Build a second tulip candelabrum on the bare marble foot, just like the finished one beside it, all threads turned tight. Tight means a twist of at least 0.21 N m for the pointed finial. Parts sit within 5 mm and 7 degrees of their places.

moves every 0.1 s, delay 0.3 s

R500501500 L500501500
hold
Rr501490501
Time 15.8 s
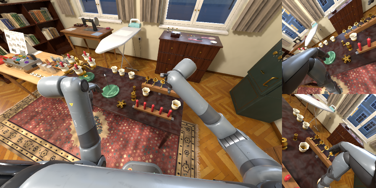C549 R541609368499600501509499600096t517487622i529606624m506607625r482607621e589603278 L433605336500600501491501400096t517513622i529394623m506393625r482393621e447626260

Rr504458495
Rr505437468
Rr504448448
Rr501475453
hold
Rr500500492
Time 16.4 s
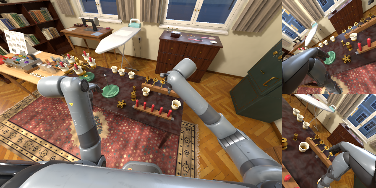C549 R541609368499600501509499600096t517487622i529606624m506607625r487552604e589603278 L433605336500600501491501400096t517513622i529394623m506393625r482393621e447626260

hold
B500500503
B500500510
B500500522
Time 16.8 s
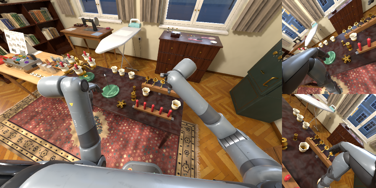C549 R541609368499600501509499600096t517487622i529606624m506607625r487540568e589603278 L433605336500600501491501400096t517513622i529394623m506393625r482393621e447626260

R499501500 B500500534
R498501500 L498502499 B500500544
B500500552
R498501500 B500500559
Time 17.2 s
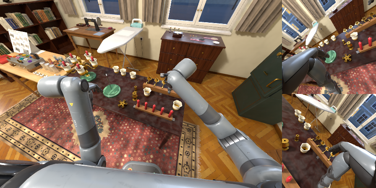C549 R541609368499600501509499600096t517487622i529606624m506607625r487540567e587603279 L433605336500600501491501400096t517513622i529394623m506393625r482393621e446626259

B500500565
B500500571
L499501500e503499505 B500500575
Le504499505 B500500578
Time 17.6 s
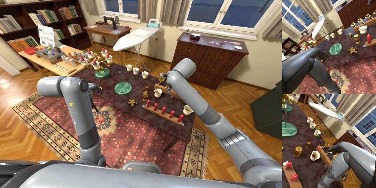C549 R541609368499600501509499600096t517487622i529606624m506607625r487540567e587603281 L433605336500600501491501400096t517513622i529394623m506393625r482393621e446626258

B500500580
B500500580
B500500579
B500500575
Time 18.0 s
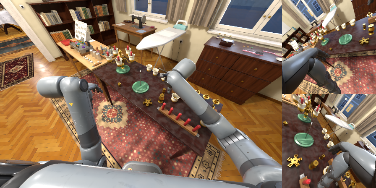C549 R541609368499600501509500600096t517487622i529606624m506607625r487540567e587603281 L433605336500600501490501400096t517513622i529394623m506393625r482393621e447626258

L500501499 B500500570
B500500564
B500500556
L501501500 B500500548
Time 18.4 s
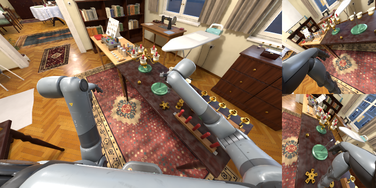C549 R541609368499600500509500600096t517487622i529606623m506607625r487540567e587603281 L433605336500600501490501400096t517513622i529394623m506393625r482393621e447626258

R501501500 B500500539
B500500530
L501501500 B500500519
R502501499 B500500509
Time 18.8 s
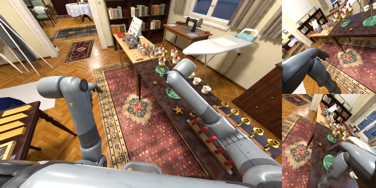C549 R541609368499600501509500600096t517487622i529606624m506607625r487540567e588603279 L433605335500600501490501400096t517513622i529394623m506393625r482393621e447626259

L502501500e495500504 B505500497
B514500487
R501502502 B526499475
R502503504 L501503505 B537499466
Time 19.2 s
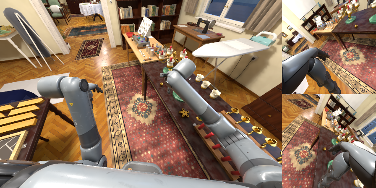C549 R541609368499600501509499600096t517487622i529606624m506607625r487540567e589603278 L433605336500600501491501400096t517513622i529394623m506393625r482393621e448626260

L502503505 B547498459
L502502503 B555498453
B560497447
R501502500 B564497444
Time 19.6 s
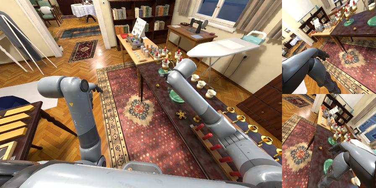C549 R542608368499600501509499600096t517487622i529606624m506607625r487540567e590603280 L433605336500600501491501400096t517513622i529394623m506393625r482393621e448626264

B565496444
B564497446
R501501500 B560497449
B554497454
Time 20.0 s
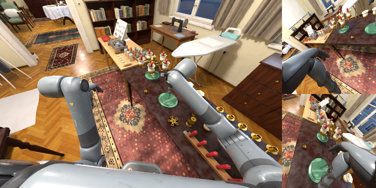C549 R542608367499600501509499600096t517487622i529606624m506607625r487540567e591603279 L433605336500600501491501400096t517513622i529394623m506393625r482393621e448626264

B547498459
B538498469
B527499478
B515499488
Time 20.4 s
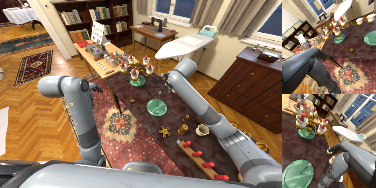C549 R542609367499600500509500600096t517487622i529606623m506607625r487540567e590603278 L433605336500600500490500400096t517513622i529394623m506393625r482393621e448626262

R498499497 L498500496
hold
L499500497
R500501500
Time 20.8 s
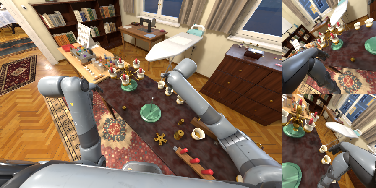C549 R541609367499600500509500600096t517487622i529606623m506607625r487540567e588603277 L433605335500600500491500400096t517513622i529394623m506393625r482393621e446626258

hold
hold
hold
hold
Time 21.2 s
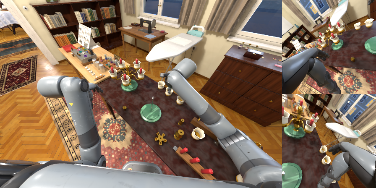C549 R541608368499600501509499600096t517487622i529606623m506607625r487540567e589603278 L433605336500600501491501400096t517513622i529394623m506393625r482393621e447626260

hold
hold
R506503489500499501500t500504501i500496501m500496500
R512505477500498502500t500510502i499491501m500490500
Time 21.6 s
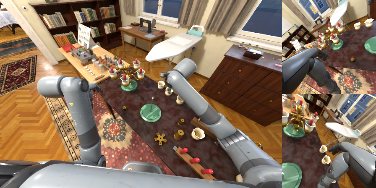C549 R541608368499600501509499600096t517487622i529606623m506607625r487540567e589603278 L433605336500600501491501400096t517513622i529394623m506393625r482393621e447626260

R518506467500494505500t500511501i499489501m500488500
R522507461500491509500i499489500m500488500
R523509459500488511500t500505500i500495500m500495500
R523510460499487512500t500505500i500496500m500495500
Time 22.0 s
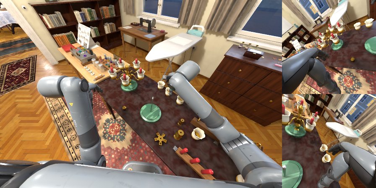C549 R545610361497600501507500600090t517494623i528599625m506600625r487540567e594606268 L433605336500600501491501400096t517513622i529394623m506393625r482393621e447626259

R523511460498487513500t500509501i500497500m500497500r500500499
R522512461498487513500t500503500i500498500m500498500
R521514463497487512500t500506500i500497500m500497500
R521516465496487512500t500498500i500501500m500499500
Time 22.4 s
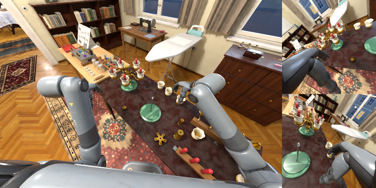C549 R554613343480598498489499599073t517501624i528591625m506591625r487540567e600610243 L433605336500600501490501400096t517513622i529394623m506393625r482393621e447626260

R520520468496487512500i500501500m500501500r500500501
R518525470495486512500m500501500
R516531473494486511500e494502485
R515537476494488511500
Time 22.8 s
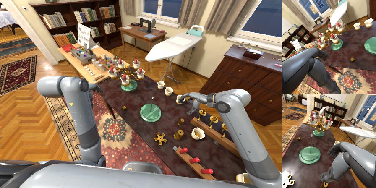C549 R563619327464593490470499595067t517505624i527589625m506589625r487540566e599610225 L433605336500600501490501400096t517513622i529394623m506393625r482393621e447626260

R510540483496492508500
R506540489498495504500
R503532494
R502522497
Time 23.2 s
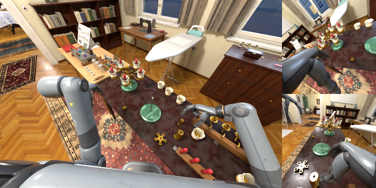C549 R570633315452584475453499588070t517503624i528590625m506590625r487540567e596611219 L433605336500600501491501400096t517513622i529394623m506393625r482393621e447626260

R500512499499500499500
R500505500
hold
hold
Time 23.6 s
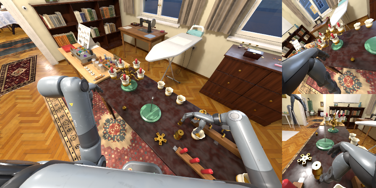C549 R571645313451583473450499587070t517503624i528590625m506590625r487540567e595612218 L433605336500600501491501400096t517513622i529394623m506393625r482393621e447626259

hold
R494510497t500503500i500496500m500496500
R489519494
R486524492t500503500
R485525492t500501500
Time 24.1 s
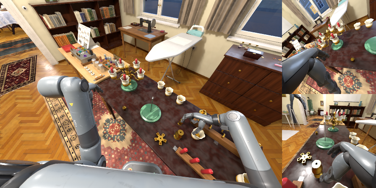C549 R571645313452583472450500587070t517503624i527590625m506590625r487540567e594612218 L433605336500600501491501400096t517513622i529394623m506393625r482393621e447626259

R486524493t500509500i500495500m500495500r500500498
R487522493501500501500t500499500i500499500m500499500r500500499
R490518494t500506500i500496500m500496500r500500499
R492513496t500498500i500502500m500502500r500500501
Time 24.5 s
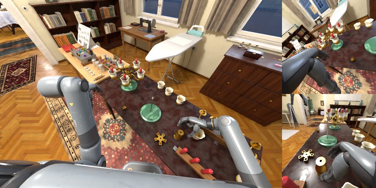C549 R564655309452583472450500587063t517506624i527586625m506586625r487540567e590614214 L433605336500600501491501400096t517513622i529394623m506393625r482393621e447626260

R496507498
hold
hold
hold
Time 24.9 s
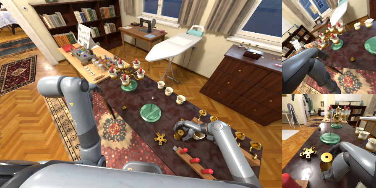C549 R560662307451583473450499587057t517510624i527584625m506584625r487540566e588615213 L433605336500600501491501400096t517513622i529394623m506393625r482393621e447626260

hold
R500501500
R500502500
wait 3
R500502500t500503500i500495500m500495500
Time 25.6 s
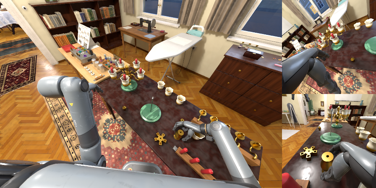C549 R560662307451583473450499587060t517509624i527585625m506585625r487540567e588615212 L433605336500600501491501400096t517513622i529394623m506393625r482393621e447626259

hold
Rt500503500m500495500
Rt500503500i500495500m500495500
Rt500503500i500495500m500495500
Rt500503500i500495500m500495500
Rt500504500i500495500m500495500
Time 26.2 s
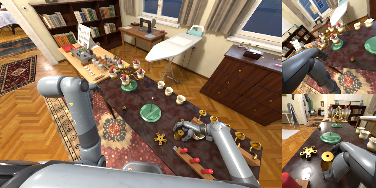C549 R560663307451583473450499587053t517511624i527581625m506580625r487540567e588615212 L433605336500600501491501400096t517513622i529394623m506393625r482393621e447626259

Ri500495500m500495500
Rt500504500i500499500m500495500
Rt500505500m500495500
Rt500500499i500501500m500495500
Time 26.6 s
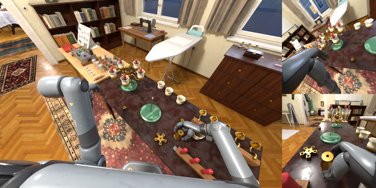C549 R560662307451583473450499587043t517515624i526575625m506574625r487540567e588615212 L433605336500600501491501400096t517513622i529394623m506393625r482393621e447626259

Rt500505499i500496499m500498499
Rt501516497i499491498m500494497r500500498
Rt502525495i499488498m500491496r500500497
R500499501t502524495i499489498m500490497
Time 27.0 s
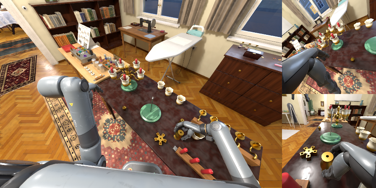C549 R560662307451583473450499587040t517516624i526575625m506570625r487540567e588615213 L433605336500600501491501400096t517513622i529394623m506393625r482393621e447626260

R500491501t502524495i499487498m500490497r500500497
R500481501i499486497m500489496r500500497
R498471502t503524494r500500497
R495462504t504526494i499485497m500488496r500500497
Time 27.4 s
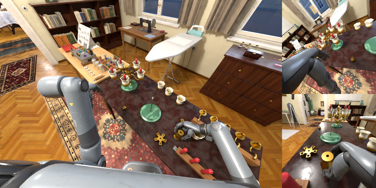C549 R560662307451583473450499587036t516519623i526573625m506569624r487540564e588615212 L433605336500600501491501400096t517513622i529394623m506393625r482393621e447626259

R491455510t504526493r500500497e507499509
R486453515e507501517
R482453519r500501498e509502524
R480455521e510501530
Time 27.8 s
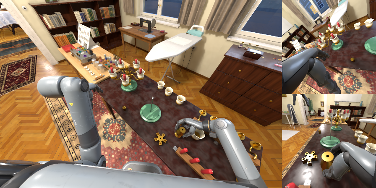C549 R559648309451583473450499587035t516519623i526573625m506568624r487540560e591613214 L433605336500600501491501400096t517513622i529394623m506393625r482393621e447626260

R477457523e509501536
R476458525t505525493i499485496r500501499e507500542
R475461527
R474463528
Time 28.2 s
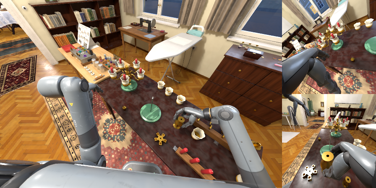C549 R551627317451583473450499587035t516520623i526573625m506569624r487541558e594614226 L433605336500600501491501400096t517513622i529394623m506393625r482393621e447626260

R472464529
R471465530
R469468532
R468472533
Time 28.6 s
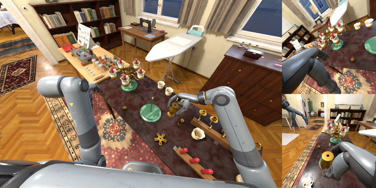C549 R540610329451583472450499586035t517520623i526573625m506568624r487542557e596613246 L433605336500600501491501400096t517513622i529394623m506393625r482393621e447626259

R469481532
R470490531
R477506524
R484520516
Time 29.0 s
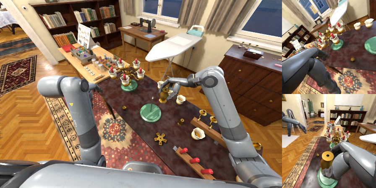C549 R526597343451583472449499586035t518520623i526573625m506568624r487542557e592607268 L433605336500600501491501400096t517513622i529394623m506393625r482393621e447626259

R492525508
R498521503
R500513500
hold
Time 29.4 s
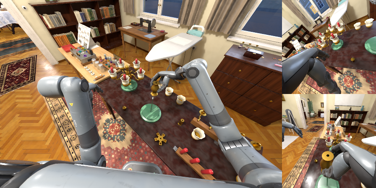C549 R517600352451583472449499586034t518520623i526573625m506568624r487542557e588607273 L433605336500600501491501400096t517513622i529394623m506393625r482393621e447626259

hold
Rt502525494r500501499
hold
hold
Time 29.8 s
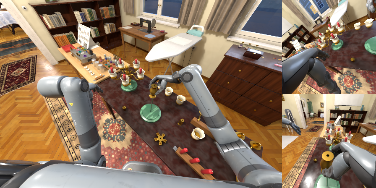C549 R516605352451583473450499586034t518520623i526573625m506568624r487542557e587608272 L433605336500600501491501400096t517513622i529394623m506393625r482393621e447626259

R502505500502500499500
R502510500503500498500
R501510500502500498500
R501508500
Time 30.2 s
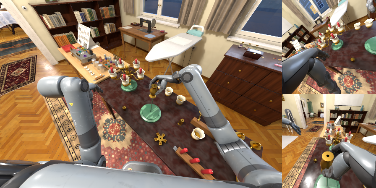C549 R517606353451583474450498586035t517519623i526573625m506568624r486543556e587609271 L433605336500600501491501400096t517513622i529394623m506393625r482393621e447626259

R501508500e497503499
R500507500
R500504500
hold
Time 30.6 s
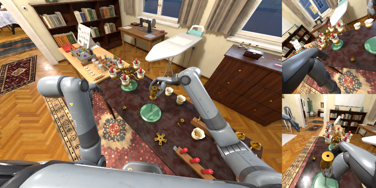C549 R517610353453585475450497586035t517519623i526573625m506568624r486543556e587610270 L433605336500600501491501400096t517513622i529394623m506393625r482393621e447626259

hold
R500500500
R500502500
R500511500
R500521500
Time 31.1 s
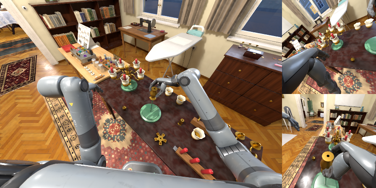C549 R517611353453585475450497586035t517519623i526573625m506568624r486543556e587610269 L433605336500600501491501400096t517513622i529394623m506393625r482393621e447626260

R500528500
R500530500
R500531500
R500531500500500499500
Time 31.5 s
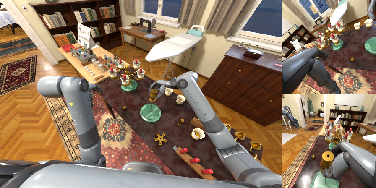C549 R517618353453585475450498586034t517520623i526573625m506567624r486543556e586612267 L433605336500600501491501400096t517513622i529394623m506393625r482393621e447626260

R500531500
R500530500
R500530500
R500531500
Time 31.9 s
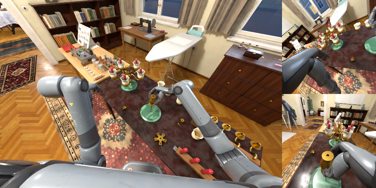C549 R517632353454585475449498586033t517520623i526572625m506566624r486543556e585614263 L433605336500600501491501400096t517513622i529394623m506393625r482393621e447626260

R500530500
R500529500
R500525500500500499500t504525493m500492497
R500519500
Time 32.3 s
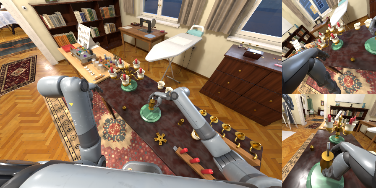C549 R517645353454585475449498586033t517520623i526572624m506566624r486543556e583616261 L433605336500600501491501400096t517513622i529394623m506393625r482393621e447626260

R500514500
R500510500
R500505500
hold
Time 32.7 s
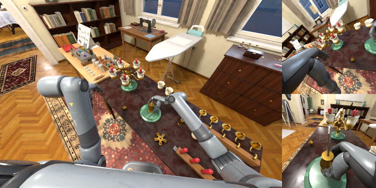C549 R517654353455586475449499586032t517520623i526572624m506566624r486543556e582617260 L433605336500600501491501400096t517513622i529394623m506393625r482393621e447626260

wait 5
R499500500t501512498i499492499m500496499
R499499500t501500500i500499500m500499500
Rt500499500i500501500m500501500
Rt500499500i500502500m500502500
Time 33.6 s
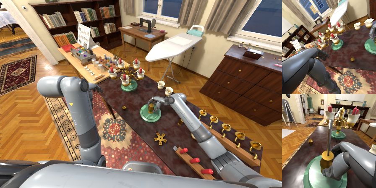C549 R517655353455586475450499586033t517520623i526572625m506566624r486543556e581617260 L433605336500600501491501400096t517513622i529394623m506393625r482393621e447626260

Rt500499500i500502500m500503500
Rt501499500i500503500m500503500
Rt501493500i501508500m500513500r500499504
Rt501487500i501513500m500517501r500497506
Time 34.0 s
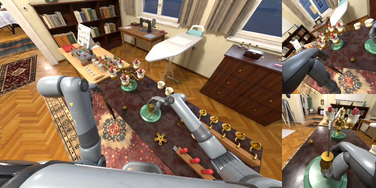C549 R517655353455585475449499586038t517517623i526575625m506569624r486543556e581617260 L433605336500600501491501400096t517513622i529394623m506393625r482393621e447626260

Rt500486500i501514500m500517501r500498507
Rt499492500i501508500r500499506
Rm500505500r500500504
Rr500500503
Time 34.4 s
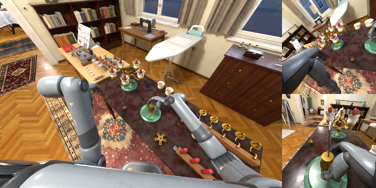C549 R517655353455585475449499586064t518506624i527587625m506585625r487540562e581617260 L433605336500600501491501400096t517513622i529394623m506393625r482393621e447626260

R501502500
hold
hold
hold
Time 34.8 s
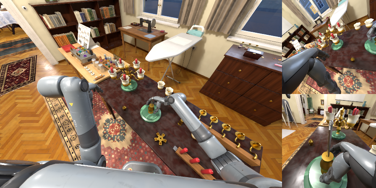C549 R517655353455585475449499586071t517503624i528590625m506590625r487540566e581617260 L433605336500600501491501400096t517513622i529394623m506393625r482393621e447626260

R505491503t500495500i501506500m500506500 L491497502500502500500e488498511
R511480506t500489500i501511500m500512500 L482492505500506500500e471497517
R514474508t500489500i501508501m500512500 L476489507500510500500e447494514
R516471508i500505500 L473488508500514500500e439489511
R520466505499498500500i500502500 L471487507500516500500e444485511
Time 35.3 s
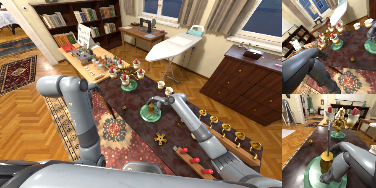C549 R518652354454585475450498586077t517500624i528593625m506593625r487540566e583616261 L430604336500600501488501401096t517513622i529394623m506393625r482393621e441626262

R525463500499496500500 L472486507500516499500e453483512
R528466488500491501500 L473485507500516499500e459481513
R527472474499486501500 L473485508501517500500e461478511
R520485461499484501500 L474487507501515500500e465478508
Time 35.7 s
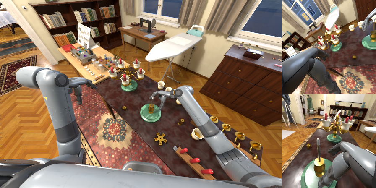C549 R527638356455585474448499585094t517492623i529601625m506603625r487540566e589612264 L419598340499600500467500406096t517513622i529394623m506393625r482393621e418621266

R512496452499484501500 L476488506500513500500e469478506
R504507448498485501500 L480490505500508500500e473480503
R498515449498485500500 L485493504e478484499
R494523452499486500500 L492497502e488491498
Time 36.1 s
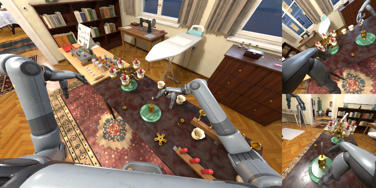C549 R537628343460585466432498574094t517491623i528600625m506603625r487540566e597609257 L407592343500600500446500416096t517513622i529394623m506393625r482393621e402611269

R492529455499487501500 Le496496500
R492535460499488501500
R492540466499489500500
R494542476499492500500
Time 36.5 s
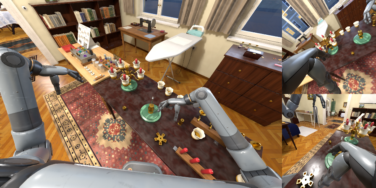C549 R536635322468585457419499558094t517491623i528600625m506603625r487540566e599611244 L402589344500600500442500419096t517513622i529394623m506393625r482393621e397607268

R496541485499496500500e492507491
R497533492
R499523496500499500500
R500511499
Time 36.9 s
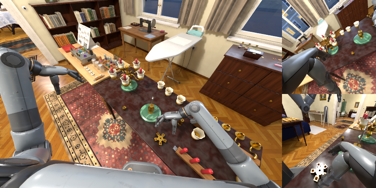C549 R534652309474584452411499546094t517491623i528600625m506603625r487540566e596613238 L402589344500600501442500419096t517513622i529394623m506393625r482393621e397608268

R500504500
hold
hold
hold
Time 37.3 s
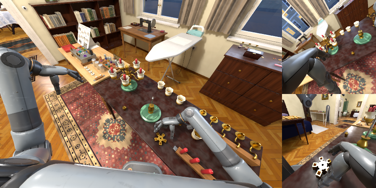C549 R533660307475584452411499545094t517491623i528600625m506603625r487540566e595614237 L402589344500600501442500419096t517513622i529394623m506393625r482393621e396607268

R500501501
hold
L500502500
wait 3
R498508496t500503501i500501500m500501500
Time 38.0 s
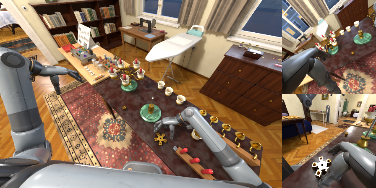C549 R533660307475584452411499545094t517491623i528600625m506603625r487540566e595614237 L402589344500600501442500419096t517513622i529394623m506393625r482393621e397608268

R495515491t500507502i500499500m500499500
R494518490500501500500t500502500i500500499
R495517490t500503501i500501500m500499500
R497513492t500507501i500498501m500497500r500500498
R497510494t500498500i500499500m500499500r500500501
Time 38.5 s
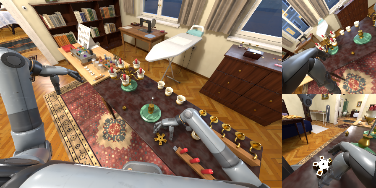C549 R532663305475584452411499545090t517495624i528600625m506603625r487540566e594615235 L402589344500600500442500419096t517513622i529394623m506393625r482393621e397608268

R498506497t500501500r500500501
Rt500504500i500498500m500498500r500500499
R500501500t500511501i500498500m500496500r500500497
Rt500508501
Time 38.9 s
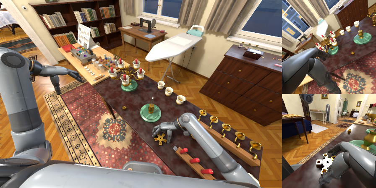C549 R530668302475584452411499546085t517498625i528598626m506601625r487540566e593616233 L402589344500600501442500419096t517513622i529394623m506393625r482393621e397608268

Rt500493499i501507498m500499500r500500502
R500502500i501511497m500496499
hold
Rt500496499m500495500
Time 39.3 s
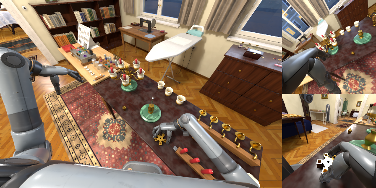C549 R530668302475584452411499546074t517504625i528592627m506597625r487540564e593616233 L402589344500600501442500419096t517513622i529394623m506393625r482393621e397608268

Rm500495500
Rm500495501
Rt500499500m500495500
Rt500504501i500502500m500498500
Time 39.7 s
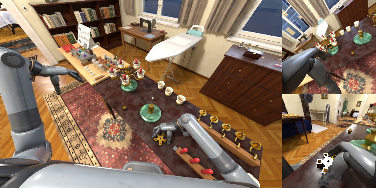C549 R530669302475584452411499546084t517495624i528599626m506593624r487540567e593616233 L402589344500600501442500419096t517513622i529394623m506393625r482393621e397608268

Rt500515502i500497501m500494499r500500498
Rt501525502i499491502m500490499r500500497
Rt501526500i499489502m500489498r500500497
Rt501520499i500491501m500490498r500500497
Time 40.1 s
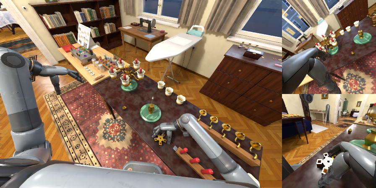C549 R530669302475584452411499546082t517496624i528600626m506589625r487540567e593616233 L402589344500600501442500419096t517513622i529394623m506393625r482393621e397608268

Rt501519499i499489501m500490499r500500497 L500502500
Ri499488501m500490499r500500497
Rt501519498r500500497
Ri499488500r500500497
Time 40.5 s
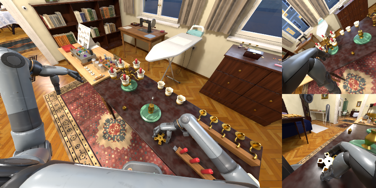C549 R530669302475584452411499546066t516508625i528596626m506584624r487541563e593616233 L402589344500600501442500419096t517513622i529394623m506393625r482393621e397608268

hold
Rt503522498i499487500m500491498r500501498
Rt503523498i499486501m500490498r500501498
hold
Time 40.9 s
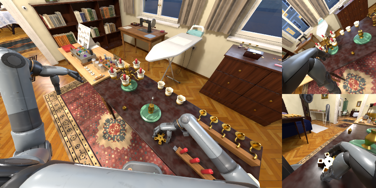C549 R530669302475584452411500546065t516507625i528595626m506582624r487541559e593616233 L402589344500600501442500419096t517513622i529394623m506393625r482393621e397608268

hold
Ri499485501r500501499
hold
hold
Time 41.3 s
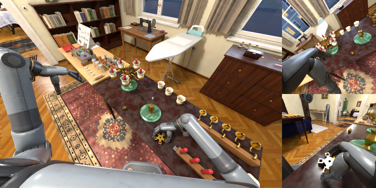C549 R530669302475584452411500546064t516508625i528595625m506580624r487541557e593616233 L402589344500600500442500419096t517513622i529394623m506393625r482393621e397608268

hold
hold
R500500500
hold
Rt504523498
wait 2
R500491501
R500480501
R500471502
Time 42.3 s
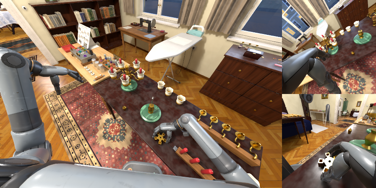C549 R530669302475584452411500546064t516507625i528595625m506579624r486542556e593616233 L402589344500600500442500419096t517513622i529394623m506393625r482393621e397608268

R499464505500502500500
R498456511500505500500
R496453515500508500500
R495453519500510500500
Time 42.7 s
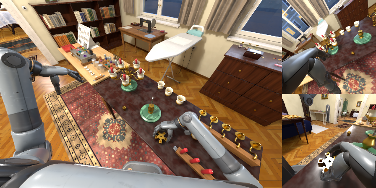C549 R530659302475584452411500546064t516507625i528595625m506579624r486542556e596614233 L402589344500600500442500419096t517513622i529394623m506393625r482393621e397608268

R495454523499511501500e499500515
R494455526500512501500e497501519
R493457528500513500500
R492458531500513500500
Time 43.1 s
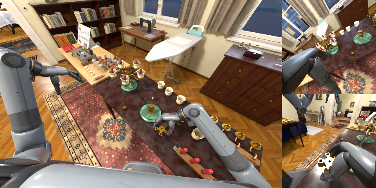C549 R528639310469584456418500557064t516507625i528595625m506579624r486542556e597613238 L402589344500600501442500419096t517513622i529394623m506393625r482393621e397608268

R492460533500513500500
R492462534500514500500
R492464535500515500500
R491467536500516500500
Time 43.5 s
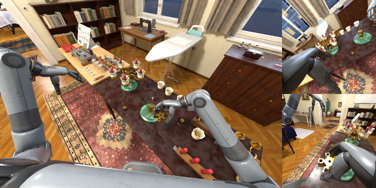C549 R524620323460584462430500572064t516507625i528595625m506579624r486542556e596612249 L402589344500600501442500419096t517513622i529394623m506393625r482393621e397608268

R490473536501517500500
R491483533501518501500
R493494528501517501500
R495510520500513500500
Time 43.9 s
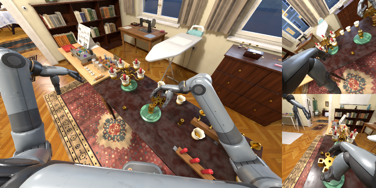C549 R520604338453584471448500586064t516507625i528595625m506579624r486542556e593609263 L402589344499600501442500419096t517513622i529394623m506393625r482393621e397608268

R496522514500509500500
R498525508500505500500
R499520503
R500511500501500500500
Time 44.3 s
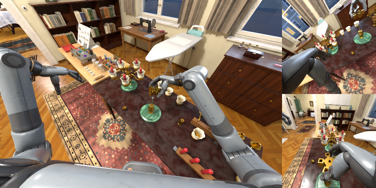C549 R517604350448583482468500595064t516507625i528595625m506579624r486542556e590610266 L402589344500600501442500419096t517513622i529394623m506393625r482393621e397608268

R501504499
hold
hold
Rt504523498i499484501
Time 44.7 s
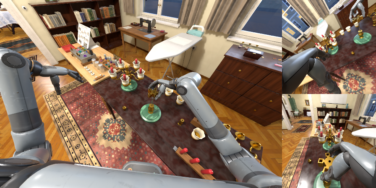C549 R517611351447583484471500596064t516507625i528595625m506579624r486542556e589612263 L402589344500600500442500419096t517513622i529394623m506393625r482393621e397608268

hold
R500501499
R498505497
R496508496500500499500
R497506497
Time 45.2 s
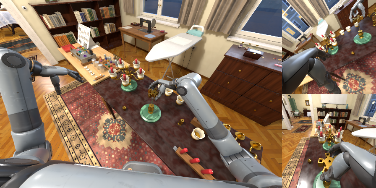C549 R517611351447583484471500596064t517507625i528595625m506579624r486542556e589612263 L402589344500600500442500419096t517513622i529394623m506393625r482393621e397608268

R499503499
R500504500
R501506500
R501507500
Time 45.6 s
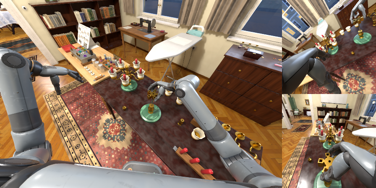C549 R516614350448584484471500596064t517507625i528595625m506579624r486542556e589613262 L402589344500600500442500419096t517513622i529394623m506393625r482393621e397608268

R500507500
Re497503499
hold
R500500500
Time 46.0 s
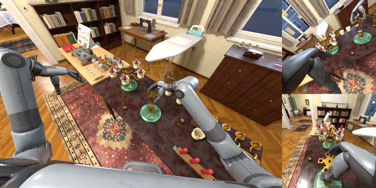C549 R516617351448584484471500596063t517507625i528595625m506579624r486542556e589613261 L402589344500600500442500419096t517513622i529394623m506393625r482393621e397608268

hold
R500501499
R500504500
R500508500
R500510500
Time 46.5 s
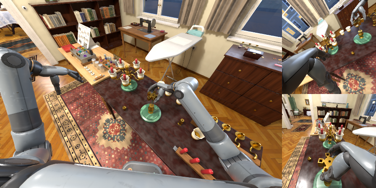C549 R516617351448584484471500596063t517507625i528595625m506579624r486542556e588614261 L402589344500600500442500419096t517513622i529394623m506393625r482393621e397608268

R500509500
R501505500
hold
hold
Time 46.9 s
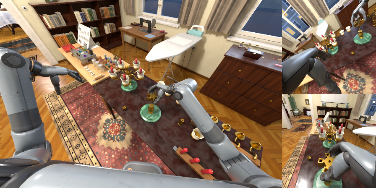C549 R516620351448584484471500596063t517507625i528595625m506578624r486542556e587614260 L402589344500600501442500419096t517513622i529394623m506393625r482393621e397608268

hold
R500511500
R500523500t502524497m500494498
R500530500
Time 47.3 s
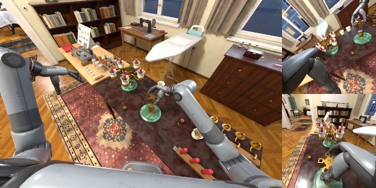C549 R516621351448584484471500596063t517507625i528595625m506578624r486542556e587615259 L402589344500600500442500419096t517513622i529394623m506393625r482393621e397608268

R500530500500500501500
R500526500
R500521500
R500515500
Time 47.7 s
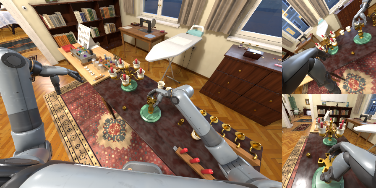C549 R516633351447583484471500596063t516507624i528594625m506578623r486542556e586616256 L402589344500600501442500419096t517513622i529394623m506393625r482393621e397608268

R500511500
R500505500
hold
hold
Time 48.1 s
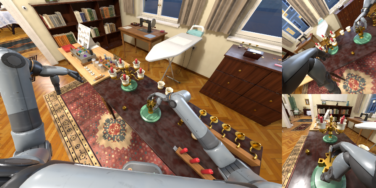C549 R516640351447583484471500596063t516507624i528594625m506578623r486542556e585617254 L402589344500600500442500419096t517513622i529394623m506393625r482393621e397608268

hold
R500502500t502518499i499489501m500495499
Rt501506500i500496501m500498500
Rt500499500i500501500m500501500
Rt500499500i500501500m500501500 L500501500
Rt500498500i500502500m500502500
Rt500498500i500502500m500503500
Rt500495500i500503501m500508500r500499502
Rt500489500i501505500m500519501r500499505
Rt501489500i501507499m500519501r500499505
Rm500514500r500499506
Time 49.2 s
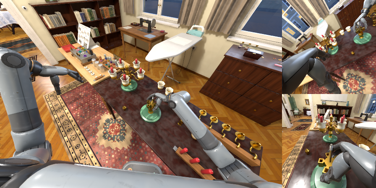C549 R516640351447583484471500596070t516503624i528598625m506581624r486542556e585618254 L402589344500600501442500419096t517513622i529394623m506393625r482393621e397608268

Rt501497499r500499505
Ri500501500m500502500r500499504
R501499500i500499501r500500503
R506491502i500497501
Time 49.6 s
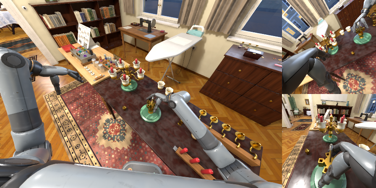C549 R516640351447583484471500596095t517492623i529605624m506601624r487541563e585618254 L402589344500600501442500419096t517513622i529394623m506393625r482393621e397608268

R512483504
R513481504
R510485503
R505492502
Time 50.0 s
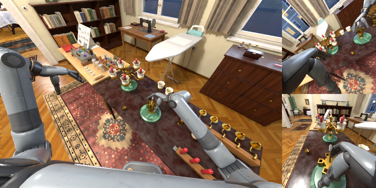C549 R518637351447583484471500596095t517491623i529603624m506603625r487540567e587616255 L402589344500600501442500419096t517513622i529394623m506393625r482393621e397608268

hold
hold
hold
hold
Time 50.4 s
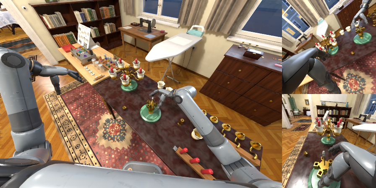C549 R521632352447583484471500596095t517491623i529603624m506603625r487541567e589615256 L402589344500600501442500419096t517513622i529394623m506393625r482393621e397608268

R507492501t500506501i500496500m500497500
R514482503501500499500t500511501i499491500m500492500
R523474502501500497500t500514500i499488500m500488500
R531472499501500495500t500511500i499489500m500488500
R537476492503501491500t500510500i499488500m500488500
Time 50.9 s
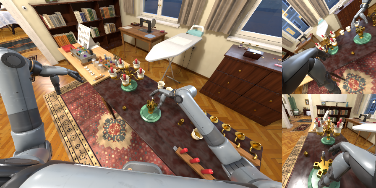C549 R523629353447583484471500596090t517494623i528600625m506601625r487541567e590614257 L402589344500600501442500419096t517513622i529394623m506393625r482393621e397608268

R541483486504501487500i499490500m500489500
R542494481504500486500t500506500i500495500m500495500
R540504477504500486500i500497500m500496500
R538514475503501486500i500498500
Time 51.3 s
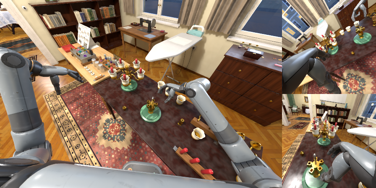C549 R537618351456589488472499596060t517509624i527585625m506586625r487541567e599608254 L402589344500600500442500419096t517513622i529394623m506393625r482393621e397608268

R535521475503501486500t500510499i500494499m500494499r500500498
R531528476504500486500t500501500i500499500m500499500r500499500
R527534478504500487500
R522539481503501489500r500500501e497500468
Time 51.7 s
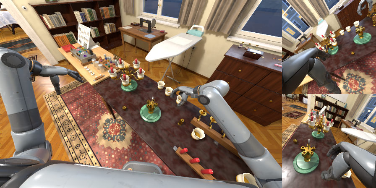C549 R556621341476597494473499596051t517513624i527580625m506581625r487541567e606604239 L402589344500600500442500419096t517513622i529394623m506393625r482393621e397608268

R518543485502501490500e494503473
R512543489501500493500
R507539494
R504531497500500499500
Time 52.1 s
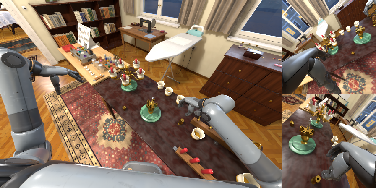C549 R567636333494600500474499597049t517514624i527579625m506580625r487540567e606604224 L402589344500600501442500419096t517513622i529394623m506393625r482393621e397608268

R501522499
R500511500
hold
hold
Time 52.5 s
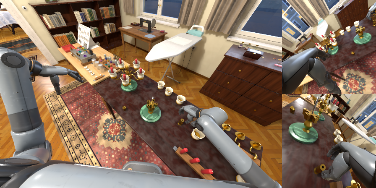C549 R571651330499600500474500596049t517514624i527579625m506580625r487540567e603606221 L402589344500600501442500419096t517513622i529394623m506393625r482393621e397608268

R500511499t500504500i500497500m500497500
R500521499501500500500t500505500i500498500m500498500
R500525500t500513498i500494499m500494499r500500498
R499524500t500502500i500499500m500499500r500499500
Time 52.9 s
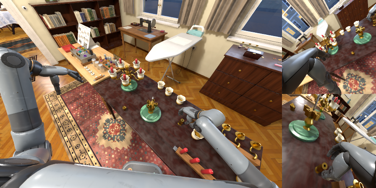C549 R571653330499600500474499596049t517514624i527579625m506580625r487540567e603606220 L402589344500600501442500419096t517513622i529394623m506393625r482393621e397608268

R500519500t500498500i500499500m500499500r500500501
R500514500r500500501
R500508500
hold
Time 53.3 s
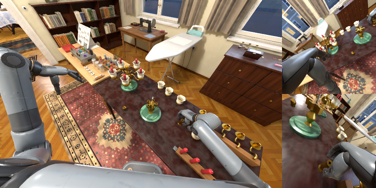C549 R570663330499600501474499596038t517522623i526576624m506576624r487540566e600608220 L402589344500600501442500419096t517513622i529394623m506393625r482393621e397608268

hold
R500502500t500503500i500498500m500498500
Rt500505500i500495500m500495500
Rt500505500
Rt500505500i500495500m500495500
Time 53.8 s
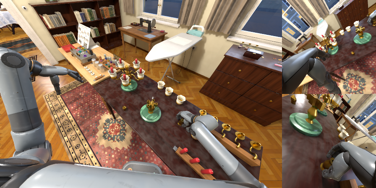C549 R570665330499600501474499596042t517518624i526576625m506576624r487540567e599609220 L402589344500600501442500419096t517513622i529394623m506393625r482393621e397608268

Rt500504500i500495500m500495500
Rt500504500i500495500m500495500
Rt500499500i500495500m500495500
Rt500498500i500495500m500495500
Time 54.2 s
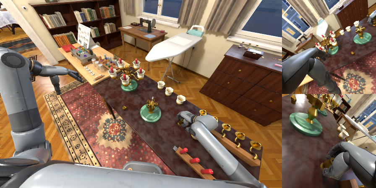C549 R570666330499600501474499596031t517523624i526570625m506570624r487540567e599609220 L402589344500600501442500419096t517513622i529394623m506393625r482393621e397608268

Ri500501500m500495500
Ri500502500m500495500
Rt500506499i500497499m500499499
Rt501512498i499493499m500497498r500500497
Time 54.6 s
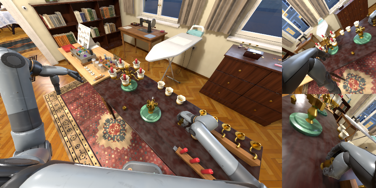C549 R570666330499600501474499596026t517522624i525565625m506564625r487540567e599609220 L402589344500600501442500419096t517513622i529394623m506393625r482393621e397608268

Rm500498498
Rm500496498r500500497
R500496500t501513497i499493498m500495498r500500497
R500487500m500494498r500500497
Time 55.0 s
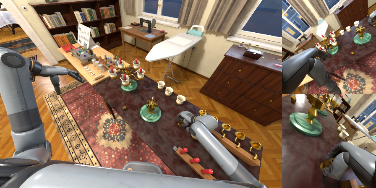C549 R570666330499600501474499596023t517524623i525564625m506563624r487540565e599609220 L402589344500600501442500419096t517513622i529394623m506393625r482393621e397608268

R499477501t501514497i499491498m500493498r500500497
R496468501r500500497
R491460503t502516496i499491497m500493497
R486454506t502519495i499490497m500492497r500501497
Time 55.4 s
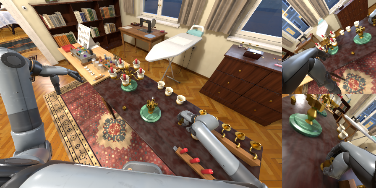C549 R570662330499600501474499596022t517525623i525564625m506563624r487540562e601608220 L402589344500600500442500419096t517513622i529394623m506393625r482393621e397608268

R481453508t502521494i499489496
R477454510m500492497
R473456511r500501499
R471457512
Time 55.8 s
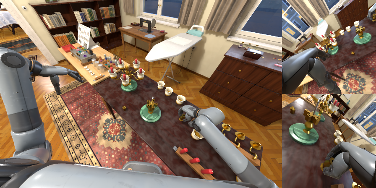C549 R566643332499600501474499596022t516525624i525564625m506562624r487541558e604606225 L402589344500600501442500419096t517513622i529394623m506393625r482393621e397608268

R469459513
R467461513
R465463514
R464465515
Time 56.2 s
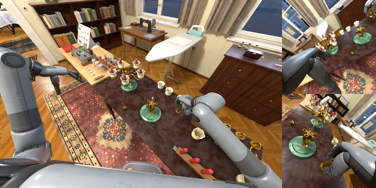C549 R554624337499600501474499596021t516525623i525564625m506562624r487542557e604607241 L402589344499600501442500419096t517513622i529394623m506393625r482393621e397608268

R462467516
R460469516
R460476516
R460485516501500501500
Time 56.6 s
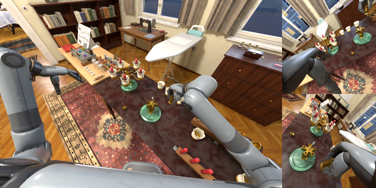C549 R538607343499600501474499596021t516525623i525564625m506562624r487542557e598605264 L402589344499600501442500419096t517513622i529394623m506393625r482393621e397608268

R466499513
R477516509
R487524505t504520495r500501499
R494523502
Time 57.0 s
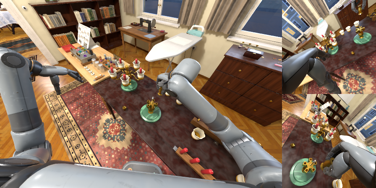C549 R521599350499600501474499596021t516525623i525564625m506562624r487542557e588602280 L402589344499600501442500419096t517513622i529394623m506393625r482393621e397608268

R498517500
hold
hold
hold
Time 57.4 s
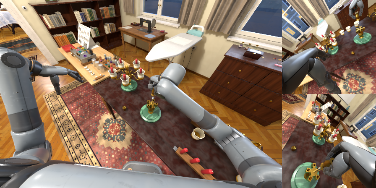C549 R515607352499600501474499596021t517525624i525564625m506562624r486543556e586604278 L402589344499600501442500419096t517513622i529394623m506393625r482393621e397608268

R501505501498500499500
R501508501497500499500
R500509501
R500508500499500500500
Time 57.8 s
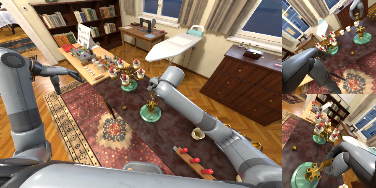C549 R516609352499600500474499596021t517525624i525564625m506562624r486543556e586604278 L402589344500600501442500419096t517513622i529394623m506393625r482393621e397608268

R500508500
R500507500
R500505500
hold
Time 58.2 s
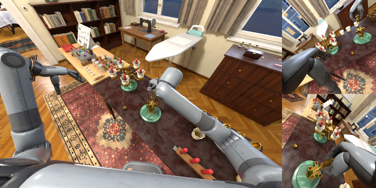C549 R516612352499600498474502596021t517525624i525564625m506562624r486543556e586605278 L402589344500600501442500419096t517513622i529394623m506393625r482393621e397608268

hold
Rt501520494
R500502499
R500511500
R500520500
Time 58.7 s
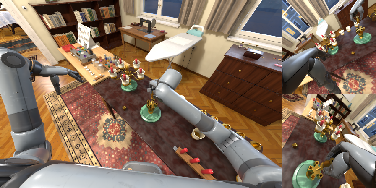C549 R516614352499600498474502596021t517525624i525564625m506562624r486543556e586605277 L402589344500600501442500419096t517513622i529394623m506393625r482393621e397608268

R501526500
R501527500499500500500
R500523500
R500518500
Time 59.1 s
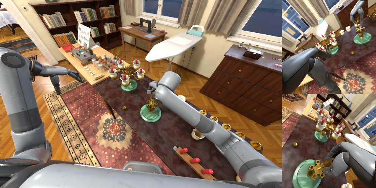C549 R516619352499600498473502596021t516525623i525564625m506562624r486543556e587607274 L402589344500600500442500419096t517513622i529394623m506393625r482393621e397608268

R500514500
R500510499
R500506499
hold
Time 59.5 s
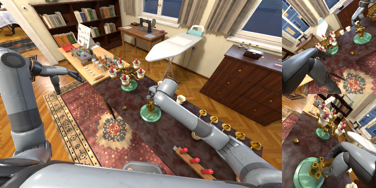C549 R516628352500600497473503596021t516525623i525564625m506562624r486543556e587609272 L402589344500600501442500419096t517513622i529394623m506393625r482393621e397608268

hold
hold
hold
hold
Rt503520494
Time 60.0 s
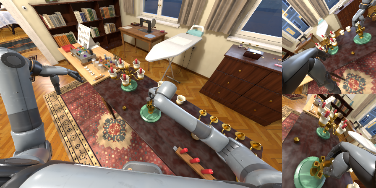C549 R516630352499600497473503596021t516525623i525564625m506562624r486543556e587609271 L402589344500600501442500419096t517513622i529394623m506393625r482393621e397608268

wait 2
Rt502510498i500494499m500496499
Rt499500500i500499500m500499500
Rt500499500i500501500m500501500
Rt500499500i500501500m500502500
Rt500499500i500502500m500502500
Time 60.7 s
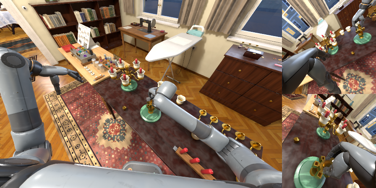C549 R516630352499600497473503596023t517524624i525564625m506562625r486543556e587609271 L402589344500600501442500419096t517513622i529394623m506393625r482393621e397608268

Rt500498500i500503500m500503500
Rt500492500i501510500m500511500r500499504
Rt500489500i501514500m500515500r500497506
Rt500492500i501511500r500497507
Rt500497500r500499506
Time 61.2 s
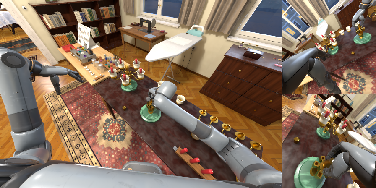C549 R516630352499600497473503596031t516521624i526569625m506567625r486543557e587609271 L402589344500600501442500419096t517513622i529394623m506393625r482393621e397608268

Rr500500505
R501497500
R500486500
R500475500
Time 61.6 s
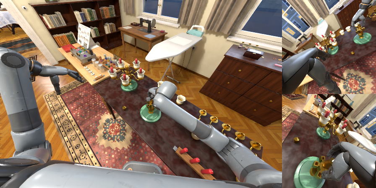C549 R516630352499600497473503596050t516513624i527580625m506580625r487540565e587609271 L402589344500600501442500419096t517513622i529394623m506393625r482393621e397608268

R500469500
R499465501
R496462501
R491463501500499499500
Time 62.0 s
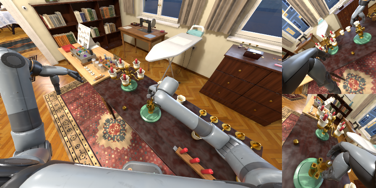C549 R516620352499600497474502596050t516513624i527580625m506580625r487540566e586607274 L402589344500600501442500419096t517513622i529394623m506393625r482393621e397608268

R480470503500496500500
R468482505501494500500
R458500506501493500500
R453514507501494500500
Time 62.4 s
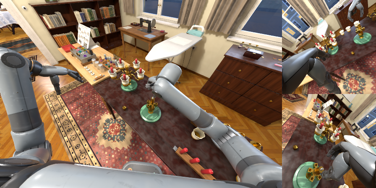C549 R511605353500600497471502596050t516513624i527580625m506580625r487540566e582603284 L402589344500600501442500419096t517513622i529394623m506393625r482393621e396608268

R452524507501494500500
R455531507501494501500
R458536506501495501500
R460538506501495501500
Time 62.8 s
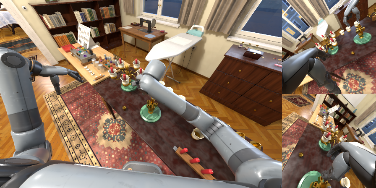C549 R492609356501600498462502592050t516513624i527580625m506580625r487540566e571601291 L402589344499600501442500419096t517513622i529394623m506393625r482393621e397608268

R463540505501495501500e479501503
R466544505501496501500e486495506
R471548505501496501500e488495506
R476549504501496501500e485501500
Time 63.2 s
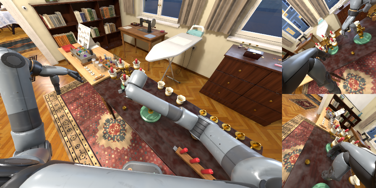C549 R474624358500600499454501589050t516513624i527580625m506580625r487540566e560602292 L402589344499600501442500419096t517513622i529394623m506393625r482393621e397608268

R482548502e485506495
R488543501
R495534501
R498523500
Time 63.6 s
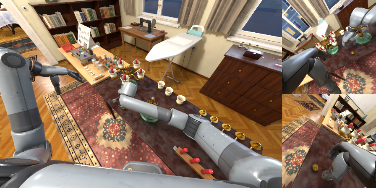C549 R463644360500600499450501587050t516513624i527580625m506580625r487540566e554602293 L402589344499600501442500419096t517513622i529394623m506393625r482393621e397608268

R500512500500500501500
hold
hold
hold
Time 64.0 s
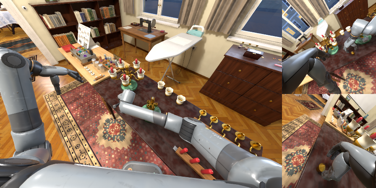C549 R461654360500600500450500587050t516513624i527580625m506580625r487540566e551604291 L402589344500600501442500419096t517513622i529394623m506393625r482393621e397608268

R500510500t500504500i500497500m500497500
R501519500t501506499
R501522500t500502500m500498500
R500521501t500504499i500497499m500498499
R500517501t500499501i500499500m500499500
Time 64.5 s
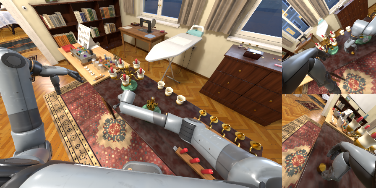C549 R461657360499600499450500587047t516515624i526579625m506578625r487540566e550605290 L402589344500600501442500419096t517513622i529394623m506393625r482393621e397608268

R500512500
R500507499t500499500
R500503500
hold
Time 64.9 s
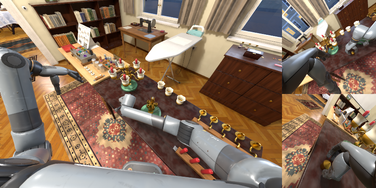C549 R461665360499600499450500587042t517518624i526576625m506576624r487540566e548606288 L402589344500600501442500419096t517513622i529394623m506393625r482393621e397608268

hold
Rt500503500i500496500m500497500
R500502500t500505500i499494500m500495500
Ri499494500m500495500
Rt500504500i499494500m500495500
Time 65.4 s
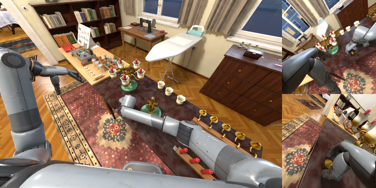C549 R461666360499600500450500587043t517517623i526576625m506576625r487540566e548606288 L402589344500600501442500419096t517513622i529394623m506393625r482393621e397608268

Rt500503500i499494500m500495500
Rt500503500i499494500m500495500
Rt500504500i499493500m500495500
Rt500499500i500499499m500495500
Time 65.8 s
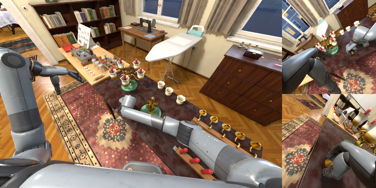C549 R461666360499600500450500587031t517522623i525569625m506570625r487540566e548607288 L402589344500600501442500419096t517513622i529394623m506393625r482393621e397608268

Rm500497500
Rt501511498i499493498m500496498r500500499
Rt502521495i499488497m500493496r500500497
Rt502521495
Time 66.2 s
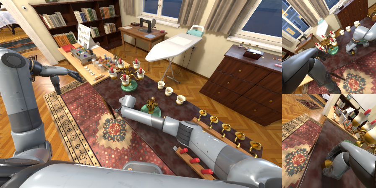C549 R461666360499600500450500587027t516522624i525565625m506565625r487540566e548607288 L402589344500600501442500419096t517513622i529394623m506393625r482393621e397608268

R500500500i499489497m500493497r500500497
R500492500r500500497
R500482500
R502472499501499500500t502520495i499488497r500500497e512493508
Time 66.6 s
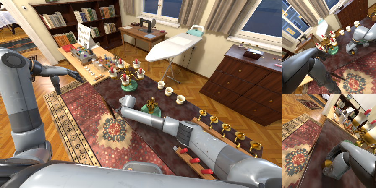C549 R461666360499600500450500587024t516524623i525564625m506564624r487540564e548607288 L402589344500600501442500419096t517513622i529394623m506393625r482393621e397608268

R505465499501497500500t502522494i499487496m500492497r500500497
R511459499500492500500t503524493i499486496m500490497
R516455498499487500500t503527492i499485495m500489496r500501498
R520454497500484500500r500501498
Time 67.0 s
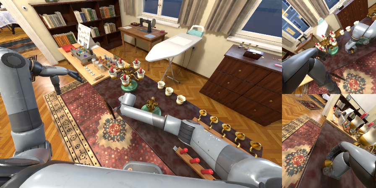C549 R462657360499600501449499586024t516524623i525564625m506565624r487540560e553604291 L402589344500600500442500419096t517513622i529394623m506393625r482393621e397608268

R523456496500483500500
R526459496499482500500r500501499
R527460495499481500500
R529463495500481500500
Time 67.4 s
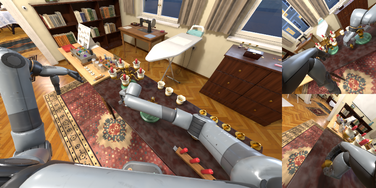C549 R469637359499600501433499575023t516525624i525564625m506564625r487541557e565598294 L402589344500600500442500419096t517513622i529394623m506393625r482393621e397608268

R530465496500482500500
R530467495499482499500
R530469495499481499500
R530472495500481500500
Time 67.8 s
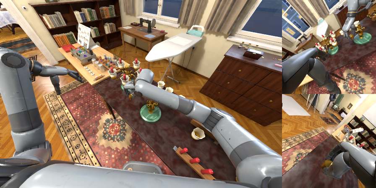C549 R481620357499600501416498554023t516525624i525564625m506564625r487542557e578590296 L402589344500600500442500419096t517513622i529394623m506393625r482393621e397608268

R530475496500482500500
R529478496499482500500
R527481496499482500500
R525486497499481500500
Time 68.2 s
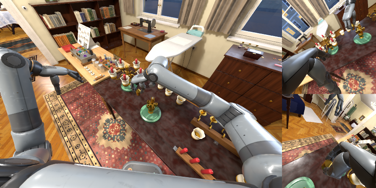C549 R494607354499600501404499529023t516525624i525564625m506564625r487542557e587583296 L402589344500600500442500419096t517513622i529394623m506393625r482393621e397608268

R523491497499481500500
R521496497499482500500
R519502497500483500500t505526491r500501500
R517513498500485500500
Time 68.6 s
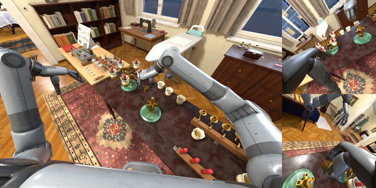C549 R506599353499600501400499501023t516525624i525564625m506564625r487542557e591579295 L402589344500600501442500419096t517513622i529394623m506393625r482393621e397608268

R514523498500489500500e503502497
R509525498e504503496
R504520499499499499500
R501512499
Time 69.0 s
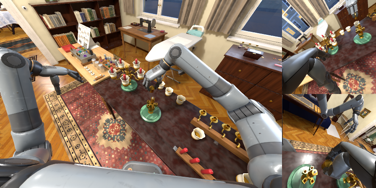C549 R514602352499600501403499477023t517525623i525564625m506564625r486543557e592579294 L402589344500600501442500419096t517513622i529394623m506393625r482393621e397608268

hold
hold
hold
Rt502525492i499484494
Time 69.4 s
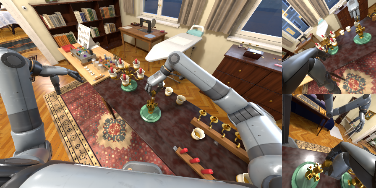C549 R515609351500600500403500475023t517525623i525564625m506564625r486543557e593580293 L402589344500600500442500419096t517513622i529394623m506393625r482393621e397608268

hold
R500502500499500501500
R500505501497500501500
R500508501497500501500
R500509500
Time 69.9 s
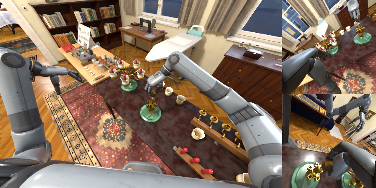C549 R515609351500600500403500475023t516525623i525564625m506564625r486543557e593581293 L402589344500600501442500419096t517513622i529394623m506393625r482393621e397608268

R500509500
R500509500
R500509500
R501509500
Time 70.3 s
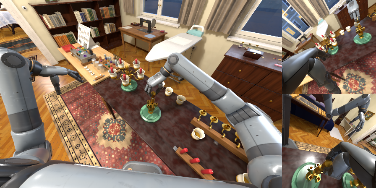C549 R515612351498600497403497475023t516525623i525564625m506564625r486543557e592582293 L402589344500600500442500419096t517513622i529394623m506393625r482393621e397608268

hold
hold
hold
R501503500
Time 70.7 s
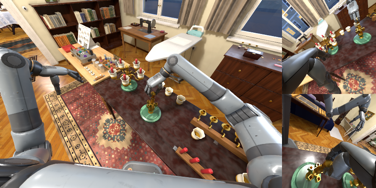C549 R515612352498600498403498475023t516524623i525563625m506564624r486543557e592582294 L402589344500600501442500419096t517513622i529394623m506393625r482393621e397608268

R501497500
R501493500
R500490500
R500493499
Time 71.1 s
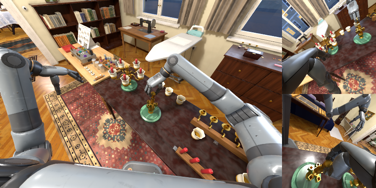C549 R515612352498600497403498475023t516524623i525563625m506564624r486543557e592582294 L402589344500600501442500419096t517513622i529394623m506393625r482393621e397608268

Rt504526492m500490496
hold
hold
R500505500500500499500
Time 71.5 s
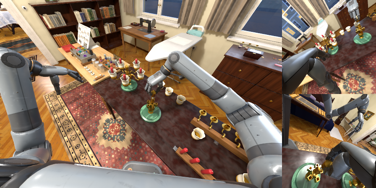C549 R515609351498600497403498475023t516524623i525563625m506564624r486543557e592581294 L402589344500600501442500419096t517513622i529394623m506393625r482393621e397608268

R500508499
R500509499501500499500
R500509500
R500509500
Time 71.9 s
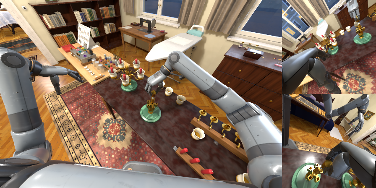C549 R515610351499600497403498475023t516524623i525563625m506564624r486543557e592581294 L402589344500600501442500419096t517513622i529394623m506393625r482393621e397608268

R500509500
hold
R500502500
hold
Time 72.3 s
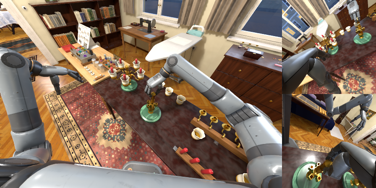C549 R515614351500600498403499475023t516524623i525563625m506564624r486543557e592582293 L402589344500600501442500419096t517513622i529394623m506393625r482393621e397608268

hold
R500501501501517500500t504524493i499485495m500491497
R500501502502535499500t503523494m500492497
R501502502502546499500t503522494i499486495
R501502502501552499500m500493497
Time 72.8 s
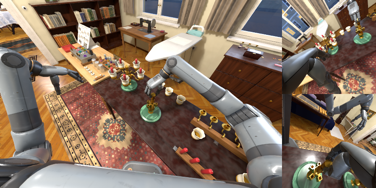C549 R515614351500600498402499478023t517524623i525563625m506564624r486543557e593583291 L402589344500600501442500419096t517513622i529394623m506393625r482393621e397608268

R501502502501555500500t502521494
R502502502501555500500i499486496
R502502501501555500500t502520495e490519494
R502502501501555499500
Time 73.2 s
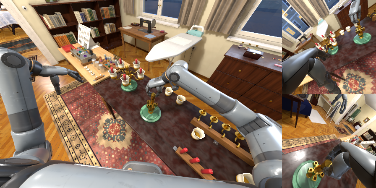C549 R515614352500600499411501547023t518524623i525564625m506564624r486543557e601587282 L402589344500600501442500419096t517513622i529394623m506393625r482393621e397608268

R502502501500555499500m500493498
R502502501500554500500
R502502500501549499500
R501501500500543499500
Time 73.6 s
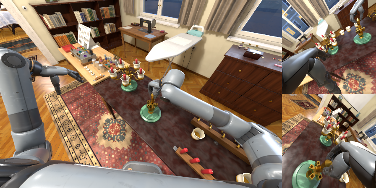C549 R516615352500600500474500597024t517524623i525564625m506564624r486543557e594596282 L402589344500600501442500419096t517513622i529394623m506393625r482393621e397608268

R501501500500525499500
R501501499500508499500
R501501499500501500500
hold
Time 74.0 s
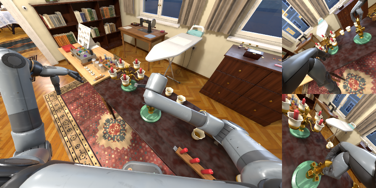C549 R516615352499600500540500591024t517524624i525564625m506564625r486543557e580601287 L402589344500600500442500419096t517513622i529394623m506393625r482393621e397608268

R501502499t501515496i499490497m500495498
Rt500505499i500497499m500498499
R501501500t500499500i500501500m500501500
Rt500499500i500501500m500501500
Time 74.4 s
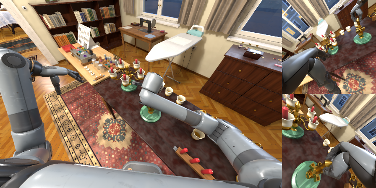C549 R516615352500600501543500590025t517523624i525564625m506565625r486543557e580601287 L402589344500600501442500419096t517513622i529394623m506393625r482393621e397608268

Rt500498500i500502500m500502500
Rt500498500i500502500m500503500
R500501499499497500500t500495500i501507500m500507500r500499501
R500501500499483500500t500494500i501510500m500509500r500499505e516493498
R500502500500468500500t500497500i501508500r500497507
R500502500500457501500t500501500i500503500m500503500r500498507
R500501499500449501500r500499505
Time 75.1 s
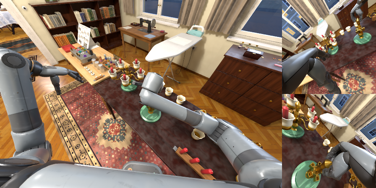C549 R516615352500600500538501592035t517519624i526570625m506570625r487542557e582600287 L402589344500600501442500419096t517513622i529394623m506393625r482393621e397608268

R500501499500446501500
R499500500500446501500
R499500500500446501500r500500501
R499500500500445501500
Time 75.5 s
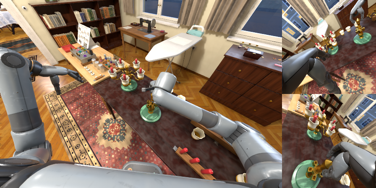C549 R516615352501600499473501596041t517518624i526575625m506575625r487540565e597594280 L402589344500600501442500419096t517513622i529394623m506393625r482393621e396608268

R500500500499445501500
R500499500499446502500
R499499500499446502500
R498500500500445501500
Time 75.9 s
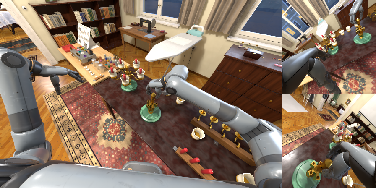C549 R516615352501600500411501546040t517518624i526575625m506575625r487540566e601584283 L402589344500600501442500419096t517513622i529394623m506393625r482393621e397608268

R498500500500445501500
R499500500499445501500
R500500499499445500500e460477532
R499500499499445500500e464462529
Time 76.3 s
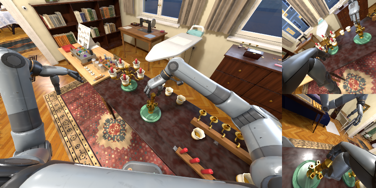C549 R515615352500600501405501468040t517518624i526575625m506575625r487540567e590580296 L402589344499600501442500419096t517513622i529394623m506393625r482393621e397608268

R499500500500446500500e466452526
R500499500500447500500e466451521
R501500500499452500500e470457513
R501500500500460500500e475465509
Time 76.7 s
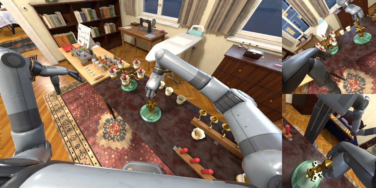C549 R515615351499600500459500409040t517518624i526575625m506575625r487540567e574566308 L402589344499600501442500419096t517513622i529394623m506393625r482393621e397608268

R501500500500476500500e487477504
hold
hold
R500502500
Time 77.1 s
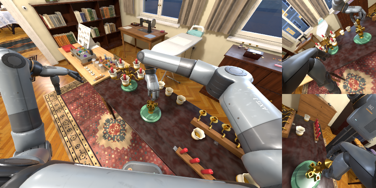C549 R516615351500600500524500403040t517518624i526575625m506575625r487540567e564552312 L402589344500600501442500419096t517513622i529394623m506393625r482393621e397608268

Rt500503500i500495500m500496500
Rt500505500i499493500m500494500
R500502500i499493500e498492501
Rt499505500i499492500m500494500e498491501
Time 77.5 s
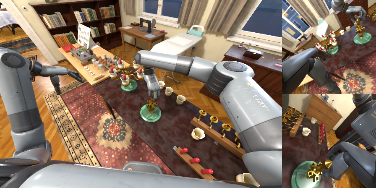C549 R516615351500600500526500404040t517519624i526575625m506575625r487540567e564551312 L402589344500600501442500419096t517513622i529394623m506393625r482393621e396608268

Rt499504500i499492500m500494500
Rt499500500i500497499m500494500
Rt500502499i500495498m500499499
Rt501510498i499492498m500497498r500500499
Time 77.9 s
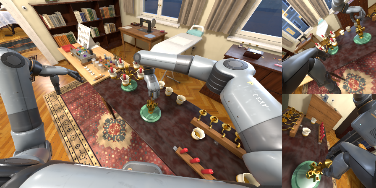C549 R516615351500600500526500404028t517523624i525567626m506568625r487540567e563550312 L402589344500600501442500419096t517513622i529394623m506393625r482393621e397608268

R499501500500502500500t502517496i499489497m500494497r500500497
R500501500501517499500t502519495i499488497m500492497e507495499
R500501500501535499500t502519495i499488496m500492497r500500497
R500501500501548500500t502520495i499487496m500492497r500500497e529494493
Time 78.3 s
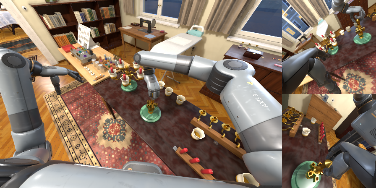C549 R516615351500600500526500403025t517524624i525565625m506566624r487540566e563550312 L402589344500600501442500419096t517513622i529394623m506393625r482393621e397608268

R500501500500554501500r500500497
R500501501500557501500r500500497
R499501501500557500500r500500497
R500501501500557500500e546488475
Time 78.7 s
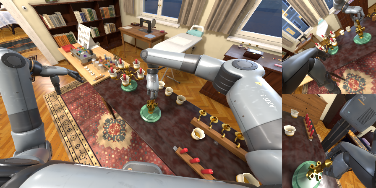C549 R516615351501600501471501404024t516525623i525565625m506565624r487540562e575549309 L402589344500600501442500419096t517513622i529394623m506393625r482393621e397608268

R500501501501557500500r500501498
R500501501501553500500e533474473
R501502502501548501500
R501502502501541500500t503520494r500501499e512467482
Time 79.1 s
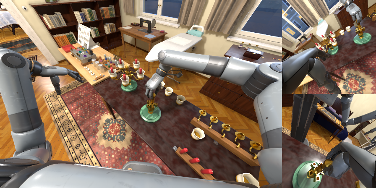C549 R515615351501600499409501459024t516525624i525565625m506565624r487540559e594544299 L402589344500600501442500419096t517513622i529394623m506393625r482393621e397608268

R501502502501533500500
R501502502501528500500
R502502502501525500500
R502502502500525499500e502491494
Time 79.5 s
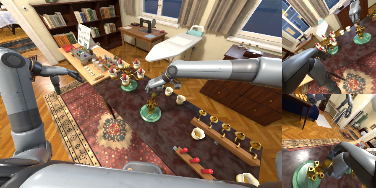C549 R515615352500600499403500525024t516525624i525565625m506565624r487542557e599532292 L402589344500600501442500419096t517513622i529394623m506393625r482393621e397608268

R501502501500528499500e515519493
R501502501500533500500e521539493
R502502501501536500500e516544496 L501500500500501500500
R502502501501542499500 L500501500
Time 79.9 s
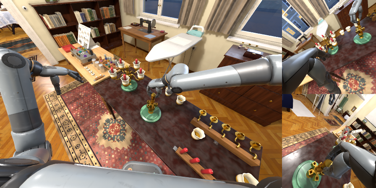C549 R515615352500600499420501560024t516525623i525565625m506565624r487542557e602530290 L402589344500600501442500419096t517513622i529394623m506393625r482393621e397608268

R502502501500552499500
R502501501501553499500
R502501501501549499500
R502501501500534500500
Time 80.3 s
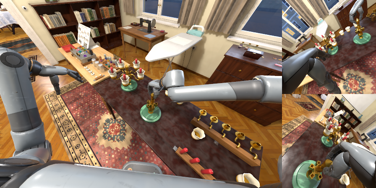C549 R515615352500600499467500594024t517525623i525565625m506565624r487542557e603545292 L402589344500600501441500419096t517513622i529394623m506393625r482393621e397608268

R502501500500515500500
R502501500500504499500
hold
Rt503520495i499488497r500501499
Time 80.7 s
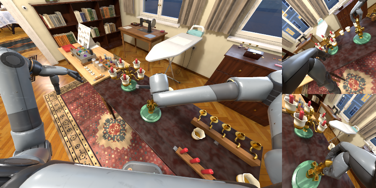C549 R516615352499600500527500596024t516524623i525564625m506565624r487542557e595549299 L402589344500600500441500419096t517513622i529394623m506393625r482393621e397608268

Rt501510498i500494499m500497499
R502500500t499500500i500500499m500501500r500499500
Rt500499500i500501500r500499501
Rt500499500i500502500m500502500
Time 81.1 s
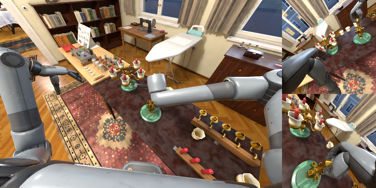C549 R516615352500600500528500596024t517524623i525564625m506564624r486543557e595549299 L402589344500600501441500419096t517513622i529394623m506393625r482393621e397608268

Rt500499500i500502500m500502500
Rt500498500i500503500m500504500
R500502500500490500500t500493499i501509499m500508500r500499504
R499502500500475500500t500494499r500499505
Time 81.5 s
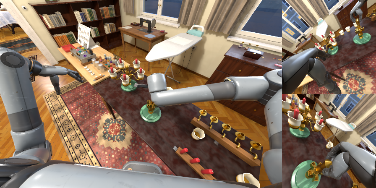C549 R516614352500600500528500596029t517521624i525567625m506566624r487542557e594549299 L402589344500600500441500419096t517513622i529394623m506393625r482393621e397608268

R500502500500461500500t500498500i501505499r500498506e525488479
R501502499499452501500t500502500m500502500r500499505
R500501499499450501500r500500504
R500502499499452501500e510479486
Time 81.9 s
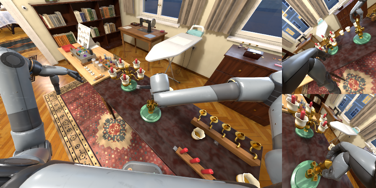C549 R516615352501600500504500600042t517516623i526575625m506574624r487541561e601547294 L402589344500600500441500419096t517513622i529394623m506393625r482393621e397607268

R499501500499456501500
R499500501500462501500r500500501e494472500
R500500501500467501500 L500501500
R500500500500469501500e494495505
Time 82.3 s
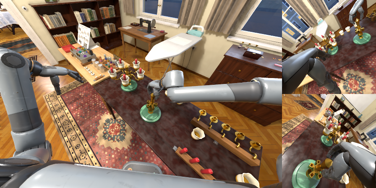C549 R516615352501600499437501578040t517518623i526575624m506575624r487540566e605540289 L402589344500600501441500419096t517513622i529394623m506393625r482393621e396608268

R499501499500467500500e499520506
R499502498499464500500e498535509
R500501499499461500500
R500500499499455501500
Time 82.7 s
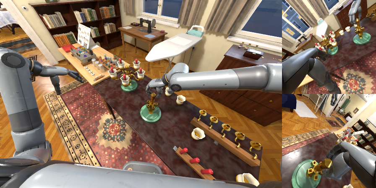C549 R516615352500600500407500538040t517518623i526575624m506575624r487540567e603539291 L402589344500600501441500419096t517513622i529394623m506393625r482393621e397608268

R499500499500449501500
R499501499500447500500
R500501499500447499500e458508526
R501502500499447499500e454501524
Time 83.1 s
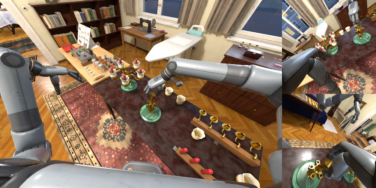C549 R515615352500600500403500476040t517518623i526575624m506575624r487540567e595552298 L402589344500600501441500419096t517513622i529394623m506393625r482393621e396608268

R501502500500447499500e455495520
R501501500500446499500
R501500500501448499500e462489512
R501501500501453499500e466476508 Le499498502
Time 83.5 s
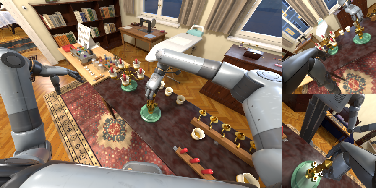C549 R515615351499600500449499414040t517518623i526575624m506575624r487540567e577554308 L402589344500600501441500419096t517513622i529394623m506393625r482393621e397608268

R502501501501460498500e473473505
R501500501500476498500
R501501500500491499500
hold
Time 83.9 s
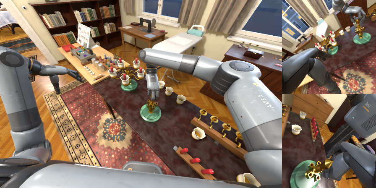C549 R516615351499600500521500402040t517518623i526575624m506575624r487540567e563547312 L402589344500600501441500419096t517513622i529394623m506393625r482393621e397607268

hold
hold
hold
hold
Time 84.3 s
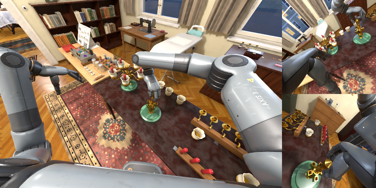C549 R516615351500600500535500406040t517518623i526575624m506575624r487540567e561547312 L402589344500600500441500419096t517513622i529394623m506393625r482393621e397608268

Re503505500
Re505512500
Rt500504500i500497500m500496500e505511500
R500502500i500496500m500495500
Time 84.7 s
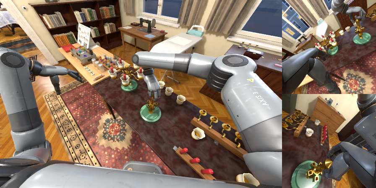C549 R516615351500600500535500406040t517518623i526575624m506575624r487540567e562548312 L402589344500600501441500419096t517513622i529394623m506393625r482393621e397607268

Rt500504500
Rt500503500i500497500m500495500
Rt500503500i500497500m500495500
Rt500503500i500497500
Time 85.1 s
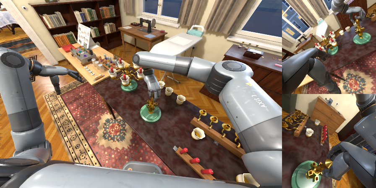C549 R516615351500600500535500406034t517521623i526572624m506571624r487540567e563551312 L402589344500600501441500419096t517513622i529394623m506393625r482393621e396608268

Rt500498500i500497500m500495500
Ri500497500m500501500
R500501500500506500500i500497500m500501500
R501500501501522500500i500497500
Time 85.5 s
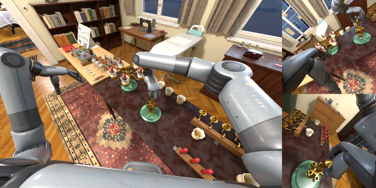C549 R516615351500600500535500406028t517523623i525568624m506566625r487540567e563551312 L402589344500600500441500419096t517513622i529394623m506393625r482393621e397608268

R501500501501537500500t500503500i500501500m500498500
R500501500500548500500t501511498i500497499m500494498r500500498e527498494
R499501500500553500500t501518496i499493498m500490496r500500497
R499501501500555500500t501518496i499491498m500490496e542495486
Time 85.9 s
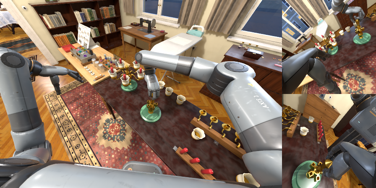C549 R516615352500600501505501400030t517521623i525567625m506568625r487540567e567552311 L402589344500600501441500419096t517513622i529394623m506393625r482393621e397608268

R500500501500556501500i499491498m500489497r500500497
R500501501501556501500m500489497r500500497e547487475
R499501501501556501500i499490497
R499501501500556500500r500500497e537477472
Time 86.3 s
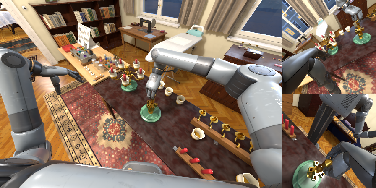C549 R516616352501600500431501428024t517526623i525567624m506566624r487540563e584552306 L402590344500600501441500419096t517513622i529394623m506393625r482393621e397608268

R500501502500553500500
R500501502501543501500
R500501502502534501500t502517495i499491498r500501498e507470487
R500502502501530500500e495457492
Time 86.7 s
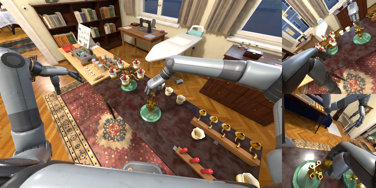C549 R515615352501600499400501502024t517525623i525566624m506565625r487540560e599542295 L402589344500600501441500419096t517513622i529394623m506393625r482393621e397608268

R500501503501529500500e489458495
R500501502500527500500t501518495m500491496r500501498
R500502501500525500500
R500502501501524500500
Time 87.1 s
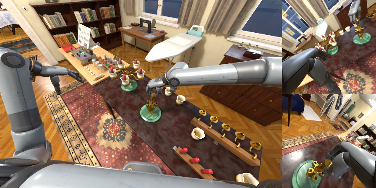C549 R515615352500600500412500548024t518525623i525566624m506564625r487541558e599528291 L402589344500600501441500419096t517513622i529394623m506393625r482393621e397608268

R500502501501527500500
R500502501500538500500e503517503
R500502501500549500500
R500502501501554500500
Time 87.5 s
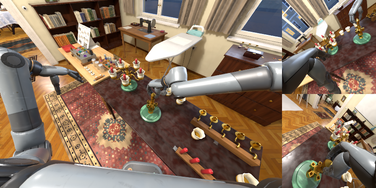C549 R515615352500600500436500577024t517525623i525565624m506564624r487542556e601532290 L402589344500600501441500419096t517513622i529394623m506393625r482393621e396608268

R500502501501556500500e470507526
R500502501500556499500
R500502501500556499500e459503527
R500502501500551499500
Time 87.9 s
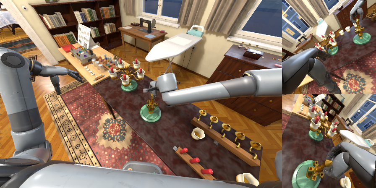C549 R515615352499600500508500600024t517525623i525565624m506564624r487542556e595538297 L402589344500600501441500419096t517513622i529394623m506393625r482393621e396608268

R500501500500542499500
R500501500500526499500
hold
hold
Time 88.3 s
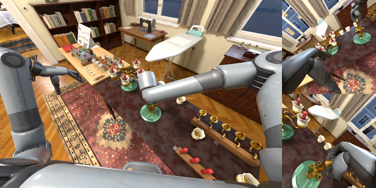C549 R516615352499600501574500568024t516525623i525565624m506565624r487542556e580541307 L402589344500600501441500419096t517513622i529394623m506393625r482393621e397608268

hold
Rt501509498i500496499m500496499
Rt499500500i500499500m500499500
Rt500499500i500501500m500501500
R500501500t500499500i500502500m500502500
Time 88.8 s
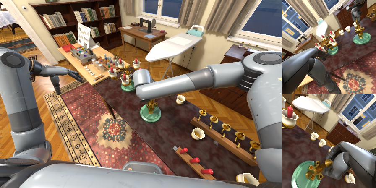C549 R515615352500600501579500561026t515523623i525566625m506565625r487542556e578542308 L402589344500600501441500419096t517513622i529394623m506393625r482393621e397608268

Rt500499500i500502500m500502500
R500501500500498500500t500498500i500503500m500503500
R501501500500484500500t501493500i501507500m500508500r500499504e511491494
R503501500500468500500t501495500i501507500r500499505
R502501500499456500500t501498500r500500506
R501501500499449501500r500499506e539489475
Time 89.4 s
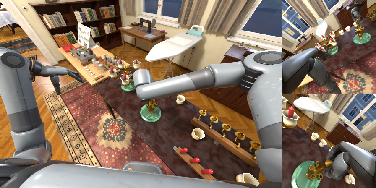C549 R516615352500600501572499569033t516520623i526570625m506570625r487542557e580541306 L402589344500600500441500419096t517513622i529394623m506393625r482393621e397608268

R500502500499445501500r500499505
R499501499500445501500e534491471
R500501499500445501500r500500502
R500501499499448501500
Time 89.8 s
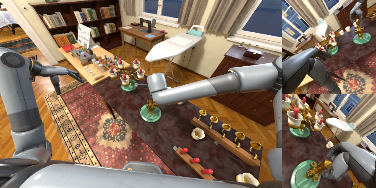C549 R516615352500600500508500600041t516518623i526575625m506575625r487540565e595537297 L402589344500600501441500419096t517513622i529394623m506393625r482393621e396608268

R500501500500459501500e503479490
R499500501500471501500
R499500501500476501500e487473501
R500501500500477501500
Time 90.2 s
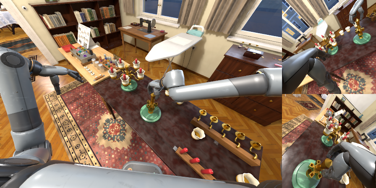C549 R516615352501600500439500579040t516518623i526575625m506575625r487540567e602532290 L402589344500600501441500419096t517513622i529394623m506393625r482393621e396608268

R501501501500478500500e488483503
R500501500500478499500
R499501499499477500500
R499501498499476500500
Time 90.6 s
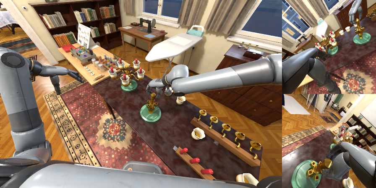C549 R516615353500600500415500553040t516518623i526575625m506575625r487540567e597523291 L402589344500600501441500419096t517513622i529394623m506393625r482393621e397608268

R500502498500475500500
R500502499500468500500
R500501499499457500500
R500501500499450500500e477525522
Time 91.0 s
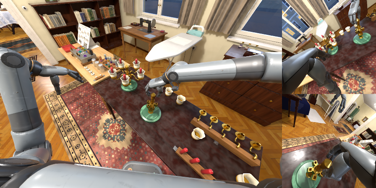C549 R515615352500600500402500521040t516518623i526575625m506575625r487540567e598533293 L402589344500600501441500419096t517513622i529394623m506393625r482393621e397608268

R500501500500447500500
R499501500500445500500e460514525
R500501499500445500500
R500501500500445499500e454506520
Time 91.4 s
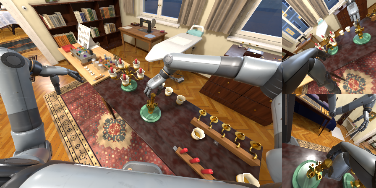C549 R515615352500600500412500452040t516518623i526575625m506575625r487540567e590545302 L402589344500600501441500419096t517513622i529394623m506393625r482393621e396608268

R501502500500445499500
R501501501500448499500
R501501501501453498500e470496507
R501501501501466498500e479488503
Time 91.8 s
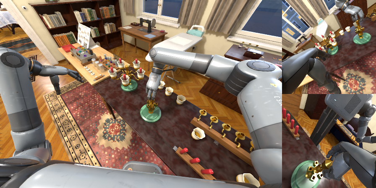C549 R515615351498600500476499403040t516518623i526575625m506575625r487540567e572549310 L402589344500600501441500419096t517513622i529394623m506393625r482393621e397607268

R501501501501484498500
R502501500
hold
hold
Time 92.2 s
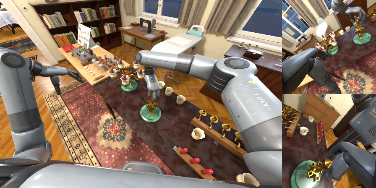C549 R516615352500600500524500403040t516518623i526575625m506575625r487540567e563548312 L402589344500600500441500419096t517513622i529394623m506393625r482393621e397608268

hold
R499501500t500503500i500497500m500496499
R499502500t500505500i500495500m500494499
hold
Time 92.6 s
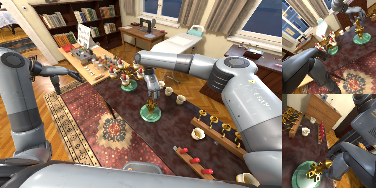C549 R516615351500600500525500403040t516518623i526575625m506575625r487540567e563548312 L402589344500600500441500419096t517513622i529394623m506393625r482393621e397608268

Rt500504500i500495500m500495500
Rt500503500i500495500m500496500
Rt500503500i500495500m500496500
Rt500499500i500495500m500498500
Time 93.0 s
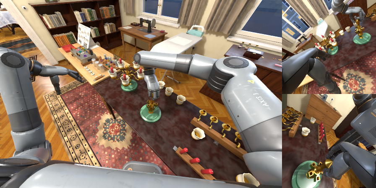C549 R516615351500600500525500403030t517523623i526570625m506569624r487540567e563548312 L402589344500600500441500419096t517513622i529394623m506393625r482393621e397608268

R501501500500503500500t501503500i500499500
R501501500501517501500t501511498i500496499m500496499r500500498
R500501501501533501500t502515497i500495498m500494498r500500497
R500500501500545500500i500494498e525494494
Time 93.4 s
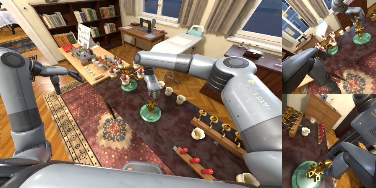C549 R516615351500600500523500403027t516523624i525566625m506567625r487540567e563548312 L402589344500600501441500419096t517513622i529394623m506393625r482393621e397608268

R500501501500552500500t501514496i499491497m500492497r500500497
R500501501500555500500t501516496i499490498m500490497r500500497e542491485
R500500501500556500500t501517495i499489497m500489496
R499501501500556500500t502518495i499489497r500500497e543484477
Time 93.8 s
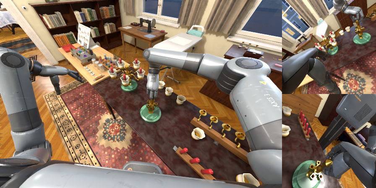C549 R516615352501600501462501408024t517526623i525567625m506567625r487540564e574547309 L402589344500600500441500419096t517513622i529394623m506393625r482393621e397608268

R499501502501556501500e539476474
R500501502501554500500r500500497
R500501502501551500500e521466476
R500501502501538501500
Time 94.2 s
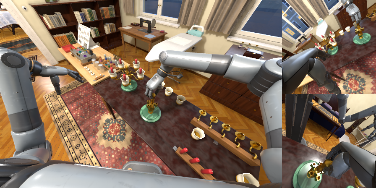C549 R515615352501600500406501467024t517526623i525566625m506566624r487540560e592541300 L402589344500600501441500419096t517513622i529394623m506393625r482393621e396608268

R500501502501523501500t501519495r500501499
R500501502501516500500
R500501502501514500500e494477496
R500501503501513499500r500501499
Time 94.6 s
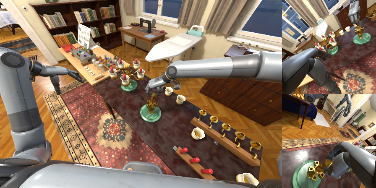C549 R515615352500600499403500524024t517526623i525566625m506566624r487541558e597530294 L402589344500600501441500419096t517513622i529394623m506393625r482393621e397608268

R500501503501513499500
R501501503501514500500
R501501504501514500500e476468497
R501501503500513499500e486480497
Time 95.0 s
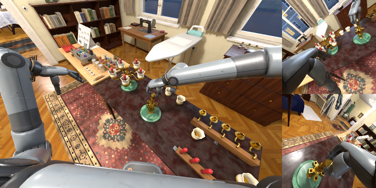C549 R515615352500600500410500543024t517525624i525565624m506565624r487542557e593520293 L402589344500600501441500419096t517513622i529394623m506393625r482393621e397608268

R500501502500512499500e508502496
R501501502501512500500
R501501502501513501500
R501501502501513500500
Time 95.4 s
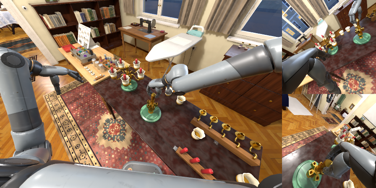C549 R516615352500600499420501560024t517525624i525565624m506565624r487542557e590514292 L402589344500600501441500419096t517513622i529394623m506393625r482393621e397608268

R501501502501513499500
R501501502501513499500
R501501502501512500500
R501501502501513500500
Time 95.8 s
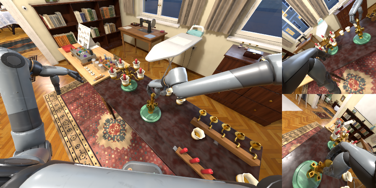C549 R515615352500600499433500574024t517525624i525565624m506565624r487542557e597524291 L402589344500600501441500419096t517513622i529394623m506393625r482393621e397608268

R501501502500526499500e499506504
R501501502500543499500
R501501502501553499500e479504519
R502501502501556499500
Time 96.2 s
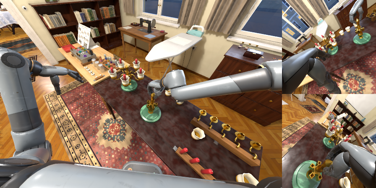C549 R515615352500600499454501589024t517525624i525565624m506565624r487542557e598528292 L402589344500600501441500419096t517513622i529394623m506393625r482393621e397608268

R502501501501556499500e462500525
R502501501501556499500
R501500501501552499500e461504520
R501500500500547499500
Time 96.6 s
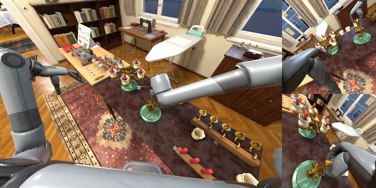C549 R515616352499600500533500594024t517525624i525565624m506565624r487542557e587531301 L402589344500600501441500419096t517513622i529394623m506393625r482393621e397608268

R501500500500531499500t501521494i499491498m500492497r500501500
R501500499500513500500
R501500499
hold
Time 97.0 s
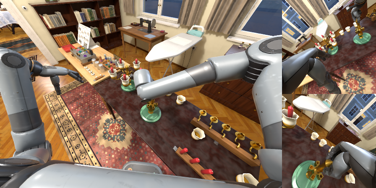C549 R516616352500600500584500554024t516525624i525565624m506565624r486542557e573534308 L402589344500600500441500419096t517513622i529394623m506393625r482393621e397608267

Rt502518495i499492498
Rt501508498i500496499m500496499
Rt500499500i500501500m500501500
R501500499
Rt500499500i500502500m500502500
Rt500499500i500502500m500502500
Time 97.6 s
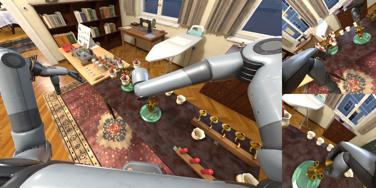C549 R516616352500600501586500552025t515524624i525565625m506566625r486543557e573534308 L402589344500600500441500419096t517513622i529394623m506393625r482393621e397608268

R500501500500499500500t500497500i500504500m500504500
R501501501500488500500t501493500i501508500m500507500r500498504
R502502501500472500500t501495500r500499505e519489490
R502502501500459500500t501498500r500499505
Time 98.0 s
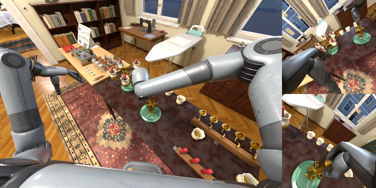C549 R516615352500600500585500552030t515522624i525568625m506568625r486543557e573534308 L402589344500600501441500419096t517513622i529394623m506393625r482393621e397608268

R501501500500451500500t501501500r500499505e536489480
R500501499499447501500r500499505
R500501500499446501500r500499504e540494473
R500501500500446501500
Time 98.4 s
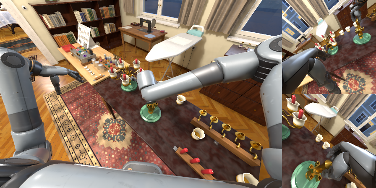C549 R516615352500600500553500585041t516517624i526575625m506574625r487542562e584530302 L402589344500600500441500419096t517513622i529394623m506393625r482393621e397608268

R500501500500447501500e525492476
R500502500500450501500
R499501500500455501500e497475491
R499500501500470501500
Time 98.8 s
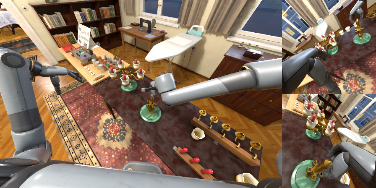C549 R516616352501600499475501597040t517518624i526575625m506575625r487540566e598529292 L402589344500600501441500419096t517513622i529394623m506393625r482393621e397608268

hold
hold
R501501500500500500500
hold
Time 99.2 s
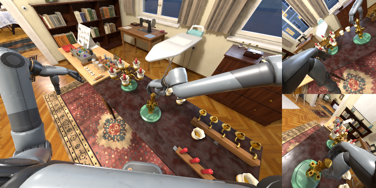C549 R516615352500600500428500569040t517518624i526575625m506575625r487540566e596522291 L402589344500600501441500419096t517513622i529394623m506393625r482393621e397608268

hold
hold
hold
R500502499t500504500i500495500m500496500
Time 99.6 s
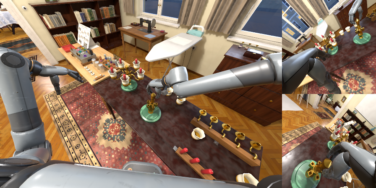C549 R516615352500600500428500569040t517518624i526575625m506575625r487540566e596521291 L402589344500600501441500419096t517513622i529394623m506393625r482393621e396608268

Rt500505500i499494500m500494500
Rt500505500i499494500
Rt500505500i499493500m500494500
Rt500504500i499493500m500494500
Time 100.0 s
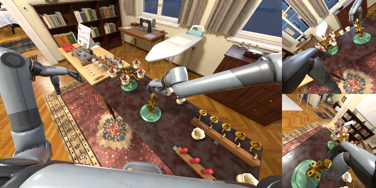C549 R516615352500600500428500569034t517521624i526572625m506571625r487540566e596522291 L402589344500600500441500419096t517513622i529394623m506393625r482393621e397608268

Rt500499500i500498500m500494500
R500502500i500499499m500494500
R500502499500503500500m500494500
R499502498499517500500t500506499i500494499m500498499
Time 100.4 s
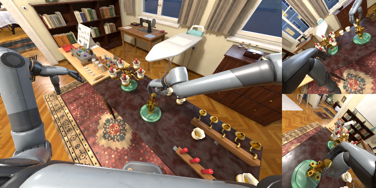C549 R516615352500600500428500569026t517523624i525567626m506564625r487540566e596522291 L402589344500600501441500419096t517513622i529394623m506393625r482393621e397608268

R499502498500533501500t501514497i499491498m500496497r500500498
R500502498501545500500t502520495i499489497m500492495r500500497e502519507
R500501499500552500500t503522495i499489497m500490496
R499501499500554500500t503520495i499488497m500490496r500500497e474502522
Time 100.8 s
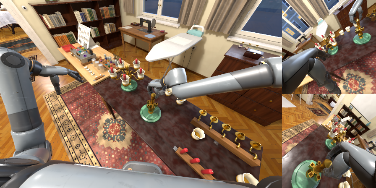C549 R516615352500600500447500585025t516523624i525565625m506563625r487540566e599528291 L402589344500600500441500419096t517513622i529394623m506393625r482393621e397608268

R498501499501554499500r500500497
R498501500501555499500t504520495e459501526
R498501500500555499500r500500497
R498501500500554499500e459507520
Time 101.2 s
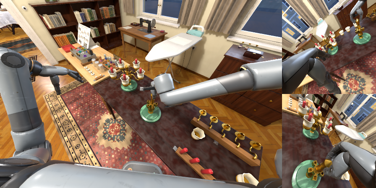C549 R516616352499600500523500597023t515524623i525565625m506563625r487540562e589532300 L402589344500600501441500419096t517513622i529394623m506393625r482393621e397608268

R497501500500554499500
R497501500500550499500t505520494r500501498 L499501500
R497501500500542499500e472504508
R497501500500525500500
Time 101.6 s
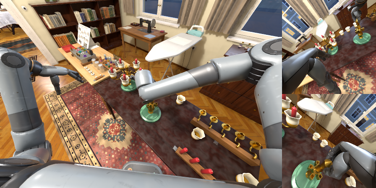C549 R516616352499600500587500550023t515524623i525565625m506563625r487540559e573536309 L402589344500600501441500419096t517513622i529394623m506393625r482393621e396608268

Rt505520495i499488496r500501499
L500502501
R498500501500500500500
hold
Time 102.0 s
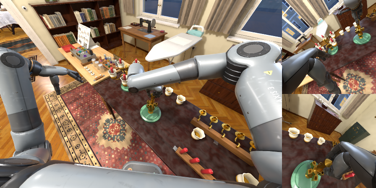C549 R515616351500600500599500512023t516525623i525566625m506563625r487542558e566538311 L402589344500600501441500419096t517513622i529394623m506393625r482393621e396608268

Rt503515497i499490497m500493497
Rt501505499i500496499m500497499e497491499
Rt500499500i500501500m500501500
R498500502t500499500i500501500m500501500
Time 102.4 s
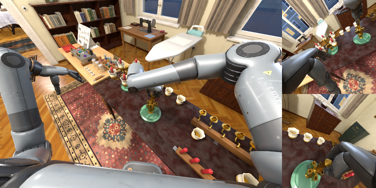C549 R515616351500600500599500512023t516525623i525566625m506563625r487542557e565537311 L402589344500600501441500419096t517513622i529394623m506393625r482393621e396608268

Rt500498500i500501500m500501500
R499500501t500497500i500502500m500501500 L500501500
R499501501500497500500t500495500i501506500m500506499r500499501e499491498
R501501501501482501500t501494500i501507499m500511499r500499505e506483495
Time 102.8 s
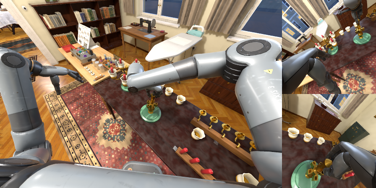C549 R515616352500600500599500512028t516523623i525569625m506566625r487542557e565536311 L402589344500600501441500419096t517513622i529394623m506393625r482393621e397608268

R502501500500465501500t501497500m500511498
R503501499500453500500i500502500m500505500r500499506
R502502500500447500500m500499500r500499505
R500502500500445500500
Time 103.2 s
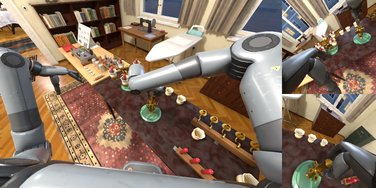C549 R516615352499600500592500538041t516518623i526575625m506576624r487541561e569531308 L402589344500600500441500419096t517513622i529394623m506393625r482393621e397608268

R499502500500444501500r500500502
R499501500499444501500r500500501e544494473
R500501499500443501500
R500501499500444501500e531493474
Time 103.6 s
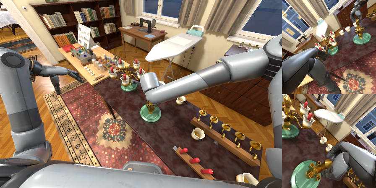C549 R515616352500600500535500594041t517518623i526575625m506575624r487540566e585529301 L402589344500600500441500419096t517513622i529394623m506393625r482393621e397608268

R501502500499444501500
R500501501499449501500e499475489
R499501501500457501500
R499499502501474501500
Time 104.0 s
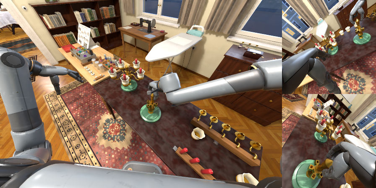C549 R515616351501600499453501588041t517518623i526575625m506575624r487540566e597526292 L402589344500600501441500419096t517513622i529394623m506393625r482393621e396608268

hold
hold
hold
hold
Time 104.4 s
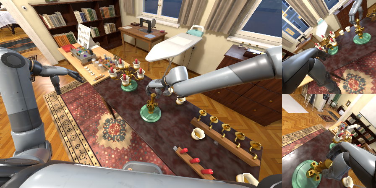C549 R515615352500600500421500561041t517518623i526575625m506575624r487540566e592516291 L402589344500600500441500419096t517513622i529394623m506393625r482393621e397608268

hold
hold
R499502500
hold
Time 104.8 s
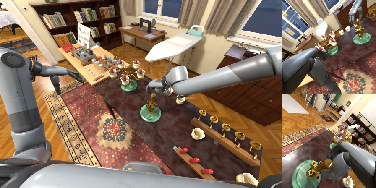C549 R515615352500600500421500562041t517518623i526575625m506575624r487540566e591516291 L402589344500600500441500419096t517513622i529394623m506393625r482393621e397608268

hold
hold
hold
Rt500505500i499494499m500495500
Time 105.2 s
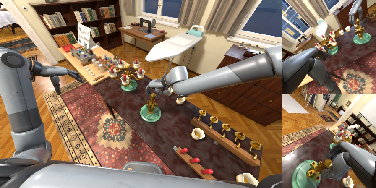C549 R515616352500600500421500562041t517518623i526575625m506575624r487540566e591516292 L402589344500600500441500419096t517513622i529394623m506393625r482393621e397608268

R500502499
Ri499494500
Rt500504500i500496500m500495500
Rt500504500i500496500
Rt500499500i500495500m500495500
Ri500499500m500495500
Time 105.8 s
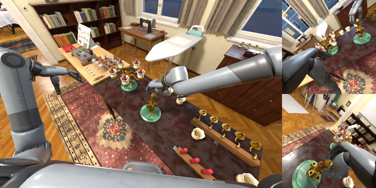C549 R515616352500600500421500562031t517522624i526569625m506570624r487540566e591517292 L402589344500600501441500419096t517513622i529394623m506393625r482393621e397608268

R499502500500502500500i500501500m500495500
R499502499499516500500t501508499i500496499m500498499
R501501499500532501500t502516497i499493498m500496498r500500497
R503500499501543500500t502519496i499492498m500495497
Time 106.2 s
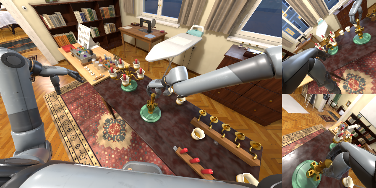C549 R515616352500600500422500562028t516522624i525567625m506565625r487540566e592517292 L402589344500600500441500419096t517513622i529394623m506393625r482393621e397608268

R501500500501551500500t502519496i499492498m500492497r500500497
R500500501501554499500t501518495i499489497m500490496r500500497e481508519
R500500500501555499500m500491496r500500497
R500500500501554499500r500500497e463500525
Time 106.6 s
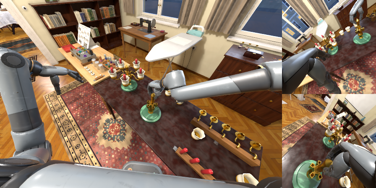C549 R515616352500600499461501592024t517526623i525567625m506566625r487540564e598531293 L402589344500600500441500419096t517513622i529394623m506393625r482393621e396608268

R500500499500554500500r500500497
R500500499500554499500e460504521
R500500499500554499500t503518495r500501498e459499517
R500500498500550499500
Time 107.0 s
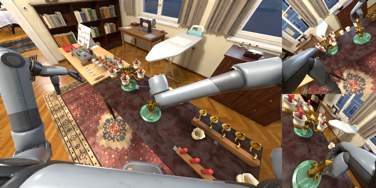C549 R515616352499600500541500591024t516525623i525566625m506565624r487540560e584533303 L402589344500600500441500419096t517513622i529394623m506393625r482393621e397608268

R500500498500543499500
R500500498500526499500r500501499
R500499498500509500500
hold
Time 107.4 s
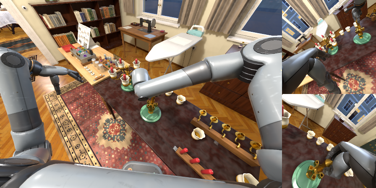C549 R516616351499600500593500536024t517525623i525566625m506565624r487541558e569536309 L402589344500600500441500419096t517513622i529394623m506393625r482393621e397608268

hold
Rt501510498i500494499m500495499
Rt500501500i500499500m500499500
Rt500499500i500501500m500501500
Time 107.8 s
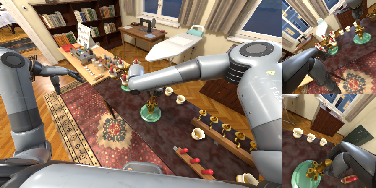C549 R515616351500600500598500521024t517525623i525566625m506565624r487542557e567537310 L402589344500600500441500419096t517513622i529394623m506393625r482393621e397608267

Rt500498500i500501500m500502500
Rt500498500i500501500
R500500500500497500500t500497500i500502500m500503500
R501501501500484500500t500495500i501507499m500507500r500499503e508490496
R502502502500468501500i501507499m500507500r500499505
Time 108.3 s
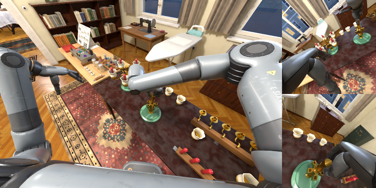C549 R515616351500600500598500521029t517523624i526569625m506567625r487542557e567537310 L402589344500600501441500419096t517513622i529394623m506393625r482393621e397608268

R502502502500457501500i500504500r500499505
R501502501500451500500i500501500r500500506e532486485
R500501500500448500500r500499505
R499501499500447500500
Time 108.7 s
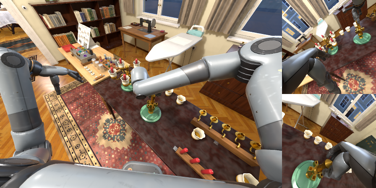C549 R516616352499600500581500559040t517519624i526576624m506574625r487541562e575534307 L402589344500600500441500419096t517513622i529394623m506393625r482393621e397608268

R499502499500447501500e538493475
R500501500500447501500
R500501500500447501500
R500502499499449501500e520490479
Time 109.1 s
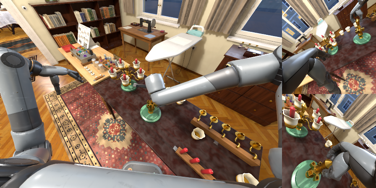C549 R515616352500600500515500599040t517518624i526575625m506575625r487540566e590530299 L402589344500600500441500419096t517513622i529394623m506393625r482393621e397608268

R500501500499453501500
R500500501500460501500e492472494
R500500501501476501500
hold
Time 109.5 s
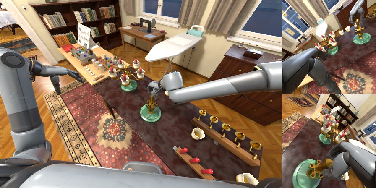C549 R515616351501600499443501582041t517518624i526575625m506575625r487540566e598526291 L402589344500600501441500419096t517513622i529394623m506393625r482393621e396608268

R500502500500499500500
hold
R500501500
Rt500503500i500498500m500497500
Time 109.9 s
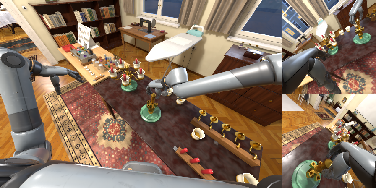C549 R515616352500600500427500568041t517518624i526575625m506575625r487540566e596522291 L402589344500600501441500419096t517513622i529394623m506393625r482393621e397608268

Rt500505500i500495500m500495500
R500502500m500495500
Rt500504500i500496500m500495500
Rt500504500i500496500m500495500
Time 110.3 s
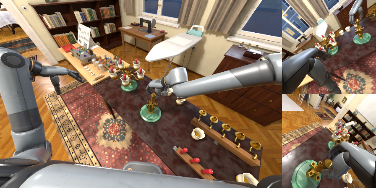C549 R515616352500600500427500568036t517520624i526573625m506573625r487540566e596522291 L402589344500600500441500419096t517513622i529394623m506393625r482393621e397608268

Rt500499500i500496500m500495500
Ri500496500m500495500
Ri500495500m500494500
R500502499499503500500t500505499i500499500m500498499
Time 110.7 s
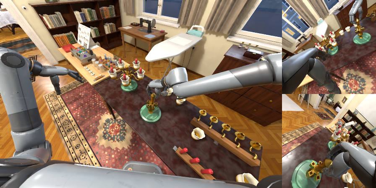C549 R515616352500600500427500568028t517523624i525568625m506566625r487540566e596522291 L402589344500600501441500419096t517513622i529394623m506393625r482393621e397608268

R501502499499517500500t501513498i500496499m500496498r500501498
R502501499500533500500t501521495i499493497m500493496r500500497
R502500500501545500500t502520495i499492497m500491496e503518505
R500500501501551500500t502519495i499489497m500488496r500500497
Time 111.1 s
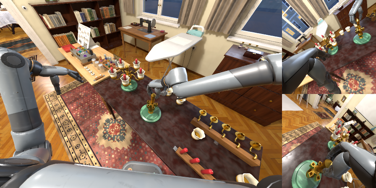C549 R515616352500600499434501576026t516523623i525566625m506565625r487540566e598524291 L402589344500600500441500419096t517513622i529394623m506393625r482393621e397608268

R499500501501553500500r500500497e475503521
R500500501501555499500m500489496r500500497
R500500500501555499500r500500497e461499525
R500500500500554499500
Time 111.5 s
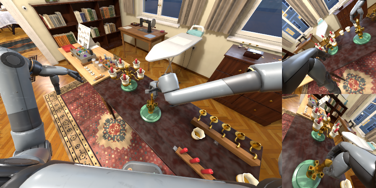C549 R516616352499600500501500600024t517525623i525566624m506564625r487540562e594531296 L402589344500600501441500419096t517513622i529394623m506393625r482393621e396607268

R500500500500554499500t503520495r500501497
R499500499500554499500e463509516
R499500499500550499500
R499500500500542499500r500501499e472503508
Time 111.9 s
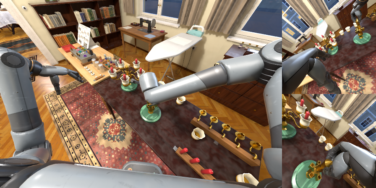C549 R516616352499600500574500567024t516525623i525566624m506564625r487540559e577534307 L402589344500600501441500419096t517513622i529394623m506393625r482393621e397608268

R499500500500524500500
R499500500500508500500
R500500500
hold
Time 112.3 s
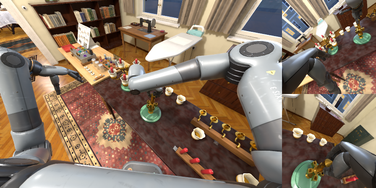C549 R516616351500600500599500515024t517525624i525566625m506564625r487542557e566537310 L402589344500600500441500419096t517513622i529394623m506393625r482393621e397608268

Rt502515497i499492498m500492497r500501500
R500499500t500505499i500497499m500497499
Rt500499500i500501500m500501500r500499500
Rt500499500i500501500m500501500r500499500
Rt500499500i500502500m500502500
R500500500500501500500t500498500i500502500m500502500
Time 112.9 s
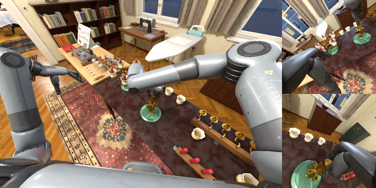C549 R516616351500600500599500514025t517524624i525567625m506565625r486543557e566537310 L402589344500600500441500419096t517513622i529394623m506393625r482393621e397608268

R500501500500498500500t500495500i501506500m500507499r500500502
R501502500500482501500t500494500i501506500m500509499r500499505e509490496
R502502501500465501500t500497500r500499505
R502501501500453500500m500503500r500499506
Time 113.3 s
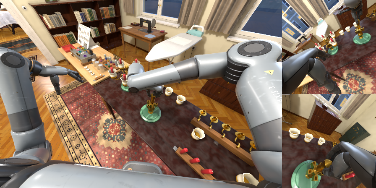C549 R516615352500600500599500514030t517522624i526569625m506567625r487542557e566537310 L402589344500600501441500419096t517513622i529394623m506393625r482393621e397608268

R501501500500447500500r500500505e535485484
R500502500500444500500r500500504
R500502500500443501500e544490475
R500502499499444501500
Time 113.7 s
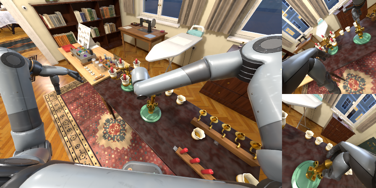C549 R516615352500600500577500564041t517518624i526575625m506575625r487540563e577531306 L402589344500600500441500419096t517513622i529394623m506393625r482393621e397608268

R499501499500444501500e538495472
R500501500500443501500
R500501500499445501500e517487480
R500502500499451501500
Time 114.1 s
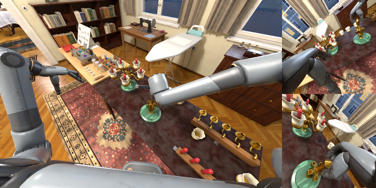C549 R516616352500600500502500600040t517518624i526575625m506575625r487540566e594529296 L402589344500600500441500419096t517513622i529394623m506393625r482393621e397608268

R499502500500458501500e479461498
R499500501500473501500
R500498503501490501500
hold
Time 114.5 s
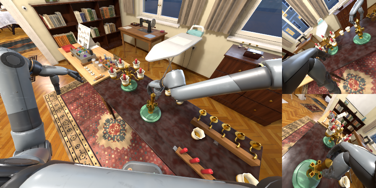C549 R515616351501600499431501573040t517518624i526575625m506575625r487540566e594520291 L402589344500600501441500419096t517513622i529394623m506393625r482393621e396608268

hold
hold
hold
Rt500505500i500496500m500496500e500498499
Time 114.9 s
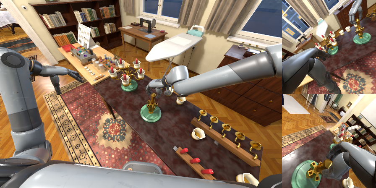C549 R516615352500600500420500560040t517518624i526575625m506575625r487540566e591516291 L402589344500600501441500419096t517513622i529394623m506393625r482393621e397608268

R499502499t500506500i499495500m500495500
Ri500495500m500495500
Rt500505500i499495500m500495500
R500502500t500499500i499495500m500495500
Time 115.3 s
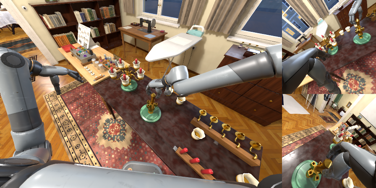C549 R515615352500600500420500560036t517520624i526573625m506573625r487540566e591516291 L402589344500600500441500419096t517513622i529394623m506393625r482393621e397608268

Rt500499500i499494500m500495500
Ri500499500m500495500
R500502499500502500500m500495500
R500503498499515500500m500497500
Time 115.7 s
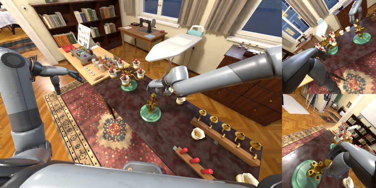C549 R515616352500600500420500560028t517523624i525568625m506567625r487540566e591517292 L402589344500600501441500419096t517513622i529394623m506393625r482393621e397608268

R501503498499530500500t501509499i499494499m500498499r500500499
R503501499500542500500t501515497i499491498m500495497r500500497
R502501500501550499500t502519495i499489497m500490495
R501501500501554499500t501519494i499487496m500488494r500500497e485511517
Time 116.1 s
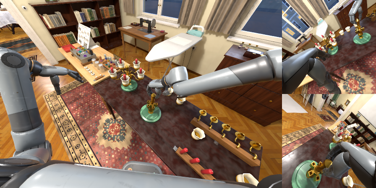C549 R515616352500600499431501572028t517522624i525567625m506565626r487540566e598526291 L402589344500600500441500419096t517513622i529394623m506393625r482393621e397608268

R501500500501555500500m500489495r500500497
R500500500501554499500m500489496e466501525
R501500500501554499500r500500497
R501500499501554499500e460503522
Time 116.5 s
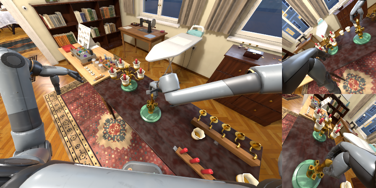C549 R516616352499600499498501600024t517525623i525566625m506565624r487541563e594533297 L402589344500600500441500419096t517513622i529394623m506393625r482393621e397608268

R501500498500553499500t502520495i499489497m500490496r500501497e458500518
R500500499500550499500
R500500498500544499500e472506510
R500500498500528499500r500501498
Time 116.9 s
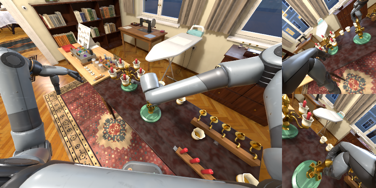C549 R516616352499600500571500570024t516524623i525565625m506564625r487541560e576535307 L402589344500600500441500419096t517513622i529394623m506393625r482393621e397608268

R500500498500511500500
R500500498500502500500
hold
R500500499t502516496i499490497m500491496
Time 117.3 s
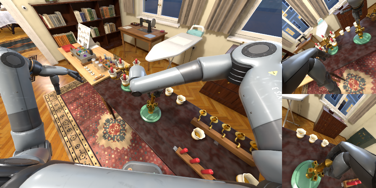C549 R516616351500600500597500524024t516525623i525565625m506564625r487542557e568538310 L402589344500600500441500419096t517513622i529394623m506393625r482393621e397608267

R500499499t501507499i500496499m500496499
Rt500499500i500501500m500501500
Ri500501500m500501500
Rt500498500i500502500m500502500
Rt500498500i500502500m500502500
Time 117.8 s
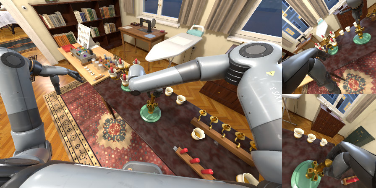C549 R516616351500600500597500523025t517524624i525566625m506565625r486542556e568538310 L402589344500600500441500419096t517513622i529394623m506393625r482393621e397608268

R501501500500499500500t500496500i500504500m500505500r500500501
R501501501500487500500t500495500i501508499m500508499r500499505
R502502502500471501500t500497500i501506499r500498506
R502502501500459501500r500498507e526486489
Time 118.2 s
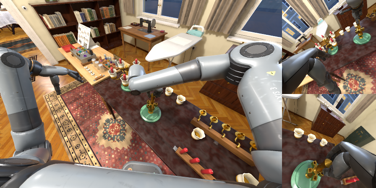C549 R516616351500600500597500523030t517522624i526569625m506567625r486542556e568538310 L402589344500600501441500419096t517513622i529394623m506393625r482393621e397608268

R501501500500451500500r500499505
R500501500500448500500r500500504
R500502500500448501500i500499500e540490477
R500502500500448501500
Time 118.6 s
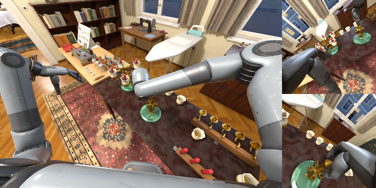C549 R516616352500600500576500565041t517518624i526576624m506575624r487540563e578533306 L402589344500600500441500419096t517513622i529394623m506393625r482393621e397608268

R499501499500448501500
R500501499499447501500e530493474
R500501500499447501500
R500501500500451501500e507482486
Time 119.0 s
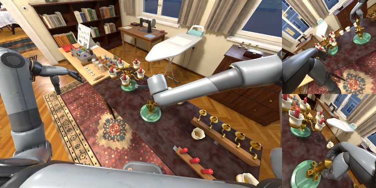C549 R516616352500600500508500600041t517518624i526575624m506575624r487540566e594532296 L402589344500600500441500419096t517513622i529394623m506393625r482393621e397608268

R500501500500457501500
R499500502500473501500
hold
hold
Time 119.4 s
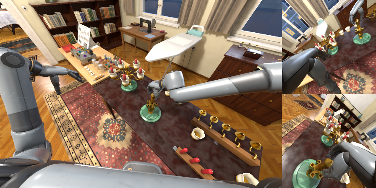C549 R516616351501600500437501578040t517518624i526575624m506575624r487540566e597524291 L402589344500600501441500419096t517513622i529394623m506393625r482393621e396608268

R501501499
Rt500502500m500499500
R500502500t500505500i500496500m500495500
Rt500505500
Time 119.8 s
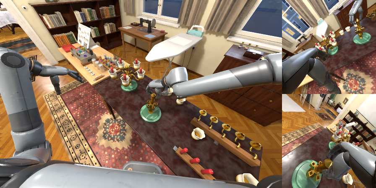C549 R516616352500600500425500567040t517518624i526575624m506575624r487540566e596522291 L402589344500600500441500419096t517513622i529394623m506393625r482393621e397608268

Rt500505500i500496500m500495500
Rt500504500i500496500m500495500
Rt500499500m500495500
Ri500496500m500495500
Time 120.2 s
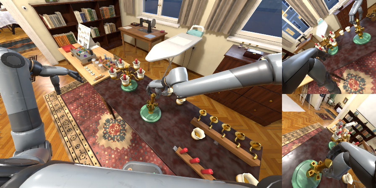C549 R516616352500600500426500567032t517522624i526571624m506571624r487540566e596522291 L402589344500600500441500419096t517513622i529394623m506393625r482393621e397608268

Ri500501500m500495500
R500502499500501500500t500503500i500501500m500499500
R500502499500513500500t501510498i500497499m500497498r500500498
R500500499500530500500t501511498r500500497
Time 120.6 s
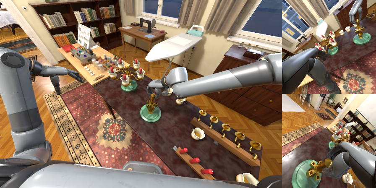C549 R516616352500600500426500567028t517522624i525568624m506565625r487540566e596522291 L402589344500600501441500419096t517513622i529394623m506393625r482393621e397608268

R501499500501543500500t501511498i500496499m500496498e506520503
R500499501501551500500t502511498i500495499m500494498r500500497
R499499501501554500500t502512497i500494499m500493498r500500497e478504520
R499500501501554500500t502515496i499493498
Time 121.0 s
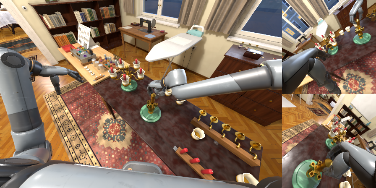C549 R516616352500600499448501586025t516525623i525568624m506565624r487540564e599530291 L402589344500600500441500419096t517513622i529394623m506393625r482393621e396608268

R499500501501554499500t502517495i499493498m500493497r500500497e461500526
R499500501500555499500t503519495
R499499501500555499500r500501497e459504521
R499499501500554499500
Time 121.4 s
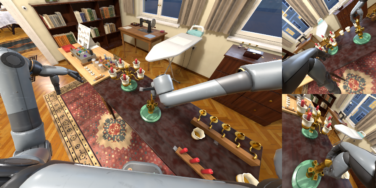C549 R516616352499600500526500597024t516525623i525567624m506564624r487540561e587533301 L402589344500600501441500419096t517513622i529394623m506393625r482393621e397608268

R499499501500550499500
R499499501500545499500t504518495r500501499e472505509
R499499501500529500500
R499499501500511500500e491494501
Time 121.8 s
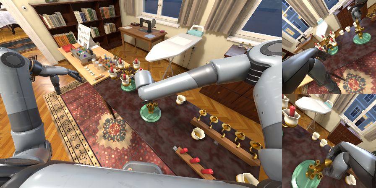C549 R516616351499600500588500548024t515525623i525567624m506564624r487541558e572538309 L402589344500600501441500419096t517513622i529394623m506393625r482393621e397608268

R500499501
hold
Rt503515497m500493498r500501499
Rt501506499i500497500m500497499
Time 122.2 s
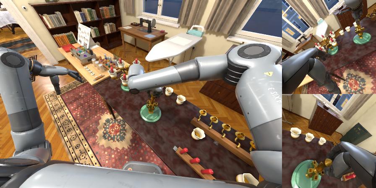C549 R515616351500600500599500515024t516526623i525567624m506564624r487542557e566538310 L402589344500600501441500419096t517513622i529394623m506393625r482393621e397608268

Rt500499500i500501500m500501500r500499500
R500499501i500501500r500499501
R500499501t500499500i500502500m500502500
Rt500498500i500502500m500502500
R500501500500499500500t500496500i500505500m500505500
R501502500500488500500t501495500i500505500m500508500r500499504
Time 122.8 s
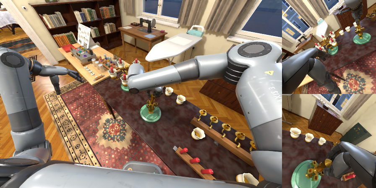C549 R515616351500600501599500515027t515524623i526569624m506566624r487542557e566537310 L402589344500600501441500419096t517513622i529394623m506393625r482393621e397608268

R502503500500473500500r500499505
R502502500500461501500t501498500r500499505
R501501500500454501500r500499505e530485487
R500501500500451500500r500499504
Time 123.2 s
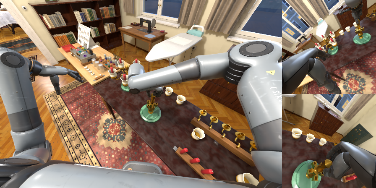C549 R516616352500600501596500528037t516520623i526574624m506573624r487541559e570536309 L402589344500600500441500419096t517513622i529394623m506393625r482393621e397608268

R500501500500450500500r500500503
R500502500500450500500r500500502e538491477
R500502500500450501500
R500501500499450501500
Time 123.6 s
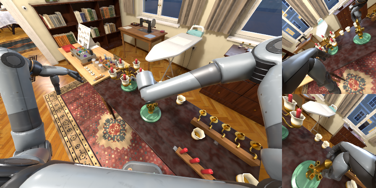C549 R516616352500600500556500583040t516519623i526574624m506575624r487540565e584532303 L402589344500600501441500419096t517513622i529394623m506393625r482393621e397608268

R500501499499450501500e527493476
R500501499500450501500
R500501500500451501500e503479488
R500501501500461501500
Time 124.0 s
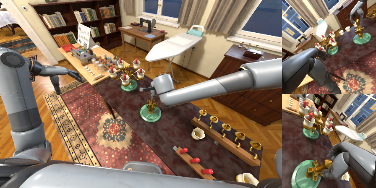C549 R516616352500600499484501599040t516519623i526574624m506575624r487540567e597530293 L402589344500600500441500419096t517513622i529394623m506393625r482393621e396608268

R499500502500474501500
R498501500499481501500
R498501501500484501500e452453505
R500501501501488500500e445453504
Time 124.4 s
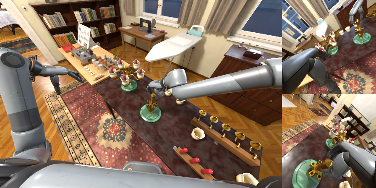C549 R515616351500600500428500569040t516519623i526574624m506575624r487540567e595521291 L402589344500600501441500419096t517513622i529394623m506393625r482393621e396608268

R502500501500494499500e464471500
hold
hold
R501502499500500501500
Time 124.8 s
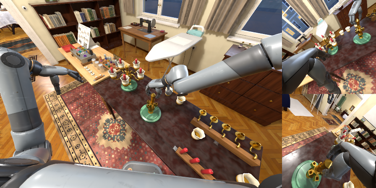C549 R515616352500600500415499552040t516519623i526574624m506575624r487540567e579507293 L402589344500600501441500419096t517513622i529394623m506393625r482393621e397608268

hold
hold
hold
Rt500502500i500499500m500498500
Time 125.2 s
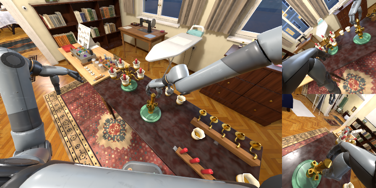C549 R516616352499600500414499551040t516519623i526574624m506575624r487540567e579507293 L402589344500600500441500419096t517513622i529394623m506393625r482393621e396608268

R500502499t500505500i500496500m500495500
hold
Rt500504500i500496500m500495500
Rt500504500i500497500m500495500
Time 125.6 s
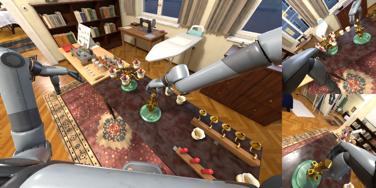C549 R516616352499600500414500551038t516519623i526574624m506574624r487540567e579507293 L402589344500600501441500419096t517513622i529394623m506393625r482393621e397608268

Ri500497500m500495500
Rt500499500i500497500m500495500
R499502499500502500500i500497500m500495500
R497503498500510500500t501507499i500498500m500497499
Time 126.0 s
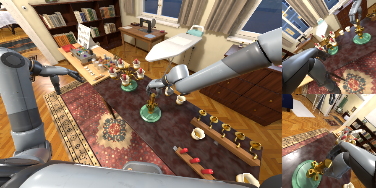C549 R516616352499600500414500551028t516524624i526569624m506568624r487540567e579507293 L402589344500600501441500419096t517513622i529394623m506393625r482393621e397608268

R498503498500520500500t503522494i499493498m500493496r500500498e554546493
R502500500500528499500t504536488i499488496m500488494r500500497
R501500501501531500500t505536487i499487496m500485494
R499499501501532500500i499485495m500482492r500500497
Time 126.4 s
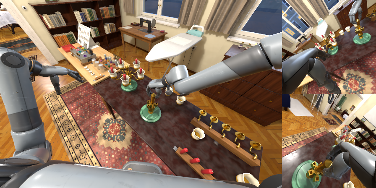C549 R515616351500600499420500560027t516522624i525566624m506565625r487540567e593518291 L402589344500600500441500419096t517513622i529394623m506393625r482393621e397608268

R499499501501532500500r500500497
R500500501500532500500t504532487m500482492
R500500501500532500500t504531488i499487496m500483493r500500497e488500511
R500500500500532500500t504533487i499486495
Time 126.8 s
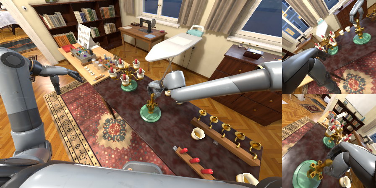C549 R515616351500600500455500590023t516527623i525565624m506566625r487540563e599530292 L402589344500600501441500419096t517513622i529394623m506393625r482393621e397608268

R501500500500532500500t505531488i499487496r500500497
R501500500500531499500t504527491i499489497m500484494r500501497e479497514
R501500499500532499500t504523492i499491497m500486494
R501500499500532499500i499490497r500501499
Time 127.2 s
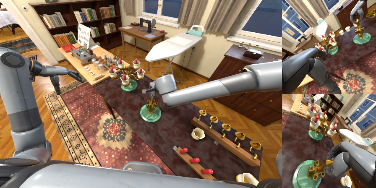C549 R515616351499600500502500600023t516527623i525565624m506567625r487540560e593532298 L402589344500600500441500419096t517513622i529394623m506393625r482393621e397608268

R501500498500532499500r500502499e477499512
R501500498500531500500
R501500498500531500500t504526492i499488497m500484494
R501500497500522499500t505529490i499487496m500482493
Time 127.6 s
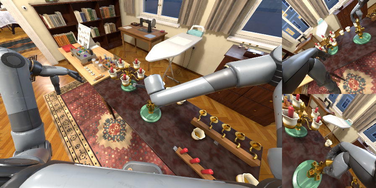C549 R515616351499600500548500588023t516527623i525566624m506567625r487541557e582533304 L402589344500600500441500419096t517513622i529394623m506393625r482393621e397608268

R500500497500509499500t505532487i499485495m500481492
R501500497t507533487m500480491
hold
Rt507529489i499487495m500482492
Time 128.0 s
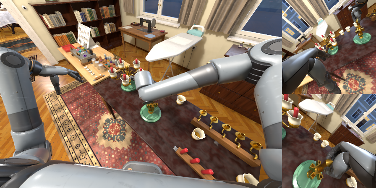C549 R515616351500600501576500565023t514527623i525566624m506567625r486543556e576534307 L402589344500600500441500419096t517513622i529394623m506393625r482393621e397607267

R501499497t503514496i499494498m500491497
Rt499500500i500501500m500500501
Rt500499500m500501500
Rt500499500i500501500m500501500
Rt500498500i500501500m500502499
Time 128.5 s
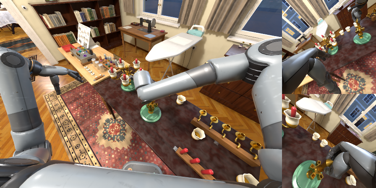C549 R515616351500600501577500564025t514526623i525567624m506568626r486543556e576534307 L402589344500600500441500419096t517513622i529394623m506393625r482393621e397607267

Rt500496500i500502500m500504500
Rt501491500i501509500m500508499r500498504
Rt502490500i501513500m500509499r500499505
Rt502493500i501509500r500500506 L500501499
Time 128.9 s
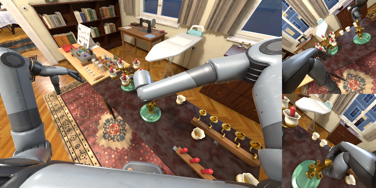C549 R515616351500600501577500564030t514524623i526570625m506571625r486543556e576534307 L402589344500600501441500419096t517513622i529394623m506393625r482393621e397608268

Ri500502500m500503500r500499506
R500501500t501499500
Rr500499504
hold
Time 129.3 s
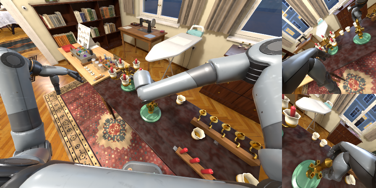C549 R515616351500600501577500564049t516515623i527581625m506579624r487542563e576534307 L402589344500600501441500419096t517513622i529394623m506393625r482393621e397608268

R501500500r500500501
hold
hold
hold
R501502502500489501500t500504500i500496500m500496500
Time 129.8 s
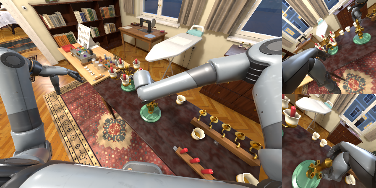C549 R515615351500600500577500564048t516514623i526579625m506579625r487541567e576534307 L402589344500600500441500419096t517513622i529394623m506393625r482393621e397608268

R502502503500477501500i500498500m500498500e517492491
R503502502500469500500t501514498i499493499m500493498r500500498
R501501501500465500500t500501500i500499500m500499500r500499500
R500501500500467500500t501509499i500494499m500494499r500500499e526493484
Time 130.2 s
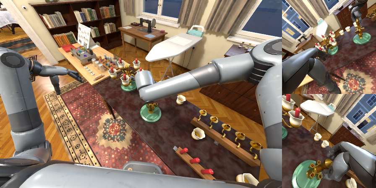C549 R516616352499600500565500576044t516517623i526577625m506577625r487540567e580533305 L402589344500600500441500419096t517513622i529394623m506393625r482393621e397608268

R500501500500472500500t500496501i500501501m500501501r500500501
R500501500500483500500t500496501 L500501501
Rt499494501
Rt500498500i500501500
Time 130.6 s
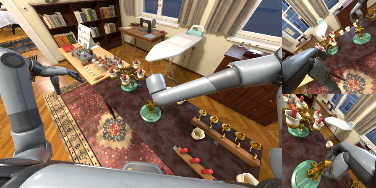C549 R516616352500600500522500598034t517522623i526572624m506572624r487540566e589531300 L402589344500600501441500419096t517513622i529394623m506393625r482393621e397608268

hold
Rt500505500i500496500m500497500
R500502500t500506500i499494500m500495500
Rm500495500
Rt500505500i499493500m500495500
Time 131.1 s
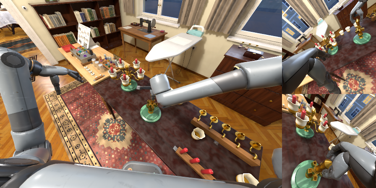C549 R516616352500600500517500599039t517519624i526574625m506574625r487540566e591531299 L402589344500600500441500419096t517513622i529394623m506393625r482393621e397608268

Rt500500499i499494500m500495500
Ri499493500m500495500
Rt500499500i500498500m500495500
Ri500499499m500495500
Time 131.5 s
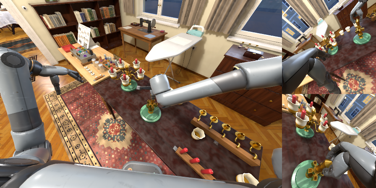C549 R516616352500600500517500599028t517522624i525567625m506568625r487540566e590532299 L402589344500600501441500419096t517513622i529394623m506393625r482393621e397608268

R500501499500502500500m500495500
R500501499500513501500t501507499i499494499m500498499
R499501500500524501500t502519495i499487497m500493496r500500498e483499510
R499501500500529500500t503530490i499482494m500487493r500500497
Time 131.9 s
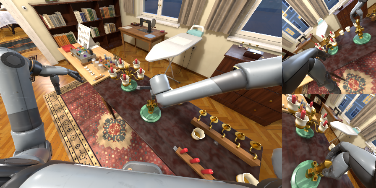C549 R516616352500600500518500598027t517521624i525566625m506563625r487540566e590531299 L402589344500600500441500419096t517513622i529394623m506393625r482393621e397608268

R499501499500528500500t505535487i498481492m500484492
R500501499500518500500t508534488i498482493r500500497
Rt511534488r500500497
Rt513534488
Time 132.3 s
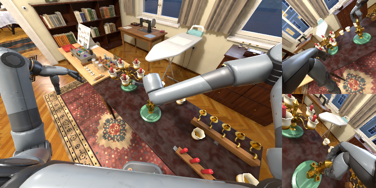C549 R516616352499600501554500584023t511524623i525563625m506563624r487540564e583533304 L402589344500600500441500419096t517513622i529394623m506393625r482393621e397608268

Rr500500497
R500501499500502500500
R500501499500506500500t514534488r500501497
R500501499500511500500e491496503
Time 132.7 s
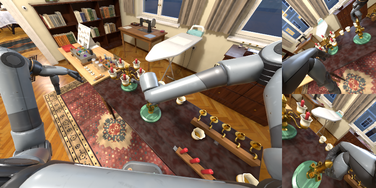C549 R516616352499600501558500581022t511524623i525563625m506563624r487540561e581533304 L402589344500600500441500419096t517513622i529394623m506393625r482393621e397608268

R500501499500513500500
R500501499500512500500t514534487r500501499
R500501500499508499500
hold
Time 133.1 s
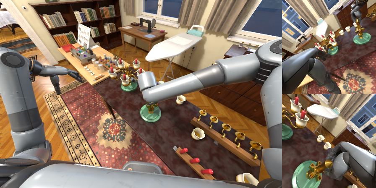C549 R516616352498600501568500573022t511524623i525563625m506563624r487541558e579533306 L402589344500600500441500419096t517513622i529394623m506393625r482393621e396608268

R500501499500502500500
Rt515534487i498482493r500501499
R500501500
R500501500500502500500
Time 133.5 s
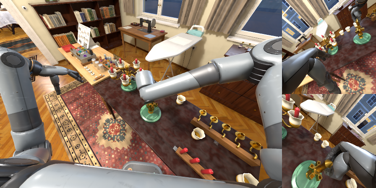C549 R516616352499600500572500569022t512524623i525563625m506563624r487542557e577534306 L402589344500600500441500419096t517513622i529394623m506393625r482393621e397608268

R500501500500506500500
R499501500500511500500
R499501500500514500500t515534487i498481493
R499501500500514500500
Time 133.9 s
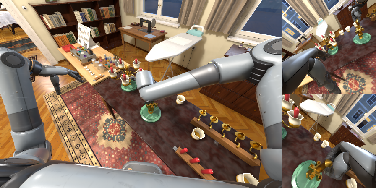C549 R516616352499600501575500567022t513524623i525563625m506562624r486543556e577534307 L402589344500600501441500419096t517513622i529394623m506393625r482393621e396608268

R499501500500509500500
hold
hold
R500501500500506500500
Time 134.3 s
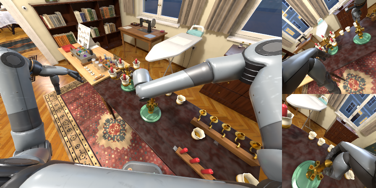C549 R516616352499600501584500554023t515524623i525563625m506563624r486543556e574535308 L402589344500600501441500419096t517513622i529394623m506393625r482393621e396608268

R500501500500511500500
R499501500500513500500
R499501500500513500500
R500501500500509500500
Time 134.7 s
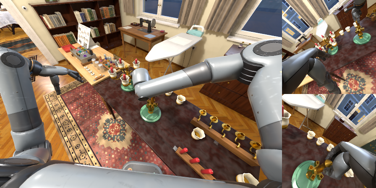C549 R516616352499600501588501548023t515524623i525563625m506563624r486543556e573536308 L402589344500600501441500419096t517513622i529394623m506393625r482393621e396608268

Rt505532488m500482492
Rt498528489m500482491
hold
Rt498520494i499488496m500486494
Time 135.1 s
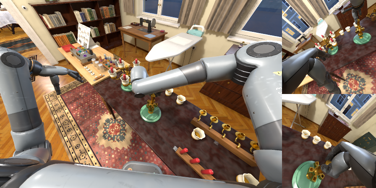C549 R516616352499600501593500537017t528529622i525561624m506563624r486543556e571537309 L402589344500600500441500419096t517513622i529394623m506393625r482393621e397607268

R499500497t499507498i500496498m500495498
Rt501500500i500501500m500501500
Rt500499500i500501500m500501500
R499500498t500498500i500501500m500501500
Rt500498500i500501500m500501500
Rt498494500i501506500m500505500r500499502
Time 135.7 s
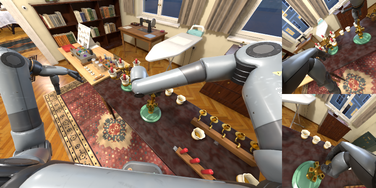C549 R516616352499600501593501537020t529527623i525563625m506565624r486543556e571537309 L402589344500600500441500419096t517513622i529394623m506393625r482393621e397608268

Rt493489501i501514500m500512500r500499505
Rt491489501i502518499m500514500r500499505
Rt492493501i501510500m500509500r500499505
Rt495497500i500503500m500503500r500499505
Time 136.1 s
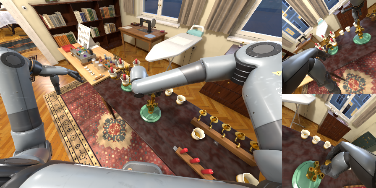C549 R516616352499600501593501537028t528523623i525567625m506568625r486542557e571537309 L402589344500600500441500419096t517513622i529394623m506393625r482393621e397608268

R501499500t497499500r500499504
R500489500r500499503e502488497
R500477500
R500467500500498500500t499500500r500500501
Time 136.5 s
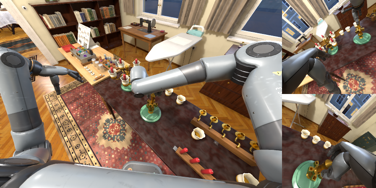C549 R516616352499600501593501537049t519515624i527580625m506579625r487541564e571537309 L402589344500600500441500419096t517513622i529394623m506393625r482393621e397608268

R500463500500494500500r500500501
R499461500500483500500
R499464500499473499500
R499474500499471499500e519481485
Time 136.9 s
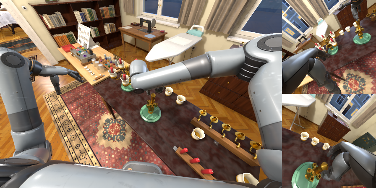C549 R516604352499600501592501539049t517514624i527579625m506579625r487540566e573530307 L402589344500600500441500419096t517513622i529394623m506393625r482393621e397608268

R499484500500474500500
R500492500500480500500
R500497500500487500500
R500499501500494500500
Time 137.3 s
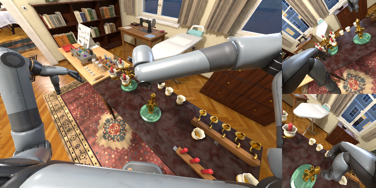C549 R515590352500600500571500570049t517514624i527579625m506579625r487540567e582523301 L402589344500600501441500419096t517513622i529394623m506393625r482393621e397608268

R500500501500498500500
R499501500
hold
hold
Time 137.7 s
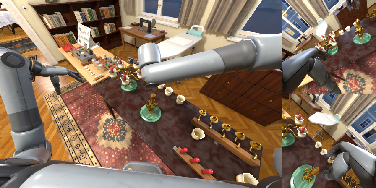C549 R515589352500600500558500581049t517514624i527579625m506579625r487540567e584523299 L402589344500600500441500419096t517513622i529394623m506393625r482393621e397608268

R501501500
R507503499t500502500i500499500m500499500
R518506496t500507499i500496499m500496499r500500499
R531509492t500502500i500499500m500499500r500500499
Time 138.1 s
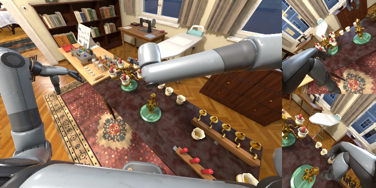C549 R515589352500600500558500582049t517514624i527579625m506579625r487540567e585523299 L402589344500600501441500419096t517513622i529394623m506393625r482393621e397608268

R542512490t500507499i500496500m500496499e533501476
R547514489t500498500i500500501m500500501r500500501e536502470
R549514489500501501500r500500501e536504466
R550515488499502500500i500501500e535505463
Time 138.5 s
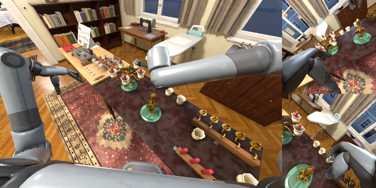C549 R527592349500600501558500582042t517518623i526577625m506577624r487540566e595524293 L402589344500600500441500419096t517513622i529394623m506393625r482393621e397608268

R549514488499502500500m500501500e531506461
R549515488500502500500e528507459
R550515488e525506456
R550515487500501500500
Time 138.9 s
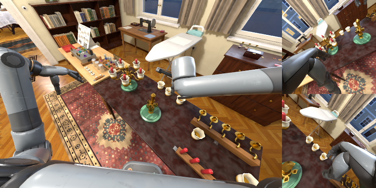C549 R549597345499600500559501580044t517517623i526577625m506577625r487540567e610527277 L402589344500600500441500419096t517513622i529394623m506393625r482393621e397608268

R549515487500502500500
R548515486500502500500
R549515486500502500500
R549515485500502500500
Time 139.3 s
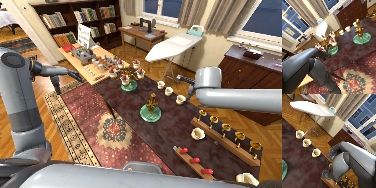C549 R570604340499600500561500579044t517517623i526577625m506577625r487540567e619530258 L402589344500600500441500419096t517513622i529394623m506393625r482393621e397608268

R548515484500502500500
R548516483499502500500
R548516483500502500500
R548516483500502500500
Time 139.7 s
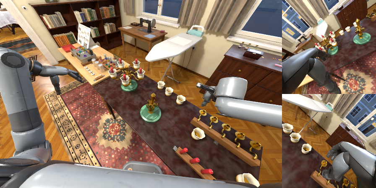C549 R592610333499600500563501577044t517517623i526577625m506577625r487540567e622532240 L402589344500600500441500419096t517513622i529394623m506393625r482393621e397608268

R547516482500502500500
R547517481500502500500e495501474
R546518480500502500500
R545519481500502500500
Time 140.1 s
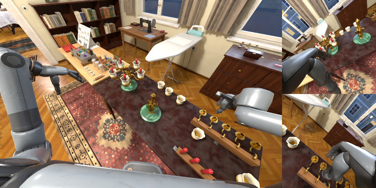C549 R613616326498600500565501576044t517517623i526577625m506577625r487540567e621531227 L402589344500600500441500419096t517513622i529394623m506393625r482393621e397608268

R545521479500502500500
R544522480500502500500
R543524480500503500500
R541527481500503500500
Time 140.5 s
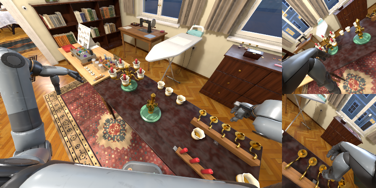C549 R633624317498600500567501574044t517517623i526577625m506577625r487540567e619531220 L402589344500600501441500419096t517513622i529394623m506393625r482393621e397608268

R540531482500503500500
R534534485e505502518
R526537489501501500500e506504523
R515535492
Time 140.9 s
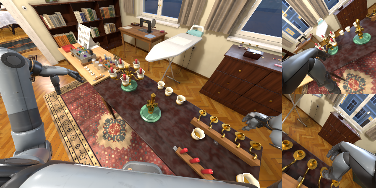C549 R651636309498600500570502571044t517517623i526577625m506577625r487540567e620532222 L402589344500600501441500419096t517513622i529394623m506393625r482393621e397608268

R507527496
R502517499
hold
R500503499
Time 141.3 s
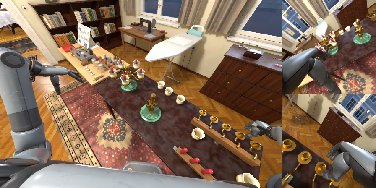C549 R659649305497600500571502571044t517517623i526577625m506577625r487540567e622535232 L402589344500600500441500419096t517513622i529394623m506393625r482393621e396608268

hold
hold
hold
hold
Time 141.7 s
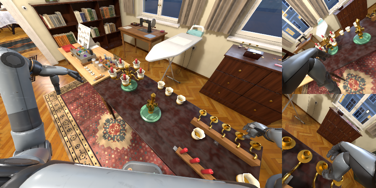C549 R659651305497600500571502570044t517517623i526577625m506577625r487540567e623536233 L402589344500600501441500419096t517513622i529394623m506393625r482393621e396608268

hold
R500503499
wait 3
R501510499t500502500i500499500m500498499
R501518499499499499500t500508500i500496500m500496499r500500499
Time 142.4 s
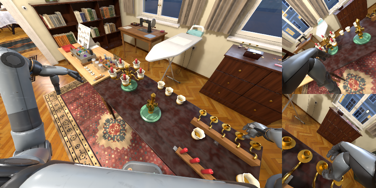C549 R659651305497600500571502570044t517517623i526577625m506577625r487540567e623536233 L402589344500600501441500419096t517513622i529394623m506393625r482393621e396608268

R501519499t500502500i500499500m500499500r500500499
R501515499t501508499i500496499m500496499r500500498
R500509499t500498500i500501500m500500501r500500501
Ri500501500r500500501
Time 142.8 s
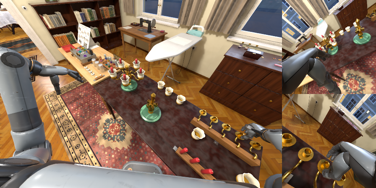C549 R659656305498600499570502571037t517521623i526574625m506575624r487540566e624539237 L402589344500600501441500419096t517513622i529394623m506393625r482393621e396608268

Ri500501501m500501501
hold
Rt500502500i500497500m500496499
Rt500504500i499494499m500494499
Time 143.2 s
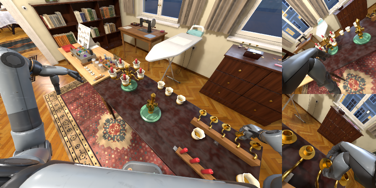C549 R659658305498600499570502571039t517520623i526575625m506575625r487540567e624540238 L402589344500600501441500419096t517513622i529394623m506393625r482393621e397608268

R501502499i499493500
Rt500504500m500495500
Ri500496500m500496500
Rt500503500i499494499m500496500
Rt500498500i499494499m500496500
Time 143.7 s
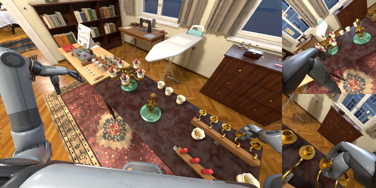C549 R659658305498600499570502571029t517523623i525569625m506569624r487540567e624540238 L402589344500600501441500419096t517513622i529394623m506393625r482393621e397608268

Rt500498500i500495500m500496500
Ri500501500m500496500
Rm500496500
Rm500496500
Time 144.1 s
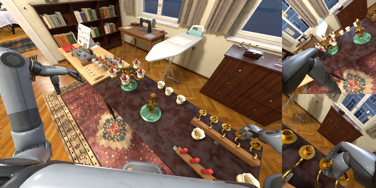C549 R659658305498600499570502571024t517524623i525564625m506564624r487540567e624540238 L402589344500600501441500419096t517513622i529394623m506393625r482393621e397608268

Rt501506499i500496499m500498499
Rt502519495i499489497m500493496r500500498
Rt503531490i499484495m500488493r500500497
Rt502525493i499487496m500490496
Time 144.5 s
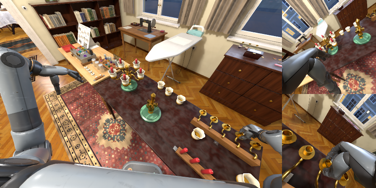C549 R659658305498600499570502571024t517523623i525565625m506560625r487540567e624540238 L402589344500600501441500419096t517513622i529394623m506393625r482393621e396608268

R500500500t503522493i499487496r500500497
R500493500t503524493i499485496m500490496r500500497
R501485500t503524492i499484495
R501479501t504525492m500489495r500500497
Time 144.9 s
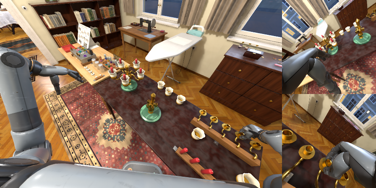C549 R659658305498600499570502571018t516527623i525564624m506559623r487540564e624540238 L402589344500600501441500419096t517513622i529394623m506393625r482393621e397608268

R500476501t504528490i499484494
R494470505t505531488i499483493m500488494r500500497
R486466510500499500500t505532487i499482493
R476467516500498500500r500501498
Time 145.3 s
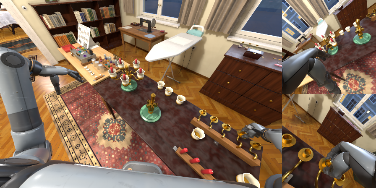C549 R659650305498600499570502571017t516527623i525563625m506558624r487540560e622535232 L402589344500600500441500419096t517513622i529394623m506393625r482393621e396608268

R467470521499497500500
R462473525499496500500
R460477527500496500500t505531488r500501499
R459480528500497500500
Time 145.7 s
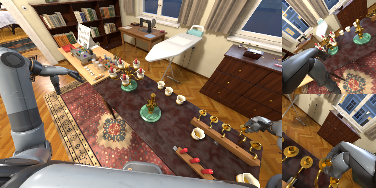C549 R651636311498600500569501572017t516528623i525563625m506558624r487541558e620530225 L402589344500600501441500419096t517513622i529394623m506393625r482393621e396608268

R458482529500497500500
R457484530500497500500
R457486530500498500500
R456487530500498500500
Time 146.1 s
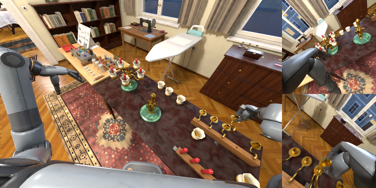C549 R634625322498600500565501576017t516528623i525563625m506558624r487542557e620530227 L402589344500600500441500419096t517513622i529394623m506393625r482393621e396608268

R456488529500497500500
R456489530500497500500
R456490530500497500500
R455491530500497500500
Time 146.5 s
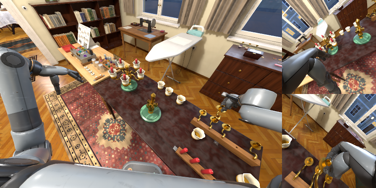C549 R615619335499600499562501578017t517528623i525563625m506558624r487542557e622533238 L402589344500600501441500419096t517513622i529394623m506393625r482393621e396608268

R455492528500498501500
R455493529501498501500
R455493529501497500500
R454494529500497500500e486505543
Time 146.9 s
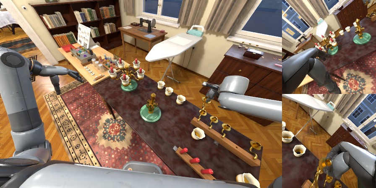C549 R595614348499600499559501581017t517528623i525563625m506558624r487542557e622538254 L402589344500600501441500419096t517513622i529394623m506393625r482393621e396608268

R454496529500497500500e482502543
R454498529501497500500
R454499528501497500500
R454501527500497500500
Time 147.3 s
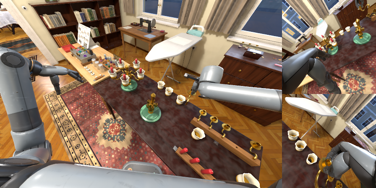C549 R575611361498600499556501583017t517528623i525563625m506558624r487542557e616541273 L402589344500600501441500419096t517513622i529394623m506393625r482393621e396608268

R453504526500497500500
R452509522501496500500e468506534
R452513518501496500500
R458520512
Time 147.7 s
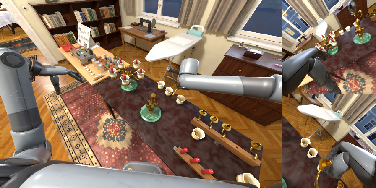C549 R554611373499600499552501585017t517528623i525563625m506558624r487542557e604545290 L402589344500600501441500419096t517513622i529394623m506393625r482393621e396607268

R467525507501499500500
R480525503
R492520501
R499512500
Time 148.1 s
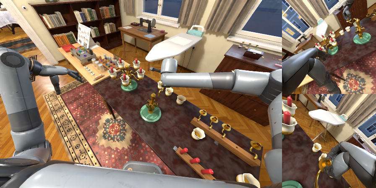C549 R535618380499600500549501587017t517528623i525563625m506558624r487542557e592551301 L402589344500600500441500419096t517513622i529394623m506393625r482393621e397607268

R500504499
hold
hold
hold
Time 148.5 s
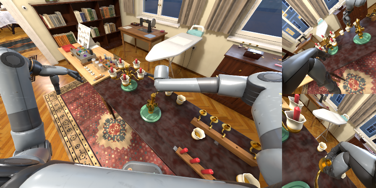C549 R531625380499600500548500588017t517528623i525563625m506558624r487542557e589554302 L402589344500600500441500419096t517513622i529394623m506393625r482393621e396607268

Ri498480492m500489494r500501500
hold
R500500500
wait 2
R500503499500499501500
R500505498501498501500
R501507498
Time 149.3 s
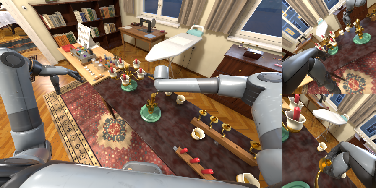C549 R531625380499600500548500588017t517528623i525563625m506558624r486543557e589554302 L402589344500600500441500419096t517513622i529394623m506393625r482393621e397607268

R501508499
R500508500
R499507500
R500505499
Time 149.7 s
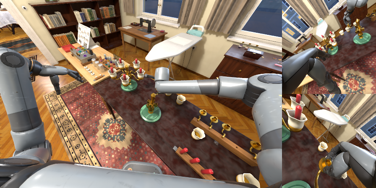C549 R531627380498600501547500588017t517528623i525563625m506558624r486543557e590556302 L402589344500600500441500419096t517513622i529394623m506393625r482393621e396607268

hold
hold
R500500500
R500501500
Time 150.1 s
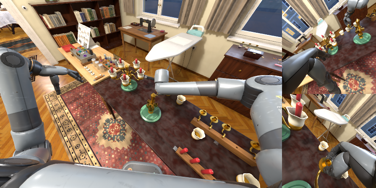C549 R531629380498600501547500588017t517528623i525563625m506558624r486543557e590557302 L402589344500600500441500419096t517513622i529394623m506393625r482393621e397607268

R500505500e499495501
R500509500e498498501
R500510500
R500509500
R501506500
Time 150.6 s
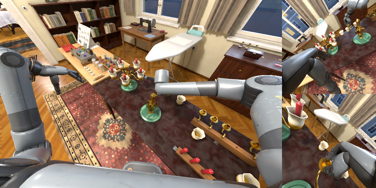C549 R531631380498600501547500588017t517528623i525563625m506558624r486543557e589557302 L402589344500600500441500419096t517513622i529394623m506393625r482393621e397607268

R500502500t506531487m500489495
hold
hold
Rt503522493i499486495m500493497
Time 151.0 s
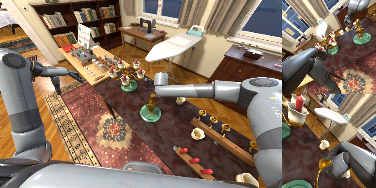C549 R532634380498600501547500588017t517528623i525563625m506558624r486543557e589559302 L402590344500600500441500419096t517513622i529394623m506393625r482393621e397608267

R500500500t501506499i500495499m500498499
Rt500499500i500501500m500501500
Rt500499500
Rt500499500i500502500m500502500
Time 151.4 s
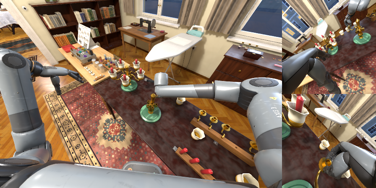C549 R531634380498600501547500588017t517528623i525564625m506558624r486543557e589559302 L402590344500600500441500419096t517513622i529394623m506393625r482393621e397608267

Rt500498500i500502500m500502500
Rt500495500i501505500m500509500r500499502
Rt500490500i501510499m500515500r500499505
Rt500492500m500514500r500499505
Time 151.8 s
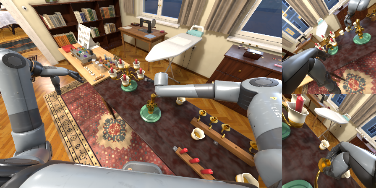C549 R531634380498600501547500588022t517525623i525567625m506560624r486543557e589559302 L402590344500600500441500419096t517513622i529394623m506393625r482393621e397608267

Rt500495500r500499505
Rt500499500i500502500r500499505
Rr500499504
Rr500499503
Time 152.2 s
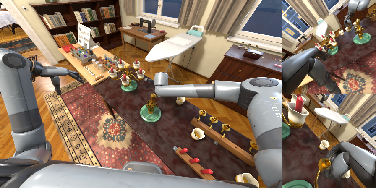C549 R531634380498600501547500588042t517517623i526576624m506575624r487542561e589559302 L402590344500600501441500419096t517513622i529394623m506393625r482393621e397608268

Re504513496
Re506528492
R500501499e504535490
Re501538488
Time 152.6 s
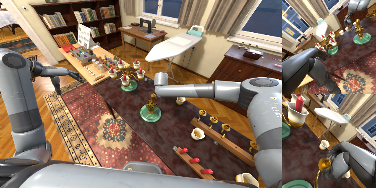C549 R531634380498600501547500588044t517516623i526577624m506577624r487540566e590561302 L402590344500600501441500419096t517513622i529394623m506393625r482393621e397608268

Re497538488
Re494536488
Re491536487
Re487536487
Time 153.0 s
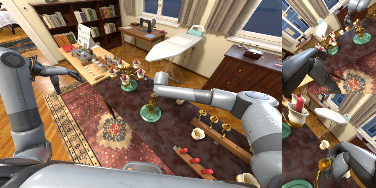C549 R531633380498600501547500588044t517516623i526577624m506577624r487540566e590577297 L402589344500600500441500419096t517513622i529394623m506393625r482393621e397608268

Re484534487
R499501500e481532487
Re477530487
R500495500e478524489
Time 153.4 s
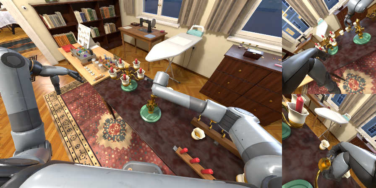C549 R531633380498600501547500588044t517516623i526577624m506577624r487540566e584593291 L402589344500600500441500419096t517513622i529394623m506393625r482393621e397608268

R500484500e487509497
R501475500500500501500
R503474501499499503500
R507484500496497506500
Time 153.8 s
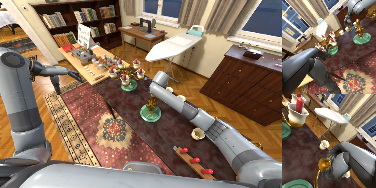C549 R532631380498600501547500588044t517516623i526577624m506577624r487540566e576603287 L402589344500600500441500419096t517513622i529394623m506393625r482393621e397608268

R511498500494496510500
R517511498494496514500
R524519495495496516500
R532524490496498516500
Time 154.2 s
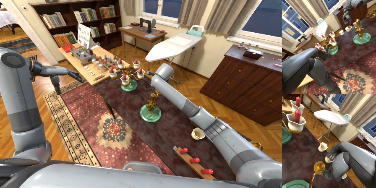C549 R534622380491600497544507590044t517516623i526577624m506577624r487540566e578602287 L402589344500600501441500419096t517513622i529394623m506393625r482393621e397608268

R539528485498500515500
R544527482499502512500
R545524480500503509500
R545520478501504506500
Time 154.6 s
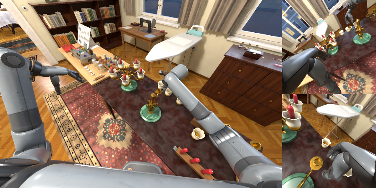C549 R544631376469594489537522590044t517516623i526577624m506577624r487540566e586607275 L402589344500600500441500419096t517513622i529394623m506393625r482393621e397608268

R546517476502505504500
R546514476502505503500
R546511475501504501500
R546509474501504500500e517495467
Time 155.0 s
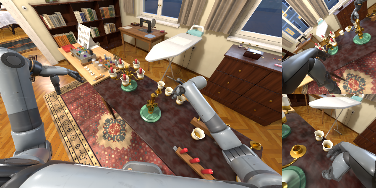C549 R564640367457590492538526589044t517516623i526577624m506577624r487540566e594611259 L402589344500600500441500419096t517513622i529394623m506393625r482393621e397608268

R546507473501505499500e516494467
R546505472501505498500e513493468
R545504472501505497500e511492469
R544503472501504497500
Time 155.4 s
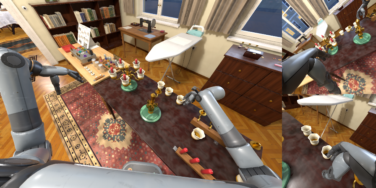C549 R584644357455589497544525586044t517516623i526577624m506577624r487540566e600609244 L402589344500600500441500419096t517513622i529394623m506393625r482393621e397608268

R544503471500504497500
R544502470500504496500
R543501470500504495500
R543500470500504494500
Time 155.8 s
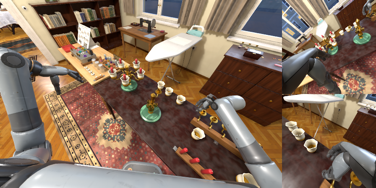C549 R604645344458591502551521584044t517516623i526577624m506577624r487540566e604606231 L402589344500600500441500419096t517513622i529394623m506393625r482393621e397608268

R542501469499504494500
R542501469499504494500
R542500468499504493500
R541499468499504492500
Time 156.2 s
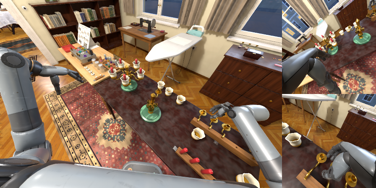C549 R623645331466594505557517580044t517516623i526577624m506577624r487540566e606602219 L402589344500600500441500419096t517513622i529394623m506393625r482393621e397608268

R541499468498504491500
R540499468497504491500
R540499467497504490500
R540499466497503490500
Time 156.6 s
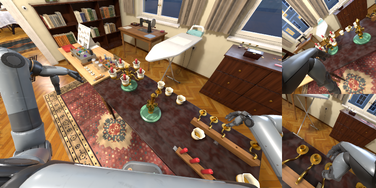C549 R642645317476597505564512576044t517516623i526577624m506577624r487540566e606598210 L402589344500600500441500419096t517513622i529394623m506393625r482393621e397608268

R539499466497502491500
R536502469497502492500
R531507473498502494500
R523513480498501497500
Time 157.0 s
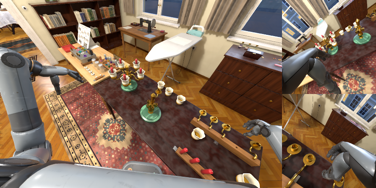C549 R660644302490600502569505573044t517516623i526577624m506577624r487540566e605594203 L402589344500600500441500419096t517513622i529394623m506393625r482393621e397608268

R514516488
R506513495500500499500
hold
R500503500
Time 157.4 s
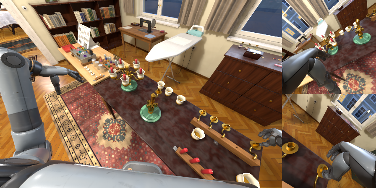C549 R673648292497600499570503571044t517516623i526577624m506577624r487540566e605593202 L402589344500600501441500419096t517513622i529394623m506393625r482393621e397608268

hold
hold
hold
hold
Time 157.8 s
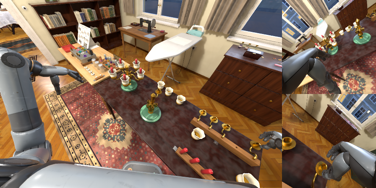C549 R674650291498600499570502571044t517516623i526577624m506577624r487540566e605594202 L402589344500600501441500419096t517513622i529394623m506393625r482393621e397608268

R499510499t500503500i500498500m500498500
R499520498t500505500
R500521498t500502500
R501516499t500505500i500498500m500498500
R500509500t500499500i500499500m500500501
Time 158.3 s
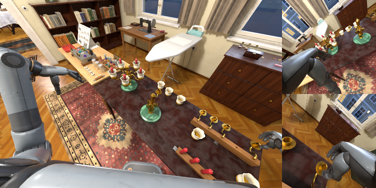C549 R673653291498600499570502571042t517518623i526576624m506576624r487540566e604596202 L402589344500600501441500419096t517513622i529394623m506393625r482393621e397608268

hold
R500501500501500500500
hold
R500501499
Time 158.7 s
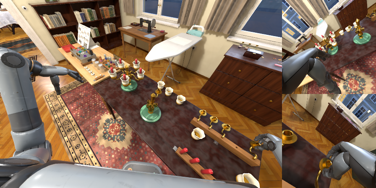C549 R673658290498600499570502571037t517521623i526574624m506574625r487540566e603597203 L402589344500600501441500419096t517513622i529394623m506393625r482393621e397608268

Rt500502500i500498500m500496499
R500501500t500504500i500496500m500494499
R500502500t500504500
Rt500504500i500496500m500495500
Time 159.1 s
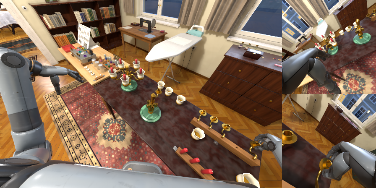C549 R673658290498600500570502571039t517519623i526574624m506575625r487540566e603597203 L402589344500600501441500419096t517513622i529394623m506393625r482393621e397608268

Rt500504500i500496500m500496500
Ri500496500m500496500
Rt500504500i500496500m500496500
Rt500499500i500496500m500496500
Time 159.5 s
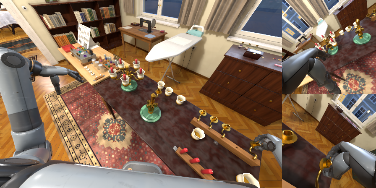C549 R673658290498600500570502571029t517523623i526569624m506568624r487540566e603597203 L402589344500600501441500419096t517513622i529394623m506393625r482393621e397608268

Ri500496500m500496500
Ri500498500m500495500
Rt501508499i500498499m500498499
Rt502519496i499493498m500494497r500500497
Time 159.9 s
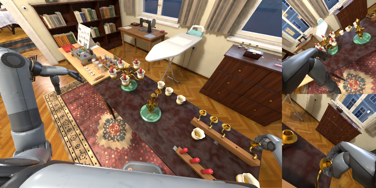C549 R673658290498600500570502571024t517524624i525565624m506564624r487540566e603597203 L402589344500600501441500419096t517513622i529394623m506393625r482393621e397608268

Rt502527492i499489496m500490495
Rt502524492r500500497
Rt502524492i499487496m500489495r500500497
Rr500500497
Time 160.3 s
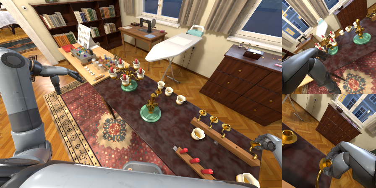C549 R673658290498600500570502571020t517527623i525564624m506561624r487540565e603597203 L402589344500600501441500419096t517513622i529394623m506393625r482393621e397608268

Rt504527491i499486496m500488495r500500497
R500498501t505531488i499483494m500486493r500500497
R500489501t505533487i499482494m500485493e505491495
R501481501r500501498
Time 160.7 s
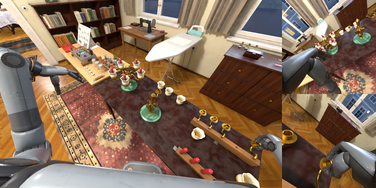C549 R674658290498600500570501571019t516528623i525564624m506561624r487540561e603597203 L402589344500600501441500419096t517513622i529394623m506393625r482393621e397608268

R500476502r500501498
R495472505500499500500t505534486
R487468510500497500500
R477468515499494500500m500486493r500501499
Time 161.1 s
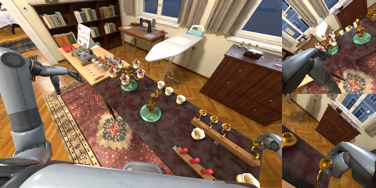C549 R673652290498600500570502571018t516527623i525563624m506560624r487541558e604594201 L402589344500600500441500419096t517513622i529394623m506393625r482393621e396608268

R467472521499491500500
R461476525500489500500
R458480526500488500500
R456483527500487501500
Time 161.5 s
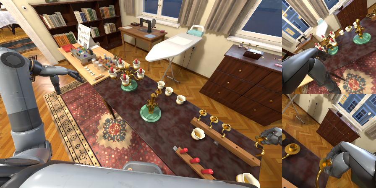C549 R666639295498600499566502575018t516528623i525564625m506560624r487542557e606590199 L402589344500600501441500419096t517513622i529394623m506393625r482393621e396608268

R456485528500487501500e509493508
R456486528500488500500e510493511
R456487527500489500500e510495514
R455489527500490501500e510496517
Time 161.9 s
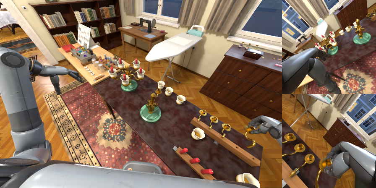C549 R647630307499600499551501586018t516528623i525564625m506560624r487542556e609588201 L402589344500600500441500419096t517513622i529394623m506393625r482393621e397608268

R455489528501490501500e511496520
R455490528501490501500
R455491527500490500500t506533487i498482493r500501500
R455491528500490500500
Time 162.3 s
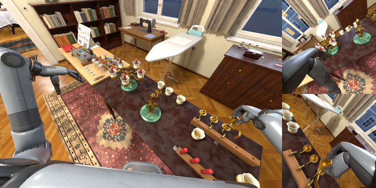C549 R628624319499600499536501593018t516528623i525564625m506560624r487542556e613587208 L402589344500600501441500419096t517513622i529394623m506393625r482393621e397608268

R454491528500491500500
R455492527500491501500
R454493527501491501500
R454493527501491501500
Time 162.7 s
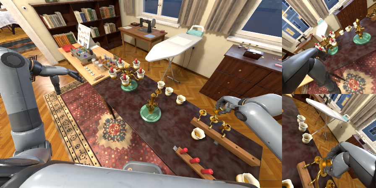C549 R608620331500600499521501598018t516528623i525564625m506560624r486543556e617586221 L402589344500600501441500419096t517513622i529394623m506393625r482393621e397608268

R454493527500491500500
R454494527500490500500
R454494527501490501500
R453494527501491501500
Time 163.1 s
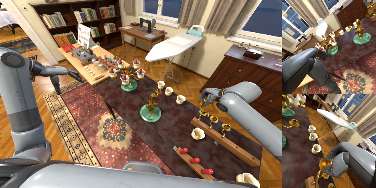C549 R588616343500600499508501600018t516528623i525564625m506560624r486543556e618586238 L402589344500600501441500419096t517513622i529394623m506393625r482393621e396608268

R453495526500491500500
R453495525500490500500
R453495525501490501500
R453496525501490501500
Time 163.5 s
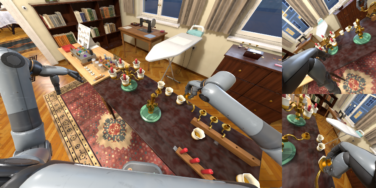C549 R567614355500600499494501600018t516528623i525564625m506560624r486543556e613590257 L402589344500600501441500419096t517513622i529394623m506393625r482393621e396608268

R453497525500490501500
R452497525500490501500
R452498525501489500500
R452499524501488500500t506533487m500487494
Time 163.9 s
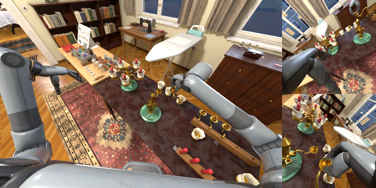C549 R546612366500600499478501598018t516528623i525564625m506560624r486543556e603591275 L402589344500600501441500419096t517513622i529394623m506393625r482393621e397608268

R452499523501488501500
R451500521501487501500
R450503519500486501500
R452506512500484501500
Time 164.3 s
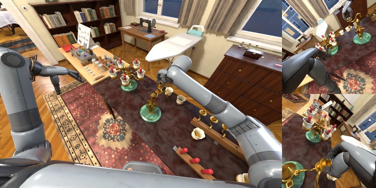C549 R525611377500600499462501593018t517528623i525564625m506560624r486543556e590589290 L402589344500600501441500419096t517513622i529394623m506393625r482393621e397608268

R456509501501483501500
R464515489501485501500i498480492
R475523479500489501500
R486525480500493501500
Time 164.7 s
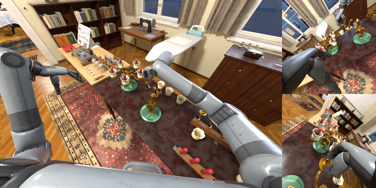C549 R504612383500600499442501582017t517529623i525564625m506560624r486543556e576587299 L402589344500600500441500419096t517513622i529394623m506393625r482393621e397608268

R494524487
R498516494
R500508498
hold
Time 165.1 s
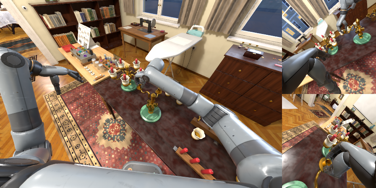C549 R494621376499600500431500572017t517528623i525564625m506560624r486543556e575592297 L402589344500600501441500419096t517513622i529394623m506393625r482393621e397608268

hold
hold
R501502500500498500500
R501504501501497501500
R501505501501497501500
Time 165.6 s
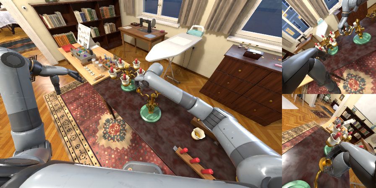C549 R494624375499600500431500572017t517528623i525564625m506560624r486543556e575593296 L402589344500600500441500419096t517513622i529394623m506393625r482393621e397608268

R501505500500497501500
hold
R500502500
R500504500
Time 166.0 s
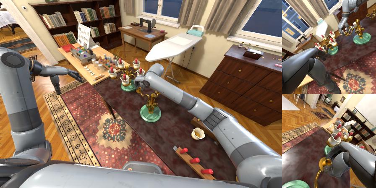C549 R494626375498600501428498569017t517528623i525564625m506560624r486543556e575593295 L402589344500600500441500419096t517513622i529394623m506393625r482393621e397608268

R500507500
R500508500
R500507500
R500505499
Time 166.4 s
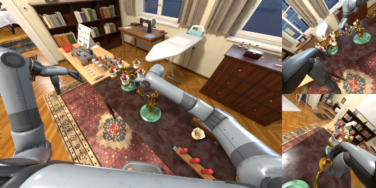C549 R494627375498600500427498569017t517528623i525564625m506560624r486543556e575594295 L402589344500600500441500419096t517513622i529394623m506393625r482393621e397608268

hold
hold
R500500500
hold
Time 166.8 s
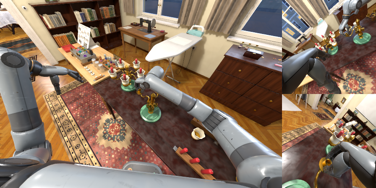C549 R494630375498600500427498569017t517528623i525564625m506560624r486543556e575594295 L402589344500600500441500419096t517513622i529394623m506393625r482393621e397608268

hold
R500505500t504532487m500488495
R500509500
R500510500
R500509500
R501506500
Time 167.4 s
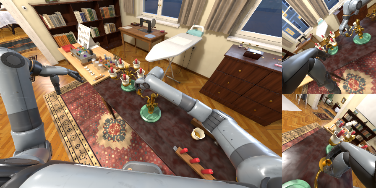C549 R494631375498600500427498569017t517528623i525564625m506560624r486543556e575595294 L402589344500600500441500419096t517513622i529394623m506393625r482393621e397608268

hold
hold
hold
Rt502517495i499490497m500494498
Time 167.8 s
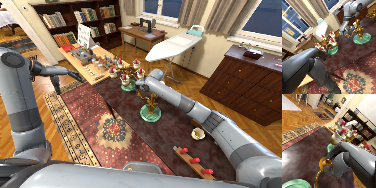C549 R494634375498600500427498569017t517528623i525564625m506560624r486543556e574596294 L402589344500600500441500419096t517513622i529394623m506393625r482393621e397608268

R500500500t499500500i500499500m500499500
Rt500499500i500501500m500501500
Rt500499500i500501500m500502500
Rt500499500i500502500
Rt500498500i500502500m500503500
Rt500493499i501508499m500510499r500499504
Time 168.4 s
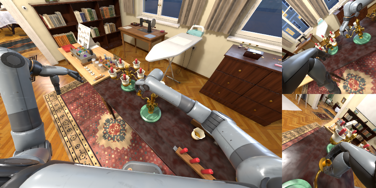C549 R494634376498600500427498569021t517526624i525566625m506561625r486543556e574596294 L402589344500600500441500419096t517513622i529394623m506393625r482393621e397608268

Rt500490500i501511500m500514500r500498506
Rt500492500i501508500r500497507
Rm500506500r500499506
Rt500499500
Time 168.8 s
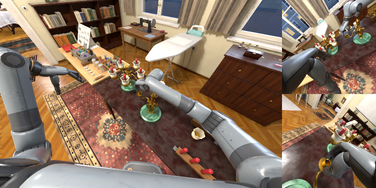C549 R494633376498600500427498569031t517522623i526571625m506568624r487542558e574596294 L402589344500600501441500419096t517513622i529394623m506393625r482393621e397608268

Rr500500503
R500499500
R500488500e504492504
R502476500
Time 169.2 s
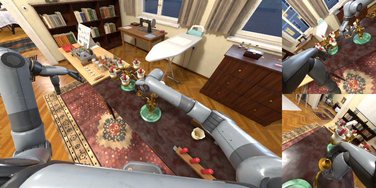C549 R494633376498600500427498569044t517516623i526577625m506577625r487541565e574596294 L402589344500600500441500419096t517513622i529394623m506393625r482393621e397608268

R509468498500502499500
R518465496500506499500
R530470493500511500500
R542479490500516500500
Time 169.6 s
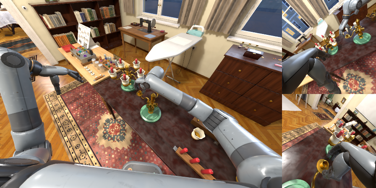C549 R495626375498600500428498569044t517516623i526577625m506577624r487540567e577592295 L402589344500600500441500419096t517513622i529394623m506393625r482393621e397608268

R548487487500518500500
R550492485499519500500
R552496483499518500500
R552499483499517499500
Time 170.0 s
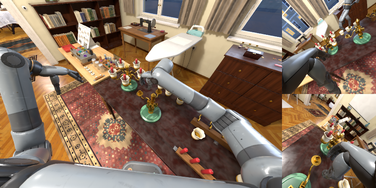C549 R509614372498600501442498581044t517516623i526577625m506577624r487540567e589592289 L402589344500600500441500419096t517513622i529394623m506393625r482393621e397608268

R552502482499516499500
R552504481499515499500
R551505480499514500500
R551506480499514500500e525492464
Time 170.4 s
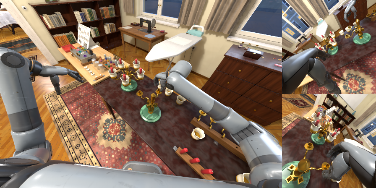C549 R532612365499600501465498594044t517516623i526577625m506577624r487540567e601593276 L402589344500600500441500419096t517513622i529394623m506393625r482393621e397608268

R551507480499514499500
R550507480499513499500
R550508480500513500500
R550509479500514500500
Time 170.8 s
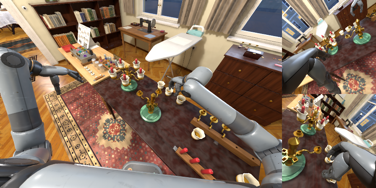C549 R555614356499600501486499599044t517516623i526577625m506577624r487540567e612591259 L402589344500600500441500419096t517513622i529394623m506393625r482393621e397608268

R549510479499513499500
R549511480499513499500
R550512480499513500500
R549512480499514500500
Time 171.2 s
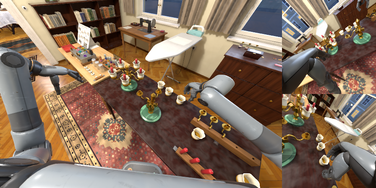C549 R577617347498600501507499600044t517516623i526577625m506577624r487540567e617588241 L402589344500600500441500419096t517513622i529394623m506393625r482393621e397608268

R549513479499514499500
R549515479500514499500
R548516480500515500500
R548518480499515500500
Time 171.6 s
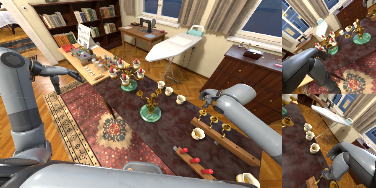C549 R598621339498600500527500596044t517516623i526577625m506577624r487540567e618586226 L402589344500600500441500419096t517513622i529394623m506393625r482393621e397608268

R547520480499516499500
R546522481499517499500
R545525481500517500500
R542528482500515500500e494505492
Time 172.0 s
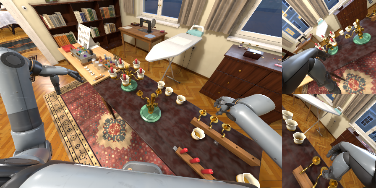C549 R620628330498600500548501588044t517516623i526577625m506577624r487540567e615588216 L402589344500600501441500419096t517513622i529394623m506393625r482393621e397608268

R535531485500511499500e495505495
R527534488499507499500e495507498
R516531493500504500500e496507500
R507522497500501500500e497505501
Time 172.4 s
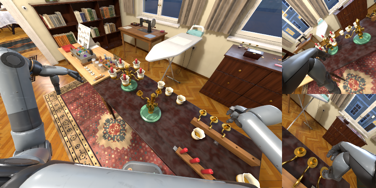C549 R639639322498600500567502574044t517516623i526577625m506577624r487540567e612591213 L402589344500600501441500419096t517513622i529394623m506393625r482393621e397608268

R502512499e498502500
hold
hold
hold
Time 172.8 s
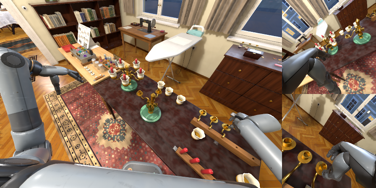C549 R645651319498600499570502571044t517516623i526577625m506577624r487540567e610594213 L402589344500600501441500419096t517513622i529394623m506393625r482393621e397608268

hold
R500510500t500502500i500497500m500498500
R500518500t500505500
R500518500t500502500
R500514500t500505500i500497500m500498500r500500499
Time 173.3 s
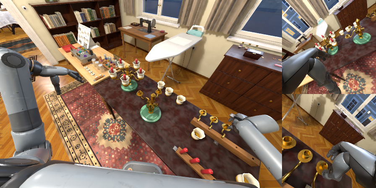C549 R645651319498600500570502571044t517517623i526577625m506577624r487540567e610595213 L402589344500600500441500419096t517513622i529394623m506393625r482393621e397608268

R500508499t500499500i500500499m500499500r500501500
Rt500499500r500500501
R500501500i500501500r500500501
hold
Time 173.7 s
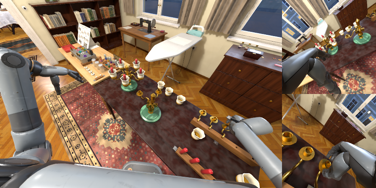C549 R645658319498600499570502571037t517521623i526574625m506574624r487540566e608597214 L402589344500600500441500419096t517513622i529394623m506393625r482393621e397608268

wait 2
Rt500505500i500495500m500495500
R500502500
Rt500505500i500495500m500495500
Rt500504500i500495500m500495500
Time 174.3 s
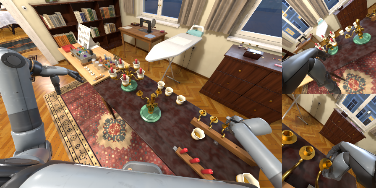C549 R645658319498600499570502571037t517520623i526573625m506573624r487540567e608597214 L402589344500600501441500419096t517513622i529394623m506393625r482393621e397608268

Rt500504500i500495500m500495500
Rt500499500i500495500m500495500
Ri500495500m500495500
Ri500495500m500495500
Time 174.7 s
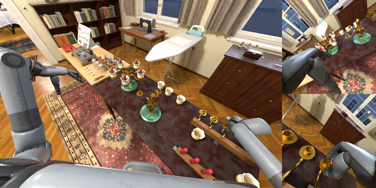C549 R645658319498600499570502571026t517524624i525567625m506566624r487540567e608597214 L402589344500600501441500419096t517513622i529394623m506393625r482393621e397608268

Ri500499500m500495500
Rt501508499i500496499m500497499r500500499
Rt502522495i499490497m500492496r500500497
Rt502526492i499487495m500490494
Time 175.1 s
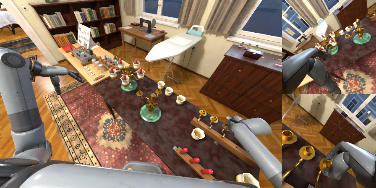C549 R645658319498600499570502571023t517523624i525563625m506561625r487540567e608597214 L402589344500600500441500419096t517513622i529394623m506393625r482393621e397608268

Rr500500497
Rt503526492i499485495m500488495r500500497
R500499500t503526492i499484495r500500497
R500492500t504527491r500500497
R500483500r500500497
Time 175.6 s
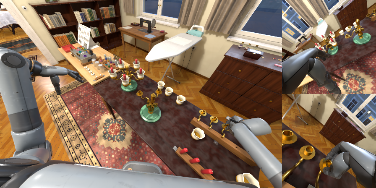C549 R645658319498600499570502571019t516526623i525562625m506561624r487540564e608597214 L402589344500600501441500419096t517513622i529394623m506393625r482393621e397608268

R500478500m500488494
R498477501t504529490i499483494m500487494r500501497
R492472502500497500500
R483468503500492500500t505532488i499482493m500486493r500501498e509482493
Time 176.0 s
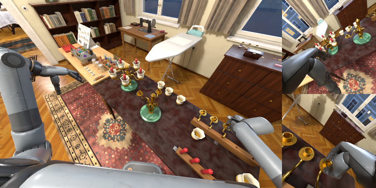C549 R645653319498600500570502571019t516526623i525562625m506560624r487541560e610595213 L402589344500600500441500419096t517513622i529394623m506393625r482393621e396608268

R470468504500484500500t505535486i498481492m500484492r500501499e510478492
R460471506500476500500r500501499
R454475507500473500500r500501499
R452479507500472500500
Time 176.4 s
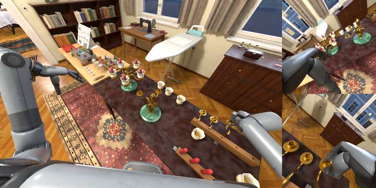C549 R640640320498600500564501577018t516526623i525562625m506560624r487542557e612588210 L402589344500600500441500419096t517513622i529394623m506393625r482393621e396608268

R451483506499473500500
R449484506500474501500
R448486506500475501500
R449488506500476500500e510484513
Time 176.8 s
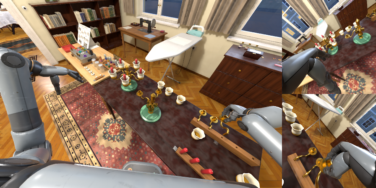C549 R620630322500600499529501596018t516526623i525562625m506560624r486543556e616581209 L402589344500600500441500419096t517513622i529394623m506393625r482393621e397608268

R449489506500477501500
R448489505500478501500
R448490504500478500500
R448491504500479500500
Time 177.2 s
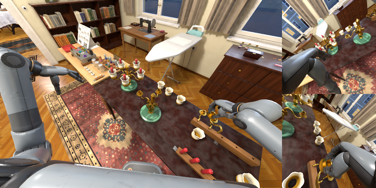C549 R597623325501600499492501600018t516527623i525562625m506560624r486543556e619575214 L402589344500600501441500419096t517513622i529394623m506393625r482393621e397608268

R448492505500479501500
R448492504500479501500
R447492504500479501500
R447493504500479501500
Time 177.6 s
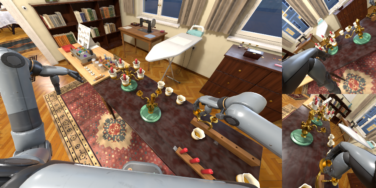C549 R574619326501600500460501592018t516527623i525562625m506560624r486543556e623571225 L402589344500600501441500419096t517513622i529394623m506393625r482393621e397608268

R447493503500479501500
R447493502500479501500
R447494502500479501500t507534486
R447495502500478501500
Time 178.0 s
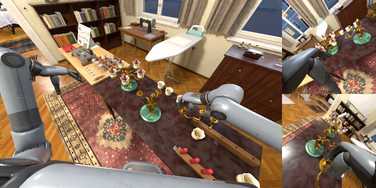C549 R552615328501600500433501575018t516527623i525562625m506560624r486543556e623574242 L402589344500600501441500419096t517513622i529394623m506393625r482393621e397608268

R447496501500477500500
R446496501500477500500
R447497500500476501500
R447498500500475501500
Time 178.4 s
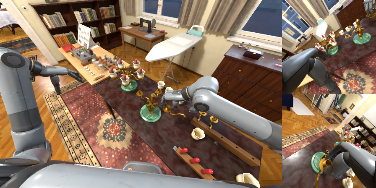C549 R528613328501600500413501549018t517527623i525563625m506560624r486543556e615582263 L402589344500600501441500419096t517513622i529394623m506393625r482393621e396608268

R448500502500472501500
R450502504500470501500
R458506508500469501500
R468510513500469501500t504533487i498479492m500485493
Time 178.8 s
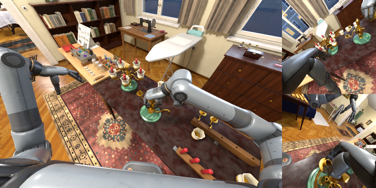C549 R505611328501600500401501513018t518527623i525563625m506560624r486543556e600586284 L402589344500600501441500419096t517513622i529394623m506393625r482393621e397608268

R480518518500475501500
R490525520501483501500
R497525514501492500500
R500519507
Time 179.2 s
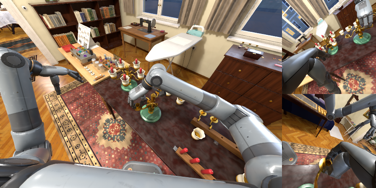C549 R488615333500600500405500467018t518527623i525563625m506560624r486543556e582585297 L402589344500600501441500419096t517513622i529394623m506393625r482393621e397608268

R501511502
R500504500500500500500
hold
hold
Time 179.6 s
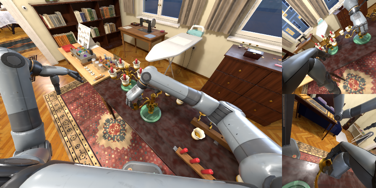C549 R486624338500600500410500457018t517527623i525563625m506560625r486543556e578587298 L402589344500600500441500419096t517513622i529394623m506393625r482393621e397608268

hold
hold
R500502500500498500500
R500504500499496501500
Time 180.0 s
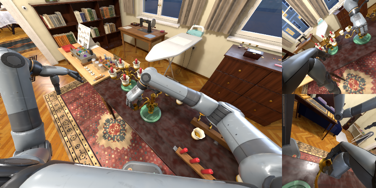C549 R486625338500600500410500457018t517527623i525563625m506560625r486543556e578587299 L402589344500600500441500419096t517513622i529394623m506393625r482393621e397608268

R499505501498496501500t503533487
R499504501
R500503500499499500500
hold
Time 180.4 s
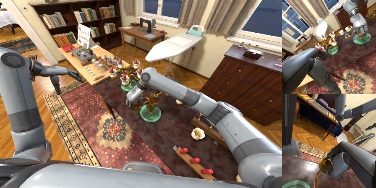C549 R486626338499600499412498453018t517527623i525563625m506560625r486543556e576587299 L402589344500600501441500419096t517513622i529394623m506393625r482393621e397608268

R500504500
R500507500
R500508500
R500507500
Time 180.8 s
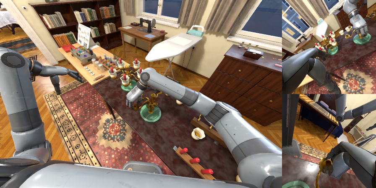C549 R486627338499600498412498453018t516527623i525563625m506560625r486543556e576587299 L402589344500600501441500419096t517513622i529394623m506393625r482393621e397608268

R500505500
hold
hold
hold
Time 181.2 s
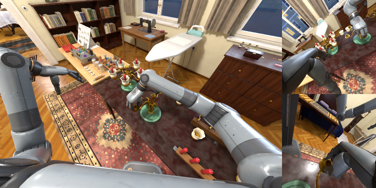C549 R486629338499600498412498453018t515527623i525563625m506560625r486543556e575588299 L402589344500600501441500419096t517513622i529394623m506393625r482393621e397608268

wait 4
R500497500t507533487i498479491m500485492
R500493500
R500492500
R501493500
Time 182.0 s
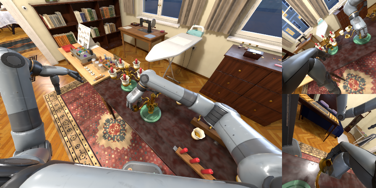C549 R486629338499600498412498453018t515527623i525563625m506560625r486543556e575588299 L402589344500600501441500419096t517513622i529394623m506393625r482393621e397608268

hold
R500499500
hold
hold
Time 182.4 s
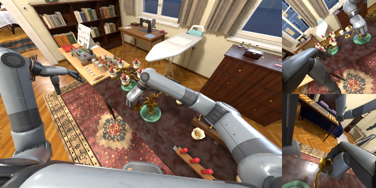C549 R486626338499600498412498453018t517527623i525563625m506559624r486543556e576587299 L402589344500600500441500419096t517513622i529394623m506393625r482393621e397608268

R500501500
R499503500501500500500
R499506500
R500507499
R501508500
R500508500
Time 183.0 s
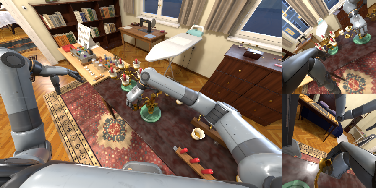C549 R486627338499600498412498453018t517527623i525563625m506559624r486543556e575587299 L402589344500600500441500419096t517513622i529394623m506393625r482393621e397608268

hold
hold
hold
hold
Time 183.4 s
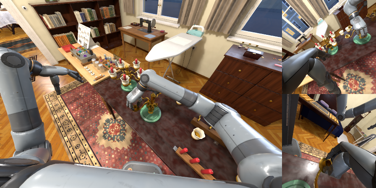C549 R486630338499600498412498453018t517527623i525563625m506559624r486543556e575588299 L402589344500600500441500419096t517513622i529394623m506393625r482393621e397608268

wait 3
R500505500
R500509500t504533487m500487494
R500511500
R500509500
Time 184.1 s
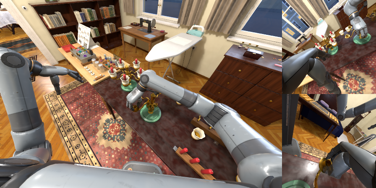C549 R486630338499600498412498453018t517527623i525563625m506559624r486543556e575589298 L402589344500600500441500419096t517513622i529394623m506393625r482393621e397608268

R501506500
hold
hold
hold
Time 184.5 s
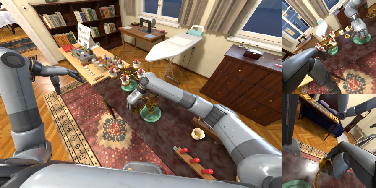C549 R486634338499600498412498453018t517527623i525563625m506559624r486543556e575590298 L402589344500600500441500419096t517513622i529394623m506393625r482393621e397608268

R500500500500500501500t503525492i499484494m500490495
Rt501509498i500494498m500496498
R500500500t500499500i500501500m500501500
Rt500499500i500501500m500501500
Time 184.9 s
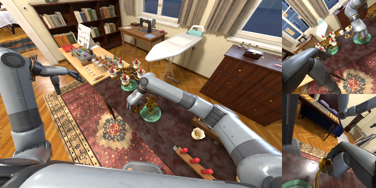C549 R486634338499600498412498453018t517527623i525563625m506559624r486543556e575590298 L402589344500600501441500419096t517513622i529394623m506393625r482393621e397608268

Rt500499500i500502500m500502500
Rt500498500i500502500m500502500
Rt500495500i501505500m500507500r500499502
Rt500491500i501510500m500513500r500499505
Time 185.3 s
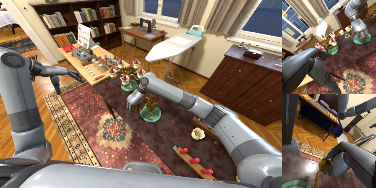C549 R486634338498600498412497453022t517525624i525565625m506561625r486543556e575590298 L402589344500600500441500419096t517513622i529394623m506393625r482393621e397608268

Ri501510500m500514500r500497506
Rt500496500r500498506
Rm500504500r500499505
Rr500500504
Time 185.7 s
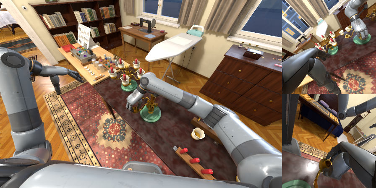C549 R486634338498600498412497453036t516519624i526572625m506571625r487542559e575590298 L402589344500600501441500419096t517513622i529394623m506393625r482393621e397608268

hold
Lr500502500
Lr502520501
Lr504551488
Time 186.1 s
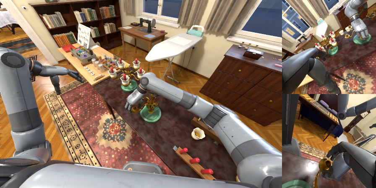C549 R486634338498600498412497453044t516516624i526577625m506577625r487540566e575590298 L402589344500600500441500419096t517513622i529394623m506393625r482393621e397608268

Lr505562459
Lr503544450
hold
Lr500503485
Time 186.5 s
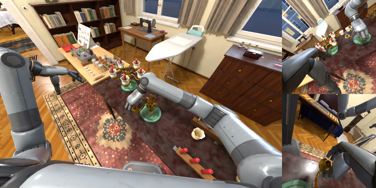C549 R486634338498600498412497453044t516516624i526577625m506577625r487540566e575590298 L402589344500600500441500419096t517513622i529394623m506393625r486444608e397608268

Lr500501494
R500499500 Lr500499495
R500490500
R501479500
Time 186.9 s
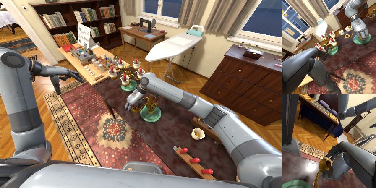C549 R486634338498600498412497453044t516516624i526577625m506577625r487540566e575590298 L402589344500600501441500419096t517513622i529394623m506393625r487461571e397608268

R500468500
R500461500
R500459500
R500459500
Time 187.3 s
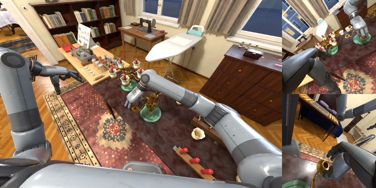C549 R486625338498600498412497453044t516516624i526577625m506577625r487540566e576587299 L402589344500600500441500419096t517513622i529394623m506393625r487459567e397608268

R500461500
R500464500
R500473500
R500482500
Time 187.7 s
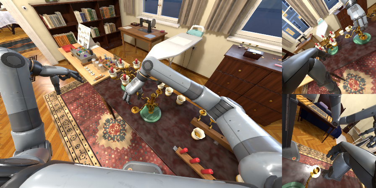C549 R486607338498600499412498453044t516516624i526577625m506577625r487540566e576581302 L402589344500600500441500419096t517513622i529394623m506393625r487459567e397608268

R500492500
R500498500
hold
R500501500
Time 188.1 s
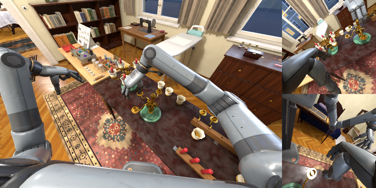C549 R486598338498600498412497453044t516516624i526577625m506577625r487540566e576577304 L402589344500600501441500419096t517513622i529394623m506393625r487459567e397608268

hold
B500500495
B500500485
B500500473
R502501500 L502501500 B499500462
B499500453
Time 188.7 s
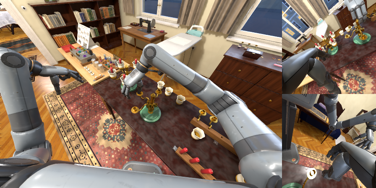C549 R486597338498600498412497452044t516516624i526577625m506577625r487540566e576577304 L402589344500600501441500419096t517513622i529394623m506393625r487459567e397608268

R502501500 L502501500 B500500444
B500500437
L501501501 B499500432
R501501500 B499500427
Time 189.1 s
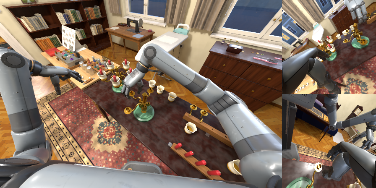C549 R486597338498600498412497452044t516516624i526577625m506577625r487540566e576577304 L402589344500600501441500419096t517513622i529394623m506393625r487459567e397608268

L501500500 B499500422
B499500420
B499500420
B499500421
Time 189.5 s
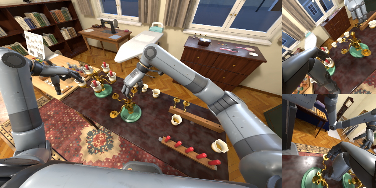C549 R487597338498600498412497453044t516516624i526577625m506577625r487540566e576577304 L403589345500600500441500419096t517513622i529394623m506393625r487459567e397608268

B499500424
B499500428
B499500432
L500501499 B499499440
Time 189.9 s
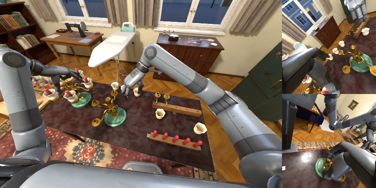C549 R486598338498600498412497453044t516516624i526577625m506577625r487540566e576577304 L403589345500600500441500419096t517513622i529394623m506393625r487459567e397608268

L499501499 B499499448
B499499457
B499499466
R498501499 L499501499 B499499476
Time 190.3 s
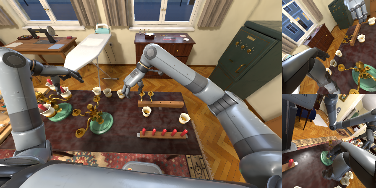C549 R486597338498600498412497453044t516516624i526577625m506577625r487540566e576577304 L402589345500600500441500419096t517513622i529394623m506393625r487459567e396608268

L499501499 B499499487
L498501499
hold
R499501500
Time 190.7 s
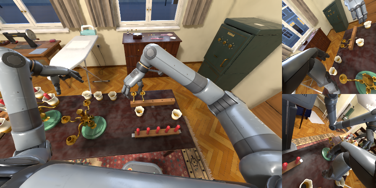C549 R486598338498600498412497453044t516516624i526577625m506577625r487540566e575577304 L402589344500600500441500419096t517513622i529394623m506393625r487459567e396608268

hold
hold
R513500498 B500500500
R527499497500501500500
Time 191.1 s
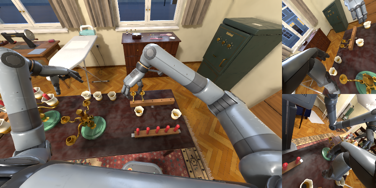C549 R486598338498600498412497453044t516516624i526577625m506577625r487540566e576577304 L402589344500600501441500419096t517513622i529394623m506393625r487459567e397608268

R540498495500505500500
R548498494500509500500
R552498494500513500500
R552498494500515499500
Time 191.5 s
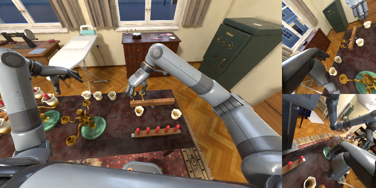C549 R496597337498600499411497455044t516516624i526577625m506577625r487540566e584578300 L402589344500600500441500419096t517513622i529394623m506393625r487459567e397608268

R552497494500516499500
R553497494499517499500
R553498494499517499500
R553498494500516500500
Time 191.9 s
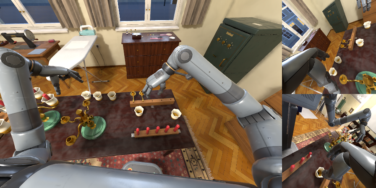C549 R519595335498600500403498476044t516516624i526577625m506577625r487540566e602579285 L402589344500600500441500419096t517513622i529394623m506393625r487459567e397608268

R552497494500516500500e528484457
R552497494500516499500
R553497494500517499500
R553498494499517499500
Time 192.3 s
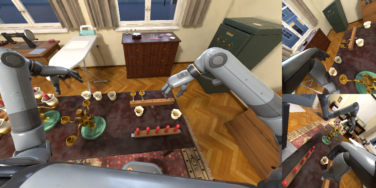C549 R542594332497600500400497501044t516516624i526577625m506577625r487540566e616575266 L402589344500600500441500419096t517513622i529394623m506393625r487459567e396608268

R552498495499516499500
R552498495500516499500
R552497494500516499500
R552497494499516499500
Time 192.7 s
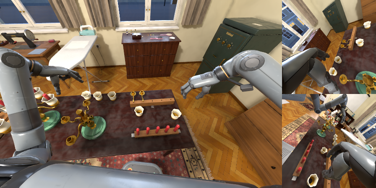C549 R566592330498600501404498527044t516516624i526577625m506577625r487540566e624567247 L402589344500600501441500419096t517513622i529394623m506393625r487459567e397608268

R552498495499516499500
R553498495500515499500
R549498495500510499500
R543498496499505500500
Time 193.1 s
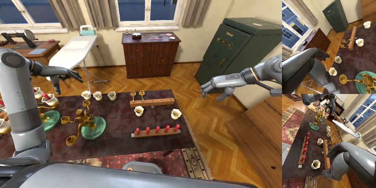C549 R589590328499600501413499549044t516516624i526577625m506577625r487540566e625565233 L402589344500600501441500419096t517513622i529394623m506393625r487459567e397608268

R533499497
R522500498
R511501499500500499500
hold
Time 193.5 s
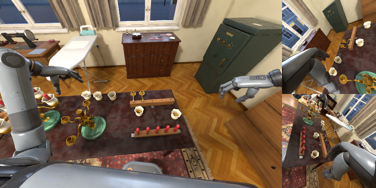C549 R607589326499600501419499558044t516516624i526577625m506577625r487540566e624568230 L402589344500600501441500419096t517513622i529394623m506393625r487459567e396608268

hold
hold
R500501500 L510506507t500497501i500502501m500503500e492495497
Re501495500 L521511514500499500500t500492502i499508501m500508500e485490492
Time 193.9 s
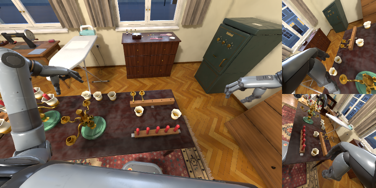C549 R610589325499600501419499558044t516516624i526577625m506577625r487540566e624568230 L402589344500600501441500419096t517513622i529394623m506393625r487459567e397608268

L531515520500497500500t500488502i499511501m500512500e481485491
L538519524500494500500t500490501i499512500m500512500e486486498
L542522527500491500500t500489500i499511500m500512500e498494508
L543521528501490500500t500490500i499512500m500512500e508501517
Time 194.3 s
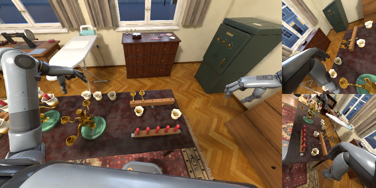C549 R610589325500600501418499558044t516516624i526577625m506577625r487540566e624567229 L410593350500600500443500418088t517506624i528402625m506401625r487459567e392604265

L544522529501489500500t500490500i499512500m500512500
L544522528500489500500t500489500i499510500m500511500
L543522528500489500500t500491500i500505500m500505500
L542523528501488500500t500502500i500501500m500501500e528509525
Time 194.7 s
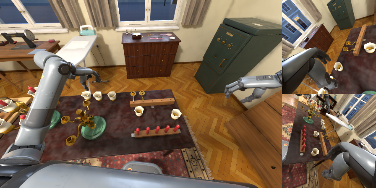C549 R610589325500600501419499558044t516516624i526577625m506577625r487540566e624567229 L428602362499600499455499411060t517493624i527417625m506416625r487459567e393604270

L542524527501488500500t500494499i500506499m500505499r500500499e532511524
L543525527501488500500t500500499i500501500m500502500r500501500
L542526527501488500500t500496500
L541528527501488500500
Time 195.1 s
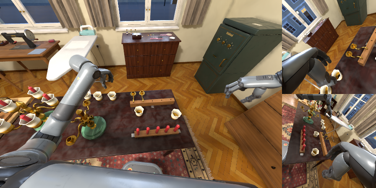C549 R610589325500600501419499558044t516516624i526577625m506577625r487540566e624567229 L446611374500600498471498404049t517488624i526422625m506421624r487459567e404607281

L539531525500487500500
L538533524500487500500r500499500
L535538522501487500500
L530541519501488500500
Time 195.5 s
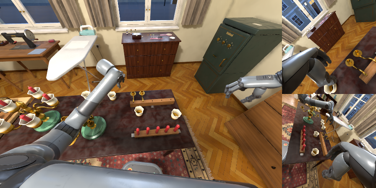C549 R610589325500600501419499558044t516516624i526577625m506577625r487540566e624567229 L463623385500600498490498401045t517484624i526423625m506423625r487460567e417608290

L523543514501491499500
L516542510501495499500
L508534505
L504523502
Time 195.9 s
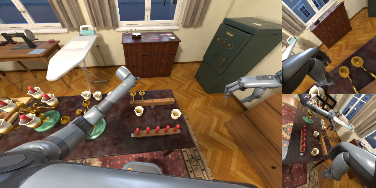C549 R610589325500600501419499558044t516516624i526577625m506577625r487540566e624567229 L476640393501600498507498400044t517484624i526423625m506423625r487459567e430609294

L501513500
L500506500
hold
hold
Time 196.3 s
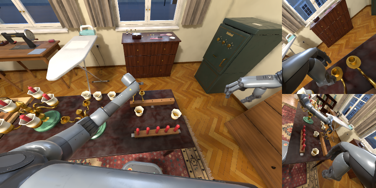C549 R610589325500600501418499558044t516516624i526577625m506577625r487540566e624567229 L479650395501600498508498400044t517484624i526423625m506423625r487459567e434610294

hold
L500509500500499500500t500498500i500501500m500501500
L501517500t500492498i500504499m500504499r500500498
L501518500t500497500i500501500m500501500r500501500
L500514500t500492499i500504500m500504500r500500499
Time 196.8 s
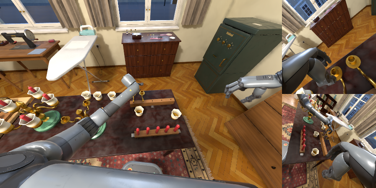C549 R610589325500600501419499558044t516516624i526577625m506577625r487540566e624567229 L479651395501600498508498400044t517484624i526423625m506423625r487459567e434610293

L500508499t500502500i500500501m500500501r500500501
L500503499
L500501500i500499500m500499500
hold
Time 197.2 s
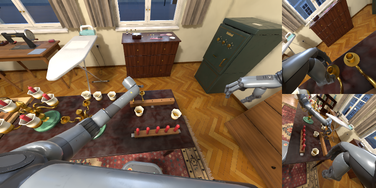C549 R610589325500600501419499558044t516516624i526577625m506577625r487540566e624567229 L479657395501600498509498400035t517477623i526426625m506426624r487460566e435611293

hold
hold
L500502500t500496501i500505500m500505500
hold
Lt500496500i500505500m500505500
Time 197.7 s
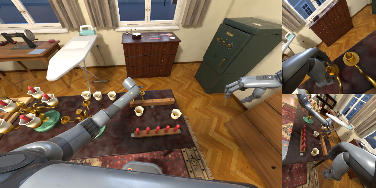C549 R610589325500600501419499558044t516516624i526577625m506577625r487540566e624567229 L479657395501600498509498400039t517481623i526425625m506426625r487460567e435611293

Lt500495500i499505500m500505500
Lt500495500i500505500m500505500
Li499505500m500505500
Lt500501500i499506500m500505500
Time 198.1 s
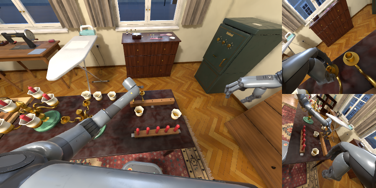C549 R610589325500600501419499558044t516516624i526577625m506577625r487540566e624567229 L479658395501600498509498400028t517476624i526431625m506432625r487460567e435611293

Li499506500m500505500
Lt500498500i500502500m500501500
Lt501483496i500506498m500505498r500500499
Lt503470491i499512496m500510495r500500497
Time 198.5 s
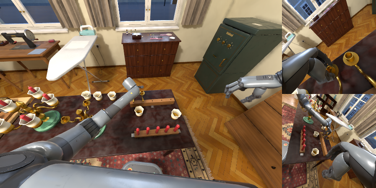C549 R610589325500600501419499558044t516516624i526577625m506577625r487540566e624567229 L479657395501600498509498400023t517476624i525436625m506437625r487460567e435611293

Lt504463485i499517493m500515492
Lr500500497
Lt504464486i498519493m500516493r500500497
L499501501t505465485r500500497
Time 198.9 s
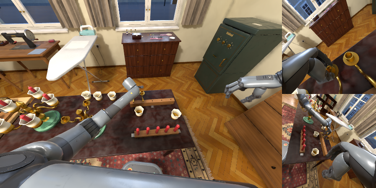C549 R610589325500600501419499558044t516516624i526577625m506577625r487540566e624567230 L479657395501600498509498400019t517473624i525437625m506438624r487460564e435611293

L499495501r500500497
L500487501
L500479502r500500497
L499474501
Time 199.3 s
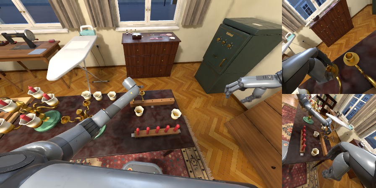C549 R610589325500600501418499558044t516516624i526577625m506577625r487540566e624567229 L479656395501600498509498400018t516472623i525436625m506439624r487460561e435611293

L498469498500501500500t505468488i498518493m500514493r500499498e492494505
L496463494500503500500t505475492i499515495m500511495r500499498
L489458488500508500500t505472490i499517494m500513494
L484458481500513500500t505468487i498518493m500514493r500499499
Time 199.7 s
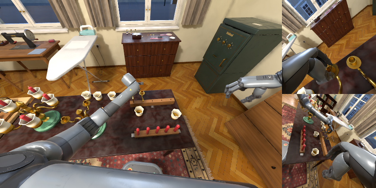C549 R610589325499600501418499558044t516516624i526577625m506577625r487540566e624567229 L478646394501600498509498400018t516472623i525436625m506439625r487459558e433610294

L479461474500516500500t505464485i498520492m500515492r500498499
L476464470500517500500t505465485
L473468467500517500500
L472472465499518500500
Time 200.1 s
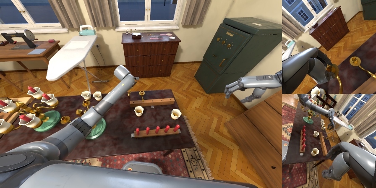C549 R610589325499600501418499558044t516516624i526577625m506577625r487540566e624567229 L472628387501600499492499400018t517472624i525436625m506439624r486458556e423610291

L471477463499518500500
L470480462500518500500
L469484462500518500500
L469488462499518500500
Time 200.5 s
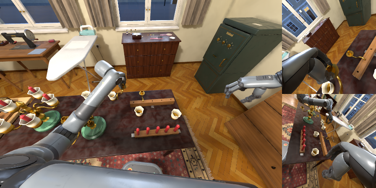C549 R610589325499600501418499558044t516516624i526577625m506577625r487540566e624567229 L460615372500600500466500406018t517472623i525436625m506439624r486457556e409610281

L470494463499518500500
L473500466499519500500
L475507469499519500500
L478514472499517500500
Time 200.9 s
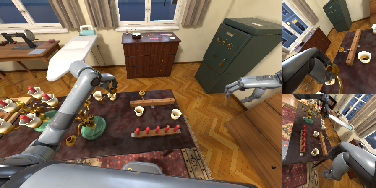C549 R610589325499600501418499558044t516516624i526577625m506577625r487540566e624567229 L447609355500600501442501419018t517472623i525436625m506439624r486457556e398609268

L482525478500513499500
L486532484500508499500
L492529491499504500500
L497522496
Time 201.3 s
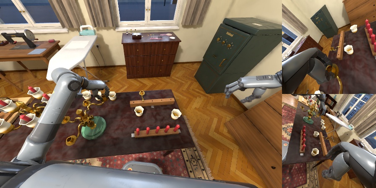C549 R610589325499600501418499558044t516516624i526577625m506577625r487540566e624567229 L438615343500600501424501435018t517472623i525436625m506439624r486457556e394610254

L499512499
hold
L500501500
hold
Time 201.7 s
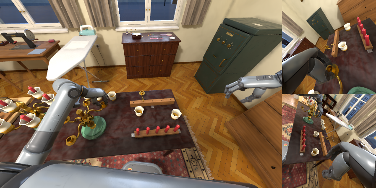C549 R610589325500600501419499558044t516516624i526577625m506577625r487540566e624567229 L436624341500600500421501438018t517472623i525436625m506439624r486457556e395611248

hold
L500504500501502500500
L500508500501503500500
L500509500501502500500
L500509500
L500508500
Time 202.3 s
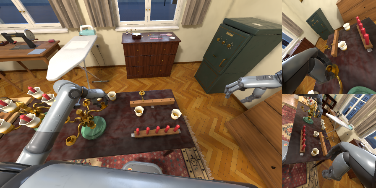C549 R610589325500600501419499558044t516516624i526577625m506577625r487540566e624567229 L436626341500600501420501440018t517472623i525436625m506439624r486457556e395611247

L500507500
hold
L500502500
hold
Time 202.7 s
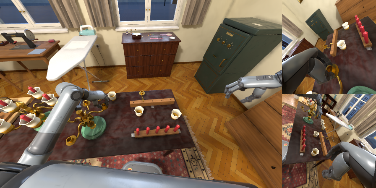C549 R610589325500600501419499558044t516516624i526577625m506577625r487540566e624567229 L436629341501600502420502440018t517472623i525436625m506439624r486457556e396611246

hold
hold
hold
hold
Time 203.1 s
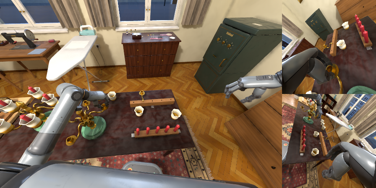C549 R610589325500600501419499558044t516516624i526577625m506577625r487540566e624567229 L436630341501600502420502440018t517472623i525436625m506439624r486457556e396611246

hold
hold
L500505500
L500509500
L500511500
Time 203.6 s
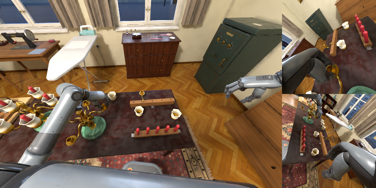C549 R610589325500600501419499558044t516516624i526577625m506577625r487540566e624567229 L436630341501600502420502440018t517472623i525436625m506439624r486457556e396611246

L500510500
hold
hold
hold
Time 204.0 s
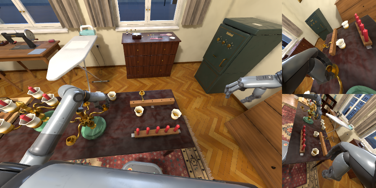C549 R610589325500600501419499558044t516516624i526577625m506577625r487540566e624567229 L436634341501600502420502440018t517472623i525436625m506439624r486457556e396612245

L500501500
hold
hold
hold
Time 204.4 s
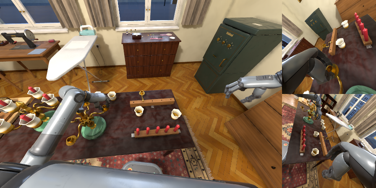C549 R610589325500600501419499558044t516516624i526577625m506577625r487540566e624567229 L436634341501600502420502440018t517472623i525436625m506439624r486457556e396612245

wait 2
Lt504477493i499514496m500510496
L500500500t501494499i500503499m500502499
Lt500501500i500499500m500499500
Lt499501500i500499500m500498500
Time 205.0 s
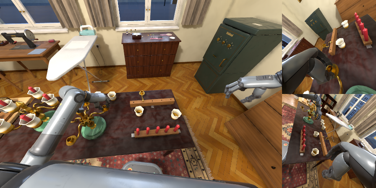C549 R610589325500600501419499558044t516516624i526577625m506577625r487540566e624567229 L436634341501600502420502440018t517472623i525436625m506439624r486457556e396612245

Lt500501500i500498500m500498500
Lt500502500i500498500m500498500
Lt500506499i501494499m500493499r500501503
Lt500510499i501490499m500488499r500502506
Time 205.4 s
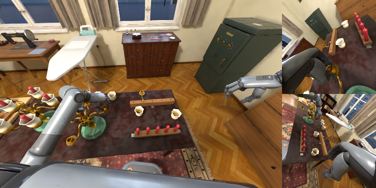C549 R610589325500600501419499558044t516516624i526577625m506577625r487540566e624567229 L436634341500600502420502440023t517474624i525434625m506437625r486457556e396612245

Lt500508500m500489500r500503506
Lr500502507
Lt500501500
Lr500500504
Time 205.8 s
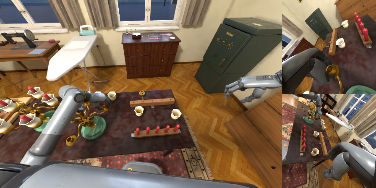C549 R610589325500600501419499558044t516516624i526577625m506577625r487540566e624567229 L436634341500600502420502440038t517481623i526426625m506428624r487458560e396612245

L500499500
L500489500
L501477500
L503468503500499500500
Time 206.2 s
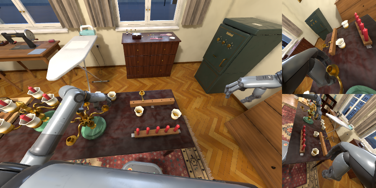C549 R610589325500600501419499558044t516516624i526577625m506577625r487540566e624567229 L436634341500600502420502440044t517483623i526423624m506423624r487460566e396612245

L508464507500497500500e498497523
L516468514500491500500
L524475520499486500500
L530484526499483500500
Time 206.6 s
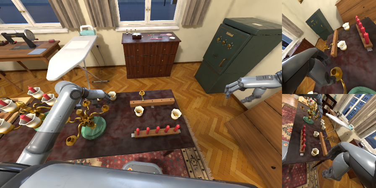C549 R610589325500600501419499558044t516516624i526577625m506577625r487540566e624567229 L437622342500600502421502439044t517483623i526423624m506423624r487460567e395610251

L533492529500482500500
L536499532500482500500
L538504533500483500500
L539508533500484500500
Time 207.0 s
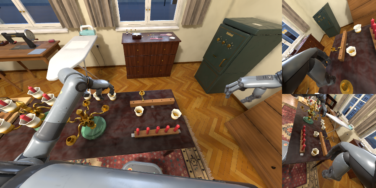C549 R610589325500600501419499558044t516516624i526577625m506577625r487540566e624567229 L448612351500600501435501424044t517483623i526423624m506423624r487460567e398610266

L539512533500484500500
L539515533500485500500
L538517532500485500500
L537520531500485500500
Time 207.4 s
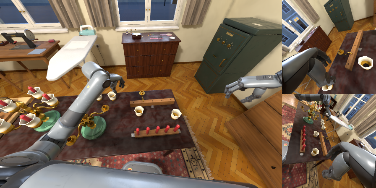C549 R610589325500600501419499558044t516516624i526577625m506577625r487540566e624567229 L464614366500600500457500410044t517483623i526423624m506423624r487460567e409610282

L536524531501485500500
L534528530501485500500
L533531528500485500500
L530535525500485500500
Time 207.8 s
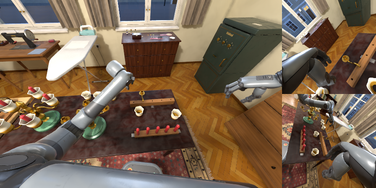C549 R610589325500600501419499558044t516516624i526577625m506577625r487540566e624567229 L480621380500600499479499402044t517483623i526423624m506423624r487460567e424609293

L527539523500486500500
L521541517501491499500e521492510
L514539511501495499500e510493507
L506533506e506497503
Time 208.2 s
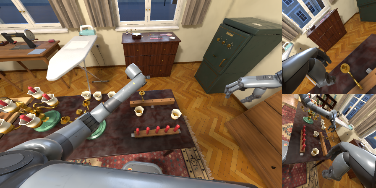C549 R610589325500600501419499558044t516516624i526577625m506577625r487540566e624567229 L494634392500600498501498400044t517483623i526423624m506423624r487460567e441606299

L502524502e502498502
L500513500e498499501
Le498499501
hold
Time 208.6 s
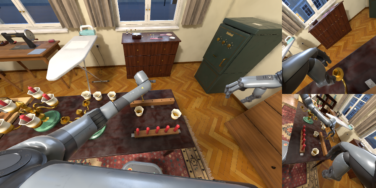C549 R610589325500600501419499558044t516516624i526577625m506577625r487540566e624567229 L499648396501600498509498400044t517483623i526423624m506423624r487460567e444604301

hold
hold
L499511500t500499500
L499519500500500501500t500494500i500503500m500503500r500500499
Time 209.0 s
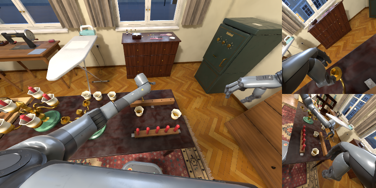C549 R610589325500600501418499558044t516516624i526577625m506577625r487540566e624567229 L499650396501600498508498400044t517483623i526423624m506423624r487460567e443604302

L499520500t500498500i500502500m500502500r500500501
L500515500500500500500t500496500i500502500m500502500r500500499
L500509500t500501500r500500501
L500503500
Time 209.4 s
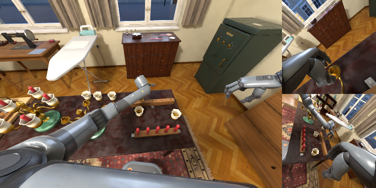C549 R610589325500600501419499558044t516516624i526577625m506577625r487540566e624567229 L499656396500600498508498400039t517480623i526425624m506425624r487460566e445604301

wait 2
L500502500t500498500i500502500m500503500
Lt500496500i500504500m500505500
Li500504500
Lt500496500i500504500m500505500
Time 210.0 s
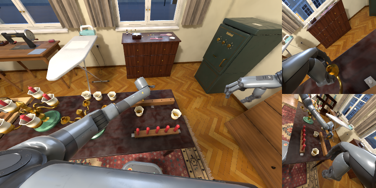C549 R610589325500600501419499558044t516516624i526577625m506577625r487540566e624567229 L499658396501600498508498400039t517481623i526425624m506426624r487460567e445605301

Lt500497500i500504500m500505500
Lt500497500i500504500m500505500
Lt500496500i500504500m500505500
Li500504500m500505500
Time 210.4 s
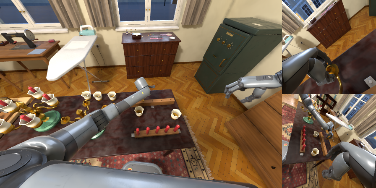C549 R610589325500600501419499558044t516516624i526577625m506577625r487540566e624567229 L499658396501600498508498400029t517477623i526430624m506432624r487460567e445605301

Lt500501500i500504500m500505500
Lt500499500i500499500m500501500
Lt501487497i500505498m500505497r500500498
Lt503473491i499511496m500511494r500500497
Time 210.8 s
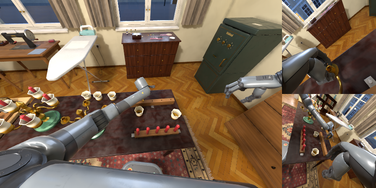C549 R610589325500600501419499558044t516516624i526577625m506577625r487540566e624567229 L499658396501600498508498400022t517474624i525434625m506437625r487460567e445605301

Lt504466486i499516494m500515492
Lt504468487i499516495r500500497
L500500501i499517494m500515493r500500497
L500493501r500500497
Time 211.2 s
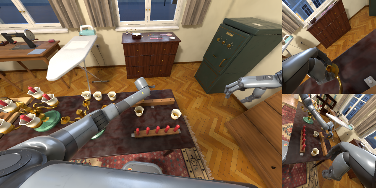C549 R610589325500600501419499558044t516516624i526577625m506577625r487540566e624567229 L499658396501600498508498400018t517472623i525435624m506439624r487460565e445605301

L500484501r500500497
L500477501
L499474500t505468487r500500497
L496468495500504500500
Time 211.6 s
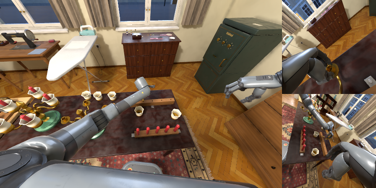C549 R610589325500600501419499558044t516516624i526577625m506577625r487540566e624567229 L499656396501600498508498400017t516471623i525435624m506439624r487460562e444604301

L492462487499510500500e475499500
L486461477499519500500r500499498e462502495
L481464468500527500500e454503489
L477467461500532500500
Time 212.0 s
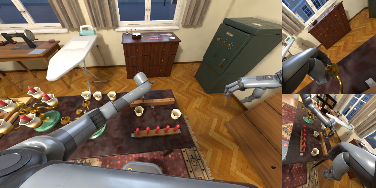C549 R610589325499600501419499558044t516516624i526577625m506577625r487540566e624567229 L498643395501600499504499400017t516471623i525435624m506440624r487460558e438604301

L476471458500532500500t506469487m500514494r500498499
L475476457499531500500
L474479456499530500500
L473481455499529500500
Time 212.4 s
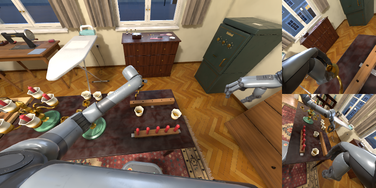C549 R610589325499600501418499558044t516516624i526577625m506577625r487540566e624567229 L490627380500600500465500407017t516471623i525435624m506440624r487459557e418605294

L473483453499528500500
L472486453499528500500
L472488453499528500500
L472489452499529500500
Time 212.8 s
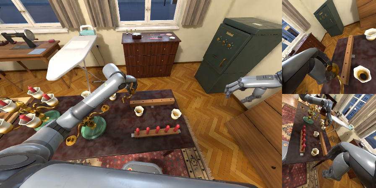C549 R610589325499600501418499558044t516516624i526577625m506577625r487540566e624567229 L478618361499600501428500431017t517471623i525435624m506440624r486457556e400602283

L471491452499529500500
L470493453499529500500
L470495453499530500500e485493472
L470498453499532500500e490496474
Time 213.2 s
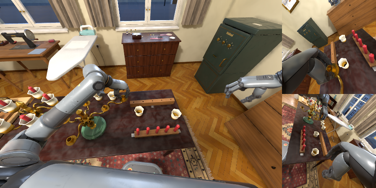C549 R610589325499600501418499558044t516516624i526577625m506577625r487540566e624567229 L466612341499600502406500466017t517471623i525435624m506440624r486457556e387597270

L470502454498534500500
L470508458498534500500
L469514463499533500500e484478479
L471522471499526501500e479466479
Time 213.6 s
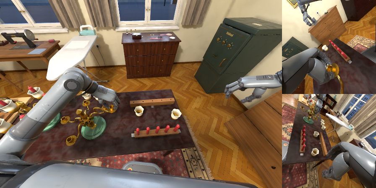C549 R610589325499600501418499558044t516516624i526577625m506577625r487540566e624567229 L453610321500600502401500511017t517471623i525435624m506440624r486457556e382595257

L475529478499517501500e486475480
L484528487499509500500
L493522495
L498513499
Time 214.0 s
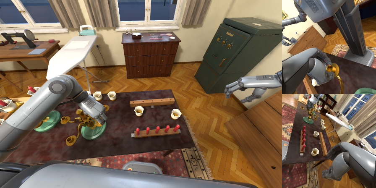C549 R610589325499600501418499558044t516516624i526577625m506577625r487540566e624567229 L441618306500600502414499552017t517471623i525435624m506440624r486457556e376586246

hold
hold
hold
L500502500500501501500
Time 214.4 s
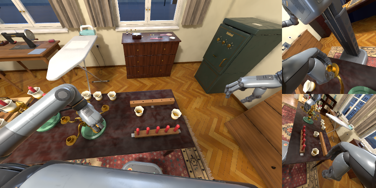C549 R610589325500600501419499558044t516516624i526577625m506577625r487540566e624567229 L438625304501600501417500556017t517471623i525435624m506440624r486457556e376586244

L500504501501503501500
L500505501501504500500
L501505501
L501503500500501500500
L500502500
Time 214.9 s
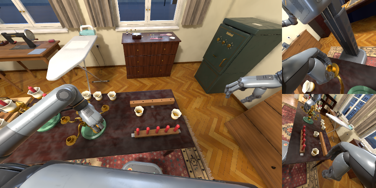C549 R610589325500600501419499558044t516516624i526577625m506577625r487540566e624567229 L438626304500600502419499558017t517471623i525435624m506440624r486457556e376586245

L500504500
L500507500
L500508500
L500507500
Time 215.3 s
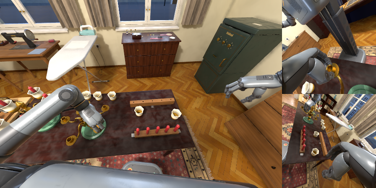C549 R610589325500600501419499558044t516516624i526577625m506577625r487540566e624567229 L438627304500600502420499560017t517471623i525435624m506440624r486457556e376587245

L500505500
hold
hold
hold
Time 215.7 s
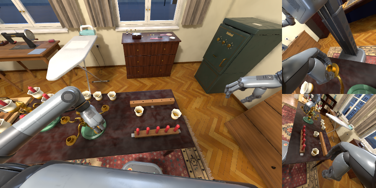C549 R610589325500600501419499558044t516516624i526577625m506577625r487540566e624567229 L438630304501600502420499560017t517471623i525435624m506440624r486457556e376587245

Lt503469487
hold
hold
hold
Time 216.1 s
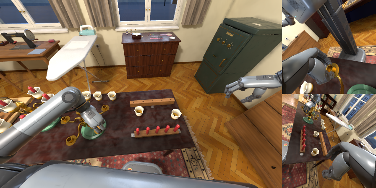C549 R610589325500600501419499558044t516516624i526577625m506577625r487540566e624567229 L438630304501600502420499560017t517470623i525435624m506440624r486457556e376587245

L500505500
L499509500500500499500
L499510500
L499509501499500499500
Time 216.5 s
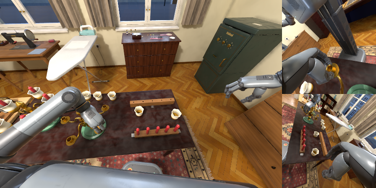C549 R610589325500600501419499558044t516516624i526577625m506577625r487540566e624567229 L438630304501600502420499560017t516470623i525435624m506440624r486457556e376587245

hold
L500502500
hold
hold
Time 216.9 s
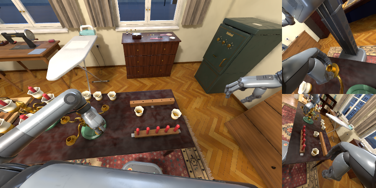C549 R610589325500600501419499558044t516516624i526577625m506577625r487540566e624567229 L438634304502600501420501560016t516470623i525435624m506440624r486457556e377588245

L500501500
hold
hold
Lt506470488
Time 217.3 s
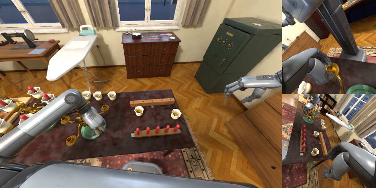C549 R610589325500600501419499558044t516516624i526577625m506577625r487540566e624567229 L438634304502600501420501560016t516470623i525435624m506440624r486457556e377588245

hold
Lt504478492i499513496m500510495
Lt501493498i500504499m500503499
L500500500t499500500i500499500m500499500
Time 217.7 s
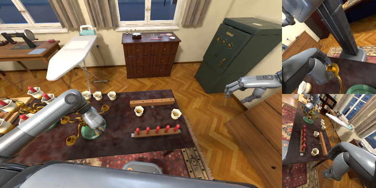C549 R610589325500600501419499558044t516516624i526577625m506577625r487540566e624567229 L438634304502600501420501560017t516470623i525435624m506440624r486457556e377588245

Lt499501500i500499500m500498500
Lt500501500i500498500m500498500
Lt500502500i500498500m500498500
Lt500506500i501494500m500492500r500501502
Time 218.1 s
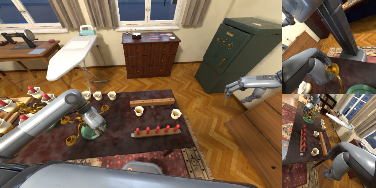C549 R610589325500600501419499558044t516516624i526577625m506577625r487540566e624567229 L438634304502600501420501560020t516472623i525433624m506439625r486457556e377588245

Lt500511500i501488500m500486500r500502506
Lt501509500i501491500r500503506
Li500496500r500502507
Lt501502501i500501500r500501505
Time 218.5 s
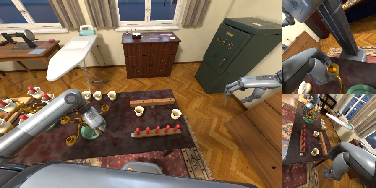C549 R610589325500600501419499558044t516516624i526577625m506577625r487540566e624567229 L438634304502600501420501560029t516476623i526428625m506433625r486458557e377588245

hold
Lr500500502
L500498500t500503500i500498500m500497500
L500488500t500509500i501492500m500491500
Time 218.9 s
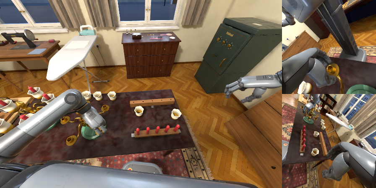C549 R610589325500600501419499558044t516516624i526577625m506577625r487540566e624567229 L438634304502600501420501560044t517483623i526422625m506423625r487460565e377588245

L500476501t500514500i501487500m500486500
L500466507500497499500t500517500i502483500m500483500
L499463513500494499500t500514500i501487500m500487500
L498469519500488500500
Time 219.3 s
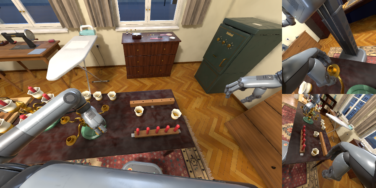C549 R610589325500600501419499558044t516516624i526577625m506577625r487540566e624567229 L438630304502600501420501560054t517488624i527418625m506418625r487460566e376587245

L497478524499483500500
L495485528499482500500
L493490530500482500500
L492494531500481500500
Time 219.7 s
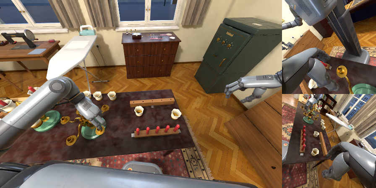C549 R610589325500600501419499558044t516516624i526577625m506577625r487540566e624567229 L437615311502600501413501548086t517505624i528403625m506403625r487460566e376585250

L491497532500481500500
L489500533500482501500
L487503534500482501500
L484505536501481500500
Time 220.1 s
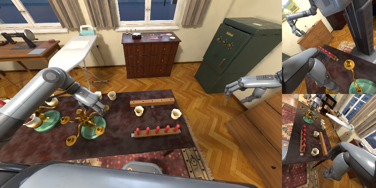C549 R610589325500600501419499558044t516516624i526577625m506577625r487540566e624567229 L434611324502600501403502522086t517505624i528402625m506402625r487460566e376584254

L483507536501481500500
L482509536500482500500
L482511536500482501500
L482513537501482501500
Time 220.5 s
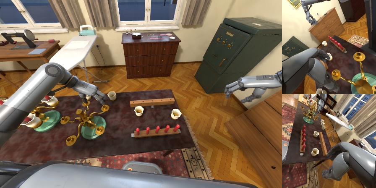C549 R610589325500600501419499558044t516516624i526577625m506577625r487540566e624567229 L428612339501600501400502494086t517505624i528402625m506402625r487460566e377584259

L481515537501481500500
L481517536501481500500
L481518534501482501500
L482520533500482501500
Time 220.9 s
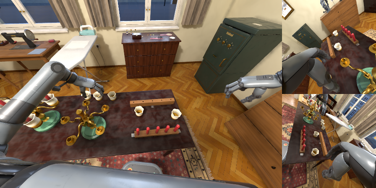C549 R610589325500600501419499558044t516516624i526577625m506577625r487540566e624567229 L420616355501600500406501467086t517505624i528402625m506402625r487460566e379585265

L483522532500482501500
L483523530501482501500
L484526528501481501500
L485529527501481500500
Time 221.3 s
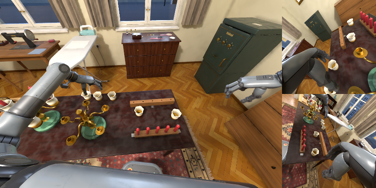C549 R610589325500600501419499558044t516516624i526577625m506577625r487540566e624567229 L412624370501600500418500442086t517505624i528402625m506402625r487460566e382588272

L486532525501483500500
L488537521500487501500
L491539515500493501500
L495532509501497501500
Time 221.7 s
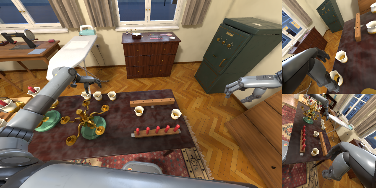C549 R610589325500600501419499558044t516516624i526577625m506577625r487540566e624567229 L405635383501600500438501422086t517505624i528402625m506402625r487460566e387592277

L498523503
L500512500
hold
hold
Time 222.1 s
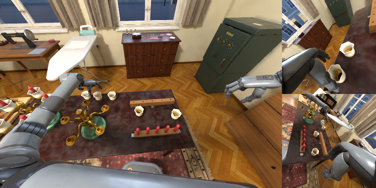C549 R610589325500600501419499558044t516516624i526577625m506577625r487540566e624567229 L401649388500600500446500416086t517505624i528402625m506402625r487460566e392595281

hold
L500509501t500498500i500502500m500502500
L500517501
L501521500t500490502i500505501m500505500r500499498
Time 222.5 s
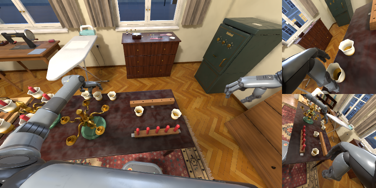C549 R610589325500600501419499558044t516516624i526577625m506577625r487540566e624567229 L401650388500600500446500416086t517505624i528402625m506402625r487460566e392595281

L501519500t500501500i500501500m500501500r500499500
L500516500t500494501i500503501m500503500r500500499
L500512500t500504499i500498500m500498500r500500501
Lt500501500i500500499m500501500
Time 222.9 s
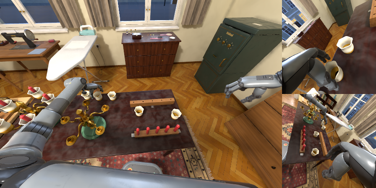C549 R610589325500600501419499558044t516516624i526577625m506577625r487540566e624567229 L402658389500600500446500416077t517499625i528406625m506406625r487459565e395597282

Lt500497500i500502500m500503500r500500499
L500501500t500490501i500506500m500506500r500500497
L500501500500500499500t500502499i500498500m500497500r500500501
hold
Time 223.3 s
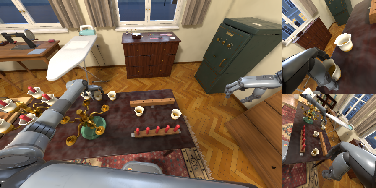C549 R610589325500600501419499558044t516516624i526577625m506577625r487540566e624567229 L402661389500600501446500416078t517501625i528407625m506407625r487459566e396598283

Lm500495500
hold
Li500499500
L499502500t500496500i500504500m500505500
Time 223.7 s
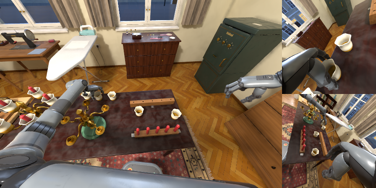C549 R610589325500600501419499558044t516516624i526577625m506577625r487540566e624567229 L402661389501600501446501416081t517502624i528405625m506404625r487459567e396598283

hold
L500502500
Lt500497500i500504500m500505500
Lt500497500i500504500m500505500
Lt500497500i500504500m500505500
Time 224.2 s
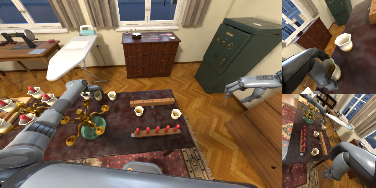C549 R610589325500600501419499558044t516516624i526577625m506577625r487540566e624567229 L402661389501600501446501416073t517498624i528408625m506409625r487459567e396598283

Lt500497500i500504500m500505500
Lt500497500i500504500m500505500
Lt500497500i500504500m500505500
Lt500497500i500504500m500505500
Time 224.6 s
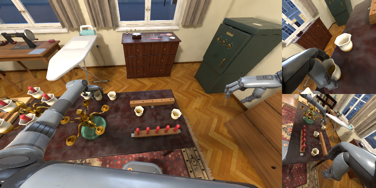C549 R610589325500600501419499558044t516516624i526577625m506577625r487540566e624567229 L402661389501600501446501416065t517495624i527413625m506414625r487459567e396598283

Lt500496500i500505500m500505500
Li500505500m500505500
Lt500501500i500505500m500502500
Li500505500m500500499
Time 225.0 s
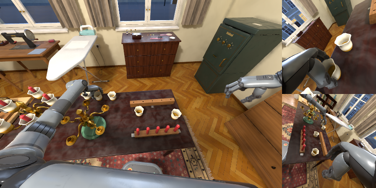C549 R610589325500600501419499558044t516516624i526577625m506577625r487540566e624567229 L402661389501600501446501416056t517492624i527418625m506421625r487459567e396598283

Li499505500
Lt500497500i500501500m500502500
Lt500490500i500502500m500505500r500500498
Lt501485499i500504499m500507499r500500497
Lt501486499i500506499
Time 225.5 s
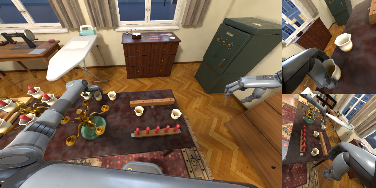C549 R610589325500600501419499558044t516516624i526577625m506577625r487540566e624567229 L402661389501600501446501416055t517494624i526423625m506422624r487459567e396598283

L500497501t501486499i499508499m500509498r500500497
L500488501i499509499r500500497
L500478500
L499471497r500500497
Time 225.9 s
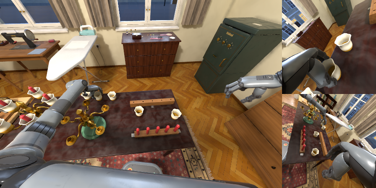C549 R610589325500600501418499558044t516516624i526577625m506577625r487540566e624567229 L402661389501600500446501416050t517489624i526423625m506423625r487459564e396598283

L499464494500499500500
L499457491500497500500e480485486
L499454487500496500500r500499497
L499453482499496499500
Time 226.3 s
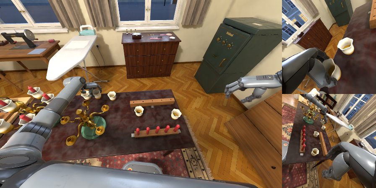C549 R610589325499600501418499558044t516516624i526577625m506577625r487540566e624567229 L402650388501600501446501416050t517490624i526423625m506423625r487459561e391595279

L499455478499495499500
L498457476499494500500
L498460473499494500500r500499499
L498461470499494499500
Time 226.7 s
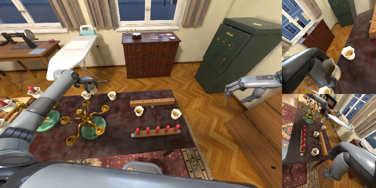C549 R610589325499600501418499558044t516516624i526577625m506577625r487540566e624567229 L401630381501600501451501413050t517490624i526423625m506423625r487458557e382589271

L497465467499493499500
L497470465499493499500
L497481467499492499500
L497496471499492499500
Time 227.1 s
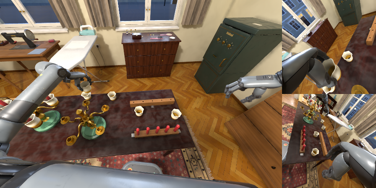C549 R610589325499600501418499558044t516516624i526577625m506577625r487540566e624567229 L400612369501600500460500408050t517490624i526423625m506423625r486458556e376583259

L498512477499493499500
L499526484499496500500
L499529491499498500500
L499525496
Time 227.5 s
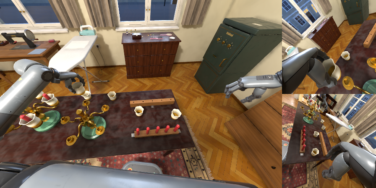C549 R610589325499600501418499558044t516516624i526577625m506577625r487540566e624567229 L399606355502600500471500404050t517490624i526423625m506423625r486457556e375584246

L499517499
hold
hold
hold
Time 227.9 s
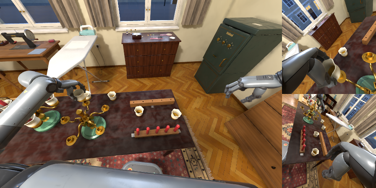C549 R610589325500600501419499558044t516516624i526577625m506577625r487540566e624567229 L399617351502600499474499404050t517490624i526423625m506423625r486457556e376587242

hold
L501503500502500500500
L502505500503500500500
L502506499503500500500
L501506499503500501500
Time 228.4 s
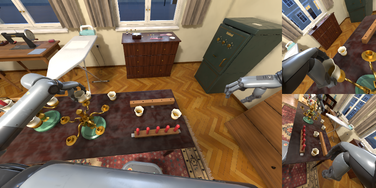C549 R610589325500600501418499558044t516516624i526577625m506577625r487540566e624567229 L399617352502600499474500404050t517490624i526423625m506423625r486457556e377588242

L501508500
L501509500
L500510500
L500511500
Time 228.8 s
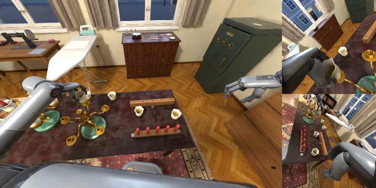C549 R610589325500600501419499558044t516516624i526577625m506577625r487540566e624567229 L400620352501600503474504404050t517490624i526424625m506423625r486457556e378589240

L500511500
L500511500
hold
hold
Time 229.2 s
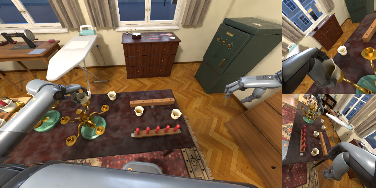C549 R610589325500600501419499558044t516516624i526577625m506577625r487540566e624567229 L400624352502600503473504404050t517490624i526423625m506423625r486457556e378591239

hold
hold
Lt501491499i500505499m500507498
Lt500497500i500502500m500502500
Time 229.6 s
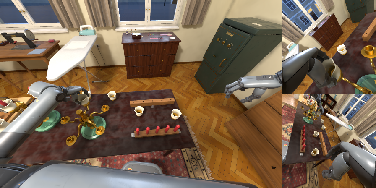C549 R610589325500600501419499558044t516516624i526577625m506577625r487540566e624567229 L400626352502600504474504404050t517490623i526423625m506423625r486457556e379591239

Lt500501500i500499500m500499500
Lt500501500i500498500m500498500
Lt500501500i500498500m500498500
Lt500502500i500498500m500498500
Lt500506500i501492500m500492500r500501502
Lt500510500i501486500m500487500r500501505
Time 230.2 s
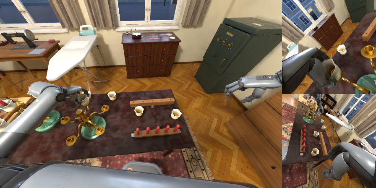C549 R610589325500600501419499558044t516516624i526577625m506577625r487540566e624567229 L400626352501600504474504404054t517492623i526421625m506421625r486457556e379591239

Lt500514500i502483500m500483500r500503506
Lt500509500r500502506
Lt500503500r500501505
L500498500r500500504
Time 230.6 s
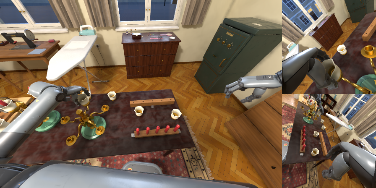C549 R610589325500600501419499558044t516516624i526577625m506577625r487540566e624567229 L400626352501600504474504404077t517502624i528408625m506408625r487459561e379591239

L500488500
L500476500
L501467501500499499500
L503463503500496499500
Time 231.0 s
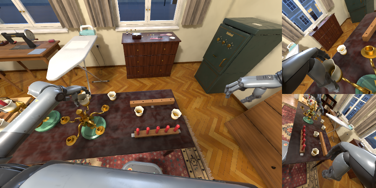C549 R610589325500600501419499558044t516516624i526577625m506577625r487540566e624567229 L400624352501600504474504404086t517505624i528402625m506402625r487460566e378590239

L506465507500487500500
L511471512499478501500
L515482517499472500500
L519493521499469500500
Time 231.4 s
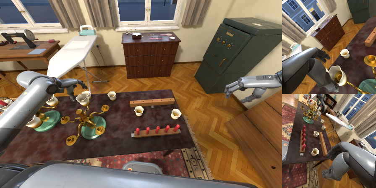C549 R610589325500600501419499558044t516516624i526577625m506577625r487540566e624567229 L401608353502600504482504402086t517505624i528402625m506402625r487460566e376587243

L521504523499467500500
L522511525500467500500
L523518527500467500500
L525524528500467499500
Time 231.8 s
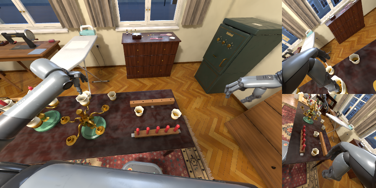C549 R610589325500600501419499558044t516516624i526577625m506577625r487540566e624567229 L409604361500600502527502404086t517505624i528402625m506402625r487460566e376583258

L526529529500468499500
L526533528500468500500
L525538526500468500500
L524542524500469500500
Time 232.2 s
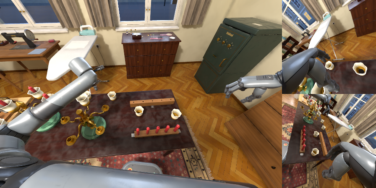C549 R610589325500600501419499558044t516516624i526577625m506577625r487540566e624567229 L419613374500600501570501429086t517505624i528402625m506402625r487460566e388590281

L521545521500471500500
L517547518500475500500
L511547513500484499500e532504514
L506543508501492499500e519503507
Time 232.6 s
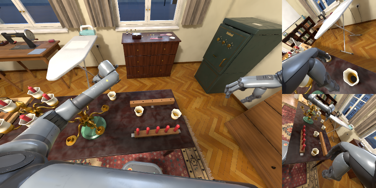C549 R610589325500600501419499558044t516516624i526577625m506577625r487540566e624567229 L429630384500600500595500469086t517505624i528402625m506402625r487460566e410597297

L502533504501496500500
L500523501
L500511500
hold
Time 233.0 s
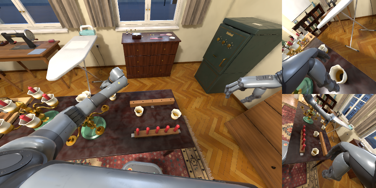C549 R610589325500600501419499558044t516516624i526577625m506577625r487540566e624567229 L433648389500600500599500485086t517505624i528402625m506402625r487460566e421599301

hold
L499503500i500499500
L500510500t500499500
L500518499500500499500t500494501i500502500m500502500r500499499
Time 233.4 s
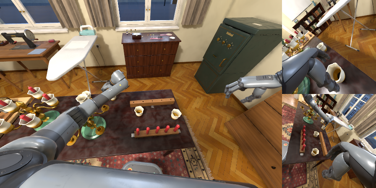C549 R610589325499600501419499558044t516516624i526577625m506577625r487540566e624567229 L433650389500600501599500485086t517505624i528402625m506402625r487460566e422600301

L500521499t500499500i500499500m500500499r500499500
L500520500t500495501i500502501m500502500
L500515500t500501500i500501500m500501500r500500501
L500511500t500498500i500502500m500502500
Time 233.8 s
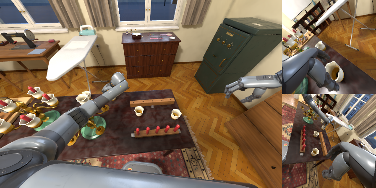C549 R610589325500600501419499558044t516516624i526577625m506577625r487540566e624567229 L433657388501600500599499485082t517501624i528403625m506403625r487460566e423601300

L500507500t500494501i500503500m500504500r500500498
Lt500488501i500505501m500506500r500500497
Lt500503499i500500499m500499500r500500501
hold
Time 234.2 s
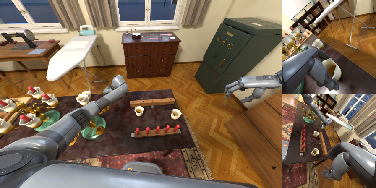C549 R610589325500600501419499558044t516516624i526577625m506577625r487540566e624567229 L433661388501600501599499485078t517499624i528404625m506405625r487459566e425602300

Lt500507498m500503500r500500502
L500502500t500499499i500504500m500505500
Lt500496500i499506500
Lt500494500m500505500
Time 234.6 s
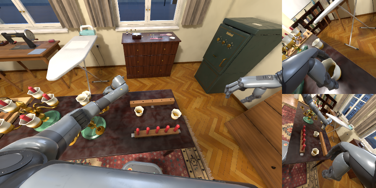C549 R610589325500600501419499558044t516516624i526577625m506577625r487540566e624567229 L433661388501600501599499485079t517501624i528405625m506406625r487459567e425602300

Lt500494500i500505500m500505500
Lt500495500i499506500m500505500
Lt500495500m500505500
Lt500495500i500505500m500505500
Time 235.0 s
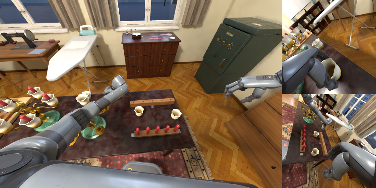C549 R610589325500600501419499558044t516516624i526577625m506577625r487540566e624567229 L433662388501600501599499485067t517495623i527411625m506413625r487459567e425602300

Lt500495500i500505500m500505500
Lt500495500i500505500m500505500
Lt500495500i500505500m500505500
Lt500501500i500505500m500500499
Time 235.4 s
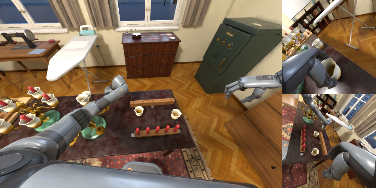C549 R610589325500600501419499558044t516516624i526577625m506577625r487540566e624567229 L433662388501600501599499485055t517490623i527418625m506419625r487459567e425602300

Lt500496500i500501500m500502499
Lt500490500i500503500m500504499r500500497
Lt501485499i500505500m500506499
Lr500500497
Lt501487499i499508499m500508499r500500497
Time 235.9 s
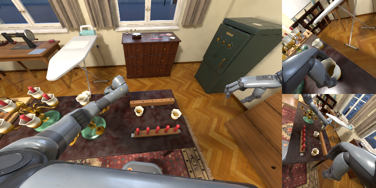C549 R610589325500600501419499558044t516516624i526577625m506577625r487540566e624567229 L433662388501600501599499485052t517489624i527420625m506421624r487459566e425602300

Lr500500497
Lr500500497
L500500501
L500492500r500500497
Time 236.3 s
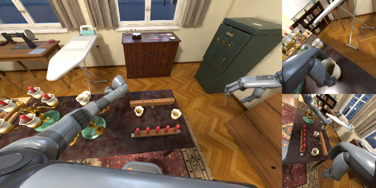C549 R610589325500600501418499558044t516516624i526577625m506577625r487540566e624567229 L433662388501600501599499485050t517487624i527420625m506421625r487459562e425602300

L500482500500501500500
L498472498500502500500
L496463495500504500500r500499498e479493497
L493456491500510500500e468492492
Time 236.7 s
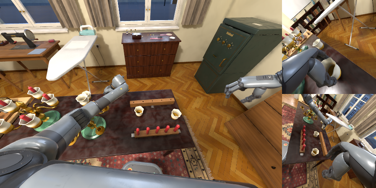C549 R610589325500600501418499558044t516516624i526577625m506577625r487540566e624567229 L433658388501600501599499485050t517487624i527421625m506421625r487459559e423601300

L489453486500517500500e462492486
L486452482500522500500r500498499e458490480
L484454480500524500500e456486477
L482456477499525500500
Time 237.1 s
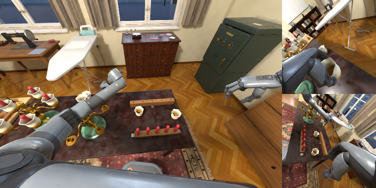C549 R610589325499600501418499558044t516516624i526577625m506577625r487540566e624567229 L430639384501600501595500470050t517487624i527421625m506421625r487458557e411599296

L481458475499525500500
L478460472500525500500
L476463469500526500500
L474467466500526500500
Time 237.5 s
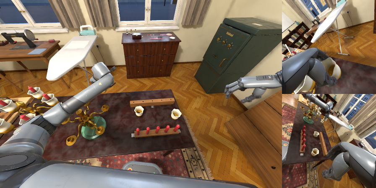C549 R610589325499600501418499558044t516516624i526577625m506577625r487540566e624567229 L422619375501600501578500437050t517487624i527421625m506421625r486457556e392593284

L472472465500527500500
L470478463500528500500
L469483461500528500500
L467489459500528500500
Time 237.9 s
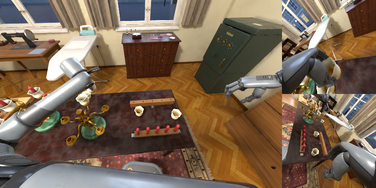C549 R610589325499600501418499558044t516516624i526577625m506577625r487540566e624567229 L411604360501600502547501412050t517487624i527421625m506421625r486457556e377583262

L465495459501528500500
L463502459501529500500
L463509459500530500500
L466517461500531500500
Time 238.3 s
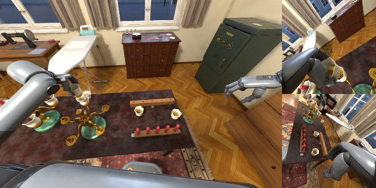C549 R610589325499600501418499558044t516516624i526577625m506577625r487540566e624567229 L398599343501600503506503400050t517487624i527421625m506421625r486457556e376586236

L469524464500530500500
L474532471499523499500
L482536479499514499500
L490532488499506500500
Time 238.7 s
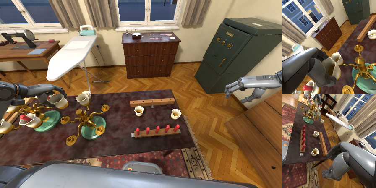C549 R610589325499600501418499558044t516516624i526577625m506577625r487540566e624567229 L383604326502600504461504408050t517487624i527421625m506421625r486457556e382590221

L496524495
L499513499
hold
hold
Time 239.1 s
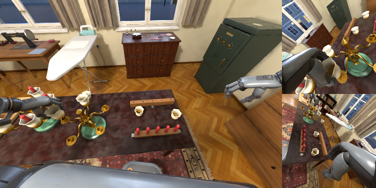C549 R610589325500600501419499558044t516516624i526577625m506577625r487540566e624567229 L378617320503600503449504414050t517487624i527421625m506421625r486457556e386593217

hold
L501504498501500500500
L501508496503500499500
L501510497
L500510499
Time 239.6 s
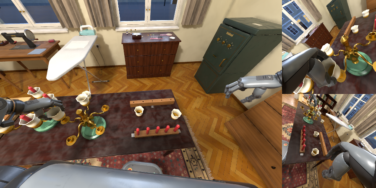C549 R610589325500600501419499558044t516516624i526577625m506577625r487540566e624567229 L378618320502600503449504414050t517487624i527421625m506421625r486457556e387594216

L500510500
L500511500
L501511500
L501510500
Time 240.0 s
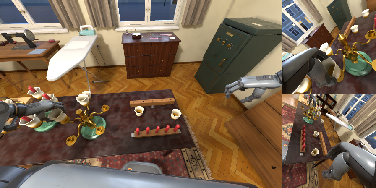C549 R610589325500600501419499558044t516516624i526577625m506577625r487540566e624567229 L378622319503600505450506414050t517487624i527421625m506421625r486457556e389596215

L500507500
hold
hold
hold
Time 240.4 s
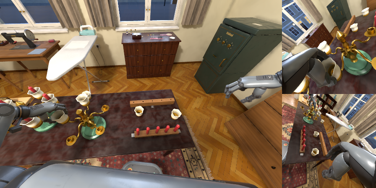C549 R610589325500600501419499558044t516516624i526577625m506577625r487540566e624567229 L378626319503600505450506414050t517487624i527421625m506421625r486457556e389596215

Lt501493500i500503500m500504500
L500500500t500501500i500501500m500501500
Li500499500m500499500
Lt500501500i500498500m500498500
Lt500501500i500497500m500497500
Lt500502500i500497500m500497500
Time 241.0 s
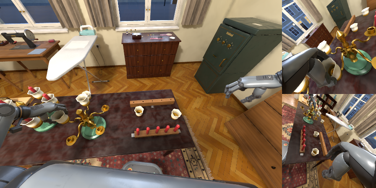C549 R610589325500600501419499558044t516516624i526577625m506577625r487540566e624567229 L378626319503600505450506414053t517489624i527420625m506420625r486457556e389596215

Lt500508500i501492500m500491500r500502504
Lt500513500i501488500m500487500r500501505
Lt500513500i501487500m500486500r500501505
Lr500501506
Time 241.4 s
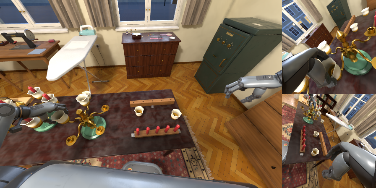C549 R610589325500600501419499558044t516516624i526577625m506577625r487540566e624567229 L378626319503600505450506414060t517492624i527415625m506416625r486457557e389596215

hold
L500493500m500499499r500501504
L500481500
L500470501
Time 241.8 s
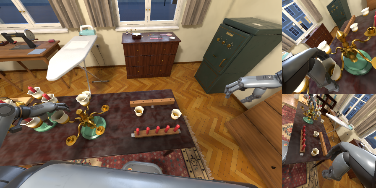C549 R610589325500600501419499558044t516516624i526577625m506577625r487540566e624567229 L378626319503600505450506414086t516505624i528402625m506402625r487459564e389596215

L500464504r500500501
L500464512
L499468524499499500500
L498479538499498501500
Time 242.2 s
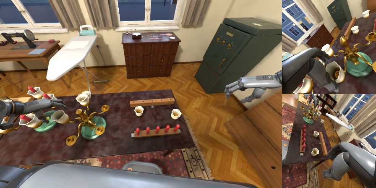C549 R610589325500600501418499558044t516516624i526577625m506577625r487540566e624567229 L378614320503600505450506414086t516505624i528402625m506402624r487459566e386594217

L498493549499497501500
L498505553499497501500
L497513553500497501500
L498519551500498501500
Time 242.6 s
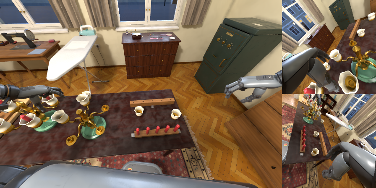C549 R610589325500600501419499558044t516516624i526577625m506577625r487540566e624567229 L378604335502600503452504413086t516505624i528402625m506402624r487459567e378588231

L498524549500498501500
L498527548500498501500
L498530547500498501500
L498534545500498500500
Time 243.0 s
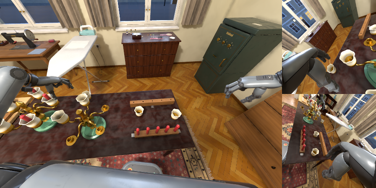C549 R610589325500600501419499558044t516516624i526577625m506577625r487540566e624567229 L377611357502600502455502411086t516505624i528402625m506402624r487459567e375584250

L499538543501498501500
L499541539501498501500
L500544535500498501500
L500546529
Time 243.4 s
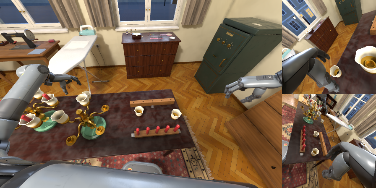C549 R610589325500600501419499558044t516516624i526577625m506577625r487540566e624567229 L376624376501600501457501410086t516505624i528402625m506402624r487459567e380586269

L501547521
L501541512
L501531506
L501519502
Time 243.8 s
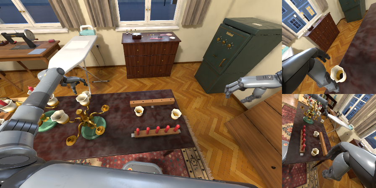C549 R610589325500600501419499558044t516516624i526577625m506577625r487540566e624567229 L375642389501600500459500409086t516505624i528402625m506402624r487459567e390589284

hold
hold
L500503500m500501500
L500510500t500499500
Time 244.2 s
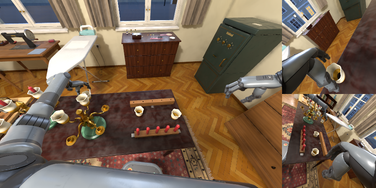C549 R610589325500600501419499558044t516516624i526577625m506577625r487540566e624567229 L375651391500600501459501409086t516505624i528402625m506402624r487459567e393591287

L500517500t500494501i500502500m500504500r500500499
L500520500t500499500i500499500m500501500r500501500
L500519500t500495501i500502500m500503500r500500499
L500516500t500501499m500499500r500500501
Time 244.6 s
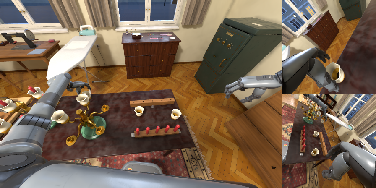C549 R610589325500600501419499558044t516516624i526577625m506577625r487540566e624567229 L375654391500600501459501409084t517503624i528403625m506403624r487459567e395591288

L500512500t500498500i500502500m500501500r500499500
Lt500494500i500503500m500503500r500500498
L499503500t500502500i500499500m500499501r500501500
Lm500498500r500501501
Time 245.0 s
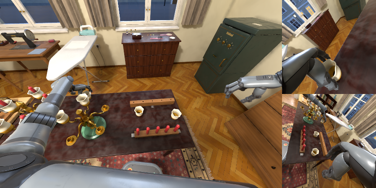C549 R610589325500600501419499558044t516516624i526577625m506577625r487540566e624567229 L375661391500600501459501409080t517501624i528405625m506405624r487459567e397592291

hold
hold
hold
hold
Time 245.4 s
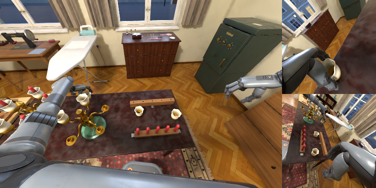C549 R610589325500600501419499558044t516516624i526577625m506577625r487540566e624567229 L375661391500600501459501409082t517503624i528404625m506404624r487460567e398592291

L499502501
hold
L500501501
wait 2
Lt500497500i500504500m500505500
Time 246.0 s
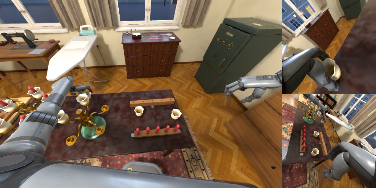C549 R610589325500600501419499558044t516516624i526577625m506577625r487540566e624567229 L375661391500600501459501409082t517503624i528404625m506404624r487460567e398592292

L500502501
Lm500505500
Lt500497499i500504499m500505500
Lm500505500
L499501500t500497500i500504500m500505500
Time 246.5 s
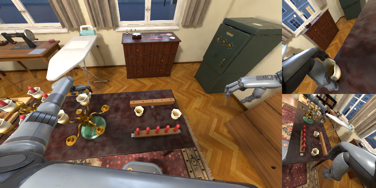C549 R610589325500600501419499558044t516516624i526577625m506577625r487540566e624567229 L375662391500600501459501409076t517500624i528407625m506408624r487460567e398592292

Lt500495500i499506500m500505500
Lt500494500i499507500m500505500
Lm500505500
Lt500495500i499506500m500505500
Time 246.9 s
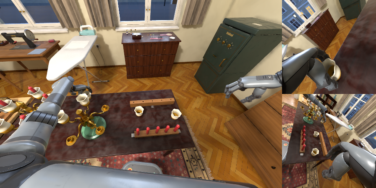C549 R610589325500600501419499558044t516516624i526577625m506577625r487540566e624567229 L375661391500600501459501409068t517497623i527411624m506414624r487460567e398592292

Lt500495500i499505500m500505500
Lt500495500i499505500m500505500
Lt500499500i500500501m500501500
Lt500495500i500502500m500502499r500499499
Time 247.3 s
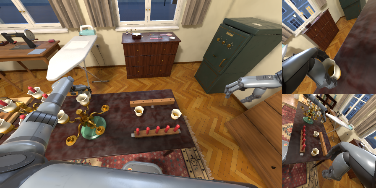C549 R610589325500600501419499558044t516516624i526577625m506577625r487540566e624567229 L375662391500600501459501409055t517491623i527419624m506420624r487460567e398592292

Lt500489500i500504500m500504499r500500497
Lt501486499i500507499m500506499
Lr500500497
Lt501487499i499508499m500508499r500500497
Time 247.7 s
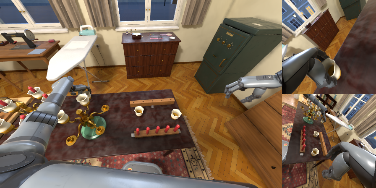C549 R610589325500600501419499558044t516516624i526577625m506577625r487540566e624567229 L375661391500600501459501409052t517489623i526421625m506421624r487460566e398592292

L500500501r500500497
L500492501r500500497
L500483500m500508498r500500497
L502473498
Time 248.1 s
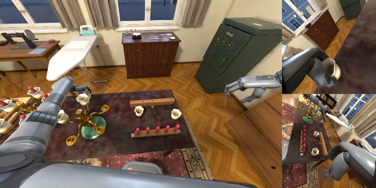C549 R610589325500600501419499558044t516516624i526577625m506577625r487540566e624567229 L375661391500600501459501409050t517488624i526421625m506421625r487460562e398592292

L505465497r500499497
L512459494500502500500
L519456491500504500500
L524457488499505500500r500499499
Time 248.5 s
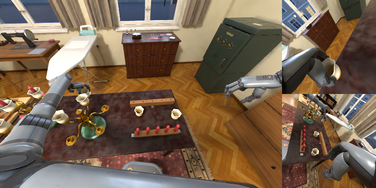C549 R610589325500600501418499558044t516516624i526577625m506577625r487540566e624567229 L376650390500600501459501409050t517488624i526421625m506421625r487460559e393592286

L527459486499505500500e483489482
L530461484499505500500
L532464482500506500500
L534467479500506500500
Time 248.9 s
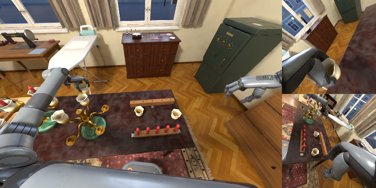C549 R610589325499600501418499558044t516516624i526577625m506577625r487540566e624567229 L386631385499600500453500412050t517488624i526421625m506421625r487458557e385589277

L535469477499505500500
L536472475499505499500
L537475473499506499500
L537479470499506500500
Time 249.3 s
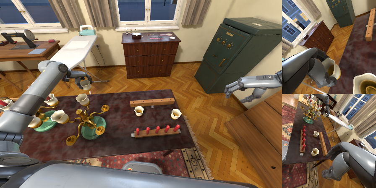C549 R610589325500600501418499558044t516516624i526577625m506577625r487540566e624567229 L401616376498600500446499416050t517488624i526421625m506421625r487458557e381586270

L537483468499506500500
L536488465499507500500
L536493464499507500500
L535502464499507500500
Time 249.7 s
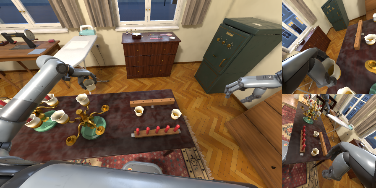C549 R610589325500600501418499558044t516516624i526577625m506577625r487540566e624567229 L417606363498600500439498421050t517488624i526421625m506421625r487458557e378585263

L532511466499507500500
L524522472499506500500
L516530481
L509528490500502499500
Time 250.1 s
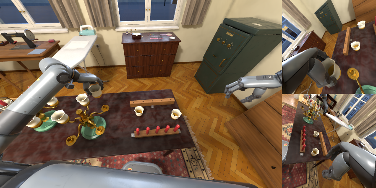C549 R610589325500600501418499558044t516516624i526577625m506577625r487540566e624567229 L432606347496600499431497427050t517488624i526421625m506421625r487458557e377587256

L503521496500501499500
L501512499
hold
L500501500
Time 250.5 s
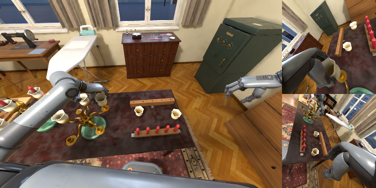C549 R610589325500600501418499558044t516516624i526577625m506577625r487540566e624567229 L437617342497600499429497430050t517488624i526421625m506421625r487458557e378590250

hold
hold
L499505498502500499500
L499509497503500499500
L500510497
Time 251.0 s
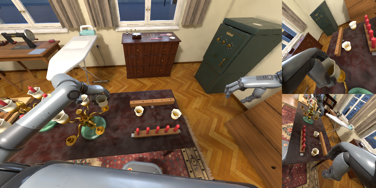C549 R610589325500600501419499558044t516516624i526577625m506577625r487540566e624567229 L437618342497600499429497430050t517488624i526421625m506421625r487458557e378590250

L500509499501500500500
L500510500
L499511500
L499511500
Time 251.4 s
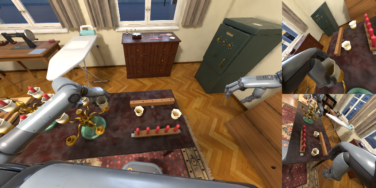C549 R610589325500600501419499558044t516516624i526577625m506577625r487540566e624567229 L437621341498600502429500430050t517488624i526421625m506421625r487458557e379592247

L500511500
L500507500
hold
L500501500
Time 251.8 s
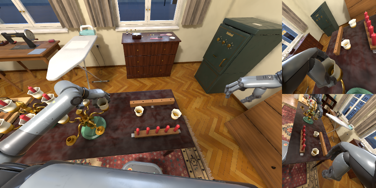C549 R610589325500600501419499558044t516516624i526577625m506577625r487540566e624567229 L436626341498600502429500430050t517488624i526421625m506421625r487458557e380593245

hold
Lt502490499i500506499m500506499r500499500
Lt501497500i500502500m500502500
L500500500t500501500i500499500m500499500r500501500
Lt499501500i500498500r500501500
Lt499502500i500498500m500498500
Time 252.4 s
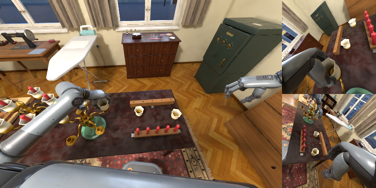C549 R610589325500600501419499558044t516516624i526577625m506577625r487540566e624567229 L436626341498600502429500430050t517488623i526421625m506421625r486458557e380593245

Lt500502500i500498500m500498500
Lt500505500i501494500m500493500r500500502
Lt500510500i501489500m500488500r500501505
Lt500514500i501486500m500485500r500502506
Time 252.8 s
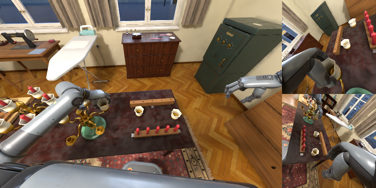C549 R610589325500600501419499558044t516516624i526577625m506577625r487540566e624567229 L436626341498600502429500430055t517490624i527419625m506419625r487458557e380593245

Lt500510500i501489500r500501506
Lr500500505
L500499500
L500490500r500500502
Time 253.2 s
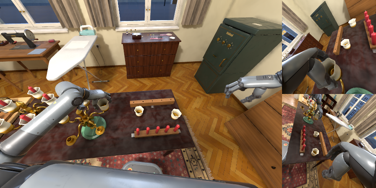C549 R610589325500600501419499558044t516516624i526577625m506577625r487540566e624567229 L436626341498600502429500430080t516502624i528406625m506405625r487460562e380593245

L500478500
L500470500
L501465501500502500500
L503459504500506500500
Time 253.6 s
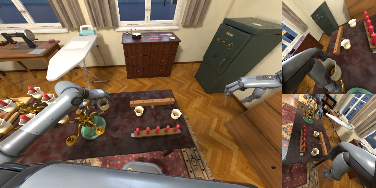C549 R610589325500600501419499558044t516516624i526577625m506577625r487540566e624567229 L436623341498600502429500430086t516505624i528402625m506402625r487460566e379592246

L505456506500511500500
L506461507500515500500
L507468508499517500500
L508477508499518500500
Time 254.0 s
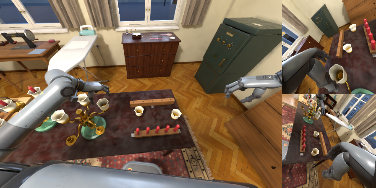C549 R610589325500600501419499558044t516516624i526577625m506577625r487540566e624567229 L437606342498600503424500435086t516505624i528402625m506402625r487460566e377586254

L507484508500518500500
L506489506500516500500
L505493505500513499500
L504496504500510500500
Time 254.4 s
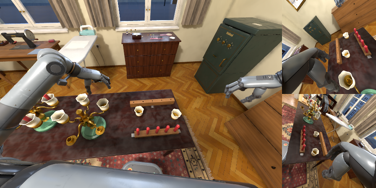C549 R610589325500600501419499558044t516516624i526577625m506577625r487540566e624567229 L440593345498600503410499456086t516505624i528402625m506402625r487460566e377581267

L503497504500506500500
L502498502500503500500
hold
hold
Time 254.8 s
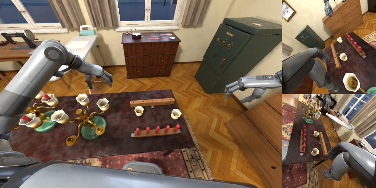C549 R610589325500600501419499558044t516516624i526577625m506577625r487540566e624567229 L442589347498600503404499474086t516505624i528402625m506402625r487460566e379580273

hold
B499500503
B496500513
B493500528
R498500499 L498501498 B489500544
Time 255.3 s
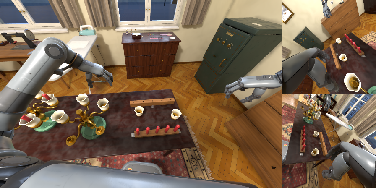C549 R610589325500600501419499558044t516516624i526577625m506577625r487540566e624567229 L443589348499600503403500475086t516505624i528402625m506402625r487460566e379580273

B486499556
R498500500 B483499565
R499500500 L498501499 B481499570
R500501500 B480499572
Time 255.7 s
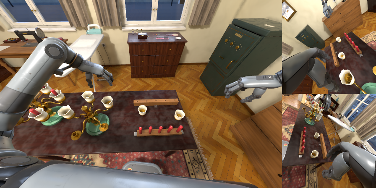C549 R610589325499600501419499558044t516516624i526577625m506577625r487540566e624567231 L442589347499600503403499475086t516505624i528402625m506402625r487460566e377580269

B481499573
R500501500 B482499571
B483499566
B485499556
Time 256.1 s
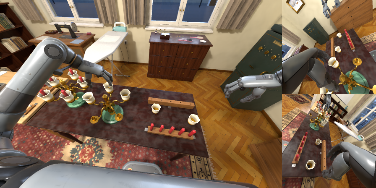C549 R610589326499600501419499558044t516516624i526577625m506577625r487540566e624567232 L442589348499600503403500475086t516505624i528402625m506402625r487460566e378580269

B488499545
R502502499 L502500500 B491499531
B495500517
R502502499 L503501501
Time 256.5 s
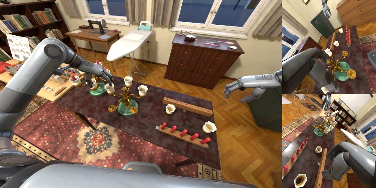C549 R610589326500600501418499558044t516516624i526577625m506577625r487540566e625566231 L442589348499600503403500475086t516505624i528402625m506402625r487460566e379580271

hold
hold
hold
hold
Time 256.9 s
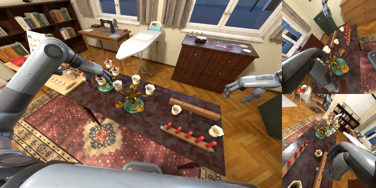C549 R610589325500600501419499558044t516516624i526577625m506577625r487540566e624567229 L443589348499600503403500475086t516505624i528402625m506402625r487460566e379580274

L499501500
hold
hold
hold
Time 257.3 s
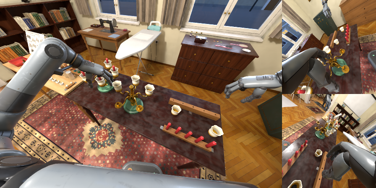C549 R610589325500600501418499558044t516516624i526577625m506577625r487540566e624567229 L443589348499600503403500475086t516505624i528402625m506402625r487460566e379580274

hold
R491507505t500496500i500504500m500505500 L487501496500499500500
R482515511500501500500t500490500i501510500m500510500 L473501492500496500500
R473521515500502500500t500485500i501515500m500515500 L462502488499490500500
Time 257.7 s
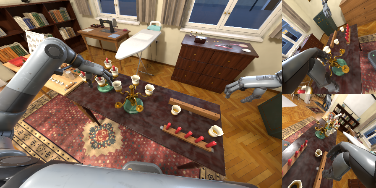C549 R610589325499600501419499558044t516516624i526577625m506577625r487540566e624567229 L443589348499600503403500475086t516505624i528402625m506402625r487460566e379580274

R467525519500504500500t500483500i502517500m500517500 L455502486499485500500
R465528521500505500500i501512499 L452501485499482500500
R464530521501505500500 L452501485499481499500
R464532521501505500500 L452501485499481499500
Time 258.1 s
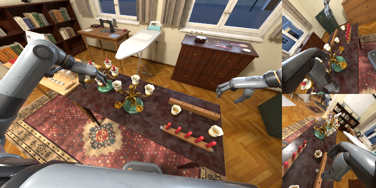C549 R601595331499600500420499560068t516505624i527589625m506589625r487540566e624567233 L430589344499600503406500465086t516505624i528402625m506402625r487460566e375581261

R465533521501505500500 L451501485499481500500
R467534521501505500500 L451502485499481500500
R468536520501505501500 L452502486499482500500
R470538518501505501500 L454501487499484500500
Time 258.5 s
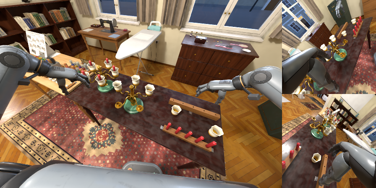C549 R586608340500600500424500565086t516496624i528598625m506598625r487540566e624571241 L409589337500600502420501440086t516505624i528402625m506402625r487460566e376585246

R472541516501505500500 L458501488499487500500
R477544514501504500500 L468502490499493500500
R481546512501504500500 L478501493
R486545509 L489501497500499501500
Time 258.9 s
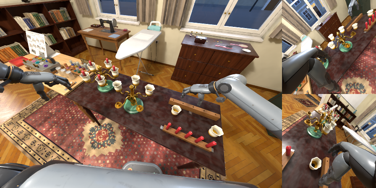C549 R573624348499600500429500571086t516496624i528598624m506598625r487540566e620581249 L389589331500600501438501422086t516505624i528402625m506402625r487460566e377588238

R491542505
R496533502501501500500
R499522501
R500511500
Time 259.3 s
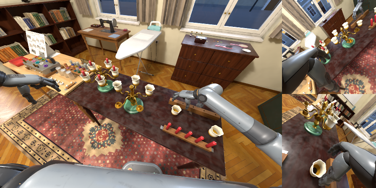C549 R565642353499600500432499574086t516496624i528598624m506598625r487540566e614591253 L380589329500600501442500419086t516505624i528402625m506402625r487460566e378589236

R500504500500500500500
hold
R500501500
hold
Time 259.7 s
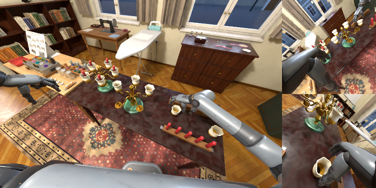C549 R564650353499600501433499574086t516496624i528598624m506598625r487540566e612594252 L380589329500600500442500419086t516505624i528402625m506402625r487460566e378589236

hold
R500509500t501502500i500498500m500498500
R501518500t501504501i500497501
R501521500t500501500i500498500
R502519500
R501515500
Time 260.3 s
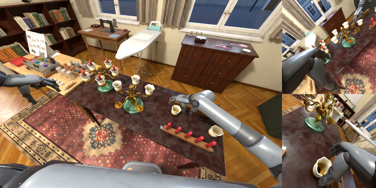C549 R564653353499600501433499574084t517497624i528597625m506597625r487540566e611595253 L380589329500600500442500419086t516505624i528402625m506402625r487460566e378589237

R500512500
R500507500
R500503500
hold
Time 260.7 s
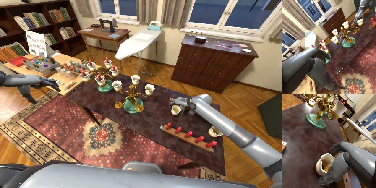C549 R565660353499600501433499574082t517497624i528596625m506596625r487540566e610597253 L380589329500600500442500419086t516505624i528402625m506402625r487460566e378588236

hold
Rt500505500i499494500m500495500
R500502500
Ri499494500
Rt500504500i499494500m500495500
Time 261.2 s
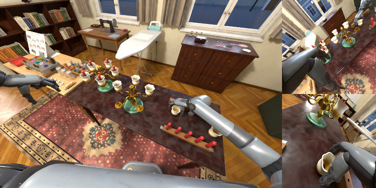C549 R565661353499600501433499574081t517498624i528594625m506595625r487540566e610597253 L380589329500600500442500419086t516505624i528402625m506402625r487460566e378588236

Rt500504500i499494500m500495500
Rt500504500i499494500m500495500
Rt500504500i499495500m500495500
Rt500504500i499495500m500495500
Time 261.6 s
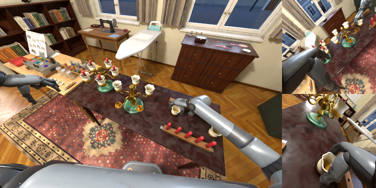C549 R565661353499600501433499574067t517504624i527586625m506589625r487540566e609597253 L380589329500600500442500419086t516505624i528402625m506402625r487460566e378588236

Rt500504500i500495500m500495500
Rt500499500i500495500m500495500
Ri500495500m500495500
Ri500501500m500495500
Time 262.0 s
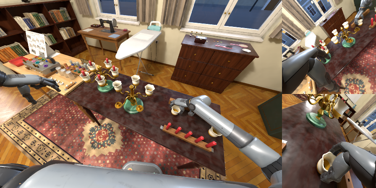C549 R565661353499600501433499574057t517508624i527580625m506583625r487540566e609597253 L380589329500600500442500419086t516505624i528402625m506402625r487460566e378588236

Rm500495500
Ri500502500m500494500
Rt500503500i500498500m500499499
Rt500509500i500495500m500498499r500500499
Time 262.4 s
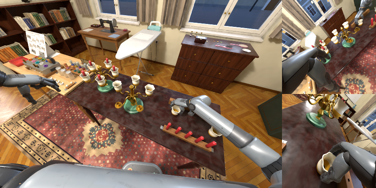C549 R565661353499600501433499574056t517505624i526579625m506577625r487540566e609597253 L380589329500600500442500419086t516505624i528402625m506402625r487460566e378588236

Rt501515499i499493499m500496498r500500497
Rm500493498
R500500500t501513499i499491499m500490498r500500497
R500492500r500500497
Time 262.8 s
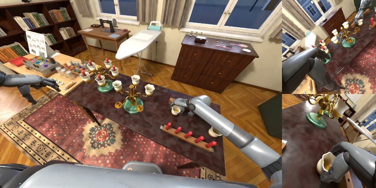C549 R565661353499600501433499574052t517509623i526577625m506577625r487540565e609597253 L380589329500600500442500419086t516505624i528402625m506402625r487460566e378588236

R499482500
R496473500t500513500r500500497
R491467499
R481463499m500492498r500501497
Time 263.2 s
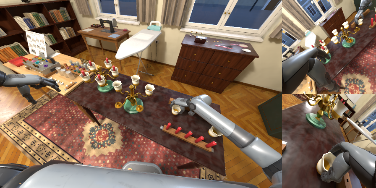C549 R565657353499600501433499574051t517509623i526576625m506576625r487540561e610596252 L380589329500600500442500419086t516505624i528402625m506402625r487460566e378588236

R472462499
R465463499
R461467499500499500500t501514499r500501499
R458470498
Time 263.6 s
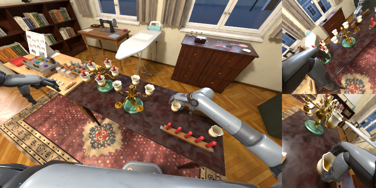C549 R557641353499600501433499574051t516509623i526576625m506576625r487541558e612593254 L380589329500600500442500419086t516505624i528402625m506402625r487460566e377588236

R457473498
R455475498r500501499
R454477498500499500500
R453478498
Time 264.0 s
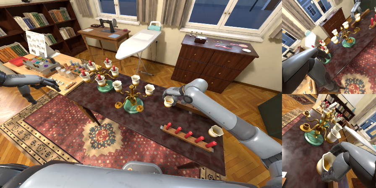C549 R539627352500600501432499574051t516509623i526576625m506576625r487542557e609594262 L380589329500600500442500419086t516505624i528402625m506402625r487460566e378588236

R453480498
R452481498
R451482498501499500500
R451484498
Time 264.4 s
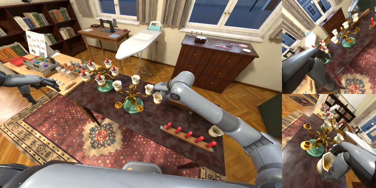C549 R519618351500600501432499573051t516509623i526576625m506576625r486543557e600595275 L380589329500600500442500419086t516505624i528402625m506402625r487460566e378588236

R450485498
R450487498
R450488498500499500500
R449491498
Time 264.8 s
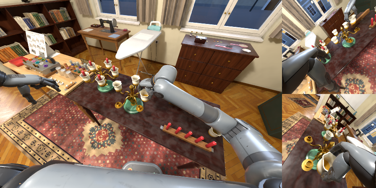C549 R497610350500600501431499573051t516509623i526576625m506576625r486543557e586595288 L380589329500600500442500419086t516505624i528402625m506402625r487460566e378588236

R449495497
R450501497501499500500
R452507498
R461516498
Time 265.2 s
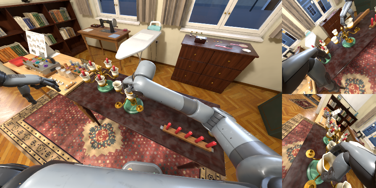C549 R475606349501600501431500572051t516509623i526576625m506576625r486543557e569592298 L380589329500600500442500419086t516505624i528402625m506402625r487460566e378588236

R473524498e484495505
R486525499e498492505
R495520500e501495503
R500512500
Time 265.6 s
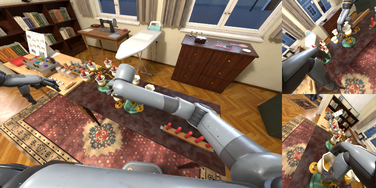C549 R457612348501600501430500571051t516509623i526576625m506576625r486543557e557591301 L381589329500600500442500419086t516505624i528402625m506402625r487460566e378588236

hold
hold
hold
hold
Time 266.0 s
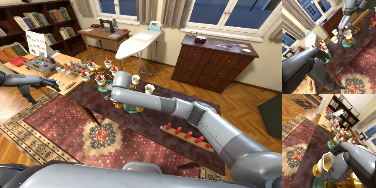C549 R456617348501600501430499571051t516509623i526576625m506576625r486543557e557590302 L380589329500600500442500419086t516505624i528402625m506402625r487460566e378588236

Rt502514500
R501501501
R501501501
hold
R501501500
hold
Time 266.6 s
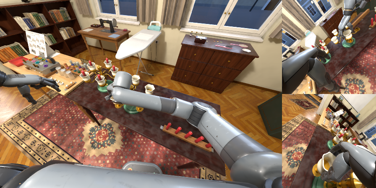C549 R456617348501600501430499571051t517509624i526577625m506576625r486543557e558590302 L380589329500600500442500419086t516505624i528402625m506402625r487460566e378589236

hold
R500503499502500500500
R500505499503500501500
R500506499503500502500
R500506499
R500508500501500501500
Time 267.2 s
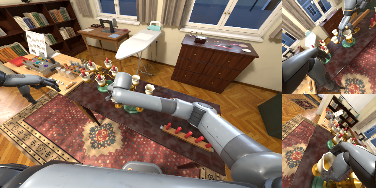C549 R456618348500600504430498571051t517509624i526577625m506576625r486543557e558591301 L381589329500600500442500419086t516505624i528402625m506402625r487460566e378588236

R500509500
R500510500
R501510500
R501511500
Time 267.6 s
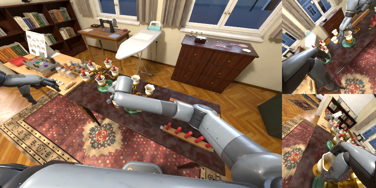C549 R456621348498600506430495571051t517509624i526577625m506576625r486543557e559593300 L380589329500600500442500419086t516505624i528402625m506402625r487460566e378588236

R500511500
R500507500
hold
Rt500514499
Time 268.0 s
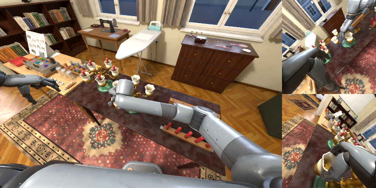C549 R456626348498600506430495571051t517509624i526577625m506576625r486543557e559594299 L380589329500600500442500419086t516505624i528402625m506402625r487460566e378588236

hold
Rt500510499i500494499m500493498
Rt500503500i500498500m500498500
Rt501499500i500501500m500501500
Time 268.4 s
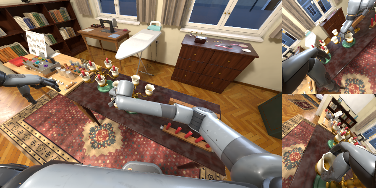C549 R456626348498600506430495571051t517509623i526577625m506576625r486543557e559595298 L380589329500600500442500419086t516505624i528402625m506402625r487460566e378588236

Rt501499500i500502500m500502500
Rt500498500i500502500m500502500
Rt500498500i500502500m500502500
Rt500495500i501507500m500507500r500499502
Rt500491500i501513500m500514499r500499505
Rt500487500i502517500m500518499r500499505
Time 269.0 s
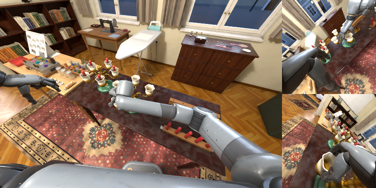C549 R456626348498600506430495571056t517507623i526579625m506578625r486543557e559595298 L380589329500600500442500419086t516505624i528402625m506402625r487460566e378588236

Rt500490500r500499506
Rt500497500m500507500r500499505
R500498500t500502500r500499504
R500488500
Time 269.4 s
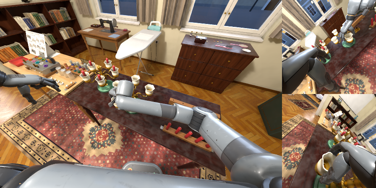C549 R456626348498600506430495571083t517495623i528594625m506594625r487541561e559595299 L380589329500600500442500419086t516505624i528402625m506402625r487460566e378588236

R501476500r500500501
R504468500r500500501
R510465499
R524470497500502500500
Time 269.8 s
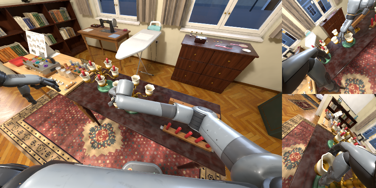C549 R456622348498600506430495571086t517496623i528598625m506598625r487540566e559593300 L380589329500600500442500419086t516505624i528402625m506402625r487460566e378588236

R539477496499504499500
R550486495499505499500e538497492
R555494494499505500500e543500486
R556499493499505500500e544502480
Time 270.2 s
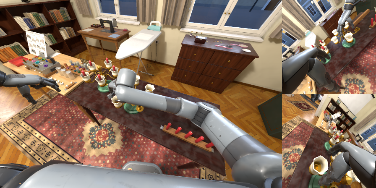C549 R464608347498600506431495573086t517496623i528598625m506598625r487540567e567590300 L381589329500600500442500419086t516505624i528402625m506402625r487460566e378588236

R555502493499505500500
R555505493499505499500
R554507493499504499500
R554508492499504499500
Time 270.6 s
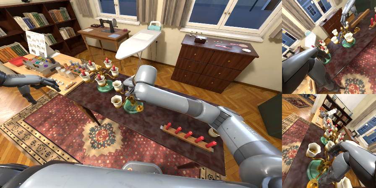C549 R487605344498600505437495578086t517496623i528598625m506598625r487540567e586591291 L380589329500600500442500419086t516505624i528402625m506402625r487460566e378588236

R555509492499504500500
R555510491499504500500
R554510491499503499500
R553511491499503499500
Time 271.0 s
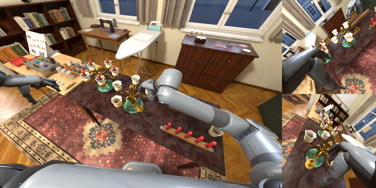C549 R511607341499600505442496581086t517496623i528598625m506598625r487540567e603591275 L380589329500600500442500419086t516505624i528402625m506402625r487460566e378589236

R553512490499504500500
R552512489499504500500
R552512488499503499500
R552513488499503499500
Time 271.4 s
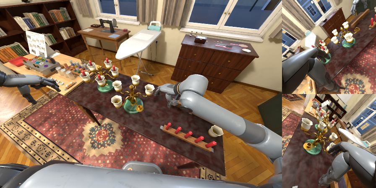C549 R534611338499600504446496584086t517496623i528598625m506598625r487540567e616585255 L380589329500600500442500419086t516505624i528402625m506402625r487460566e378589236

R552514488499504500500
R551514487499504500500
R551515486499504499500
R551516485499504499500
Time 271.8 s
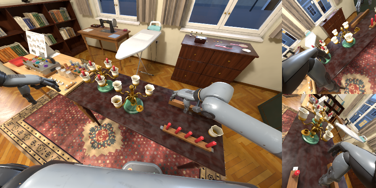C549 R557616332500600503451497587086t517496623i528598625m506598625r487540567e623573235 L380589329500600500442500419086t516505624i528402625m506402625r487460566e378589236

R550517485499504500500
R550519484499504500500
R549520484500504500500
R548521484499504499500
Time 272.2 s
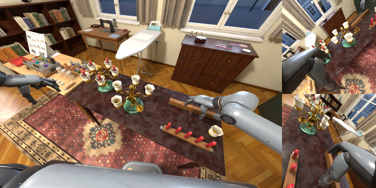C549 R580622326500600502456498590086t517496623i528598625m506598625r487540567e623567219 L380589329500600500442500419086t516505624i528402625m506402625r487460566e378589236

R548522484499504499500
R546525484499504500500
R543529484499504500500
R537533487499503500500
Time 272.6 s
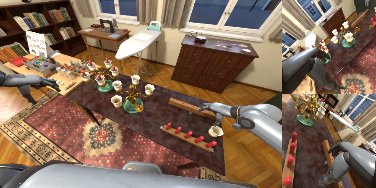C549 R601631319500600502462498592086t517496623i528598625m506598625r487540567e619570208 L380589329500600500442500419086t516505624i528402625m506402625r487460566e378589237

R529534490500502500500
R517529494 L500501500
R507522497
R502512499
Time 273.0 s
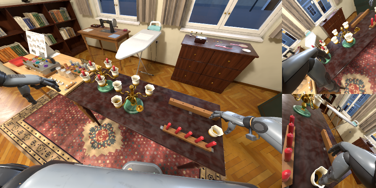C549 R619643313499600501466499594086t517496623i528598625m506598625r487540567e617574206 L380589329500600500442500419086t516505624i528402625m506402625r487460566e378589237

R500505500
hold
hold
hold
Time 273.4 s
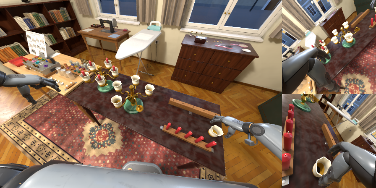C549 R622651312499600501467499594086t517496623i528598625m506598625r487540567e616576206 L380589329500600500442500419086t516505624i528402625m506402625r487460566e378589236

R500509500t500502500m500499500
R500517500500500499500t500507501i500498500m500497500r500500499
R500520500t500502500i500500499m500499500r500500501
R500518500t500506501i500497500m500497500r500500499
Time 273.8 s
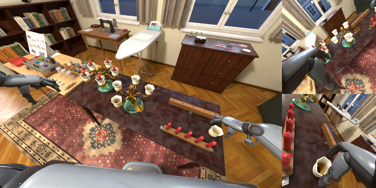C549 R622652312499600501467499594085t517496623i528598625m506598625r487540567e616577207 L380589329500600500442500419086t516505624i528402625m506402625r487460566e378589236

R500515500t500498500i500499500m500499500r500500501
R500512499
Rm500501500
R500503500
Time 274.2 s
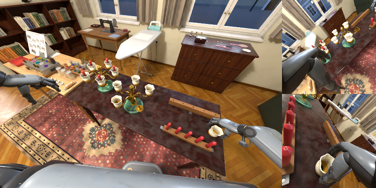C549 R622660312500600501467499594078t517501624i528595625m506595625r487540566e616580208 L380589329500600500442500419086t516505624i528402625m506402625r487460566e378589236

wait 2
Rt500501500i500498500m500497500
Rt500503500i500495500m500495500
Rm500495500
Rt500503500i500495500m500495500
R501502500t500503500i500495500m500495500
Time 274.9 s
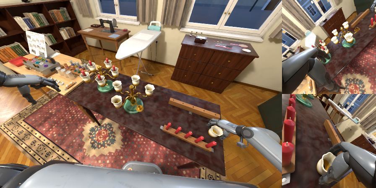C549 R622661312500600501467499594079t517499624i528594625m506595625r487540567e615581208 L380589329500600500442500419086t516505624i528402625m506402625r487460566e378589236

Ri500495500m500495500
Rt500503500i500495500m500495500
Ri500495500m500495500
Rt500503500i500495500m500495500
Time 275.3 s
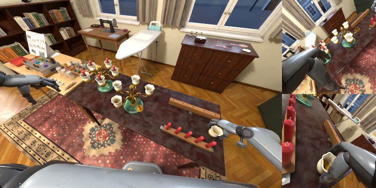C549 R622661312500600501467499594069t517503624i527588625m506588625r487540567e615581208 L380589329500600500442500419086t516505624i528402625m506402625r487460566e378589236

Ri500495500m500495500
Rt499503500i500495500m500495500
Ri500495500m500495500
Rt500498500i500495500m500495500
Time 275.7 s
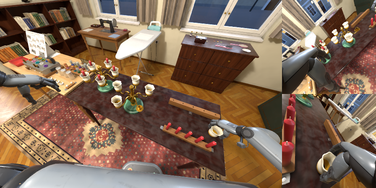C549 R622661312500600501467499594060t517505624i527582625m506582625r487540567e615581208 L380589329500600500442500419086t516505624i528402625m506402625r487460566e378589236

Ri500501500m500498500
Rt501505500i500499500r500500499
Rt500513500i500497500m500498499r500500497
Rt500516499i499493499m500495498
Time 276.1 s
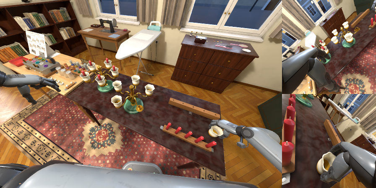C549 R622661312500600501467499594056t517505624i526577625m506577625r487540567e615581208 L380589329500600500442500419086t516505624i528402625m506402625r487460566e378589236

Rt500512499r500500497
Rt501512499i499490498m500491498r500500497
Rr500500497
R499496500i499491499r500500497
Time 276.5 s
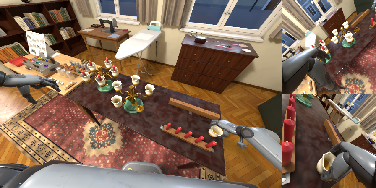C549 R622661312500600501467499594051t517510624i526578625m506578625r487540565e615581208 L380589329500600500442500419086t516505624i528402625m506402625r487460566e378589236

R499487501r500500497
R497476502
R491468503r500501497
R482464506499498500500e506479497
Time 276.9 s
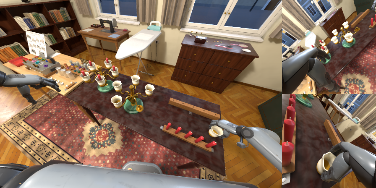C549 R622660312500600501467499594051t517509623i526577625m506576624r487540561e616580208 L380589329500600500442500419086t516505624i528402625m506402625r487460566e377589236

R471463510499496500500
R463465513500495500500r500501499
R459469515500495500500
R456473515500495500500
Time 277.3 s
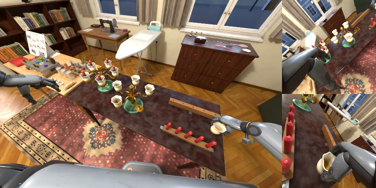C549 R617645314500600501465500594051t517509623i526577625m506576624r487541558e618572207 L380589329500600500442500419086t516505624i528402625m506402625r487460566e378588237

R455475515501495500500
R454477515501496500500
R453479516500496500500
R452481516500495501500
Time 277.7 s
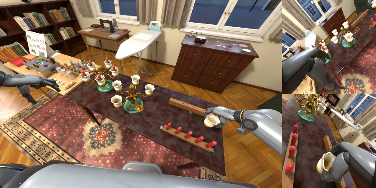C549 R598631320501600501458500591051t517509623i526577625m506576624r487542557e620570212 L380589329500600500442500419086t516505624i528402625m506402625r487460566e378588236

R451482515500495501500
R451483514501496500500
R450484514501496500500
R450485513501496501500
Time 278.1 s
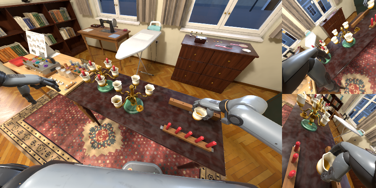C549 R577622326501600501452500588051t517509623i526577625m506576624r487542557e624567224 L380589329500600500442500419086t516505624i528402625m506402625r487460566e378588236

R449485513501496501500
R448486512501495501500
R448487512501495500500
R448488511500495500500
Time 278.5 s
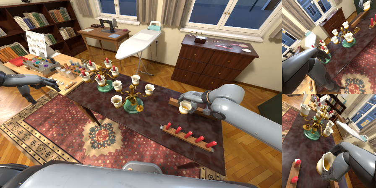C549 R555615332501600502447499585051t517509623i526577625m506576624r487542557e623573242 L380589329500600500442500419086t516505624i528402625m506402625r487460566e378588236

R448489510500495501500
R447491509501495501500
R446494508501495500500
R446498507501494500500
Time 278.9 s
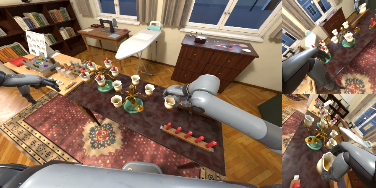C549 R532609337501600501440499580051t517509623i526577625m506576624r487542557e614583264 L380589329500600500442500419086t516505624i528402625m506402625r487460566e378588236

R447503506501494501500
R452511505501495501500
R461519504501496501500
R474524503500497501500
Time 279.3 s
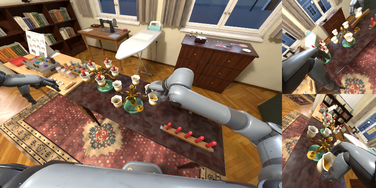C549 R509607340501600502434499575051t517509623i526577625m506576624r487542557e600588282 L380589329500600500442500419086t516505624i528402625m506402625r487460566e378588236

R488523501
R497517500
R501508500
hold
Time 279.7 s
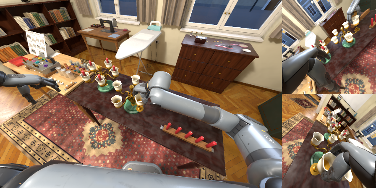C549 R494615342501600502430499571051t517509623i526577625m506576624r487542557e591592287 L381589329500600500442500419086t516505624i528402625m506402625r487460566e378588236

hold
hold
R501503499502500501500
R502505498503500502500
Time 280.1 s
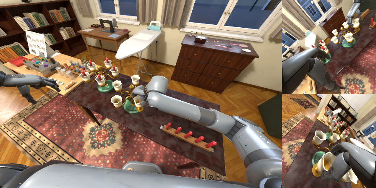C549 R493618342500600503430498571051t517509623i526577625m506576624r487542557e591593286 L380589329500600500442500419086t516505624i528402625m506402625r487460566e378588236

R502506498503500502500
R501505499502500502500
R501507500
R500509500
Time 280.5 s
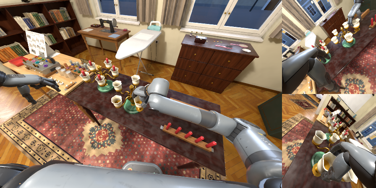C549 R494619342498600506430494571051t517509623i526577625m506576624r487542557e592595284 L380589329500600500442500419086t516505624i528402625m506402625r487460566e378588236

R500510500
R500510500
R500511500
R500511500
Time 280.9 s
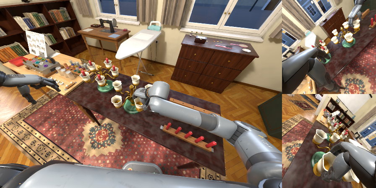C549 R494622341497600507430493571051t517509623i526577625m506576624r487542557e593596282 L380589329500600500442500419086t516505624i528402625m506402625r487460566e378588236

R500507500
R500503500
hold
hold
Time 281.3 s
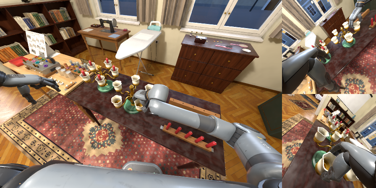C549 R494626342497600507430493571051t517509623i526577625m506576624r487542557e592597281 L380589329500600500442500419086t516505624i528402625m506402625r487460566e378588236

hold
Rt500510500i500494499m500494499r500501499
Rt500503500i500498500m500498500r500501500
Rt500499500i500501500m500501500r500499500
Rt500499500i500501500m500501500r500499501
Rt500498500i500502500m500502500
Rt500498500i500502500m500502500
Rt500495500i501507500m500508500r500500501
Rt500490500i501513500m500514500r500499505
Rt500487500i502516500m500517500r500499505
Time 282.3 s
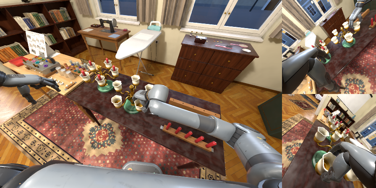C549 R494626342497600507430493571056t516507623i526579625m506579625r487542557e592597281 L380589329500600500442500419086t516505624i528402625m506402625r487460566e378588236

Rt500491500i501512500r500499506
Rt501498500r500499505
hold
R500499500m500501500r500500502
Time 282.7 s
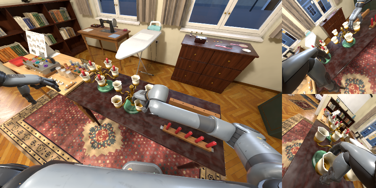C549 R494626342497600507430493571083t516495624i528594625m506594625r487541562e592597281 L380589329500600500442500419086t516505624i528402625m506402625r487460566e378588236

R500491500
R500482500
R500480500
R500484500
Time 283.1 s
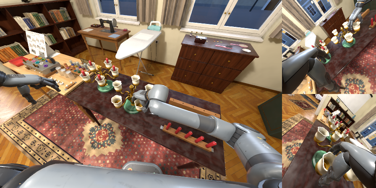C549 R494625342497600507430493571086t517495624i528598625m506598625r487540566e592597282 L380589329500600500442500419086t516505624i528402625m506402625r487460566e378588236

R500491500
hold
hold
hold
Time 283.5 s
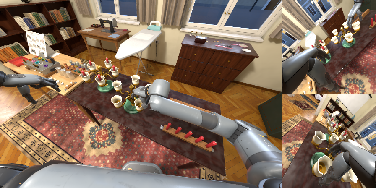C549 R494617342497600507430493571086t517495624i528598625m506598625r487540566e592594284 L380589329500600500442500419086t516505624i528402625m506402625r487460566e378588236

R501488500t500506500i500495500m500495500
R503474499500499501500t500511500i499490500m500489500
R511466497497496503500t500512500i499489500m500489500
R520465495494492504500t500511500i499490500m500488500
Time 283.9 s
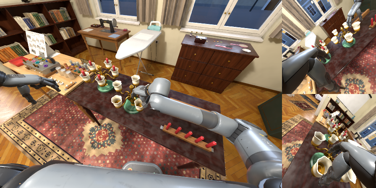C549 R494615342497600507430493571084t517497624i528596625m506597625r487540566e592594284 L380589329500600500442500419086t516505624i528402625m506402625r487460566e378588236

R529474493491488505500t500511500i499489500m500488500
R534486491489486506500t500511500i499489500m500489500
R539498489488485506500t500501500i500500499m500499500
R542507488488485506500t500506499i500498499m500497499r500500499
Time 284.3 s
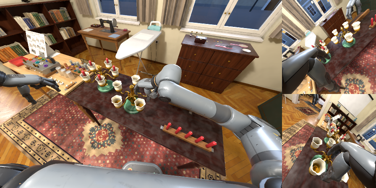C549 R502601339491600498423494563055t517511624i527583625m506582625r487540566e600587283 L380589329500600500442500419086t516505624i528402625m506402625r487460566e378588236

R544516488488486505500t500501500i500497500m500498500r500500501
R545523488488486504500t500504500
R544530488487485503500t500502500i500499500m500498500r500500501
R541536489487486503500t500509499i500497500m500495499r500500497
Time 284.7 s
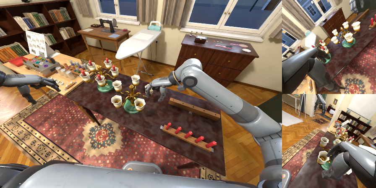C549 R519602334485597479411496546043t517517623i526578624m506576624r487540566e609584273 L380589329500600500442500419086t516505624i528402625m506402625r487460566e378588236

R537542490487487502500t499500500i500499500m500499500r500500499
R531546492489488501500
R522547494492491500500m500502500r500500502
R514545496496495500500r500500501
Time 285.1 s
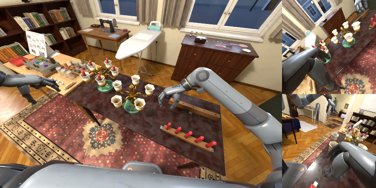C549 R537617328487590459404499527034t517523623i526574625m506572624r487540565e611586267 L380589329500600500442500419086t516505624i528402625m506402625r487460566e378588236

R508536498
R503525498
R501512499500500499500
R500504500
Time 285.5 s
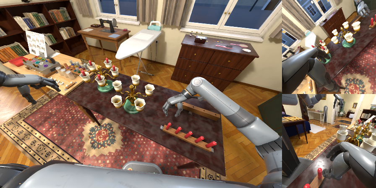C549 R544635326490587451402500519039t516519624i526574625m506574624r487540567e608591266 L380589329500600500442500419086t516505624i528402625m506402625r487460566e378588236

R500501501
hold
R500501500
hold
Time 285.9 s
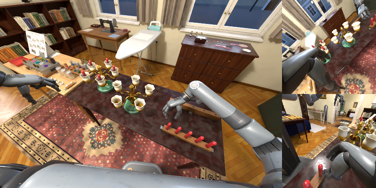C549 R544638326491587451402500519039t516519624i526574625m506574624r487540567e608592266 L380589329500600500442500419086t516505624i528402625m506402625r487460566e378588236

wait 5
R498510494t500501500i500499500
R497519489t501505500i500497500m500498500r500500499
R498523486500500501500t500503500i500498500r500500501
R498522487t500503500m500499500r500501500
R498519489t500507498i500496499m500496499r500500498
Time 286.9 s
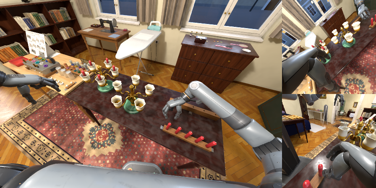C549 R544640324491587451402500519039t516519624i526574625m506574624r487540567e608594264 L380589329500600500442500419086t516505624i528402625m506402625r487460566e378588236

R498514493t500501500i500499500m500499500r500500499
R499507497t500505500i500497500m500498500r500500499
Rt500497501i500501501m500500501r500500501
Ri500501500
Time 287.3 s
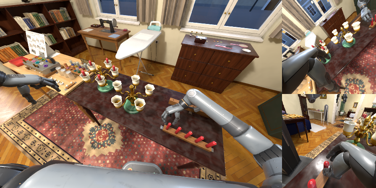C549 R543649319490587451402500519029t517525623i526570624m506571624r487541566e608596261 L380589329500600500442500419086t516505624i528402625m506402625r487460566e378588236

hold
Rt500503500i500496500m500497500
R500502500t500505500m500495500
Rt500505500i500495500m500495500
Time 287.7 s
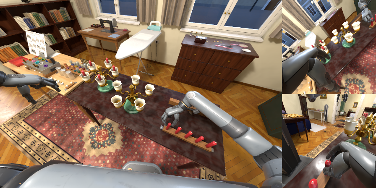C549 R543650319490587452402500519031t517524624i526570625m506571625r487540566e608596261 L380589329500600500442500419086t516505624i528402625m506402625r487460566e378588236

Rt500504500i499494500m500495500
Rt500504500i499494500m500495500
Rt500504500i499494500m500495500
Rt500504500i499494500m500495500
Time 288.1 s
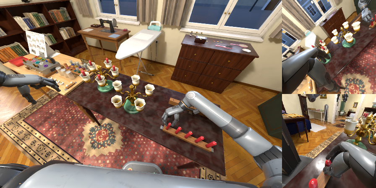C549 R543650319490587452402500519022t517528624i525566625m506566625r487540566e608596261 L380589329500600500442500419086t516505624i528402625m506402625r487460566e378588236

Rt500499500i500499500m500494500
Rt500506499i500497499m500498499
Rt501514496i500494497m500496497r500500498
Rt502520493i499491496m500494496r500500497
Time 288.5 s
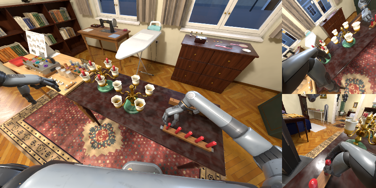C549 R543650319490587452402500519015t517530624i525561626m506561625r487540566e608596261 L380589329500600500442500419086t516505624i528402625m506402625r487460566e378588236

Rt502515495i499493497m500495497
Rt502514496i499492498m500493498r500500497
R500500500i499491498r500500497
R500492500m500493497
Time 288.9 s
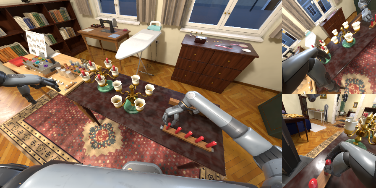C549 R543650319490587452402500519012t516532623i525560625m506561624r487540564e608596261 L380589329500600500442500419086t516505624i528402625m506402625r487460566e378588236

R500483500r500500497
R500478500
R499476501
R496469505499502500500t502515496r500501498
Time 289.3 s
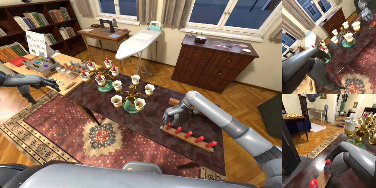C549 R543647319490587452402500519013t516531624i525560625m506560625r487540561e608595260 L380589329500600500442500419086t516505624i528402625m506402625r487460566e378588236

R493462510499504500500e505485510
R489459518500507500500
R484458525500511500500r500501499
R480460529500513500500
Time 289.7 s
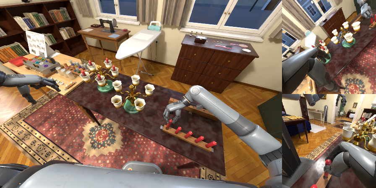C549 R541634320490587451402500521012t516531624i525560625m506560624r487541558e611591263 L380589329500600500442500419086t516505624i528402625m506402625r487460566e378588236

R478463532500514500500
R477467534500514500500t502516495r500501499
R476468536500513500500
R475471537500513500500t503518494i499490496m500492497
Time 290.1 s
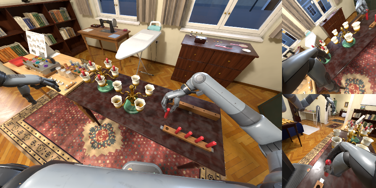C549 R534616331482587454407500536012t516531624i525560625m506560624r487542557e609587271 L380589329500600500442500419086t516505624i528402625m506402625r487460566e378589236

R474473538500513500500t503520493i499489496
R473475539500513500500m500491496
R473476540500513500500
R473478541501513500500
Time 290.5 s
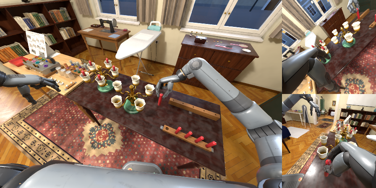C549 R523602347473586457416501554012t516532623i525560625m506560624r486543556e602583284 L380589329500600500442500419086t516505624i528402625m506402625r487460566e378589236

R473481542501513500500
R472483543501514500500
R472486543500515500500
R472489544500515500500
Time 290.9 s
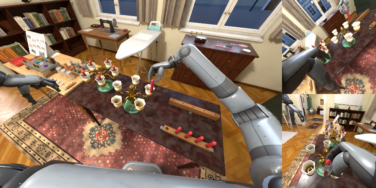C549 R511591365466586463427501569012t516532623i525560625m506560624r486543556e591577296 L380589329500600500442500419086t516505624i528402625m506402625r487460566e378589236

R472493544501516500500
R472500543501518500500e468483516
R474507541501518500500
R479517534501514500500
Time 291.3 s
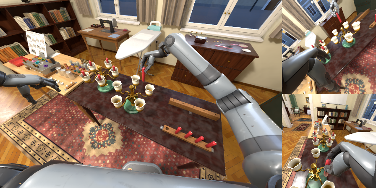C549 R498585384458586470444502583012t516532623i525560625m506560624r486543556e576570306 L380589329500600500442500419086t516505624i528402625m506402625r487460566e378589236

R484526525501510500500
R492527515
R498523506
R501515501
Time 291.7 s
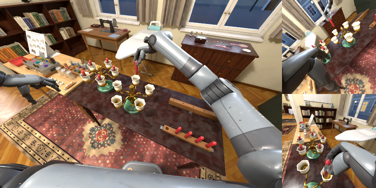C549 R487588400452586480464502593012t516532623i525560625m506560624r486543556e562567310 L381589329500600500442500419086t516505624i528402625m506402625r487460566e378588236

hold
hold
hold
R500510500501500499500
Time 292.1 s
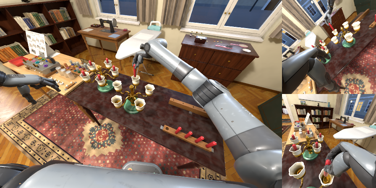C549 R485596403452586482466501594012t516532623i525560625m506560624r486543556e560569310 L380589329500600500442500419086t516505624i528402625m506402625r487460566e378588236

R501518499502500498500
R501523498502500498500
R501523499
R500523499
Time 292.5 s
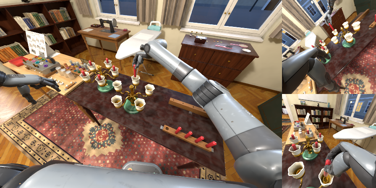C549 R485598403453586483466501594012t516532623i525560625m506560624r486543556e560571310 L380589329500600500442500419086t516505624i528402625m506402625r487460566e378588236

R500520499
R500516499
R500512500
R500510500
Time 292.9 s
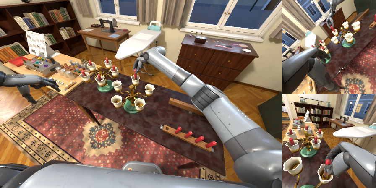C549 R486608403454587484466500594012t516532623i525560625m506560624r486543556e560575308 L380589329500600500442500419086t516505624i528402625m506402625r487460566e378588236

R500511500
R500511500
R500511500
hold
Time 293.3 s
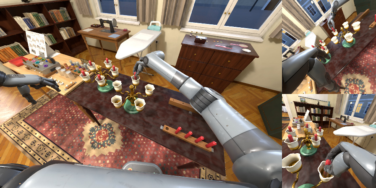C549 R486613403454587484466500594012t516532623i525560625m506560624r486543556e559577308 L380589329500600500442500419086t516505624i528402625m506402625r487460566e378588236

hold
R501503499
hold
hold
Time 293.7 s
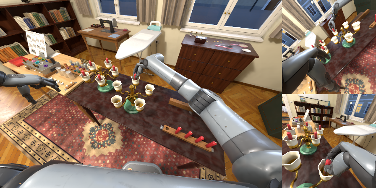C549 R486616403454587484466500594012t517532623i525560625m506560624r486543556e559578308 L380589329500600500442500419086t516505624i528402625m506402625r487460566e378588237

R500502500t503515495i499491497m500493497
Rt501505499i500497499m500498499
Rt500499500i500501500m500501500
Rt500499500i500501500m500501500
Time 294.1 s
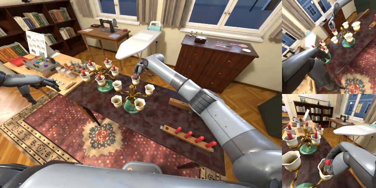C549 R486616403454587484466499594012t517532623i525560625m506560624r486543556e559578308 L380589329500600500442500419086t516505624i528402625m506402625r487460566e378588237

Rt500498500i500502500m500502500
Rt500498500i500502500m500502500
Rt500495500i501507500m500506500r500499502
Rt500490500i501512500m500511500r500499505
Rm500511500r500499505
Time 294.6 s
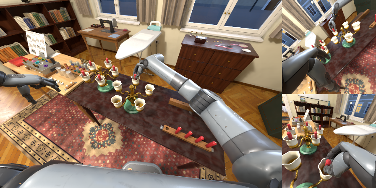C549 R486616402454587484466500594017t517529624i525563625m506563625r486543556e559578307 L380589329500600500442500419086t516505624i528402625m506402625r487460566e378588236

Rm500507500r500499505
Rr500499505
Rr500499504
R500493501r500499503
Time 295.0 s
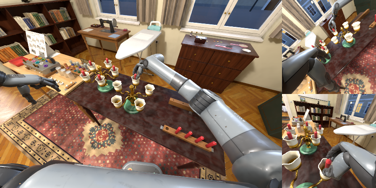C549 R486616402454587484466500594038t517520624i526574625m506574625r487542562e559578307 L380589329500600500442500419086t516505624i528402625m506402625r487460566e378588236

R500481501r500499502e506488503
R500470499
R502465498
R508465491500497500500
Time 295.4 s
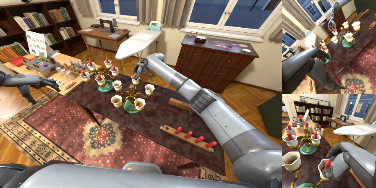C549 R486612403454587484467500594039t517519624i526575625m506575625r487540566e560576308 L380589329500600500442500419086t516505624i528402625m506402625r487460566e378588236

R516468483500492500500
R524477473500487500500
R531485466500483500500
R534495461499482500500
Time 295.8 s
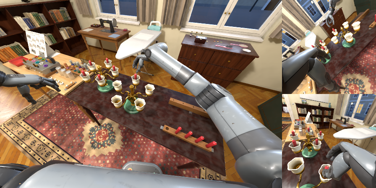C549 R489597399455587482462499592039t517519624i526575625m506575625r487540567e567572308 L381589329500600500442500419086t516505624i528402625m506402625r487460566e378588236

R535501460499484500500
R535506460499485500500
R535509460499485500500
R535512460498486500500e531505477
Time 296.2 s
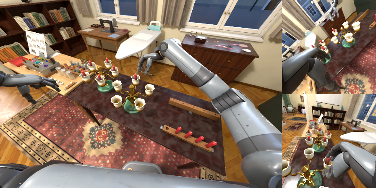C549 R503593383461588472441499581039t517519624i526575625m506575625r487540567e582575302 L380589329500600500442500419086t516505624i528402625m506402625r487460566e377588236

R535514460498486500500
R534515460499487501500
R533516460499487501500
R533518461499487500500
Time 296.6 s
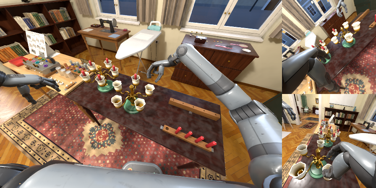C549 R518597365468588464426500567039t517519624i526575625m506575625r487540567e596579291 L380589329500600500442500419086t516505624i528402625m506402625r487460566e378588236

R533520462499487500500
R533522462498487500500
R532523462498487500500
R531526463499486500500
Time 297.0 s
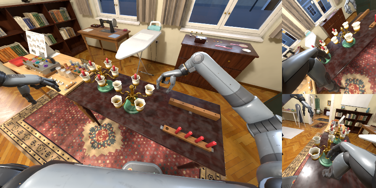C549 R533604348474588459415500552039t517519624i526575625m506575625r487540567e606582279 L380589329500600500442500419086t516505624i528402625m506402625r487460566e378588236

R530528465499486500500
R529532466499486500500
R527535468499486500500
R523538473499489500500
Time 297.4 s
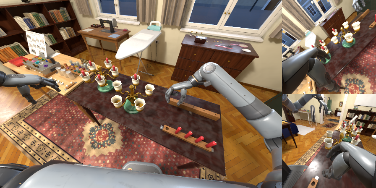C549 R547614332483587454406500535039t517519624i526575625m506575625r487540567e613584267 L380589329500600500442500419086t516505624i528402625m506402625r487460566e378588236

R518539480499493500500
R511535487
R505527494
R502516498e500500499
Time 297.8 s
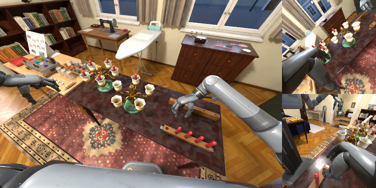C549 R557630320491587451402500519039t517519624i526575625m506575625r487540567e615586258 L380589329500600500442500419086t516505624i528402625m506402625r487460566e378588237

R501507500
hold
hold
R499502499t500501500i500498500m500499500
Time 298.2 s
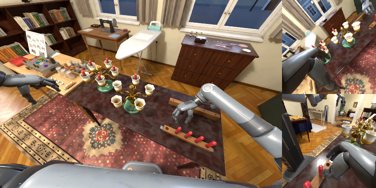C549 R559638319491587451402501519039t517519624i526575625m506575625r487540567e614588257 L380589329500600500442500419086t516505624i528402625m506402625r487460566e378589236

R499510495t500502500i500497500
R499519490t501508499i500494499m500496499r500500499
R499524488t500502500i500498500m500499500r500501500
R498524488501500501500t500508499i500496499m500496499r500500499
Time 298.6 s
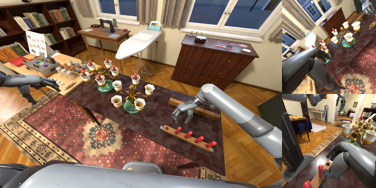C549 R559639318491587451402501519038t517520624i526573625m506574625r487540567e614588256 L380589329500600500442500419086t516505624i528402625m506402625r487460566e378589236

R498520490t500499500i500501500m500499500r500500501
R499513493
R500507496
hold
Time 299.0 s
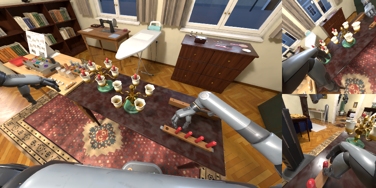C549 R558649313490587452402500519028t517526623i526569624m506571624r487540566e614591252 L380589329500600500442500419086t516505624i528402625m506402625r487460566e378589236

hold
R500502500t500502500i500497500m500498500
Rt500504500i500495500m500496500
hold
Rt500503500i500495500m500496500
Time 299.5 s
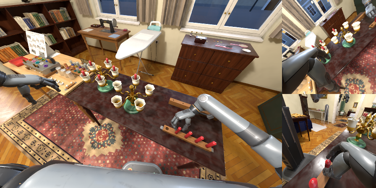C549 R558650312491587452402500519031t517523623i526570625m506571624r487540567e614591252 L380589329500600500442500419086t516505624i528402625m506402625r487460566e378589236

Rt500503500i500495500m500496500
Ri500495500m500496500
Rt500503500i500495500m500496500
Rt500503500i500495500m500496500
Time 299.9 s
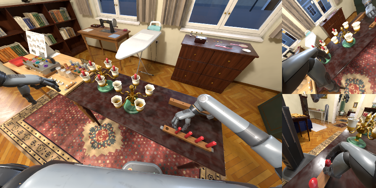C549 R558650312491587452402500519021t517527623i525564625m506565624r487540567e614591252 L380589329500600500442500419086t516505624i528402625m506402625r487460566e378589236

Rt500499501i500499500m500496501
Rt500498500m500496500
Rm500495500
Rt500505499i500497499m500499499
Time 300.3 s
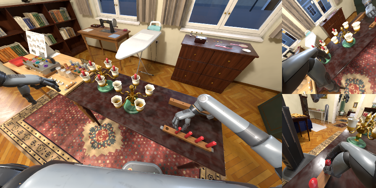C549 R558650312490587452402500519016t517528624i525560625m506561624r487540567e614591252 L380589329500600500442500419086t516505624i528402625m506402625r487460566e378589236

Rt501514497i499494498m500497498r500500498
Rt501515497i499493498m500497498r500500497
R500500500t501515496i499492498m500494498
R500492500r500500497
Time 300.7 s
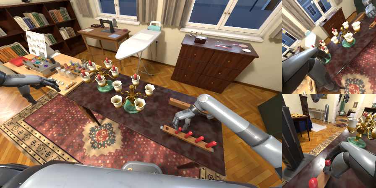C549 R558650312490587452402500519014t517529623i525560625m506559624r487540567e614591252 L380589329500600500442500419086t516505624i528402625m506402625r487460566e378589236

R500483500m500494497r500500497
R500478501r500500497
R498476501
R493469504500501500500i499492497r500500497
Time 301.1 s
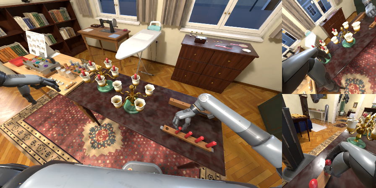C549 R558647312490587452402500519013t516530623i525559625m506559625r487540563e615590251 L380589329500600500442500419086t516505624i528402625m506402625r487460566e378589236

R488463508500503500500
R480460514500507500500
R473461518500510500500t502513496r500501498
R468462521500511500500e499491519
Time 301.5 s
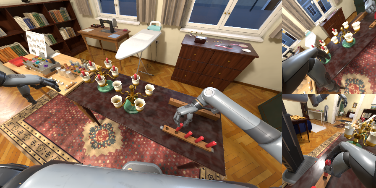C549 R555633314490587452402500521013t516530623i525559625m506559624r487540559e617586252 L380589329500600500442500419086t516505624i528402625m506402625r487460566e378589236

R465465522500512500500e496493522
R463468524500512500500t502514496r500501499
R462471525500511500500t503516495i499491496m500493497
R462472525501511500500t503518494i499490496m500492496r500501499
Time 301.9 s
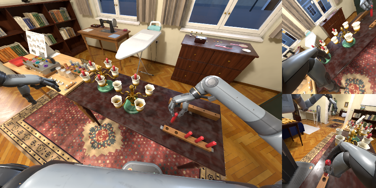C549 R541616323483587455407500536013t517530623i525559625m506559624r487541557e616583260 L380589329500600500442500419086t516505624i528402625m506402625r487460566e378588236

R461474525501511500500t503519494i499489496r500501499
R460475526501511500500
R459476527501511500500
R459478527501511500500
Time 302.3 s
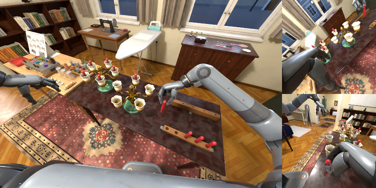C549 R524603333476587458414501551012t517530623i525559624m506559624r486542556e610583273 L380589329500600500442500419086t516505624i528402625m506402625r487460566e378589236

R458480528501511501500
R458482528501511501500
R458483529501511500500
R458484529501511500500
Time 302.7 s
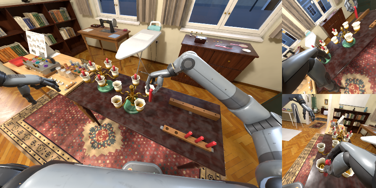C549 R506592345469588463423500564012t517530623i525559625m506559624r486543556e600580287 L380589329500600500442500419086t516505624i528402625m506402625r487460566e378589236

R457486529501511500500
R456489530501512500500
R456492531501513500500
R457496532501513500500
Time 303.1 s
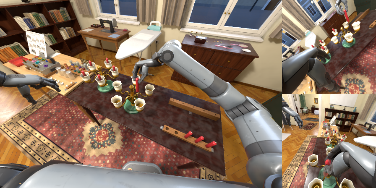C549 R486584358464588468434500575012t517530623i525559625m506559624r486543556e585576300 L380589329500600500442500419086t516505624i528402625m506402625r487460566e378589236

R457501532501514499500
R457508532501515499500e457486513
R459514531502515500500e458489509
R466523527502513500500
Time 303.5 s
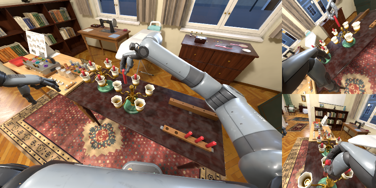C549 R467582372459588475450501586012t517530623i525559625m506559624r486543556e567570309 L380589329500600500442500419086t516505624i528402625m506402625r487460566e378589236

R475530521501509500500
R487530513
R496524506
R500515502t502515496i499490497m500493498
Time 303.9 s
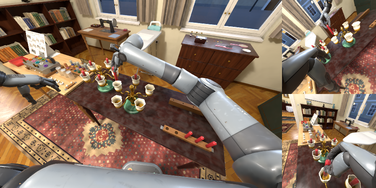C549 R451590383456588484465500594012t517530623i525559625m506559624r486543556e551568311 L381589329500600500442500419086t516505624i528402625m506402625r487460566e378588236

Rt502512497i499491497m500495498
hold
Rt502513497
Ri499492497
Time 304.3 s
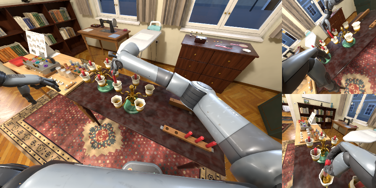C549 R450596385456588484466500594012t517530623i525559625m506559624r486543556e548570310 L380589329500600500442500419086t516505624i528402625m506402625r487460566e378588236

hold
hold
hold
R501509501500500499500
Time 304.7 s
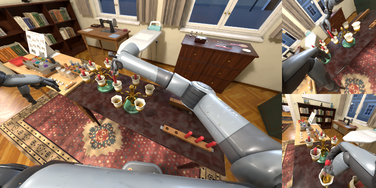C549 R450596385456588485466500594013t517530624i525559625m506558624r486543556e548570310 L380589329500600500442500419086t516505624i528402625m506402625r487460566e378588236

R502518502500500498500
R502523502500500498500
R502524502500500498500
R501523501
R501520500
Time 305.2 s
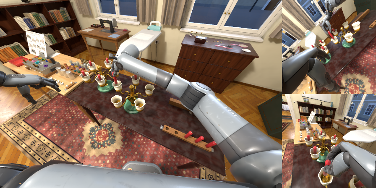C549 R450601385458589485466500594013t517530624i525559625m506559624r486543556e547572310 L380589329500600500442500419086t516505624i528402625m506402625r487460566e378588236

R501516499
R500512499
R500510500
R500510500
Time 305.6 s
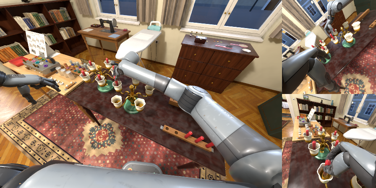C549 R451610386459590484466501594013t517530624i525559625m506559624r486543556e547576308 L380589329500600500442500419086t516505624i528402625m506402625r487460566e378588236

R501511500
R501511500
R500507500
hold
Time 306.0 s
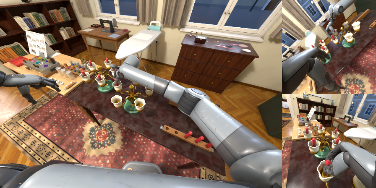C549 R451614386459590485466501594013t517530624i525559625m506559624r486543556e546577308 L380589329500600500442500419086t516505624i528402625m506402625r487460566e378588236

Rt502514496i499491497
Rt502516495i499490496m500494497
Rt501510498i499494498m500496499
Rt500503499i500498499m500499499
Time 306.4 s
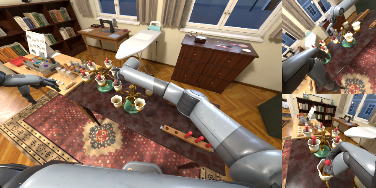C549 R451616386459590485466501594013t517530624i525559625m506559624r486543556e546578308 L380589329500600500442500419086t516505624i528402625m506402625r487460566e378588237

Rt500499500i500501500m500501500
R500501500t500499500i500501500
Rt500498500i500502500m500502500
Rt500498500i500502500m500503500
Rt500494500i501507500m500508500r500499502
Rt500490500i501512500m500513500r500499505
Rt500492500i501511500r500497506
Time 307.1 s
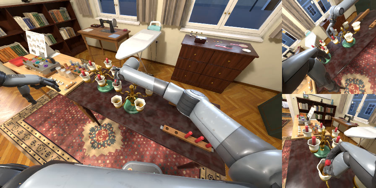C549 R451616386459590485466501594018t517527624i525562625m506561624r486543556e546578307 L380589329500600500442500419086t516505624i528402625m506402625r487460566e378588236

Rt500496500m500507500r500498507
Rr500499505
Rr500500504
hold
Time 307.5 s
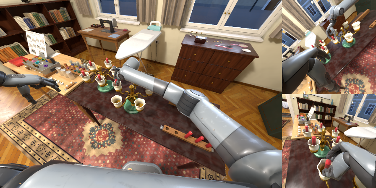C549 R451616386459590485466501594039t517519624i526574625m506573624r487540562e546578307 L380589329500600500442500419086t516505624i528402625m506402625r487460566e378588236

hold
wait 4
R501488500e504490504
R501475500
R502467499
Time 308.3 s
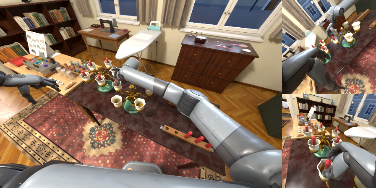C549 R451616386459590485466501594039t517519624i526574625m506574624r487540566e546578307 L380589329500600500442500419086t516505624i528402625m506402625r487460566e378588236

R506464496500499500500
R518466490500495500500
R530473483499490501500
R540483477499487501500
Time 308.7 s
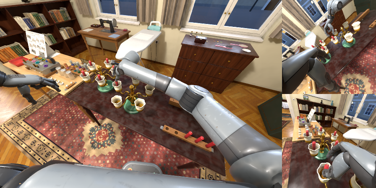C549 R452603385459590485466500594039t517519624i526574625m506574624r487540566e549573310 L381589329500600500442500419086t516505624i528402625m506402625r487460566e378589236

R546491473499486501500e549502492
R548498471499486501500
R548501471499486501500
R547505471499487500500
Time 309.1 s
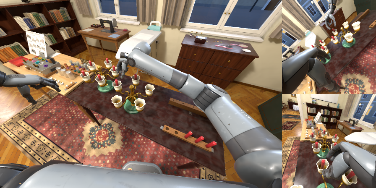C549 R468594376461589478451500587039t517519624i526574625m506574624r487540566e567573308 L380589329500600500442500419086t516505624i528402625m506402625r487460566e378589236

R547507472498488500500
R547509471498488501500
R547511471499489501500
R547512472499489500500
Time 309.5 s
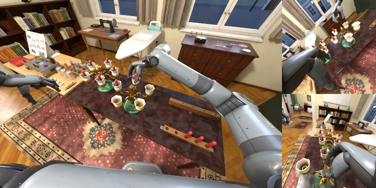C549 R489594363465589471436500577039t517519624i526574625m506574624r487540566e586577299 L380589329500600500442500419086t516505624i528402625m506402625r487460566e378589236

R547512472498489500500
R546513472498490501500
R546515472499490501500
R546516472499489500500
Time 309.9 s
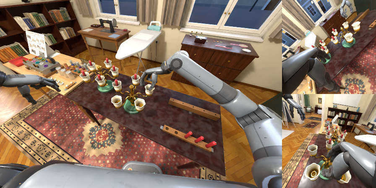C549 R509598351469589465424500566039t517519624i526574625m506574624r487540566e601580287 L380589329500600500442500419086t516505624i528402625m506402625r487460566e378589236

R546516472498489500500
R546518472498489500500e520493470
R545519473499490500500
R544520473499489501500
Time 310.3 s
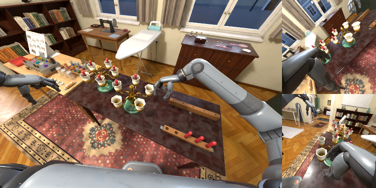C549 R529604339474588460416500554039t517519624i526574625m506574624r487540566e611580273 L380589329500600500442500419086t516505624i528402625m506402625r487460566e378589236

R544522473498489501500
R544524474498488500500
R543526475499488500500
R540530475499488500500
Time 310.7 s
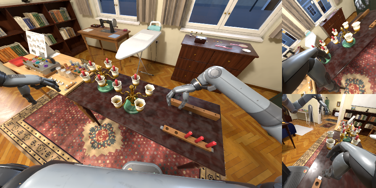C549 R548613327480588456408500540039t517519624i526574625m506574624r487540566e618578260 L380589329500600500442500419086t516505624i528402625m506402625r487460566e378589236

R538533476498489500500
R532536481499491500500
R524537486499495500500
R514531491499498500500
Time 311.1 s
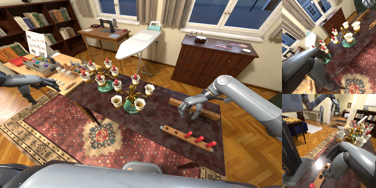C549 R566625316488587452403500523039t517519624i526574625m506574624r487540566e620578251 L380589329500600500442500419086t516505624i528402625m506402625r487460566e378589236

R506523496
R501513499
R500505500
hold
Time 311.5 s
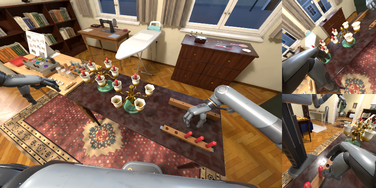C549 R573638312490587451402500519039t517519624i526574625m506574624r487540566e619581249 L380589329500600500442500419086t516505624i528402625m506402625r487460566e378589236

hold
R499510495t500502500
R498519490501500500500t500507499i500497500m500498500e502499494
R497522488t500503500i500498500
R497521488t500504500i500498500
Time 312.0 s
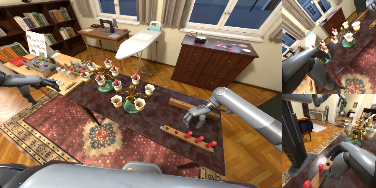C549 R574639311491587451402500519039t517519624i526574625m506574624r487540566e619582248 L380589329500600500442500419086t516505624i528402625m506402625r487460566e378589236

R498518490t501510498i500495499m500495499r500501498
R499513493t500501500i500499500m500499500r500500501
R499507496t500497500r500500501
R499503499m500501501
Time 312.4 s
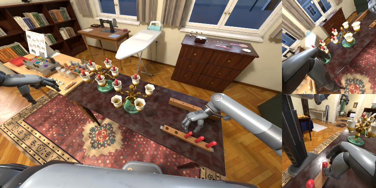C549 R572648306491587452402500519032t517524624i526572625m506572624r487540566e619583245 L380589329500600500442500419086t516505624i528402625m506402625r487460566e378588237

hold
hold
R500502500t500502500i500497500m500497500
Rt500505500i500495500m500495500
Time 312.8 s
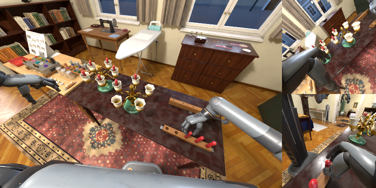C549 R572650305491587452402500519032t517523623i526571625m506571625r487540567e619583245 L380589329500600500442500419086t516505624i528402625m506402625r487460566e378588236

Rm500495500
Rt500504500i500495500m500495500
Rt500503500i500495500m500495500
Rt500503500i500495500m500495500
Rt500503500i500495500m500495500
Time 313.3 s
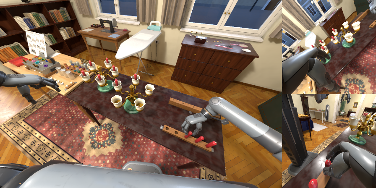C549 R572650305491587452402500519023t517527623i525566625m506566625r487540567e619584245 L380589329500600500442500419086t516505624i528402625m506402625r487460566e378588236

Rt500504500i500495500m500494500
Rt500499500i499495500m500499500
Rt500507498i500497499m500497498r500500499
Rt501515496i500495498m500494497r500500497
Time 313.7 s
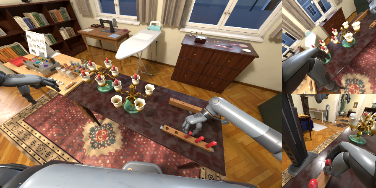C549 R572650305491587452402500519016t517529624i525561625m506561625r487540567e619583245 L380589329500600500442500419086t516505624i528402625m506402625r487460566e378588236

Rt502519494i500494497m500493496
R500500500t502514496i500495497m500494497r500500497
R500492500t501514496i499493497m500493497r500500497
R500483500m500492497r500500497
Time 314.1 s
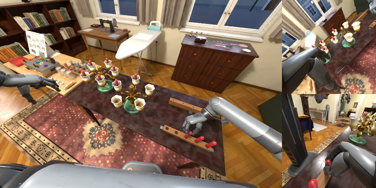C549 R572650305491587452402500519013t517530623i525560625m506560625r487540565e619583245 L380589329500600500442500419086t516505624i528402625m506402625r487460566e378588236

R500478500t501514496i499492498r500500497
R499475501r500500497
R496468505t502515496i499492498
R492461510500502500500r500501498
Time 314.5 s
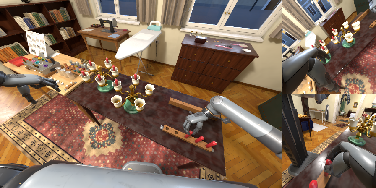C549 R572645305491587452402500519013t517531623i525560624m506560624r487540561e620580244 L380589329500600500442500419086t516505624i528402625m506402625r487460566e378588236

R486458518500505500500t502516495i499491497m500491496r500501498
R481458523499506501500
R477460528499507501500t502517495r500501499
R475463531500507500500t502518494
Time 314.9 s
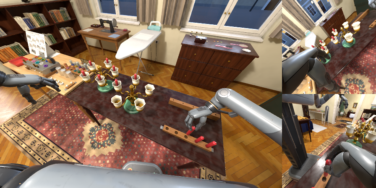C549 R569630308490587452402500521012t517531623i525560625m506560625r487541558e622575246 L380589329500600500442500419086t516505624i528402625m506402625r487460566e377588236

R473466533500507501500i499490497r500501499e494497529
R471469534500508501500m500490496r500501499
R471471535500508501500t502518494i499490496
R470473536500507501500
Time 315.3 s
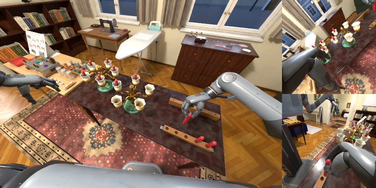C549 R559612321485587453405500530012t517531623i525560625m506560625r487542557e620575257 L380589329500600500442500419086t516505624i528402625m506402625r487460566e377588236

R470475538501507500500
R469476538501507500500
R468478538501508501500
R467480539501508501500
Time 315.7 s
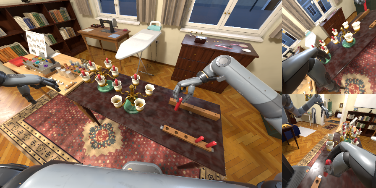C549 R546599336478586454409499541012t517531623i525560624m506559625r486543556e613575272 L380589329500600500442500419086t516505624i528402625m506402625r487460566e378588236

R467483540501508501500
R467486541500509501500
R467493541500510501500
R468501539501511500500
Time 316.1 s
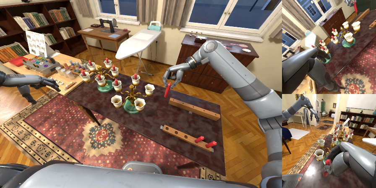C549 R531589353473586457414498550012t517531623i525560624m506559625r486543556e603573288 L380589329500600500442500419086t516505624i528402625m506402625r487460566e378588236

R474514532502509500500
R481524523501506501500e484502510
R490527513501503501500
R498523506
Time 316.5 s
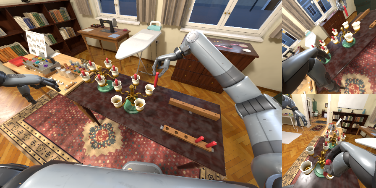C549 R517586370467586461422498562012t517531623i525560624m506559625r486543556e591571298 L380589329500600500442500419086t516505624i528402625m506402625r487460566e378588236

R501514501
R501506499
hold
hold
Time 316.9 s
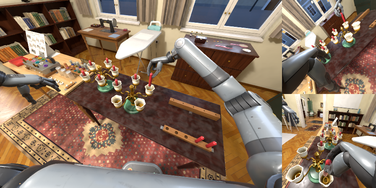C549 R513595375465586463424497565012t517531623i525560624m506559625r486543556e588574299 L380589329500600500442500419086t516505624i528402625m506402625r487460566e378588236

hold
R500509500502500499500
R500517500504500498500
R500523499
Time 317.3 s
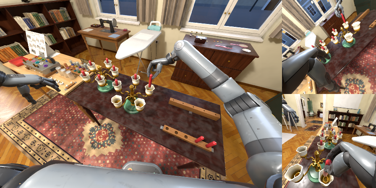C549 R513596375464586463424496565012t517531623i525560624m506559625r486543556e588574299 L380589329500600500442500419086t516505624i528402625m506402625r487460566e378588236

R500524499502500499500
R500522500
R500520500
R500516500
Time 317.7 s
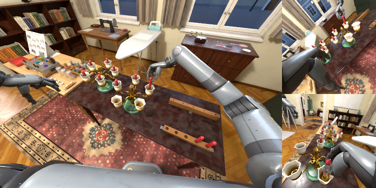C549 R513604375466588467424495565012t517531623i525560624m506559625r486543556e588577298 L380589329500600500442500419086t516505624i528402625m506402625r487460566e378588236

R499512500
R499510500
R500510500
R500511500
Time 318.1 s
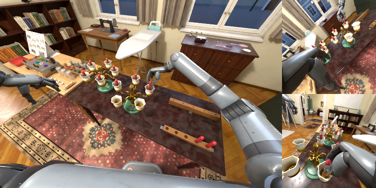C549 R512611375467588467424495565012t517531623i525560624m506559625r486543556e588580297 L380589329500600500442500419086t516505624i528402625m506402625r487460566e378588236

R500510500
R500507500
hold
hold
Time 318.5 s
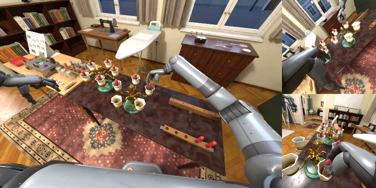C549 R512615375467588467424495565012t517531623i525560624m506559625r486543556e587582296 L380589329500600500442500419086t516505624i528402625m506402625r487460566e378588236

Rt501514496i499493498m500493497
R500501500t500505499i500498499m500497499
Rt500499500i500501500m500501500
Rt500499500i500501500m500501500
Rt500498500i500502500m500502500
Rt500498500i500502500m500502500
Rt500495500i501507500m500508500r500499502
Rt500490500i501512500m500513500r500499505
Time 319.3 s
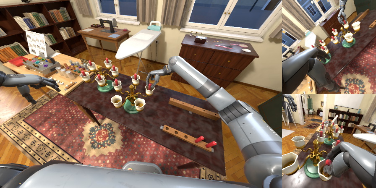C549 R512616375467588467424495565016t517529624i525561625m506561625r486543556e587582296 L380589329500600500442500419086t516505624i528402625m506402625r487460566e378588236

Rt500492500r500497506
Rr500498506
Rr500499505
R500498500i500501500r500500504
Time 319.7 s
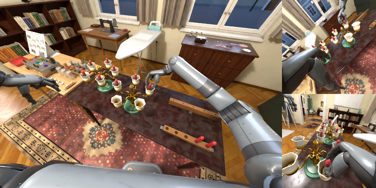C549 R512616375467588467424495565035t517521624i526572625m506573625r487541560e587582296 L380589329500600500442500419086t516505624i528402625m506402625r487460566e378588236

R500487500
R501474500
R502466499r500500501e507482503
R505463495500499500500
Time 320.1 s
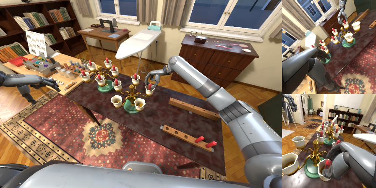C549 R512613375467588467424495565039t517519624i526574625m506575625r487540566e587581297 L380589329500600500442500419086t516505624i528402625m506402625r487460566e378588236

R514465487500497500500
R524472477499494500500
R534483469499491500500
R539493465498490500500
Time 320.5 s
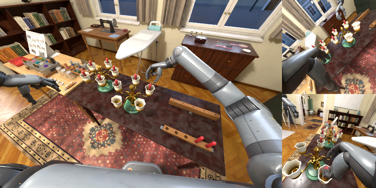C549 R515598373467589467423495563039t517519624i526574625m506575625r487540567e592575296 L381589329500600500442500419086t516505624i528402625m506402625r487460566e378589236

R541501462498491500500
R540506462498491500500
R540511462498492499500
R540513463499492499500e525496467
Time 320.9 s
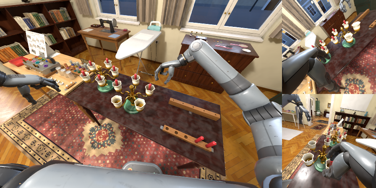C549 R531593358472588462415496553039t517519624i526574625m506575625r487540567e603575287 L380589329500600500442500419086t516505624i528402625m506402625r487460566e378589236

R540516463499492500500e523494466
R539517463498493500500
R538519464498493500500
R538521464498493500500
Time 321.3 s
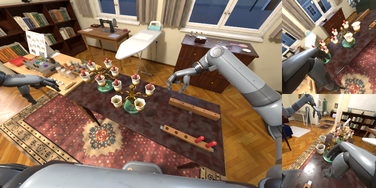C549 R549598342477588459410497543039t517519624i526574625m506575625r487540567e614574272 L380589329500600500442500419086t516505624i528402625m506402625r487460566e378588236

R538524464498493499500
R537526465499492499500
R536528466499492500500
R534531468499492500500
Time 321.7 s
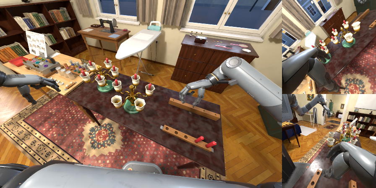C549 R565606326482587455406498534039t517519624i526574625m506575625r487540567e621572257 L380589329500600500442500419086t516505624i528402625m506402625r487460566e378589236

R532534470498493499500
R529538473499493499500
R523540479499495499500e501501489
R516540485499497499500
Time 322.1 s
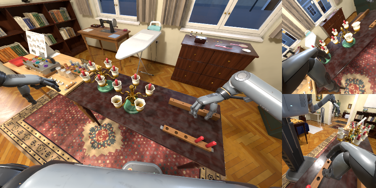C549 R580619312488587452403499524039t517519624i526574625m506575625r487540567e623570246 L380589329500600500442500419086t516505624i528402625m506402625r487460566e378589236

R509532491
R504523496
R501512499
hold
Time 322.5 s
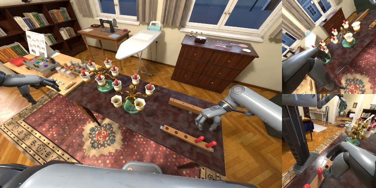C549 R588635305491587451402500519039t517519624i526574625m506575625r487540567e623573242 L380589329500600500442500419086t516505624i528402625m506402625r487460566e377588236

hold
hold
R499510496t500503500i500497500m500496500
R498520490i500499500m500498499
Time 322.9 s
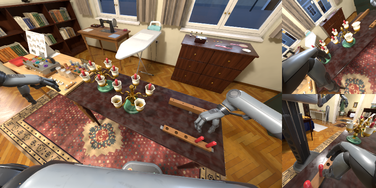C549 R588638305491587451402500519039t517519624i526574625m506575625r487540567e623575242 L380589329500600500442500419086t516505624i528402625m506402625r487460566e378588236

R498524488501500501500t501510498i500496499m500495498r500500498
R498522488t500501500i500499500m500499500r500501500
R498518490t500506499i500497500m500496500r500500499
R498514493t499497501i500500501m500500501r500500501
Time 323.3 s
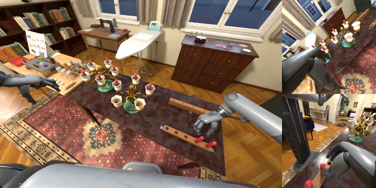C549 R588645301491587451402500519033t517523623i526572624m506572624r487540566e622577240 L380589329500600500442500419086t516505624i528402625m506402625r487460566e378588236

R499508496
hold
Rm500501500
hold
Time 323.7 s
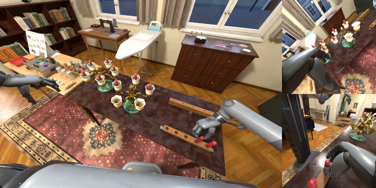C549 R587650298490587452402499519030t517524623i526571625m506570625r487540566e622578238 L380589329500600500442500419086t516505624i528402625m506402625r487460566e378588236

Rt500503500i500496500m500497500
Rt500505500i499494500m500495500
R500502500t500505500i499494500m500495500
Rt500505500i499494500m500495500
Rt500504500i499494500m500495500
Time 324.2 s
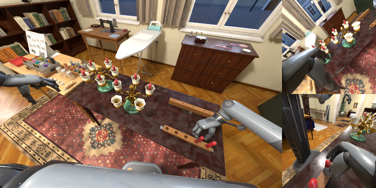C549 R587650298490587452402500519027t516525624i525568625m506568625r487540567e622578238 L380589329500600500442500419086t516505624i528402625m506402625r487460566e378588236

Rt500504500i499493500m500495500
Rt500504500i499493500m500495500
Rt501500500i500498499m500495500
Rt501503500i500496499m500499500
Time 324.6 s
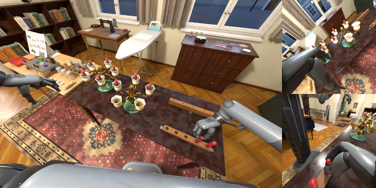C549 R587650298490587452402500519016t516530624i525561625m506562625r487540567e622578238 L380589329500600500442500419086t516505624i528402625m506402625r487460566e378588236

Rt501511497i499493498m500497498r500500499
Rt501519494i499490497m500495497r500500497
Rt502522492i499488496m500492496
Ri499488495r500500497
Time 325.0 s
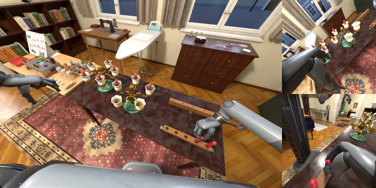C549 R587650298490587452402500519014t517529624i525559625m506560625r487540566e622578238 L380589329500600500442500419086t516505624i528402625m506402625r487460566e378588236

R500500500i499487495m500490496r500500497
R500492500r500500497
R500483501r500500497
R499479500t503518495i499488496m500492497r500500497
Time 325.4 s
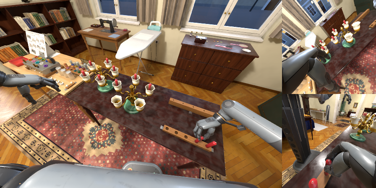C549 R587650298490587452402500519012t516531623i525559625m506560624r487540563e622578238 L380589329500600500442500419086t516505624i528402625m506402625r487460566e378588236

R498477500t503515496i499490497m500494497
R493472502r500501498
R487466506500501500500r500501498e505477500
R477464510
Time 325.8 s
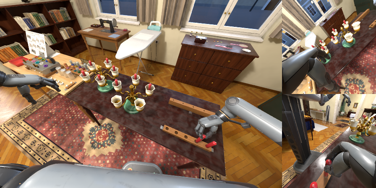C549 R586641298491587452402500519012t516531623i525559625m506560625r487540559e623573237 L380589329500600500442500419086t516505624i528402625m506402625r487460566e378588236

R468464512500502500500
R462467514500503500500r500501499
R460470516500503500500
R458473517500503500500t502516495r500501499
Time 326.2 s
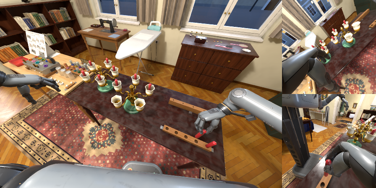C549 R577625302490587452402500520012t516531624i525559625m506560624r487541557e624566239 L380589329500600500442500419086t516505624i528402625m506402625r487460566e378588236

R457475517500503500500t503518494i499488496m500493497r500501500
R456477517500503501500t503519494m500492497
R455479517500503501500t503520494
R455480518500503500500t503521493i499487495m500491496
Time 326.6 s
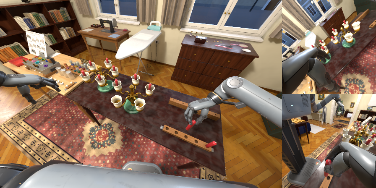C549 R559613309489587453403501524012t516531623i525559625m506560624r486542556e623569247 L380589329500600500442500419086t516505624i528402625m506402625r487460566e377588236

R454481518501503500500e488506535
R454482518501503501500e485505536
R454482518500503501500e482506537
R454483519500503500500e479503539
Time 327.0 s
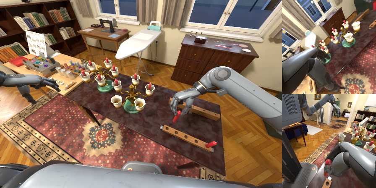C549 R538603316487587453404501528012t516531623i525559625m506560624r486543557e619574261 L380589329500600500442500419086t516505624i528402625m506402625r487460566e378588236

R453485519501503500500
R453486519
R453486518501503500500
R453487519
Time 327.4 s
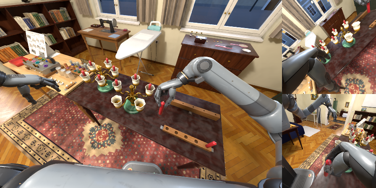C549 R518595324485587453405501532012t516531623i525559625m506560624r486543557e609576278 L380589329500600500442500419086t516505624i528402625m506402625r487460566e378588236

R452488519501503501500
R452490519501503501500
R452491519501504500500
R451493520501504500500
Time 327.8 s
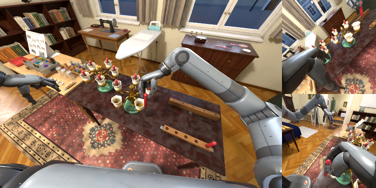C549 R497589332484587454406501535012t516531623i525559625m506560624r486543557e595575294 L380589329500600500442500419086t516505624i528402625m506402625r487460566e378588236

R451496520501504501500e461486523
R452501520501504501500e461488519
R454506519501504501500
R461515516501503501500
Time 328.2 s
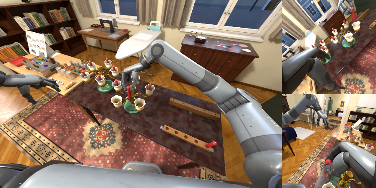C549 R475585340482587455408501539012t516531623i525559625m506560624r486543557e578571305 L380589329500600500442500419086t516505624i528402625m506402625r487460566e378588236

R470522513
R484524508
R495521504
R500513501500501500500
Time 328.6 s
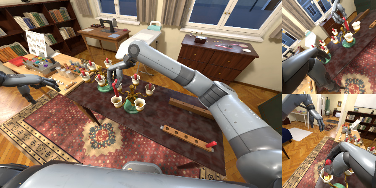C549 R458590347480587456409501542012t516531623i525559625m506560624r486543557e563570310 L381589329500600500442500419086t516505624i528402625m506402625r487460566e378588236

hold
hold
hold
R501510500502500500500t505521493
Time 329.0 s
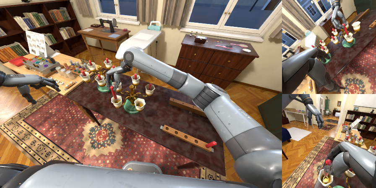C549 R456595348480587456410501543012t516531623i525559625m506560624r486543557e560572309 L380589329500600500442500419086t516505624i528402625m506402625r487460566e377588236

R502518499503500500500
R502523499502500500500
R501524500502500500500
R500524500
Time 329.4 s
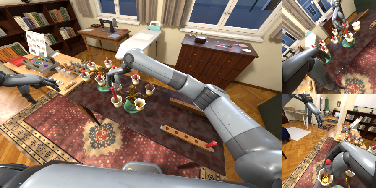C549 R456599348480588458410500543012t517531624i525559625m506559624r486543557e562574308 L380589329500600500442500419086t516505624i528402625m506402625r487460566e378588236

R500521500
R501516500
R501511500
R500510500
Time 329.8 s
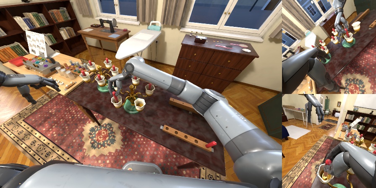C549 R456609348480589460410499543012t517531624i525559625m506559624r486543557e562578307 L380589329500600500442500419086t516505624i528402625m506402625r487460566e378588236

R500510500
R500511500
R500511500t503521493e501499500
R500507500
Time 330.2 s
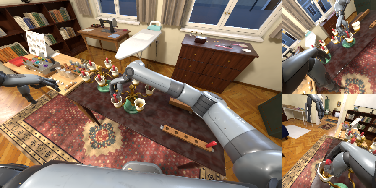C549 R456613348480589460410499543012t517531624i525559625m506559624r486543557e562580306 L380589329500600500442500419086t516505624i528402625m506402625r487460566e378588236

R501503500
hold
hold
R500501500t502516495i499490496m500494497
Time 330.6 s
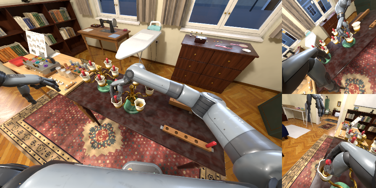C549 R456616348480589460410499543012t517531624i525559625m506559624r486543557e562581306 L380589329500600500442500419086t516505624i528402625m506402625r487460566e378588237

Rt501505499i500497499m500498499
Rt500499500i500501500m500501500
Rt500499500i500501500m500501500
Rt500498500i500502500m500502500
Rt500498500i500502500m500502500
Rt500495500i501507500m500506500r500499502
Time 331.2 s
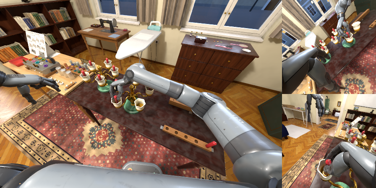C549 R456616348480589460410499543016t517529624i525561626m506561624r486543557e562581306 L380589329500600500442500419086t516505624i528402625m506402625r487460566e378588236

Rt500490500i501512499m500511500r500499505
R500500500i501512499m500511500r500497507
Rt500495499r500498506
Rt500498500i500503500r500499505
hold
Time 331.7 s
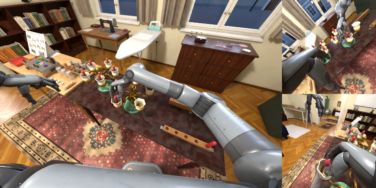C549 R456616348480589460410499543031t517522624i526570625m506569624r487542560e562581306 L380589329500600500442500419086t516505624i528402625m506402625r487460566e378588236

Rr500500502
hold
Rt500501500
hold
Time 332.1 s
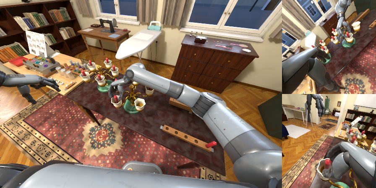C549 R456616348480589460410499543040t517518624i526575625m506574624r487540566e562581306 L380589329500600500442500419086t516505624i528402625m506402625r487460566e378588236

R500493500
R500481500
R502471499
R504466499
R514466496500499500500
R528471490499498500500
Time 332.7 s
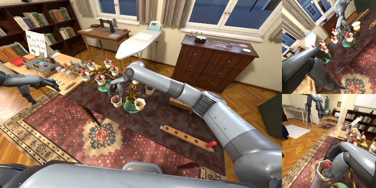C549 R456610348480589460410499543039t517519624i526575625m506574624r487540566e562578307 L380589329500600500442500419086t516505624i528402625m506402625r487460566e378588236

R541478486499498500500
R549487484499497500500e542497487
R552495482499496500500e543499483
R552500481499496500500
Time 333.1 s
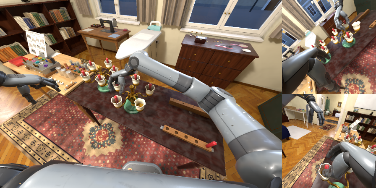C549 R465596345480589459409499542039t517519624i526575625m506574624r487540566e573575306 L381589329500600500442500419086t516505624i528402625m506402625r487460566e378588236

R552503482498497500500
R552505482498497500500
R553507482499497500500
R552509482499497500500
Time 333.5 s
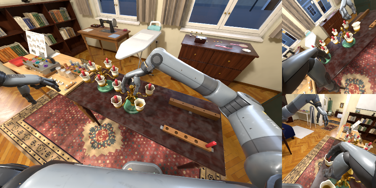C549 R487593337482589458407499538039t517519624i526575625m506574624r487540566e591576297 L380589329500600500442500419086t516505624i528402625m506402625r487460566e378588236

R552510482498497500500
R552511482498497500500
R552512482499497500500e528490464
R551513482499497500500
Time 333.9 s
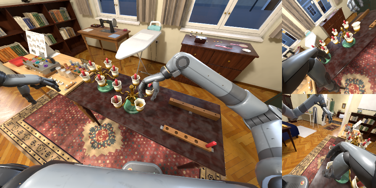C549 R509596330483589457406499534039t517519624i526575625m506574624r487540566e606577282 L380589329500600500442500419086t516505624i528402625m506402625r487460566e377588236

R551513481499497499500
R551514482499497500500
R551515483499497500500
R551516483498497500500
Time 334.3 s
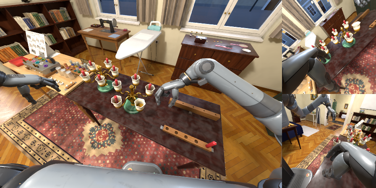C549 R532600322484588455405499531039t517519624i526575625m506574624r487540566e617573266 L380589329500600500442500419086t516505624i528402625m506402625r487460566e378588236

R551517482
R550518482499498500500
R550519483499497500500e506481476
R550520483499497500500
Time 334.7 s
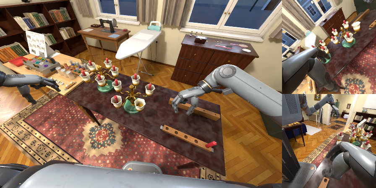C549 R554606314486588454404499527039t517519624i526575625m506574624r487540566e623567250 L380589329500600500442500419086t516505624i528402625m506402625r487460566e378588236

R549522484499497499500
R547524484499497499500
R545526484499497500500
R544530484499497500500
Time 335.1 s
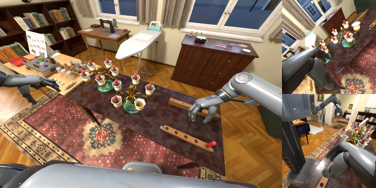C549 R576614307487587453403499524039t517519624i526575625m506574624r487540566e625561241 L380589329500600500442500419086t516505624i528402625m506402625r487460566e378589236

R538534487499497500500
R531536490
R520533494500499499500
R509526497
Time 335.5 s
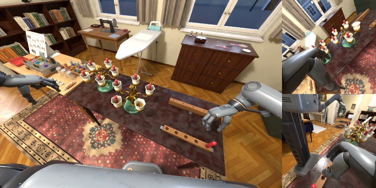C549 R595626300489587452402499520039t517519624i526575625m506574624r487540566e625564237 L380589329500600500442500419086t516505624i528402625m506402625r487460566e378589236

R503516499
hold
R500502500
hold
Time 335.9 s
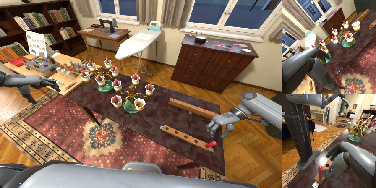C549 R603639298490587451402499519039t517519624i526575625m506574624r487540566e624570238 L380589329500600500442500419086t516505624i528402625m506402625r487460566e378589236

hold
R500502499t500501500i500499500
R499510495t500502500m500499500
R498518490t501509498i500496499m500496499r500500499
R498521488t500502500i500499500m500499500r500500501e500500494
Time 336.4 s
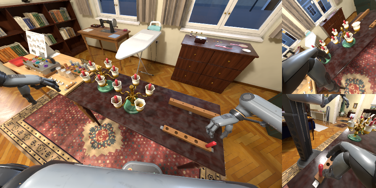C549 R603640297490587451402500519039t517519624i526574625m506574624r487540566e624570238 L380589329500600500442500419086t516505624i528402625m506402625r487460566e378589236

R498521488t501508498i500496499m500497499r500500499e500500494
R498517491t500498501i500499501m500499501r500500501e500500496
R498513493t500503500i500498500m500498500r500500499
R499507497t499496501i500500501m500500501r500500501
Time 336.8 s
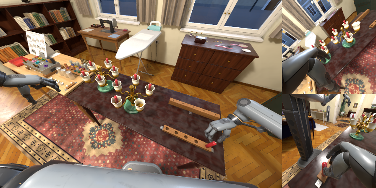C549 R602647293490587451402500519031t517524623i526572624m506572624r487540566e624571236 L380589329500600500442500419086t516505624i528402625m506402625r487460566e378589236

hold
hold
R500501500t500503500i500496500m500497500
R500502500t500505500i499493500m500494500
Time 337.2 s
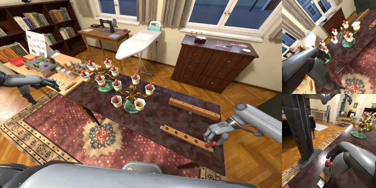C549 R602651291490587451402500519031t517523624i526571625m506571625r487540567e623572235 L380589329500600500442500419086t516505624i528402625m506402625r487460566e378589236

Rt500505500
Rt500504500i499493500m500494500
Rt500504500i499493500m500494500
Rt500504500i499493500m500494500
Rt500502500m500494500
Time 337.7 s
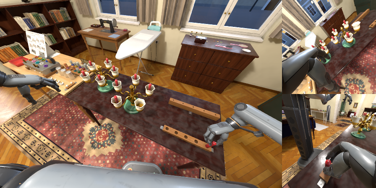C549 R602651291490587451402500519021t517527624i525564625m506566625r487540567e623572235 L380589329500600500442500419086t516505624i528402625m506402625r487460566e378589236

Ri500496499m500499500
Rt501509498i499494498m500497498r500500499
Rt502518494i499491496m500494496r500500497
Rt502522493i499489496m500491496
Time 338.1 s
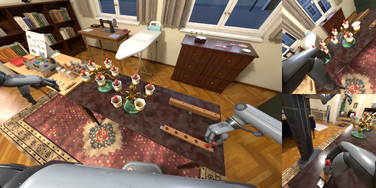C549 R602651291490587451402500519015t517528624i525559626m506560625r487540567e623572235 L380589329500600500442500419086t516505624i528402625m506402625r487460566e378589236

Rm500492496r500500497
R500499500i499488495m500491496r500500497
R500492500r500500497
R500483500t503520493r500500497
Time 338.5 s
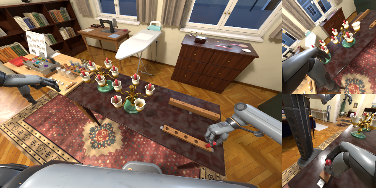C549 R602651291490587451402500519012t516531623i525559625m506559624r487540564e623572235 L380589329500600500442500419086t516505624i528402625m506402625r487460566e378589236

R500478500
R498476501i499488496r500500497
R494470503
R487464506
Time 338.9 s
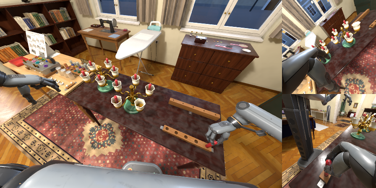C549 R601646291491587452402500519012t516531623i525558625m506559624r487540561e624568234 L380589329500600500442500419086t516505624i528402625m506402625r487460566e378589236

R478461511r500501499
R469462515
R464464518e502487510
R462467519r500501499
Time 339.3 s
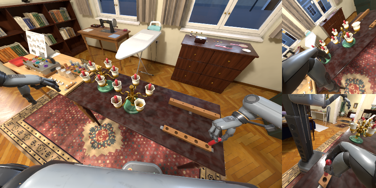C549 R597631293491587452402500519012t516531623i525558625m506559624r487540558e625558234 L380589329500600500442500419086t516505624i528402625m506402625r487460566e378589236

R459470520
R458473520
R457475520501500500500
R457477521
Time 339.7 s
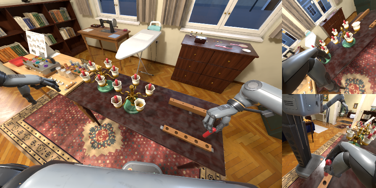C549 R581615300491587451402500518012t516531623i525558625m506559624r487542557e625557239 L380589329500600500442500419086t516505624i528402625m506402625r487460566e378589236

R456478522501501501500
R455479522
R454480522
R454481522
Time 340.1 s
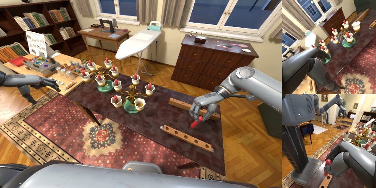C549 R562604309491587452402500518012t516531623i525558625m506559624r487542557e623565251 L380589329500600500442500419086t516505624i528402625m506402625r487460566e378589236

R454483522e483505541
R453484522
R453485523501500501500
R452487523
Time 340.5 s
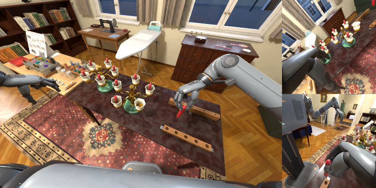C549 R542594319491587452402499518012t516531623i525558625m506559624r487542557e617571269 L380589329500600500442500419086t516505624i528402625m506402625r487460566e378589236

R452490523
R452492523502501501500
R452497523
R453504523
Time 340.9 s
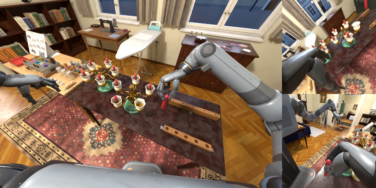C549 R521587329491587452402499518012t516531623i525558625m506559624r487542557e604572287 L380589329500600500442500419086t516505624i528402625m506402625r487460566e378588236

R461515519t504520494r500501499
R471523514
R484525508e489504505
R495522503
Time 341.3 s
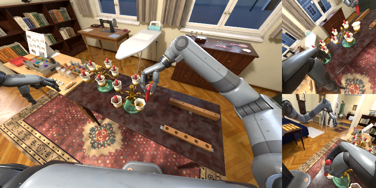C549 R500587338490588453402499518012t516531623i525558625m506559624r487542557e589573299 L380589329500600500442500419086t516505624i528402625m506402625r487460566e378588236

R501514501
hold
hold
hold
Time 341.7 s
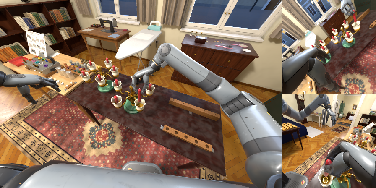C549 R494596341490588453402498518012t517531624i525559625m506559624r486543556e586575300 L380589329500600500442500419086t516505624i528402625m506402625r487460566e378588236

R500509500501500500500
R500518499502500500500
R500523499502500501500
R501524500502500501500
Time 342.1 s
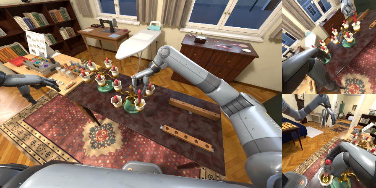C549 R494597341489588454402498519012t517531624i525559625m506559624r486543556e586575300 L380589329500600500442500419086t516505624i528402625m506402625r487460566e378588236

R500522501501500500500
R500520501
R500516500
R500512500
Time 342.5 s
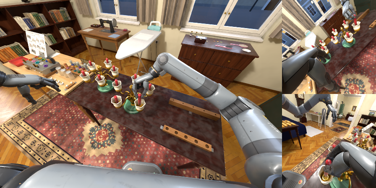C549 R494606341489589456402497519012t517531624i525559625m506559624r486543556e586580298 L380589329500600500442500419086t516505624i528402625m506402625r487460566e378588236

R500510500
R500510500
R500511500
R500511500
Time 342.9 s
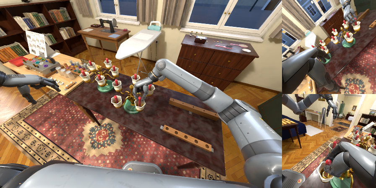C549 R494612342489589456402497519012t517531624i525559625m506559624r486543556e586582297 L380589329500600500442500419086t516505624i528402625m506402625r487460566e378588236

R500507500
R500503500
hold
hold
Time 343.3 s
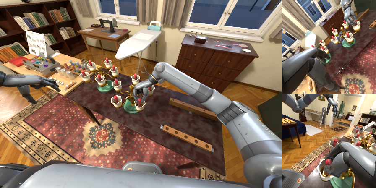C549 R494616342489589456402497519012t517531624i525559625m506559624r486543556e585583297 L380589329500600500442500419086t516505624i528402625m506402625r487460566e378588236

Rt501510497i499494498m500496498
R500501500t499500500i500499500m500499500
Rt500499500i500501500m500501500
Rt500499500i500502500m500502500
Rt500499500i500502500m500503500
Rt500498500i500503500m500503500
Rt500492500i501511500m500508500r500499504
Rt500489500i501514499m500512500r500497506
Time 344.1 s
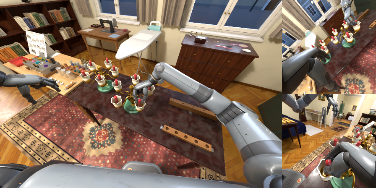C549 R494616342489589456402497519016t517528624i525560625m506561624r486543556e585583297 L380589329500600500442500419086t516505624i528402625m506402625r487460566e378589236

Rt500493500i501511499r500497507
Rr500499506
Rr500500505
R500498500
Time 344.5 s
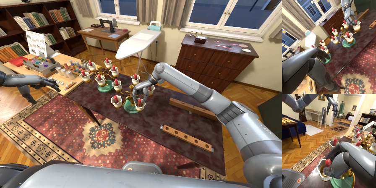C549 R494616342489589456402497519035t517520624i526572625m506571625r487541560e585583297 L380589329500600500442500419086t516505624i528402625m506402625r487460566e378588236

R500487500
R501475500
R502467500
R505462499501501500500e507480505
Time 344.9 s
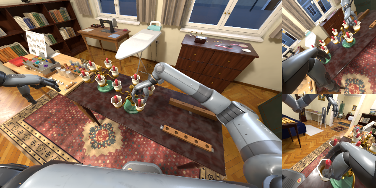C549 R494615342489589456402497519040t517519624i526575624m506574625r487540566e585583297 L380589329500600500442500419086t516505624i528402625m506402625r487460566e378588236

R516461497503503499500
R529462495506506498500
R542469493508507498500
R549479491508508498500
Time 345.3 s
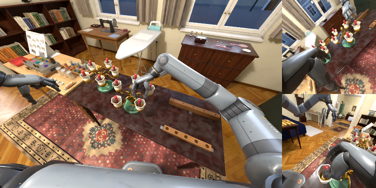C549 R496600341489590457402497520040t517519624i526575624m506574625r487540566e590576297 L381589329500600500442500419086t516505624i528402625m506402625r487460566e378589236

R552487491507508497500
R553493492507507497500
R554497492507507497500
R554499491506507496500e530481456
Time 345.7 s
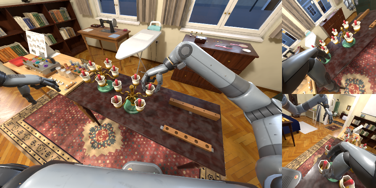C549 R514588339488595470405497531040t517519624i526575624m506574625r487540566e606570285 L380589329500600500442500419086t516505624i528402625m506402625r487460566e378589236

R554500491505506496500
R554501491505505497500
R554502492505505497500
R553503492505506496500
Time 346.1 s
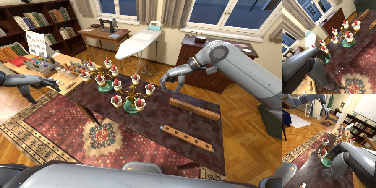C549 R538586335490598482409498541040t517519624i526575624m506574625r487540566e619563265 L380589329500600500442500419086t516505624i528402625m506402625r487460566e378589236

R553503492505506496500
R554503491504505497500
R552504492504505497500e500481466
R550504492504505496500e500505472
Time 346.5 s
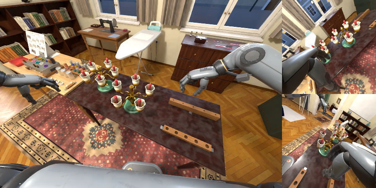C549 R562586332493599491413498549040t517519624i526575624m506574625r487540566e625553245 L380589329500600500442500419086t516505624i528402625m506402625r487460566e378588236

R552505492503505496500e501523477
R554505492503504497500e500524481
R552505493e499516488
R546505493500501499500e499511494
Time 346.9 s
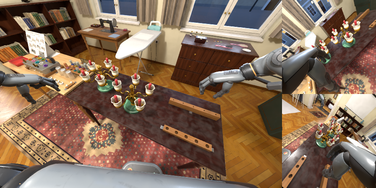C549 R585586329497600498417499555040t517519624i526575624m506574625r487540566e625552232 L380588329500600500442500419086t516505624i528402625m506402625r487460566e378588237

R535504495500501499500e500504497
R524504497 Le498501503
R511502499e500500501
R503500500
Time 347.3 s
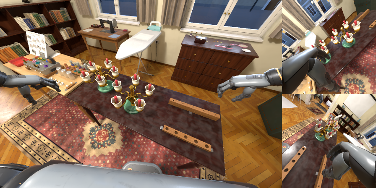C549 R605589326499600501418498558040t517519624i526575624m506574625r487540566e625560228 L380589329500600500442500419086t516505624i528402625m506402625r487460566e377589237

hold
hold
R500502500
hold
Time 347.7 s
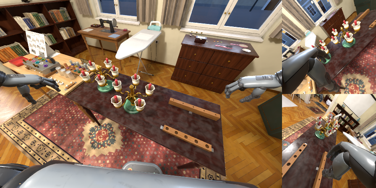C549 R610589326499600501418499558040t517519624i526575624m506574625r487540566e625559228 L380589329500600500442500419086t516505624i528402625m506402625r487460566e378588237

hold
hold
hold
hold
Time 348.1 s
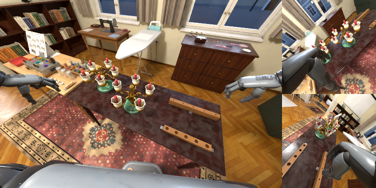C549 R610589326500600501418499558040t517519624i526575624m506574625r487540566e625559227 L380589329500600500442500419086t516505624i528402625m506402625r487460566e378588236

hold
hold
hold
hold
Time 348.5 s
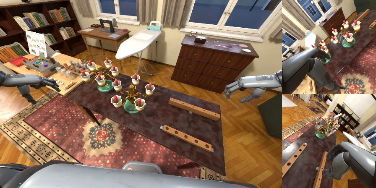C549 R610589326500600501418499558040t517519624i526575624m506574625r487540566e625559228 L380589329500600500442500419086t516505624i528402625m506402625r487460566e378588237

done
